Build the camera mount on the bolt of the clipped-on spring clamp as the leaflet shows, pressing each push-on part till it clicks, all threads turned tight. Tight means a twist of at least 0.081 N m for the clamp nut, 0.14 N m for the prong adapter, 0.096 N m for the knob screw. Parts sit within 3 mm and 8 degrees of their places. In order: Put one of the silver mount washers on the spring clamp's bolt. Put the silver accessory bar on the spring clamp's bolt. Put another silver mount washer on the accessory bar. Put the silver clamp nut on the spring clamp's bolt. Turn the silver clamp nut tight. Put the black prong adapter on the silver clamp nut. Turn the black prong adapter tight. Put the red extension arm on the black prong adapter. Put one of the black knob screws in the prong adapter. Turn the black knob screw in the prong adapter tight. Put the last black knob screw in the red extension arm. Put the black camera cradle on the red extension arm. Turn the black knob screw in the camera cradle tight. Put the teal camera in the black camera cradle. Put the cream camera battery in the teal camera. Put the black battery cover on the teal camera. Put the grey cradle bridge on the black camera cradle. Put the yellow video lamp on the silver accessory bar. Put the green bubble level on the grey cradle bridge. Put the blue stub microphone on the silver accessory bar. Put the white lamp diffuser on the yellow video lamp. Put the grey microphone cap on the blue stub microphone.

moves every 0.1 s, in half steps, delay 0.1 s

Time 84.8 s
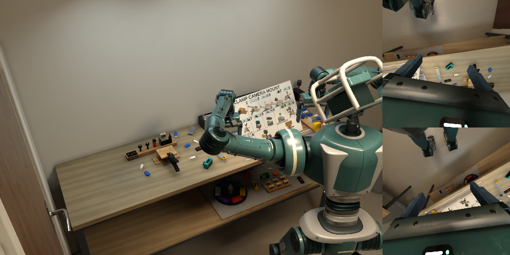C534 R628728592500600500400500491110e700686606 L531745583499600501400499492110e516691509

hold
B500501500
B501503501
B501507501
B502511502
B503514503
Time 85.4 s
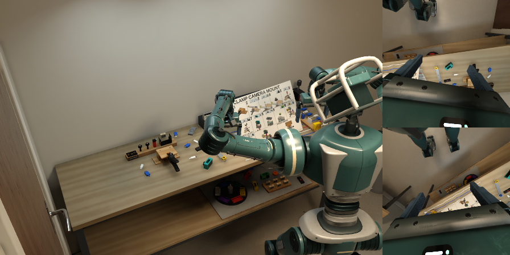C534 R627728592500600500400500491110e699686607 L530745583499600501400499492110e515691509

B503517503
B504521504
B504524504
B505526505
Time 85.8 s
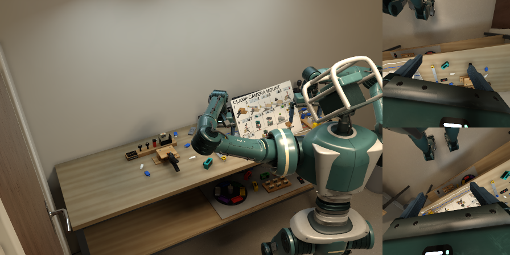C534 R619728592500600500400500490110e691686608 L523745583499600501400499491110e508691508

B505529505
B506531506
B506533506
B507535507
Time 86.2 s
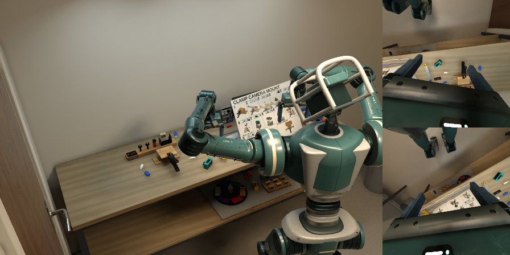C534 R606728593500600500401500489110e677686610 L509745582499600501401499489110e496691508

B507537507
B507539507
B507540507
B507540508
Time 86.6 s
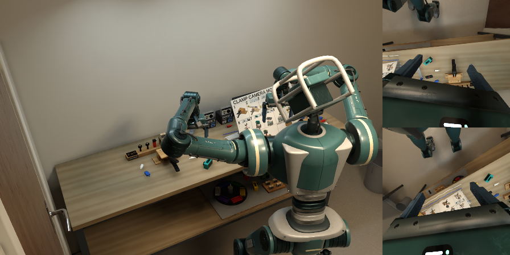C534 R589728594500600500401500487110e660686612 L493745581499600501401499487110e481691506

B507540508
B508540508
B508540507
B507540507
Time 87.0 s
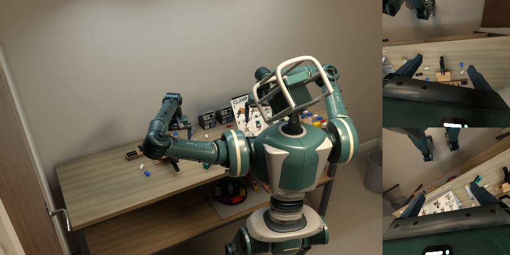C534 R570728594500600500401500484110e641686614 L474745579499600501401499485110e464691504

B507539507
B507538508
B507536507
B506534506
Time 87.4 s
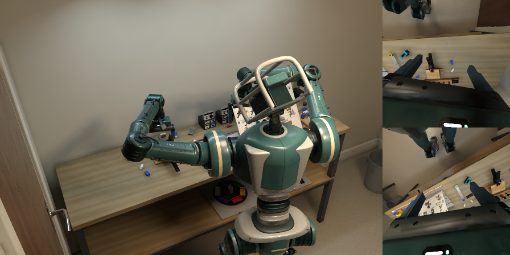C534 R551728594500600500402500482110e622686616 L456745577499600501401499483110e447691502

B506532506
B505530506
B505528505
B505525505
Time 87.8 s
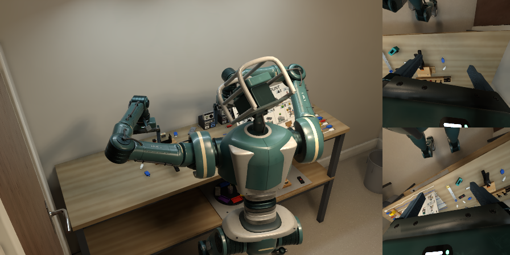C534 R536728594500600500402500480110e606686617 L441745575499600501402499481110e434691500

B504522504
B503518504
B503515503
B503512502
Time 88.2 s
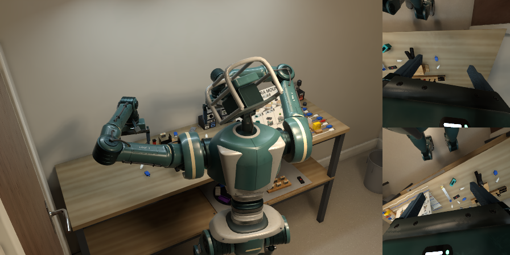C534 R525728594500600500402500479110e595686617 L431746574499600501402499480110e424691498

B502509501
B501505501
hold
hold
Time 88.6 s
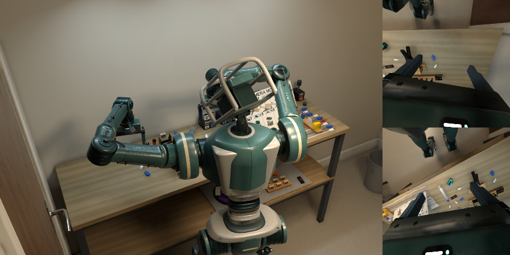C534 R521728594500600500402500479110e591686618 L426746573499600501402499479110e421691498

hold
hold
hold
L499512502500494500500
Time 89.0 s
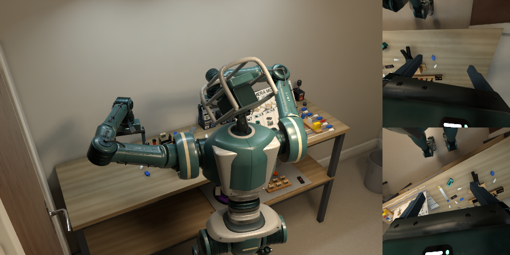C534 R521728594500600500402500479110e591686618 L427745573499600501402499479110e421691498

L497526505501486498500
L491552509501472496500
L487574515502458494460
L484594523502448494460
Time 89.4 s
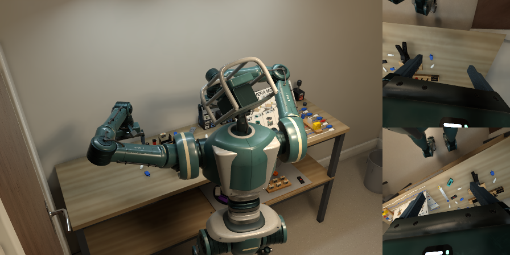C534 R521728594500600500402500479110e591686618 L425753574501600501406501465110e420692499

L481608531500440493460
L477606547500436493460
L475596563500436493460
L477572574500444493460
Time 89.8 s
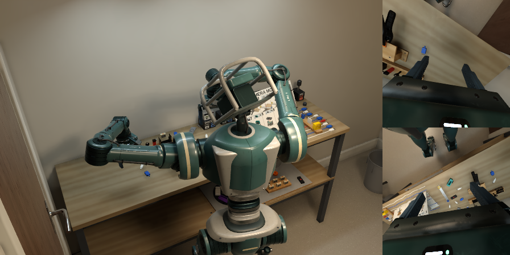C534 R521728594500600500402500479110e591686618 L420777584506600503434506425073e412704510

L478548577500450493460
L479528578501454496460e493678556
L479516583499454494460e511658576
L478504602499448494468
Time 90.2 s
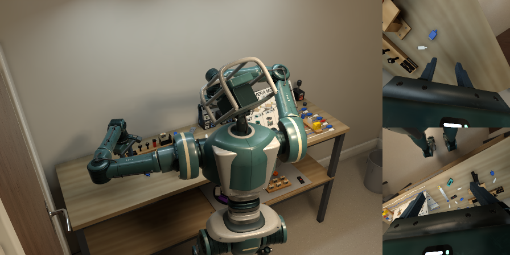C534 R521728594500600500402500479110e591686618 L416785598510599505461508408041e409731518

L479500617499442492500
L479500624497438490500
L477504623495438489500
L478514612494442491500
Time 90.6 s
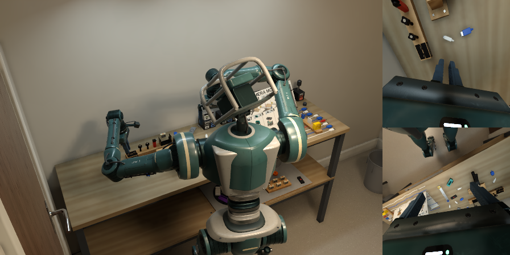C534 R521728594500600500402500479110e591686618 L412787621515599507503507400014e415751542

L481528594494446491500
L486542566496454492500
L490550542499464494500
L493542520500480497500
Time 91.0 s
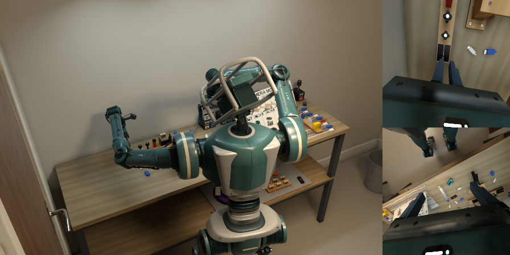C534 R521728594500600500402500479110e591686618 L409796639519598508541500409014e425752565

L495528507500492500500
L499514502
hold
hold
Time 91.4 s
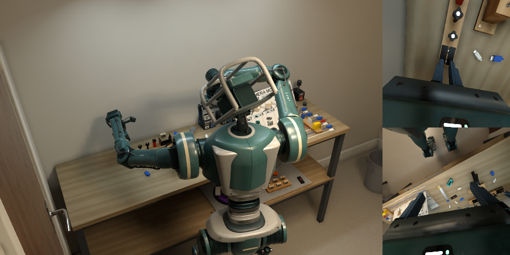C534 R521728594500600500402500479110e591686618 L409800640519598509544500410014e426753566

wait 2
L498508499
L497520498500498500500
L496532495
L495538497502498501500
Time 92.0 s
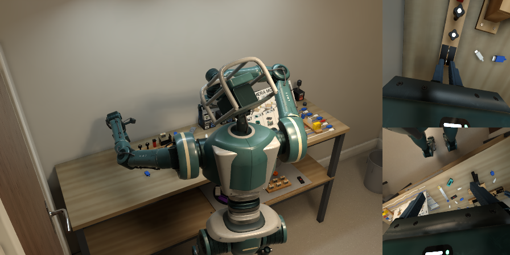C534 R521728594500600500402500479110e591686618 L408803639519598509545499411014e426754565

L497532498
L498520499500500500487
L500508500
hold
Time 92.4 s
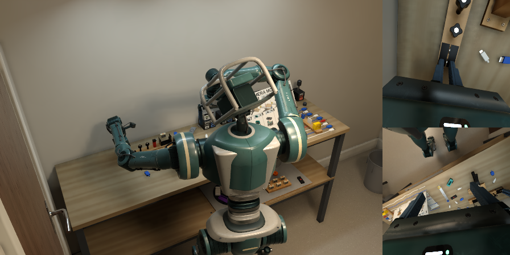C534 R521728594500600500402500479110e591686618 L408809639518598509545500411005e427756565

hold
hold
hold
L500488500
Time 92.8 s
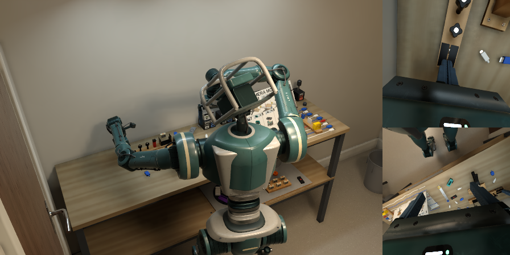C534 R521728594500600500402500479110e591686618 L408809639518598509545500411001e427756565

L501472498501502498500
L504450491508518489500
L510438478518536478500
L518442454526548470500
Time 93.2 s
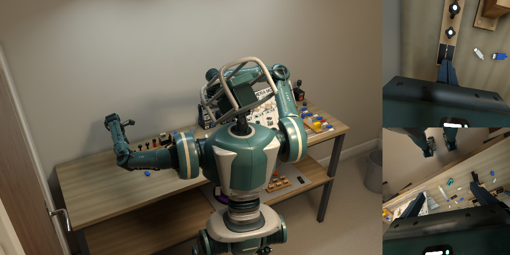C534 R521728594500600500402500479110e591686618 L408801638524596511538501407001e425755564

L526456431531552466500e466508423
L535470415538556463500
L547480411545556463500
L569478426550554464500
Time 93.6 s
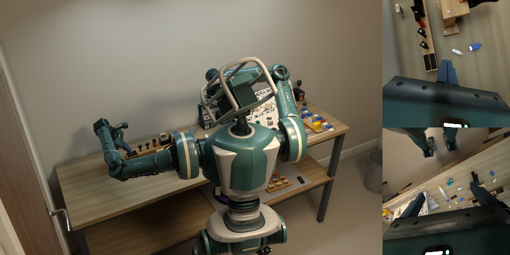C534 R521728594500600500402500479110e591686618 L416792621556580521499526403001e418758543

L591470447555552463500
L612460473564550461500
L622454493574546461500
L626452508579540460500
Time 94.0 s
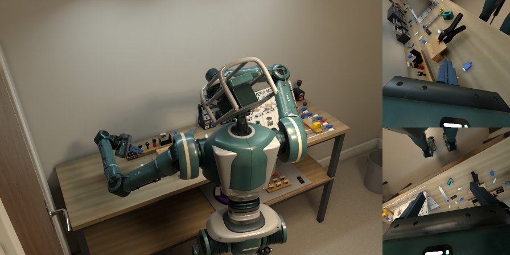C534 R521728594500600500402500479110e591686618 L434785614579556526481562424001e420764533

L623456515581532461500
L609472518576524465500
L587492515567516471500
L561518511555508477500
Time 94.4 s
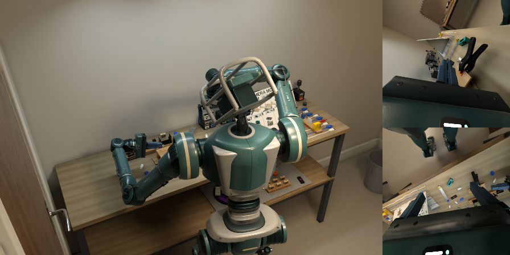C534 R521728594500600500402500479110e591686618 L458778618594517528490596474001e433780534

L534532507543504481500
L515536503525502488500
L504530501
L500518500
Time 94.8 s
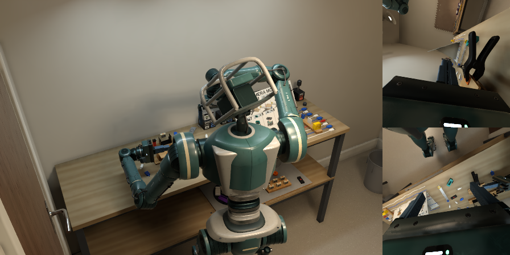C534 R521728594500600500402500479110e591686618 L465784619596499528501600500001e444788536

hold
hold
hold
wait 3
L499508502
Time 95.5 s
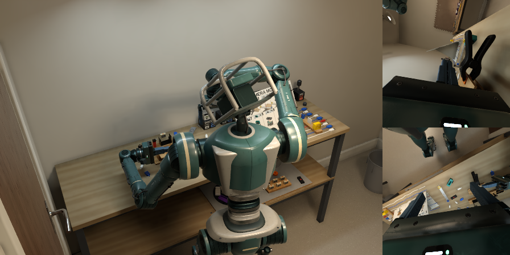C534 R521728594500600500402500479110e591686618 L465786619596499528501600500001e445788536

L497516505502500501500
L498520506
L498518506
L499514504499500502500
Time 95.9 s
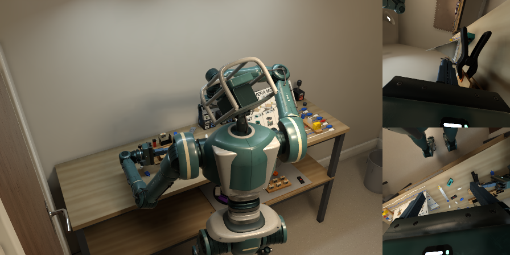C534 R521728594500600500402500479110e591686618 L465789619596500527500600501001e445788537

L499508502
L500504500
L500504500
L500506500
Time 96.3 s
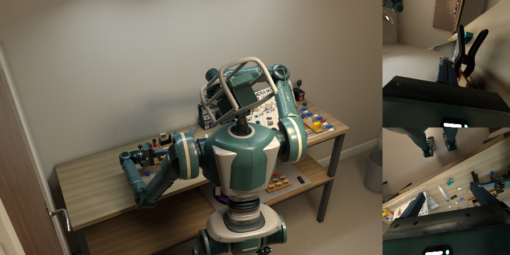C534 R521728594500600500402500479110e591686618 L465790620596500527499600500001e445788538

hold
L500506500
hold
hold
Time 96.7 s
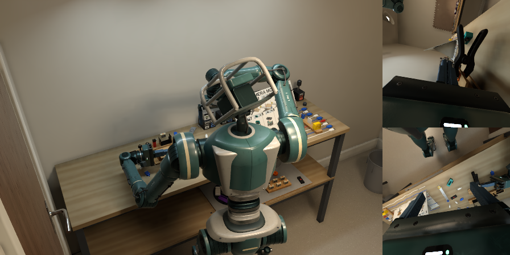C534 R521728594500600500402500479110e591686618 L465791620596500527500600501001e445788538

hold
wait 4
L500500500
L501498498
hold
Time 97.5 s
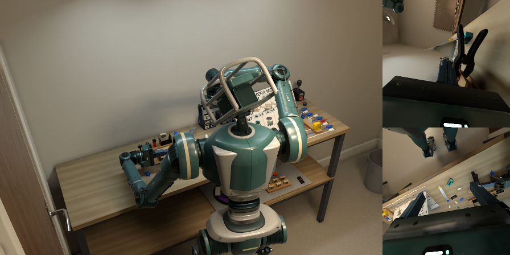C534 R521728594500600500402500479110e591686618 L465791620596500527500600500001e445788538

L500502500
L500504500
L500504500
hold
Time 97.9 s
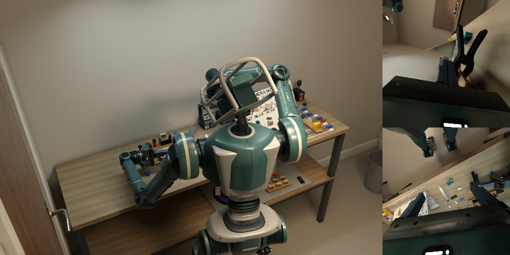C534 R521728594500600500402500479110e591686618 L465791620596500528499600500001e445788538

L500502500
hold
hold
L500502500
L500504500500500500510
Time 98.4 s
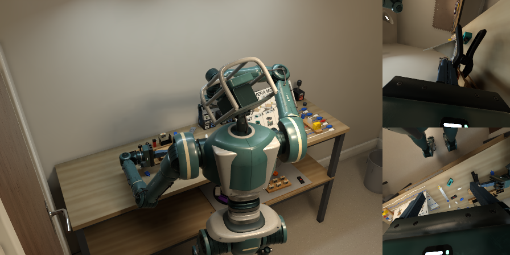C534 R521728594500600500402500479110e591686618 L465791620596501527499600500001e445788538

L500502500500500500507
hold
hold
hold
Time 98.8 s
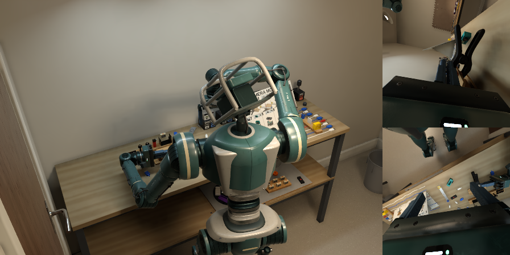C534 R521728594500600500402500479110e591686618 L465792620596501527499600500006e445788538

hold
hold
L490496498
L477496494500500500500
L459498489497500508500
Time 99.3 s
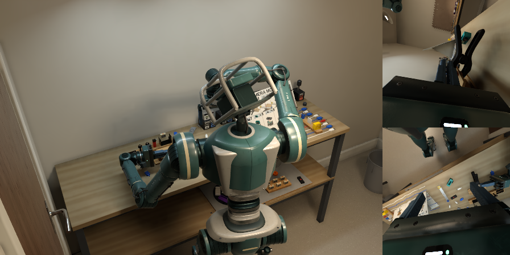C534 R521728594500600500402500479110e591686618 L464792619596501527499600500005e445788538

L445496484493500517529
L444482483490498525500
L456466486489498526500
L483456496489500526500
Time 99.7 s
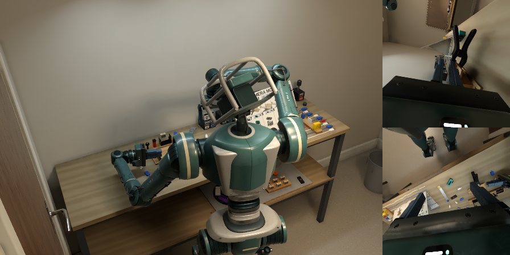C534 R521728594500600500402500479110e591686618 L454790617595512528489599496018e438783536

L510454507489500526500
L541466519488500528500
L564482530488498531500
L585500542486498537500
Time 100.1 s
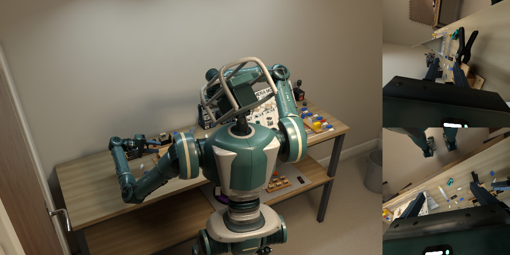C534 R521728594500600500402500479110e591686618 L456781619590536525466593486034e432778537

L598510549483498542500
L605518552483496545500
L604522553482496546500
L603524552482494546500
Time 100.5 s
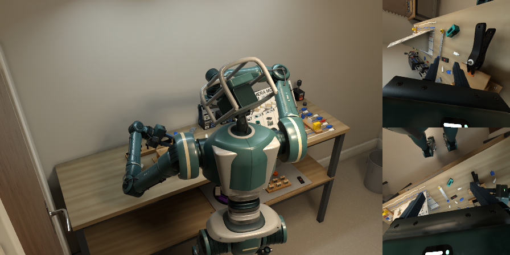C534 R521728594500600500402500479110e591686618 L474782628576561522444579477034e433776546

L601524554484494547500
L601522554485494546500
L600520553485494546500
L598522552485494546500
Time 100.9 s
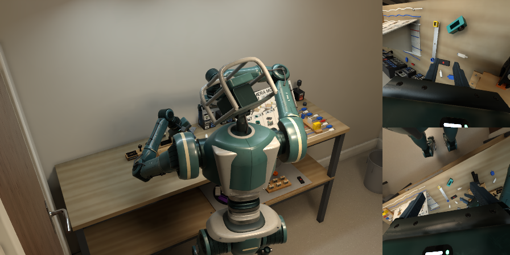C534 R521728594500600500402500479110e591686618 L498788640547587513420549465034e447770574

L595526552487494547500
L587536546488496545500
L573548539489496541500
L549558527489496534500
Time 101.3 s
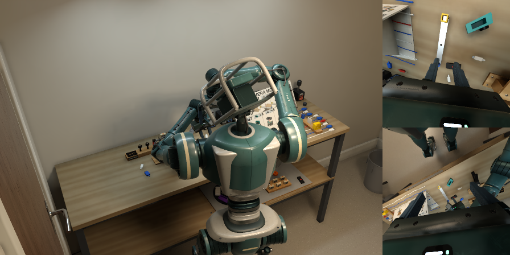C534 R521728594500600500402500479110e591686618 L516793650519598506411520459034e463763589

L527558517492496526500
L511548508497498515500
L503534502
L500518500
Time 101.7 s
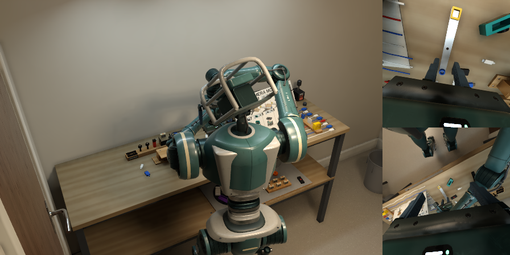C534 R521728594500600500402500479110e591686618 L523804654499600500410499456034e478759595

hold
hold
hold
hold
L501510498498498499500
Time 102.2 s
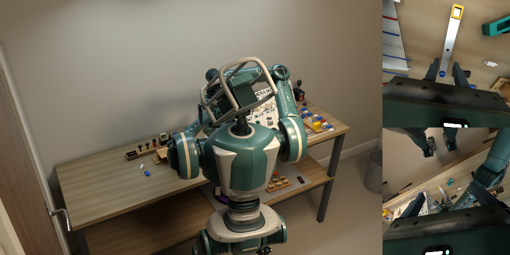C534 R521728594500600500402500479110e591686618 L523806654499600500410500457034e478760594

L503522500
L502534501
L502540501501500498500
L500534500
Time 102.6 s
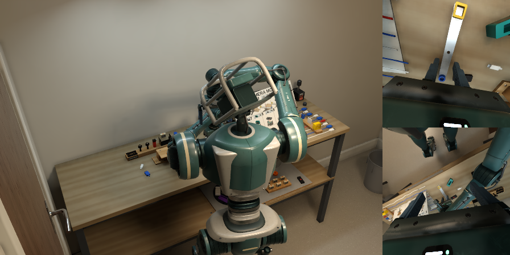C534 R521728594500600500402500479110e591686618 L523813653500600500410500456034e479762593

L500522500500500500466
hold
hold
L500500500
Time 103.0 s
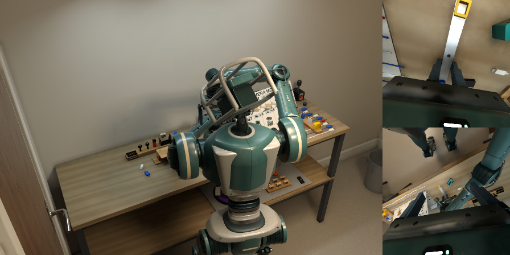C534 R521728594500600500402500479110e591686618 L524815653500600500410500456021e480763593

hold
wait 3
L500486500
L497468498
L489440495
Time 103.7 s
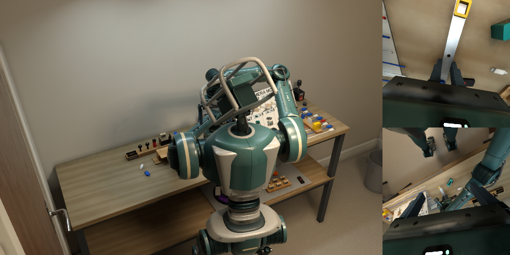C534 R521728594500600500402500479110e591686618 L524814653500600500410500456021e480763593

L478416487
L460398474e445474505
L442394464e418456506
L428396457e397432504
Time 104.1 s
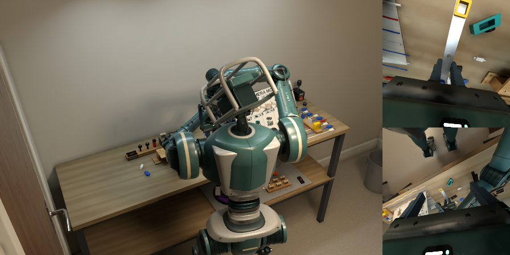C534 R521728594500600500402500479110e591686618 L517795650501600500410501456021e473759594

L424402452e390416496
L422406451497502500500e394406487
L424410452496508502500e403396478
L426412453497528500500e411392467
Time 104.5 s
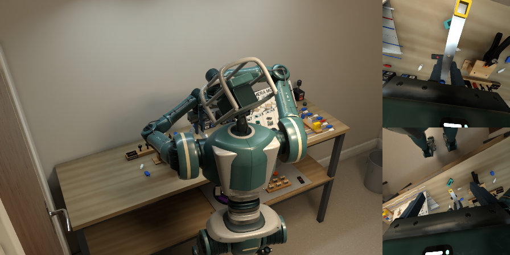C534 R521728594500600500402500479110e591686618 L502775641500600501410501457021e451743593

Re498496499 L426412453497550500500e420388457
L424412455497564500500e429390445
L423416453497568500500e439404440
L428432457497564500500e445426435
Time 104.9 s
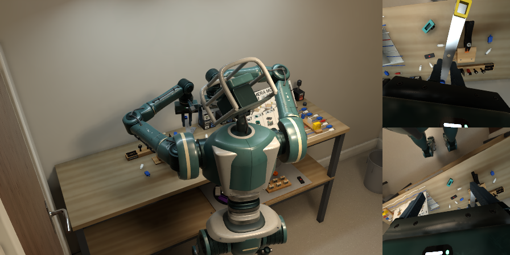C534 R521728594500600500402500479110e591686618 L486756631500600501400500492021e433721584

L434458461497554500500e455458442
L449498469497546500500
L462532478498544499500
L478572487498550499500
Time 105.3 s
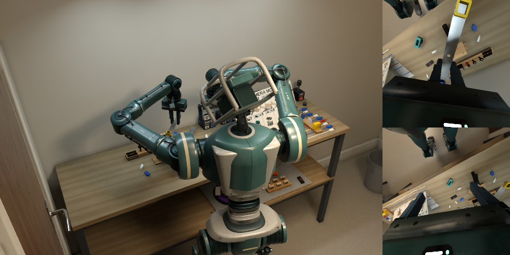C534 R521728594500600500402500479110e591685618 L474750624500600500405500531021e424711572

L491600496500558500500
L498618499499566502500
L500624500500568500500e496546495
L500610500498562499500e498542496
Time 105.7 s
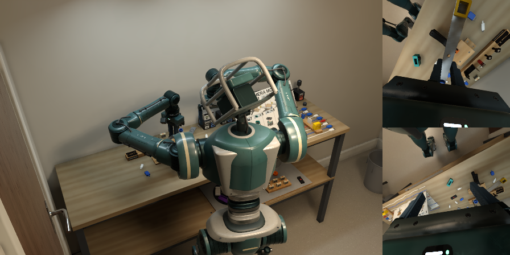C534 R521728594500600500402500479110e591685618 L472772622499600499427500568021e420721569

L500588500500550500500e501542498
L502562501500530500500
L502538501
L500516500
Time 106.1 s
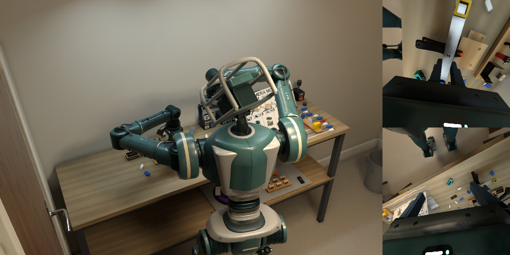C534 R521728594500600500402500479110e591685618 L471789622499600499450501587021e420729569

hold
hold
L500500500
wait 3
L501500506501500498500
L499500512502500497500
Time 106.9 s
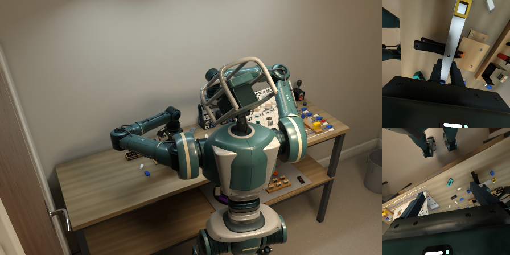C534 R521728594500600500402500479110e591685618 L471790623499600499450500587021e421730569

hold
hold
L500502500
L500506500
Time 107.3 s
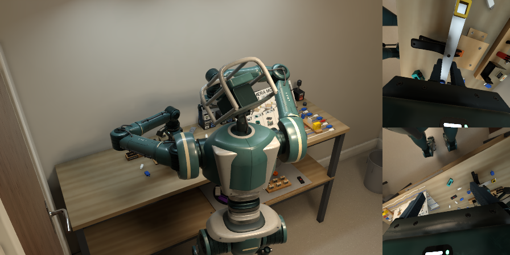C534 R521728594500600500402500479110e591685618 L471790624500600500450500587021e421731569

L500508500
L500506500
hold
hold
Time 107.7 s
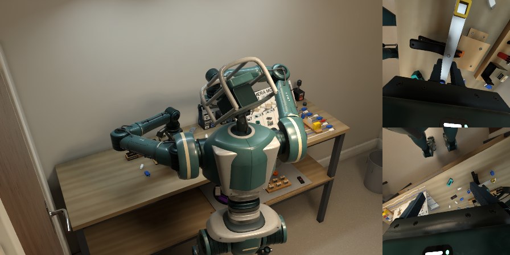C534 R521728594500600500402500479110e591685618 L471792624500600500450500587021e421731569

hold
L500504500
L500508500
L500514500
L502514501
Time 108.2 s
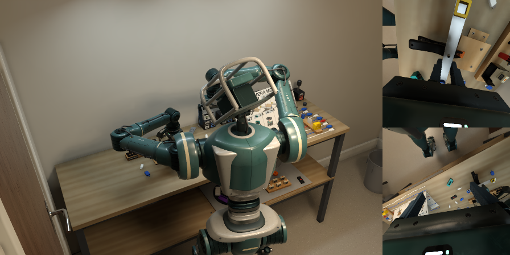C534 R521728594500600500402500479110e591685618 L471793624500600500450500587021e421732569

L500512500
L500508500
hold
hold
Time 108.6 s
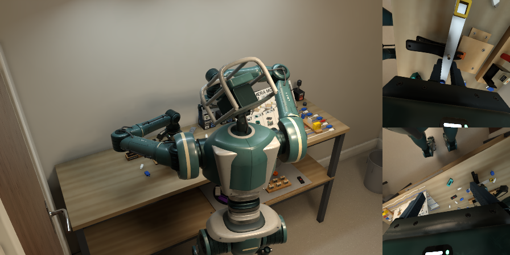C534 R521728594500600500402500479110e591685618 L471795624500600500450500587021e421733569

hold
L500500500500500500511
hold
hold
hold
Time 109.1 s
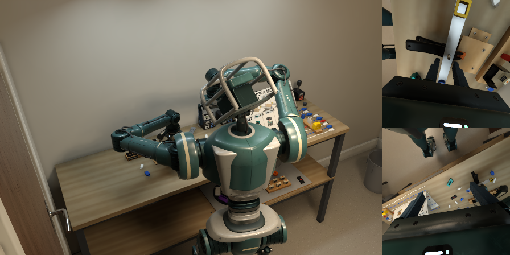C534 R521728594500600500402500479110e591685618 L471795624500600500450500587032e421733569

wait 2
L500488500
L498474499
L493454503
L484442506499500502481
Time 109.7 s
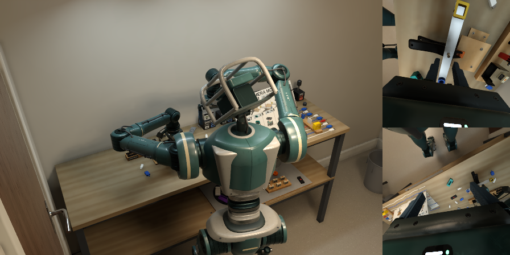C534 R521728594500600500402500479110e591685618 L471792624500600500450500587032e421732569

L462446515497502505500
L438462523495502507500
L411482533497502508500
L394496540496502509500e494488491
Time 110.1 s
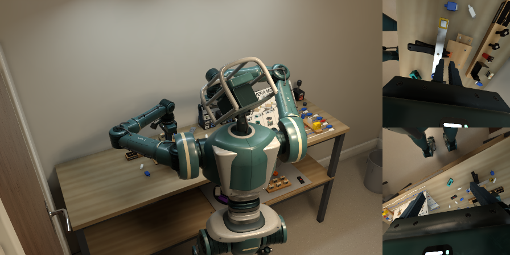C534 R521728594500600500402500479110e591685618 L461782628497600498451501587013e420727568

L387508543496502509500e500490503
L386516545496502509500
L386524545498502510500
L389528544498502510500
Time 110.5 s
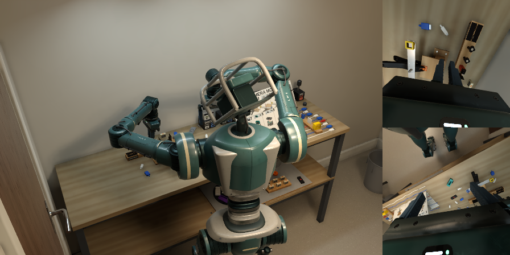C534 R521728594500600500402500479110e591686618 L437784636491599494452501588013e419726567

L399540539496504509500
L414550533496504509500
L440560524499502509500
L465560515500500507500
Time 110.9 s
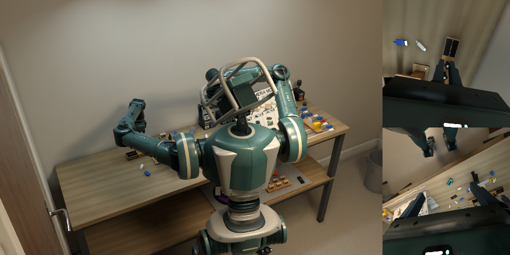C534 R521728594500600500402500479110e591685618 L416794644484598491454501589013e424730574

L485550507499502504500
L495534504
L500516500
hold
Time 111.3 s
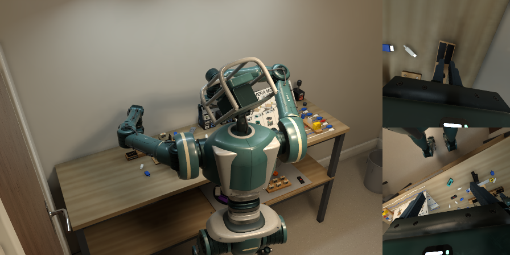C534 R521728594500600500402500479110e591685618 L414801644482598491455500589013e426733576

hold
hold
hold
L501508498e500496503
L501516496
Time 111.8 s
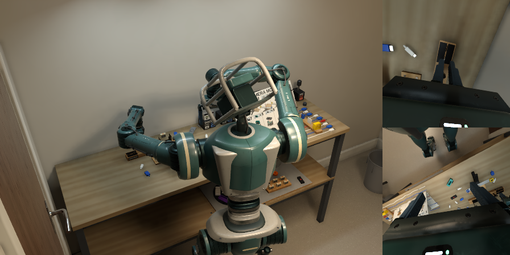C534 R521728594500600500402500479110e591685618 L415802644482598491455500589013e426733575

L501526496
L501532496499500502500
L500526497
L501516498500500500487
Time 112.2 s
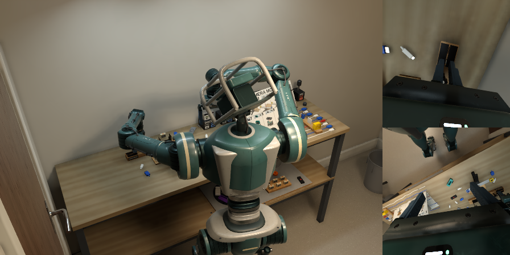C534 R521728594500600500402500479110e591685618 L415808643481598490455500589013e427735576

hold
hold
hold
hold
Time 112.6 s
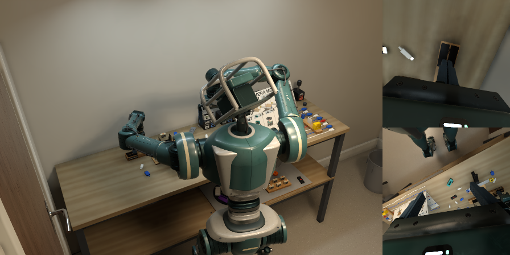C534 R521728594500600500402500479110e591685618 L415809643482598490455500589001e427736576

hold
R509500501500500500460 L500486500
R521500505500500500460 L497470500
R540500509500500500460 L490442498
R555500512500500500460 L476418496
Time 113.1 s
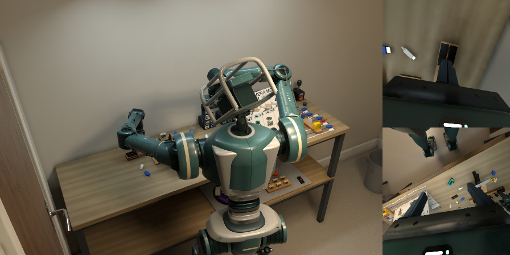C534 R524728595500600500402500479094e593686618 L414804643482598491455500589001e426735575

R561500511500500500460 L457402492
R556500510500500500460 L444398490
R542500510500500500468 L440412488e489458485
R525500506 L448430488
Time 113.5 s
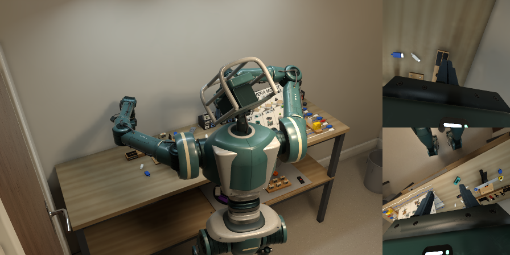C534 R537728597500600500402500479053e607689619 L404782641482598491455500589001e422725571

R512500504 L460454491
L476472496
L488488499
L497496500500500503500
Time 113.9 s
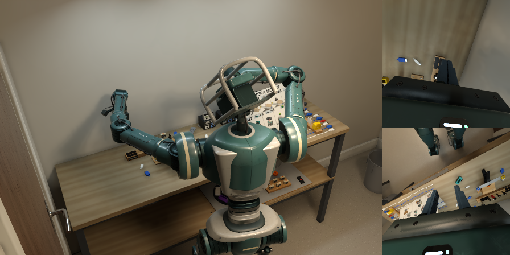C534 R538728598500600500402500479039e608689619 L398775640482598490455500589001e422722571

L500500500
hold
hold
B500498501
B500495503
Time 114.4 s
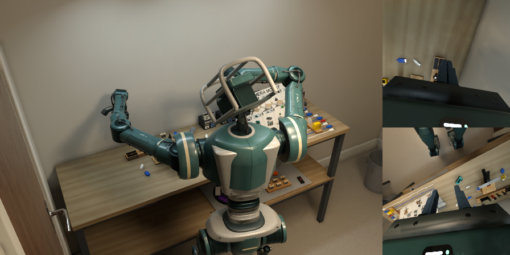C534 R538728598500600500402500479039e608689619 L398775640481598491455500589001e422722571

B500492506
B500488509
B500485511
B500482514
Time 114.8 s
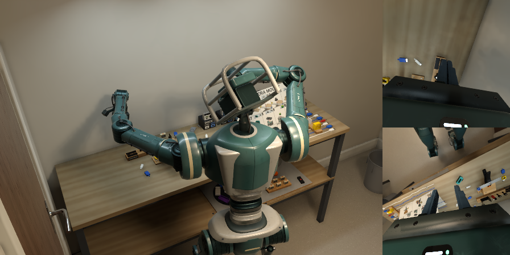C534 R541728598500600500403500477039e611689622 L399775637481598490453500588001e425722569

B500479516
B500475518
B500473519
B500470521
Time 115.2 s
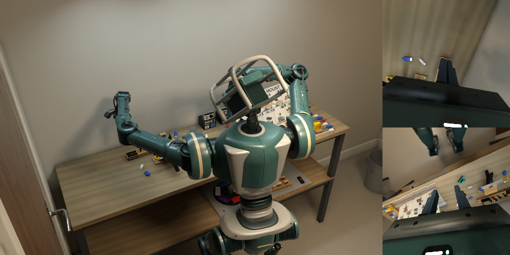C534 R545728600500600500404500473039e614689625 L402775633482598490449500586001e431722566

B500468523
B500466525
B500465527
B501463528
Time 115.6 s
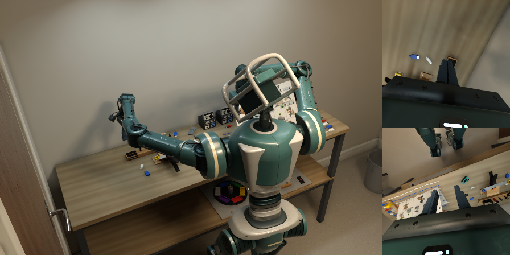C534 R554728602500600500406500467039e620689633 L409775626482598488444500583001e441722561

B501462528
R500500500 B501461529
B500460529
B500459529
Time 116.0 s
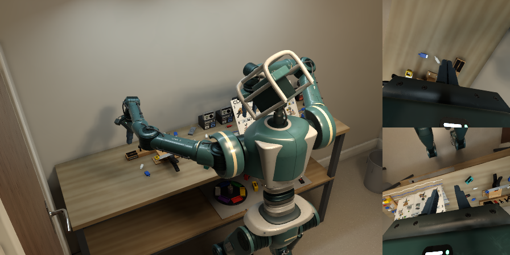C534 R564728607500600500409500458039e628689645 L417775617483598487436500577001e458722555

B500460530
B501460530
B501461529
B501461528
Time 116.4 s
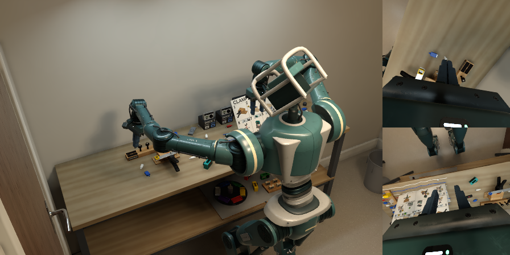C534 R572728612500600500413500451039e633689653 L425775611484598486430499572001e468722552

B500462528
B500464527
B500466525
B500468523
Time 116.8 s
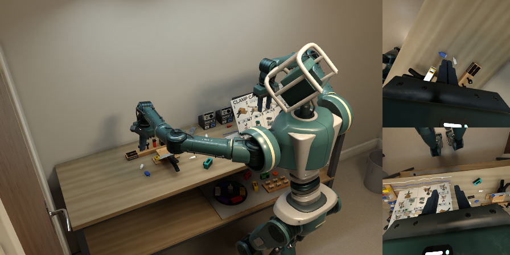C534 R581728618500600500417500444039e638689664 L435775605486598484425499566001e482722549

B500470522
B500472521
B500475518
B500478516
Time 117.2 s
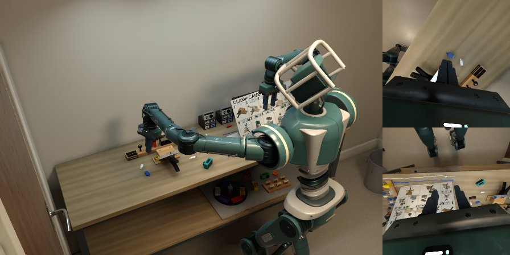C534 R588728623500600500421500438039e642689674 L443775599487598483420499560001e496722548

B500481514
B500484512
B500488509
B500491507
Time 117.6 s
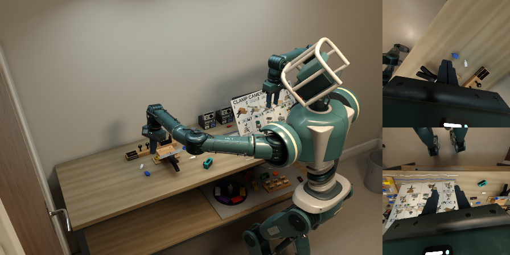C534 R592728626500600500424500435039e643689679 L448775597487598483418500557001e502722548

B500494504
hold
hold
hold
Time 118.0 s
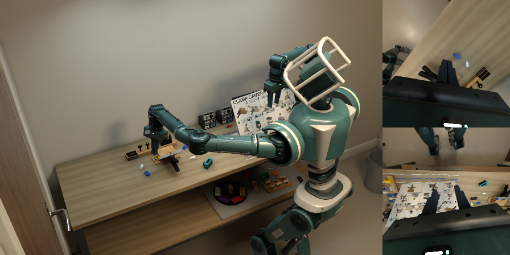C534 R593728627500600500425500434039e643689680 L449775597488598483417500556001e503722548

hold
hold
L500494500503500505500
L499488503505500511500
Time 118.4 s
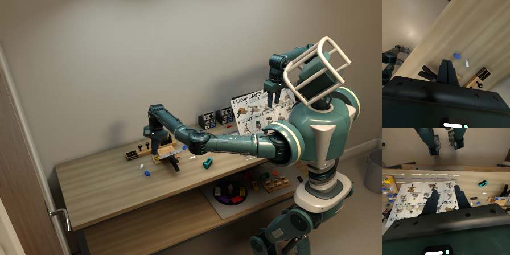C534 R592728627500600500425500434039e643689680 L449775597488598483417500556001e503722548

L502476508512498523500
L509470518517498534500
L520476528524498544500
L530490539530498552500
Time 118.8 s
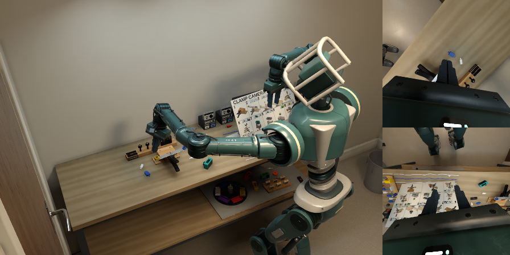C534 R592728627500600500425500434039e643689680 L449771599472595490418482555001e503721539

L536504545534500555500
L539512548535500557500
L539518548536502556500
L539518548538504555500
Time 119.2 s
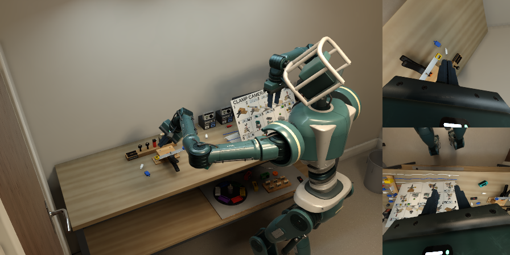C534 R592728627500600500425500434039e643689680 L457771609433573512437436544001e504725527

L536522542540504554500e502534504
L534524541542504553500
L528530535541506551500
L523534529540508549500
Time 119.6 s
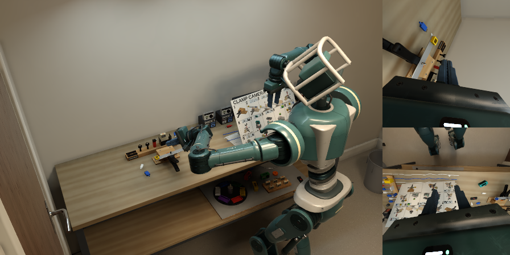C534 R592728627500600500425500434039e643689680 L465775618412536530470407522001e504735530

L514532520536510545500
L508528512528508535500
L504526504517506521500
L503524501e503514514
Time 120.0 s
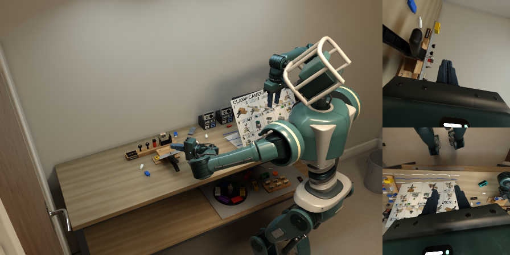C534 R592728627500600500425500434039e643689680 L468782621408504540496400503001e506743534

L501514502
hold
L497500499
hold
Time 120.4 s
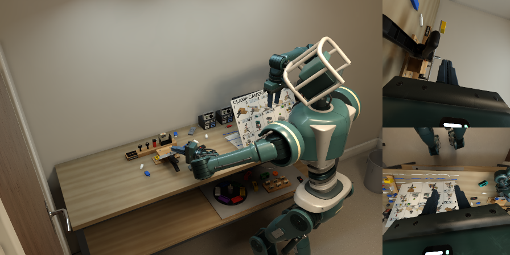C534 R592728627500600500425500434039e643689680 L468785621409500541500400500001e506745536

hold
L500500500
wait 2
L497506499
L496510496
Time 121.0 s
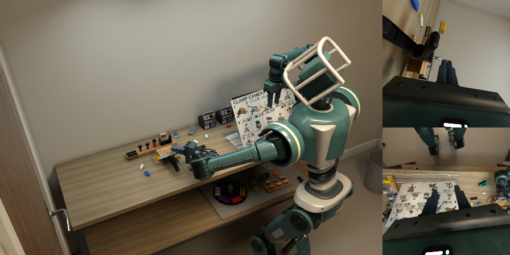C534 R592728627500600500425500434039e643689680 L468785621409500541500400500001e506745536

L495514494
L495514494
L496514497
L498516496
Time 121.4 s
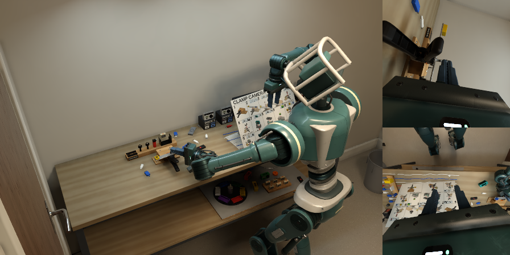C534 R593728627500600500425500434039e643689680 L467787620409499541501400499001e506746536

L499518498
L499520498
L499522498
hold
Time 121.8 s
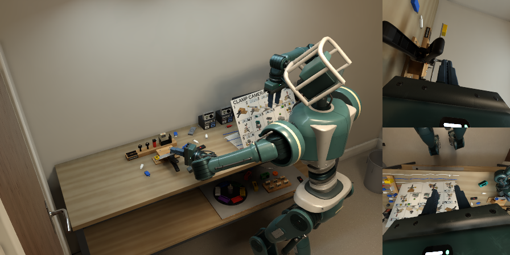C534 R593728627500600500425500434039e643689680 L467787620409497541502400499001e506746536

L498524496497500495500
hold
hold
L499510498
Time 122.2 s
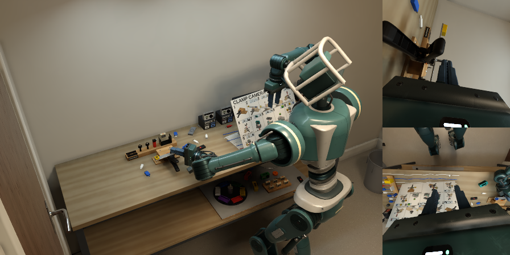C534 R593728627500600500425500434039e643689680 L467787620409497541503400498001e507747536

L499496498495500494500
L499480498487504500500
L500462500478510509500
L503460505461520521500
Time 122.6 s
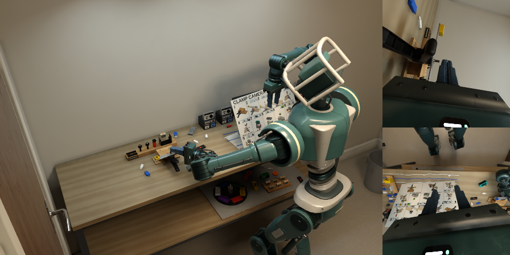C534 R592728627500600500425500434039e643689680 L467784620410500543503400505001e506745534

L504468507444530532500e494454465
L505470506434536543500e497452457
L506468508433538553500e499454458
L508468507433538560500
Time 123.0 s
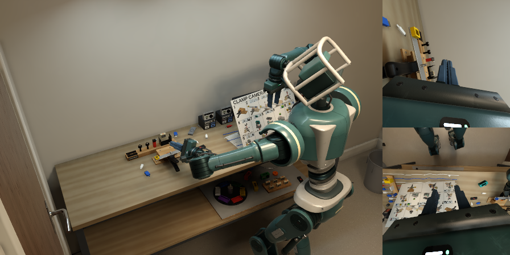C534 R592728627500600500425500434039e643689680 L468777622421499562532414540001e505736527

L504468504436540565500
L498472501442540569500
L494476496447540573500
L488484493454538574500e509482469
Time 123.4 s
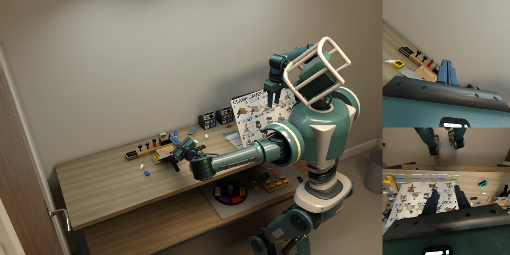C534 R592728627500600500425500434039e643689680 L468770622443499582577464553001e506729517

L486494489461538575500e506486481
L486502489468536576500e505500491
L488508488473536576500
L492518493477536580500
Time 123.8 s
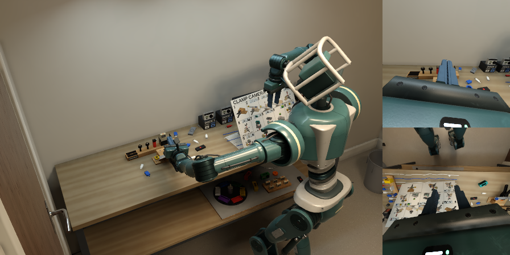C534 R592728627500600500425500434039e643689680 L464770620470499595590532529001e508727512

L498524496483538587500
L506530499487540591500
L509532500491540591500
L512532501500538589500
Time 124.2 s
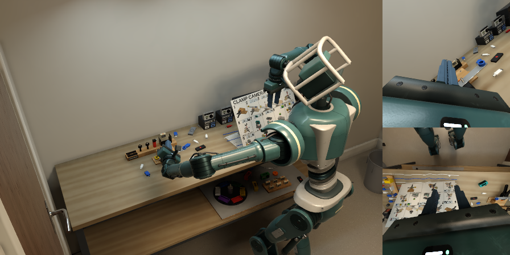C534 R592728627500600500425500434039e643689680 L464775619495499600562578504001e506728518

L511532499507536586500
L509526500509532573500
L504522500510524556500
L503522501507514532500
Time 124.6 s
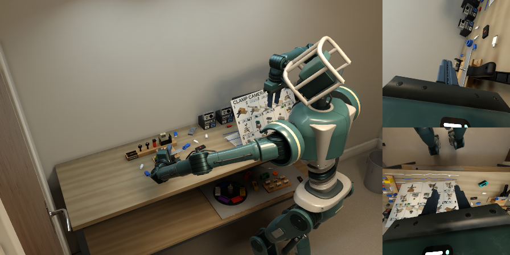C534 R592728627500600500425500434039e643689680 L467782619522500597505600499001e504736532

L503524501
L500516500
hold
hold
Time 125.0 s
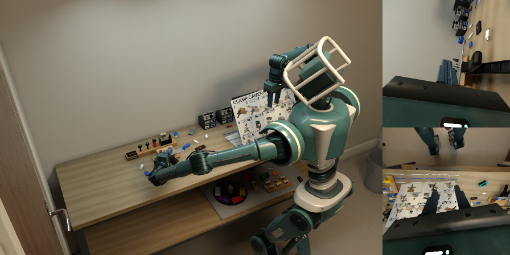C534 R592728627500600500425500434039e643689680 L467785619525500597500600500001e505739535

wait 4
L500506500
L500512500
L500516500
L499514498501500502500
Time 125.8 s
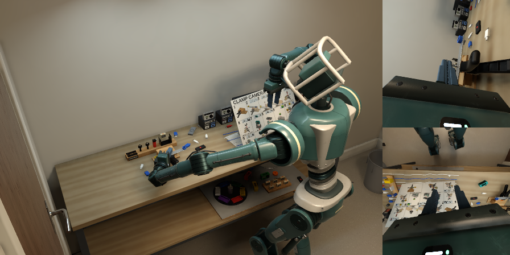C534 R592728627500600500425500434039e643689680 L467786619525500597500600500001e505740536

L499510498
L498508501
L499506503
L501504502
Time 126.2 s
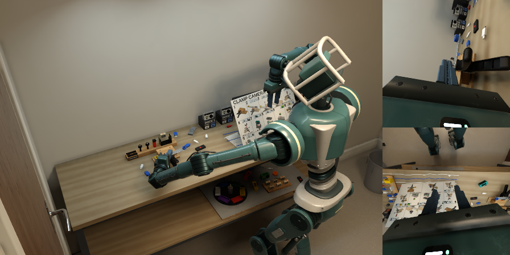C534 R592728627500600500425500434039e643689680 L467788618525500597500600500001e505742537

L500504500
L499504498
hold
hold
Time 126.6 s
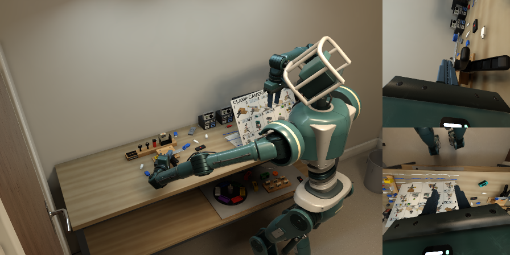C534 R592728627500600500425500434039e643689680 L467789619525500597500600500001e505743538

hold
hold
L500500500500500500510
L500500500500500500507
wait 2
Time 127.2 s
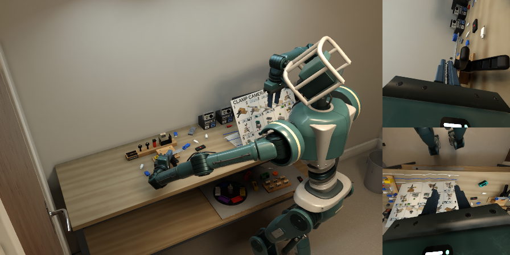C534 R592728627500600500425500434039e643689680 L467789619525500597500600500007e505743538

hold
hold
hold
L498498487
L491498478500498500500
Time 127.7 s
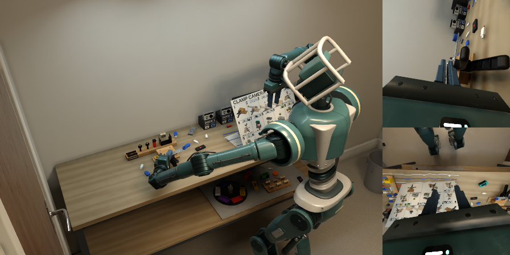C534 R592728627500600500425500434039e643689680 L467789618525500597500600500005e505743537

L473490473500492500500
L455480476501482502516
L434468475500472504500
L418460474501466506500
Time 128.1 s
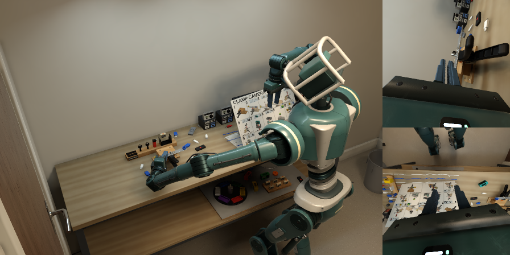C534 R592728627500600500425500434039e643689680 L458786612513500599498600500016e505740532

L401452466503458505500
L389446456504450504500
L385440447506448504500
L387436442509448505500
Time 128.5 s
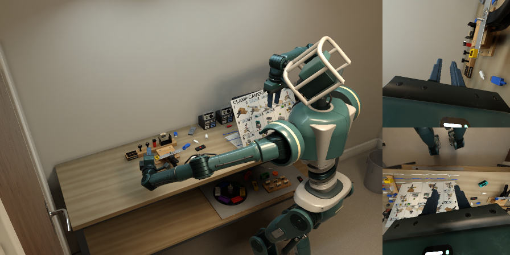C534 R592728627500600500425500434039e643689680 L439776605484498599494600501021e505737527

L391430438513446503500
L397426435518446500500
L401418435523446497500
L406414435527446496500
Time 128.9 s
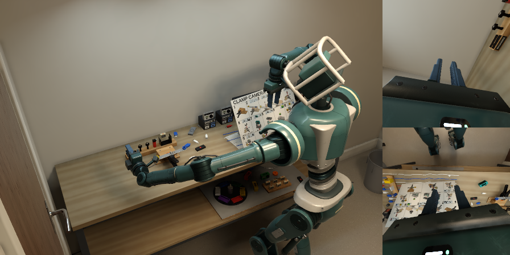C534 R592728627500600500425500434039e643689680 L416761592448487585491599509021e506733520

L415410441534446492500
L425410452542448490500
L444420472548454485500e493498517
L457432490551460481500
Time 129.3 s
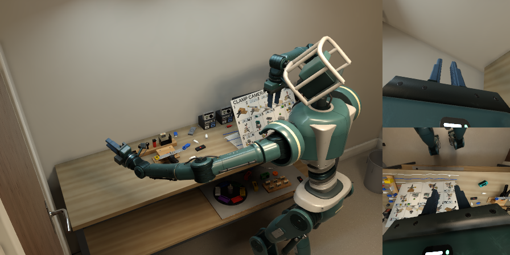C534 R592728627500600500425500434039e643689680 L399742580420473554489594532021e506733518

L472446511552464479500
L486462529554466473500
L499480547553470467500
L511494559550472462500
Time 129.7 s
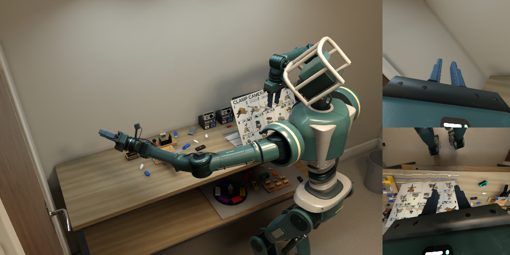C534 R592728627500600500425500434039e643689680 L394732583406473521492577563021e505733526

L529514577547474455500
L548534588542476446500
L566552592535480440500
L578560586527484438500
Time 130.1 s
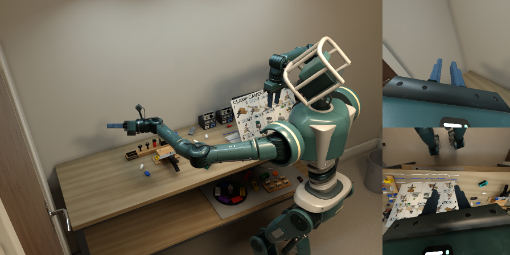C534 R592728627500600500425500434039e643689680 L401736600400504498501553585021e503732540

L591568576517488436500
L601572564513488436500
L609574549508488436500
L614576537506490435500
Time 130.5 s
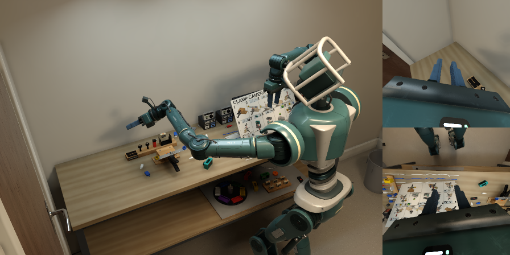C534 R592728627500600500425500434039e643689680 L421750615413549492513538591021e504732553

L616574523504490436500
L616572514504486436500e507506519
L614570506507484437500
L612568501511480437500
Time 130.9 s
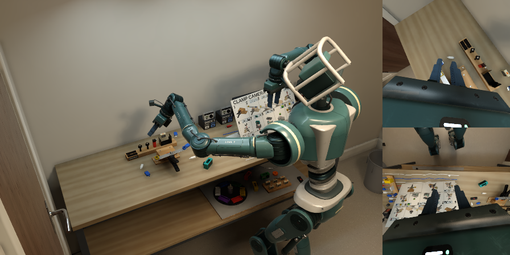C534 R592728627500600500425500434039e643689680 L449767621450586489521524595021e506734559

L599566498514474437500
L587562500517470440500
L566560503520470450500
L545554505519472462500
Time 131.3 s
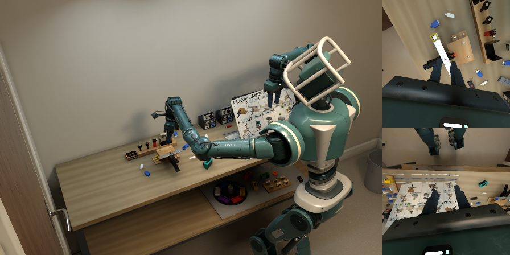C534 R592728627500600500425500434039e643689680 L468780621490599496509505599021e507741559

L521544503512482479500
L507532501
L500518500
hold
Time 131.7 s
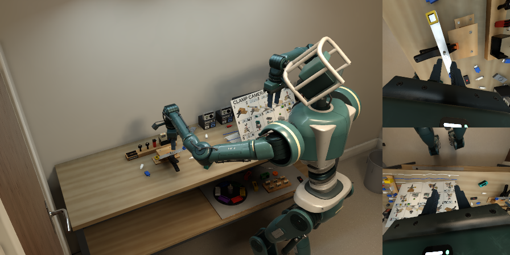C534 R592728627500600500425500434039e643689680 L470787622500600501501499600021e508745558

hold
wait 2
L499506498497500499500
L499516498
L500526500
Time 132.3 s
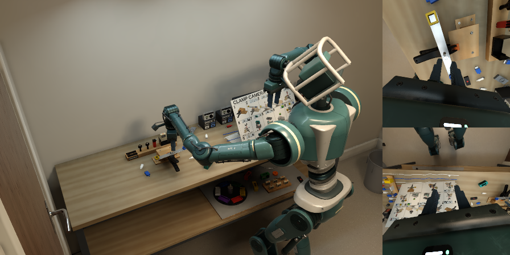C534 R592728627500600500425500434039e643689680 L470789621500600499501501600021e508745558

L500530500498498501500
L500526500
L500518500500500500500
L499510498
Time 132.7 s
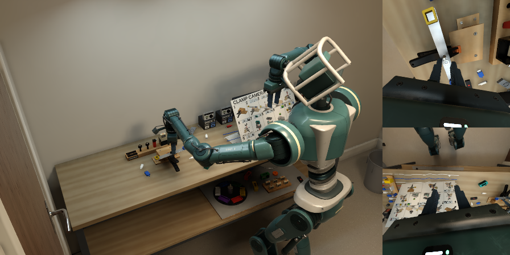C534 R592728627500600500425500434039e643689680 L470793621500600498500502600021e509747559

L500504500
L500504500
L500504500500500500479
hold
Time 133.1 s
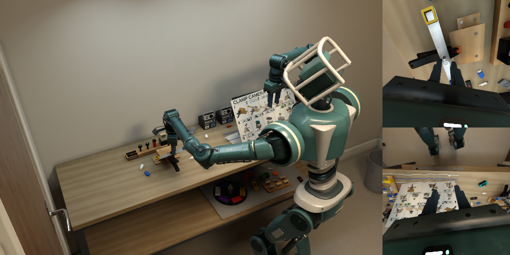C534 R593728627500600500425500434039e643689680 L470794621500600499500501600019e509747558

hold
hold
hold
hold
L500498500
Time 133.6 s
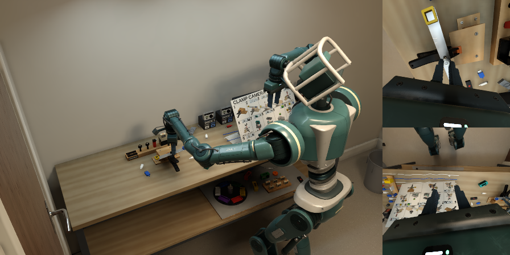C534 R593728627500600500425500434039e643689680 L470794621500600499500501600014e509747558

L500490500
L500480500
L500476500
L495482498
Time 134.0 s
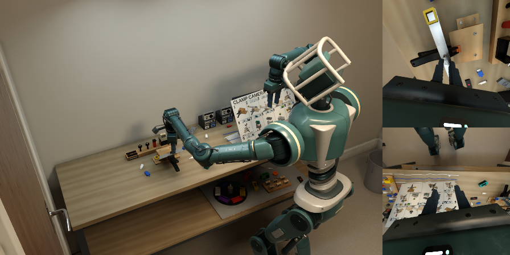C534 R592728627500600500425500434039e643689680 L470791621500600499500501600014e509747558

L488490495
L485496492
L482498491
L488500495
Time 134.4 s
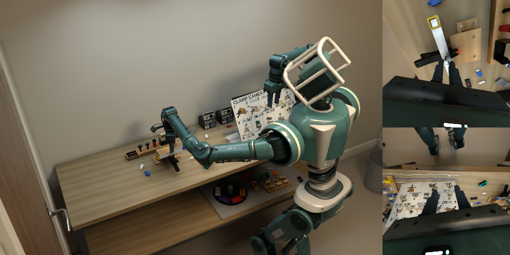C534 R592728627500600500425500434039e643689680 L468790620500600499500501600014e508745558

hold
hold
hold
L500502500
L498506501
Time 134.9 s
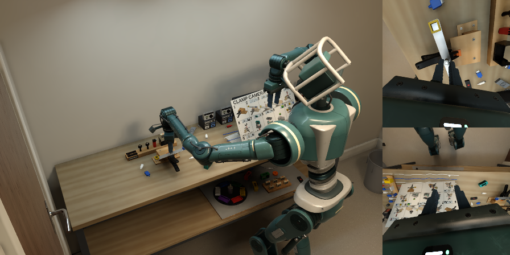C534 R592728627500600500425500434039e643689680 L467790619500600499500501600014e508745558

L498506501
L500506500
L500506500
L500508500
hold
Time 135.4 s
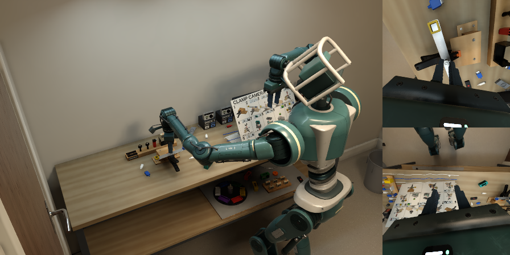C534 R593728627500600500425500434039e643689680 L467790619500600499500501600014e508745559

hold
hold
L500504500
L500500500
L502500499
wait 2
L500502500
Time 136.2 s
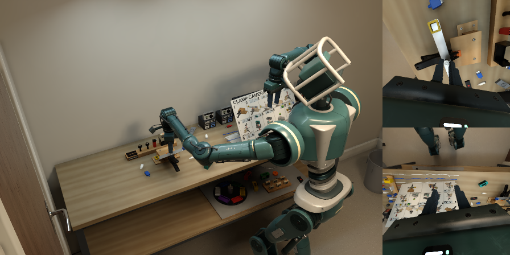C534 R592728627500600500425500434039e643689680 L467790619500600499500501600014e508745558

L500504500
L500504500
L500502500
hold
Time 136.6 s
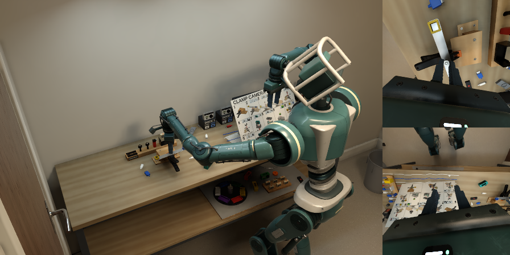C534 R592728627500600500425500434039e643689680 L467791619500600499500501600014e508745558

hold
L500508500
L500514500
L500516500
L500512500
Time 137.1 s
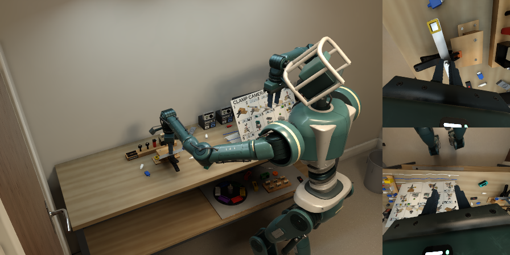C534 R592728627500600500425500434039e643689680 L467793619500600499500501600014e509746558

hold
hold
hold
L500500500500500500510
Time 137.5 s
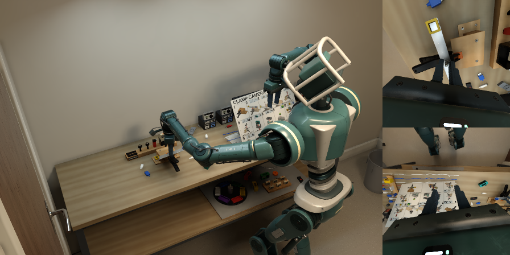C534 R592728627500600500425500434039e643689680 L467794619500600499501501600014e509746558

L500500500500500500507
hold
hold
hold
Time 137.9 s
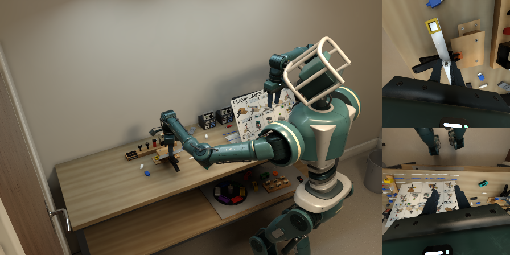C534 R592728627500600500425500434039e643689680 L467794619500600499501501600021e509746558

hold
L500486500
L502470499500502500500
L512450501500510500500
L530442503500520500505
L560452508500530500500
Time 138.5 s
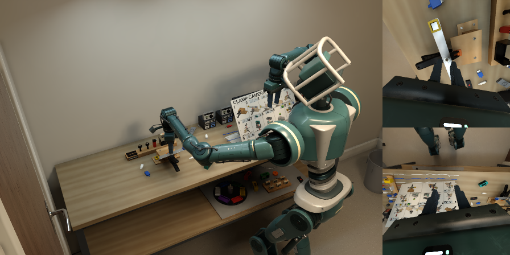C534 R592728627500600500425500434039e643689680 L468788619500600499503501600021e508745558

L588470510499536498500e495500476
L612492514499542498500e493496472
L626508516499548498500e496498478
L636520518499550498500e499502489
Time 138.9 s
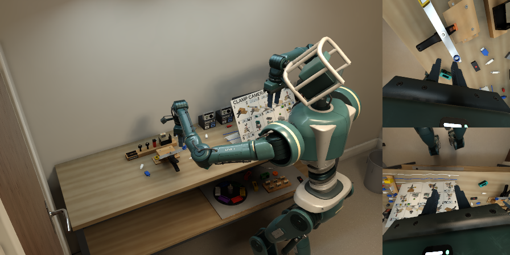C534 R592728627500600500425500434039e643689680 L484781622500600499528501596026e507744553

L636524518499550498500e501500502
L634524519499550498500e505508515
L634522519499550498500e511516530
L634522519499550498500e512514539
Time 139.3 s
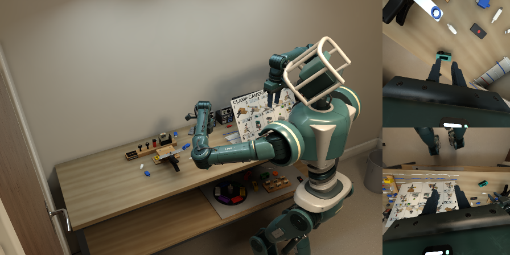C534 R592728627500600500425500434039e643689680 L515785627499600499564501577026e508746555

L632520520501548497500e512502547
L630520519501548497500e518504556
L631522518499550498500e527514565
L630524519500550500500
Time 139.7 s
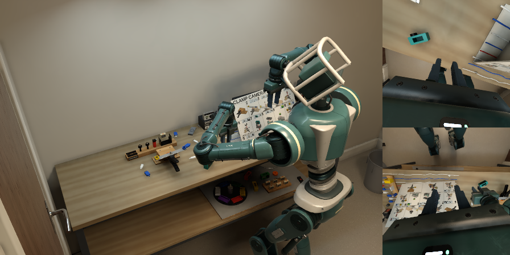C534 R592728627500600500425500434039e643689680 L543790631500600499587501549026e512747567

L628528519500548500500
L620536517501546497500
L605548515501544497500
L577560511500538500500
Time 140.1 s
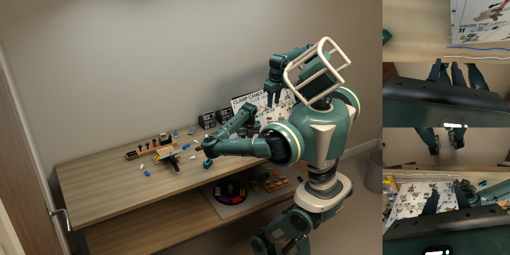C534 R592728627500600500425500434039e643689680 L567795634500600500598501520026e519751578

L548562507500532500500
L521552503502518499500
L505536502
L500518500
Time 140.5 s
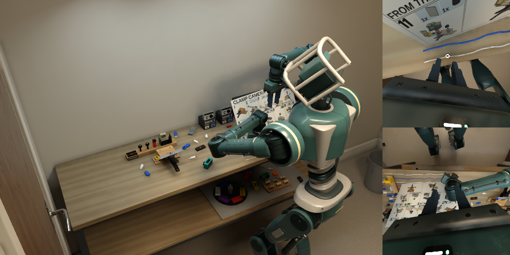C534 R592728627500600500425500434039e643689680 L579807636499600500600501498026e526756583

hold
L500500500
hold
hold
L499502503500512500500
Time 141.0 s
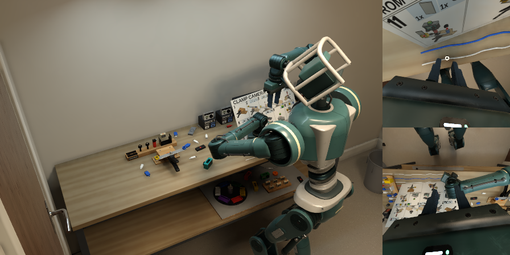C534 R592728627500600500425500434039e643689680 L579810636500600500600500498026e526757583

L499506503499528498500
L502512504497550499500
L502516504498566501500
L502518504500562500500
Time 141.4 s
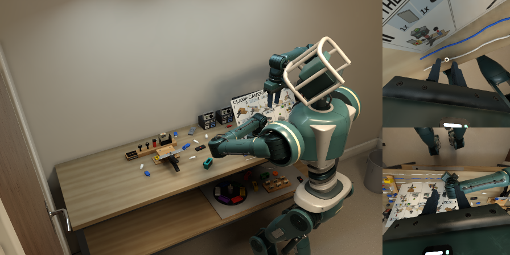C534 R592728627500600500425500434039e643689680 L579811637500600499596500472026e526756584

L500518504500548500500
L499518503500526500500
L501514502500508500474
L502508499
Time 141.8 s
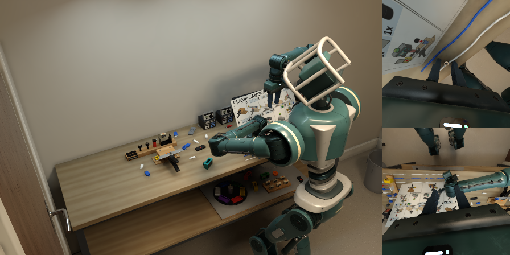C534 R592728627500600500425500434039e643689680 L579815637499600499584500445026e526755585

hold
hold
hold
hold
hold
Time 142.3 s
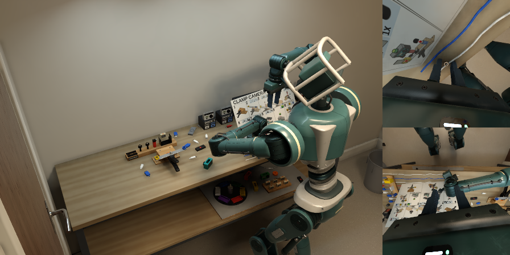C534 R592728627500600500425500434039e643689680 L579815637500600500584500445017e526755585

L500506500
hold
L500506500500500500500
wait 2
L500492500
L497474499500496500500
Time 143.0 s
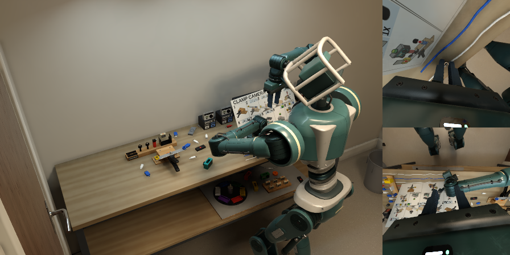C534 R592728627500600500425500434039e643689680 L579815637500600500584500445012e526755585

L483448497500484500500
L466432494500468500500
L435430490499454498500
L408438485499448498500
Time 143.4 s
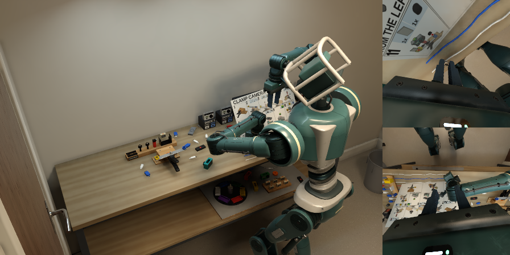C534 R592728627500600500425500434039e643689680 L574804637500600500591500459012e521750581

L387450482500444500500
L377460481498442501500
L372466481498440501500
L370468481500440500500
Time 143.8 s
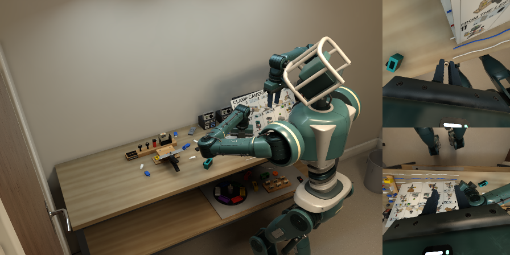C534 R592728627500600500425500434039e643689680 L553795633501600500600499494012e513746570

L370468481500440500500
L370468481500440500500
L373470482498442501500
L373470482498442501500
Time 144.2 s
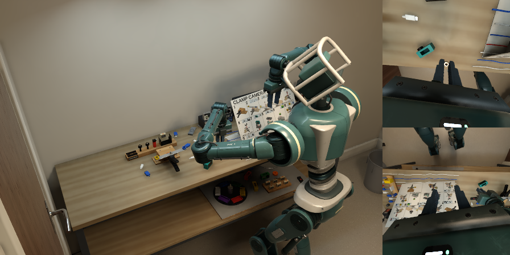C534 R592728627500600500425500434039e643689680 L526788629501600500593499537012e507741557

L370468481500440500500
L370468481500440500500
L369470482499440503500
L371476483499442503500
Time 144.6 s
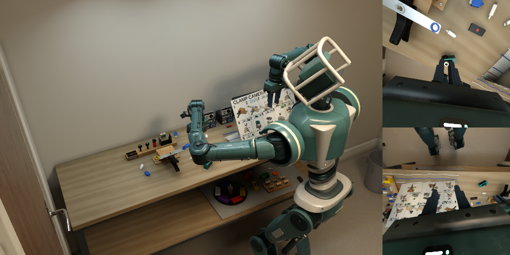C534 R592728627500600500425500434039e643689680 L495781624502600500564499577012e504735551

L380488483501446502500
L395504485500452500500
L422528492498460501500
L449546496499466503500
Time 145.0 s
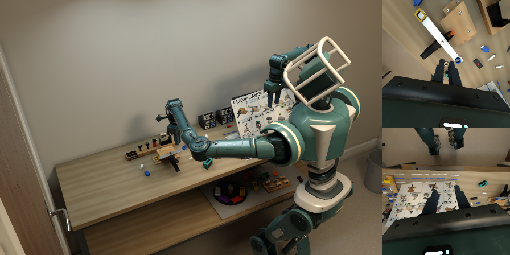C534 R592728627500600500425500434039e643689680 L474779620503600500534499594012e505733553

L475546499499480503500
L491534500
L501518502
L501508502
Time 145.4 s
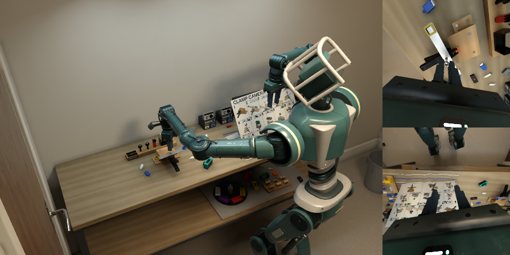C534 R592728627500600500425500434039e643689680 L467788619502600499519500598012e506736556

hold
hold
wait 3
L502504499
L503508501501500502500e497496495
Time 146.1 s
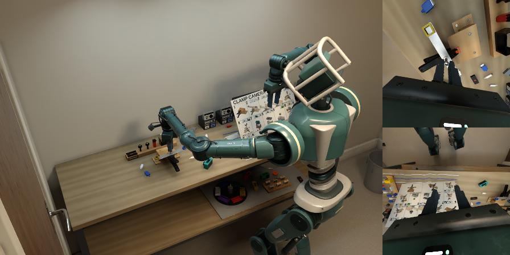C534 R592728627500600500425500434039e643689680 L467788619502600500519500598012e506736556

L500508500
L500504500
L500506500
L500506500
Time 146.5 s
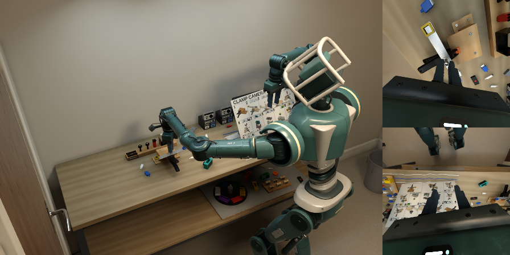C534 R592728627500600500425500434039e643689680 L467790620501600500519500598012e505736555

L500506500
L500506500
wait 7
L500500500
L500496500
L500498500
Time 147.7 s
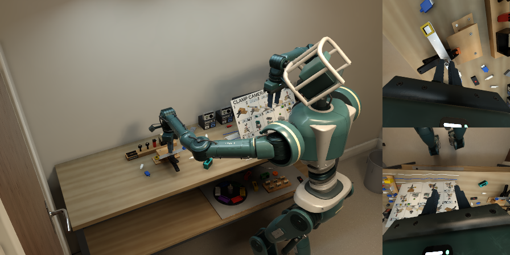C534 R592728627500600500425500434039e643689680 L467790620501600500519500598012e505736556

L499502498
L499506498
L500506500
hold
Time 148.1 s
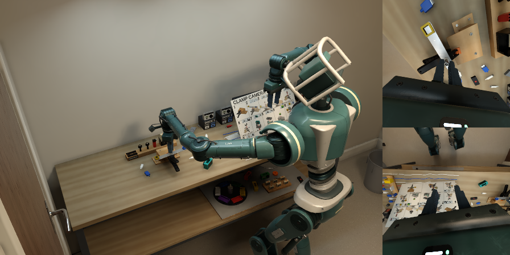C534 R593728627500600500425500434039e643689680 L467790619501600500519500598012e505736555

hold
L498500501
L498496501
L500498500
L500502500
L500506500
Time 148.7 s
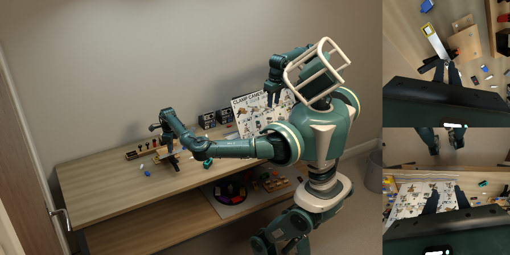C534 R592728627500600500425500434039e643689680 L467790620501600500519500598011e505736556

L500506500
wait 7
L501500502
L501496502
L501498502
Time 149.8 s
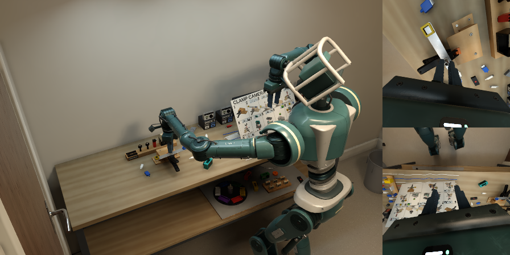C534 R592728627500600500425500434039e643689680 L467790619501600500519500598011e505736556

L501502502
L500506500
L500506500
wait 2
L499500498
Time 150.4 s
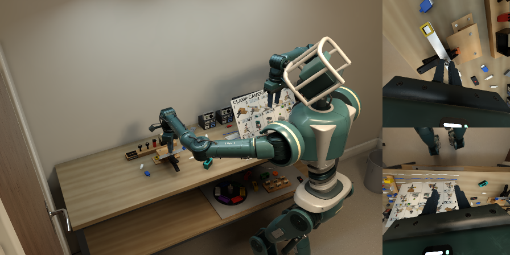C534 R593728627500600500425500434039e643689680 L467790620501600500519500598011e506736556

L501496497
L502498499
L502502499
L500506500
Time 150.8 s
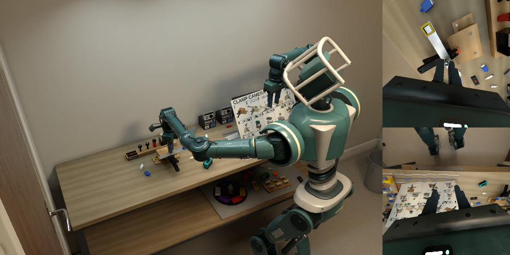C534 R592728627500600500425500434039e643689680 L467790620501600500519500598011e505736555

L500506500
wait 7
L498500501
L496496502
L496498502
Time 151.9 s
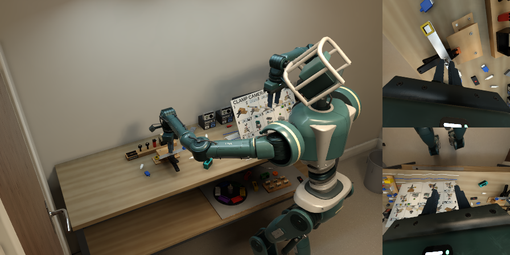C534 R593728627500600500425500434039e643689680 L467790620501600500519500598011e505736556

L500502500
L500506500
L499506498
hold
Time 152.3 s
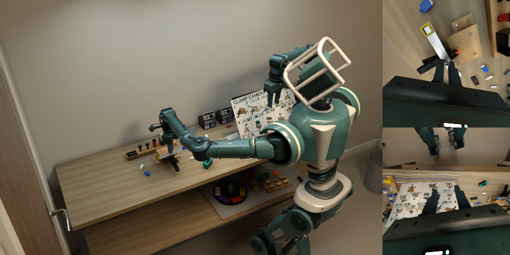C534 R593728627500600500425500434039e643689680 L467790620501600500519500598011e506736556

hold
L499500498
L499496498
L500498500
L500502500
L500506500
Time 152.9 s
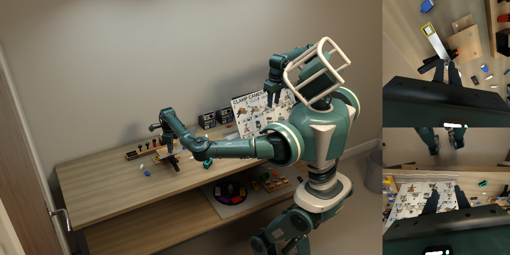C534 R592728627500600500425500434039e643689680 L467790620501600500519500598011e506736556

L500506500
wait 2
L500500500
L498496501
L498498501
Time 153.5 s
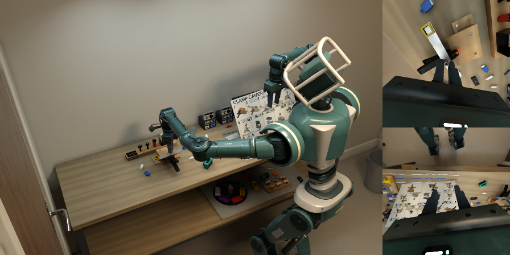C534 R592728627500600500425500434039e643689680 L466790620501600500519500598011e506736556

L501502502
L500506500
L500506500
hold
hold
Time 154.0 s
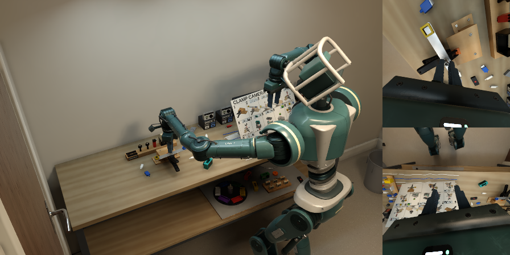C534 R593728627500600500425500434039e643689680 L466790620501600500519500598011e506736556

L500504500
L500502500
hold
L501502497
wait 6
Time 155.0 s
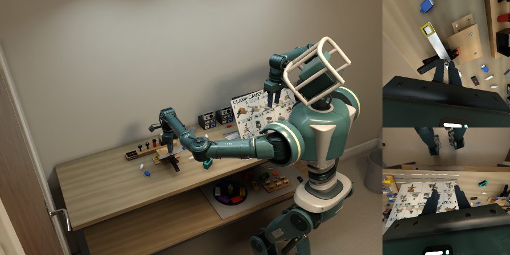C534 R592728627500600500425500434039e643689680 L467790619501600500519500598011e506737556

hold
hold
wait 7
L500502500
L500504500
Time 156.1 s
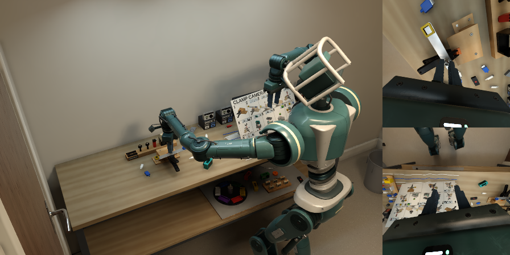C534 R592728627500600500425500434039e643689680 L467790619501600500519500598011e506737556

hold
L500504500
hold
hold
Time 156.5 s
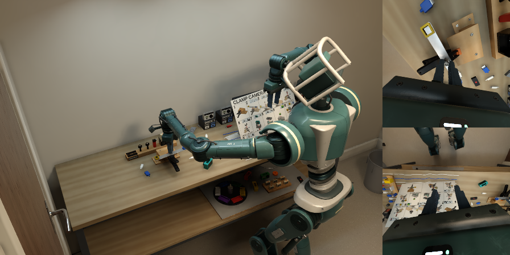C534 R592728627500600500425500434039e643689680 L467791619501600500519500598011e506737556

hold
L500504500
L500508500
L500508500
L500504500500502500500
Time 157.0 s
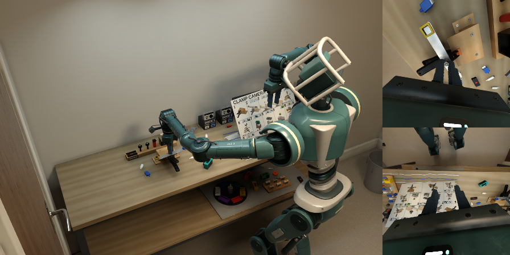C534 R592728627500600500425500434039e643689680 L467792619501600500519500598011e506737556

L500504500500520500500
L500504500500540500500
L500506500500550500500
L500504500500550500500
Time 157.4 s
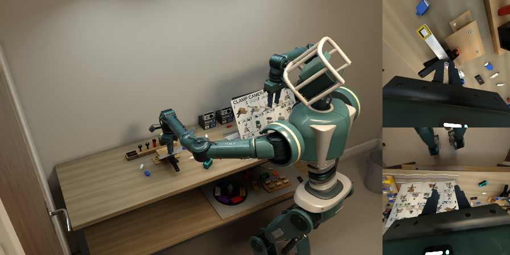C534 R593728627500600500425500434039e643689680 L467792619501600500537500593011e506737556

L500504500500544500500
L500504500500536500500
L500500500498522501500
L500496500
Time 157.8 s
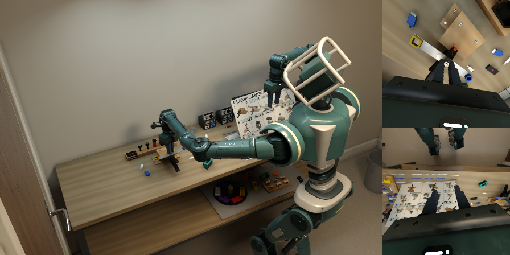C534 R593728627500600500425500434039e643689680 L467792619501600500560500580011e506737556

L500494500
hold
hold
L501496502500500500510
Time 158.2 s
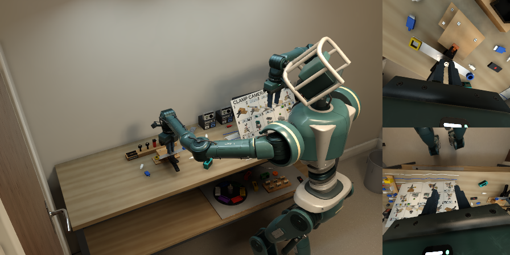C534 R592728627500600500425500434039e643689680 L467792619501600499563501578011e506737556

L503498501500496500503
L502500499500480500500
L499502498500462500500
L498500501500436500500e500496500
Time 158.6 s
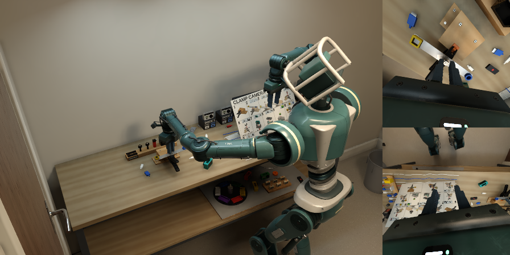C534 R592728627500600500425500434039e643689680 L467791619500600499551501586014e506737556

L500502500500416500500
L500502500500404500500
L500504500500404500500
L500504500500402500500
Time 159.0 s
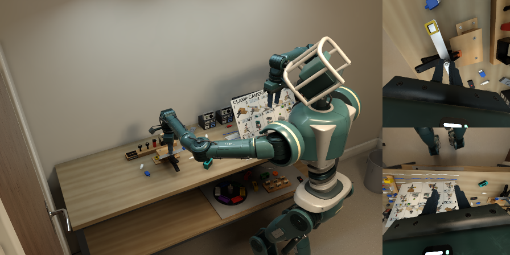C534 R592728627500600500425500434039e643689680 L467792619501600499498501600014e506737556

L500506500498404501500
L500504500499404503500
L501502502501402502500e499500498
L500502500503402501500
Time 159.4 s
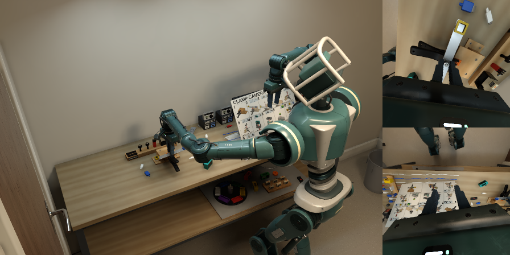C534 R592728627500600500425500434039e643689680 L467793619499600499434500575014e506739556

L500502500502406499500
L500504500500424500500
L500502500500446500500
L498502501500470500500
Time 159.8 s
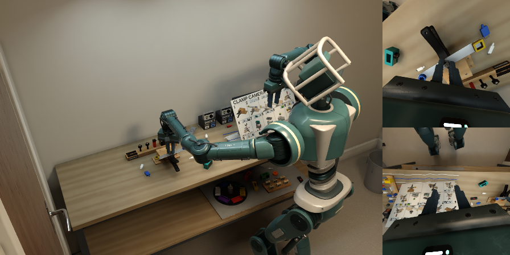C534 R592728627500600500425500434039e643689680 L467793619499600499403499524014e506740556

L495500498
L495500489
L496498478
L501500479
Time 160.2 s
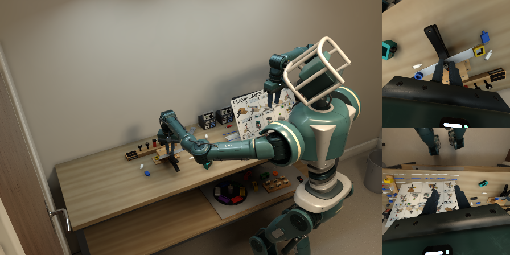C534 R592728627500600500425500434039e643689680 L466793617499600499401499515014e506740554

L507500492
L510502511
L508500525
L510500533
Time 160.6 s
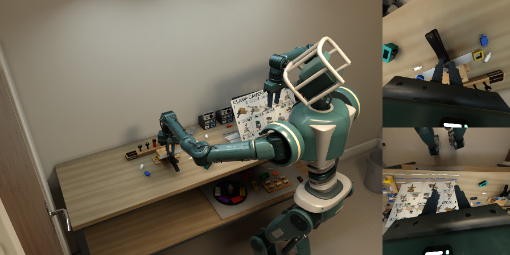C534 R592728627500600500425500434039e643689680 L466793617499600499401499515015e506740553

L510500533
L503500523
L496498511
L491498491
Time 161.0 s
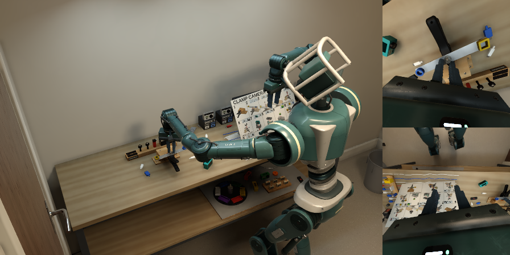C534 R592728627500600500425500434039e643689680 L467793623499600499401499515014e507740559

L493500477
L493502468
L494502470
L501500479
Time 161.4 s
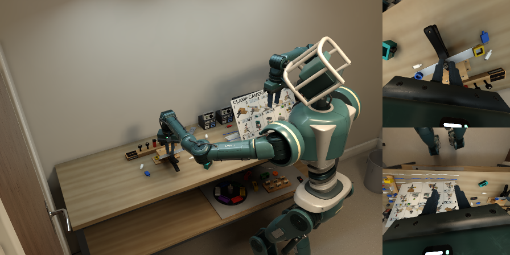C534 R592728627500600500425500434039e643689680 L466793618499600500401499515015e506740556

L510500493
L512500510
L508500525
L510500538
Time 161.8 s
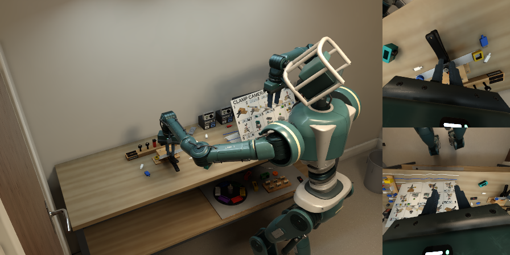C534 R592728627500600500425500434039e643689680 L466793617499600499401499515015e506741553

L509500536
L503500525
L496500511
L491500491
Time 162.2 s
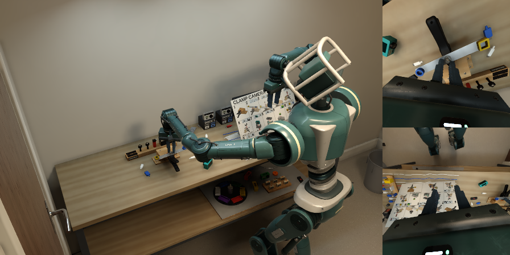C534 R592728627500600500425500434039e643689680 L467793623499600499401499516014e507740559

L493500477
L493500468
L496500469
L501500479
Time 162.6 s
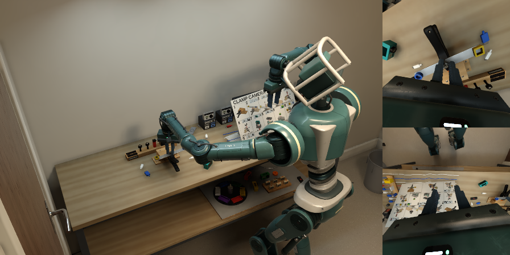C534 R592728627500600500425500434039e643689680 L466793617499600500401499516014e506741554

L508500494
L511500513
L507500523
L511500535
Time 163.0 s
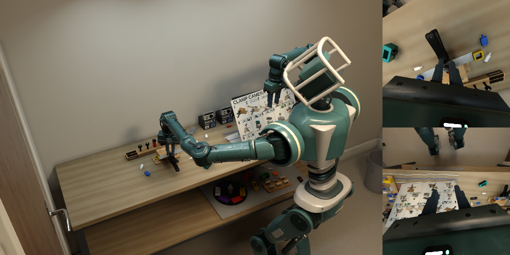C534 R592728627500600500425500434039e643689680 L466793618499600499401499515015e506741554

L510500533
L503500525
L496498511
L491498491
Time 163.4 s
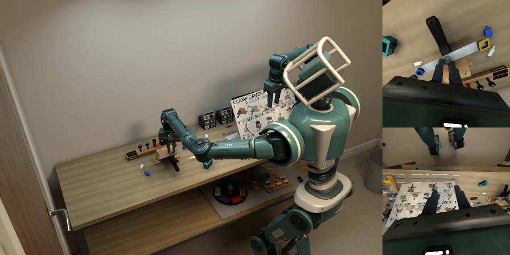C534 R593728627500600500425500434039e643689680 L467793623499600499401499516014e507740560

L493500477
L494502470e491496469
L494500470
L501500479
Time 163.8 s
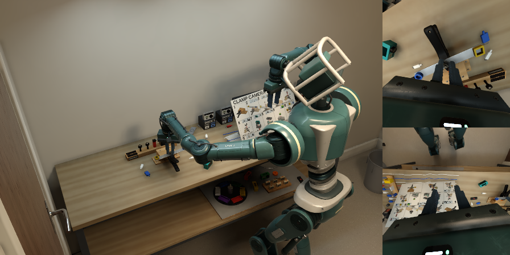C534 R592728627500600500425500434039e643689680 L466793618499600499401499515015e506740556

L509500491
L510500511
L507500523
L507500523
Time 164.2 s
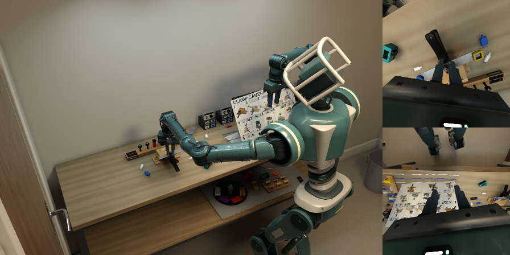C534 R592728627500600500425500434039e643689680 L466793618499600499401499515015e506740554

hold
hold
hold
L508500516
L509500527
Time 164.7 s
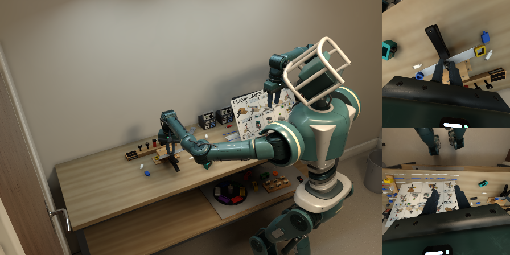C534 R592728627500600500425500434039e643689680 L467793619499600499401499515015e506740556

L503498525
L495498509
L490500489
L492502475
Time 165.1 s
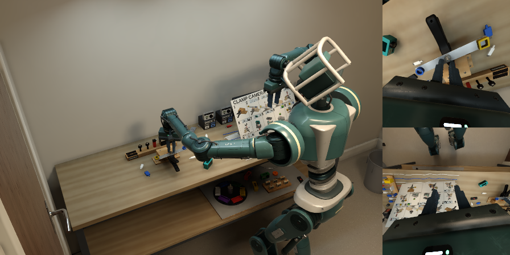C534 R593728627500600500425500434039e643689680 L467793623499600499401499516014e507740559

L494502470
L494500470
L501500479
L510500493
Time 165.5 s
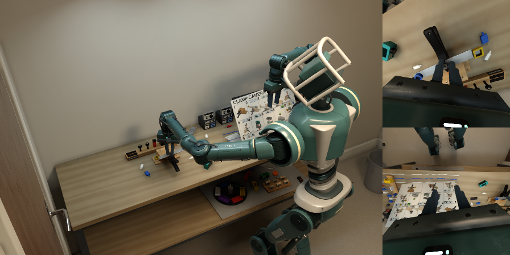C534 R592728627500600500425500434039e643689680 L466793617499600499401499515014e506740554

L512500512
L508500525
L509500536
L508500534
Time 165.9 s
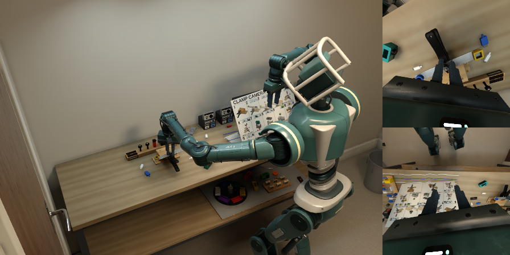C534 R592728627500600500425500434039e643689680 L466793618499600499401499515015e506740554

L503500525
L495498509
L491498491
L493500477
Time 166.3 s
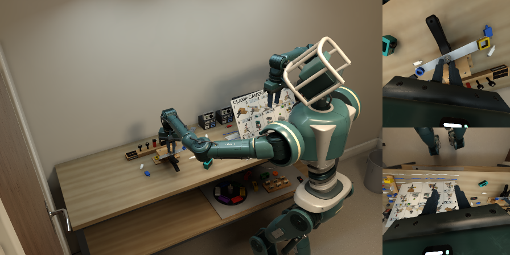C534 R593728627500600500425500434039e643689680 L467793622499600499401499516014e507740559

L494502470
L494502470
L501500479
L510500493
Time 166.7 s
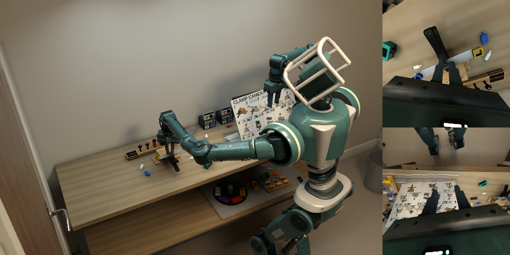C534 R592728627500600500425500434039e643689680 L466793617499600500401499515014e506740553

L512500510
L508500525
L510500533
L510500533
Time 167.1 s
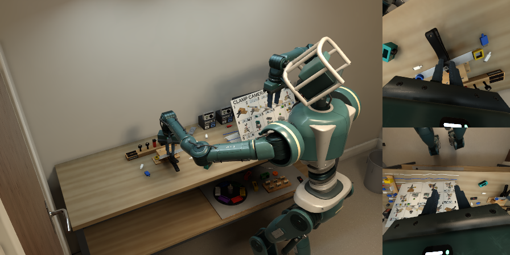C534 R592728627500600500425500434039e643689680 L466793618499600499401499515015e506741554

L503500523
L497500513
L492500493
L493500477
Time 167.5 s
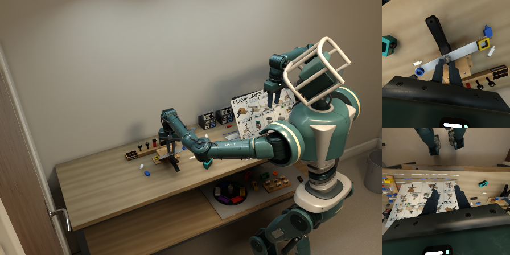C534 R592728627500600500425500434039e643689680 L467793623499600499401499516014e507740559

L494500470
L497500470
L502500481
L507500492
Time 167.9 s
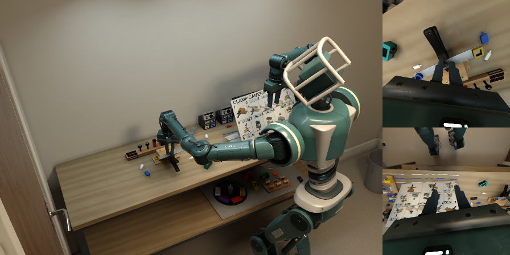C534 R592728627500600500425500434039e643689680 L466793617499600500401499515014e506741554

L510500511
L508500525
L511500535
L510500533
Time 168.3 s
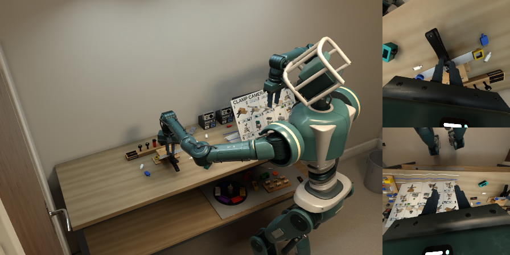C534 R592728627500600500425500434039e643689680 L467793619499600499401499515015e507741556

L503500523
L496498511
L494498492
L498500479
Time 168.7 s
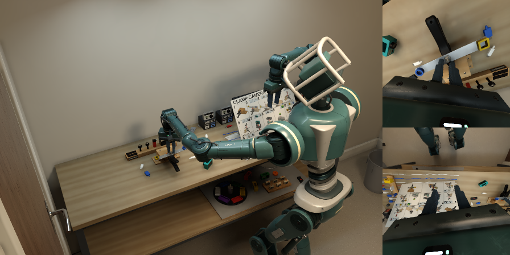C534 R593728627500600500425500434039e643689680 L467793623499600499401499515014e507740559

L501502479
L501500493
hold
hold
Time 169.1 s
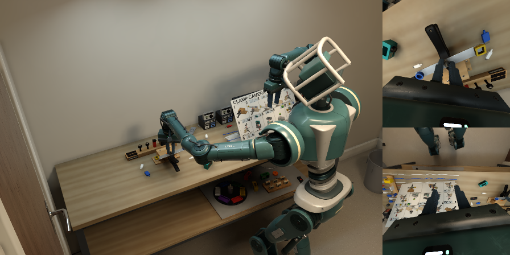C534 R592728627500600500425500434039e643689680 L467793619499600499401499515014e507741556

L498500501
L495500498
L495500489e496492488
L496500478
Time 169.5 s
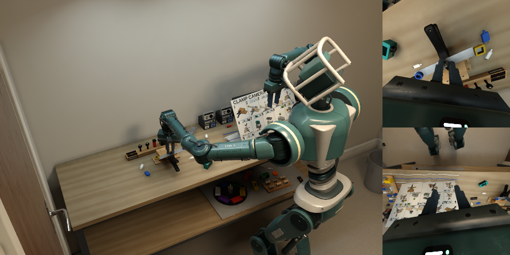C534 R592728627500600500425500434039e643689680 L466793619499600499401500516015e507741556

L501500479
L507500492
L511500513
L507500523
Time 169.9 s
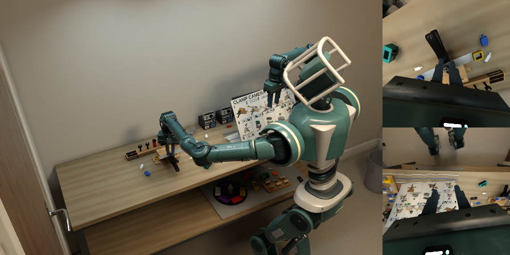C534 R592728627500600500425500434039e643689680 L466793616499600499401499515015e506740552

L511500535
L510500533
L503498525
L496498511
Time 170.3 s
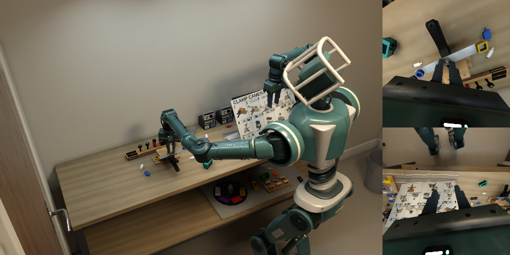C534 R592728627500600500425500434039e643689680 L467793622499600499401499515015e507740557

L491500491
L492502475
L493502468
L496500469
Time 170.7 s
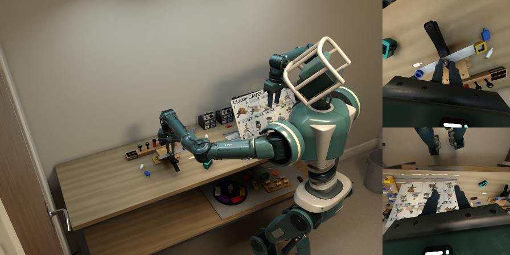C534 R593728627500600500425500434039e643689680 L466793620499600499401499515014e507740557

L502500481
L508500494
L511500513
L508500525
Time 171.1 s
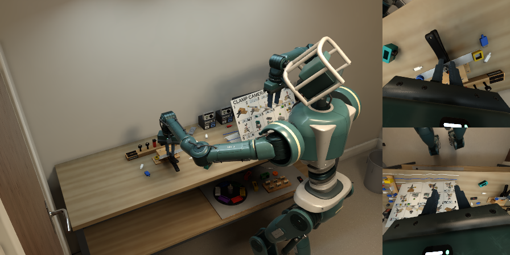C534 R592728627500600500425500434039e643689680 L466793616499600499401499515015e506740552

L511500535
L510500533
L503498523
L496498511
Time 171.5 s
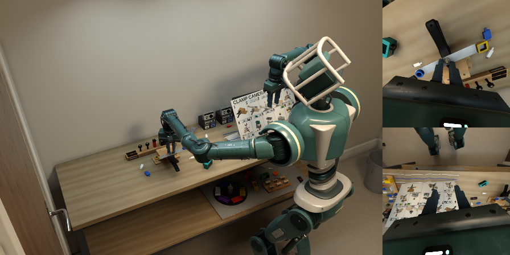C534 R592728627500600500425500434039e643689680 L467793622499600499401499515015e507740558

L491498491
L493502477
L493502468
L496500469
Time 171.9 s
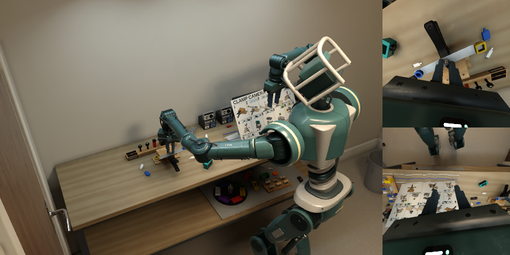C534 R592728627500600500425500434039e643689680 L466793620499600499401499515014e507740557

L502500481
L508500494
L510500511
L510500524
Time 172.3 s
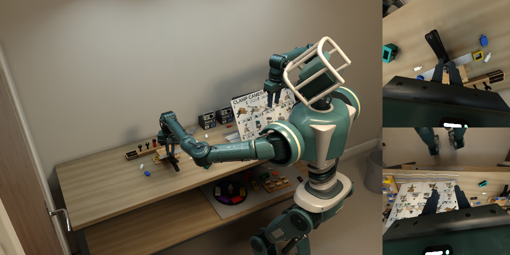C534 R592728627500600500425500434039e643689680 L466793616499600499401499515015e506741553

L511500535
L508500534
L503500525
L495498509
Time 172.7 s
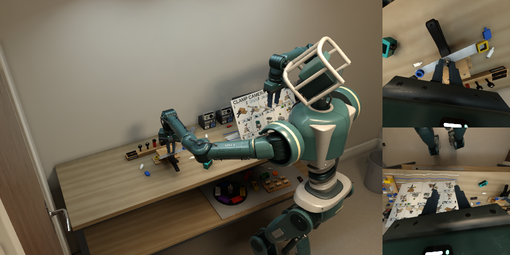C534 R592728627500600500425500434039e643689680 L467793622499600499401499515014e507740559

L491498491
L493500477
L493502468
L493500468
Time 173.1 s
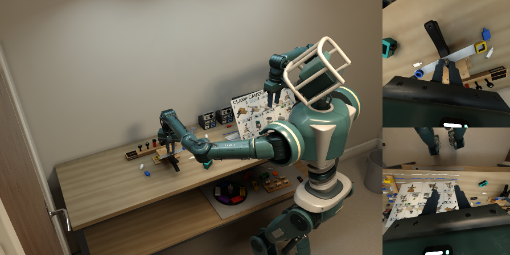C534 R593728627500600500425500434039e643689680 L466793620499600499401500516015e507740558

L501500479
L510500493
L512500510
L508500525
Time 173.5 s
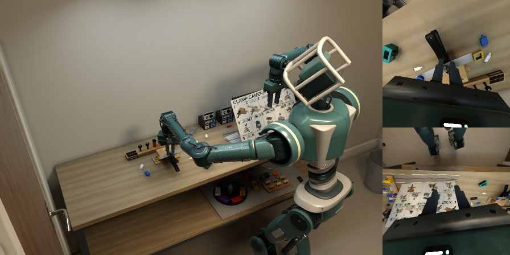C534 R592728627500600500425500434039e643689680 L466793616499600499401499515015e506741553

L509500536
L509500536
L503500523
L496498511
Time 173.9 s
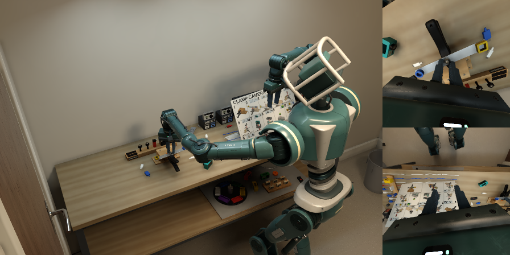C534 R592728627500600500425500434039e643689680 L467793622499600499401499515015e507741558

L492498493
L494500479
L496502469
L496500469
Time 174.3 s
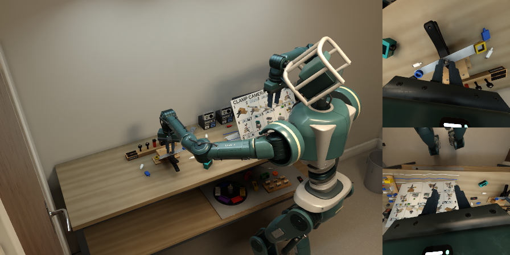C534 R592728627500600500425500434039e643689680 L466793620499600499401499516015e507740558

L501500479e495498476
L508500494e496494487
L510500511
L507500523
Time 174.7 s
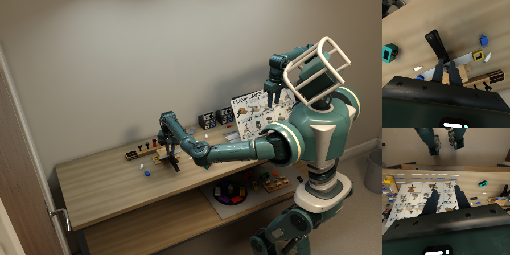C534 R592728627500600500425500434039e643689680 L466793616499600499401499515015e506740553

L509500536
L509500536
L503500523
L497500513
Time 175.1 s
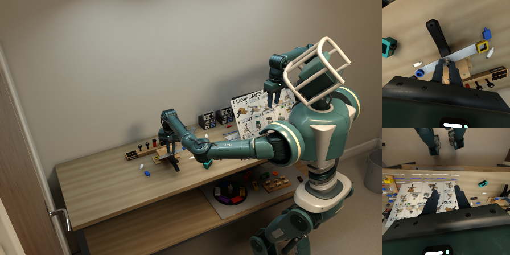C534 R592728627500600500425500434039e643689680 L467793622499600499401499515014e507740559

L493500504
hold
hold
hold
L498500487
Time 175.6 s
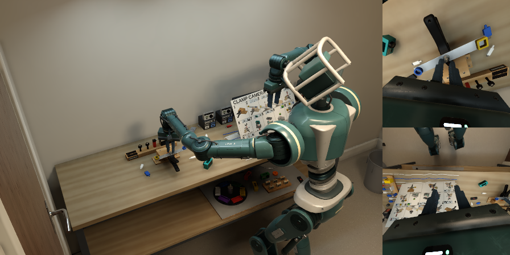C534 R592728627500600500425500434039e643689680 L466793623499600499401499516014e507739560

L497500475
L494500465
L495500467
L501500479
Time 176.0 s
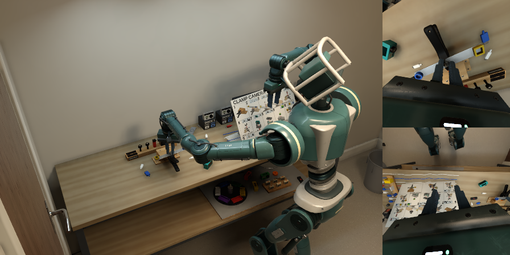C534 R592728627500600500425500434039e643689680 L466793618499600500401499515015e506740556

L508500494
L511500513
L509502522
L510500533
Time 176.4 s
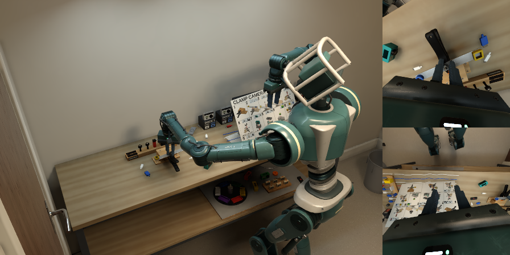C534 R592728627500600500425500434039e643689680 L466793617499600499401499515015e506740553

L509500536
L503500528
L496500511
L495500489
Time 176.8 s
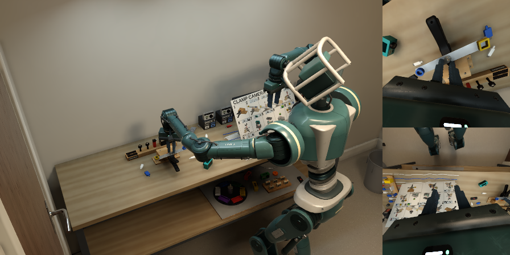C534 R593728627500600500425500434039e643689680 L467793623499600499401499516014e507740559

L497500477500500500486
L500500482
hold
hold
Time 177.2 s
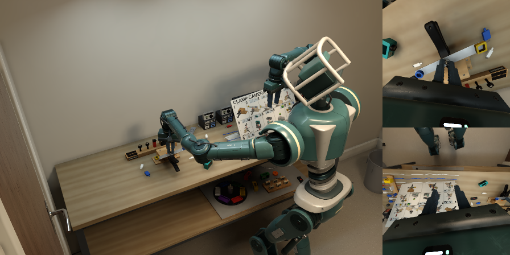C534 R592728628500600500425500434039e643689680 L467793621499600500401499516010e506740557

L501500493498506501500
L501500493497540499500
L501500493497576499500
L499500494497598499500
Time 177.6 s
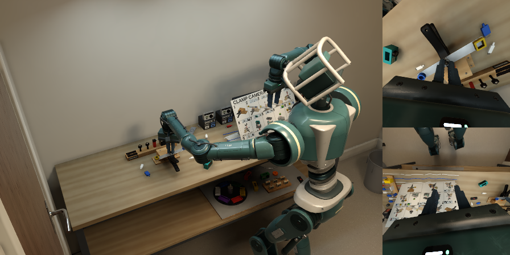C534 R592728627500600500425500434039e643689680 L467793620500600500409500541011e506740556

L499500494498604501500
L500500496498604501500e497488495
L501500497498598501500
L502500499498576501500
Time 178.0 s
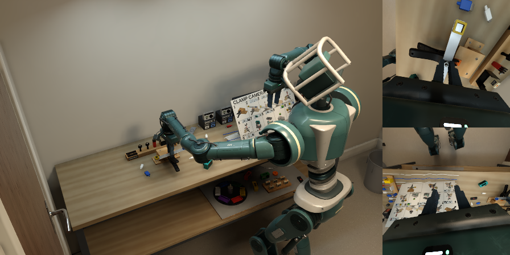C534 R592728627500600500425500434039e643689680 L466793619499600500452500588011e506739555

L502500499500548500500
L500500500500524500500
hold
hold
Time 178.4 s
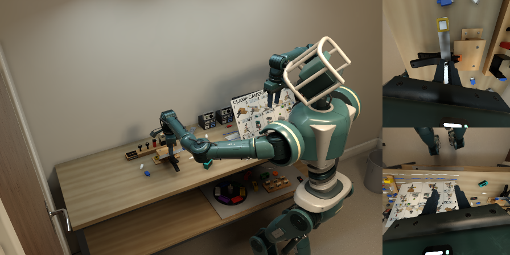C534 R592728627500600500425500434039e643689680 L467793619499600500480500598010e506738555

L500500500500530500500
L500500500500556500500
L500500500500558500500
L502500499500544500500
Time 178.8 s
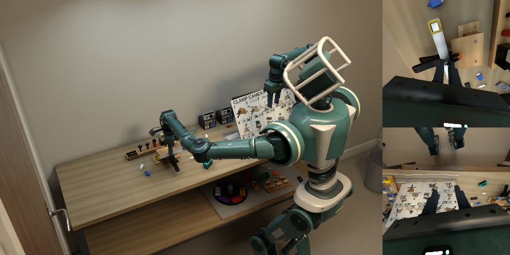C534 R592728627500600500425500434039e643689680 L466793619500600500508500600011e506738555

L500500500500524500500
hold
hold
L500500500500500500510
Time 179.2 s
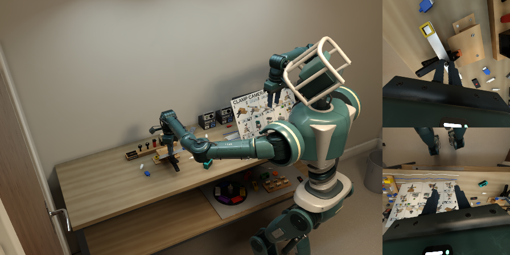C534 R592728627500600500425500434039e643689680 L467793619500600500519500598012e506738555

L500500500500500500508
hold
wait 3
L500490500
L500480500
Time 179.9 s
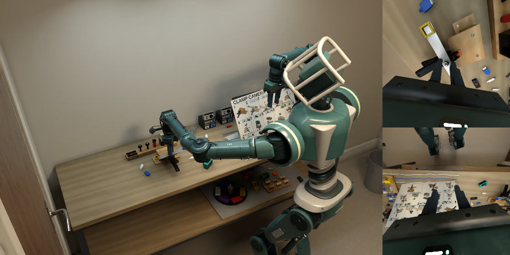C534 R592728627500600500425500434039e643689680 L467793619500600500519500598020e506738555

L500464500
L500456500500500500511
L500460500
L500474500
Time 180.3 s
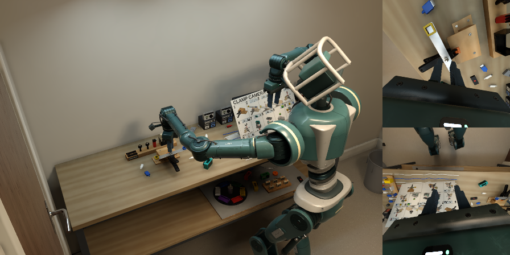C534 R592728627500600500425500434039e643689680 L467785620500600500519500598020e505735555

L500488500
hold
hold
hold
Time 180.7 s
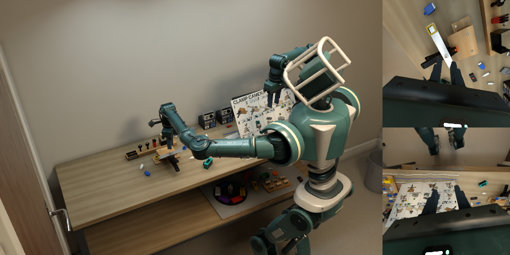C534 R592728627500600500425500434039e643689680 L467783619500600500518500598026e505734555

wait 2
B500499501
B498496503
B496492507
B493488511
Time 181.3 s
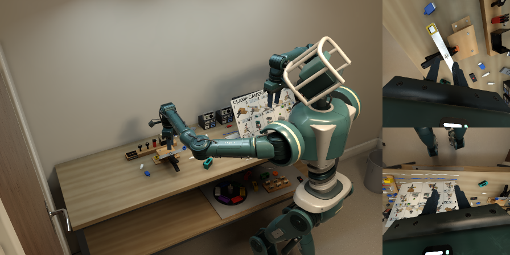C534 R593728627500600500425500434039e644689681 L467783619500600500518500598031e507734555

L502498499 B491484515
B489479519
B488475523
B486472525
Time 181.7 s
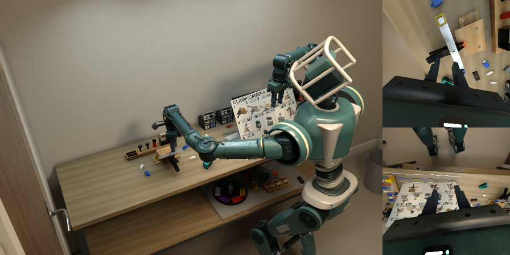C534 R597728627500600500428500431039e646689682 L472783614500600500514500599031e514734551

B484470527
B483467530
B482465533
B481463534
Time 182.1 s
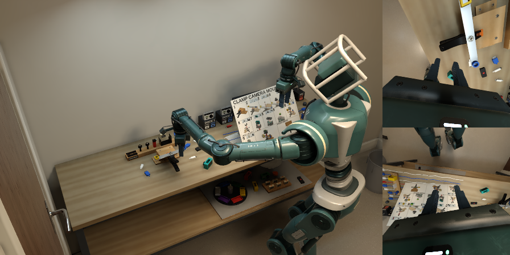C534 R607728628500600500433500425039e651689687 L483783604500600500506500600031e529734545

B481461535
B480460536
B480460536
B480460536
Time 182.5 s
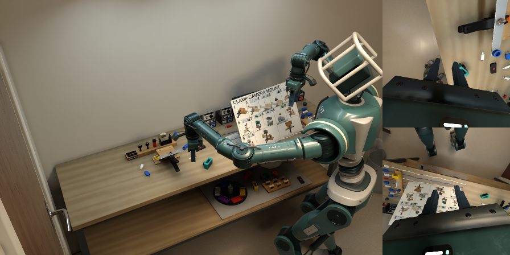C534 R620728630500600500443500418039e657689694 L499783592500600500494500600031e555734538

B481461536
B481462535
B482463533
B482465531
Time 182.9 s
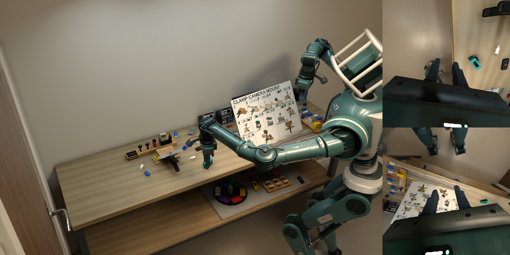C534 R630728633500600500450500413039e660689699 L513783584500600500485500599031e571734536

B484468529
B485471527
B487474524
B488477521
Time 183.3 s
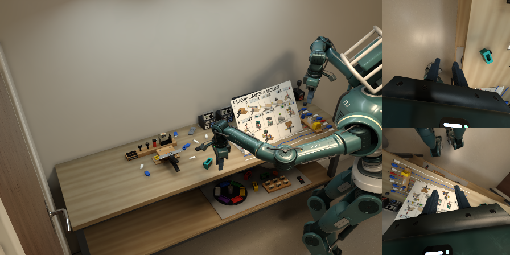C534 R639728636500600500458500409039e664689705 L527783578500600500477500597031e589734535

B490481517
B492486513
B495490510
B497494506
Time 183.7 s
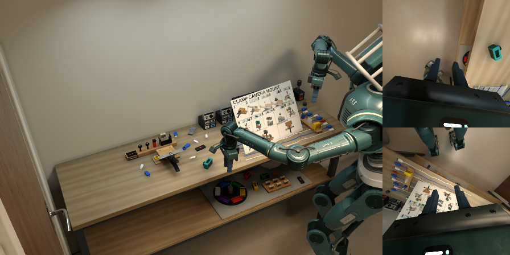C534 R645728639500600500463500407039e666689709 L536783574500600500472500596031e600734535

hold
hold
hold
hold
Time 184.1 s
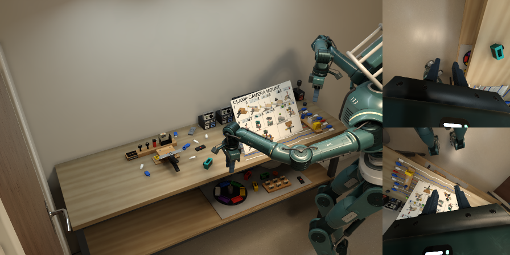C534 R645728639500600500464500407039e666689710 L538783574500600500471500596031e602734535

hold
hold
E490499
E466496
E433492
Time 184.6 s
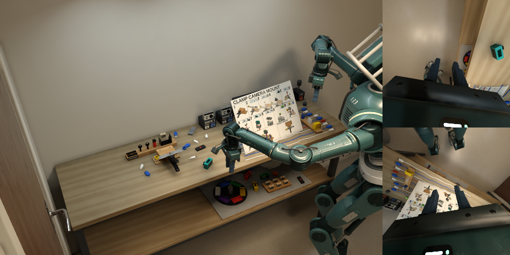C534 R645728639500600500464500407039e666689710 L538783574500600500471500596031e601734535

E399488
E372485
E357483
E354483
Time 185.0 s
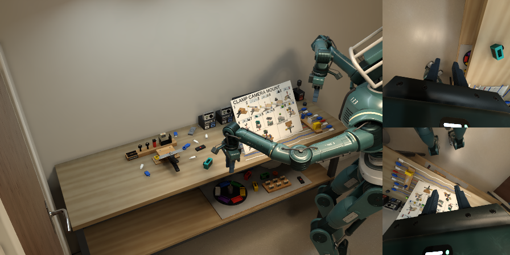C534 R645728639500600500464500407039e666689710 L538783574500600500471500596031e602734535

E365484
E388487
E421490
hold
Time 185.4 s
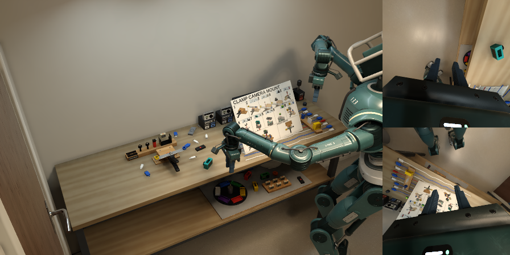C534 R645728639500600500464500407039e666689710 L538783574500600500471500596031e602734535

hold
hold
hold
hold
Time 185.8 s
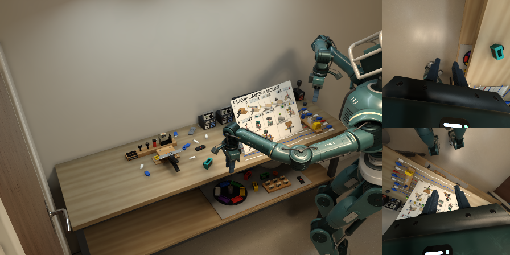C534 R645728639500600500464500407039e666689710 L538783574500600500471500596031e601734535

hold
hold
R493502512500510500500
R485504528500522500500
R471508553500540500500
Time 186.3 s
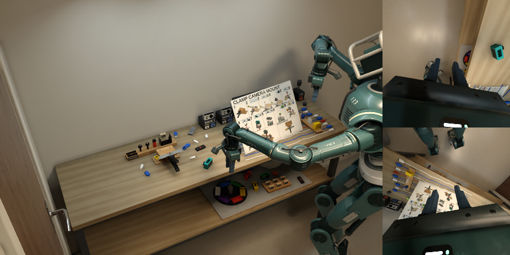C534 R644729641500600500459500409039e666689710 L538783574500600500471500596031e601734535

R458510577502558501500
R448514599502574501500
R441516611502582501500e547514544
R438516617504588502500
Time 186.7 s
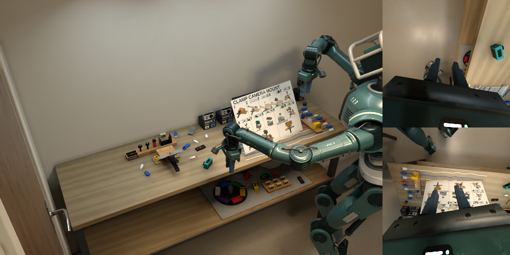C534 R633732661500600501419500442039e675693720 L538783574500600500471500596031e601734535

R438516617503590504500
R440516618503590504500
R442516619503588504500
R451514622503588504500
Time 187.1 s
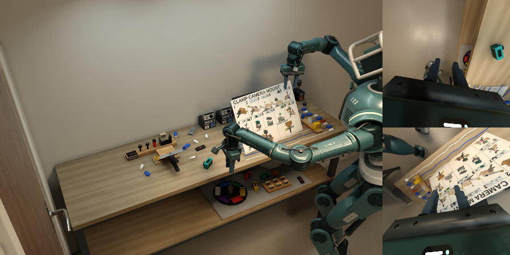C534 R622734682500600502400500495039e680695725 L538783574500600500471500596031e601734535

R463512626502590505500e525506516
R479508630502590505500e532504517
R491504632503588506500e532506517
R507504632503588506500e537510520
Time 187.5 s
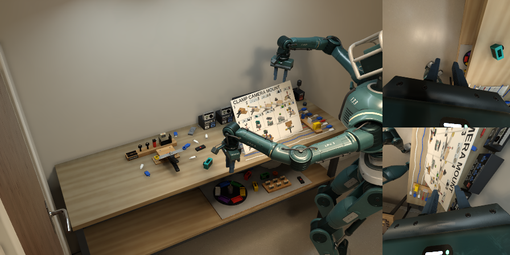C534 R616737712499600504422497563039e687698730 L538783574500600500471500596031e601734535

R519508627502588505500e541510520
R527520617502582505500
R527534601502576505500
R524558581502576505500
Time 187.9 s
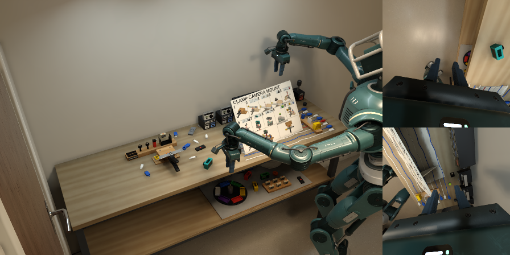C534 R620740735498600505466495594039e693700733 L538783574500600500471500596031e601734535

R517580564502576505500
R511604542501580507500
R505620523501584507500
R502630508501586507500
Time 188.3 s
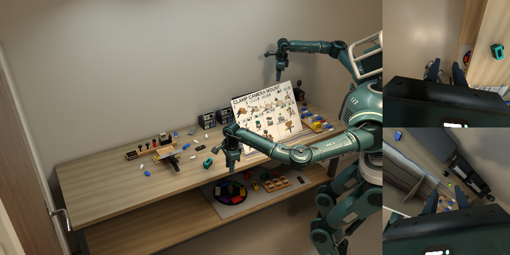C534 R623759747498600507523494597039e699707736 L538783574500600500471500596031e601734535

R501632503500588509500e502538505
R500628500500588509500e495532502
R500624500500586509500
R498608499500572509500
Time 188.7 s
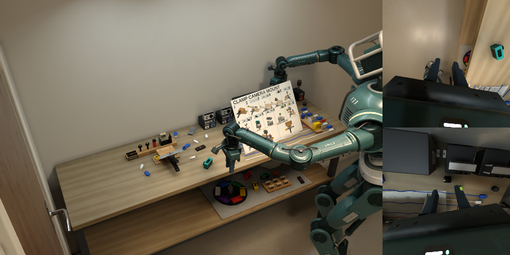C534 R623786747497600508576497564039e698715737 L538783574500600500471500596031e601734535

R500588500499558506500
R500558500500534504500
R500536500
R500516500
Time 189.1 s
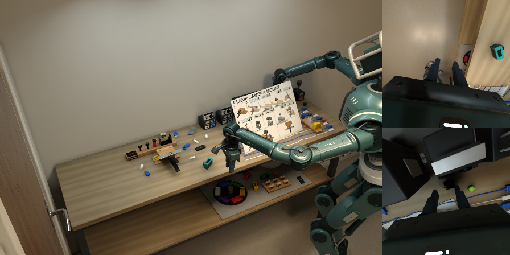C534 R623803747497600509594500534039e695723737 L538783574500600500471500596031e601734535

hold
hold
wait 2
R504508497500488500500
R507516495500478500500
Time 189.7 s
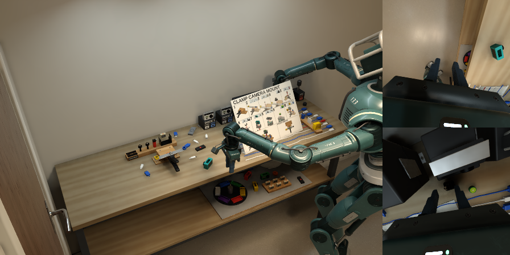C534 R623804747496600509594500535039e696723737 L538783574500600500471500596031e601734535

R507528495501480498500
R506532497501488498500
R504528497
R500518500500500500461
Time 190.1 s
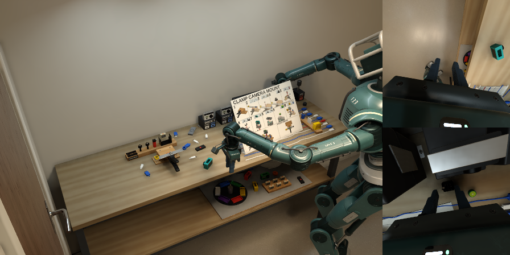C534 R625809746496600509589499546039e696725737 L538783574500600500471500596031e602734535

R500510500
hold
hold
hold
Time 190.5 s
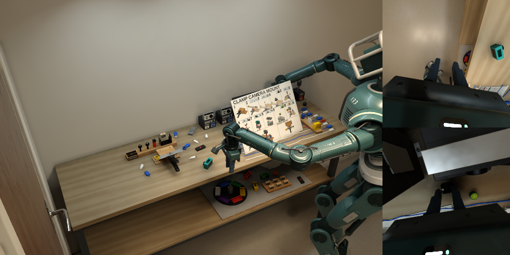C534 R625811746496600509589499546024e695726737 L538783574500600500471500596031e601734535

hold
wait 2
R500486500 L500490500
R500468500 L500480500
R498436499 L500464500
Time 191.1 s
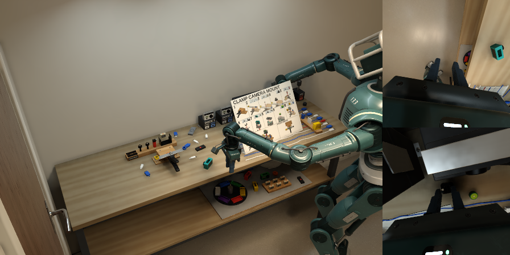C534 R625811746496600509589499546024e696726737 L538783574500600500471500596031e601734535

R500410500 L501456498
R500386500e520456504 L500460500
R500374500e520450502 L500476500
R500368500 L500490500
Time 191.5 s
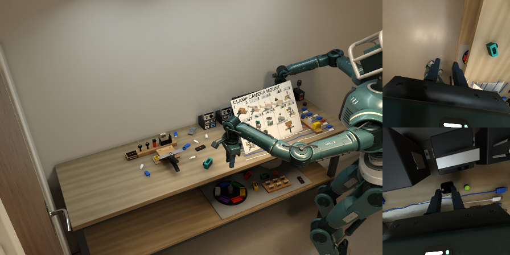C534 R625793746496599509589500546024e700719738 L538774574500600500471500596031e601731535

R500368500
R499366497 L500498500
R499370490
R496384477
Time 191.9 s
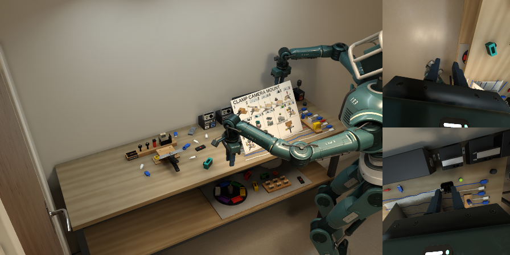C534 R625765746496600509589500546024e702710737 L538773574500600500471500596031e601730535

R496404466500496500500
R494426449499478497500e488464489
R492442432498452495500
R491460413498426492500
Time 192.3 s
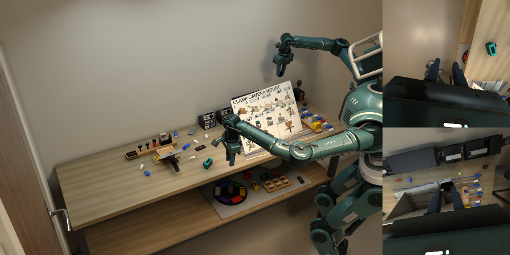C534 R624744739496600509586499552024e700703735 L538773574500600500471500596031e601730535

R490476398499410490500
R488488389499400490500
R488496384496398491500
R490500385495398493500e460492482
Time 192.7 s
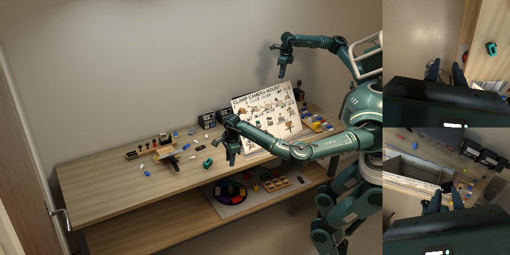C534 R622737716498600505531496595024e692699732 L538773574500600500471500596031e601730535

R489502387494398494500e457490479
R489504387494400494500e452494476
R489508387495398497500e446498473
R489520391494398499500e446506473
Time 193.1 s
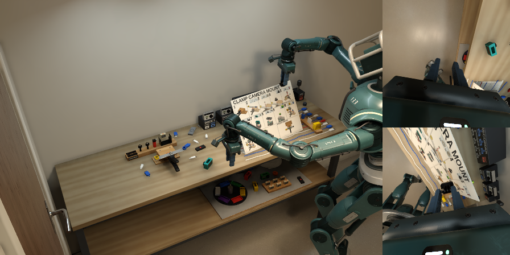C534 R620738695500600501467499594024e685697728 L538773574500600500471500596031e601730535

R491538397494398499500e446518473
R492562411492400498500e451532478
R493582430491398500500
R497596455492398502500
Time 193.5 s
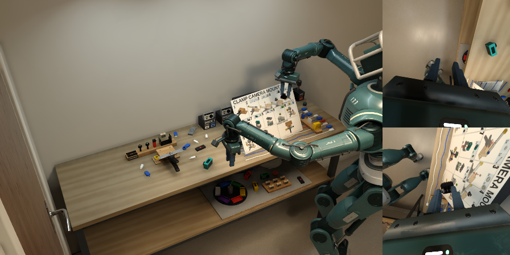C534 R618747672502600496408503539024e672703722 L538773574500600500471500596031e601730535

R499602477491402504500
R500592491492416502500
R501578498494430503500
R500554500496450503500
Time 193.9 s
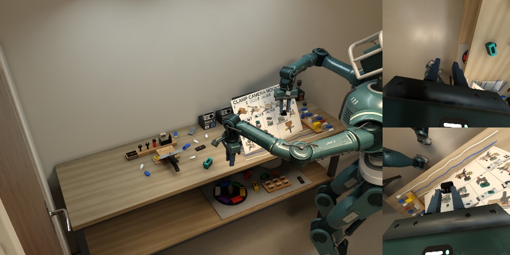C534 R617767667504600492403502474024e669715723 L538773574500600500471500596031e601730535

R500532500499470502500
R500514500499486502500
hold
hold
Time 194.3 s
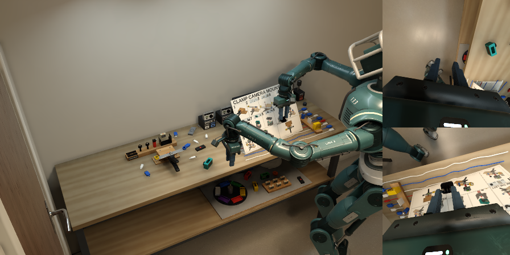C534 R617773667504600491411500455024e669718723 L538773574500600500471500596031e601730535

hold
B501501500
B502503500
B505506500
B508509500
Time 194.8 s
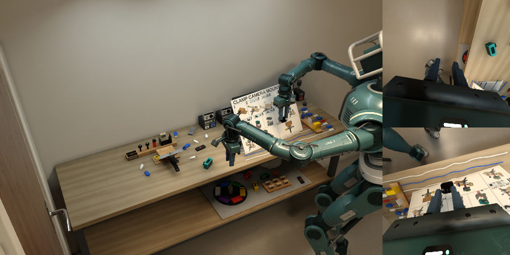C534 R617774666504600491411499455024e668718722 L537773573500600500471500596031e600730534

B511512500
B513515500
B515517500
B517520500
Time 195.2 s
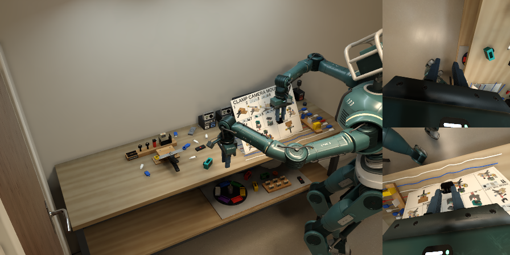C534 R610773663504600491411499455024e661718719 L530773570500600500471500596031e592730531

B520523500
B522526500
B524528500
B526530500
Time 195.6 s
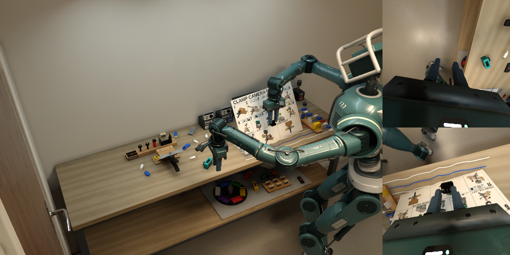C534 R600773658504600491411499455024e652718714 L520773565500600500471500596031e584730526

B528532500
B530534500
B531535499
B532537499
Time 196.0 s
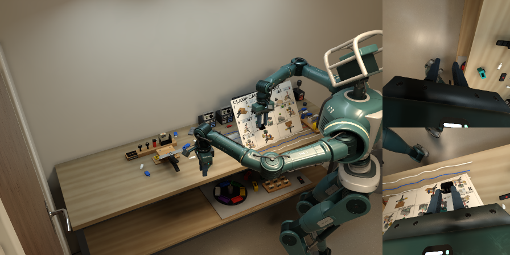C534 R585773650504600491411499455024e637718706 L505773557500600500471500596031e568730518

B533538500
B534539500
B535540500
B535541500
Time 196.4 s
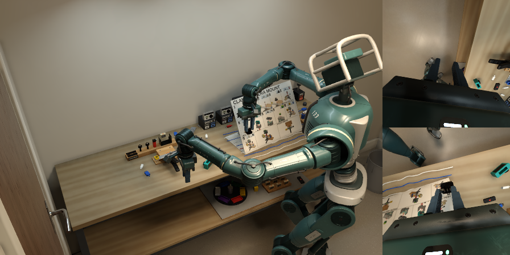C534 R566773640504600491410500455024e618718697 L486773547500600500471500596031e549730508

B535541500
B535541500
B536540500
B535540500
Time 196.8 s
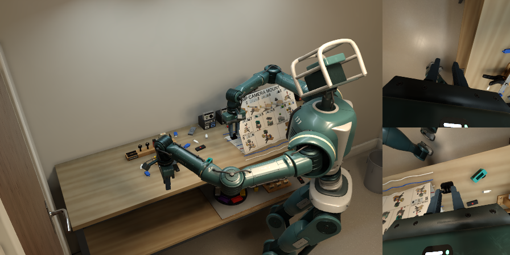C534 R546773630504600491410500455024e598718686 L466773537500600500471500596031e529730498

B535540500
B534539500
B533538500
B532536499
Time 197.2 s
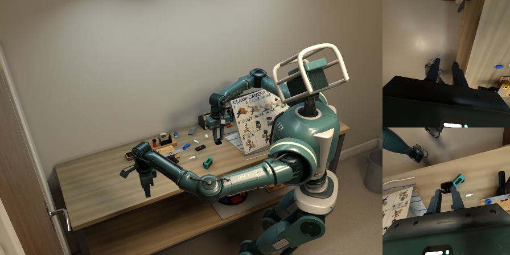C534 R523773618504600491410500455024e573718673 L443773525500600500471500596031e504730485

B530535499
B529533500
B527532500
B526530500
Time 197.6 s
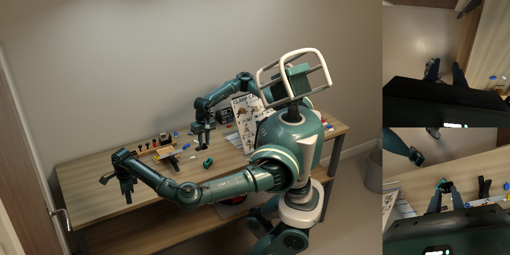C534 R506773610504600491410500456024e556718665 L426773517500600500471500596031e487730477

B524528500
B522525500
B519522500
B517519500
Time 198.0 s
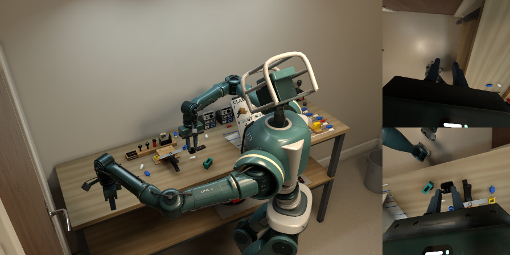C534 R494774603504600491410500456024e546718660 L414773510500600500471500596031e477730472

B515517500
B512514500
B509511500
B507508500
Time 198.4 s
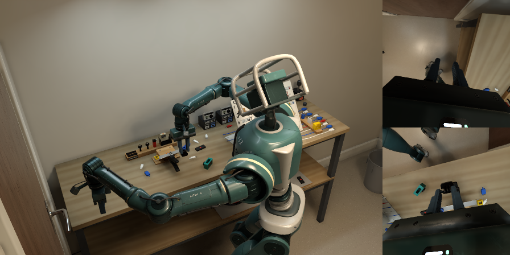C534 R485774599504600491410500456024e536718655 L404773506500600500471500596031e467730467

B505505500
hold
hold
hold
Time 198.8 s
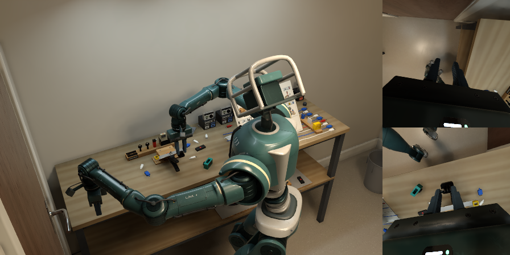C534 R482774598504600491410500456024e535718654 L402773505500600500471500596031e466730466

hold
hold
R494500511
R486498526
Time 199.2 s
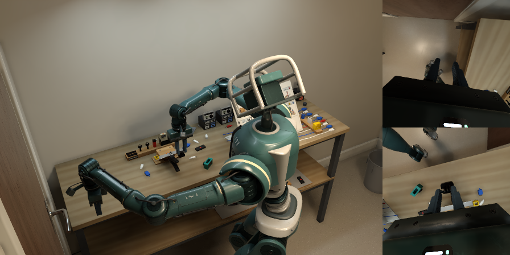C534 R483774598504600491410500455024e535718654 L402773505500600500471500596031e466730466

R470498550
R456502567
R449510581
R450518584500500500500
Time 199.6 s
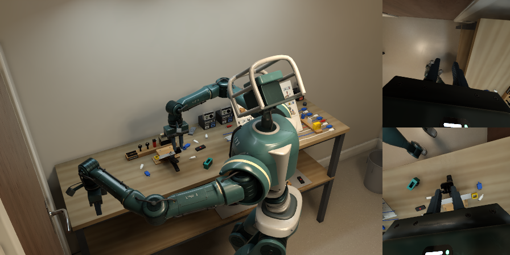C534 R477773607504599491410500456024e536719655 L402773505500600500471500596031e466730466

R461532568
R474544543
R487542520500498500500
R494530506
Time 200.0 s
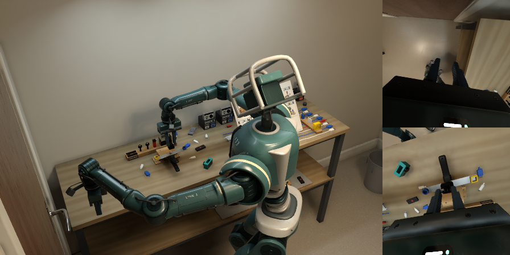C534 R469780621504599490410500456024e535722655 L402773505500600500471500596031e466730466

R500516500499500502500
hold
hold
hold
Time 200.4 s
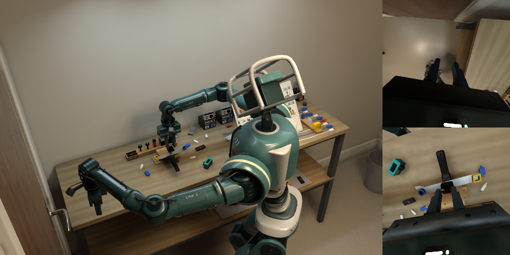C534 R468784622504599490411499455024e535724655 L402773505500600500471500596031e466730466

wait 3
R499504502
R498508504498500499500
R499508502
R498506499
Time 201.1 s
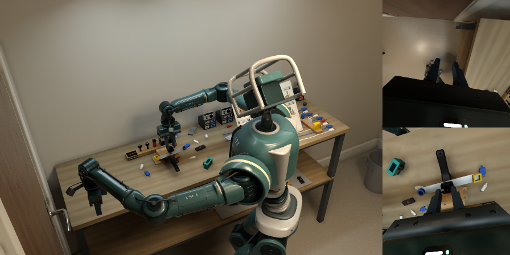C534 R468785622504599489411499455024e535725654 L402773505500600500471500596031e466730466

R498508499
R500510500
hold
hold
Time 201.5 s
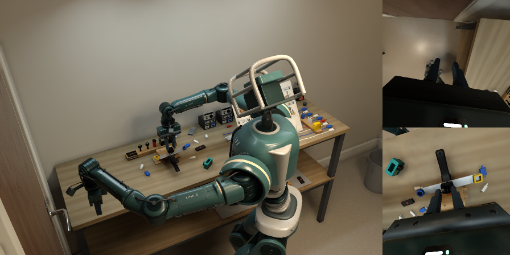C534 R468786622504599489411499455024e535725654 L403773505500600500471500596031e466730466

hold
R500506500500504500500
R500506500500528500500
R501506498500552500500
R501506498500566500500
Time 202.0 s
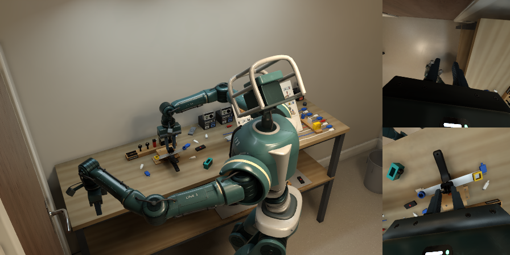C534 R468786622503599488406499467024e536725655 L403773505500600500471500596031e466730466

R501506498500570500500
R502506496500570500500e511494508
R499506497498568499500
R499506497498556499500
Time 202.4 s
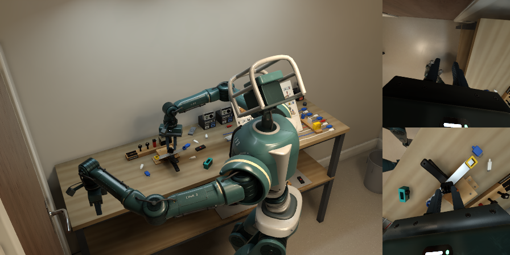C534 R469786621498599489401499515024e538725657 L403773505500600500471500596031e466730466

R499504497500542500500
R498500499500524500500
R497496501
hold
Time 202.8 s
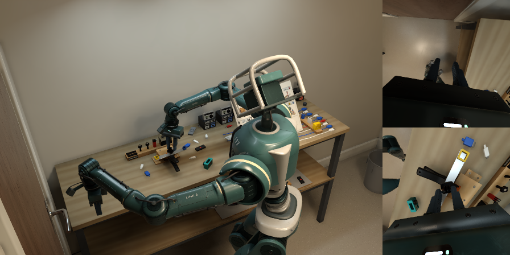C534 R469786621495599489408500539024e539724657 L402773505500600500471500596031e466730466

hold
R498498499500500500514
R498500499
R499500497505500496500
R499500497510500494500
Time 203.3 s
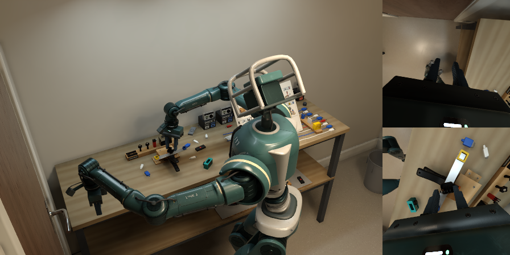C534 R469786621495599490408500539038e539724657 L402773505500600500471500596031e466730466

R498502495515500494500
R499504497513500493500
R503504506509500496500
R509502516504500497500
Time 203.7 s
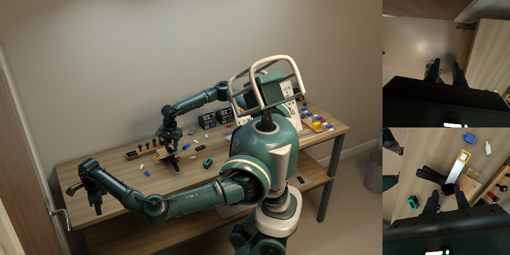C534 R469786620500600498408501539038e535723655 L402773505500600500471500596031e466730466

R515500519
R518500517
R523500508500502500500
R529500497
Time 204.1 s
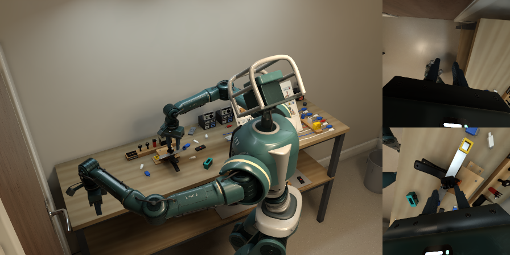C534 R472787624501600499408501539038e538723656 L402773505500600500471500596031e466730466

R531500489500502500500
R529500484
R518500476500502500500
R506500469
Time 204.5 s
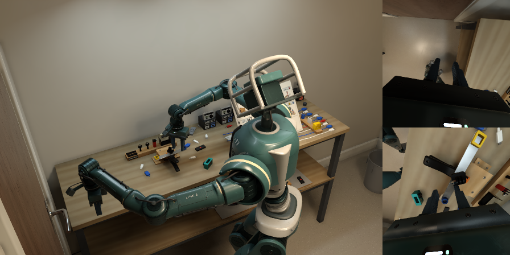C534 R478787621500600500409500540038e542723659 L402773505500600500471500596031e466730466

R493500467500502500500
R487500466498502499500
R481500467498502499500
R478500474
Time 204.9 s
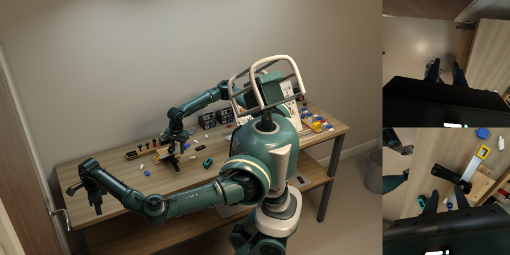C534 R476787614501600499409501542038e537723656 L402773505500600500471500596031e466730466

R473500487500502500500
R469500499
R467500510
R470500518499502502500
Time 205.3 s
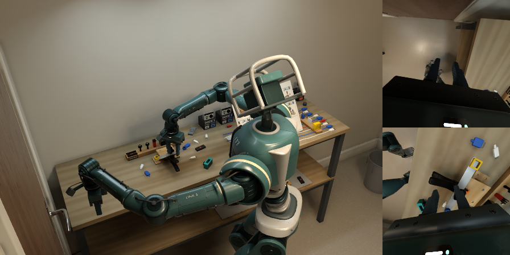C534 R471787612501600499410501543038e533723653 L402773505500600500471500596031e466730466

R481502526
R494502531502502501500e506494506
R508502536e515490515
R515502535500502500500
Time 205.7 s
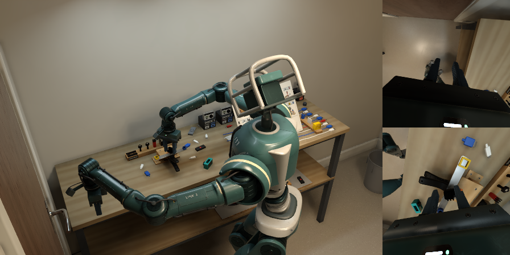C534 R468787617500600499410501544038e533723652 L402773505500600500471500596031e466730466

R519500531500502500500
R523500524500502500500
R528500511500502500500
R532502499
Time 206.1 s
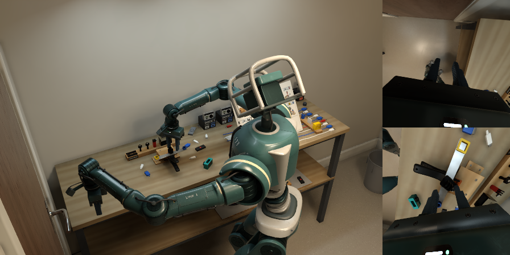C534 R472787623500600499411500545038e538722656 L402773505500600500471500596031e466730466

R534500487501502498500
R530500478
R515500472500502500500
R504500468498502499500
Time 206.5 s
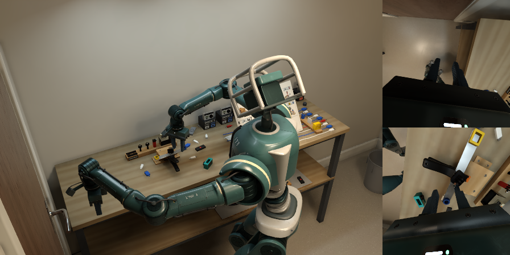C534 R478787621500600500412500547038e541722659 L402773505500600500471500596031e466730466

R491500466498502499500
R484500466
R479500468500502500500
R475500475
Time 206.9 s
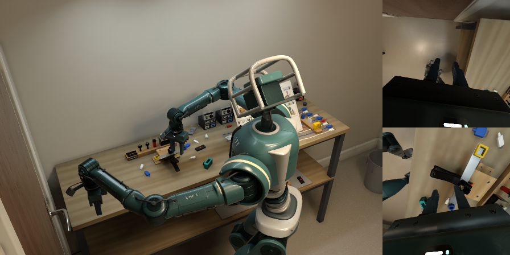C534 R476787614501600499412501548038e538723656 L402773505500600500471500596031e466730466

R472500489
R468500501499502502500
R468500512
R471500520500502500500
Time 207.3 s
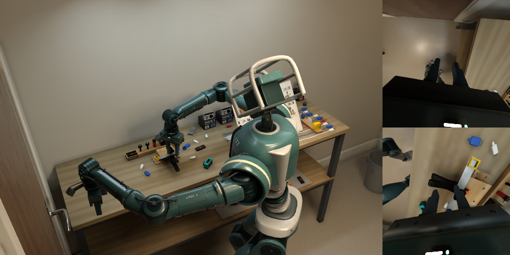C534 R470787612500600499413501550038e533723653 L402773505500600500471500596031e466730466

R485502528
R496502532500502500500
R509502534
R518502535502502501500
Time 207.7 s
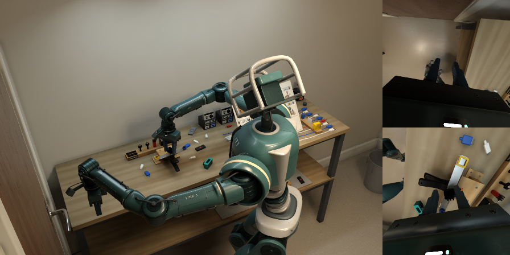C534 R467787617501600499414501550038e532723652 L402773505500600500471500596031e466730466

R522500530502502501500
R524500522500502500500
R527500508500502500500
R531500497500502500500
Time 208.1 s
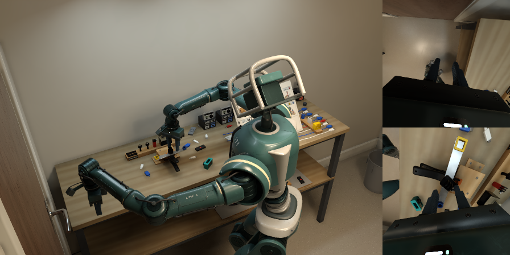C534 R472787623500600499414500552038e538723656 L402773505500600500471500596031e466730466

R534500484
R529500477498502499500
R514500471
R499500468501502498500
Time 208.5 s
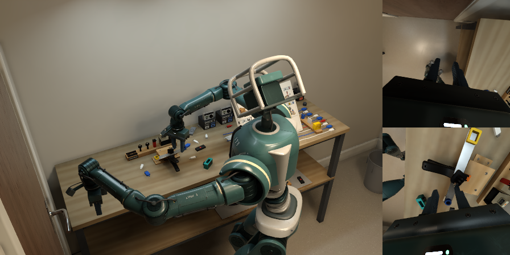C534 R478787620500600499415500553038e541723659 L402773505500600500471500596031e466730466

R490500465501502498500
R481500467500502500500
R478500470
R476500478499502502500
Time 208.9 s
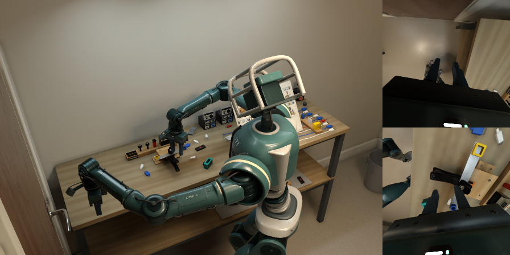C534 R475787613501600500416501554038e536724655 L402773505500600500471500596031e466730466

R484500487
hold
R498500499
hold
R497500501e496490498
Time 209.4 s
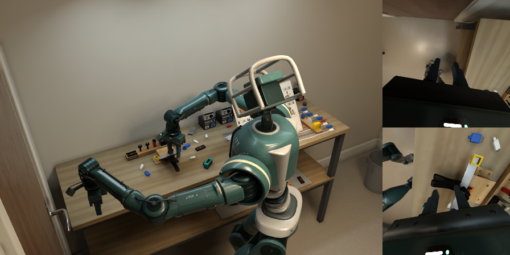C534 R473787611500600499416501555038e534724653 L402773505500600500471500596031e466730466

R487500507e492492493
R475500509
R470500518500502500500
R473500524
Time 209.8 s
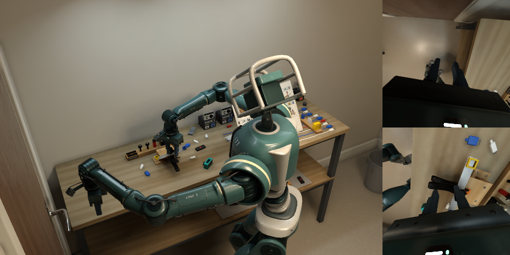C534 R469787612500600499417501555038e532723652 L402773505500600500471500596031e466730466

R486500529500502500500
R499500531502502501500
R511502534502504501500
R519502533
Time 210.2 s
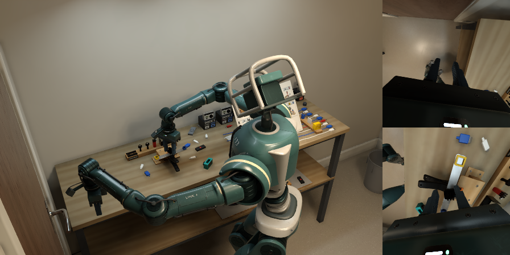C534 R467787617500600499417501556038e532723652 L402773505500600500471500596031e466730466

R524500527
R525500521501502498500
R528500506
R531500494500502500500
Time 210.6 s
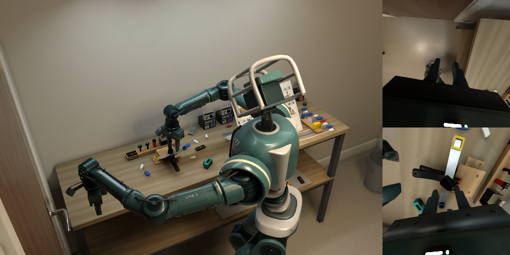C534 R472787623500600500418501558038e538723656 L402773505500600500471500596031e466730466

R532500483
R526500473498502499500
R513500468
R499500468500502500500
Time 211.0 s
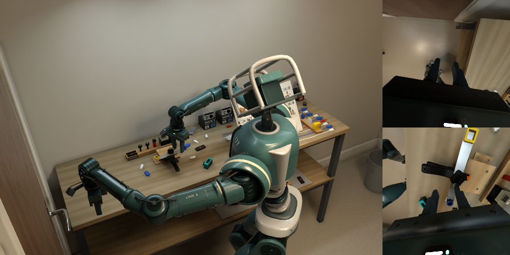C534 R478787619500600499419501559038e541723658 L402773505500600500471500596031e466730466

R488500468500502500500
R479500468
R475500470
R472500480500502500500
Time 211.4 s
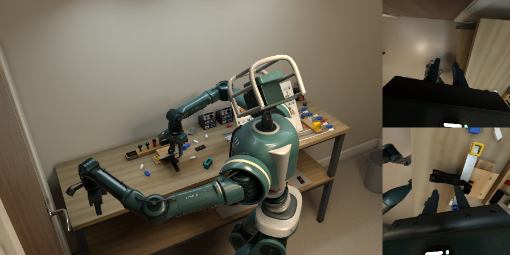C534 R474787612501600499420501560038e535723654 L402773505500600500471500596031e466730466

R469500494
R468500505499502502500
R470500518499502502500
R476500523
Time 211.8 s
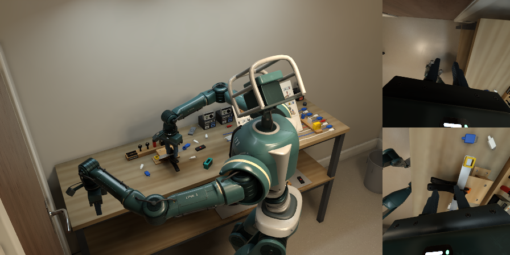C534 R468788612500600499421501561038e532724651 L402773505500600500471500596031e466730466

R489500528500502500500
R502500530
R513500534502502501500
R521502532502502501500
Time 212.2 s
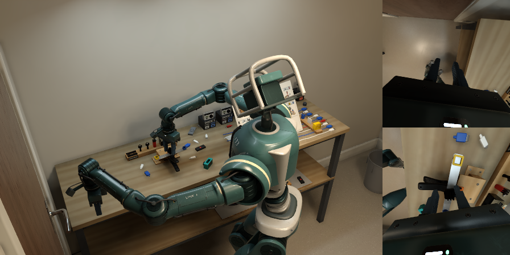C534 R468788618500600499421501562038e534724653 L402773505500600500471500596031e466730466

R525502525
R526500519501502498500
R528500506501504498500
R532500492
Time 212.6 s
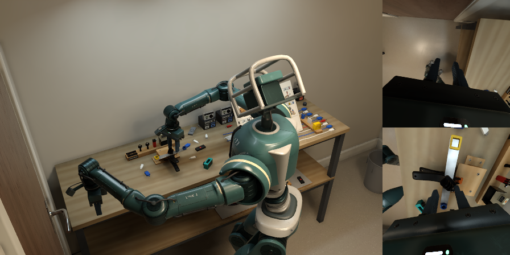C534 R473788622500600500423500563038e539724657 L402773505500600500471500596031e466730466

R531500481
R524500472498500499500
R510500469498502499500e495492497
R498500467
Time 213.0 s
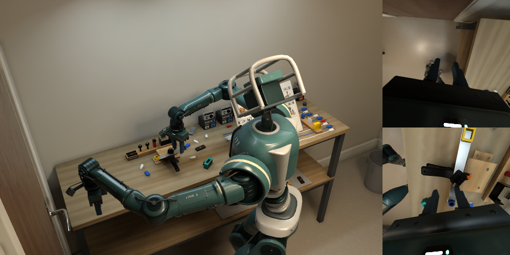C534 R478788618500600499423501564038e540724658 L402773505500600500471500596031e466730466

R485500469500502500500
R476500469
R471500473499502502500
R472500480
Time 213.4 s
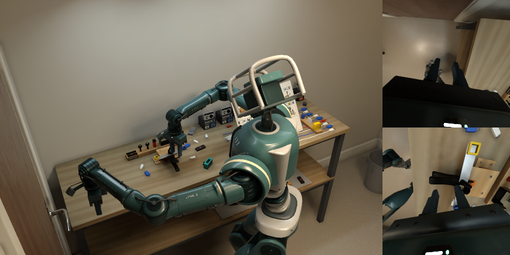C534 R474788612500600499424501566038e535723654 L402773505500600500471500596031e466730466

R471500495500502500500
R470500509
R471500520500502500500
R477500526
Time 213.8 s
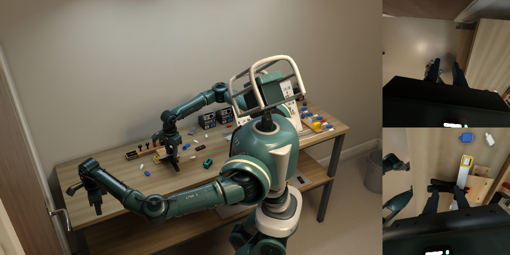C534 R469788612501600499425501566038e532723651 L402773505500600500471500596031e466730466

R491500529
R503500531502502501500
R514500533
R522500530500502500500
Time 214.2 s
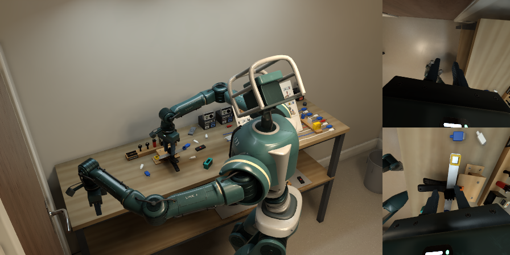C534 R467788617500600499426501567038e532724652 L402773505500600500471500596031e466730466

R528500524500502500500
R525502516500502500500
R499500502500502500500
R472500489500502500462
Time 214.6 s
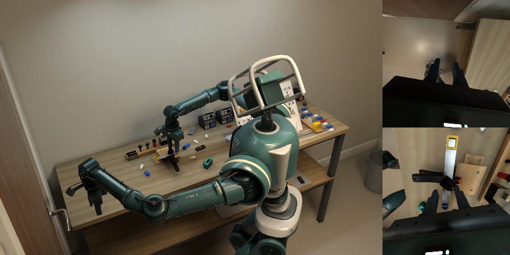C534 R472788622500600499427501568038e537723656 L402773505500600500471500596031e466730466

R473500487
hold
hold
R500500500
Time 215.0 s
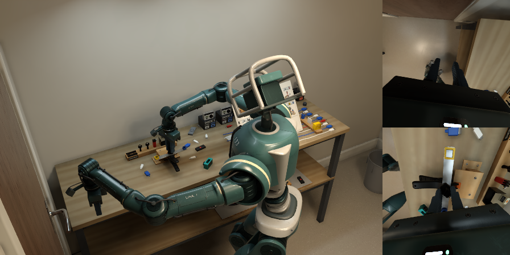C534 R467788620500600499427501569014e534724654 L402773505500600500471500596031e466730466

hold
R502500501500506500500
R501500503500536500500
R501500503500566500500
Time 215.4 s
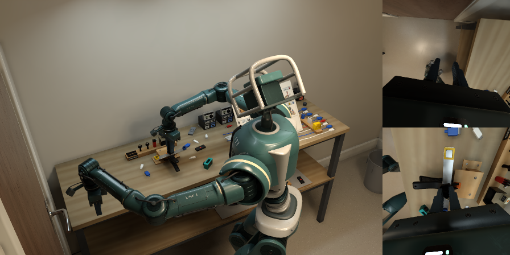C534 R467788620500600499430501572014e534724654 L402773505500600500471500596031e466730466

R501500503500564500500
R502500501500546500500
R502500501500526500500
hold
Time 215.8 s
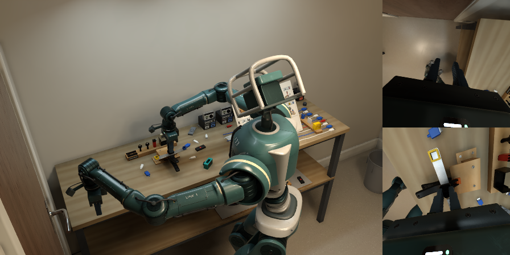C534 R467788620500600499461501592015e534724654 L402773505500600500471500596031e466730466

hold
R499500502501506498514
hold
hold
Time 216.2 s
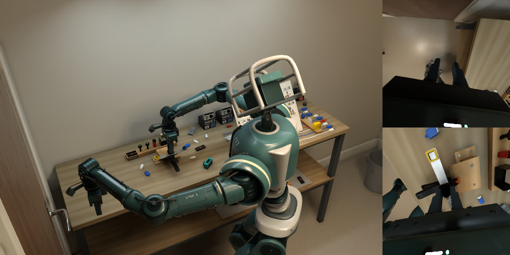C534 R467788621500600500463501593024e534724654 L402773505500600500471500596031e466730466

hold
hold
hold
R501484498
R500468500499500502500
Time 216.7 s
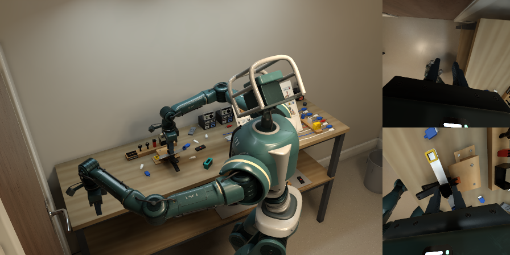C534 R467788621500600500464501593029e534724653 L402773505500600500471500596031e466730466

R493448508498498504500
R484438521496496507500
R463444546494496511500
R447464572493494512500
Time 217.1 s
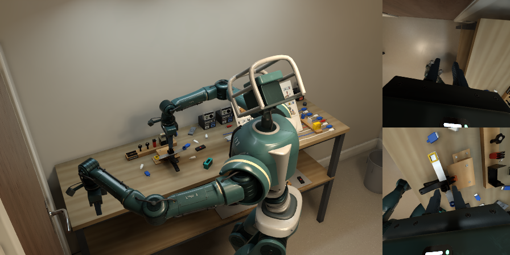C534 R465777623496600498463501593029e536719655 L402773505500600500471500596031e466730466

R430490594494492515500
R423508604493492517500
R425528600494492515500
R434542592496492516500
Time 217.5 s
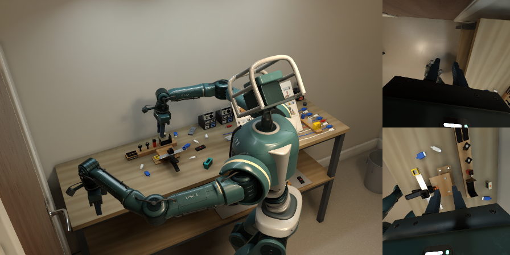C534 R452775640488599492459502591029e534721653 L402773505500600500471500596031e466730466

R451558564497494514500
R469564540498496512500
R483556518500498509500
R494538506
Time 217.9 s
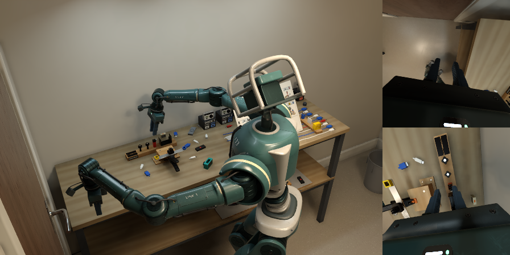C534 R442785654479597488454501589029e527728647 L402773505500600500471500596031e466730466

R498520499
hold
hold
hold
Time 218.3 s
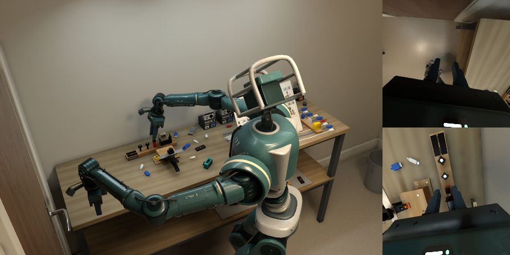C534 R441791655477597488454500589029e527731646 L402773505500600500471500596031e466730466

hold
R502506501
R503516504
R504534505
R504544505
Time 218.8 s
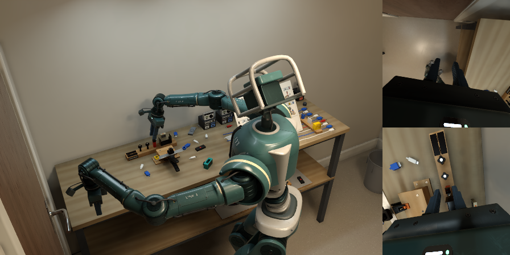C534 R441793656477597488454500589029e527732646 L402773505500600500471500596031e466730466

R501544503
R500538500
R500528500
R502518501500500500471
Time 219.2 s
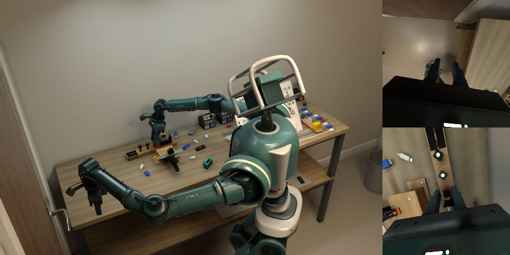C534 R442801656477597488454500589029e526736645 L402773505500600500471500596031e466730466

R500508500
hold
hold
hold
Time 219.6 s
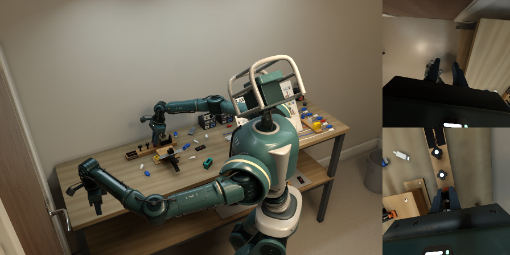C534 R442803656477597488454500589014e526737644 L402773505500600500471500596031e466730466

hold
R500486500
R500472500
R500454500
R502442496500494500500
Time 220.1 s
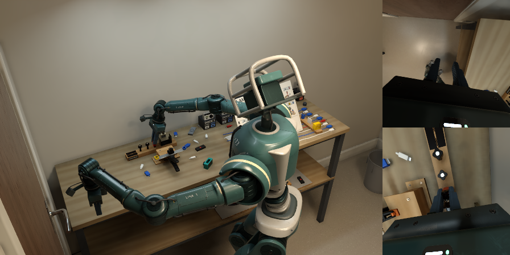C534 R442800656477597488454500589014e526735645 L402773505500600500471500596031e466730466

R506426481501480498500
R512418461501466498500
R520418434501454498500
R528426411499448497500e515458518
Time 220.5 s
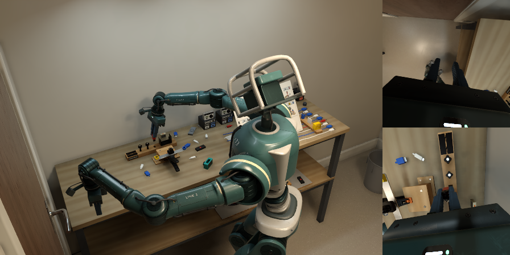C534 R444784650480597485440499580014e530727650 L402773505500600500471500596031e466730466

R531434396499446497500e509464512
R532444395499448497500
R528454406498456499500
R523466424497464501500
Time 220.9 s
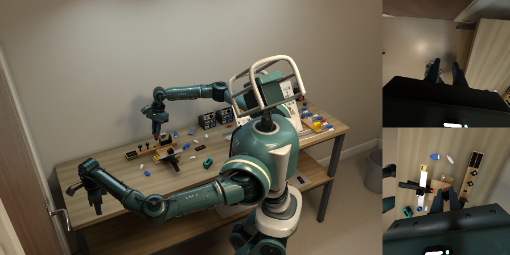C534 R449772632486597480417500555014e531721651 L402773505500600500471500596031e466730466

R517476448497476501500
R511486467498484499500
R504494484498492499500
hold
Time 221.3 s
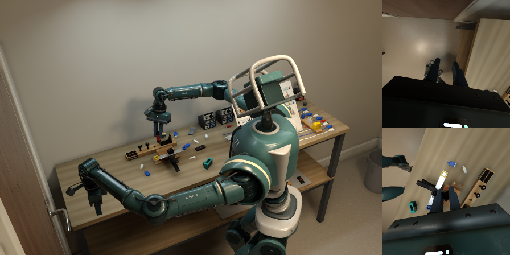C534 R453766620490597477407500538014e531720651 L402773505500600500471500596031e466730466

hold
hold
B500500497
B501502489
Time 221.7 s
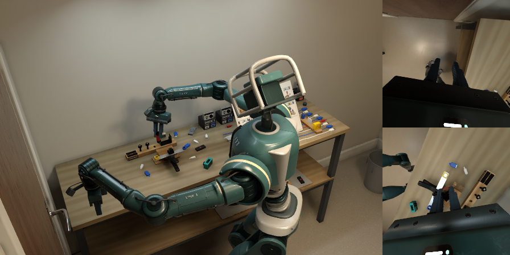C534 R453766619491597476407500536014e531720651 L402773505500600500471500596031e466730466

B503505477
B505508464
B507511453
B508513443
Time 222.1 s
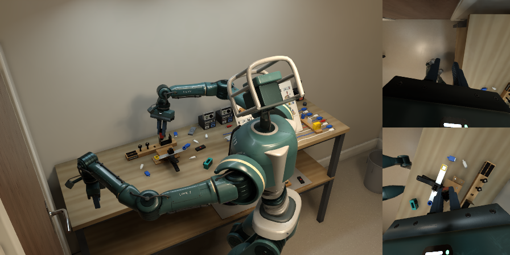C534 R459766629488597477411500546014e539720652 L397773519500600500480500598031e456730475

B509514435
B510515428
B511517423
B512517420
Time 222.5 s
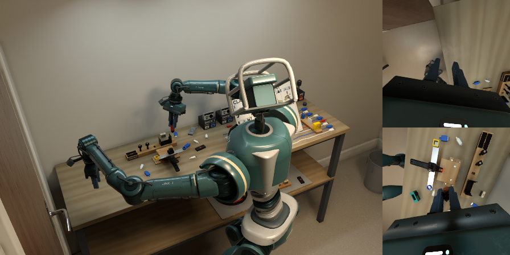C534 R472766644484597479420500561014e553720653 L392773547500600500498500600031e444730489

B512517421
B511517422
B511516425
B510515430
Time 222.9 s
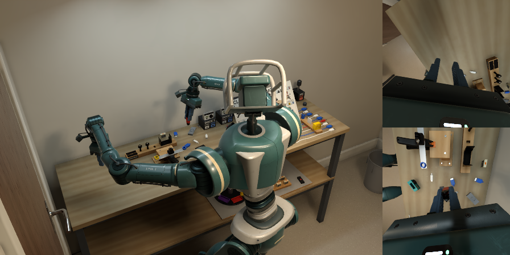C534 R492766659480597483436500577014e573720650 L392773584500600500521500598031e430730516

B509513438
B507511448
B506509458
B504507469
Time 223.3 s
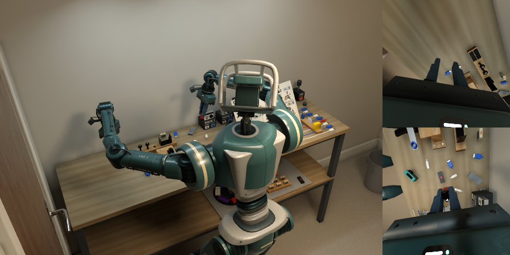C534 R511766669477597487452500588014e591720643 L399773613500600500539500592031e422730543

B502504481
hold
hold
hold
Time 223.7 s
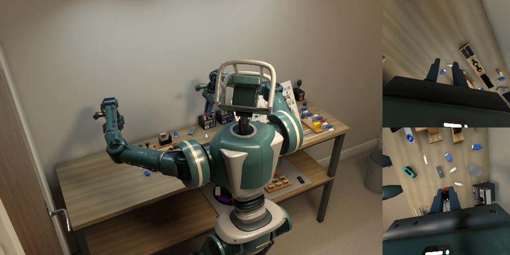C534 R515766670477597488455500589014e593720642 L400773618500600500542500591031e422730547

hold
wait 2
E511501
E535501
E569501
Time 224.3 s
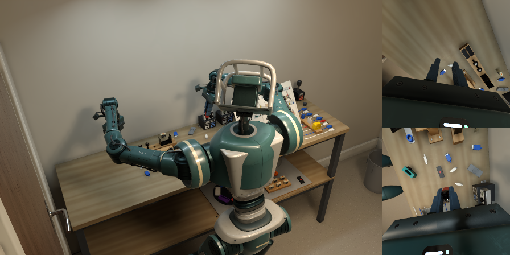C534 R515766670477597488455500589014e593720642 L400773618500600500542500591031e422730547

E602501
E627502
E639502
E637502
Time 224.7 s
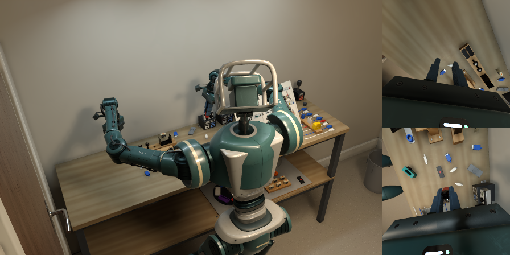C534 R515766670477597488455500589014e593720642 L400773618500600500542500591031e422730547

E621502
E591501
E555501
hold
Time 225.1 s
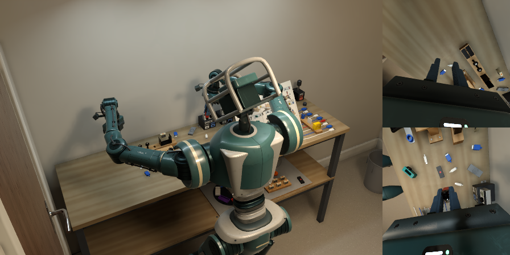C534 R515766670477597488455500589014e593720642 L400773618500600500542500591031e422730547

hold
hold
hold
hold
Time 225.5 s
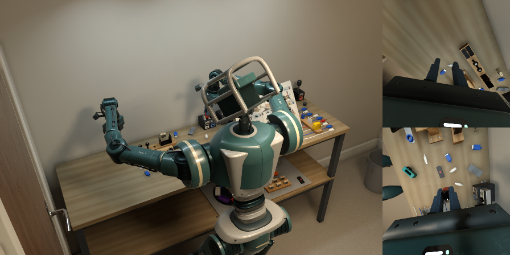C534 R515766670477597488455500589014e593720642 L400773618500600500542500591031e422730547

hold
L504502507501490499500
L512504517504476498500
L525508532506456497500
L538512547508436494500
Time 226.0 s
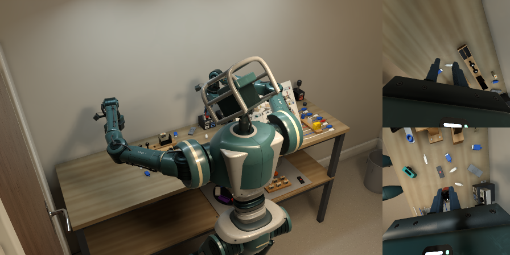C534 R515766670477597488455500589014e593720642 L402774620500600502531498595031e422730548

L548518560511416491500
L553522567512404487500
L551524568512400484500
L551530565509402481500
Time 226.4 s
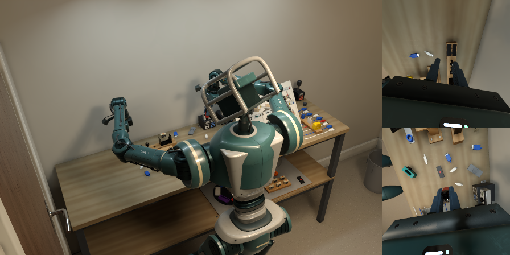C534 R515766670477597488455500589014e593720642 L413778635504599512461490592031e427735556

L548540562509402479500e526524528
L542548554508406477500e523526519
L528552537507416479500
L518550522507434481500
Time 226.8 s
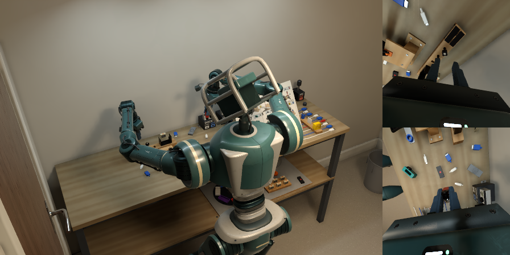C534 R515766670477597488455500589014e593720642 L421787645507598521415495553031e432739560

L506540511504462490500
L500530503501486496500
L500518500
hold
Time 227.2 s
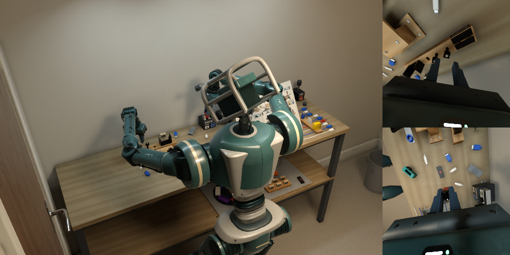C534 R515766670477597488455500589014e593720642 L423795647508597524405500531031e434745560

hold
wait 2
L500508500
L499518499
L500530497
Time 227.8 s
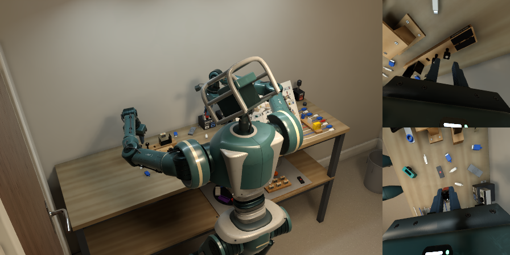C534 R515766670477597488455500589014e593720642 L423796647508597525405500532031e434746560

L501534499500498500500
L500528500
L499518501500500500470
hold
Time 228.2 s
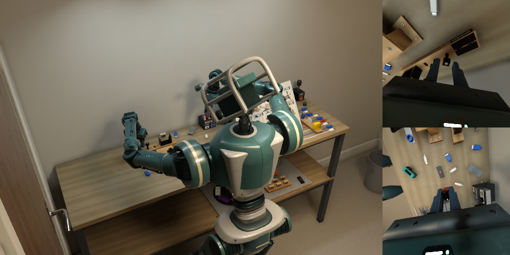C534 R515766670477597488455500589014e593720642 L423802647508597525405500531031e435748560

hold
hold
hold
hold
R490498490 L500490500
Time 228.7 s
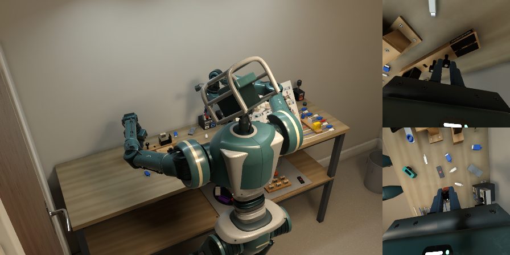C534 R515766670477597488455500589014e593720642 L423803647508597524405500531019e435748560

R478496477 L501476499
R458494457 L501460499
R439490439 L500452500
R422488420 L500458500
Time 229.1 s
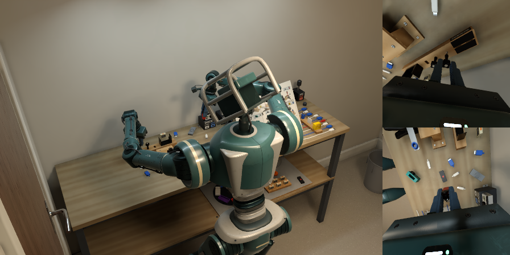C534 R509765664477597488455500589014e591719641 L423797647508597525405500531019e434747560

R413486412 L499472499
R409486408 L499486499
R409486408
R409488408499500501500
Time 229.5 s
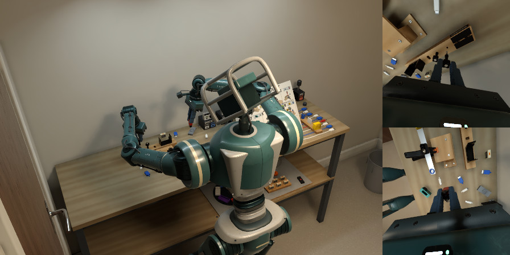C534 R488762643478597488455500589014e574717639 L423792647508597524405500531019e433744560

R410494409
R416506414
R426520424
R449538446
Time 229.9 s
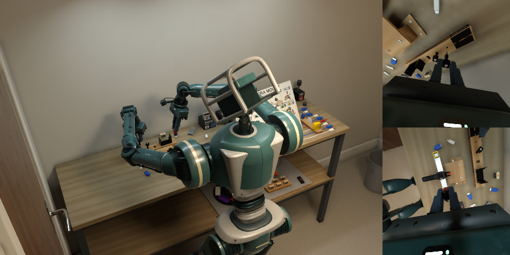C534 R470763625478597488455501589014e557716632 L423792647508597525405500531019e433744560

R468552467
R486548486 L501500501
R496534496
R500518500
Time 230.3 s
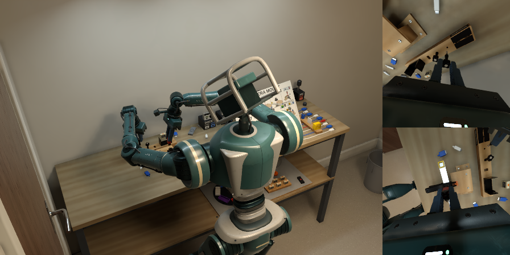C534 R466771620477597488455501589014e553720630 L423792647508597524405500531019e433744560

hold
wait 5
R504502498
R507506498501502501500
R507508498
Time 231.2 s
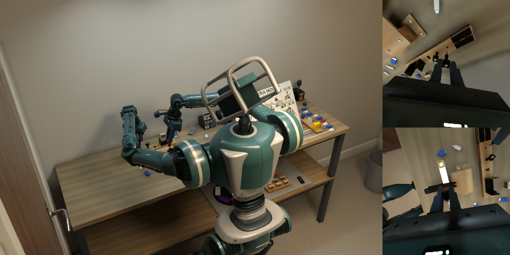C534 R466773620477597488455501589014e554721630 L423792647508597525405500531019e433744560

R503506500
R500506500
R500506500
R500506500
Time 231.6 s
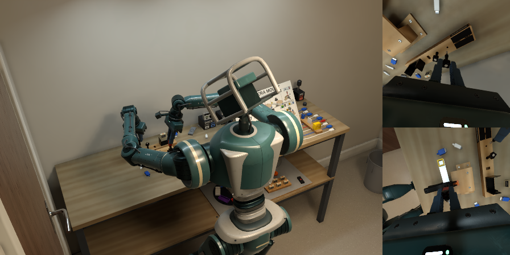C534 R467774620477597488456500590014e555722631 L423792647508597525405500531019e433744560

R500506500
hold
hold
R500500500
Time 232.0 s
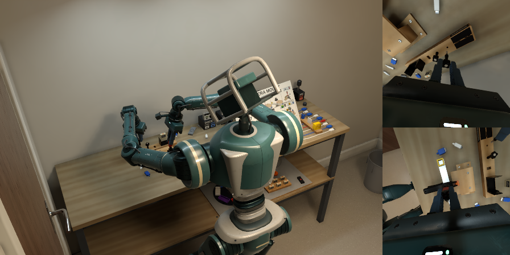C534 R467776620477597488456500590014e555723631 L423792647508597525405500531019e433744560

hold
R500502500
R500508500
R500516500
R500520500
R499520499
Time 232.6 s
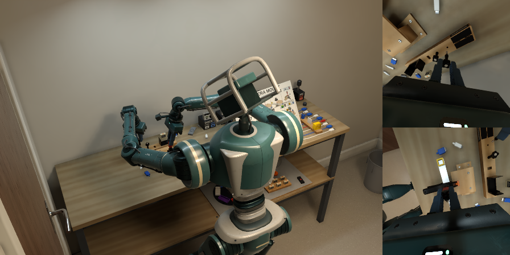C534 R467777620476597488456500590014e555724631 L423792647508597525405500531019e433744560

R499518499
R499524499
R497530497
R497534497
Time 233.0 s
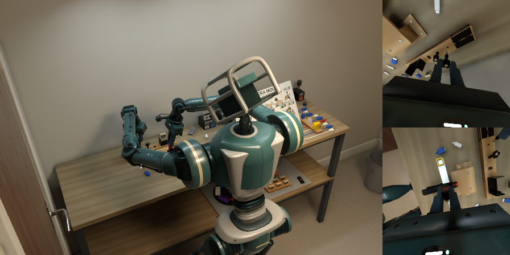C534 R467778620476596489456499590014e555724631 L423791647508597525405500531019e433744560

R497536497
hold
hold
R499518499
R500502500
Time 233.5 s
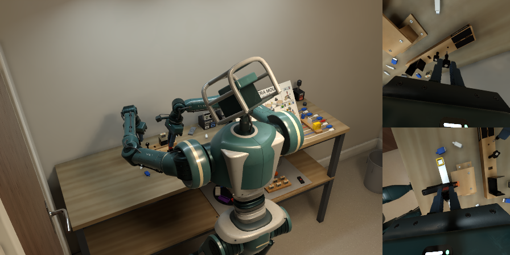C534 R467779620476596489456499590014e554725631 L423791646508597525405500531019e433744560

R500498500
R500496500
R500494500
hold
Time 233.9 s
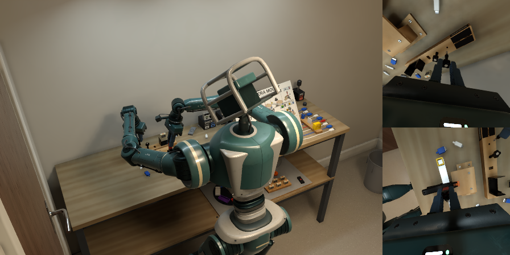C534 R467779620477597488456500590014e555724631 L423792647508597525405500531019e433744560

hold
R500496500500502500500 L501490499500492494500
R500498500500504500500 L503476497501482487500
L504452496501468473500
L508434488500456462500
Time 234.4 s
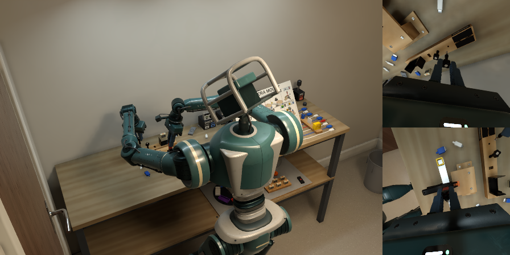C534 R467779620477597488456500590014e555724631 L423788646512596526403506523019e432743559

L512420473496442449500e474486472
L517416456490434441500
L521426434486432437500
L523446415480434434500
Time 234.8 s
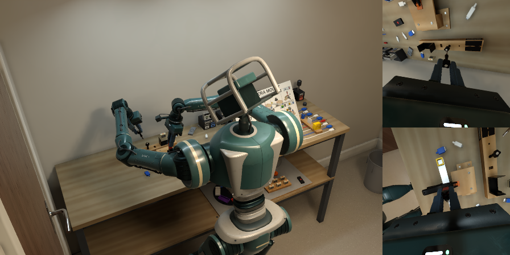C534 R467779620477597488456500590014e555724631 L425774642531590532408537486019e428741554

L524468402474438431500
L526488397468442429500
L526506397464446427500
L524520405461450430500
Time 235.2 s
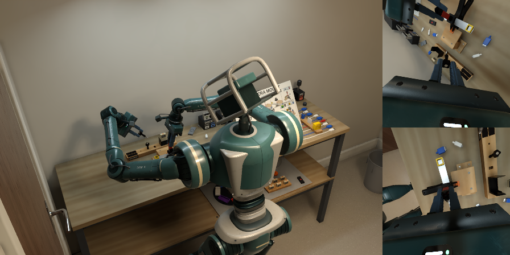C534 R467779620477597488456500590014e555724631 L430765623555575538451565442019e421749535

L519538422459458433500
L516556443459464436500
L516572471456468436500e513530466
L520580494450470436500
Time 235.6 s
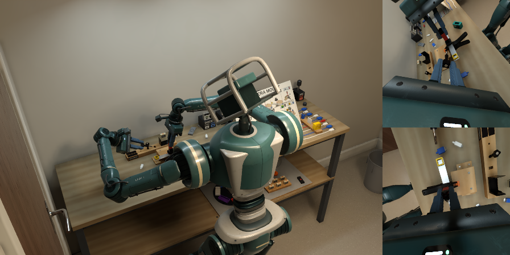C534 R467779620477597488456500590014e555724631 L434772606573554541505556417019e421757516

L533568512452476440500
L546550521456482447500
L554526527466488460500
L554510527475492471500
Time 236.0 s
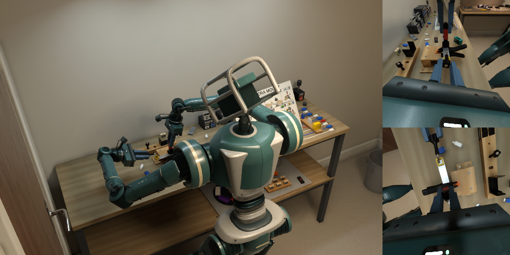C534 R467779620477597488457500590014e555724631 L441786607585533541538515409019e426764517

L544500520487496485500
L530500512
L514500505
hold
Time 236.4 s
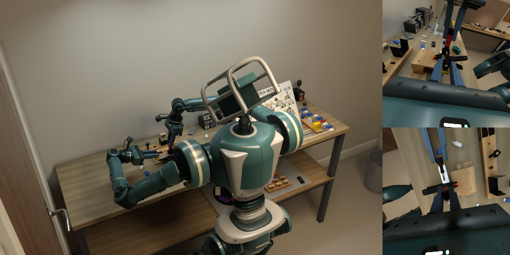C534 R467779620477597488457500590014e555724631 L450788612588526541542499409019e429768520

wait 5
L503498503
L509498505499498501500
L511498505
L510500504499498501500
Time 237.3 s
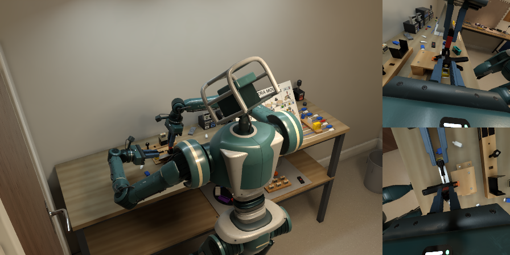C534 R467779620477597488457500590014e555724631 L451787613587527541543499410019e429768520

L507500504
L506500503
L504500501
L504500501
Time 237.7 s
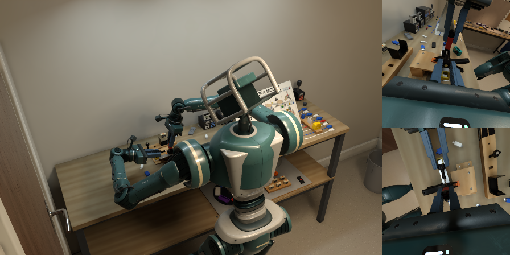C534 R467779620477597488457500590014e555724631 L453787614587527542543499410019e429768520

L506500503
L506498503
L504498501
hold
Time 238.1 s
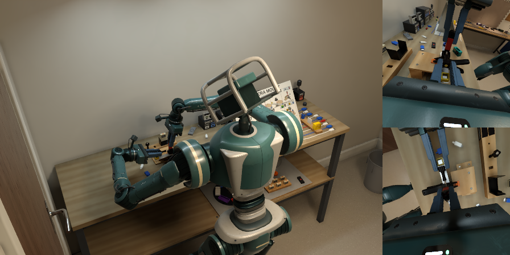C534 R467779620477597488457500590014e555724631 L454787614587527542543499410019e429769520

hold
L504500501
L509500505
L513500507
L511498505
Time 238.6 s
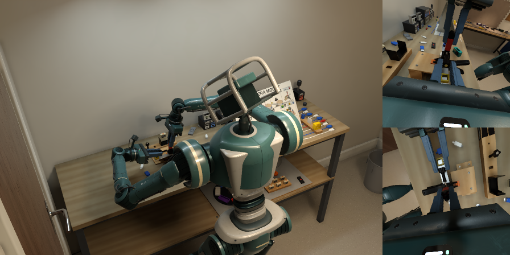C534 R467779620477597488457500590014e555724631 L455787615587527542543499410019e429769520

L510500504
L510500504
L507500504
L506498503503500503500
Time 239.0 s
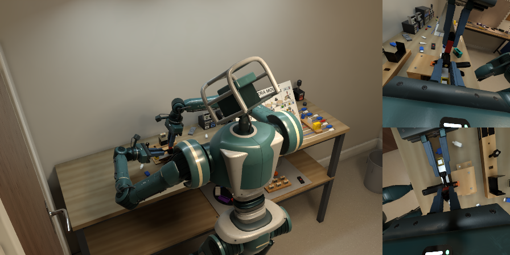C534 R467779620477597488457500590014e555724631 L457787616587527542543499410019e430769521

L506498503524500512500
L504498501543500522500
L500498500534500516500
L497498497516500507500
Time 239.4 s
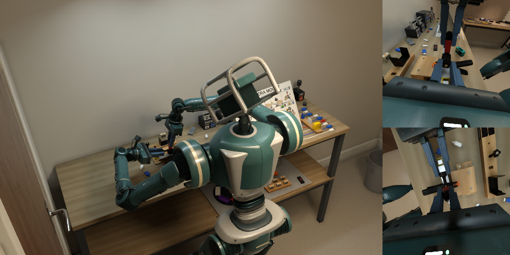C534 R467779620477597488457500590014e555724631 L457787616584528546543516411019e430770518

hold
L497498497
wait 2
L499498499500500500512
L500498500
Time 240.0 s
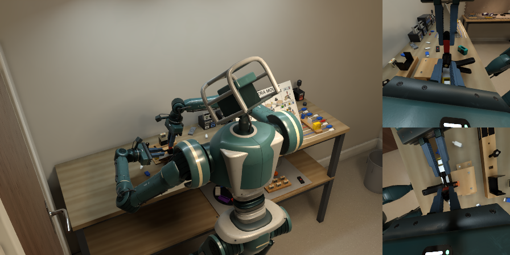C534 R467779620477597488457500590014e554724631 L457788616584527548542524412019e431771517

L501490499
L503482497498502493500
L502474507489502462500
L496472521481502433478
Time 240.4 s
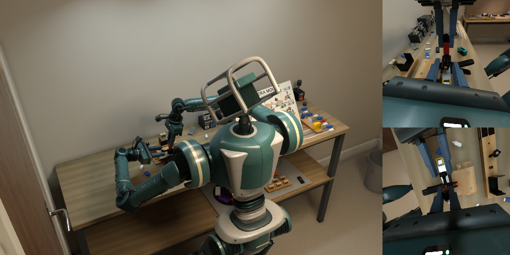C534 R467779620477597488457500590014e554724631 L457785615584526547542523412031e430771517

L491480530486502445500
L488494527
L493504516
L499512501
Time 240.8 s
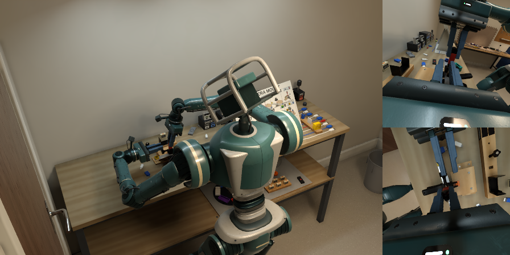C534 R467779620477597488457500590014e554724631 L455782620589500545545500411010e435774527

L509508481500500500500
L519504463
L526504453
L526504453
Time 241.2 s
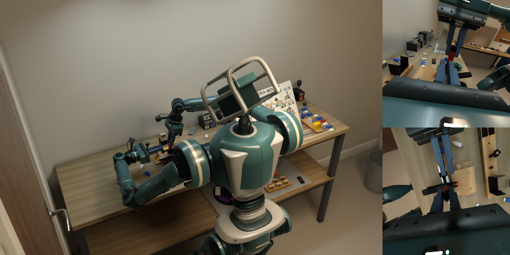C534 R467779620477597488457500590014e554724631 L457783618589500545545500411007e435775523

L518500467e492496462
L504494493
L480492536
L466496567
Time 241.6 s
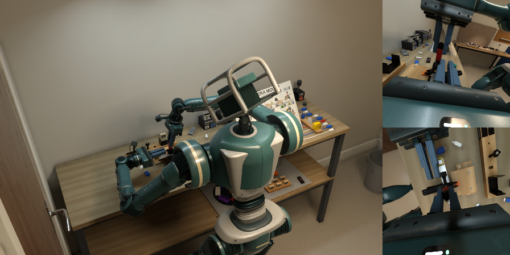C534 R467779620477597489457500590014e554724631 L460782612589501545545500411008e434775516

L474504553
L492510517
L508508483
L519504463
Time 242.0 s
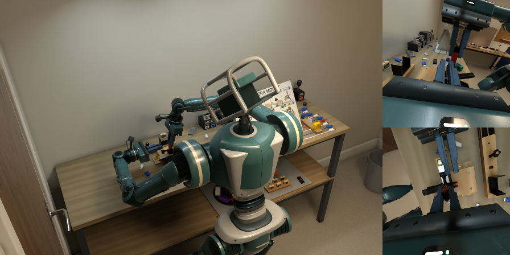C534 R467779620477597488457500590014e554724631 L455783621589500545545500411008e435774528

L526504453
L526504453
L519500466
L505494491
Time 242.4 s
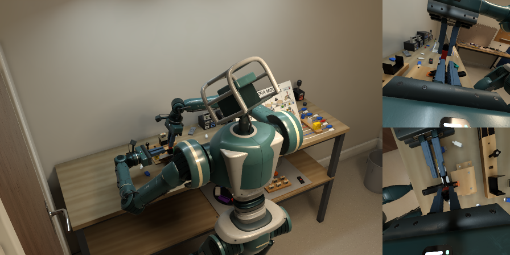C534 R467779620477597489457500590014e554724631 L459783613589500546546501411008e435775518

L481492534
L466496567
L473504554
L492508520
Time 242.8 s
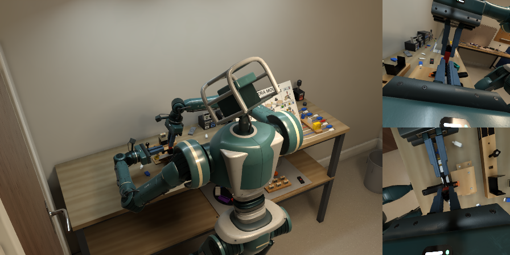C534 R467779620477597488457500590014e554724631 L456782620589500545545500411008e435774528

L508508483
L520504461
L524504451
L524504451
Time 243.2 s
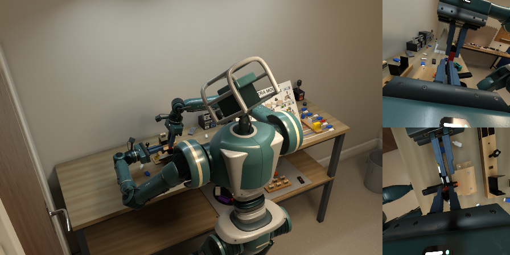C534 R467779620477597488457500590014e554724631 L457783618589500545545500411007e435775524

L516500466
L504494490
L481490537
L466496567
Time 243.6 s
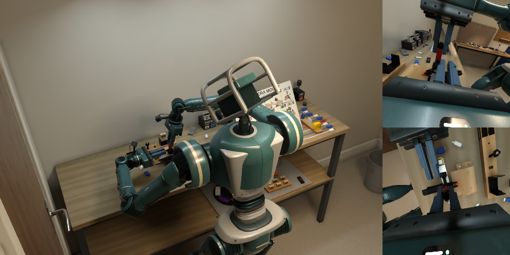C534 R467779620477597489457500590014e554724631 L460782612589501545545500411008e435776516

L473504554
L492510517
L510508484e495500479
L520504461
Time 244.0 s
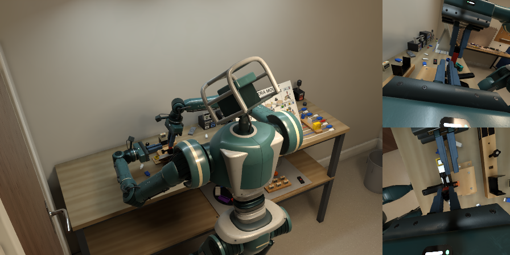C534 R467779620477597488457500590014e554724631 L455783621589500545545500411008e435774528

L524504451
L524504451
L518500467
L504494493
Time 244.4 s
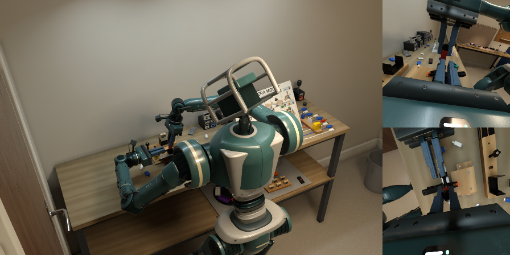C534 R467779620477597489457500590014e554724631 L460783612589501545545500411008e434775516

L481490537
L466496567
L473504554
L492510517
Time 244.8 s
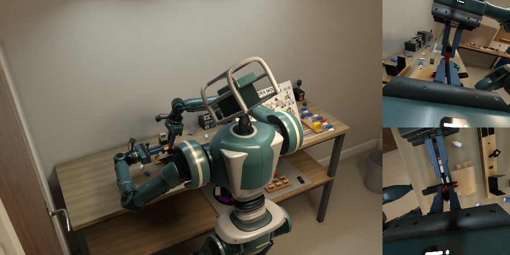C534 R467779620477597488457500590014e554724631 L457782619589500545545500411008e434774524

L508508483
L519504463
L524504451
L526504450
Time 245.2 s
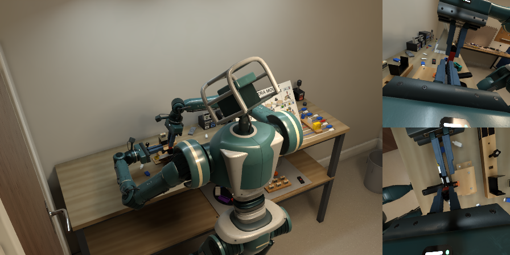C534 R467779620477597489457500590014e554724631 L458783617589500545545500411007e435775521

L518500467
L504494493
L481490534
L468496566
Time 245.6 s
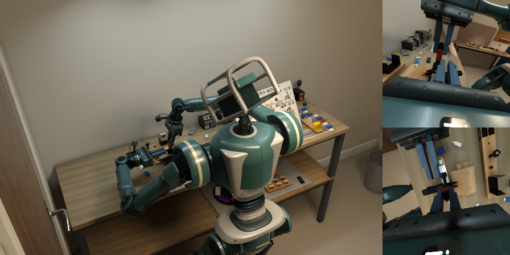C534 R467779620477597488457500590014e554724631 L460782612589501545545500411008e434776516

L473504554
L491510521
L499508501
hold
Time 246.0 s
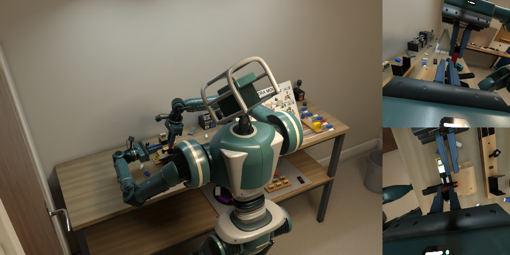C534 R467779620477597489457500590014e554724631 L455783621589501545545500411008e435774528

L500502500
hold
L501500496
L511498480
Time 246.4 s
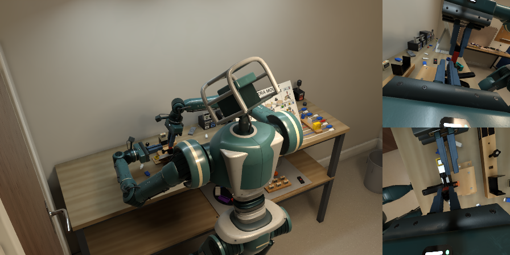C534 R467779620477597488457500590014e554724631 L455783621589501545545500411008e435774528

L519500463
L526504453
L526504453e494500445
L518500467
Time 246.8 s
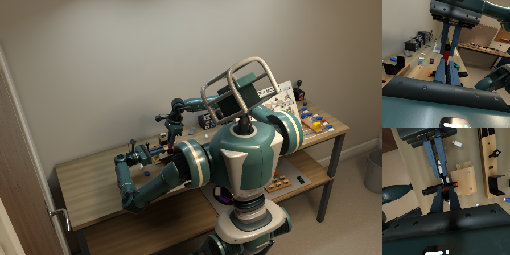C534 R467779620477597489457500590014e554724631 L459782614589500546546501411008e435776521

L505494491
L481492534
L466496567
L473504554
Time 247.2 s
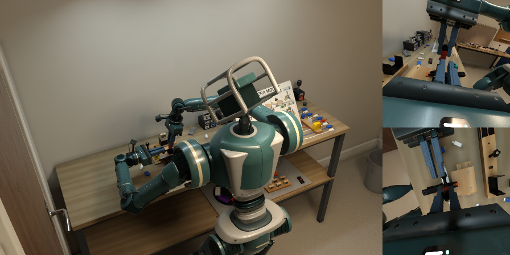C534 R467779620477597489457500590014e554724631 L458782616589501545545500411008e434775519

L493510519
L508508483
L519504463
L524504451
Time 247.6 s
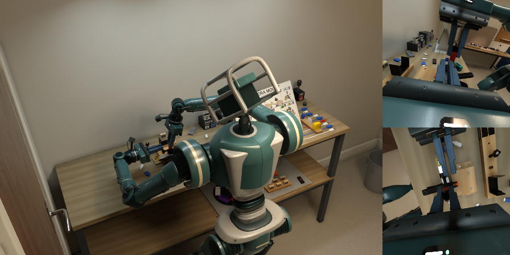C534 R467779620477597488457500590014e554724631 L457783619589500545545500411007e435774526

L524504451
L518500467
L504494493
L481492534
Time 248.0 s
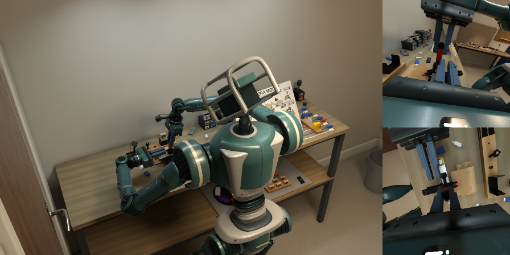C534 R467779620477597489457500590014e554724631 L460783612589501545545500411008e435776516

L466496567
L473504554
L492510517
L509508481
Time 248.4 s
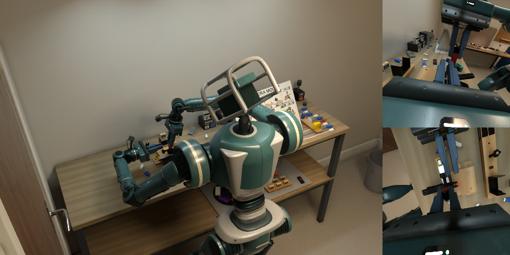C534 R467779620477597488457501590014e554724631 L455783621589501545545500411008e435774528

L519502463
L524504451
L524504451e494502442
L518500467e493496461
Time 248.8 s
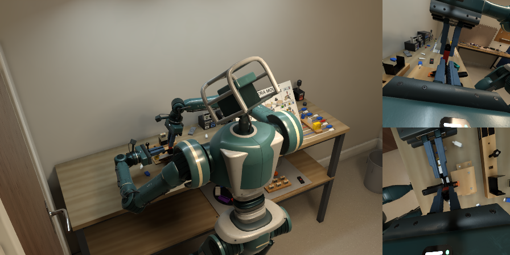C534 R467779620477597489457500590014e554724631 L459782615589500546546501411008e435776521

L505494491
L483492536
L466496567
L473504554
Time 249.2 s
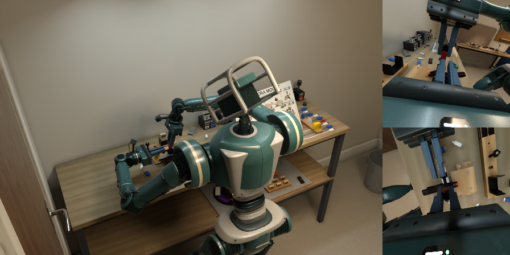C534 R467779620477597489457500590014e554724631 L458782617589501545545500411008e434775519

L492510517
L509508481
L520504461
L523500453
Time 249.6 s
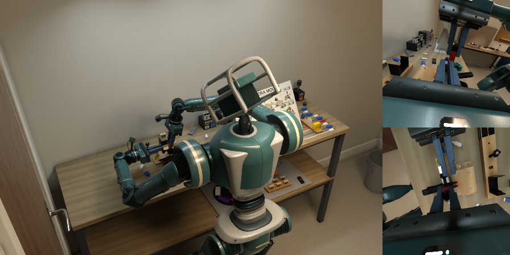C534 R467779620477597488457500590014e554724631 L457783619589501545545500411007e435774526

L528502447
L519498460
L508494483497504500524
L493492513
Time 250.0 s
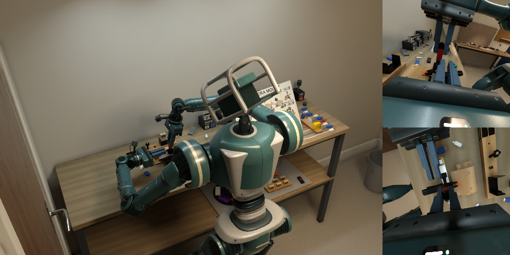C534 R467779620477597488457500590014e554724631 L460782612589501546546500411009e434775516

L487496529
L489498526
L493498516
hold
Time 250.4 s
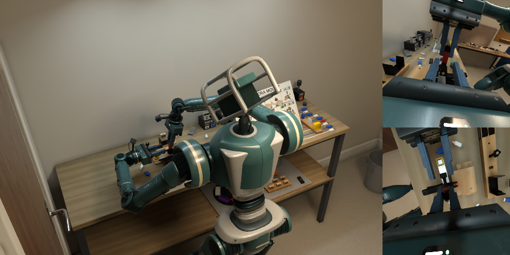C534 R467779620477597488457500590014e554724631 L458782616589501545545500411033e434775521

hold
hold
L500504497492500528500
L498508496486498553500
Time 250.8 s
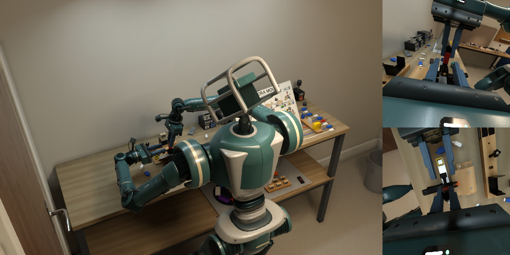C534 R467779620477597488457500590014e554724631 L458782616589508545545501411033e433773521

L497516497490498543500
L499526499
L499526501
L500520500
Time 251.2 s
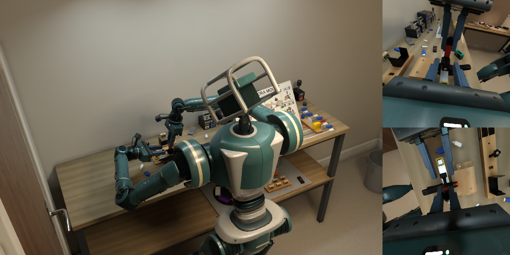C534 R467779620477597488457500590014e554724631 L458786616585527545545505411033e430769519

hold
L500502500500500500467
hold
L500500500
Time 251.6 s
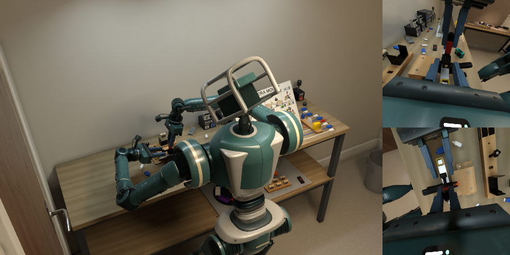C534 R467779620477597488457500590014e554724631 L457787616585527545545505411028e430770519

hold
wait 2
L500500500504500501500
R500498500500504500500 L501500501524500512500
R501498501500508500500 L501500501543500522500e504508479
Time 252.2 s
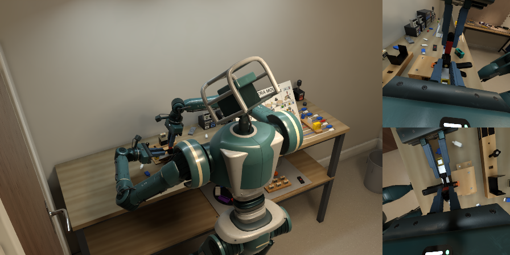C534 R467779620477597489457500590014e554724631 L458788616585526545545507411019e431771519

L500498500539500517500
L500498500519500509500
hold
hold
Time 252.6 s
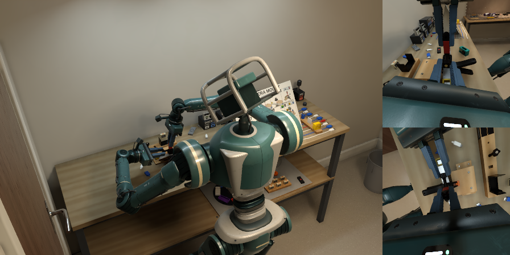C534 R467779620477597489458500591014e555724631 L457788616583526550543527414020e431771516

R500500500500500500511 L500498500504500501510
R500500500500494500500 L500498500504500501509
R501500499
L500502500
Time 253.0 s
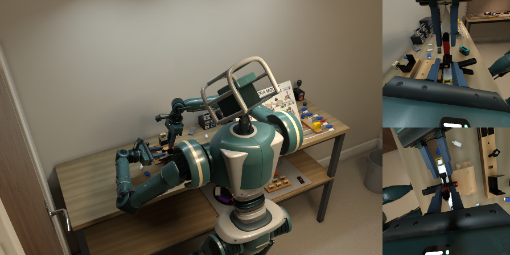C534 R467778620477597488456500590025e555724631 L458787616582525551543529415029e431771516

hold
hold
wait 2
R500486500 L489500495
R500472500 L474498487499500501500
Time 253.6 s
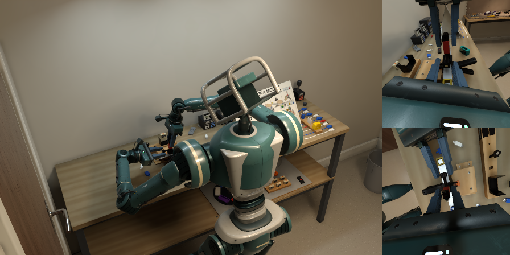C534 R467779620477597488456500590025e555724631 L457787616582525551543529415029e431772516

R501452501 L453492477499500510500
R506442503500500500521 L441484472499500521500
R524454512 L443460473498500534500
R547476523 L454434479497500541500
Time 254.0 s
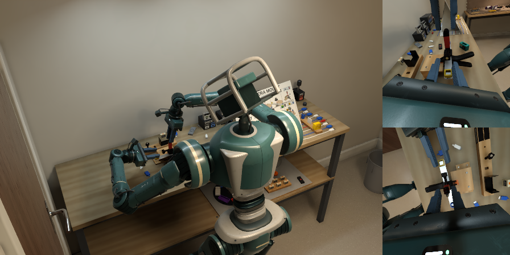C534 R468770620477597488456500590026e555720631 L449786612580532550541532415029e428768513

R562498531e562490528 L470410488494502547500
R562508531e559498525 L483400500494502550500
R549512524 L488406524494504550500
R530510515 L490424548493506545500
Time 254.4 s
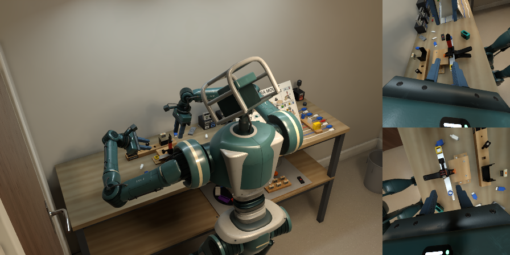C534 R479768626476597489456500590046e566718636 L441768610566558548528541413029e420754512

R513506507 L486446578491506547500
L483464602491506550500
L483486619490510551500
R500500500 L483504625487510551500
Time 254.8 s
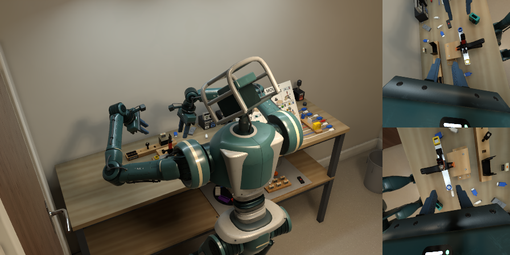C534 R483769628477597488456500590046e570719638 L438755627541582540507541409029e422741542

L485524615486510550500
L484542598486510547500
L486566567485510541500
L488586541485510539500
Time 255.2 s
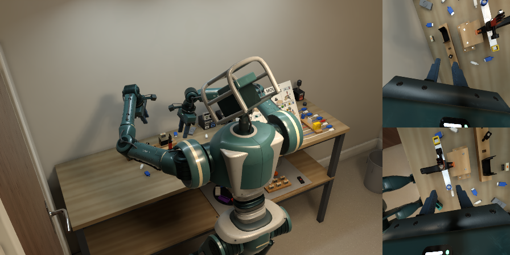C534 R483769628477597488456500590046e570719638 L435761649513595527487529405029e434732565

L489608517483512541500e532516530
L490620502478514543500e530526523
L490610496480512539500e530530520
L493588496485510530500e527526521
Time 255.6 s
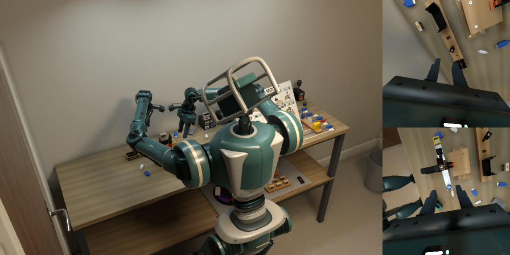C534 R483769628477597488456500590046e570719638 L433780652489598515474512404029e439735570

L496560499492506517500
L499538499
L500518500
hold
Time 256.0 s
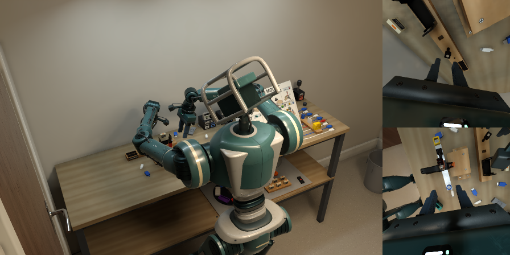C534 R483769628477597488456500590046e570719638 L432794652475597509469500405029e444739572

hold
hold
hold
L500508500499498501500
L501518499
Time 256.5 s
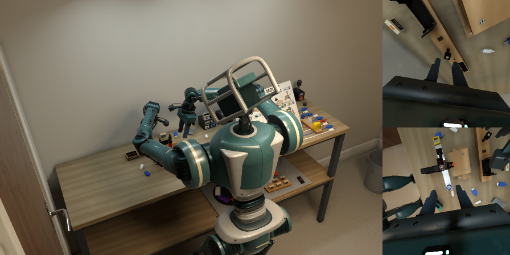C534 R483769628477597488456500590046e570719638 L432795652476597509469501405029e444740572

L501528499
L501532499
L501528499499500499500
L500518500499500499471
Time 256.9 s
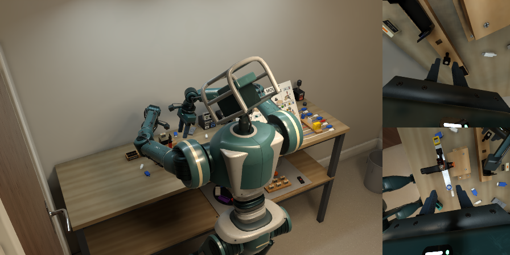C534 R483769628477597488456500590046e570719638 L432802651475597507470499405029e445743572

L500508500500500500500
L500502500
hold
hold
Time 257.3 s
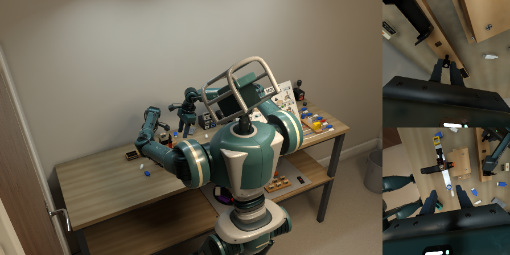C534 R483769628477597488456500590046e570719638 L432803651475597507470499405019e446743573

hold
R503502506499508499500 L500488500
R509504514494520497500 L500476500
R516506526490540496500 L500458500
R524508536487558493500 L500446500
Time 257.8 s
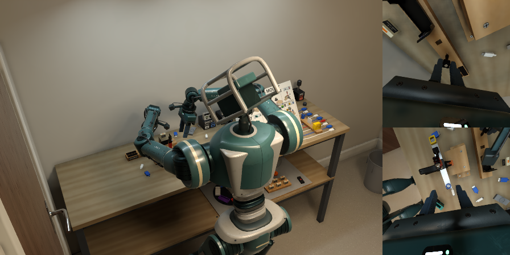C534 R484769629477597488465503594046e571719638 L432799651475597507470499405019e445742572

R529512547484574493500 L500438500
R535514556480586492500 L501440499
R537514560479592491500 L500454497
R537514560479592491500 L500470500
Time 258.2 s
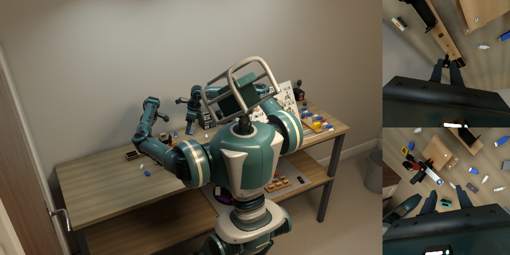C534 R491772641476596489529518594046e579720640 L432786651475597508470500405019e443736572

R537514557480592492500 L500486500
R538514558480592492500
R535514559480592492500
R535514559479592491500
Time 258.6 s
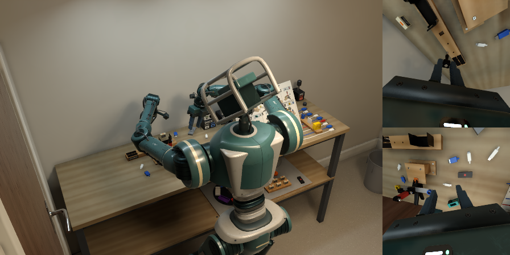C534 R498775652475596491576525559046e584721641 L432784651475597507470500405019e443736572

R537514557477592492500e521496501
R538514558479592493500
R537514560480592492500
R537514557479594493500
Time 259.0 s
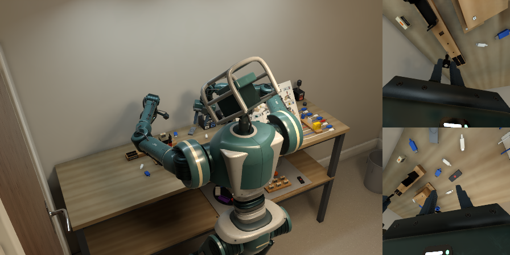C534 R506778664475596492597525495046e589721641 L432784651475597507470500405019e443736572

R537514557479592493500
R538514558479592493500
R537514557479590493500
R532514553480586495500
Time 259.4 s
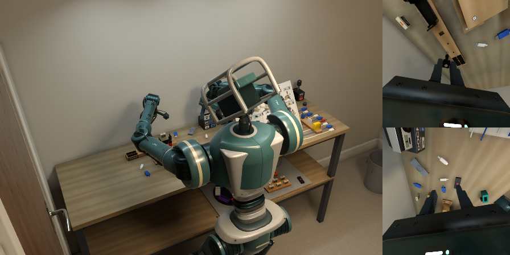C534 R514781677475597493572514432046e591722642 L432784651475597507470500405019e443736572

R528512546484574496500
R524508536487558496500
R518506525491540497500
R510504515493526499500
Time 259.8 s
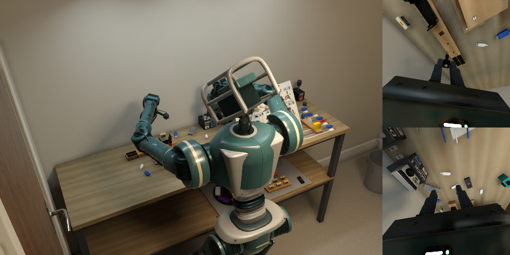C534 R519783686475597494531502405046e591723642 L432784651475597507470500405019e443736572

R504502507497512500500
R500500503500504500500
hold
hold
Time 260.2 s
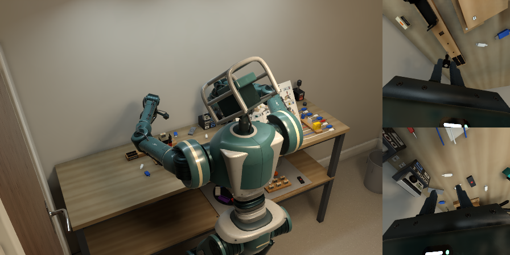C534 R520784687475597494523500403046e591723642 L432784651475597507470500405019e443736572

B500500501
B501504505
B501511513
B502519522
B503525531
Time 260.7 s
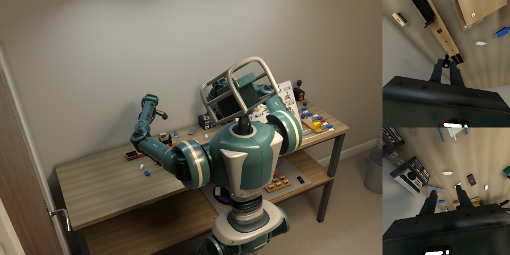C534 R516784686475597494524500403046e587723642 L429784649475597507471499404019e440736570

B504530537
B504533540
B504534541
B504532540
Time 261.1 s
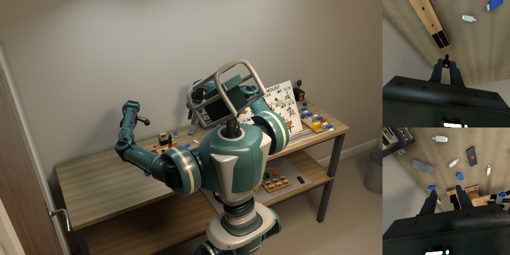C534 R489784678476597491534500406046e564723641 L406784632475597504481500402019e425736555

L500500500 B503529535
B503523529
B502517521
B501509512
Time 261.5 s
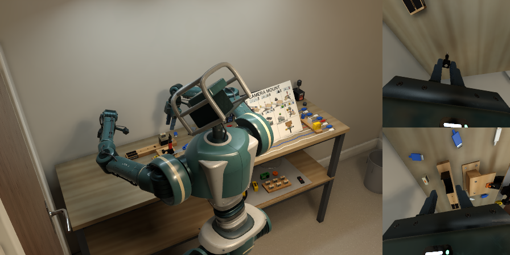C534 R459783665477597489545500411046e537723637 L382784610475597502492500400019e410736535

hold
hold
hold
hold
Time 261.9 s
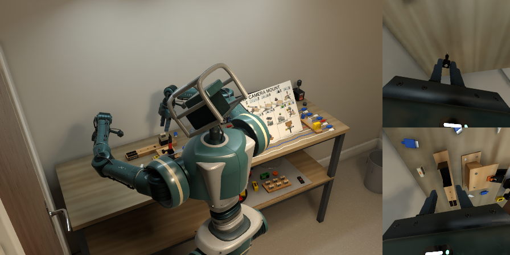C534 R457783664477597489546500411046e536723636 L380784608474597501494500400019e409736534

hold
hold
hold
R500506500
R499516498
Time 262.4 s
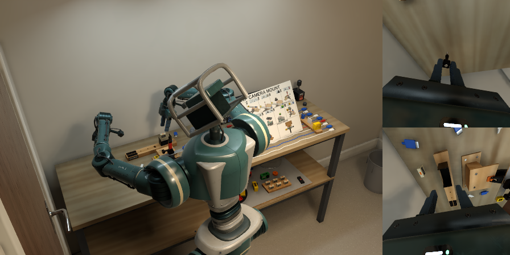C534 R457783664477597488546500411046e536723637 L380784608474597501494500400019e409736534

R496530498
R495542496
R497554495
R497560495
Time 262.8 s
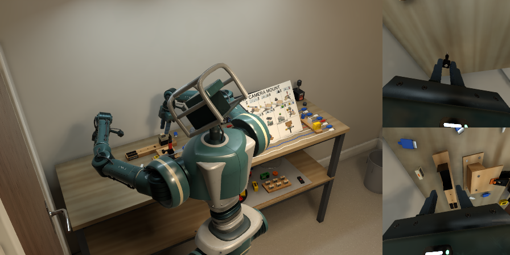C534 R456791663477597488546500411046e535728636 L380784608474597501494500400019e409736534

R499560498
R500554500
R500544500
R500536500
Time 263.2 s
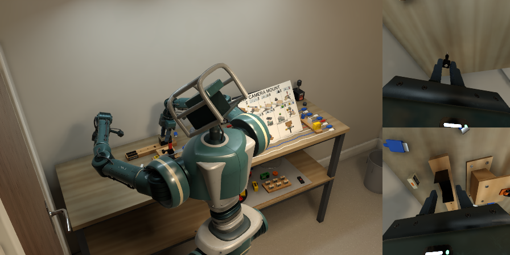C534 R456801663477597488546500411046e533732635 L380784608474597501494500400019e409736534

R498524501
R500516500500500500460
R500506500500500500460
R500500500500500500460
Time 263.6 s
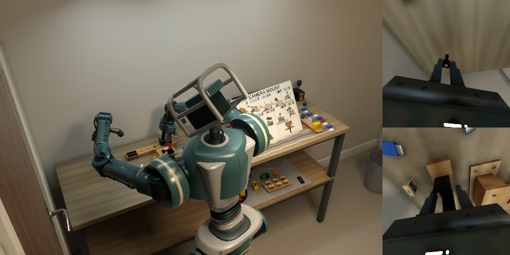C534 R456807663477597488546500411043e532735634 L380784608474597501494500400019e409736534

R500498500500500500466
hold
hold
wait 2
R500486500
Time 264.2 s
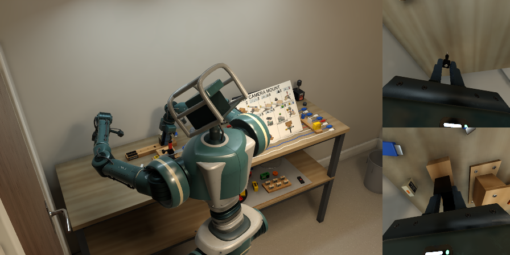C534 R456807663477597488546500411029e532735634 L380784608474597501494500400019e409736534

R500472500500496500500
R502458499504484500500
R502452496511466498500
R504444488517442496500
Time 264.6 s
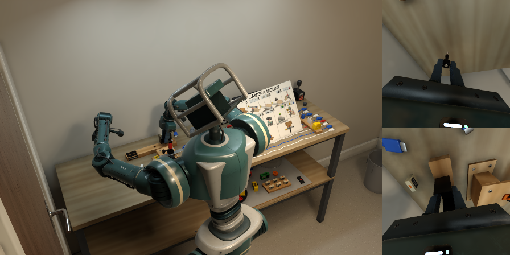C534 R456802663477597488550501413029e533733635 L380784608474597501494500400019e409736534

R508440479520420494500
R509438470522410493500
R511438465521406492500
R511440458518404491500
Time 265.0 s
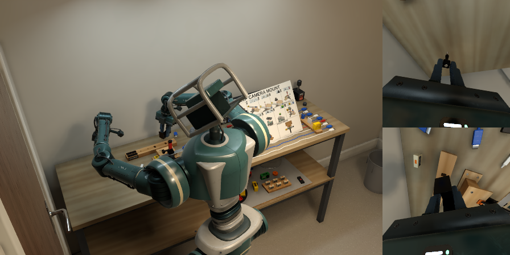C534 R457790659486599492587509451029e534725636 L380784608474597501494500400019e409736534

R512442452516402488500
R514446451513402487500
R514448448510402486500
R514448448508402486500
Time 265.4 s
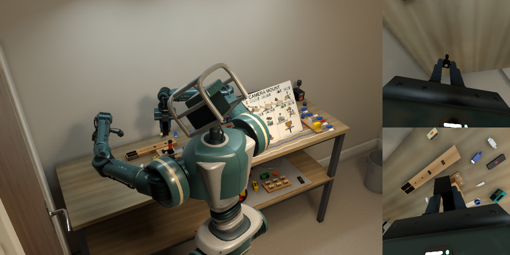C534 R460776648498600499596502529029e535716636 L380784608474597501494500400019e409736534

R513448446504402483500
R513450446503402482500e487464491
R515452445500402481500e486462490
R517454444498404478500
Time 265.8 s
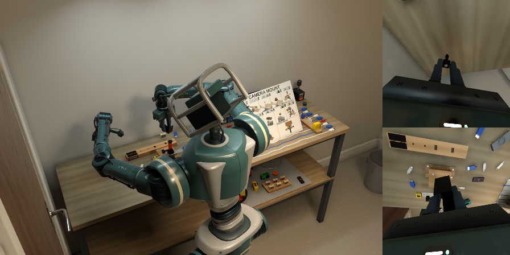C534 R463767638507600504560493580029e534711635 L380784608474597501494500400019e409736534

R516458443495406477500
R514470444493412478500
R513486449492420479500
R510508463491432482500
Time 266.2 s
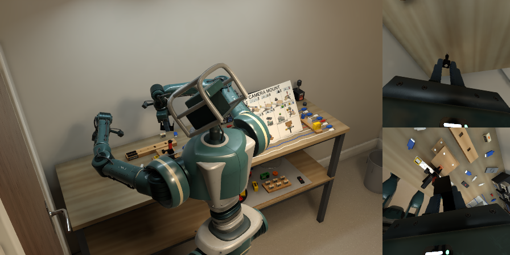C534 R466758626517598510495491599029e531705633 L380784608474597501494500400019e409736534

R507526477492444484500e484502494
R504532491495468489500e490498495
R501528497498488497500e495492496
R500516500e500498500
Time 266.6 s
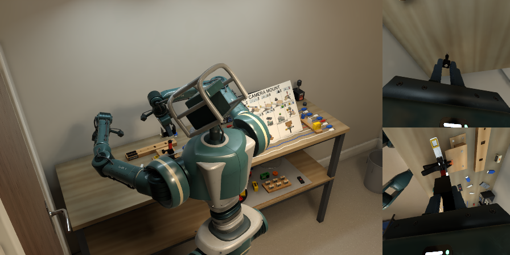C534 R468763621524596513456499590029e527705631 L380784608474597501494500400019e409736534

R500506500
hold
hold
hold
hold
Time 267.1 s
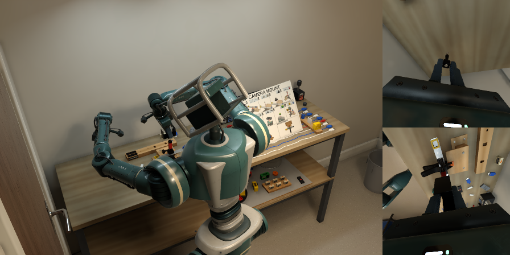C534 R468764621523596513455499590029e527705631 L380784608474597501494500400019e409736534

hold
R503506501
R506512501498500501500
R506510501
R503506501
R500504500
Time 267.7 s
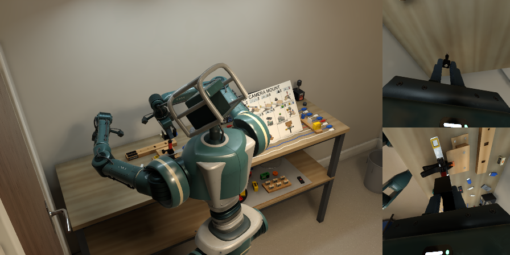C534 R469766621523597512456499590029e528706632 L380784608474597501494500400019e409736534

R500506500
R500506500
R500506500
R500504500
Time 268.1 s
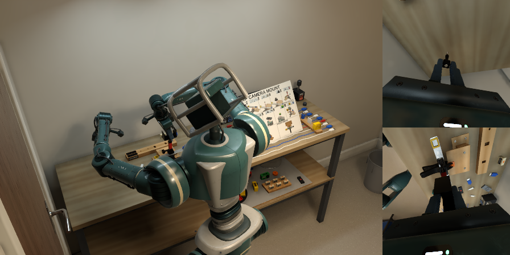C534 R469767621523597512456499590029e528706632 L380784608474597501494500400019e409736534

hold
hold
hold
R500508500
R500518500
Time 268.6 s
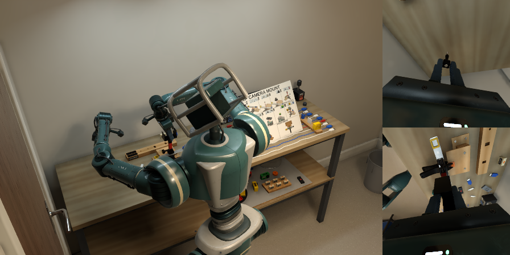C534 R469767621523597512456499590029e528707632 L380784608474597501494500400019e409736534

R502522499
R502520499
R503518501
R504526502
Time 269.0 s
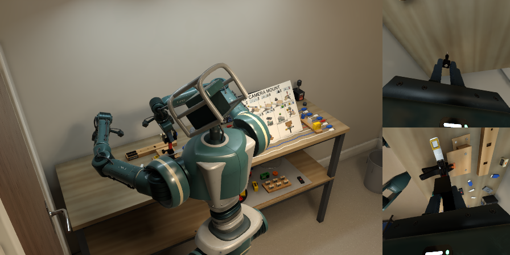C534 R469770621522597512456499590029e528708632 L380784608474597501494500400019e409736534

R504530502
R504536502
hold
hold
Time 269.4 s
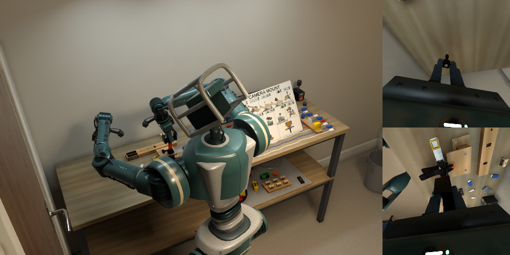C534 R469770621522597513456499590029e528708632 L380784607474597501494500400019e409736534

R503518501
R501504502
R500500500
R500496500
hold
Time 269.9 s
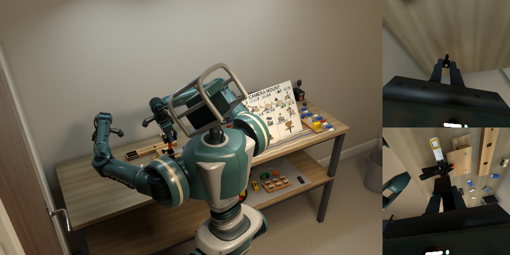C534 R469770621523597512456499590029e528708632 L380784608474597501494500400019e409736534

hold
R500498500500502500500 L511500498503498493500
R500500500500504500500 L525500498508494486500
L546500497512488471500
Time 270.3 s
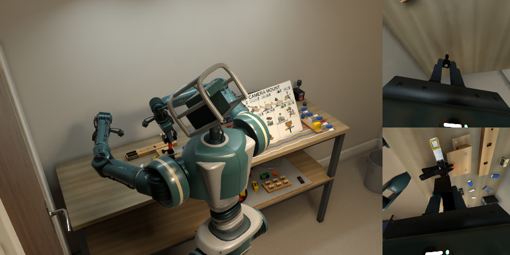C534 R469770621522597512456499590029e528708632 L381784608477597502495501400019e409736533

L567498498518482458500
L585496496521476444500
L596492494519474436500
R500500500500504500500 L598490494515474431500
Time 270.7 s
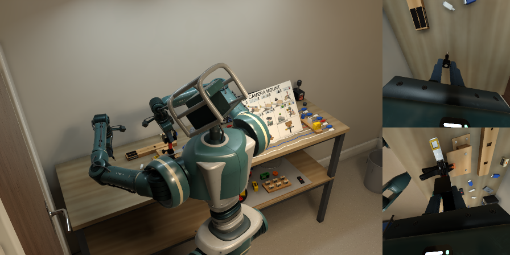C534 R469770621523597512456499590029e528708632 L396783607508599515512514402019e407741528

L599488496514474429500
L599486496511476429500
L599484496506478427500e512556471
L597484500502482428500
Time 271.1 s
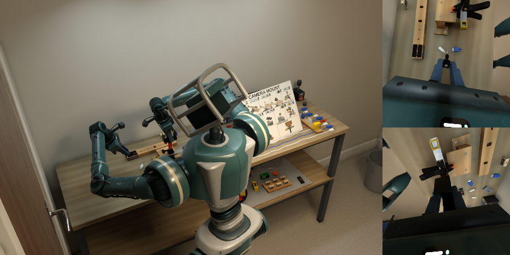C534 R469770621523597512457499590029e528708632 L417781607551581529537510408019e407753521

L595482504500484426500
L594482509499488427500
L587482513496492431500
R500500500500504500500 L573486518495494444500
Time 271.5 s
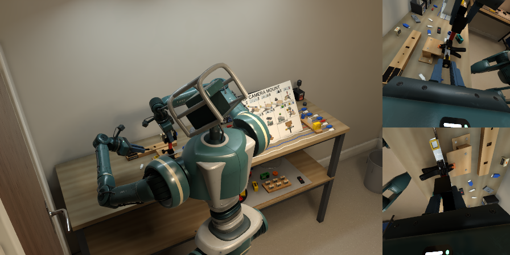C534 R469770621523597512457499590029e528708632 L439776608583541537546484413019e415768518

L561490521496496460500
L545494519499500479500
L533500515500500493500
L516502506
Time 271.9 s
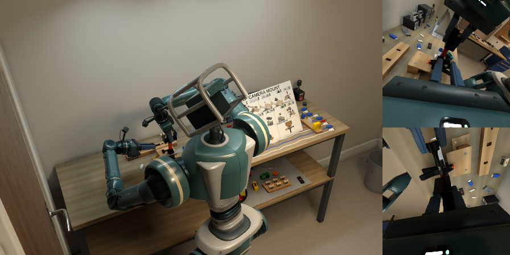C534 R469770621523597512457499590029e528708632 L448775612589525538544474414019e421772520

L506502501
hold
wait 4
L505500504
L510498505
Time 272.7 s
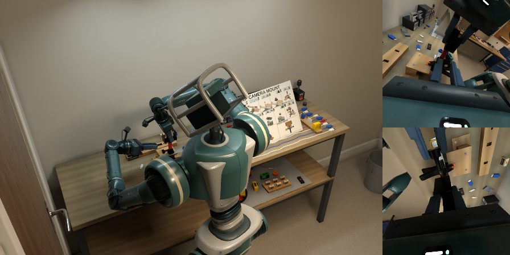C534 R469770621523597512457499590029e528708632 L450775612589525538544474414019e422773521

L514498508
L512500507
L509500506
L507500503
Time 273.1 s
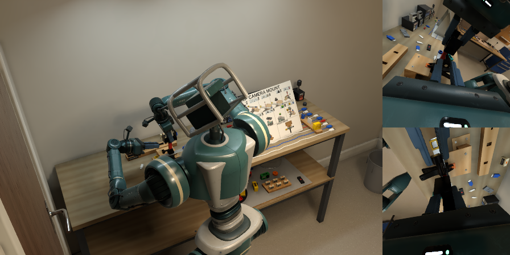C534 R469770621523597512457499590029e528708632 L452775614589525538544474414019e423773522

L507500503
L507500503
L507500503
L504500502
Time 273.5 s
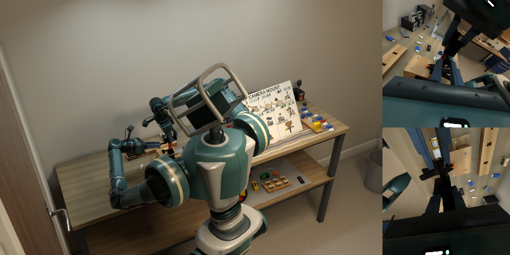C534 R469770621523597512457499590029e528708632 L453775614589525538544474414019e423773522

L503500501
hold
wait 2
L504500502
L508500505
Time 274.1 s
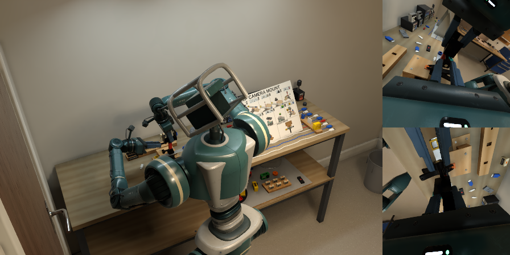C534 R469770621523597512457499590029e528708632 L454775615589525538544474414019e423773522

L512500507
L512500507
L510500505
L510500505
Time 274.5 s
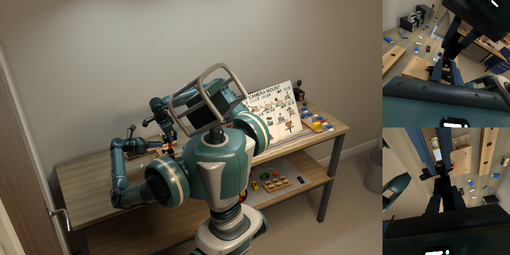C534 R469770621523597512457499590029e528708632 L456775616589525538544474414019e424774523

hold
L504500502504500502500
L504500502525500513500
L503500501543500523500
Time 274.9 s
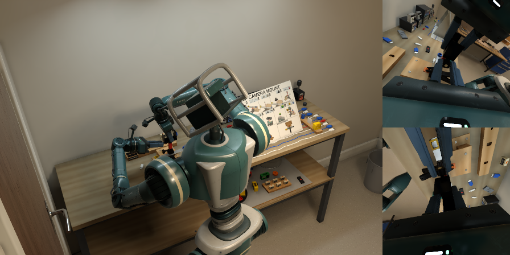C534 R469770621523597512457499590029e528708632 L457775616589525538544477413019e425774523

L500498500534500516500
L496498498514500508500
L494498499
hold
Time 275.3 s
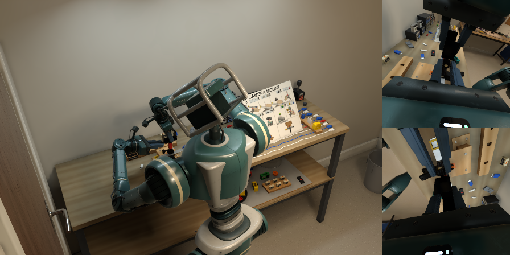C534 R469770621523597512457499590029e528708632 L457775616586526543545498411019e425776521

hold
L497500499500500500512
L500498500
L501490502
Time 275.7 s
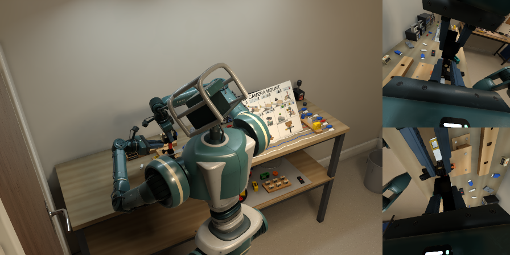C534 R469770621523597512457499590029e528708632 L457775616586526543545498411029e425776521

R500500500500504500500 L502482503502500496500
L501474509515500476500
L498474515524502456478
L493482523518502465500
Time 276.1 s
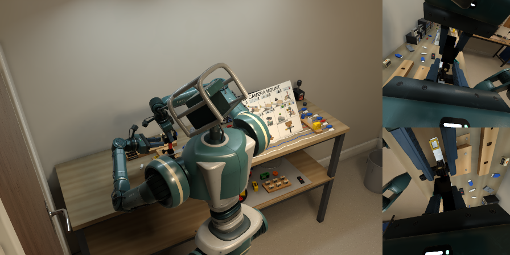C534 R469770621523597512457499590029e528708632 L457772617588518544545499411031e426776522

L488494526508500486500
L491504520
L498512504
L511508481
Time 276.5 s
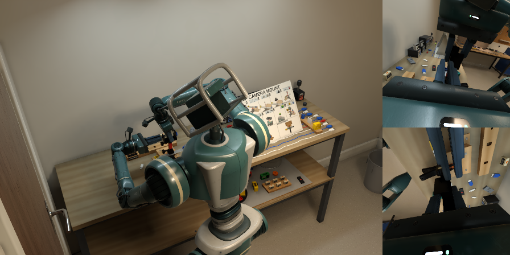C534 R469770621523597512457499590029e528708632 L455770622590500544544500410008e430776527

L519504462
L525504451
L525506453
L517502468
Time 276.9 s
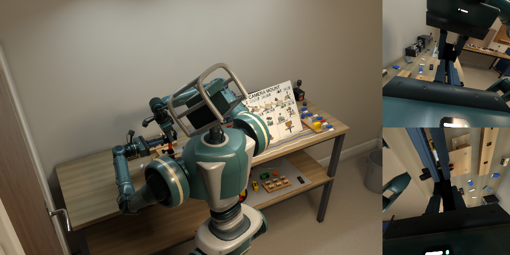C534 R469770621523597512457499590029e528708632 L459770614589500545545500411008e431782518

L505496492
L481492538
L466496569
L473502555
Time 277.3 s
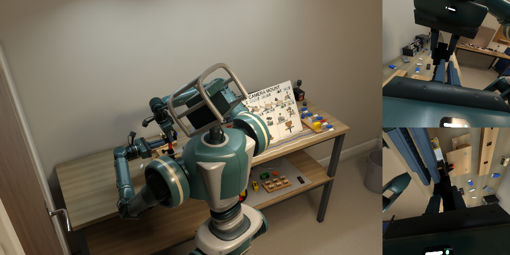C534 R469770621523597512457499590029e528708632 L459770615589501545545500411008e431781520

L492510517
L508510483
L519504462
L525504451e497532447
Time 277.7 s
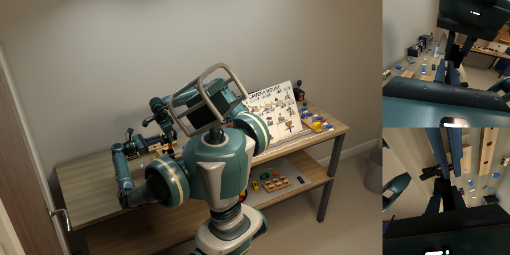C534 R469770621523597512457499590029e528708632 L456771620589500545545500411007e431777526

L524506452
L517502468
L503494493
L481490538
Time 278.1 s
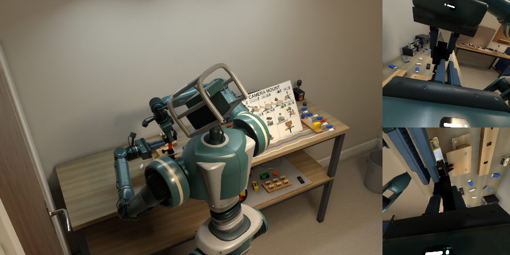C534 R469770621523597512457499590029e528708632 L460770612589501545545500411008e431783517

L465496568
L475504554
L492510517
L508510483
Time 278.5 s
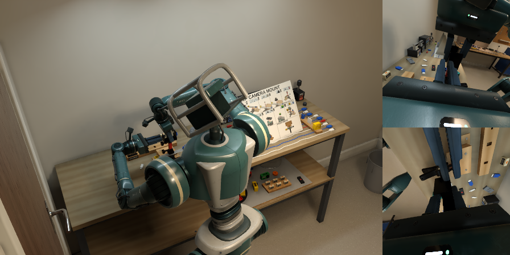C534 R469770621523597511457499590029e528708632 L456770622590501544544500410008e430776527

L519504462
L525504451
L525506453
L517502468
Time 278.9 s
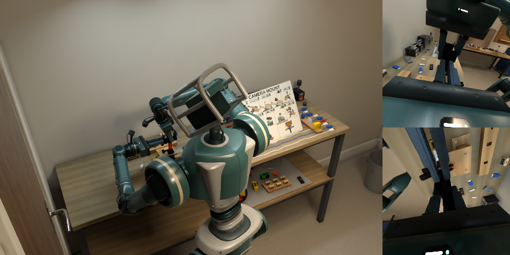C534 R469770621523597512457499590029e528708632 L458770616589500545545500411008e431781520

L505494492
L480492536
L465496568
L473504555
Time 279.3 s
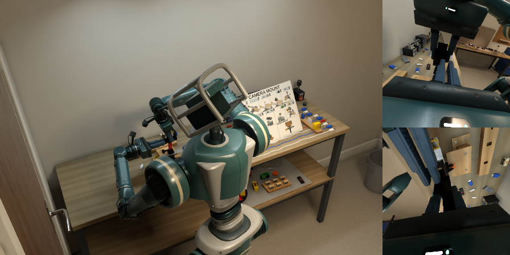C534 R469770621523597512457499590029e528708632 L458770617590501545545500410008e430778524

L493510519
L508510483
L519504462
L525504451
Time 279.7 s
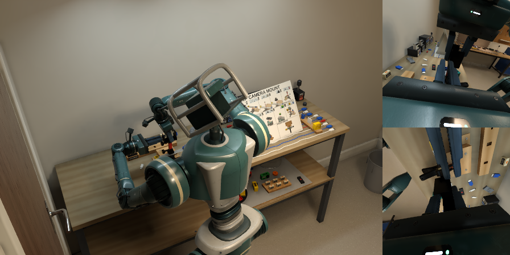C534 R469770621523597512457499590029e528708632 L457770620589500545545500411007e431779523

L524506452
L517502468
L505496492
L482492535
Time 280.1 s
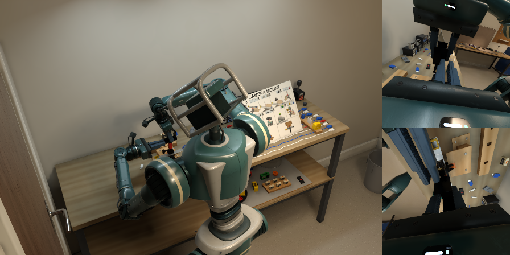C534 R469770621523597512457499590029e528708632 L460771612589501545545500411008e431783517

L466496566
L473504555
L491510520
L508508483
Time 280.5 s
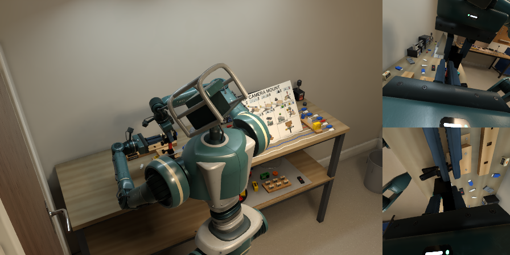C534 R469770621523597511457499590029e528708632 L456771622590501544544500410008e430777527

L520502461
L525504451
L525506453
L516502469
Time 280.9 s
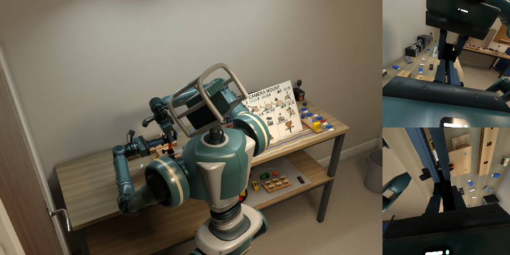C534 R469770621523597512457499590029e528708632 L459770615589500545545500411008e431782518

L503496493
L482492535
L466496566
L473504555
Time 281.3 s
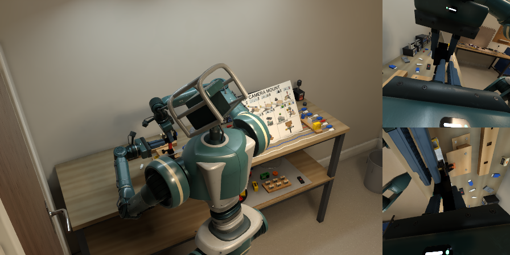C534 R469770621523597512457499590029e528708632 L459770615589501545545500411008e431781520

L491510523
hold
hold
L500502500
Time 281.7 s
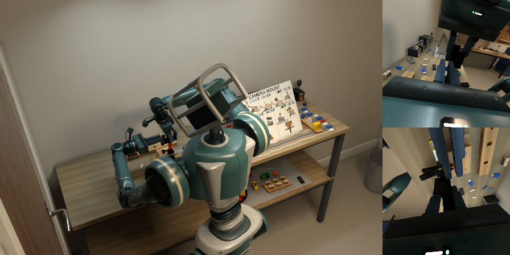C534 R469770621523597512457499590029e528708632 L456771622590501544544500410008e431777527

hold
L501500497
L509500480
L519500462
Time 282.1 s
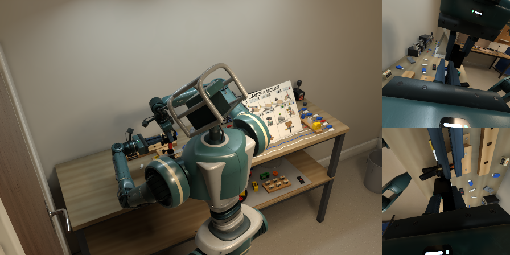C534 R469770621523597512457499590029e528708632 L456771621589501545545500411007e431778526

L525504451
L524506452e499526451
L517502468e496512467
L503494493
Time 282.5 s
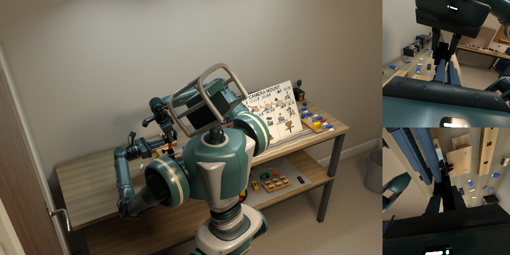C534 R469770621523597512457499590029e528708632 L460771613589501545545500411008e431782518

L480490536
L465496568
L473504555
L491510520
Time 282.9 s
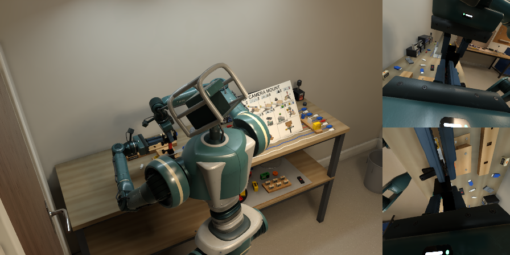C534 R469770621523597511457499590029e528708632 L456770621590500544544500410008e430776527

L508510483
L519504462
L525504451
L525506453
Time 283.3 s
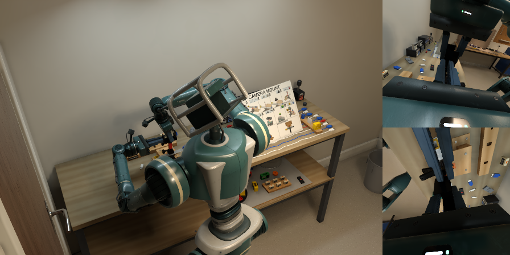C534 R469770621523597512457499590029e528708632 L458771617589501545545500411008e430779523

L517502468
L505496492
L482492535
L466496566
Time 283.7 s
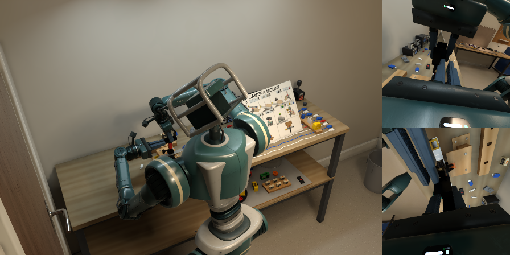C534 R469770621523597512457499590029e528708632 L460770613589501545545500411008e431782517

L475504554
L491510520
L508508483
L519502462
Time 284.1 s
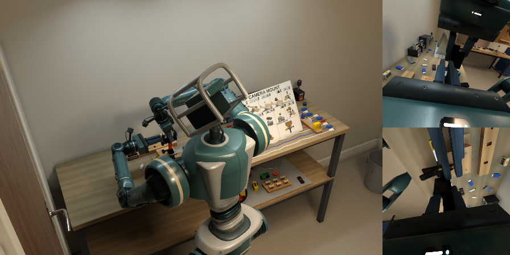C534 R469770621523597512457499590029e528708632 L456771621590501544544500410008e430776527

L525504451
L524506452
L517502468
L505496492
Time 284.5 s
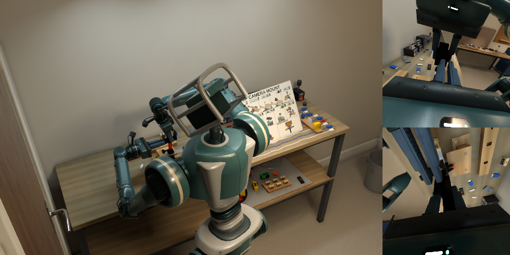C534 R469770621523597512457499590029e528708632 L460771613589500545545500411008e431782518

L482492535
L466496566
L475504554
L491510520
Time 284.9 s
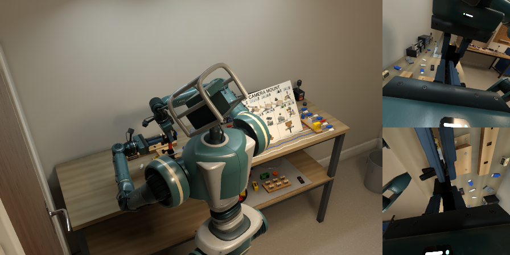C534 R469770621523597512457499590029e528708632 L456770621590501544544500410008e430778524

L508510483
L519504462
L524502452
L528500447500504500500
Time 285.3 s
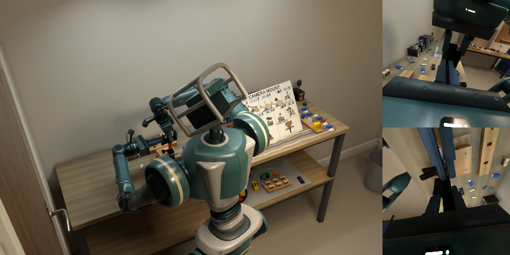C534 R469770620523597512456500590029e528708632 L457771618588501548548500412004e431780521

L526496452
L509494480498506501523
L494494509
L485496529500502500500
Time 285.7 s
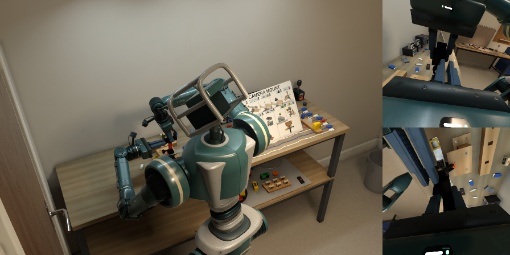C534 R469770621523597510458500591029e528708632 L460770612589501545545500411013e431783517

L488498526
L494500513
L498500504
hold
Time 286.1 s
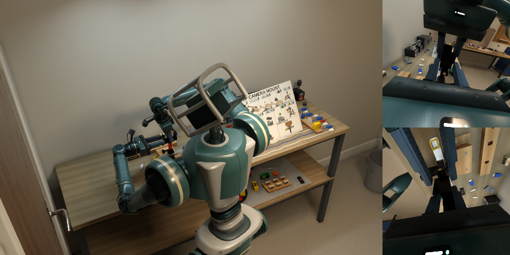C534 R469770621523597510458500591029e528708632 L458770617590501544544500410033e431780522

R500500500504500502500
hold
hold
R498500501 L501504494513496539500
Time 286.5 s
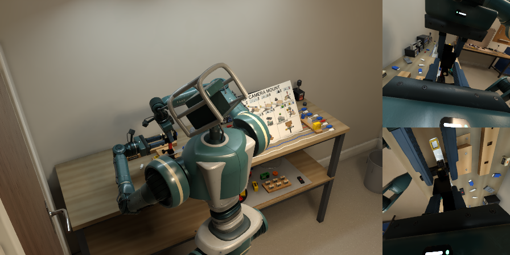C534 R469770621523597511458500591029e528708633 L458770617590501544544500410033e431780522

L502510492523492570500
L498516494521494555500
L497526502508498521500
L497526507
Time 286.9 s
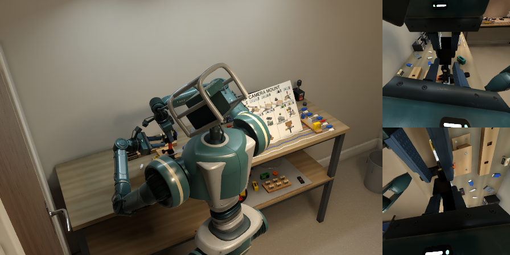C534 R469770621523597511457500590029e528708632 L458772616584525549543526413033e426778519

L497518507
hold
L500504500500500500467
hold
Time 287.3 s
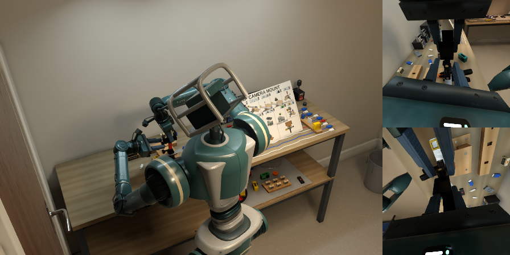C534 R469770621523597511457500590029e528708632 L458775617583526549543526413033e427778519

hold
L498498501
L498498501504498502500
R500500500503502501500 L498498501524498511500e497506488
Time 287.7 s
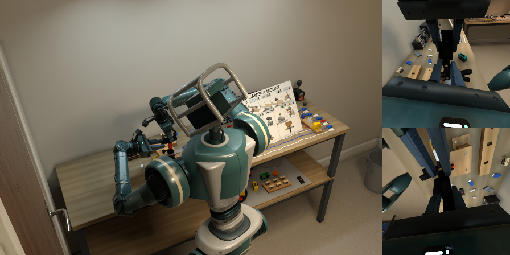C534 R469770621522597511457500590029e528708632 L458775617583526549542527414021e427779518

R500500500504504500500 L498498501543500520500
L498500501534500516500
R498500501503504501500
L498500501504500502500
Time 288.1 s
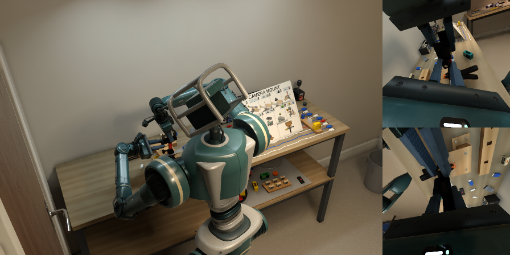C534 R469770620523597511458499591029e528708632 L458775617581524554539547421020e427780516

hold
hold
R498500501500498500511 L498500501500500500510
R498500501500494500500 L498500501500500500509
hold
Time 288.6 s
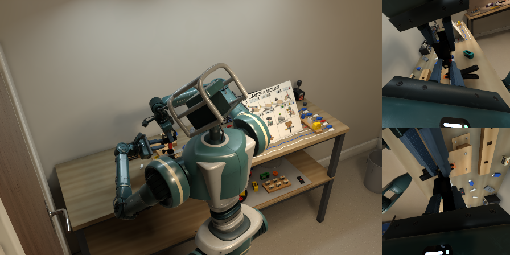C534 R469770621523597511458500591029e528708632 L458775617581524554539548421022e427780516

R500500500502498499500
hold
hold
hold
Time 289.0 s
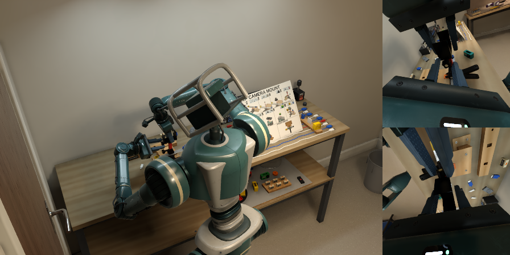C534 R468770621523597512455500589040e528708632 L457775617581524554538548421029e427780516

hold
R502488499 L490500495
R500472500 L475500487
R500448500 L454500472
R500428500501504502500 L438500459500500500513
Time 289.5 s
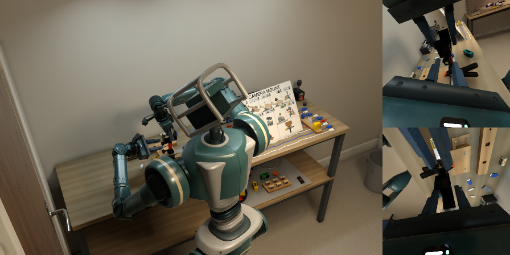C534 R468767621523597512455499590040e528707632 L454775615581523554538548421029e426780515

R500416500502526506500 L436500451
R499414498503548512504e513454491 L443500451
R499418498503558512500e517450489 L459500462
R502428499503556512500e519444485 L475500476
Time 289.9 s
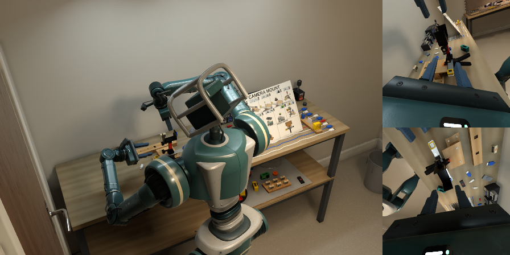C534 R468749621519598509477496597044e530699631 L441775605581523554539548421042e422780508

R519464500502554511500e536462496 L491500489
R542502502502554511500e555488512 L498500497
R563540505499564510500e578512526
R575564509499578513500e596524529
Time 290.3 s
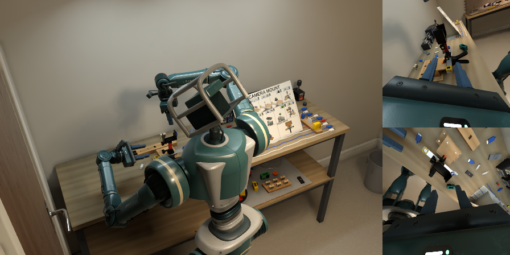C534 R476746621513599502525494597044e542692632 L439775603581523554539548421042e420779505

R583580507496588512500e605542528
R587586506493596512500e611552522
R587588506491598508500
R584588506490596506500
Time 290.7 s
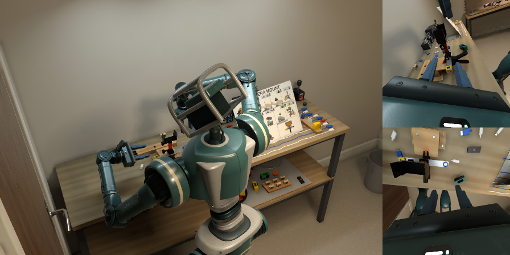C534 R494763622503600493580502560044e566702636 L439775603581523554539548421042e420779505

R584590506488596503500
R580592506486596500500
R571596504482596497500
R560596502482590497500
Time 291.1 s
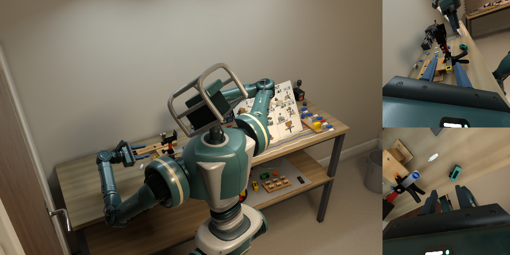C534 R509780623495599484600505503044e582711635 L440775603581523554539548421042e420779505

R543588501483576496500
R524576501488558496500e522520490
R508554502493534497500
R503534501
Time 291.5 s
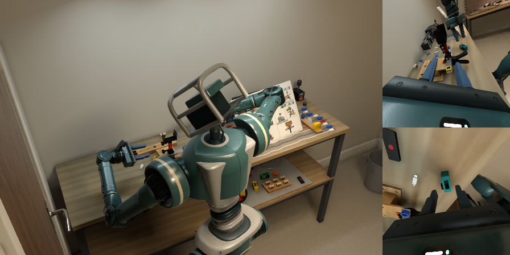C534 R516798623488597478588500453044e593719631 L440775603581523554539548421042e420779505

R500516500
hold
hold
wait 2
R499508498
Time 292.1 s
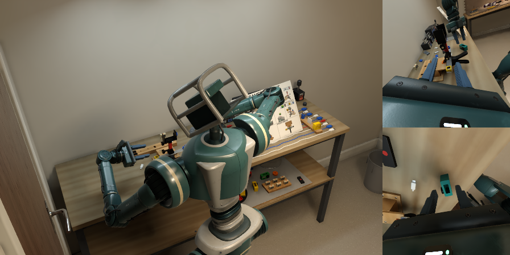C534 R516801623487597478588500452044e593720631 L439775603581523554539548421042e420779505

R497520495497500499500
R497532495
R497538495
R498532497
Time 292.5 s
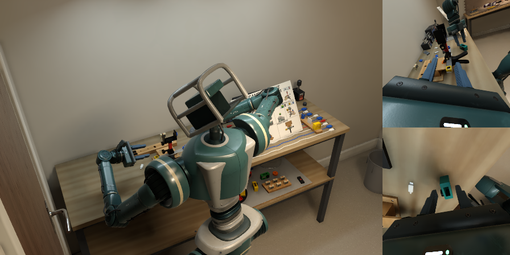C534 R516806622488596476588499452044e591721632 L439775603581523554539548421042e420779505

R499520498501500502460
R500510500501500502460
R503504501500500500460
R501500502500500500467
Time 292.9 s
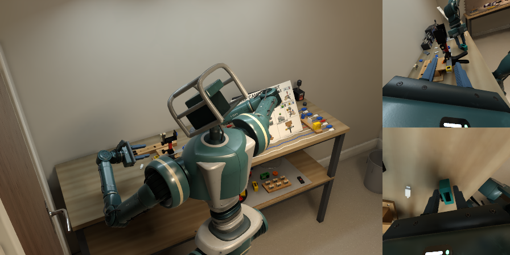C534 R516810622487596477588500452024e589723633 L440775603581523554539548421042e420779505

hold
hold
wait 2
R500488500
R500474500502494499500
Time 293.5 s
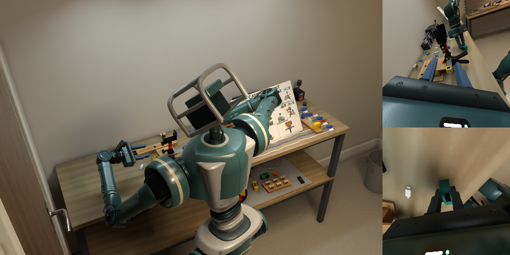C534 R516809622487596477588500452023e590723633 L439775603581523554539548421042e420779505

R498460501507474500500
R492450503512448504500e492476503
R487440506515426505500
R483432506517414501500
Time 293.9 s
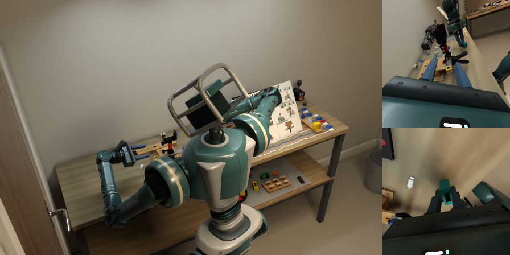C534 R515800623491598480597504476023e589718633 L439775603581523554539548421042e420779505

R477430508516410499500
R470430509516406499500
R469432510512406497500e448462512
R467434512510406496500e449460509
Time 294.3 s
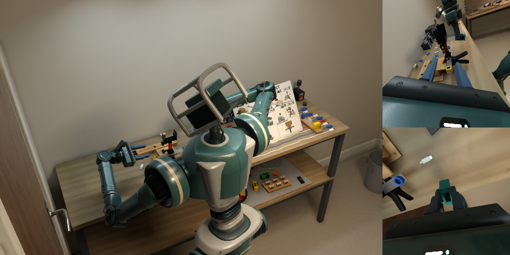C534 R511787624500599488594504533023e583714635 L439775603581523554539548421042e420779505

R465436513507406493500e445460507
R463436512505406490500
R462434510504406488500
R462434510501408487500
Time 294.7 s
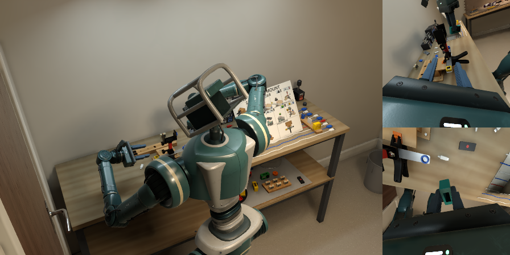C534 R502772627511599499544496590023e568704637 L440775603581523554539548421042e420779505

R463436512499408484500
R464440511496414483500
R469448510498426485500
R477460508496440486500e464476492
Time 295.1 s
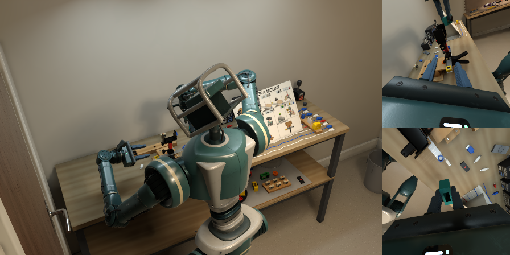C534 R495760629519598507488495599023e559700636 L439775603581523554539548421042e420779505

R484474505496458490500
R490482504498474494500
hold
R498498501
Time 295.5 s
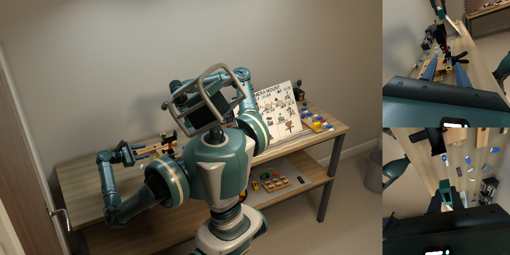C534 R492754630523597512456500590023e553696635 L439775603581523554539548421042e420779505

R500500500500500500500
hold
R500502500
R500510500e500510500 L500510500e499510498
R500526500e500526500 L500526500e499526498
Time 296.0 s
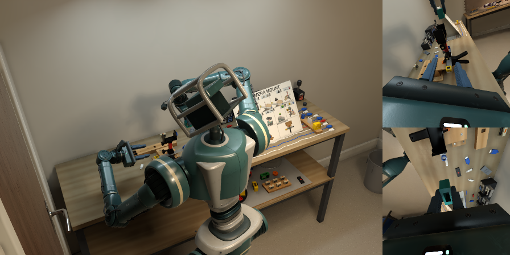C534 R492753630523596512455499589023e553696635 L439775603581523554539548421042e420779505

R500542500e500540500 L500542500e502542499
R500552500e498548501 L498552501e502546499
R500554500e498550501 L500556500e503548498
R500550500e498546501 L500550500e502546499
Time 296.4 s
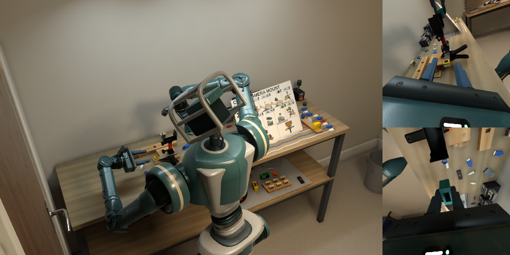C534 R492763630523596512455500589023e553704635 L439785603581523554539548421042e420787505

R500540500e500542500 L500540500e500544500
R500526500e501536497 L500526500e496538500
hold
hold
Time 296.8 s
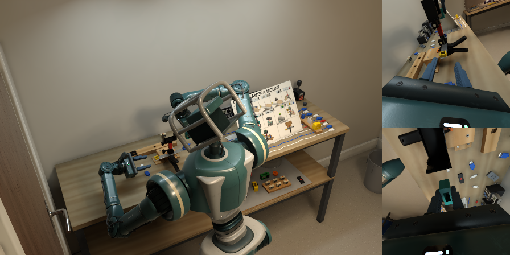C534 R492771631523596512455500589023e553713635 L439793603581523554539548421042e420796505

hold
hold
hold
R500488500
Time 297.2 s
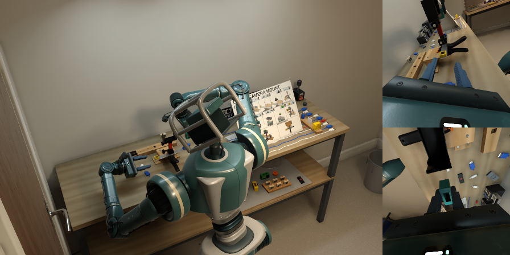C534 R492770631523596512455500589023e553713635 L439792603581523554539548421042e420796505

R499468498
R497434499e499462484
R493408497e496436472
R483392492e484414456
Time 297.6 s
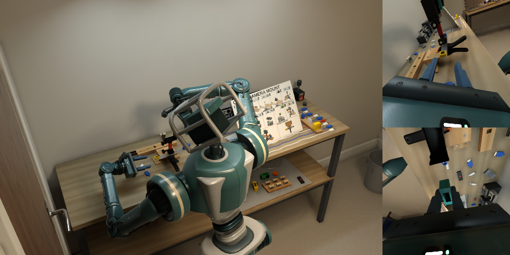C534 R491761630523597512455500589023e553710633 L439792603581523554539548421042e420796505

R467392485e467414448
R444416476e444436450
R426450469e426456450
R415488467500502500500e415478457
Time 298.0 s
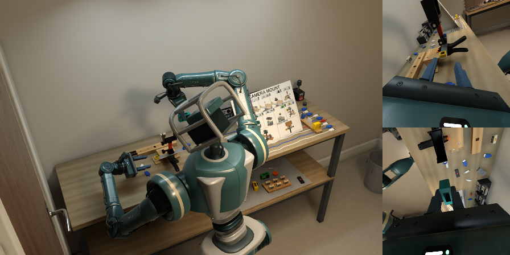C534 R482741626523596512455500589023e546694624 L440792603581523554539548421042e420796505

R414516465e416498468
R435546473e435516487
R459560484e460522500
R482554495
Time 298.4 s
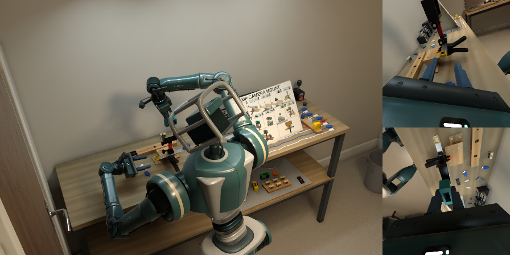C534 R466748620524596512456500590023e528693617 L439792603581523554539548421042e420796505

R494538499
R500520500
R502506499
hold
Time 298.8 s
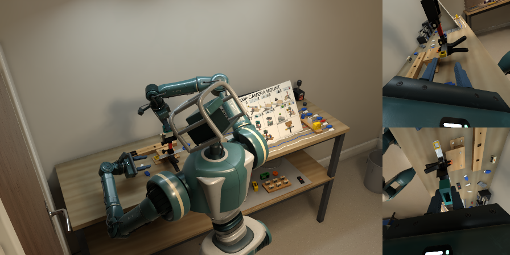C534 R466753620523597512456500590023e527695618 L439792603581523554539548421042e420796505

hold
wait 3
R499504498497500499500
R498510497496500498500
R498510497
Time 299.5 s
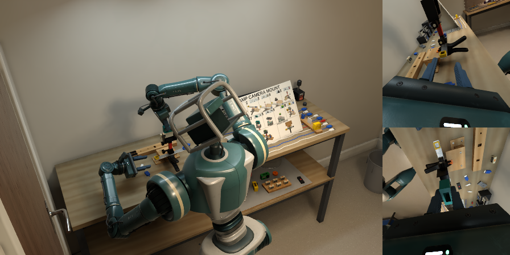C534 R466753619524597510456501590023e527696618 L439792603581523554539548421042e420796505

R499508498
R502506499
R502506499
R500506500
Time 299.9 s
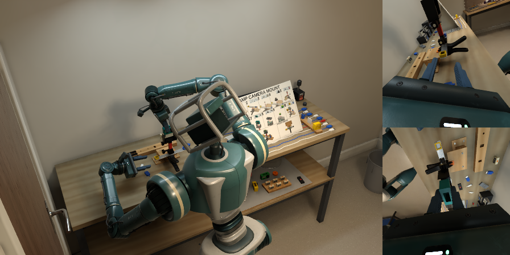C534 R465755619524596510456502590023e526696619 L439792603581523554539548421042e420796505

R498506501
hold
hold
hold
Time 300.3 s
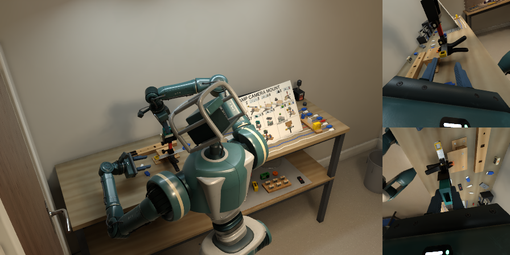C534 R465756619524596510456502590023e526697619 L439792603581523554539548421042e420796505

R502512499
R502522499
R500528500
R500528500
R500530500
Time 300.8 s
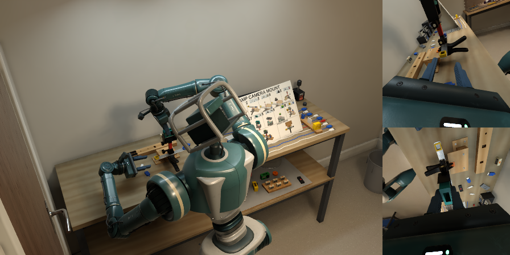C534 R465760619524596510456502590023e526698620 L439792603581523554539548421042e420796505

R500526500
R500516500
hold
hold
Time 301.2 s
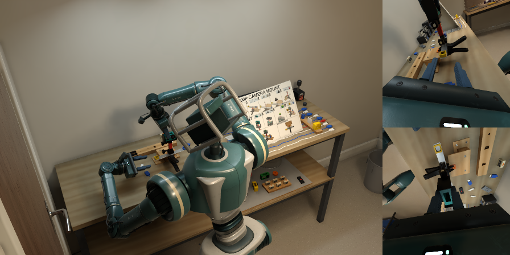C534 R465765619524596510456502590023e526700621 L439792603581523554539548421042e420796505

hold
R500506500
R500514500
R503518501
R503524501
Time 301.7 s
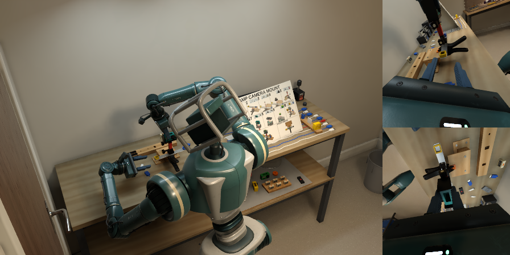C534 R465765619524596510456501590023e525700621 L439792603581523554539548421042e420796505

R504530502
R504534502 L499502503
R504534502
hold
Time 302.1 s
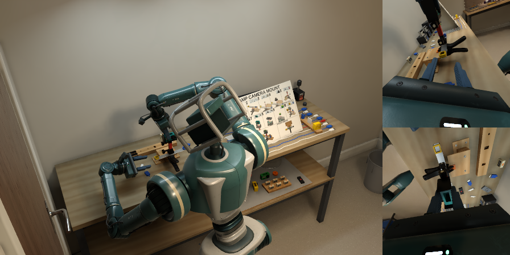C534 R465766619524596511456501590023e525701621 L440792602581523554539548421042e420796505

hold
R503518501
R500502500e500496496
R500498500e500494496
R499496498
hold
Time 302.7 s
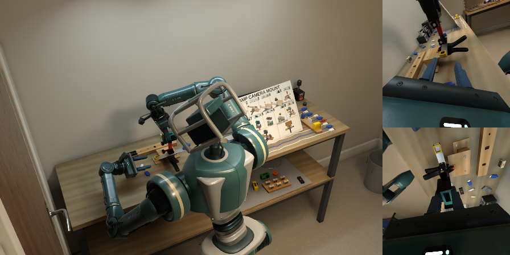C534 R465766619524596510456502590023e525700621 L440793603581523554539548421042e420797505

hold
R499498498500502500511
hold
R500500500
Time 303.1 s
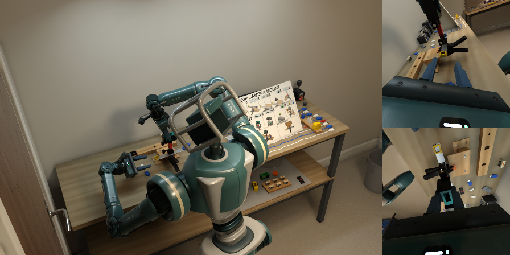C534 R465766619524597510456501590029e525700621 L439792603581523554539548421042e420796505

hold
hold
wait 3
R500488500
R500472500500502500500
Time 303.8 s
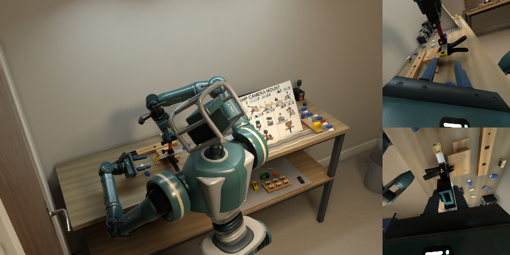C534 R465766619524596510456502590034e525700621 L439792603581523554539548421042e420796505

R498456504503514505500
R491448513506532510494
R483456532510550515500
R475472554512566519500
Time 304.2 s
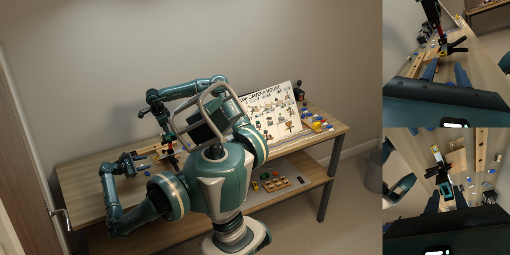C534 R465758620522597510467498594029e527697619 L439792603581523554539548421042e420796505

R468496573512580523500e493502497
R461512584513590525500
R459524588512592526500
R459530588508594528500
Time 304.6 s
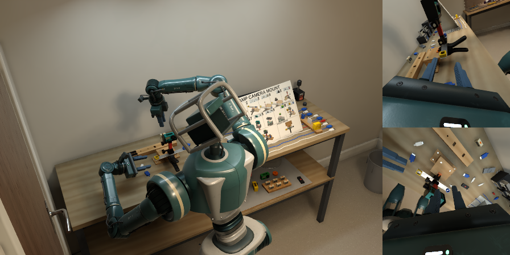C534 R458755634512599508523489597028e525697619 L440792603581523554539548421042e420796505

R460534587504596528500
R462536586501596528500e476550518
R467542585498596527500
R474548585496596527500
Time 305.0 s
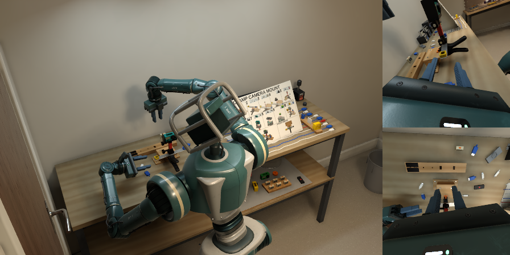C534 R449763654497600508586499551028e519709622 L439792603581523554539548421042e420796505

R483554582493596526500
R496560576489596528500
R513568565487594527500e529546534
R527574554481594526500
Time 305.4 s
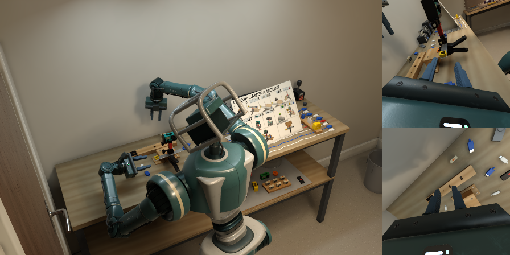C534 R446773669486599507599515492028e517717624 L439792603581523554539548421042e420796505

R527580542478592526500
R520580535477590524500
R509574525478576521500
R502562518482560516500
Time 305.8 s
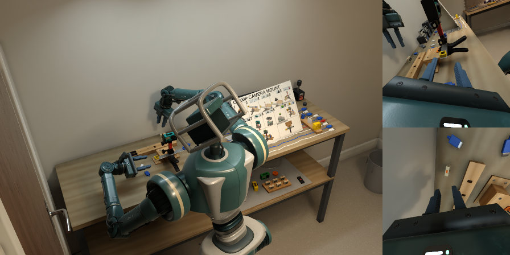C534 R451791680472596507562524425028e527728632 L440792603581523554539548421042e420796505

R499546510489534509500
R497532507
R497516502
R498504501
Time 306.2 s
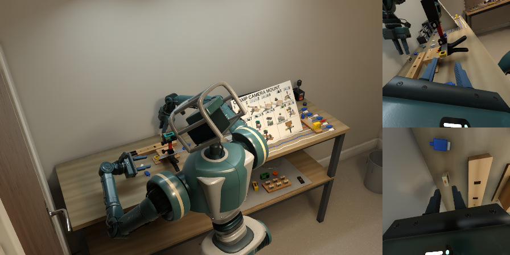C534 R451800682468594507543521412028e526732633 L439792603581523554539548421042e420796505

R500500500500500500500
hold
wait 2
R500506500
R500514500500502500500
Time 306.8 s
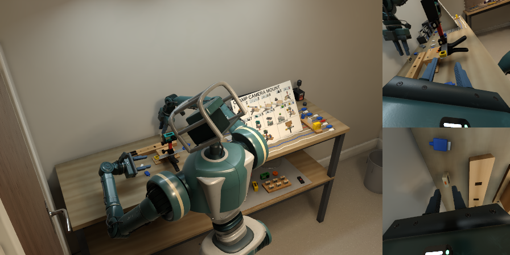C534 R451801682468594507543521412028e526733633 L439792603581523554539548421042e420796505

R499526503
R498530504
R498524504
R499514503500500500472
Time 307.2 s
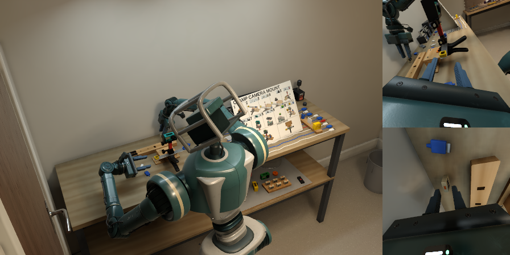C534 R451806682468595507543521412028e524737632 L439792603581523554539548421042e420796505

R499506503
hold
hold
hold
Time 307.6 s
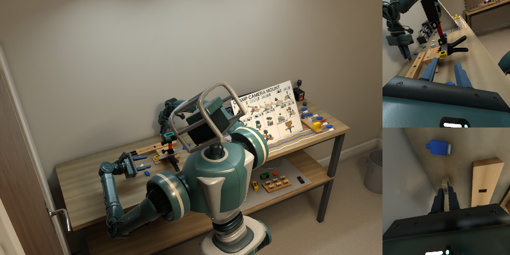C534 R450807683468594507542521412011e524737632 L439792603581523554539548421042e420796505

hold
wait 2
R501488497
R503474493502498499500
R507454488506480494500
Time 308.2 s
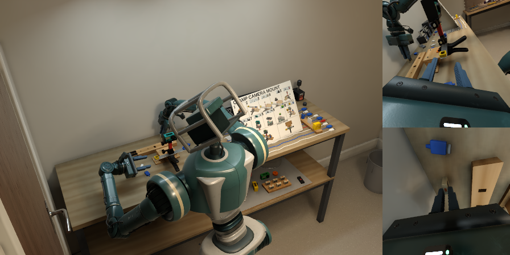C534 R451806682468595507543521412010e524737632 L439792603581523554539548421042e420796505

R510440482513458487500
R513428468519434481500
R515424453521418477500
R517424444520410475500
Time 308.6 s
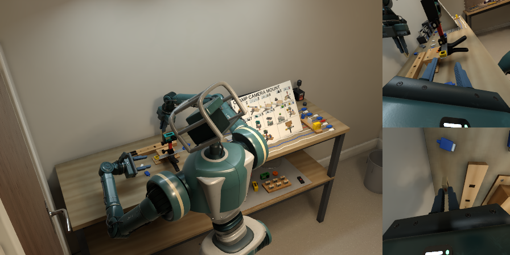C534 R452795678474596507567523430010e528727633 L439792603581523554539548421042e420796505

R518426439517406475500
R519430433514404474500e513444487
R519434429512404474500e509448485
R519434426507404474500e506454484
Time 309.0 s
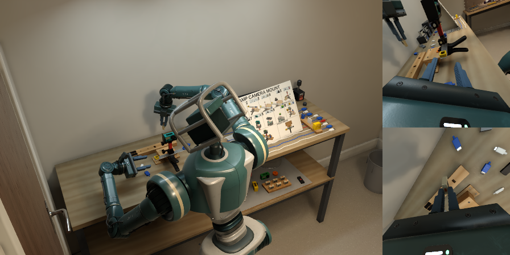C534 R456779666486599507598515491010e532715631 L439792603581523554539548421042e420796505

R518434427504404473500e506462484
R519436429501404476500e501462483
R519436429498404475500
R519436426494404475500
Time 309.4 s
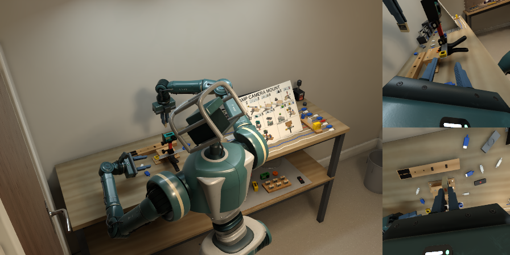C534 R460765650500600506582497558010e533706627 L439792603581523554539548421042e420796505

R519436426491404475500
R519438426488404474500
R519444426485406476500
R519460429483416477500
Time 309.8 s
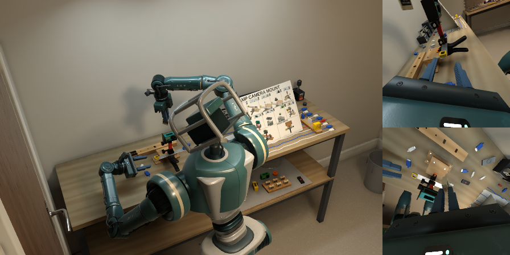C534 R465751635513599506523491597010e532700624 L439792603581523554539548421042e420796505

R516476435484426482500
R512504452485438484500
R508526471487452487500e491500496
R504534488492472491500e494496494
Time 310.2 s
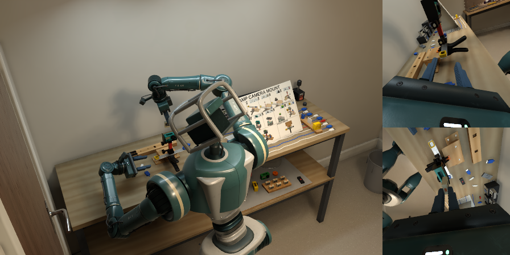C534 R468746622523597505468503595010e530699622 L439792603581523554539548421042e420796505

R502526496e500496496
R502516499e502500499
R500506500e503500501
Re500498500
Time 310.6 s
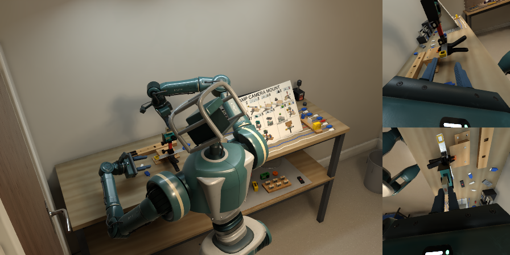C534 R469752620527596505457508590010e529698621 L439792603581523554539548421042e420796505

hold
hold
hold
hold
R499508503498498501500
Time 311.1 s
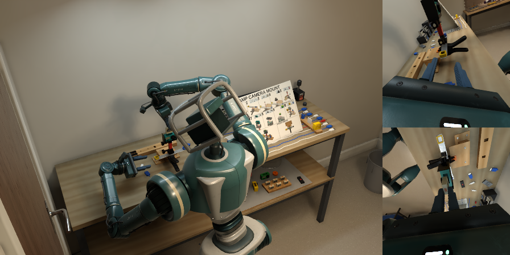C534 R469752620527596505457508590010e529698621 L439792603581523554539548421042e420796505

R499514503
R499512503
R499506503
R500506500
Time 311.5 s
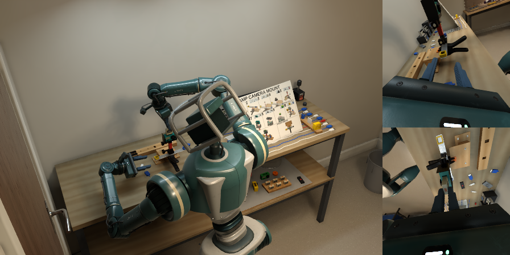C534 R469754621526596504456508590010e529699622 L439792603581523554539548421042e420796505

R500506500
R500506500
R500506500
hold
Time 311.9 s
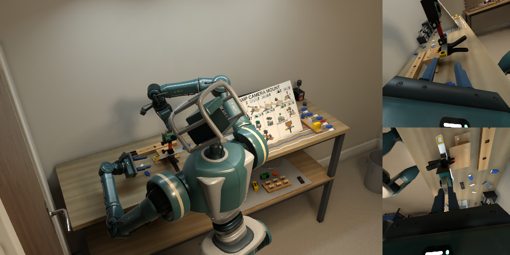C534 R469755621526596504456508590010e529700622 L439792603581523554539548421042e420796505

R500502500
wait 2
R500508500
R500514500
R500522500
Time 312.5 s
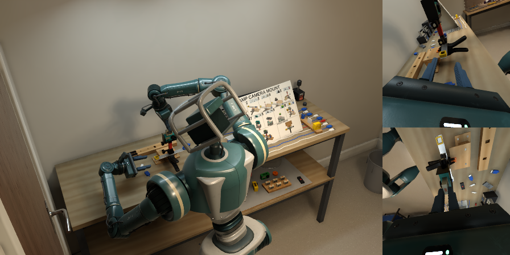C534 R469757620526596504456508590010e529700623 L439792603581523554539548421042e420796505

R500526500
R500522500
R500512500
R500506500
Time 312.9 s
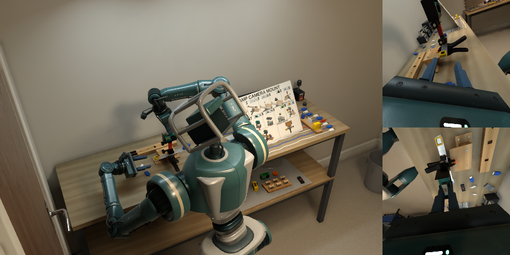C534 R469761621526596504456508590010e529702624 L439792603581523554539548421042e420796505

hold
hold
R500500500500500500511
hold
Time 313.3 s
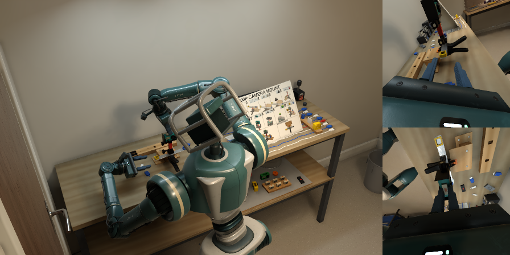C534 R469762620526596504456508590010e529702624 L439792603581523554539548421042e420796505

hold
hold
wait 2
R500486500500500500519
R500470500
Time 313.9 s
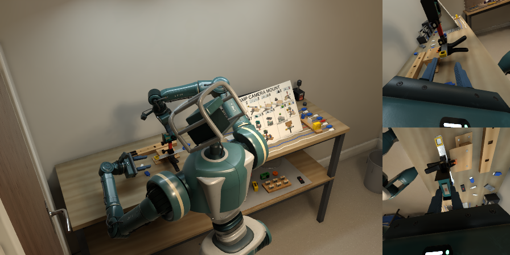C534 R469761620526596504456508590021e529702624 L439792603581523554539548421042e420796505

R500444500499498503500
R498424501499496506500
R501420502497496507500
R506436506498498504500
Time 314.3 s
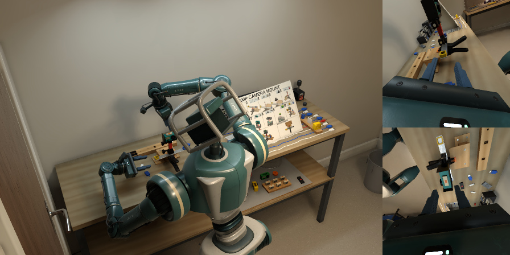C534 R468749621523597504454507589040e531697622 L439792603581523554539548421042e420796505

R519476519498498504500e525488503
R531516534499498506500
R547552548498496508500
R555572557498496508500
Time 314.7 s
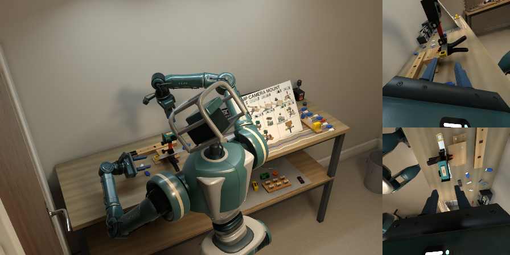C534 R472745624520598503453507588040e536696623 L439792603581523554539548421042e420796505

R561588563498494508500
R564592563498494508500
R564594563498494508500
R564596563498494511500e576550523
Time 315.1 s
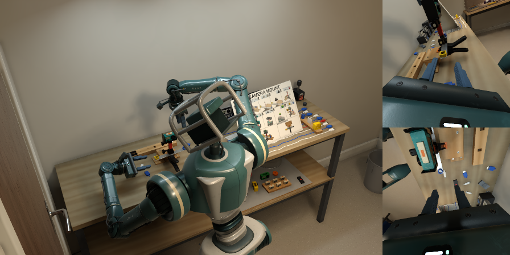C534 R484762637514599502449505586040e552706632 L439792603581523554539548421042e420796505

R563598562498494511500
R560598561499496510500
R554602556498496508500
R547604548498494508500
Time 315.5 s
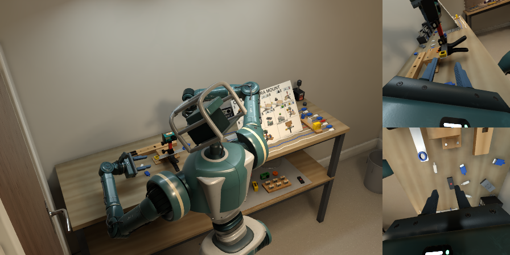C534 R499785652505600501446502584040e570720636 L439792603581523554539548421042e420796505

R533594533500494507500
R520580520500496507500
R508558509e504518502
R501538502
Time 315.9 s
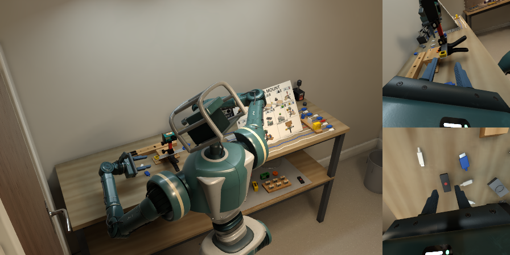C534 R505802658501600500443500582040e574727637 L439792603581523554539548421042e420796505

R499516498
hold
R500500500
hold
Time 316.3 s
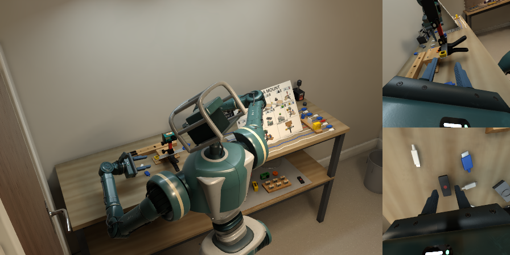C534 R505807658500600500443500582040e573728637 L439792603581523554539548421042e420796505

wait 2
R500506500
R501516497
R501526497
R501530497
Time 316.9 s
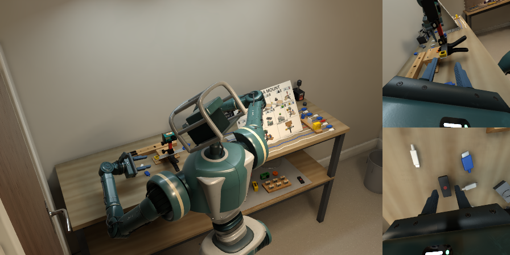C534 R505809657500600500443500582040e573729637 L439792603581523554539548421042e420796505

R499526498
R500518500500500500460
R500508500
hold
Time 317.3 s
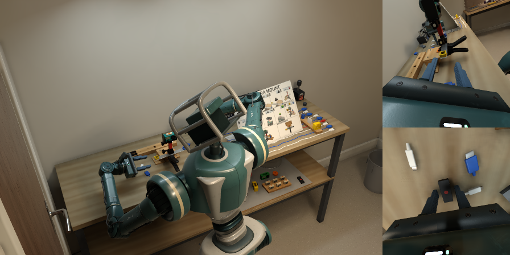C534 R505814657500600500443500582036e572731638 L439792603581523554539548421042e420796505

hold
hold
hold
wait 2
R500486500
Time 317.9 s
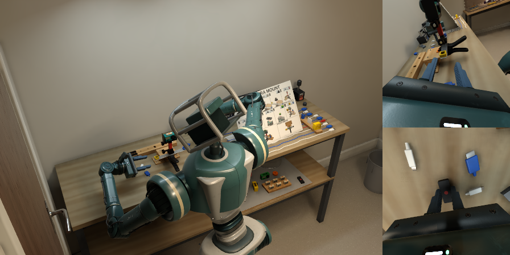C534 R505814657500600500443500582022e572731638 L439792603581523554539548421042e420796505

R500466500
R500436500500502500500
R500408500500504500500
R500384500500504500500e514456489
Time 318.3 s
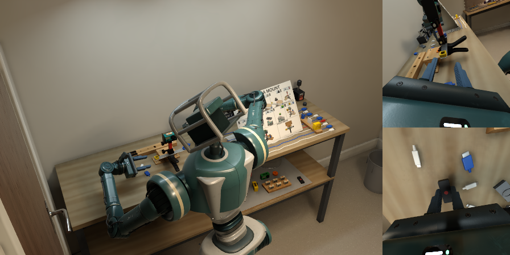C534 R505802657499600500444500583022e575727637 L439792603581523554539548421042e420796505

R500370500501504497500e510450486
R498364501501506497500e506452487
R497364499499506498500e499452487
R494366494500506500500
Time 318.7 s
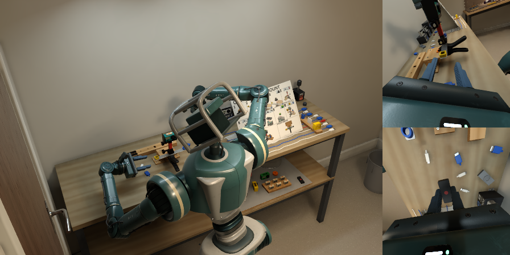C534 R505778657500600501447500585022e576719635 L439792603581523554539548421042e420796505

R487372487500504500500
R469386470499504498500
R452406455499504498500
R432434434500506500500e444452486
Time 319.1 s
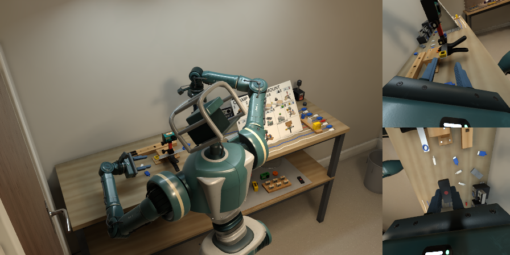C534 R499750651501600500449500586022e570707631 L439792603581523554539548421042e420796505

R418458420500506500500e434456485
R410482410500504500500e425464486
R405500406500504500500e419472485
R411518412500504500500e421482484
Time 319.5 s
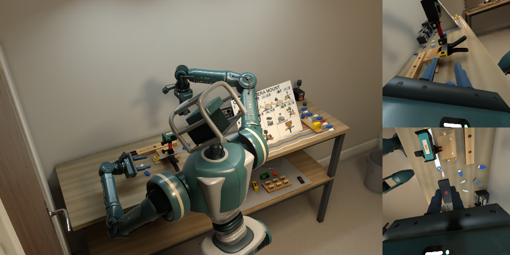C534 R481744633501600501453500588022e554699628 L439792603581523554539548421042e420796505

R420532423500504500500
R442548442498504501500
R462558463
R483550485
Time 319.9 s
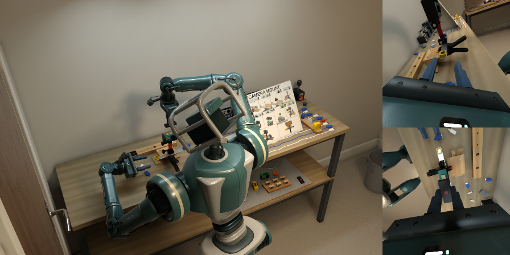C534 R469752621502600500455501589022e543699626 L439792603581523554539548421042e420796505

R495536496
R500518500
hold
hold
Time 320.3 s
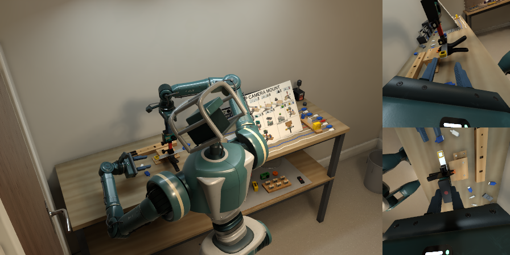C534 R467758620501600500455501589022e541701628 L439792603581523554539548421042e420796505

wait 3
R500500500
hold
hold
R500504500501502502500
R500508500
R502512499
R502514499
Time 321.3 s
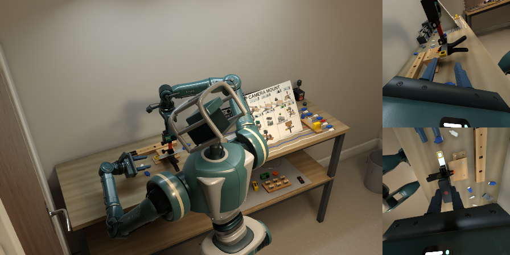C534 R467760620500600501456500590022e542702628 L439792603581523554539548421042e420796505

R500510500
R500506500
R500506500
R500506500
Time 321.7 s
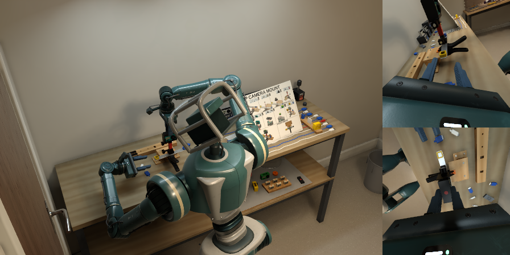C534 R467761620500600501456500590022e542702628 L439792603581523554539548421042e420796505

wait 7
R501500502
R499498503
hold
R499502498
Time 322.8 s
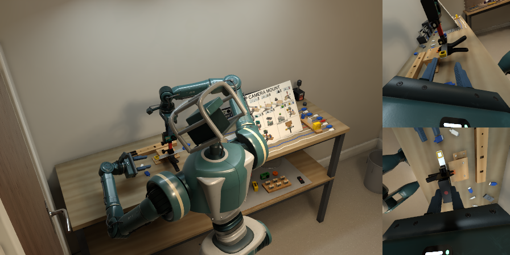C534 R467761620501600501456500590022e541702628 L439792603581523554539548421042e420796505

R500504500
R500506500
hold
hold
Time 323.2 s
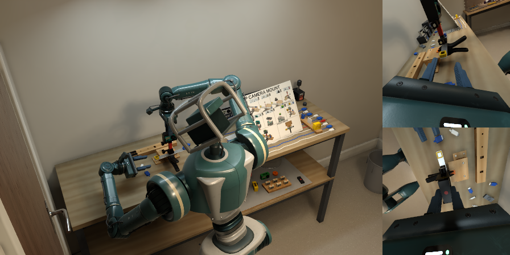C534 R467762620501600501456500590022e541703628 L439792603581523554539548421042e420796505

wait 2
R500502500
R500508500
R500514500
R500520500
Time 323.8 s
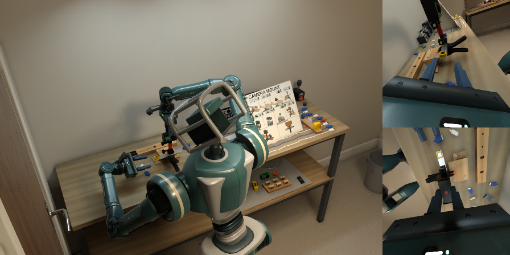C534 R467762620500600501456500590022e541703629 L439792603581523554539548421042e420796505

R501528502
R501534502e497504502
R501536502499502498500
hold
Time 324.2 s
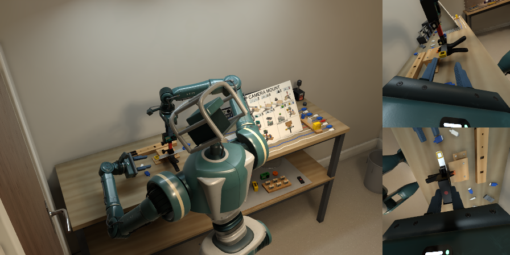C534 R467762620500600501456499590022e541702628 L440792603581523554538548421042e420796505

L498502504500500500500
hold
hold
R499520503
R499504503
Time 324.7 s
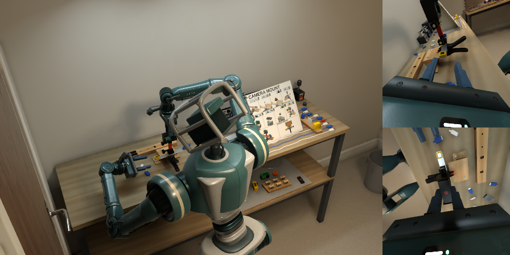C534 R467762620500600501456499590022e541702628 L440792603581523554538549422042e420796505

R500498500
R500496500
hold
hold
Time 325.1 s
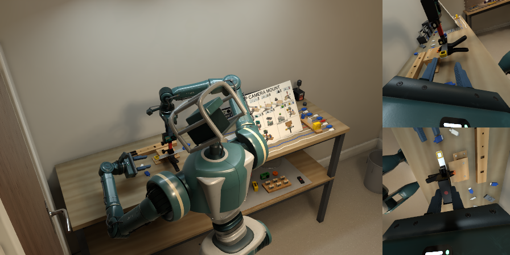C534 R467762620500600500456500590022e541702628 L439792603581523554538549421042e420796505

R500498500500500500511
R500500500
hold
hold
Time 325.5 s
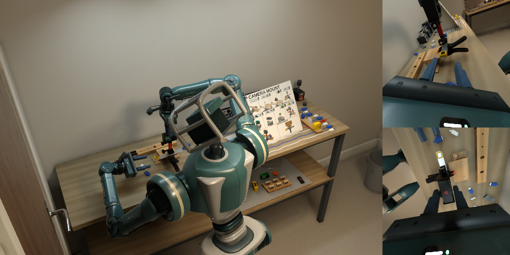C534 R467762620500600500456500590033e542702628 L439792603581523554538549422042e420796505

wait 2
R500488500
R501474502
R503460512502496499500
R509458525503490498510
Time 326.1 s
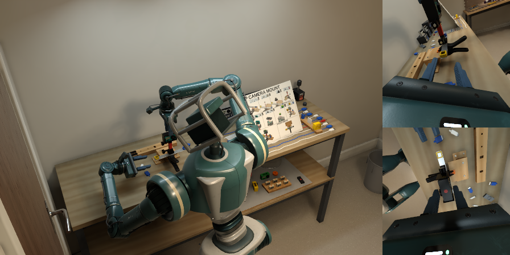C534 R468759620500600500456500590033e542701628 L439792603581523554538549421042e420796505

R517474549506484498500
R523498570506480498500
R530524592507476496500
R535544603507474496500
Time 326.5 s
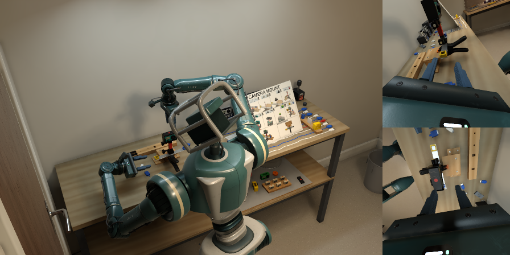C534 R471754630501600504447497585043e545701629 L439792603581523554539549422042e420796505

R537556610508472495500e526532519
R537558610508470495500
R535558608508470495500
R537560610508470495500
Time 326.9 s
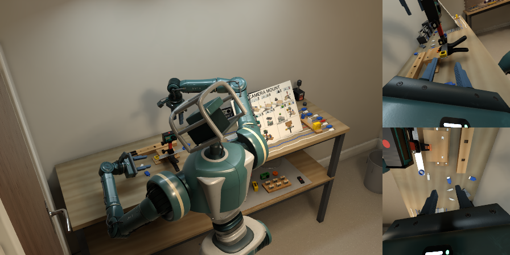C534 R479766654503599510429495570043e550711634 L439792603581523554539549421042e420796505

R537562610510470494500
R535560608509470492500
R534562606509470492500
R534566602509472492500
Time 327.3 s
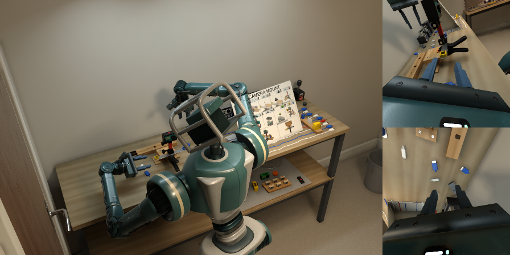C534 R486779677505598516416496553043e551720637 L439792603581523554538549421042e420796505

R530572592507472493500
R525578581507472493500
R518578558507476493500
R508570535506482494500
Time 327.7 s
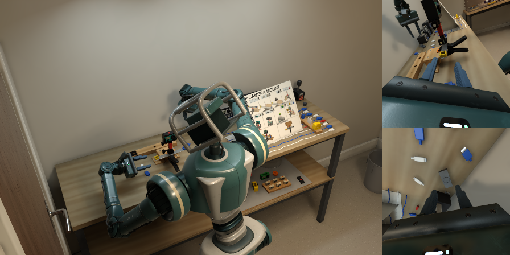C534 R492793694506597522407498538043e548727638 L439792603581523554538549421042e420796505

R500552514503490498500
R498534504502496499500
R499516498
hold
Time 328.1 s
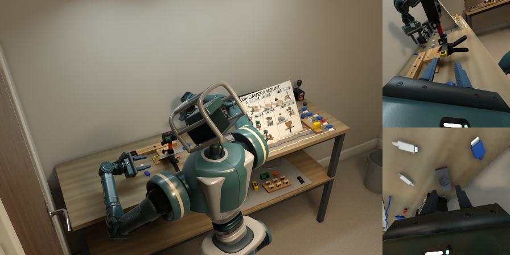C534 R494804699507597525404500529043e545734638 L439792603581523554538549421042e420796505

hold
hold
hold
R500510500
R502520499e496504500
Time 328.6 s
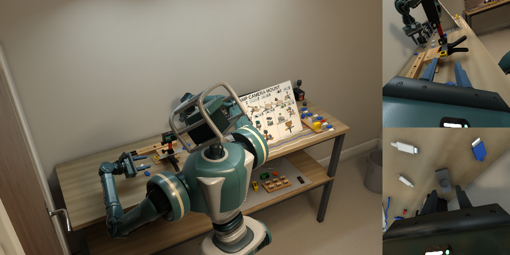C534 R493805699507597525404500529043e545734638 L439792603581523554538549421042e420796505

R501532497e493508500
R499536498
R501534497
R500520500500502500460
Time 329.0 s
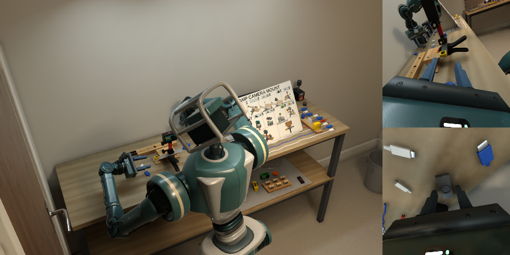C534 R494812698507597525404500529043e544736638 L439792603581523554539548421042e420796505

R500508500500502500460
R500504500500500500460
R500502500500500500465
hold
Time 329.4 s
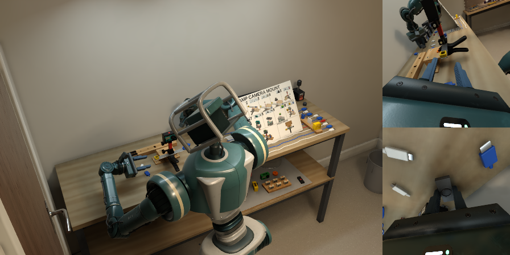C534 R494813699507597525405500530029e544738638 L439792603581523554538549421042e420796505

hold
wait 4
R502488499
R501470497500502500500
R496442486500508500500
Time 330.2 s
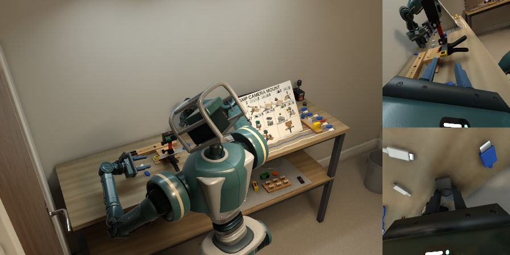C534 R494812698508597525405500530028e544737638 L439792603581523554539548421042e420796505

R489420471498516501500
R480408446498524501500
R473406425498528501500
R470412408498528501500
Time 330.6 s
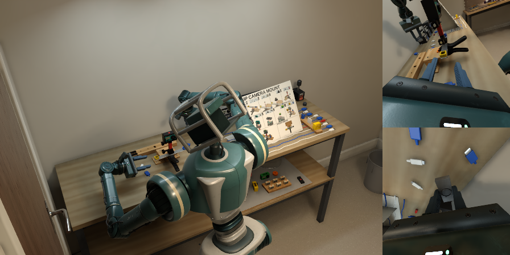C534 R491795690510597523409499542028e547728638 L439792603581523554538548421042e420796505

R468418402498528501500
R468424397497528499500e489444483
R465424397497528499500
R464424395500530500500
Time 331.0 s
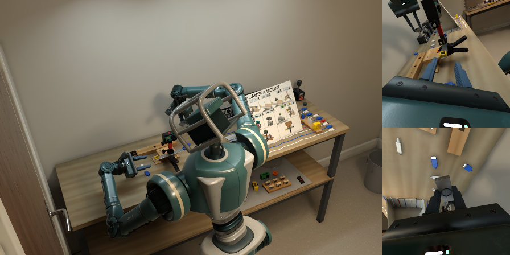C534 R484778670514597520420500560028e547717635 L439792603581523554538548421042e420796505

R464426395500530500500
R465426397500528500500
R465426397499528498500
R465428397499528498500
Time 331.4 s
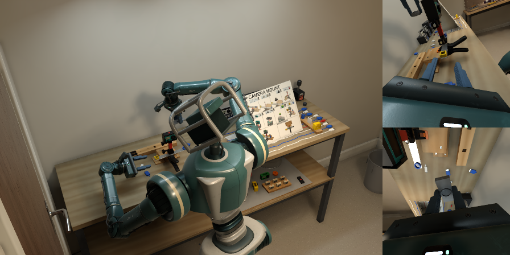C534 R477762648518597517434499575028e542707631 L439792603581523554538548421042e420796505

R466434398500526500500e458454460
R469450406502524499500
R473472420502520499500
R478504440500516500500 L500500500
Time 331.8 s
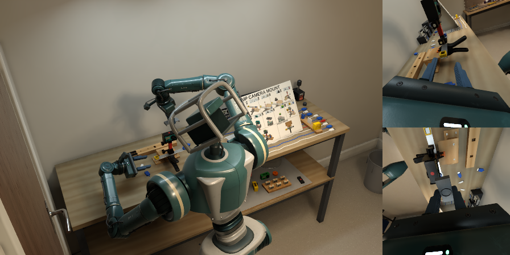C534 R470750627522596515448499586028e534698623 L439792603581523554538549421042e420796505

R486528459500514500500
R493536478
R498530494
R501518502
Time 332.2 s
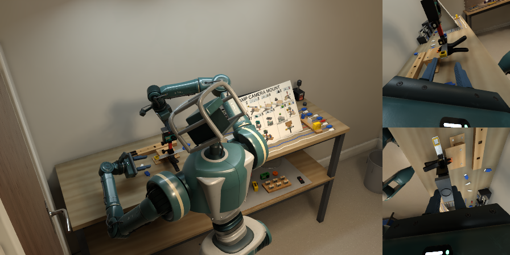C534 R468755620524596513455499589028e529698621 L439792603581523554538549421042e420796505

hold
hold
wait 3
R500500500500502500500
hold
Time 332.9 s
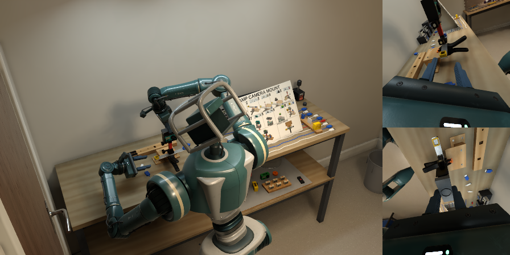C534 R468756620524596513455499589028e529698621 L439792603581523554538548421042e420796505

hold
R499506498496500498500
R497512499493500497500
R498512501
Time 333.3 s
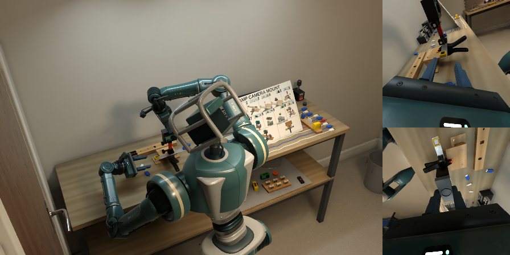C534 R468757620525596510456502590028e528700622 L439792603581523554538549421042e420796505

hold
R500504500
R500506500
R500508500
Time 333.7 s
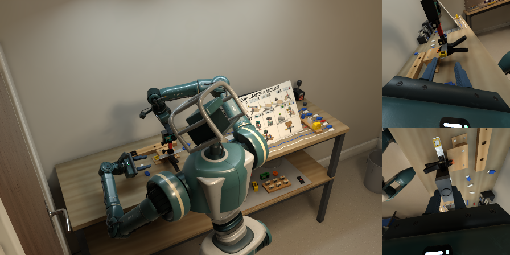C534 R468758620525596510456502590028e528700622 L439792603581523554538549421042e420796505

hold
R500506500
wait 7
R502500499
R503496501
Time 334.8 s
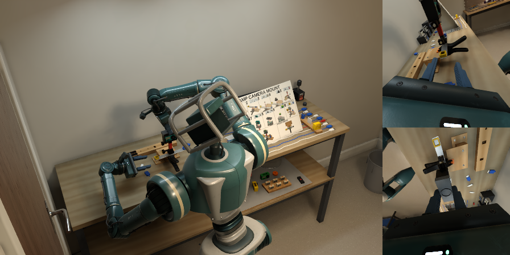C534 R468759620525596511456502590028e528700622 L439792603581523554538549421042e420796505

R501498502
R500502500
R499506498
R500506500
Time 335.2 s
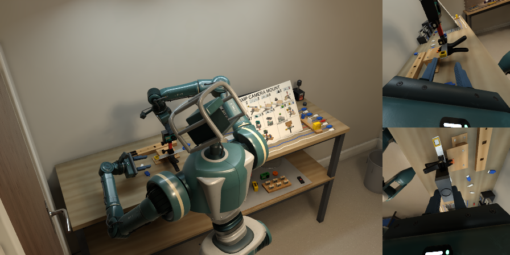C534 R468759620525596510456502590028e528700622 L439792603581523554538549421042e420796505

hold
R502506499
hold
hold
R501500502
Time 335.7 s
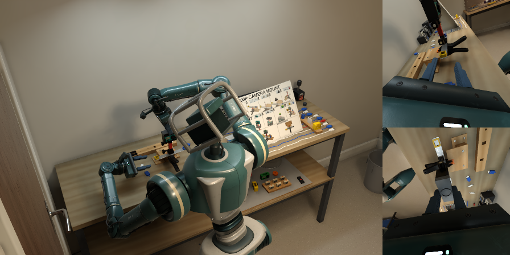C534 R468759620524597510456501590028e529700622 L439792603581523554538549422042e420796505

R501496502
R500498500
R500502500
R500506500
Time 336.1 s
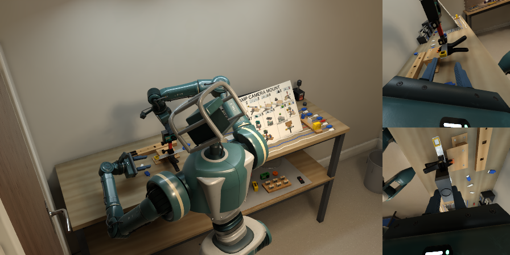C534 R468759620525596510456502590028e528700622 L439792603581523554538548421042e420796505

R500506500
R502506499
hold
hold
hold
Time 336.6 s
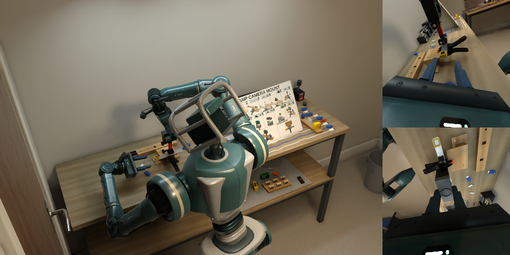C534 R468759620524597510456501590028e529700622 L439792603581523554538549421042e420796505

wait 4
R500500500
R499496498
R499498498
R501502497
R500506500
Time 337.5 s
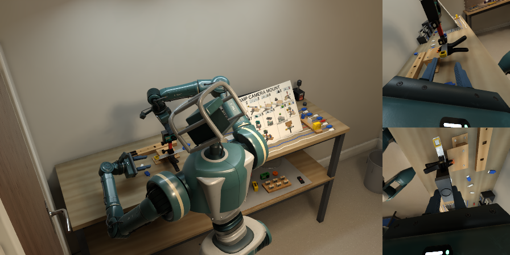C534 R468759620525596510456502590028e528700622 L439792603581523554538549421042e420796505

R501506502
R500506500
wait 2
R501502502
R502496503
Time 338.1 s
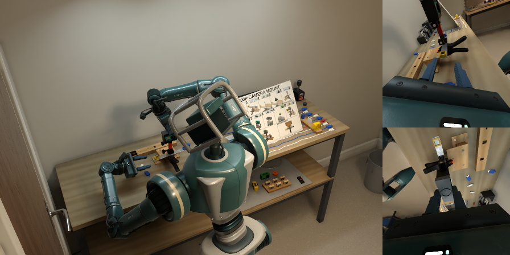C534 R468759620525596511456502590028e528700622 L439792603581523554538549422042e420796505

R502498503
R501502502
R500506500
R500506500
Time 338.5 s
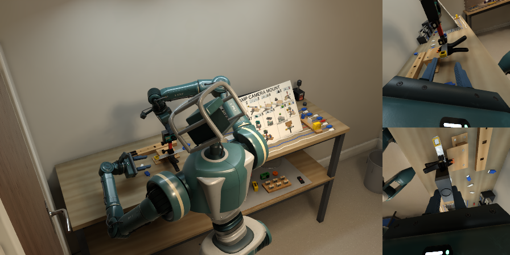C534 R468759620525596510456502590028e529701623 L439792603581523554538549421042e420796505

R500506500
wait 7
R499500498
R496496498
R496498498
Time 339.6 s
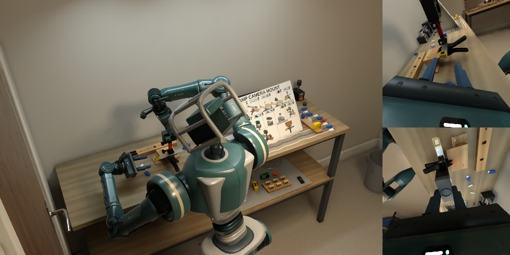C534 R468759620524596510456502590028e529701623 L439792603581523554538549421042e420796505

R499502498
R500506500
R501506502e498496497
R500506500
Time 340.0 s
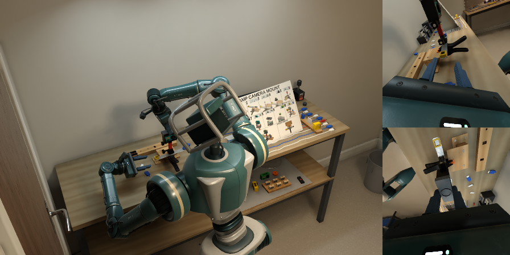C534 R468759620525596510456502590028e528701622 L439792603581523554538549421042e420796505

hold
hold
R498500501
R499496503
R499498503
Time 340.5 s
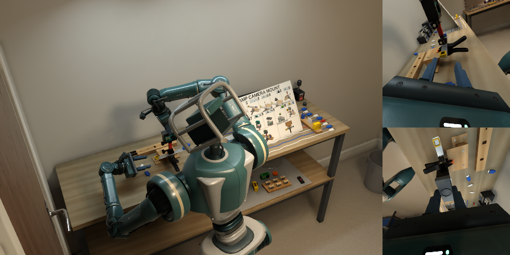C534 R468759620525596511456502590028e528700621 L439792603581523554538549422042e420796505

R500502500
R500506500
R500506500
hold
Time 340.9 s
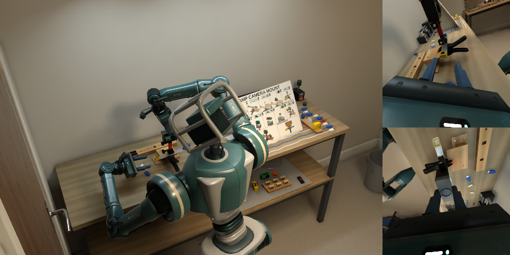C534 R468759620525596510456502590028e528700622 L439792603581523554538549421042e420796505

hold
R500500500
R501496502
R501498502
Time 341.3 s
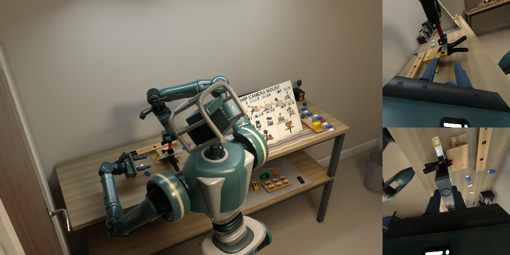C534 R468759620525596510456502590028e528700622 L439792603581523554538549421042e420796505

R501502502
R500506500
R500506500
R500506500
hold
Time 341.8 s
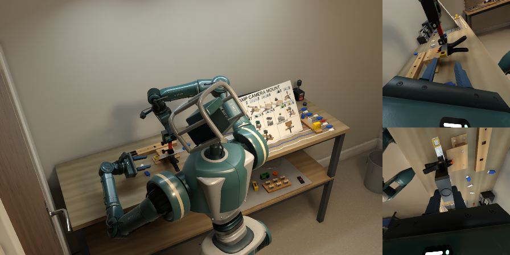C534 R468759621524596510456502590028e528700622 L439792603581523554538549422042e420796505

hold
R502502499498498497500
R501500497
hold
R499502498
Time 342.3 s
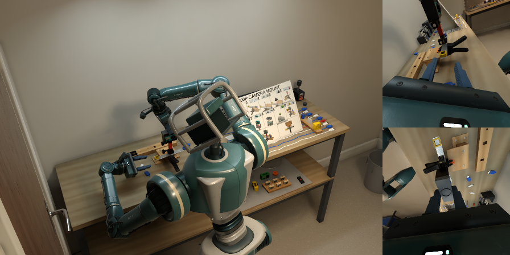C534 R468759620525596509455503589028e528700622 L439792603581523554539548421042e420796505

R500502500
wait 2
R499500498
hold
R497500499
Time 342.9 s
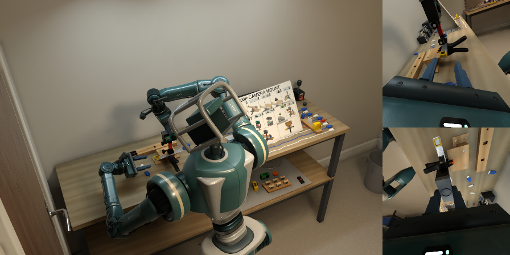C534 R468759620526596510455503589028e528700622 L439792603581523554538549421042e420796505

R497502499498500501500
R500502500
R500502500
hold
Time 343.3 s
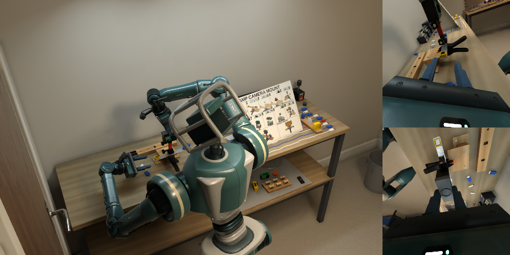C534 R468759620525596509455504589028e528701622 L439792603581523554538549421042e420796505

hold
R500502500
R499504498
R500510500
R500516500
R502520499
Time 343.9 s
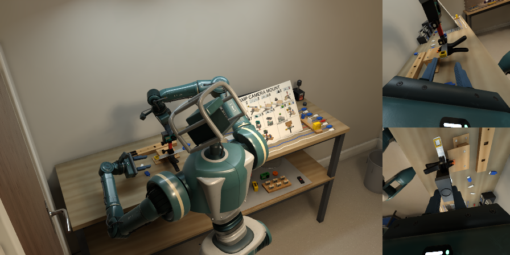C534 R468760620525596509455503589028e528701622 L439792603581523554538549421042e420796505

R502526499
R503532501
R503536501
hold
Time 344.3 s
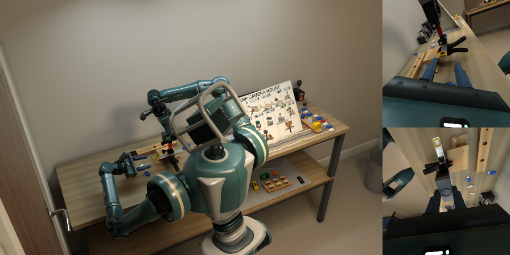C534 R468760620525596510456502590028e528701622 L440792603581523554538549422042e420796505

hold
R500518500
R499504498
R499498498
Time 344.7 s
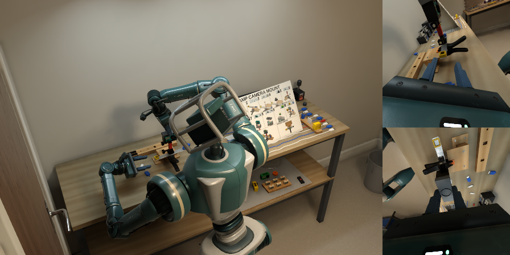C534 R468761620525596510456502590028e528701622 L440792603581523554538549421042e420796505

R499496498
hold
hold
R499498498497504499500
R499500498497510499500
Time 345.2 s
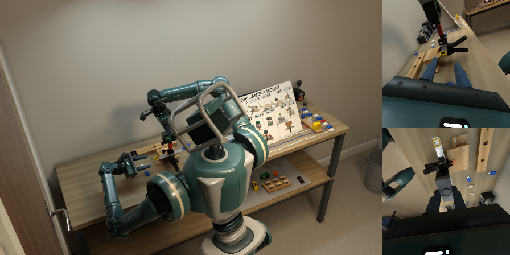C534 R468760620525596510455502590028e528701622 L439792603581523554538548421042e420796505

hold
hold
R499500498497506499511
hold
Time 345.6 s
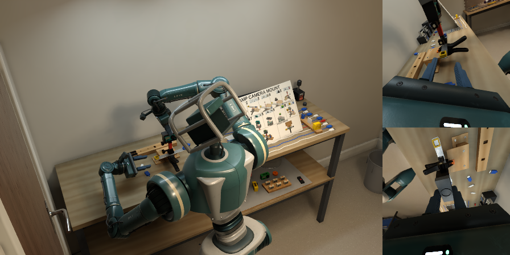C534 R468760620526596509457503590028e528701622 L439792603581523554538549421042e420796505

hold
hold
hold
hold
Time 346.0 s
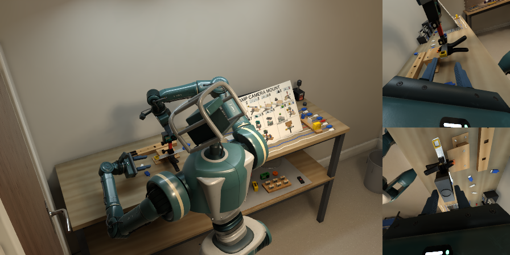C534 R467760620526596508460504591039e527701622 L439792603581523554538549421042e420796505

R500488500 L500488500505502508500
R498474501501502502500 L502474499513504520500
R497454507503508508500 L501448497524512537500
R494442520504518514492 L505426497533518552500
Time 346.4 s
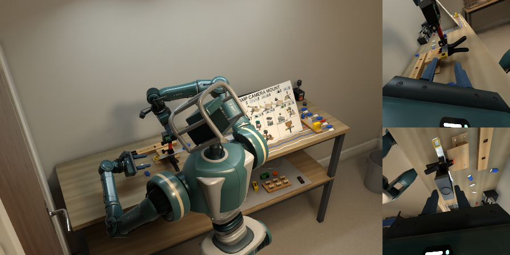C534 R467758620526596508460503592039e528700622 L439790603580526554534554423042e419795505

R489442550505530523500e528478499 L522410498541526564500
R482452576507536529500e529486505 L541408498544534569500
R477468602505544535500e527502513 L566424496543540572500
R474480616503548538500e523516518 L588448496541544571500
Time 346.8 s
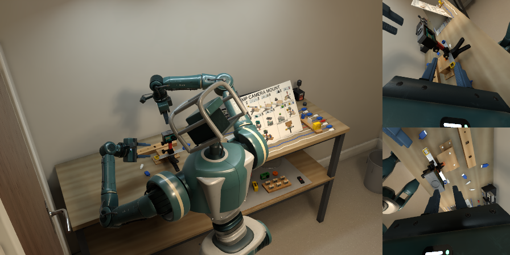C534 R464745632510599508482494598031e534697623 L445770603572549549484581443042e411782515

R475490620500548538500e516524521 L605472497538552571500
R473494614499544536500e507526519 L615490498537558569500
R477498598498538530500e500524514 L618504496533562567500
R482498580497532525500 L618512496530566566500
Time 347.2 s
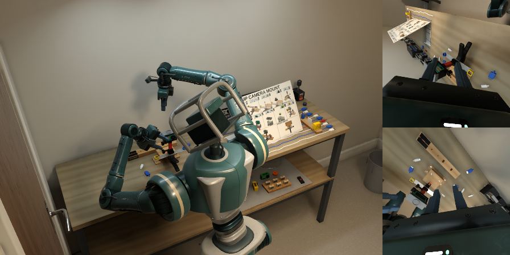C534 R459743656486599508518495598031e536702626 L468764602558571540429568483042e414772530

R488498555497522518500 L614524496525570562500
R493498533498512511500 L607542496519572559500
R495500515499506506500 L585566496514574555500
L562582496511572550500
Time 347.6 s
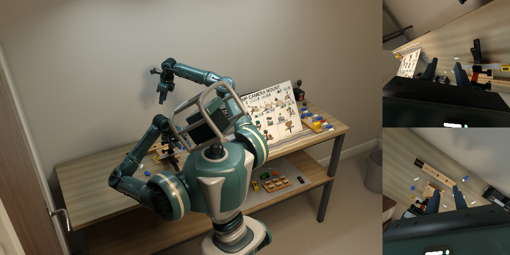C534 R457743666477597508532500595031e535705627 L489769602542586530410534529042e421764543

L537586495507566541500
L519578497504556533500
L506558498502540522500
L501536497500524512500
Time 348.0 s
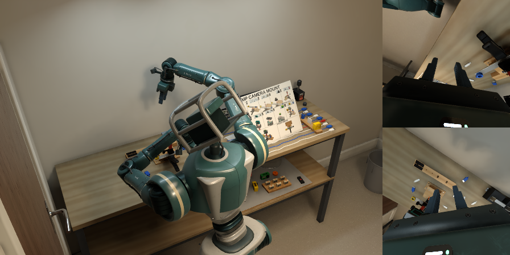C534 R456743667476597508533500594031e535705628 L499788601523596518431503573042e430761550

L499516498499510506500
hold
hold
L500500500500500500500
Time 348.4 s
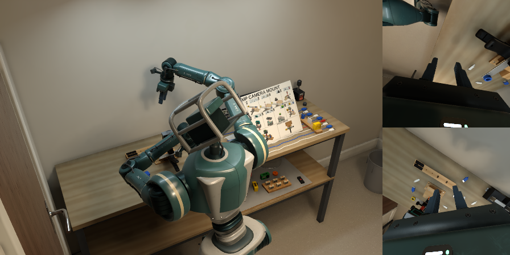C534 R456743667476597508533500594031e535705628 L499791601520597516437500578042e430761550

hold
B500498500
B499495499
R500500500 B498491498
B497487497
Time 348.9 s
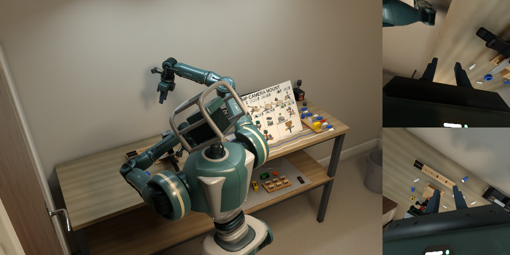C534 R458743667476597508533500594031e535705628 L500791601520597516437500578042e431761551

B497483497
B496480496
B495477495
B495474494
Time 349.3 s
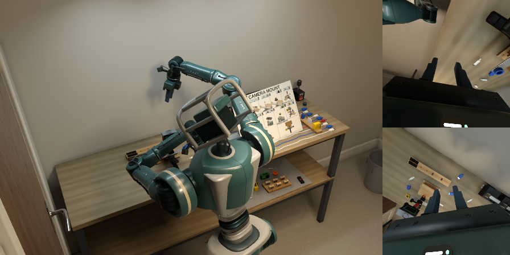C534 R467743672476597508534500594031e545705632 L509791606521597516438500579042e439761556

B495471494
B494468494
B493466494
B493464493
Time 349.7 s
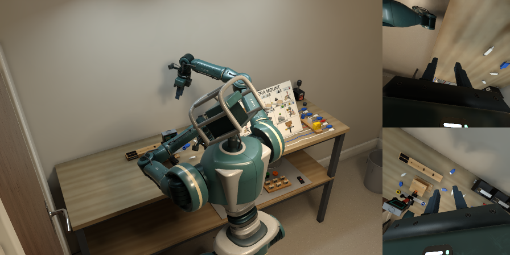C534 R480743679476597509536500593031e555705637 L520791612521597515439500579042e448761562

B493463492
B492462492
B492461492
B492460492
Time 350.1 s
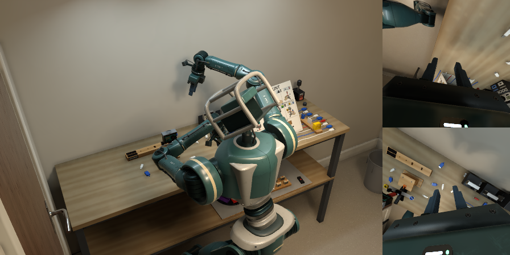C534 R498743688476597509538500593031e571705644 L537791620521597515441500581042e463761572

B492459492
B492460492
B492461492
B492462492
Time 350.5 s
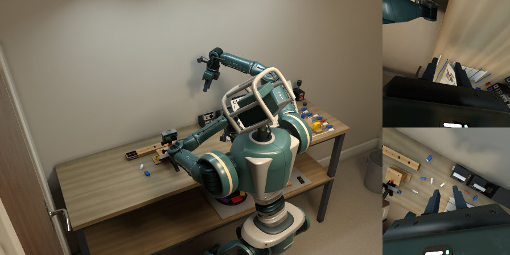C534 R517743697476597510540500592031e590705651 L554791628521597514443500582042e480761581

B493464493
B493465493
B494467493
B494469494
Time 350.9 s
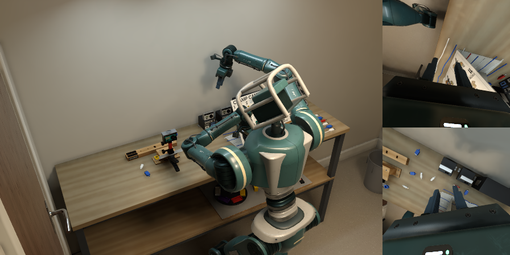C534 R535743704477597510542500591031e607705657 L570791634522597514445500583042e495761590

B495472495
B495475495
B495478495
B496481496
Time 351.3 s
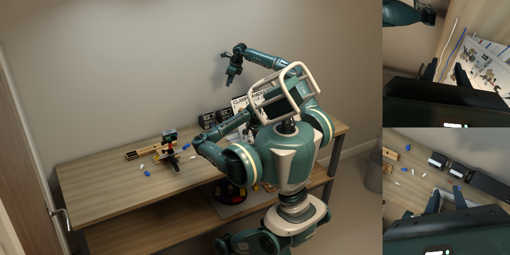C534 R548743710477597511543500590031e620705661 L583791639522597514446500584042e507761596

B497485497
B498489498
B499492498
hold
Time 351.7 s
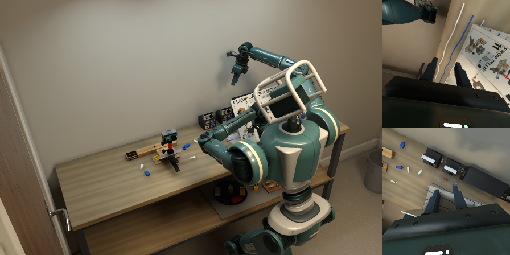C534 R555743712477597511544500590031e627705664 L589791642522597513447500585042e514761600

B500498500
B499497500
B499492499
B499488497
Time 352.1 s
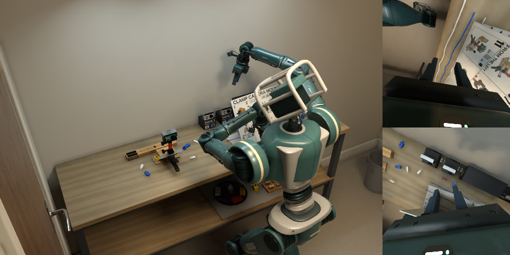C534 R556743713477597511544500590031e629705664 L590791642522597513447500585042e515761601

B499484496
B499481496
B498478496
B498475495
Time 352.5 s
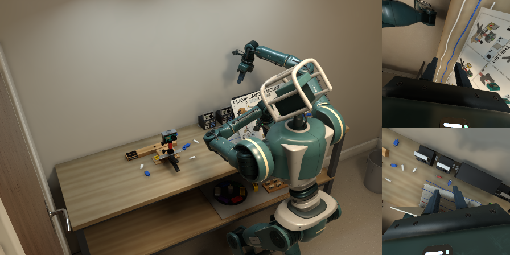C534 R565743717477597511545500589031e638705668 L598791647522597513448500585042e523761606

B498472494
B498469493
B498466493
B498464493
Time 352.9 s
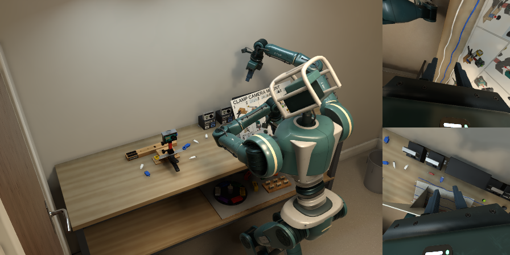C534 R580743724477597512547500588031e651705674 L612791653522597513450500586042e536761614

B497463493
B497462492
B497461492
B497461492
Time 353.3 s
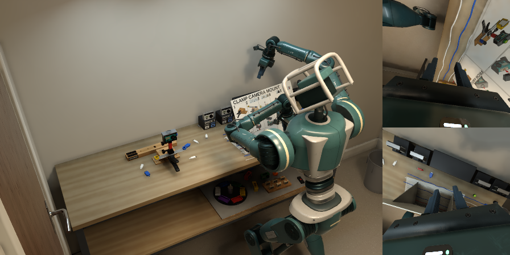C534 R598743733478597512549500587031e668705680 L628791660523597512452500588042e551761623

B497460492
B497460491
B497461491
B497462492
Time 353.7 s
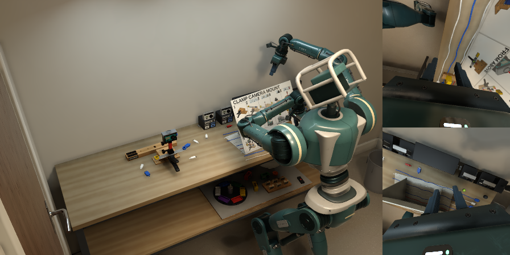C534 R617743741478597513551500586031e686705687 L645791668523597511454500589042e568761632

B498463493
B498464493
B498467493
B497469493
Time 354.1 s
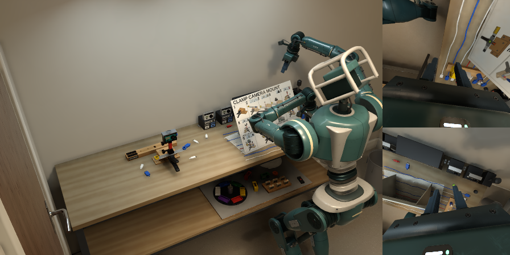C534 R632743747478597513553500585031e698705691 L659791674523597511456500590042e579761639

B498472494
B498474495
B499477496
B499481496
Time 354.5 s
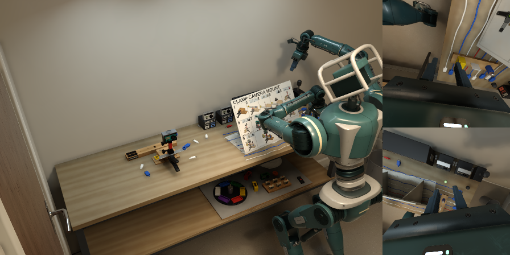C534 R646743752478597514554500584031e711705695 L671791678523597511457500590042e591761645

B499485497
B499489497
B499492498
hold
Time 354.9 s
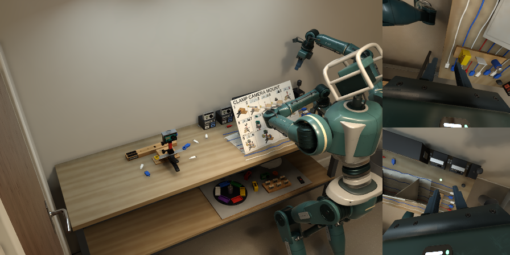C534 R653743755478597514555500584031e718705698 L678791681523597510458500591042e598761648

hold
hold
L498500511
L494500527
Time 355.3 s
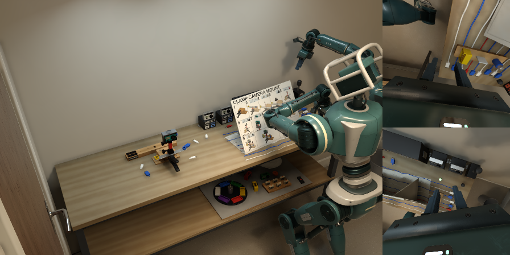C534 R653743755478597514555500584031e719705698 L678791681524597510458500591042e599761649

L489500550
L485504566
L486516564
L489528550
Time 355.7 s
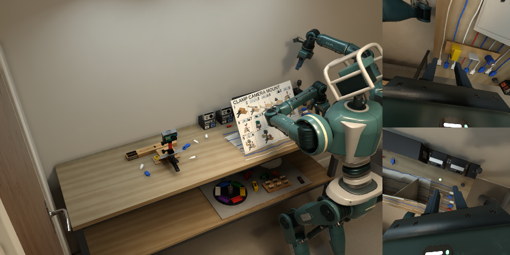C534 R653743755478597514555500584031e719705698 L676792692523597510458501591042e600760650

L494532527503500500500
L497526509
L500516500
hold
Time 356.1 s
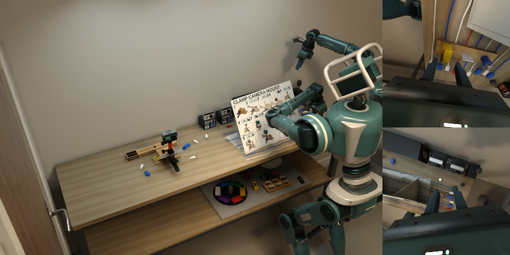C534 R653743755478597514555500584031e719705698 L674798696523597511458500591042e601762649

hold
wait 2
L500508500
L499518501499500499500
L499528501
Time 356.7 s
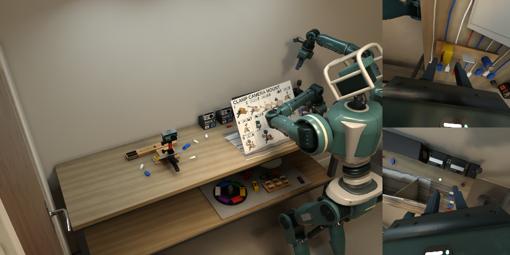C534 R653743755478597514555500584031e719705698 L674800697524597511458500591042e601763649

L499532501
L499528499
L500518500500500500460
L500508500500500500460
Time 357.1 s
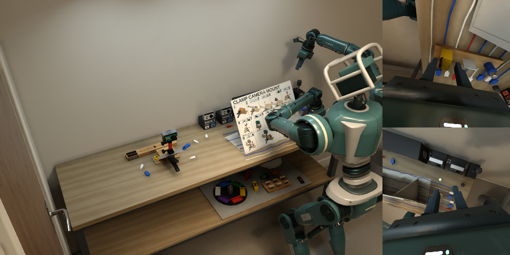C534 R653743755478597514555500584031e719705698 L674805697524597511458500591037e601766648

L500502500500500500463
hold
hold
hold
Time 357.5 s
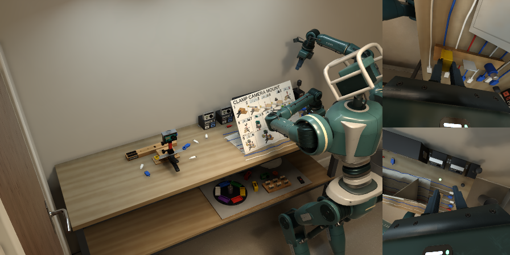C534 R653743755478597514555500584031e719705698 L674806697524597511458500591019e601766648

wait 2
R497512497500496500500 L500486500
R493528496500492500500 L497472497
R487556490500486500500 L480468489
R481580488500480500500 L458474480
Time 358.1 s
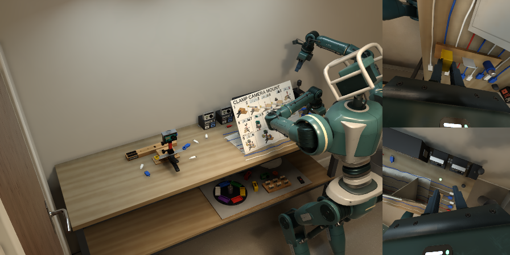C534 R652749754478597513550500586031e721707699 L673801696524597511458500591019e599764648

R474604484499474499500 L441490472
R471618481499470499500 L435506467
R471624481500470500500 L447514472
R473622482500470500500 L466510484
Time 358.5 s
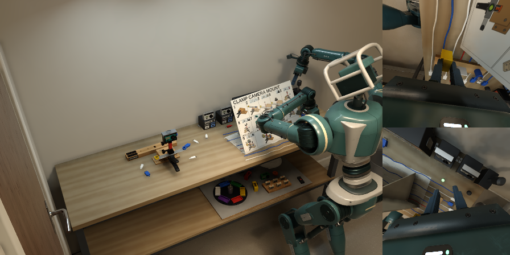C534 R647769751477597508534500594031e721714702 L662801690524596511458500591019e590765644

R477622484500470500500 L484506493
R480618486501470501500e483552509 L494502497
R486604489501474501500e486550506
R491582495501480501500e487544505
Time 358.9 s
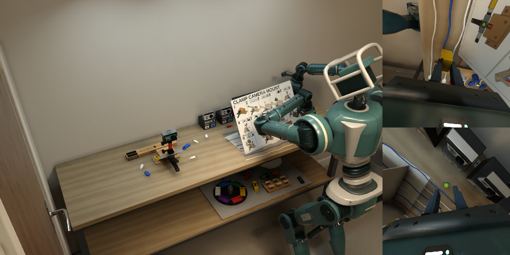C534 R642794748475597503513500599031e718727705 L658802689524597511458500591019e586767641

R497558497500488500500
R500532500
R500514500
R500504500
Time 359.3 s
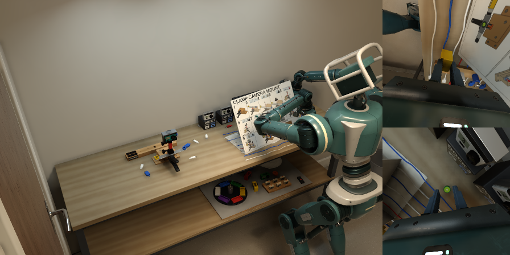C534 R642805747475597501506500600031e716734705 L658802689524597511458500591019e586767641

hold
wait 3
R500508500
R500518500
R500528500
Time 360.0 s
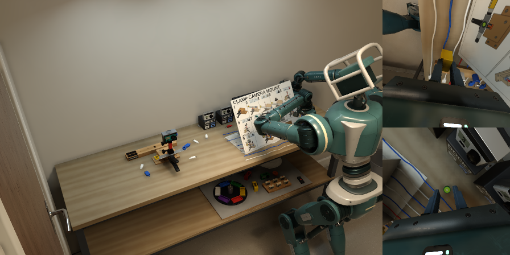C534 R641806747474597502506500600031e716735705 L658802689524597511458500591019e586767641

R499530501
R500526500
R500518500501500501468
R500508500
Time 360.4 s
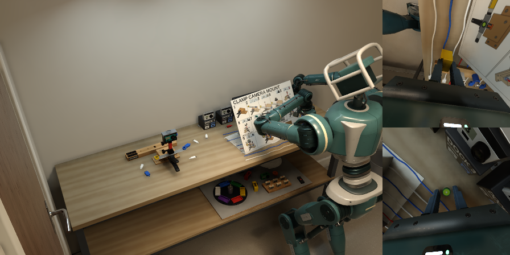C534 R641812747475597502506500600031e715737705 L658802689524597511458500591019e586767641

hold
hold
hold
hold
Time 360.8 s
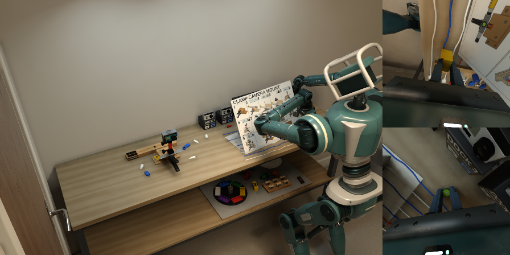C534 R641813747474597502506499600018e715738706 L658802689524597511458500591019e586767641

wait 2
R500486500 L489494495
R500470500500502500500 L474486487
R500440500500510500500 L448472473
R501416501499518499500 L425460463
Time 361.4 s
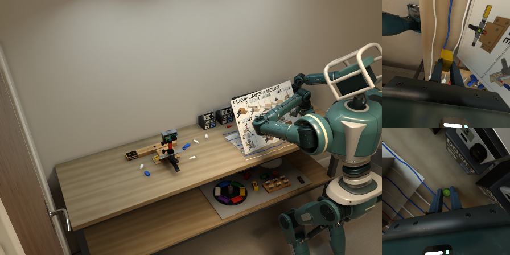C534 R642807747474597503509499600018e716734706 L653799686524596511458500591019e581766638

R500390503499524499500 L405450455e421474447
R499376501499528499500 L399448449
R499368501500530500500 L407452453
R501370501500530500500e501428482 L424462461
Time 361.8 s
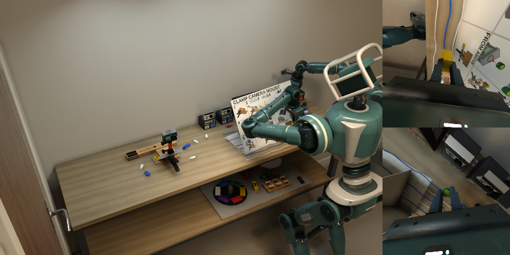C534 R642785747476597507526500597018e718725704 L635789678524596511458500591019e569762629

R501372501500528500500 L445472473
R500378503500526500500 L467482483
R500394503500524500500 L486492492
R500414503501520501500 L496498499
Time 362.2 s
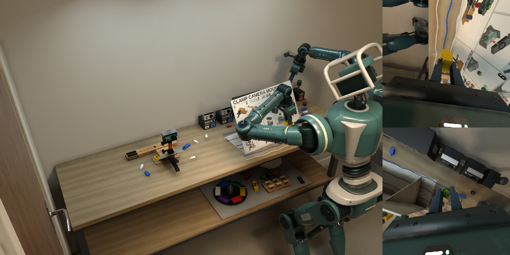C534 R642758748477597511544500590018e717711700 L625784672524596511458500591019e560759620

R500442500501514501500
R500464500500508500500
R500484500
hold
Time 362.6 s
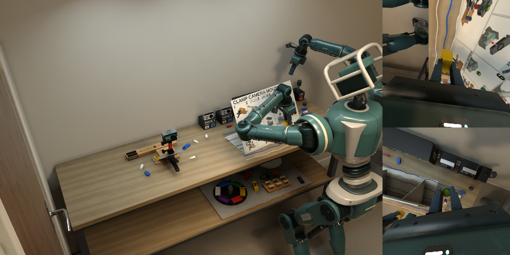C534 R642747748478597514553500585018e714705698 L625784672524596511458500591019e560759620

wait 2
B500501501
B500506504
B501513508
B501520513
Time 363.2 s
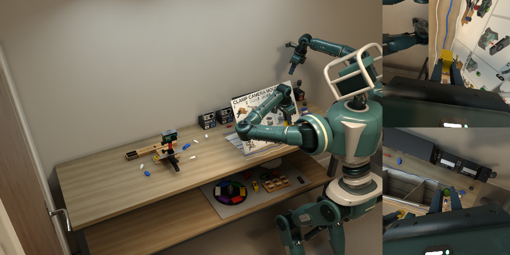C534 R640747747478597513552500586018e711705697 L623784671524597511457500590019e558759617

B502526517
B502530519
B502533521
B502535522
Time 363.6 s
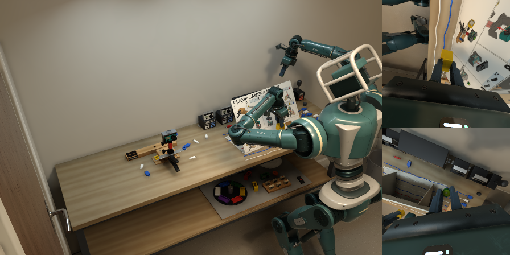C534 R624747742477597513548500588018e699705695 L611784665523597512454500589019e549759609

B502536523
B502534522
B501531520
B501526517
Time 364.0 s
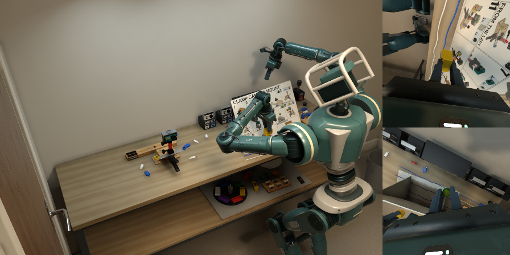C534 R601747732477597511542500591018e679705690 L593784655523596514448500585019e534759595

B501521513
B501515510
B501508505
B501504503
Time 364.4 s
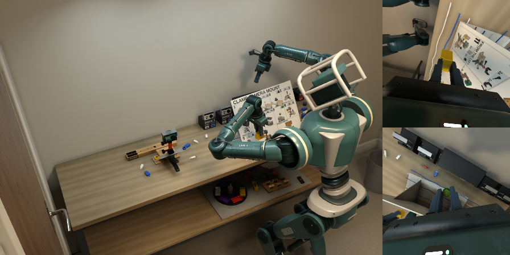C534 R585747724476597510538500592018e665705686 L581784647522596515444500583019e525759584

B502506504
B503512508
R496500498500500500500 B504520513
B506527517
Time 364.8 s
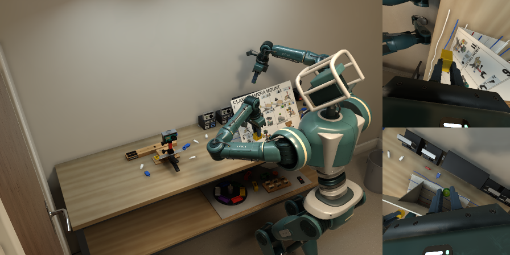C534 R582747723476597510537500593018e662705685 L578784645522597515443500582019e523759582

B507531520
B508534522
B508535523
B508535523
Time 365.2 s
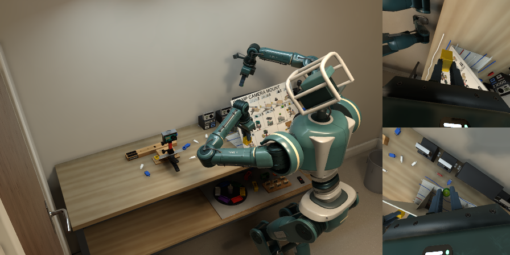C534 R562747714475597508532500595018e644705681 L562784636521597516439500579019e511759570

B507533522
B507531520
B506526517
B505520513
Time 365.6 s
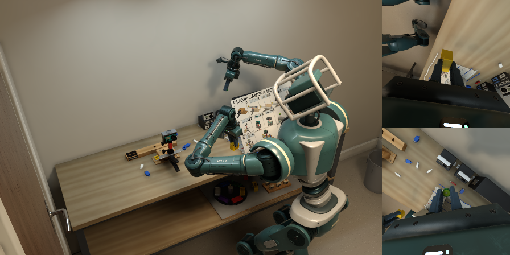C534 R540747702475597507526500597018e624705674 L545784624520596517434500575019e498759555

B503513509
B501507505
B501504503
B503507505
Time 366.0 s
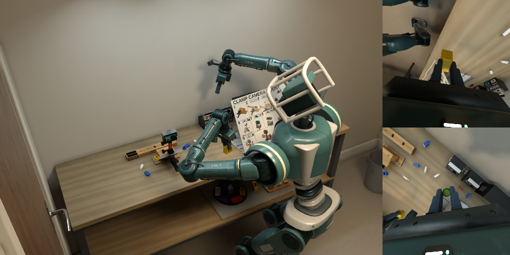C534 R530747696475597506523500597018e614705671 L538784619519596518431500573019e493759548

B506515510
B509522515
B511528519
B512532522
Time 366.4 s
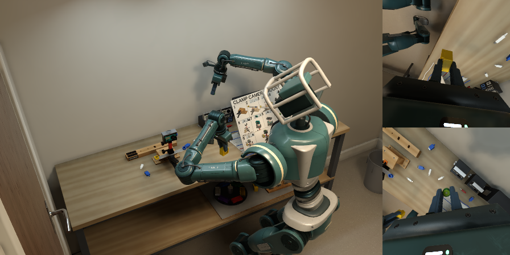C534 R521747692474597505520500598018e607705669 L531784615519597518430500571019e488759543

B513535524
B513535525
B513534524
B512532522
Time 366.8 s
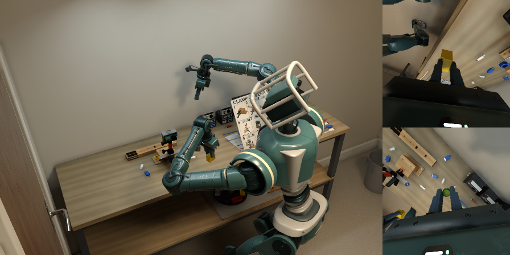C534 R499747678474597504513500599018e585705662 L514784602518596520425500566019e476759528

B511528519
B509522516
B506515511
B503508506
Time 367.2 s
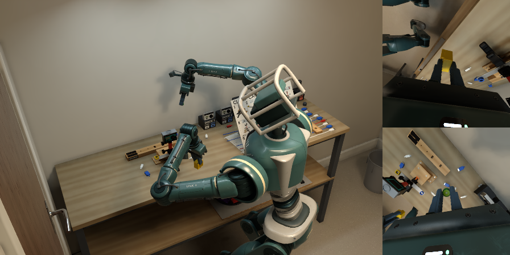C534 R480747666474597502508500600018e568705655 L500784591517596521421500562019e466759515

hold
hold
hold
hold
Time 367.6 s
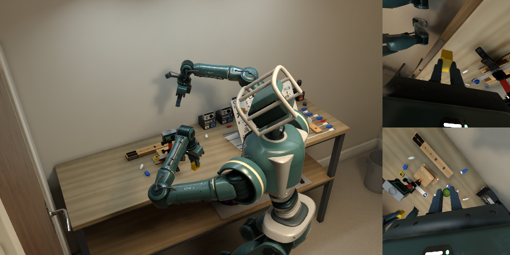C534 R477747664474597502507500600018e565705653 L498784589516596521421500561019e465759512

hold
hold
hold
R497498486
R493494467
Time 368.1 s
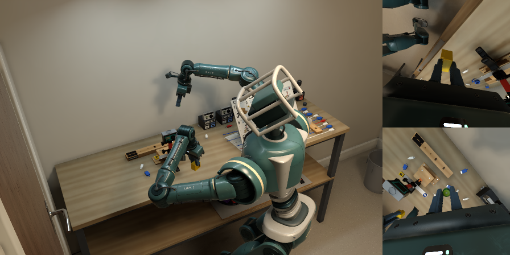C534 R477747664474597502507500600018e565705653 L498784589516596521421500561019e465759512

R484488436
R479484408
R473484384
R471484372
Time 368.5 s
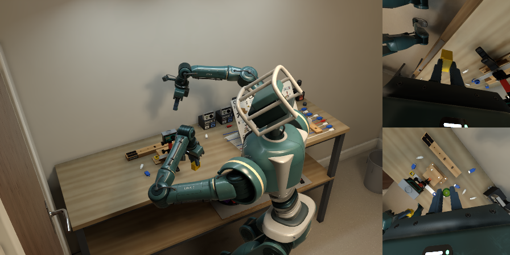C534 R473744646474597502507500600018e561702648 L497784589516596521421500561019e465759512

R472494374
R474510386
R480534418
R488550447e484504484
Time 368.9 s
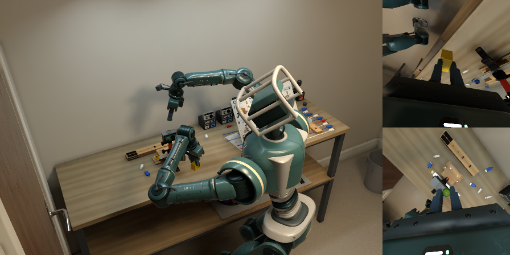C534 R468746622475597502507499600018e554700639 L497784589516596521421500561019e465759512

R496548476
R499534492
R500518500500498500500
hold
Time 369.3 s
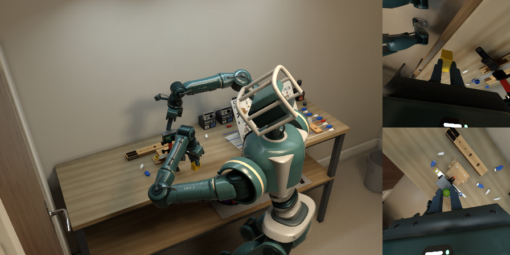C534 R467754619474597502506500600018e553701639 L498784589516596521421500561019e465759512

hold
R501500502
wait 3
R498504501
R497508503
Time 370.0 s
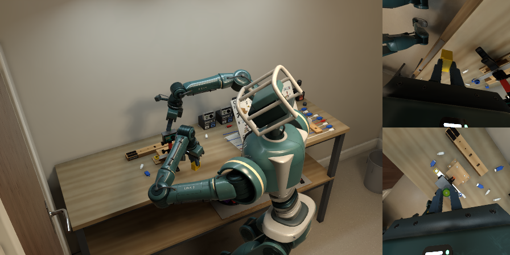C534 R467754619474597502506499600018e553701639 L497784589516596521421500561019e465759512

R498510505
R499508504
R501508502
R501510502
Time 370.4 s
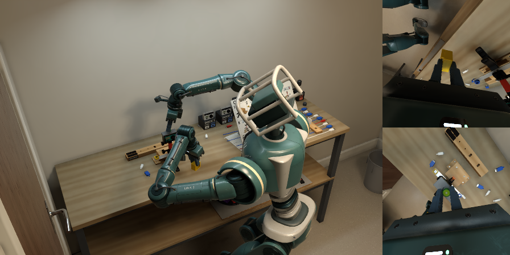C534 R467756620474597502506499600018e553702639 L497784589516596521421500561019e465759512

R500514500
R498516501
R498520501
R498526501499502498500
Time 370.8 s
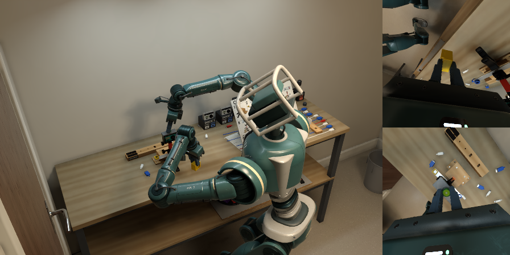C534 R467757620474596502506499600018e553703640 L498784589516596521421500561019e465759512

R496530501499504498500
R496534501499504498500
R498536501501504496500
hold
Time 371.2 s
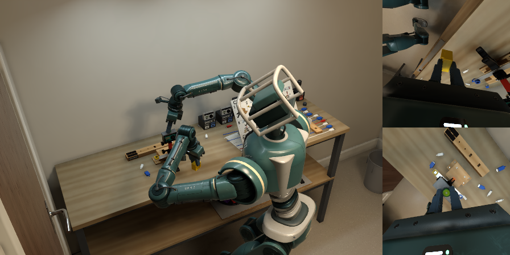C534 R466757620473596502509500600018e553703640 L498784589516596521421500561019e465759512

hold
hold
R501518502
R503504501
R501500502
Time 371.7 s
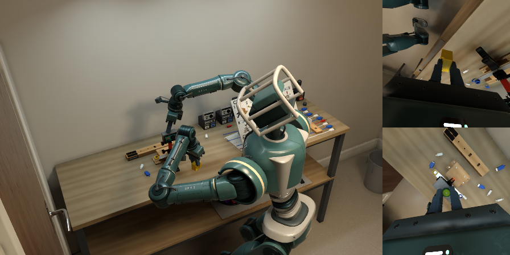C534 R467757620473596503509500600018e553703640 L498784589516596521421500561019e465759512

R501496502
hold
hold
R503498501500500500511
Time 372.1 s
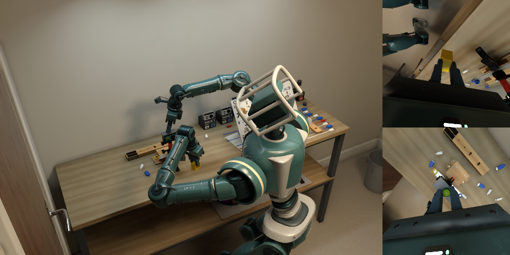C534 R467757620475597502509500600018e552703639 L497784589516596521421500561019e465759512

R501500502
hold
R499504498
hold
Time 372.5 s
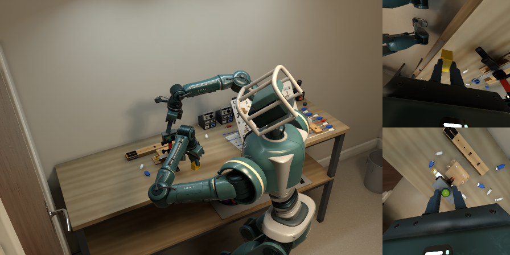C534 R467757620475597502509500600029e553703640 L497784589516596521421500561019e465759512

hold
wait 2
R500486500 L488498496
R500472500 L473496488
R499452498 L450490477
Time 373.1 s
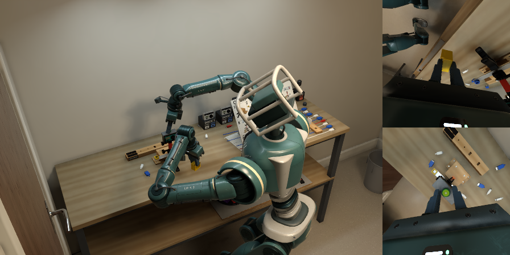C534 R467757620475597502509500600029e553703639 L497784589516596521421500561019e465759512

R499440498500500500509 L428486470
R500446500 L406482460
R502466499 L394480456
R500484500 L388478458500502500500
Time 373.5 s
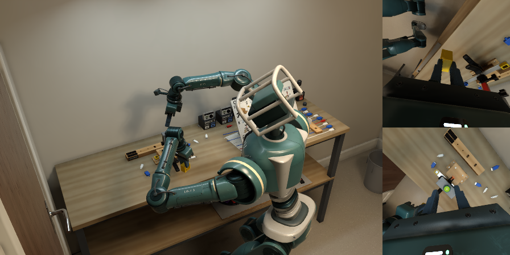C534 R467746620475597502509500600038e553699637 L482781583516596521421500561019e464756503

L392476467501506502500
L404476491501512502500
L419476515499516503500e491464530
R501502502 L441474550499520503500e490454563
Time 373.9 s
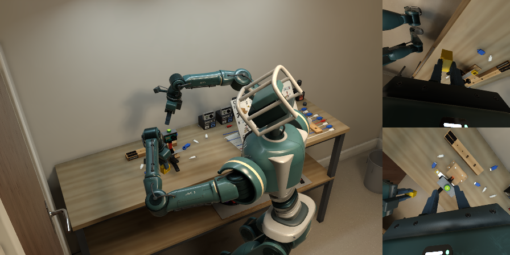C534 R467744620475597502509500600038e553699636 L460777576517596520423500564019e463753497

L456472576499522503500e496458586
L477476601501524502500
L493482616501526504500
L502496611501524504500
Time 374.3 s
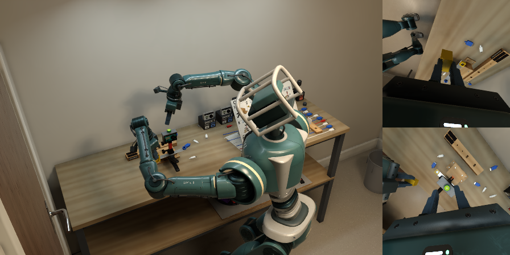C534 R467744620475597502509500600038e553699636 L450771593521596516436501577019e464743521

L503514594501522502500
L502534567501518502500
L502550544501516502500
L503546522
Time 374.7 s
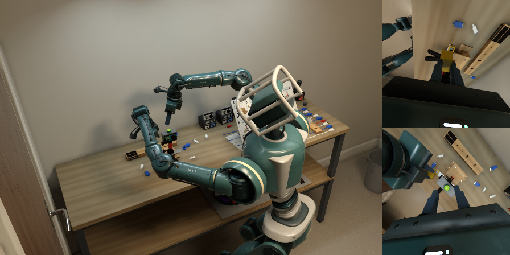C534 R467744620475597502509500600038e553699636 L450775610522597513449500586019e469741537

L501534508
L501516502
hold
hold
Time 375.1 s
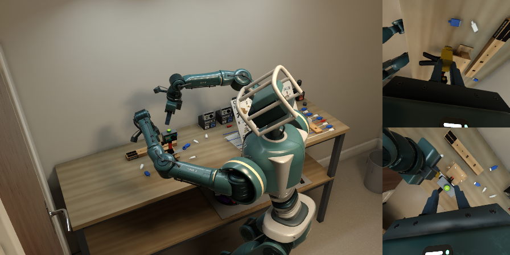C534 R467744620475597502509500600038e553699636 L450781611522597513451500587019e469744538

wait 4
L497504499501502497500
L495508498
L495508498501502497500
L497506499
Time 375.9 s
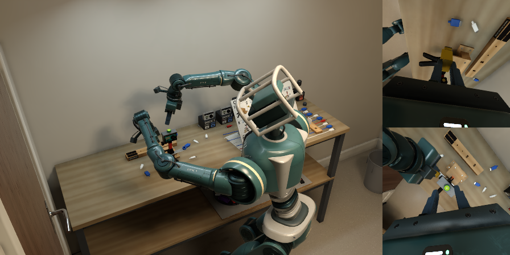C534 R467744620475597502509500600038e553699636 L450782611523596513452500588019e469744538

L500504500
L500504500
L500506500
L500506500
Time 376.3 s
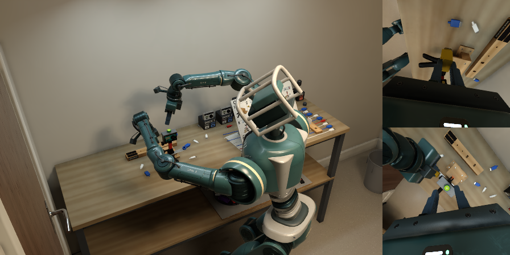C534 R467744620475597502509500600038e553699636 L450783611524596513452500588019e469745538

L500504500
hold
hold
hold
L500504500
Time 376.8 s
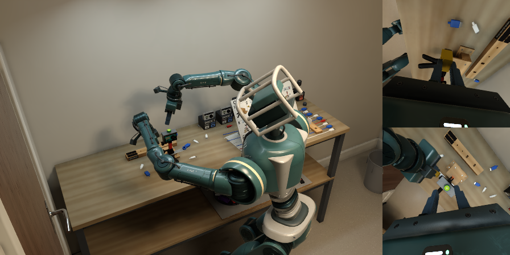C534 R467744620475597502509500600038e553699636 L450784611524596513452500588019e469745538

L500508500
L500512500
L503514501
L503518501
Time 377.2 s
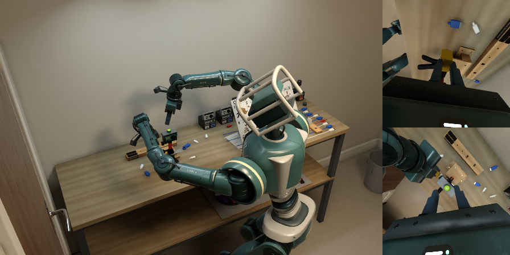C534 R467744620475597502509500600038e553699636 L450785611523596513452499588019e469746538

L503524501
L503530501
L505532502
L505534502
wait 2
L503518501
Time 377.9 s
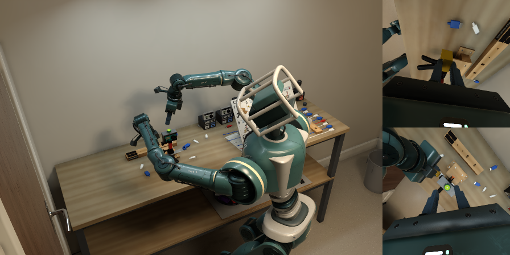C534 R467744620475597502509500600038e553699636 L450786611523596514452499588019e469746538

L500504500
L500500500
L500498500
L500496500
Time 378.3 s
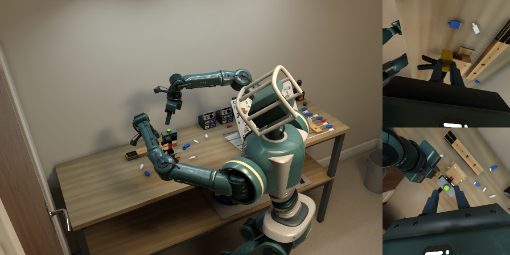C534 R467744620475597502509500600038e553699636 L450785611523596513452500588019e469746538

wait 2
L499498503501506497500
L498500505501510497500
L498500505
L497500503502506499500
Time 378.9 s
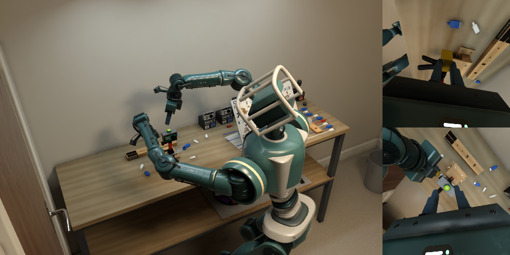C534 R467744620475597502509500600038e553699636 L450786611524596512454500589019e470746539

hold
hold
L498500501500502500511
hold
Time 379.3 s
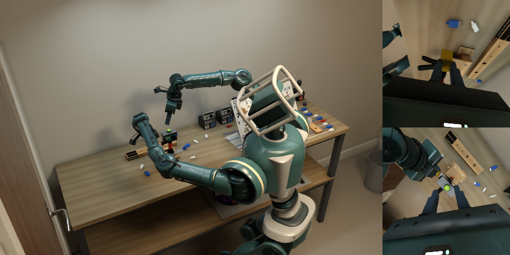C534 R467744620475597502509500600038e553699636 L449786612524596512456500590019e470745540

L500500500
hold
hold
hold
R500490500 L500488500
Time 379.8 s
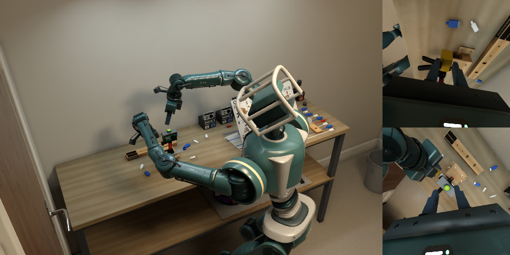C534 R467744620475597502509500600038e553699636 L449785612524596511457500590030e470745540

R500480500 L499470498
R500464500 L502448489e494472487
R500456500 L504440473500500500508e485468474
R499460498 L506448445e475490445
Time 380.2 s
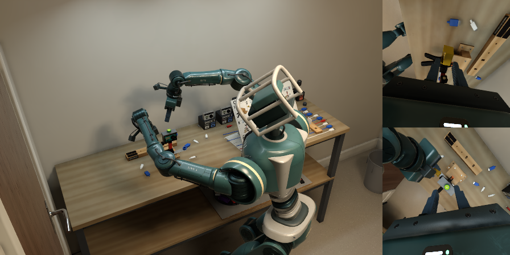C534 R467737621475597502509500600038e553697634 L450776609524596512457500590034e469740538

R499474498 L510468418e468506412
R499488498 L512492394e465508381
L522510385e473512372
R500500500 L539518398e486524386
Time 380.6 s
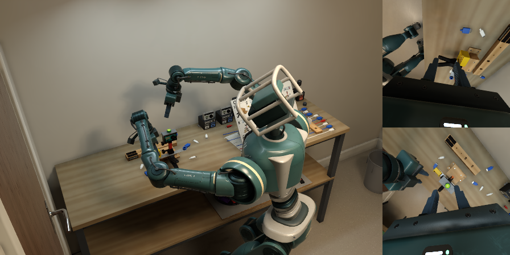C534 R467734620475597502509500600038e552696633 L452772593523596512456499590038e464741522

L556520424e496528415
L577520459e501522447
L595520488e502518480
L611518517497500497500e501516510
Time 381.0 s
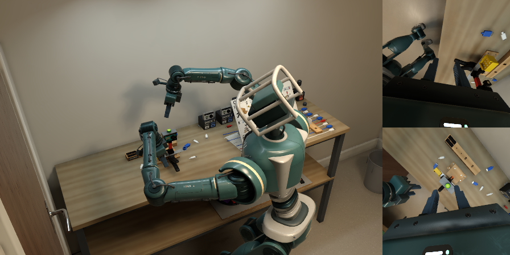C534 R467734620475597502509500600038e552696633 L467776580523596512456499590038e462747502

L619516539e501514540
L621514550e502508563
L615514552
L598510545
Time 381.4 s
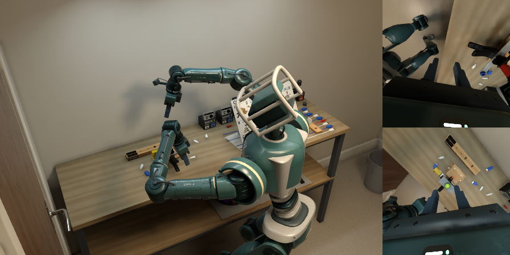C534 R467734620475597502509500600038e552697632 L489779588524596511456501590038e462748509

L580508536
L555508525
L535504516
L517502507
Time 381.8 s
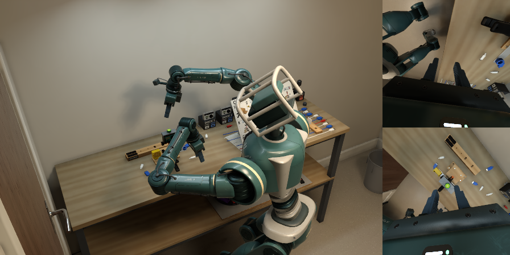C534 R467734620475597502509500600038e552697632 L504780595525596511456501590038e464750521

hold
hold
hold
B499499499
B498495497
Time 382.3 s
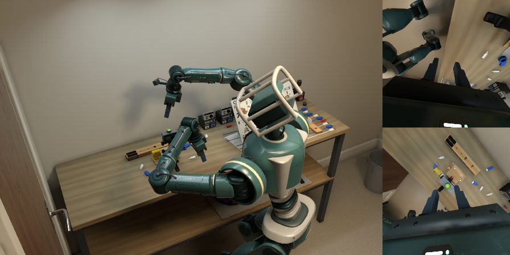C534 R467734620475597502509500600038e553697632 L506781595525596511456501590038e465750523

B497490494
B495485491
B492480488
B490476485
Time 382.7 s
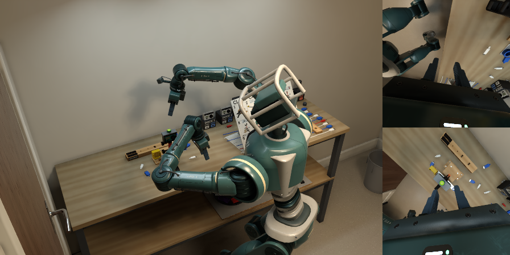C534 R472734625475597503511500599038e557697635 L511781600525596511458501591038e467750527

B489472483
B488469481
B487466479
B486465478
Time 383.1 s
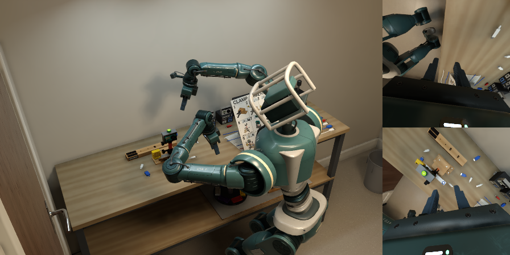C534 R488734638475597504516500599038e572697643 L525781610526596510463501593038e477750539

B485463477
B485462476
B485462476
B486464477
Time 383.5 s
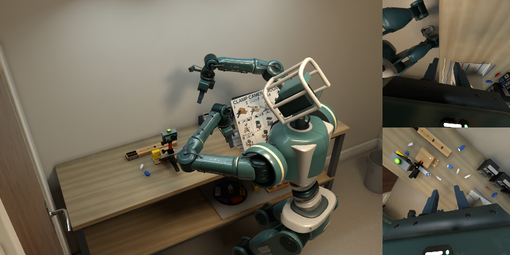C534 R509734653476597506523500597038e593697652 L544781623526596508469501595038e491750555

B486465478
B487467479
B488469481
B489473483
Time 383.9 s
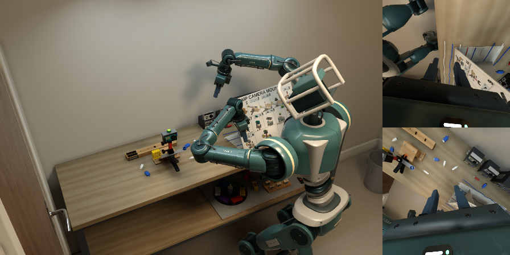C534 R532734667476597507530500596038e618697661 L565781635527596506476501597038e509750572

B491477486
B493482488
B495486491
B497491494
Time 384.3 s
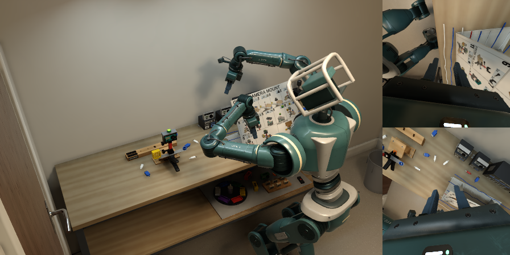C534 R544734674476597508533500594038e630697664 L575781640527596505480501598038e518750580

B498496498
B499497499
B499494497
B499489494
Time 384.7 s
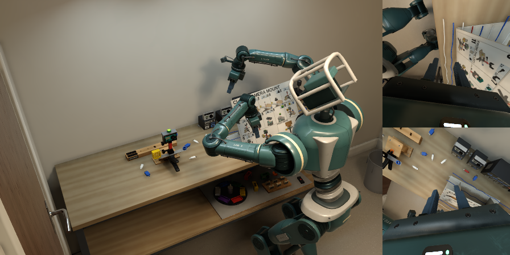C534 R545734675476597508533500594038e631697665 L577781641527596505480500598038e519750581

B498484491
B498479488
B497475485
B496471484
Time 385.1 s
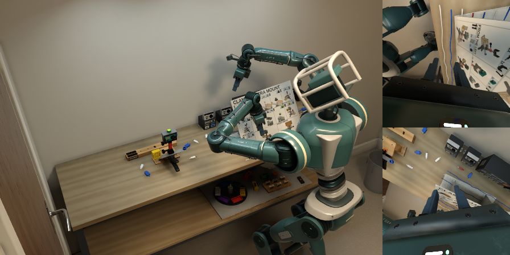C534 R557734683477597509537500593038e642697670 L587781648527596504484500599038e527750590

B496468482
B496466481
B495464480
B495462479
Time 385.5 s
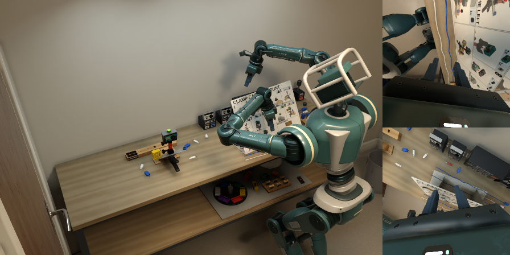C534 R575734695477597510542500591038e660697677 L603781658527596502489501599038e540750603

B495462478
B495462478
B494462479
B495463480
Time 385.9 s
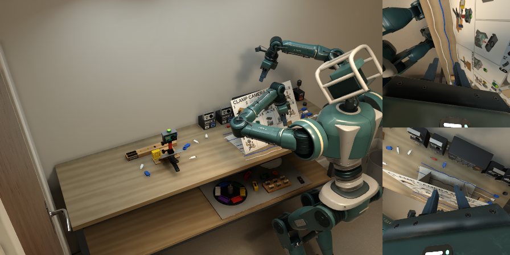C534 R594734706478597512547500588038e676697682 L620781667527596501495501600038e553750615

B495465480
B496468481
B496471483
B497475486
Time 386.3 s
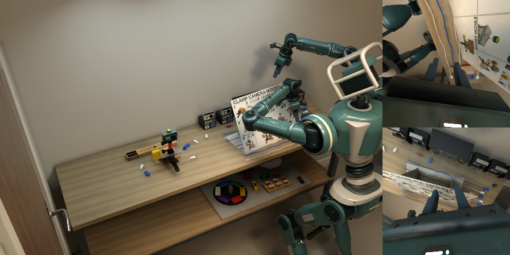C534 R615734715478597513552500585038e695697688 L639781676527596499501501600038e568750627

B497479488
B498483490
B499487493
B499492496
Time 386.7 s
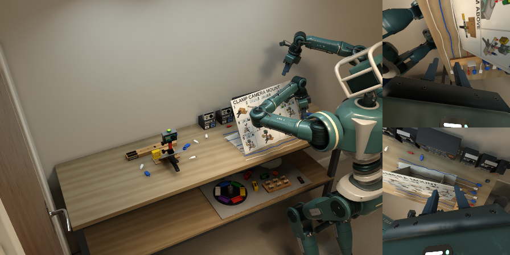C534 R628734721479597514555500584038e709697691 L650781681527596498504501600038e580750636

hold
hold
hold
hold
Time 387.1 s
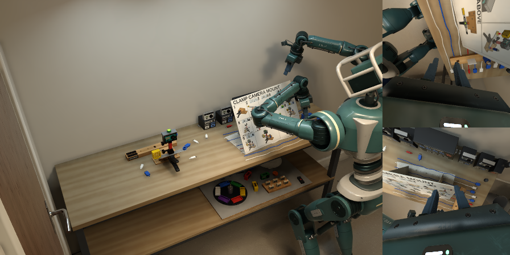C534 R628734721479597514555500583038e710697691 L651781681527596498504501600038e580750636

hold
hold
hold
E510497
E533490
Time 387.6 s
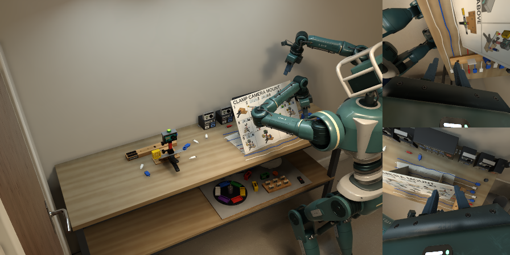C534 R629734721479597514555500583038e710697691 L651781681527596498504501600038e580750636

E561482
E578477
E574478
E550485
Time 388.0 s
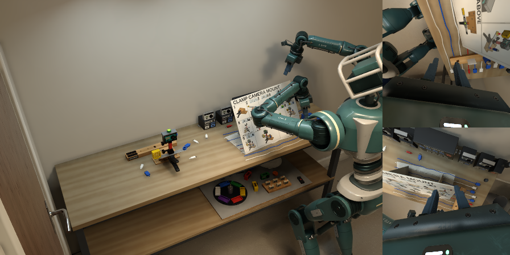C534 R629734721479597514555500583038e710697691 L651781681527596498504501600038e580750636

hold
hold
hold
hold
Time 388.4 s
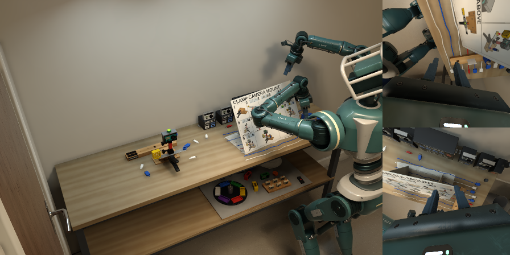C534 R629734721479597514555500583038e710697691 L651781681527596498504501600038e580750636

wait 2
L503500514504506503500
L507500532508514507500
L517500561513526513500
L522502590518536522500
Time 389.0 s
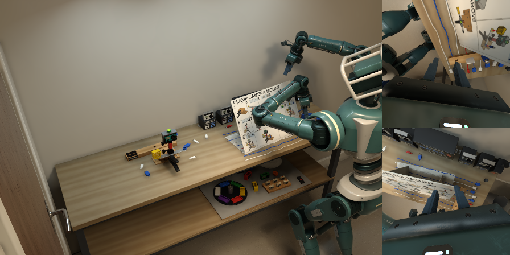C534 R629734721479597514555500583038e710697691 L652781684525597500509498600038e582749639

L527502614520546528500
L531500625522552531500
L531498621519552533500
L526502607516546532500
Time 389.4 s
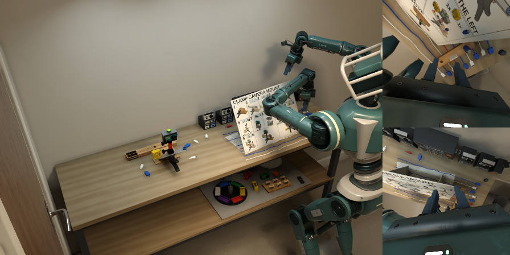C534 R629734721479597514555500583038e710697691 L657781706508599507541490591038e598743652

L517514581513538527500
L510528551509532522500
L502550526506530522500e527506509
L499566512506530522500e510514502
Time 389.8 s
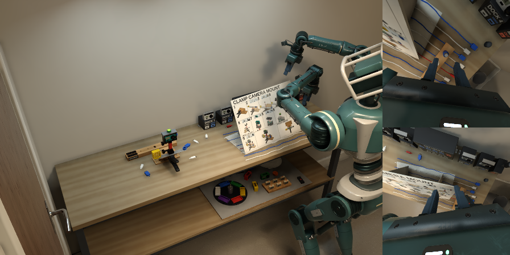C534 R629734721479597514555500583038e710697691 L661784723491598515567495574038e615739659

L497558504504520513500
L498538501
L499518498
hold
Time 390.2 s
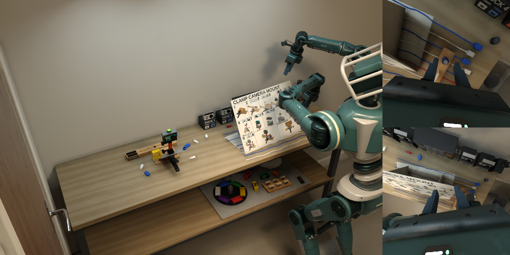C534 R629734721479597514555500583038e710697691 L661795724484597520577500564038e617742660

L500500500
hold
hold
L500506500
L503516501
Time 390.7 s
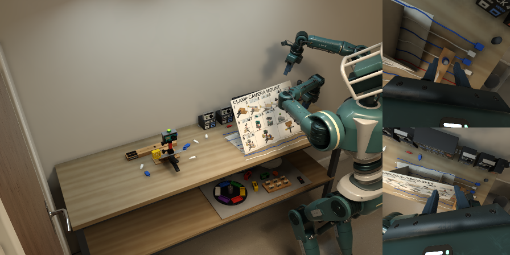C534 R629734721479597514555500583038e710697691 L661796724484597520577500564038e616742660

L503532501
L503540501501502502500
L500542500
L500536500500500500500
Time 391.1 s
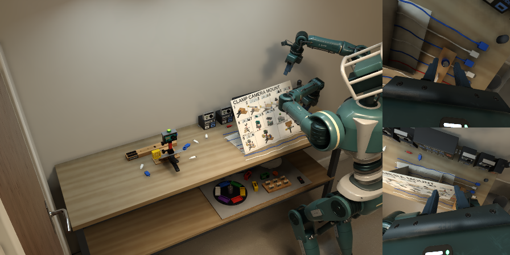C534 R629734721479597514555500583038e710697691 L661803724483596520577500563038e617745660

L500526500
L500518500500500500462
hold
hold
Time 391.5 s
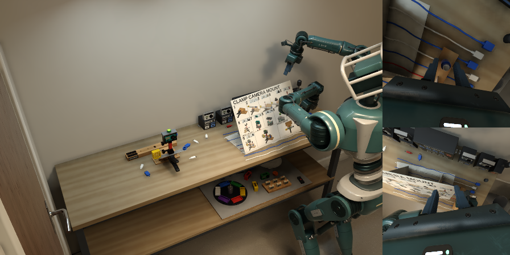C534 R629734721479597514555500583038e710697691 L661808724483597520577500564033e617748660

hold
hold
hold
hold
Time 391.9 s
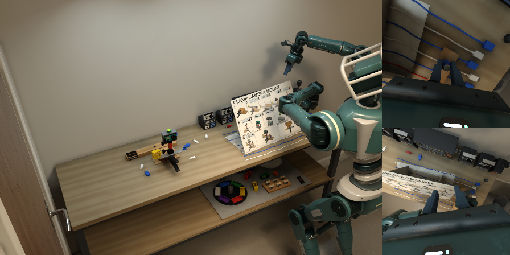C534 R629734721479597514555500583038e710697691 L661808724483597520577500564020e617749660

hold
L500486500
L501472497
L509452482
L517442463
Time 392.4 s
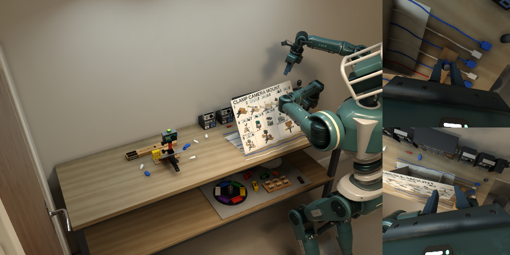C534 R629734721479597514555500583038e710697691 L662802723483596520577500564020e616746660

L527446442
L534462425e485480496
L543478405498500501500e490486498
L550488388e495494498
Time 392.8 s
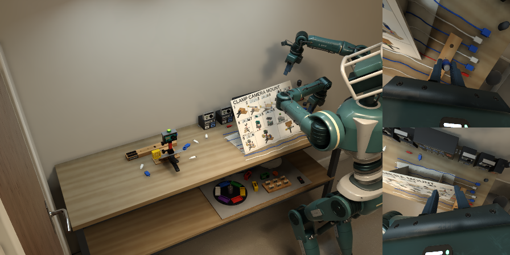C534 R629734721479597514555500583038e710697691 L668794710483596521577500564020e614742659

L551496381
L546498381e506486504
L529502387e503478501
L507498396e494460496
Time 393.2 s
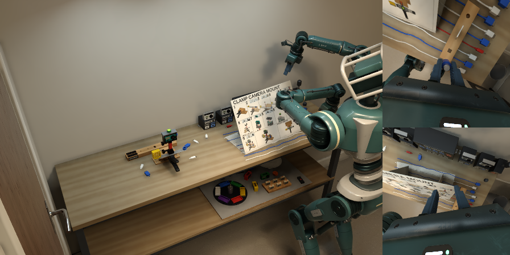C534 R629734721479597514555500583038e710697691 L678792686483596521577500563020e613741659

L473494409e466458485
L441492422e440472474
L415488441497496499500
L396488456497492499500
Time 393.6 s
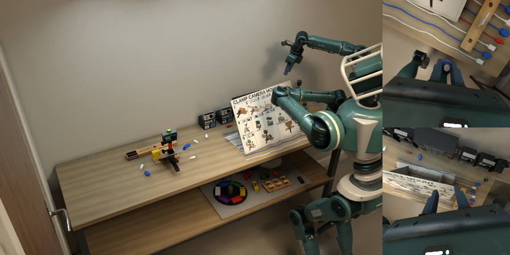C534 R629734721479597514555500583038e710697691 L668790667484596521577499564020e602733654

L383486466497482499500
L377486472497470499500
L373486473496462497500
L371486474496460497500
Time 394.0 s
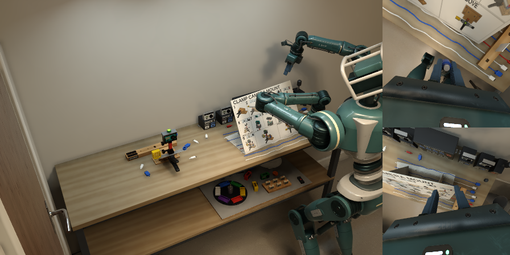C534 R629734721479597514555500583038e710697691 L646788662482597517566499575020e585733641

L373484473497460499500
L375484472498462501500
L375486472498462501500
L374486475498462501500e461502375
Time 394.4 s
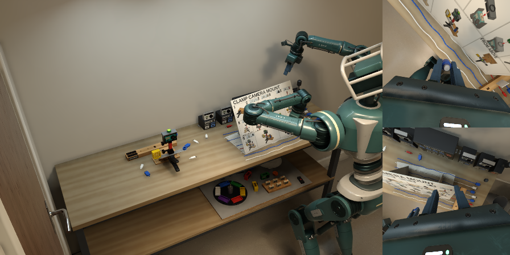C534 R629734721479597514555500583038e710697691 L619784656480597510543500590020e567733615

L374484475498462501500e477498384
L374484475499462503500
L372486476499462503500
L372486476502462504500
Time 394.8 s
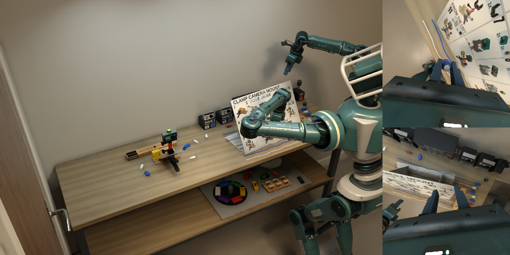C534 R629734721479597514555500583038e710697691 L588781649477597502513501599020e560735585

L372484476502460504500
L375484477500462504500
L373484478500470504500
L373484478500478504500
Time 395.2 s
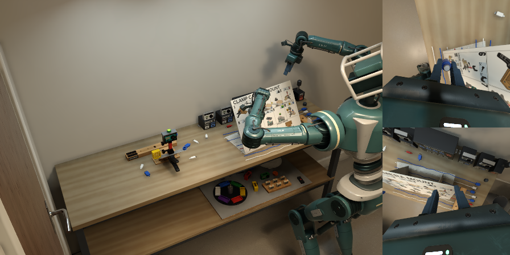C534 R629734721479597514555500583038e710697691 L565778644476597496488501599020e561736575

L370484477
L374486480501496502500
L372484480
L372484480
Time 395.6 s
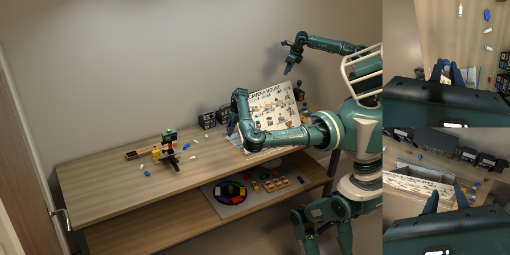C534 R629734721479597514555500583038e710697691 L538775639475597494480501598020e562737569

L370484481e499490516
L373484482e497486526
L373486482
L378492482
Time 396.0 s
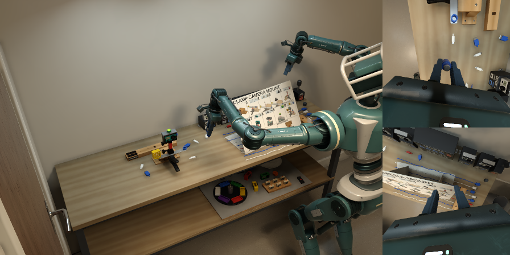C534 R629734721479597514555500583038e710697691 L511772633476597494480501598020e561735572

L393504486500502504500
L412518490
L430536494
L445548498
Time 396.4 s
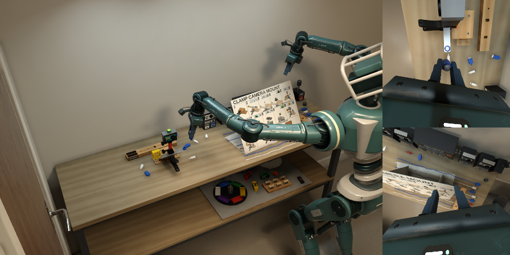C534 R629734721479597514555500583038e710697691 L490774629475597494480501598020e560734583

L468544502501500502500
L489532505
L500516504
hold
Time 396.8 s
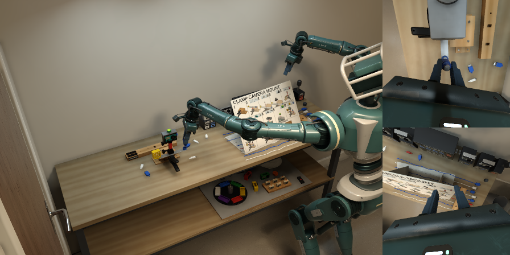C534 R629734721479597514555500583038e710697691 L485783629475597494480501598020e560736589

hold
hold
L501500502
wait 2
L495502498
L490504494498500501500
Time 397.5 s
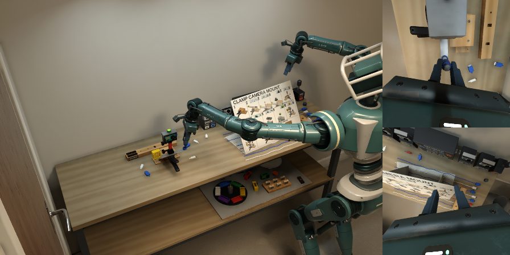C534 R629734721479597514555500583038e710697691 L484783629474596494481501598020e560737590

L493506495
L496506497
L500506500
L500506500
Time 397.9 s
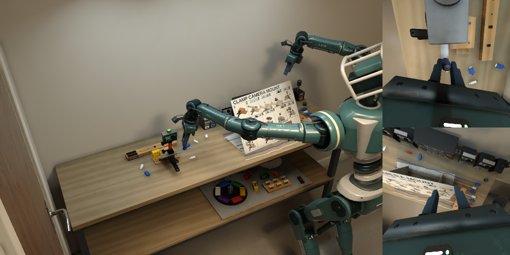C534 R629734721479597514555500583038e710697691 L483784628474596493481502598020e560737590

L500506500
L499506498
hold
hold
hold
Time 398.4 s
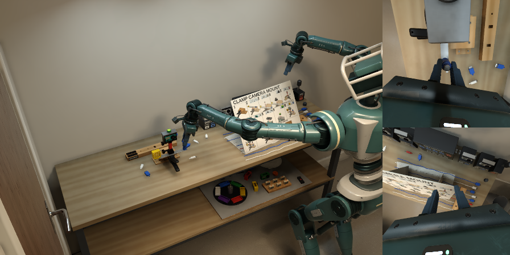C534 R629734721479597514555500583038e710697691 L484785628474596494481501598020e560737590

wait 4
L499502498
L500498496
L500500496
L499502498
L501506502
L501508502
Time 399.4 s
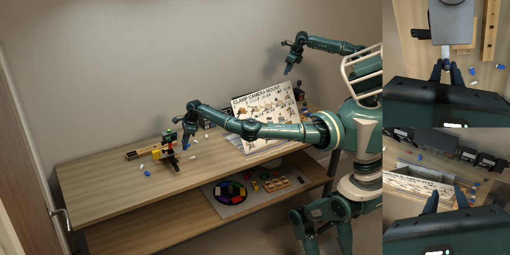C534 R629734721479597514555500583038e710697691 L484785627474596493480501598020e560737590

hold
hold
L499502503
L499498503
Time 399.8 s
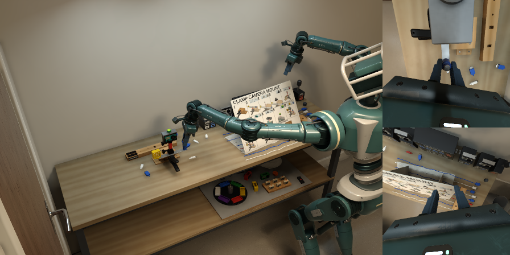C534 R629734721479597514555500583038e710697691 L484785627473596493480502598020e560737589

L499500503
L500502500
L500506500
L498506501
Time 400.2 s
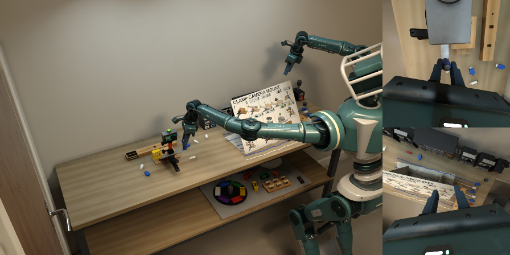C534 R629734721479597514555500583038e710697691 L483785628474596493481502598020e560737590

hold
hold
L500504500
L500510500
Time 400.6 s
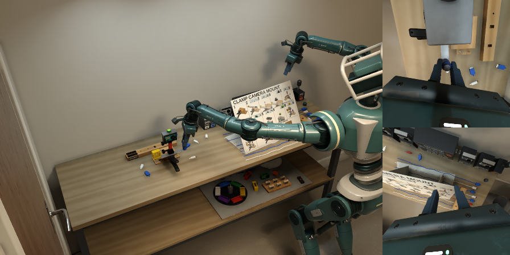C534 R629734721479597514555500583038e710697691 L483786628474596493481502598020e560738591

L500514500
L500516500
L497520499
L497526499
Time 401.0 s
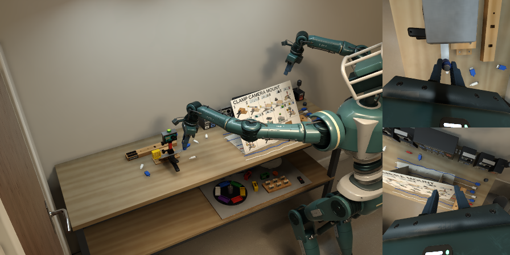C534 R629734721479597514555500583038e710697691 L483787628473596494480501598020e560738590

L497530499
L496534500
hold
L495534498
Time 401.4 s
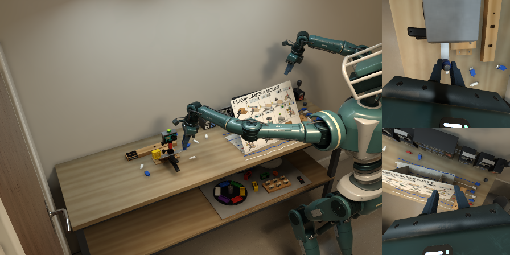C534 R630733721479597514555500583038e710697691 L483787628473596494480501598020e560739590

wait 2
L497518499
L499504498
L502500499
L502498499
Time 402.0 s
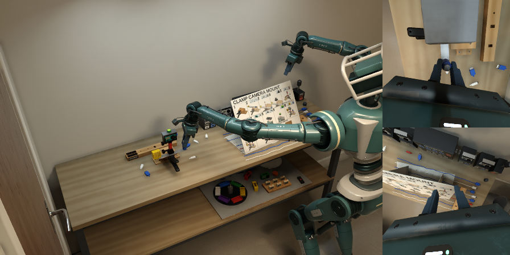C534 R629734721479597514555500583038e710697691 L483787628474596494480501598020e560738590

L502496499
hold
hold
L502498499500500500511
L502500499
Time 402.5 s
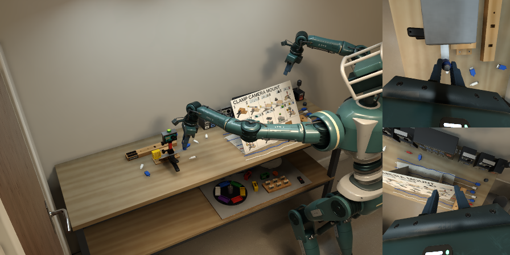C534 R628734721479597514555500583038e710697691 L483787628474596494481501598020e560738590

hold
hold
hold
hold
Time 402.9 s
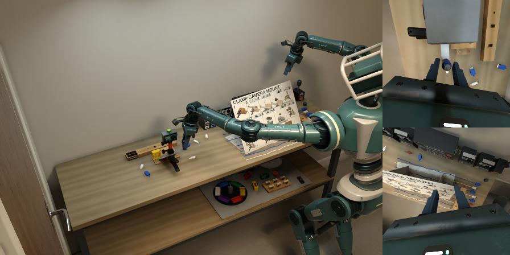C534 R629734721479597514555500583038e710697691 L483787628474596494481501598031e560738589

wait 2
L500488500
L501472502
L505448502500498500500
L513432503500496500487
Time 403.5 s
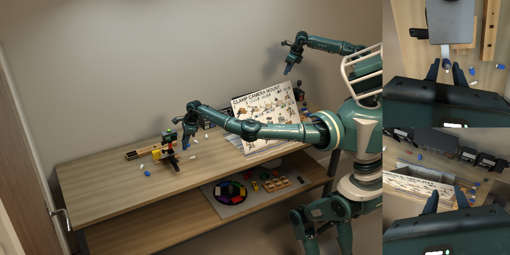C534 R629734721479597514555500583038e710697691 L484784628474596494481501598031e560737590

L533430508504490500500
L553442512506484499500
L573464517508480498500e502492445
L590482525510478497500
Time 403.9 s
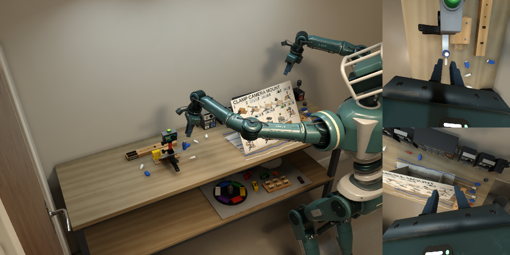C534 R629734721479597514555500583038e710697691 L490771630474596495474498597018e560734585

L608498529510476497500
L621506532510474497500
L626512534512474496500
L628514533511472495500
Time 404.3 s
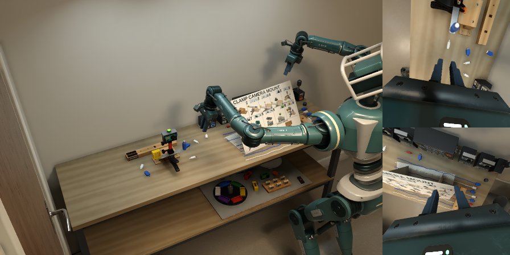C534 R629734721479597514555500583038e710697691 L511768636475597498458491590018e561735574

L628514533511472495500
L628516533511472495500
L628516533511472495500
L627514536511472495500e498494519
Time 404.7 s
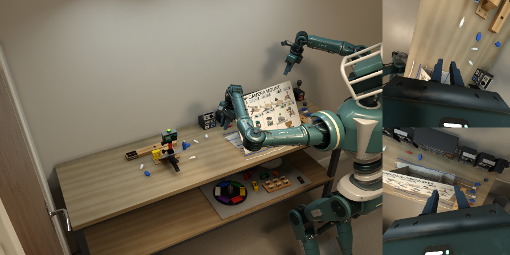C534 R629734721479597514555500583038e710697691 L537771643476597501441485579018e562737571

L627514536511474495500
L627512536511474495500
L626514534510472493500
L624514535510472493500
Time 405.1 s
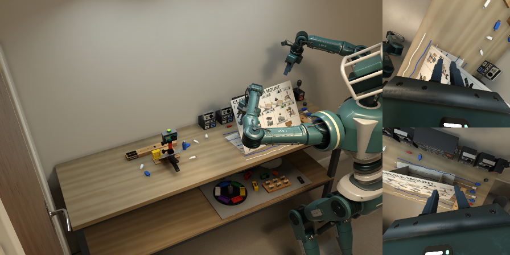C534 R629734721479597514555500583038e710697691 L563773651478597505427480565018e561736576

L626514534510472493500e499488570
L626512534511474495500
L623510533511474495500
L624512535510472493500
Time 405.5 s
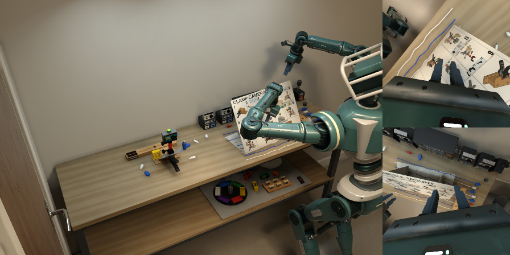C534 R629734721479597514555500583038e710697691 L590776658480598508415478547018e561734591

L622512536510472493500
L622512536510472493500
L621512534510472493500
L621512534510472493500e559490611
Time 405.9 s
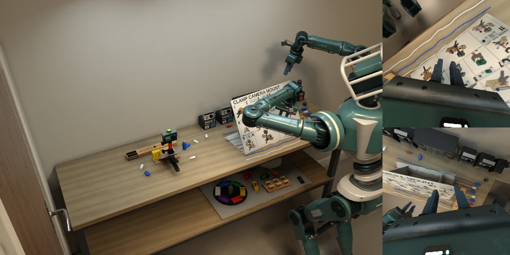C534 R629734721479597514555500583038e710697691 L616778666482598512406480528018e566733614

L622510536510472493500
L621510536510472493500
L621512537510474493500
L621512538510474493500
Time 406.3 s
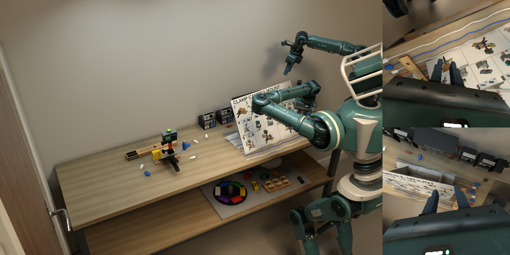C534 R629734721479597514555500583038e710697691 L642780673484598515402483507018e581731637

L618510545510474493500
L608510552509474491500
L583508560507476492500e578498542
L553508567507480492500e555502526
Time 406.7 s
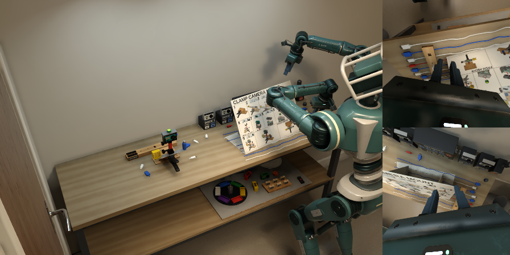C534 R629734721479597514555500583038e710697691 L669783684486597518402489486018e606732655

L520506582508480494500e531504514
L491508591508480494500
L474518588507480492500
L468530576507482492500
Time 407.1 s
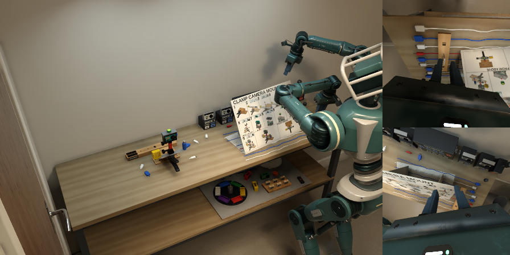C534 R629734721479597514555500583038e710697691 L673784698487597520404493472018e611733658

L474546555506484495500
L480556537506484495500
L489550519
L495534507
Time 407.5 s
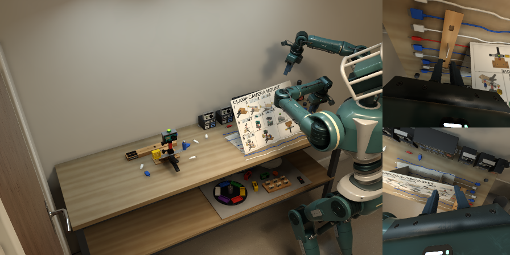C534 R629734721479597514555500583038e710697691 L667795711489597523409499459018e610741658

L500516500
hold
hold
L498500501
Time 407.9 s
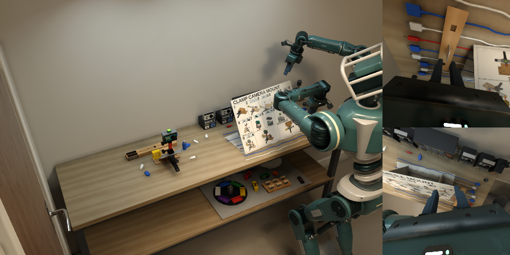C534 R629734721479597514555500583038e710697691 L667798711489597523409499459018e610742658

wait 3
L500508500
L499516503
L499526503499498498500
L499530503e503510501
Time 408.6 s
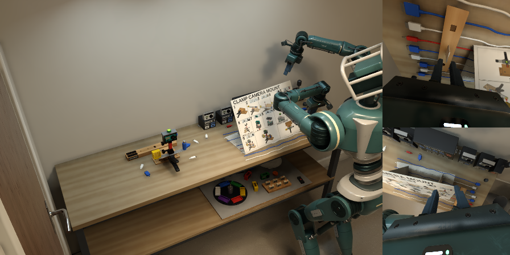C534 R629734721479597514555500583038e710697691 L667799711489597523409499459018e610743658

L501526502502500499500
L501516502502500499482
L500508500
L500502500500500500500
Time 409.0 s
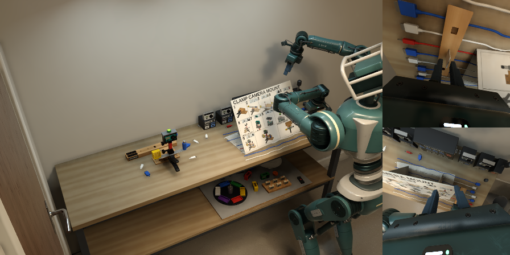C534 R629734721479597514555500583038e710697691 L667805712490597524409500459018e610745658

hold
hold
hold
R504488504 L500488500
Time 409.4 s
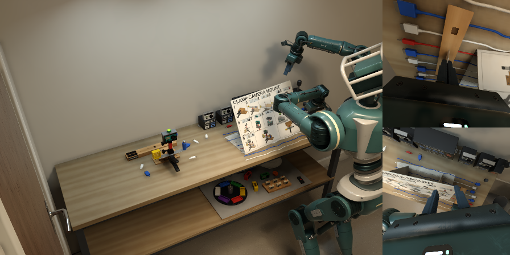C534 R629734721479597514555500583038e710697691 L667805712490597524409500459001e610745658

R512480512500498500500 L500476500
R525490523500496500500 L500460500
R538514537500494500500 L500450500
R552544552500492500500 L498456501
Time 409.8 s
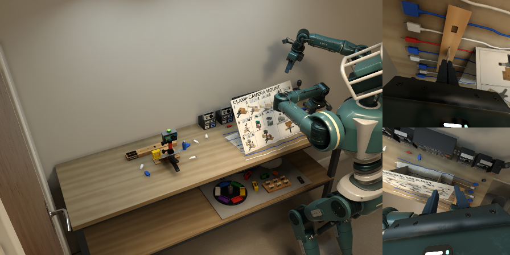C534 R631731724479597514554500584038e711697692 L667800712490597524409500459001e610743658

R561568561500492500500 L500472500
R566584566500492500500 L500486500
R568590565500492500500
R568592565500490500500
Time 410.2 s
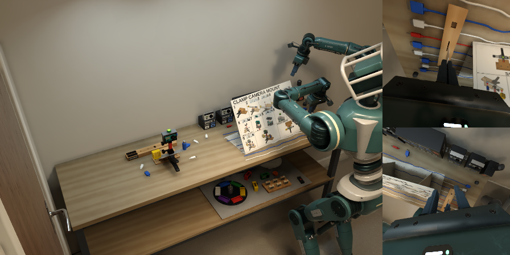C534 R643744736478597512549500587038e724702700 L667793712490597524409500459001e610739658

R568592565500490500500
R568592565500490500500
R568590565500490500500e541542520
R565592564500492500500e533544517
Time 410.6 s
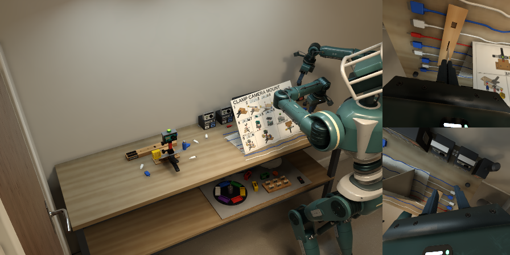C534 R659766751477597510542500591038e738715708 L667793712490597524409500459001e610739658

R563594560500492500500e529554517
R559602556500490500500
R551602549502490499500
R535592534502492499500
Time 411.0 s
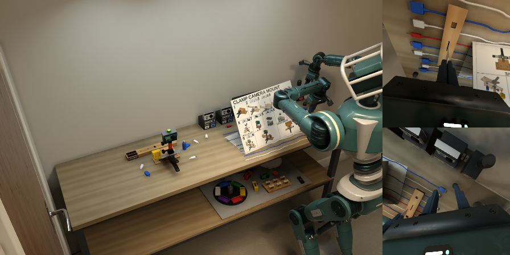C534 R672787764476597509536501593038e743727711 L667793712490597524409500459001e610739658

R520578519500494500500
R509558509
R502536504
R498516501
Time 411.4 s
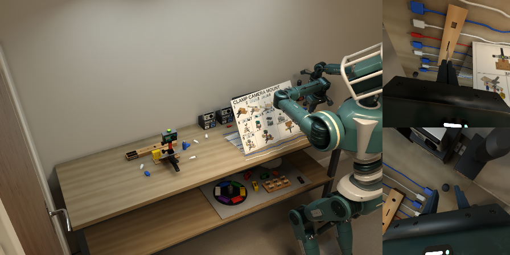C534 R676802767475597508532501595038e742734712 L667793712490597524409500459001e610739658

hold
hold
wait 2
R498506496
R497514495
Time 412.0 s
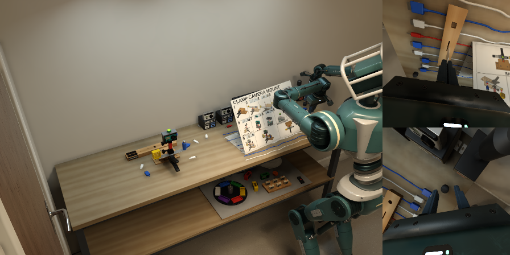C534 R676803767475597508532500595038e742734712 L667793712490597524409500459001e610739658

R498526492502500499500
R497536495
R498538496
R499532498
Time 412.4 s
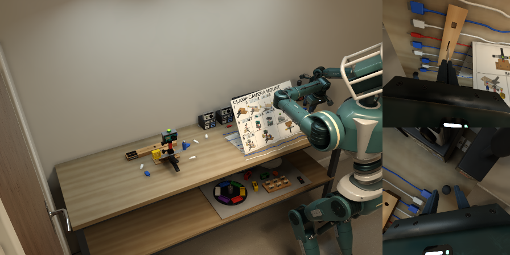C534 R675809766476597509532500595038e742737712 L667793712490597524409500459001e610739658

R499522498
R499514498500500500462
hold
R500502500
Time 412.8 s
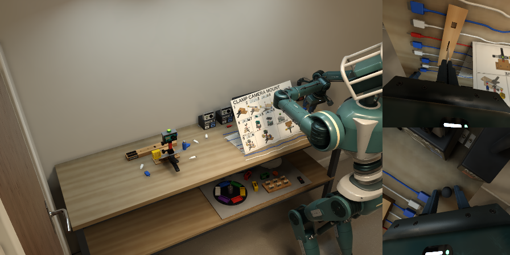C534 R675813766476597509532500595038e741739712 L667793712490597524409500459001e610739658

hold
hold
hold
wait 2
R500488500 L494496492
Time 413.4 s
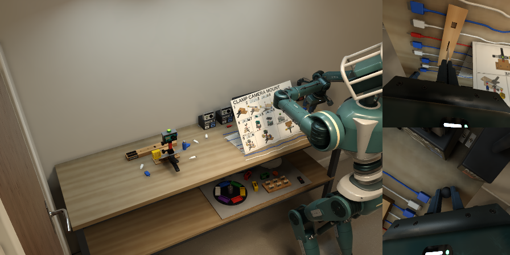C534 R675813766476597509532500595022e741739712 L667793712490597524409500459001e610739658

R498472501 L484490481
R495444494 L469480464
R488422484 L457472450e444480472
R478404469e508440494 L444464432e433474464
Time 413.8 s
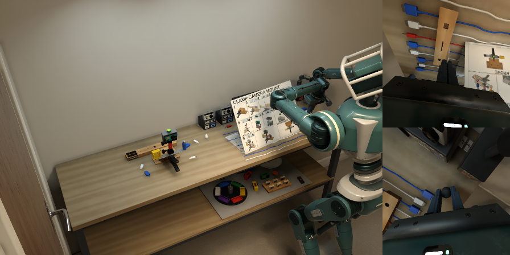C534 R674805765476597509532499595022e742736712 L663791706490597524409501459001e605739656

R466396454e505434491 L437458422e424474450
R458394443e499438489 L433456417498500501500
R456398437e494442487 L434458421
R453402436e488444484 L445464433
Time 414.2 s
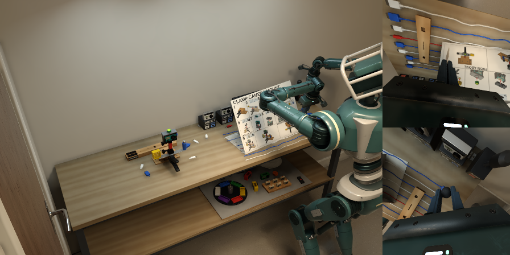C534 R666781753476597509532499595022e743720710 L648781688490597524409501459001e586732643

R452404434e482444482 L458472447
R451404433 L471482463
R451404433498500501500 L480488478
R449406434 L490494489
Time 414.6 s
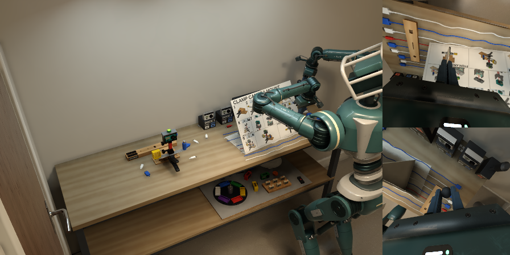C534 R657763741476597509532499595022e740711707 L641776680490597524409500459001e580731636

R452406434 L498498496
R452406434
R454410438
R460422446
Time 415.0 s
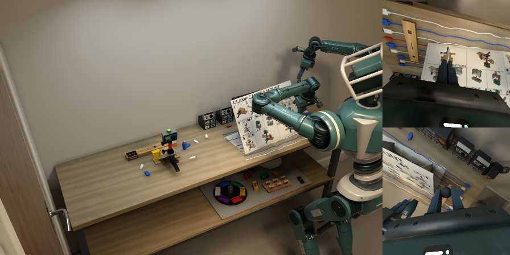C534 R647743727476597508532500595022e733702702 L641776680489597524409500459001e579730635

R468438458
R479458470
R487476482
R494488492
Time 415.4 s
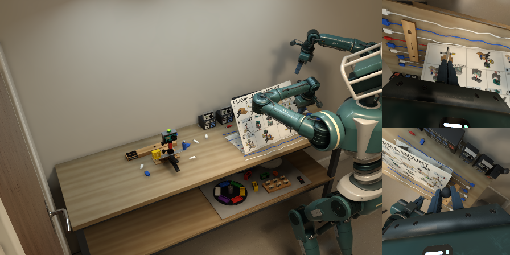C534 R641731719476597508532500595022e725695696 L641776680489597523409500459001e579730635

Re499492494
hold
hold
hold
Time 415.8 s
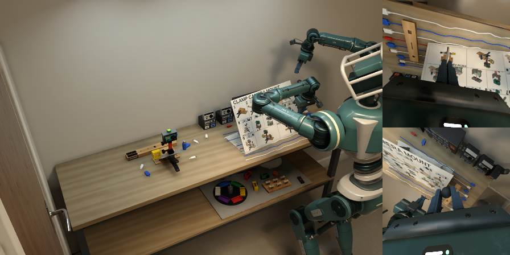C534 R641731718476597508532500595022e725694695 L641776680489597524409500459001e579730635

B500503501
B500508502
B501513504
B501518506
B501523508
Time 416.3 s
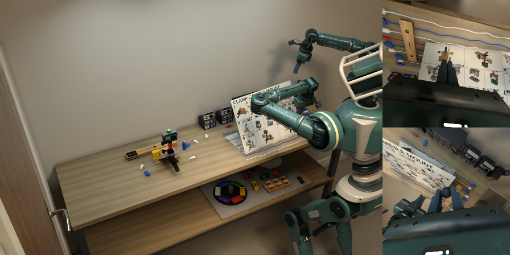C534 R638730717476597508531500595022e722694694 L638776678489597523409500458001e576730633

B501527509
B501531510
B501534511
B501536512
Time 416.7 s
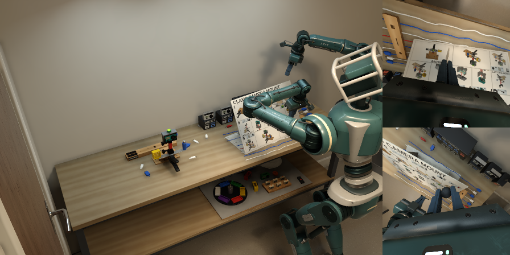C534 R625731711476597507529500596022e709694691 L626776672489597523410500456001e565730626

B501537512
B502538512
B502538512
B501537512
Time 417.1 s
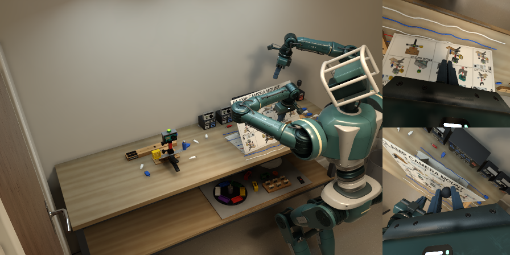C534 R604731701475597507525500597022e687694683 L607776662488597523412500452001e546730612

B501535512
B501532511
B501529510
B501525508
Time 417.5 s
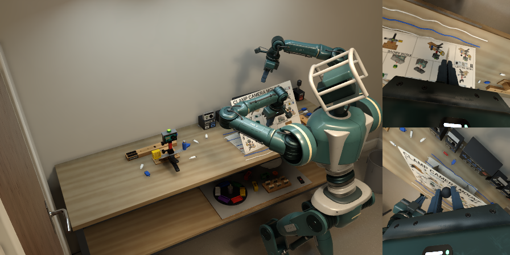C534 R589730693475597506522500598022e675694679 L593776654487597522414500450001e536730604

B501521507
B501515505
B500510503
B500505501
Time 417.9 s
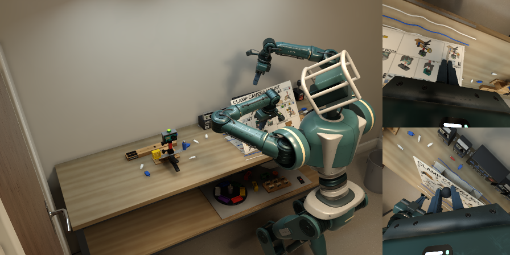C534 R578731687475597505520500598022e664694674 L583776648487597522415500448001e527730596

B500503501
B501506502
B502511504
B503517506
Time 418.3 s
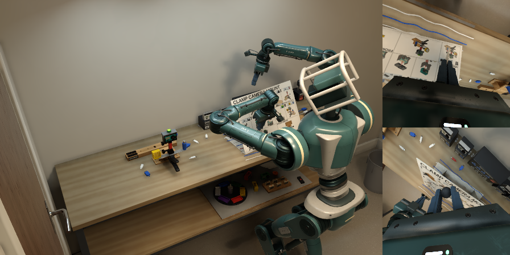C534 R577731686475597505520500598022e663694674 L582776647486597522415500448001e526730595

B504522508
B505527509
B505530510
B505533511
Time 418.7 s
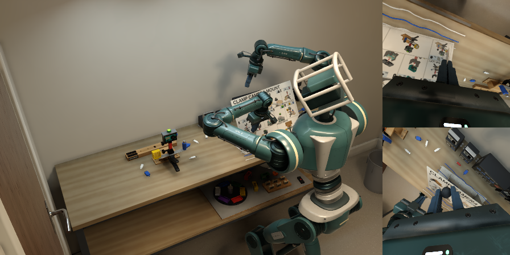C534 R566731681475597505518500598022e652694671 L572776643486597522416500446001e517730589

B506536512
B506537513
B506538513
B506537513
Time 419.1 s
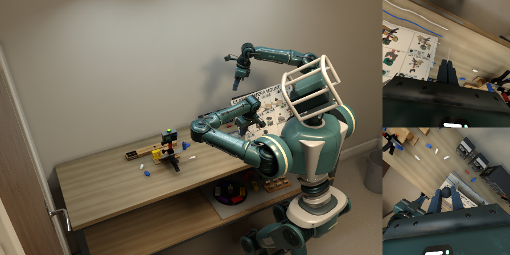C534 R546731671475597504514500599022e631694663 L553776633485597521418500442001e499730576

B506537512
B506535512
B505532511
B505529510
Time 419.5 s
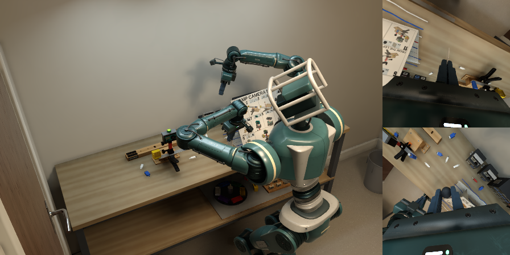C534 R529731661475597503510500599022e614694656 L537776623485597521420500440001e485730564

B504525508
B504521507
B503516506
B502511504
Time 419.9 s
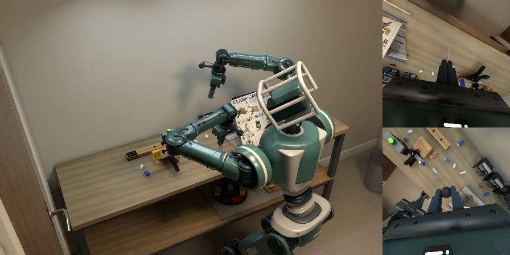C534 R517731654475597502508500600022e603694652 L527776616484597520422500438001e477730557

hold
R502500500500498502500
hold
R500500500500500500500
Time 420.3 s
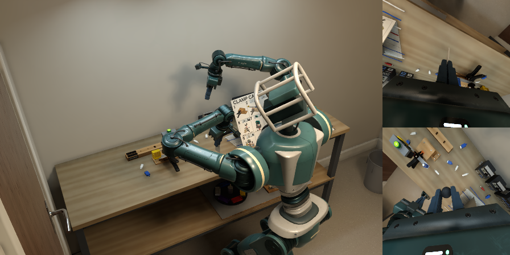C534 R515731652474597502507500600022e602694651 L525776615484597520422500437001e476730556

hold
hold
hold
L489498496498506500500
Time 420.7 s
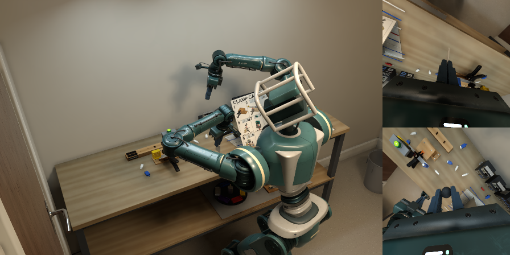C534 R515731652474597502507500600022e602694651 L525776615484597520422500437001e476730556

L475496489498516498500
L450494478496528499500
L430492470493540497500
L415488463491552498500
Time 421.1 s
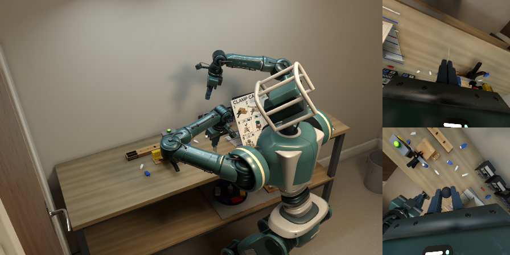C534 R515731653474597502507500600022e602694651 L519775613486597520416499446001e473731550

L404486459491558498500
L399486458493560497500
L399486458493560497500
L399484458496562499500e499502416
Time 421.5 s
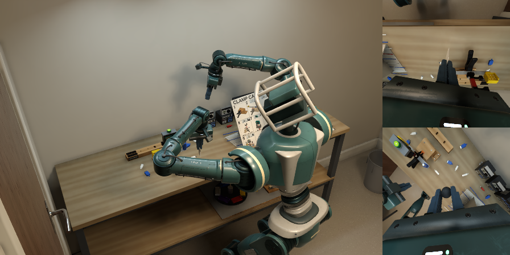C534 R515731652474597502507500600022e602694651 L500773604496598518402499483001e468735529

L399484458498562498500
L396482460500562498500
L395482469502562498500
L398480482502560498500
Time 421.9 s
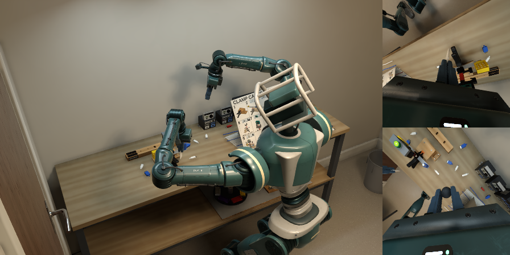C534 R515731652474597502507500600022e602695651 L478769595505599516404501526001e468736514

L404474500504556497500
L425470530504554497500
L444468555504550497500
L464480571506548499500e502478587
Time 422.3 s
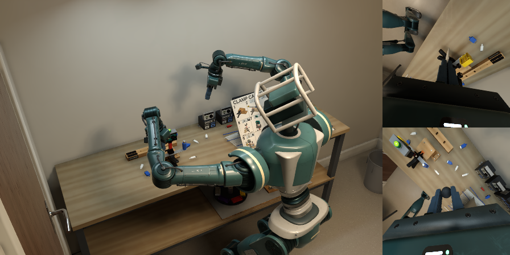C534 R515731652474597502507500600022e602695651 L458764594515598514422503562001e468735518

L476498570506544499500
L487526554506540499500
L495550536506536499500
L498548519504522499500
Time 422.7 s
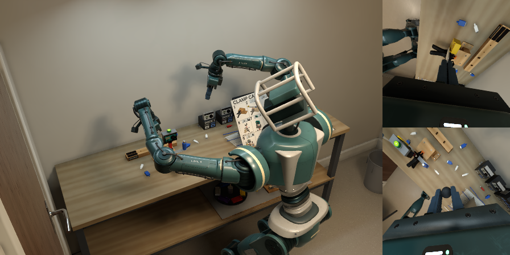C534 R515731653474597502507500600022e602694651 L452764607522597512446502584001e469733535

L500534508
L500516502
hold
hold
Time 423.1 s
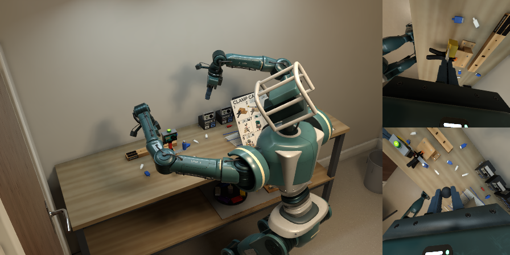C534 R515731652474597502507500600022e602694651 L452772609524597511454501589001e469736537

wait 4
L498504502
L498506502500502502500
L498510500
L500510500
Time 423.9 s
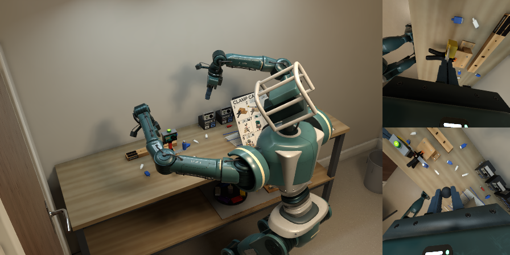C534 R515731652474597502507500600022e602694651 L452772610523597511455500589001e469737537

L500510500
L500508500
L500508500
L500506500
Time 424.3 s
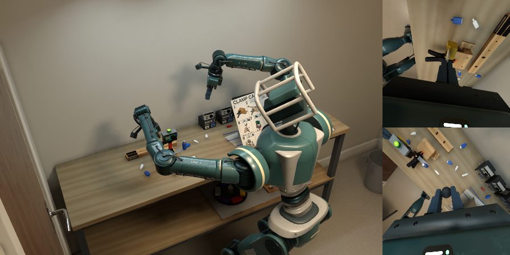C534 R515731652474597502507500600022e602694651 L452774610523597511455500589001e469738536

L500506500
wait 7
L500500500
L498496498
hold
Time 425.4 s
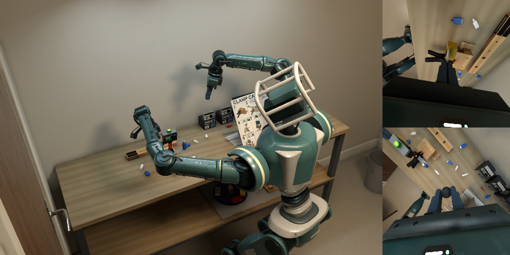C534 R515731652474597502507500600022e602694651 L452775609523597511455500589001e469738536

L500500500
L500506500
L500508500
hold
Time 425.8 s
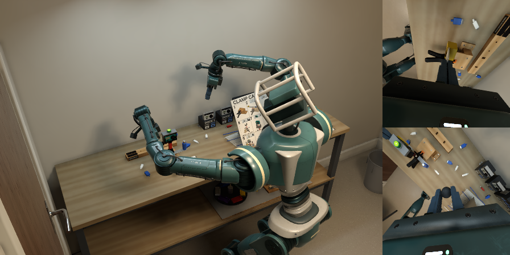C534 R515731653474597502507500600022e602694651 L451775609523597511455500589001e469738536

hold
hold
L500508500
L500516500
L500524500
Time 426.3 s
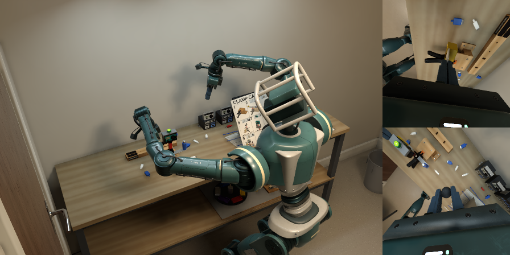C534 R515731652474597502507500600022e602694651 L452776609523597511455500589001e469738536

L500526500
L500522500
L500514500
hold
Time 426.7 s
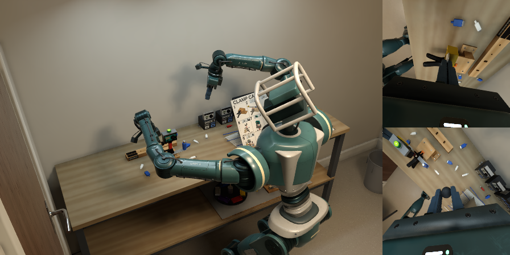C534 R515731652474597502507500600022e602694651 L451781609523597511455500589001e469741536

hold
hold
L500500500500500498511
hold
hold
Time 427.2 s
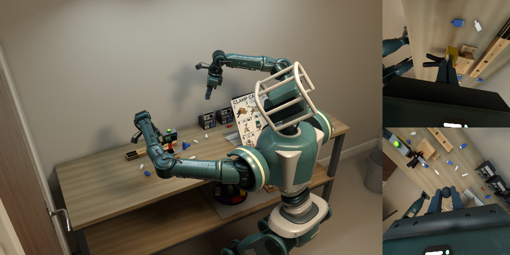C534 R515731652474597502507500600022e602694651 L451781609523597511455501589011e469741536

hold
hold
hold
R492508493 L500488500
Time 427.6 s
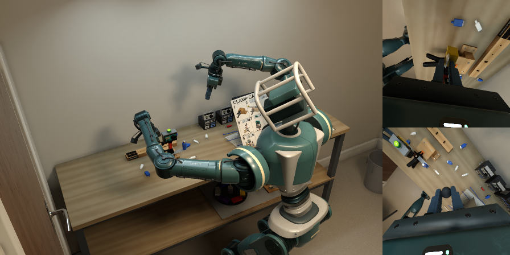C534 R515731652474597502507500600022e602694651 L452781609523597511455501589012e469741536

R483518487 L500470500
R466534474 L500442500
R452548465 L500420500e504456509
R437564452500498500500 L500406500500500502500e505452515
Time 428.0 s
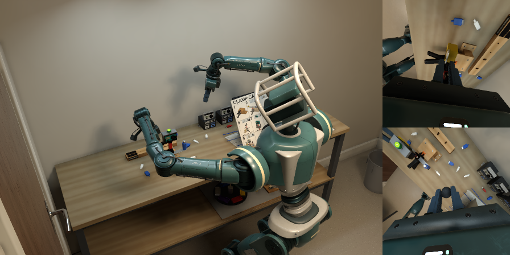C534 R512734650474597502507500600022e599695651 L452775609524597511455501589012e469739537

R429572445 L504408497e507456513
R425580444 L521428492
R427584446502498502500 L541452483e499476476
R436588450 L570480473e494488450
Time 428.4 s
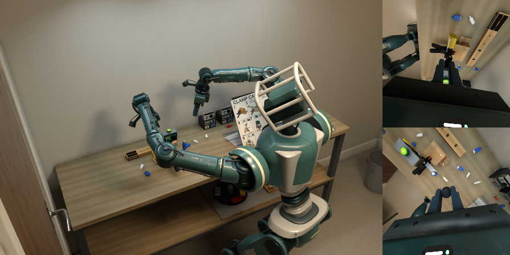C534 R497749639475597502506500600022e585702645 L453757609523597511455500589012e470730538

R446590458 L590500463500500498500e491504438
R463584471 L606516458e492514434
R479570486 L608526459
R493552495 L599526463
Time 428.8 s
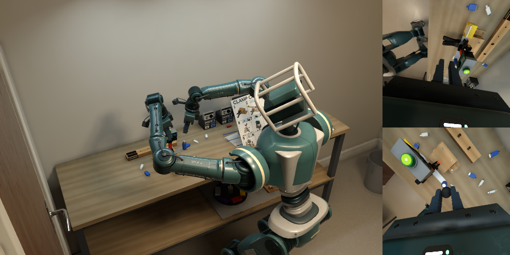C534 R486768630475597502505499600022e574712638 L470755602523597512455500589012e469729527

R498532498 L579522469
R500514500 L553516479
L532510487
L515506495
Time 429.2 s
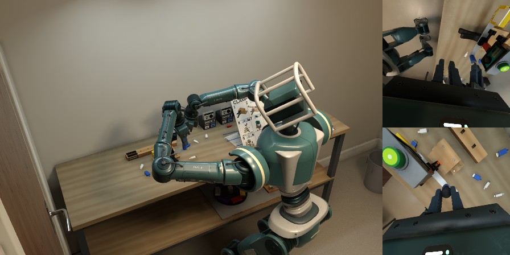C534 R485775629474597502506499600022e573715639 L488760596523597512455499589012e468732519

R500500500 L506502499
hold
hold
hold
R499506496
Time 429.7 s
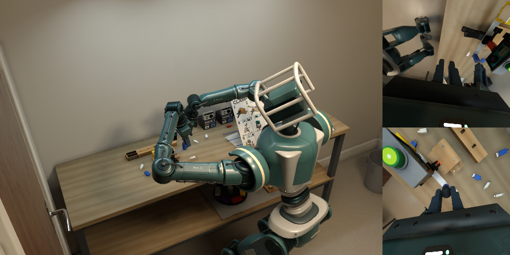C534 R485775630474597502506499600022e573715639 L489760595523597512455500589012e468732519

R497510495498498498500
R497510496
R498506500
R500506500
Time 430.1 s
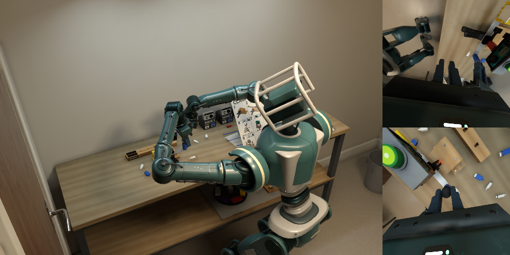C534 R484777629475597501505500600022e572717638 L489760595523597512455500589012e468732519

R500506500
R500506500
R500506502
hold
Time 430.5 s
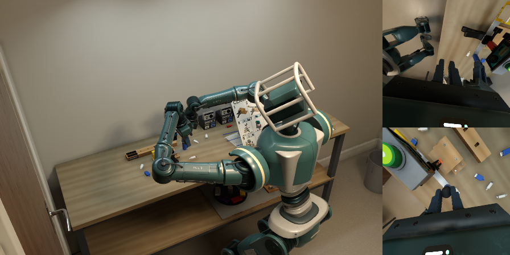C534 R484778629475597501505500600022e572717638 L489760595523597512455500589012e468732519

hold
hold
hold
hold
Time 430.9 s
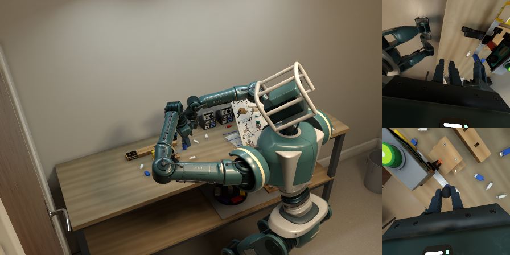C534 R484778629475597501505500600022e572717639 L489760595523597512455500589012e468732519

hold
R500506500
hold
hold
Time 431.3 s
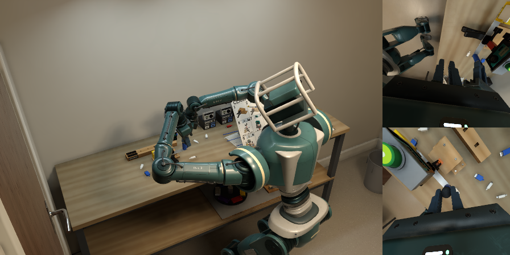C534 R484778629475597501505500600022e572717639 L489760595523597512455500589012e468732519

R500502502
R500498502
R500500502
R500502500
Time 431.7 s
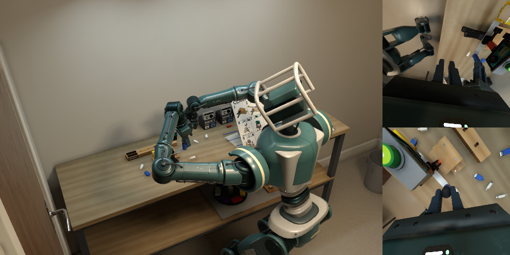C534 R484778629475597501505500600022e572717639 L489760595523597512455500589012e468732519

R500506500
R500506500
R500504500
hold
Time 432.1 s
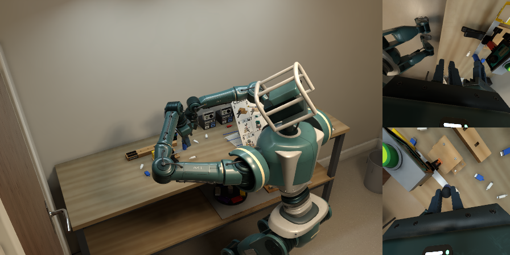C534 R484779629475597501505500600022e572717639 L489760595523597512455500589012e468732519

hold
R500508500
R500516500
R500520500
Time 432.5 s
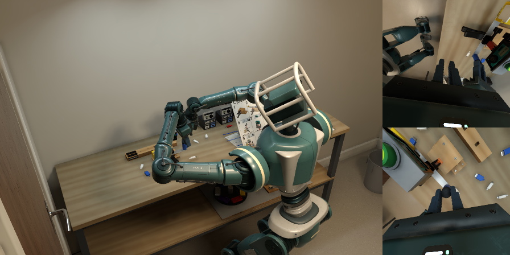C534 R484780629475597501505500600022e572718639 L489760595523597512455500589012e468732519

R498518500
R498520500
R498526500
R498530500
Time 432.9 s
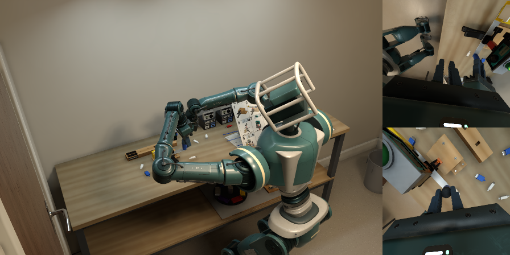C534 R484781629474597501505500600022e572719639 L490760595523597512455500589012e468732519

R498534500
hold
R498534498
hold
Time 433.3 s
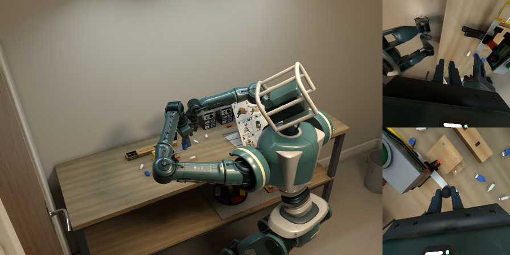C534 R484781629473596501505500600021e572719639 L490760595523597512455500589012e468732519

hold
R500518498
R502504498
R504498497
R504496497500500498500
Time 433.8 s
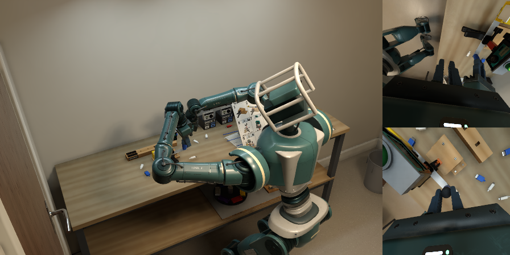C534 R484781629474597501505500600021e572719639 L489760595523597512455500589012e468732518

hold
hold
hold
R504498497500504500500
R505500495500508500500
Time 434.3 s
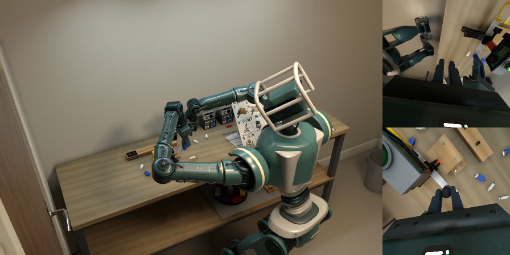C534 R484781629474597501505500600021e572719639 L489760595523597512455500589012e468732519

hold
hold
hold
R502500498500500498512
hold
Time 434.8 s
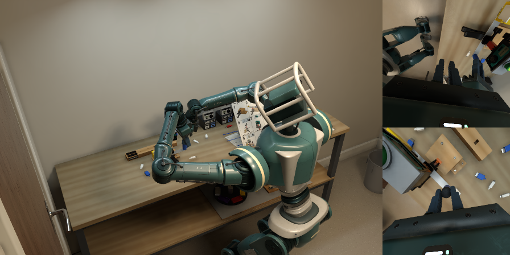C534 R484781629474596503509500600021e572718639 L489760595523597512455500589012e468732519

R502500498
hold
hold
hold
R500486500
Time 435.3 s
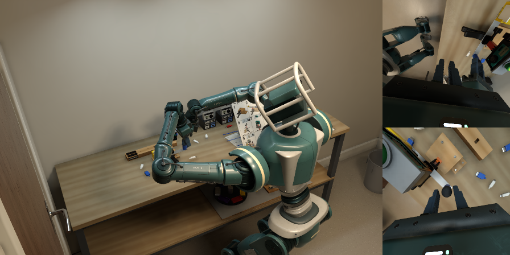C534 R485781628474597503509500600033e572718639 L489760595523597512455500589012e468732519

R500468500
R505446505
R515436513500500500511
R539448533
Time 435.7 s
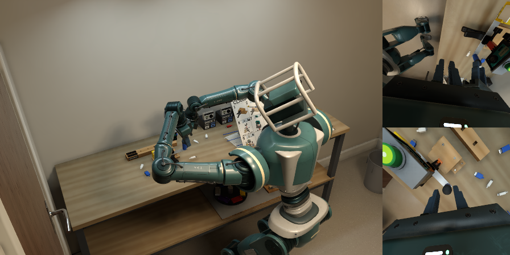C534 R485775629474597502509500600033e573715639 L489760595523597512455500589012e468732519

R562472550e559462549
R582502571
R592520577
R585528572500500498500
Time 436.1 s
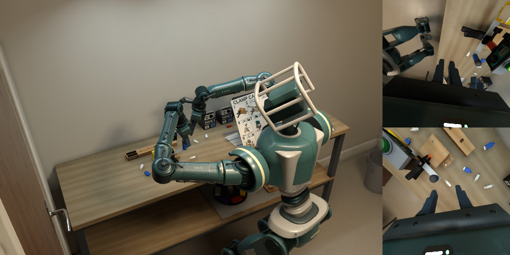C534 R497769638474597503509499600044e585708648 L489760595523597512455500589012e468732519

R570526559
R549520541
R532514524
R515506511
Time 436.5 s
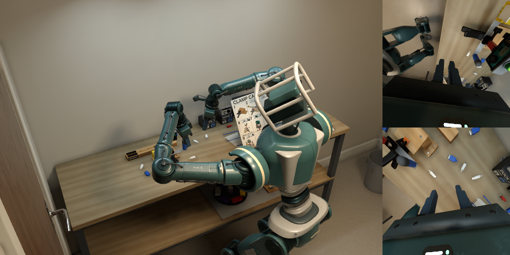C534 R513774652474597503509500600044e600709660 L489760595523597512455500589012e468732518

hold
hold
hold
L499498494500500500533
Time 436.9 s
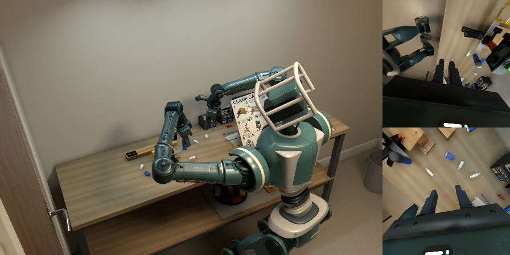C534 R514774652475597503509500600044e601709660 L489760595523597512455500589012e468732518

L499498484
L498494470
L497492458
L495488448
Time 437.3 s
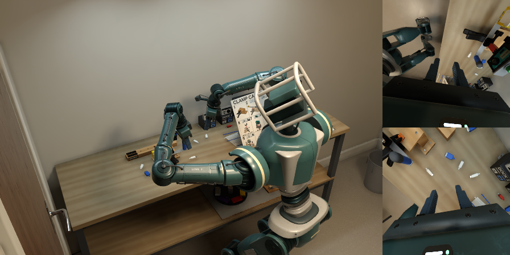C534 R514774652475597503509500600044e601709660 L489759591523597512455500589037e469732515

L494488442
L494488442
L495490446
L497492456
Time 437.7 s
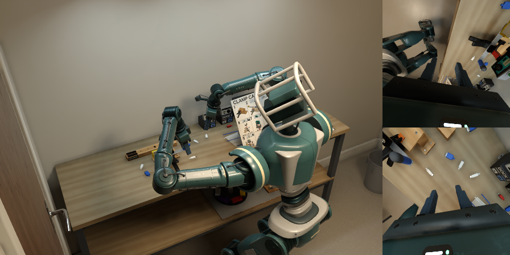C534 R514774652475597503509500600044e601709660 L488757579523597512455500589045e470733505

L497492466
L497494476
L497496486
L499498494
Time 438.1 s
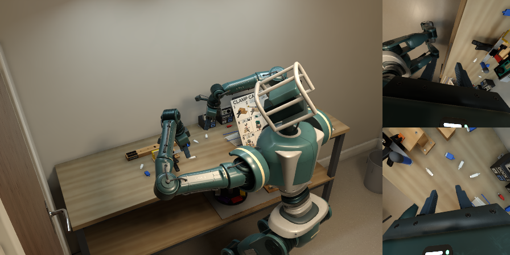C534 R514774652475597503509500600044e601709660 L487755572523597512455500589045e472734498

L500500498
hold
hold
hold
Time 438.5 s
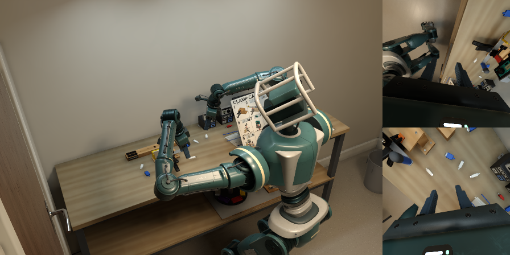C534 R514774652475597503509500600044e601709660 L487755572523597512455500589045e472734497

hold
hold
hold
hold
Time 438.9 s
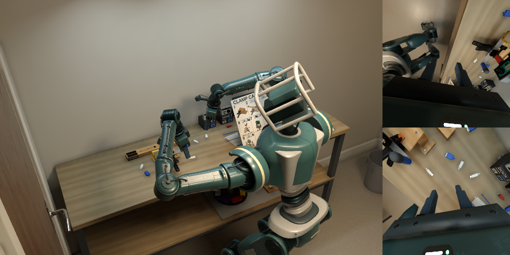C534 R514774652475597503509500600044e601709660 L487755572523597512455500589045e472734497

done
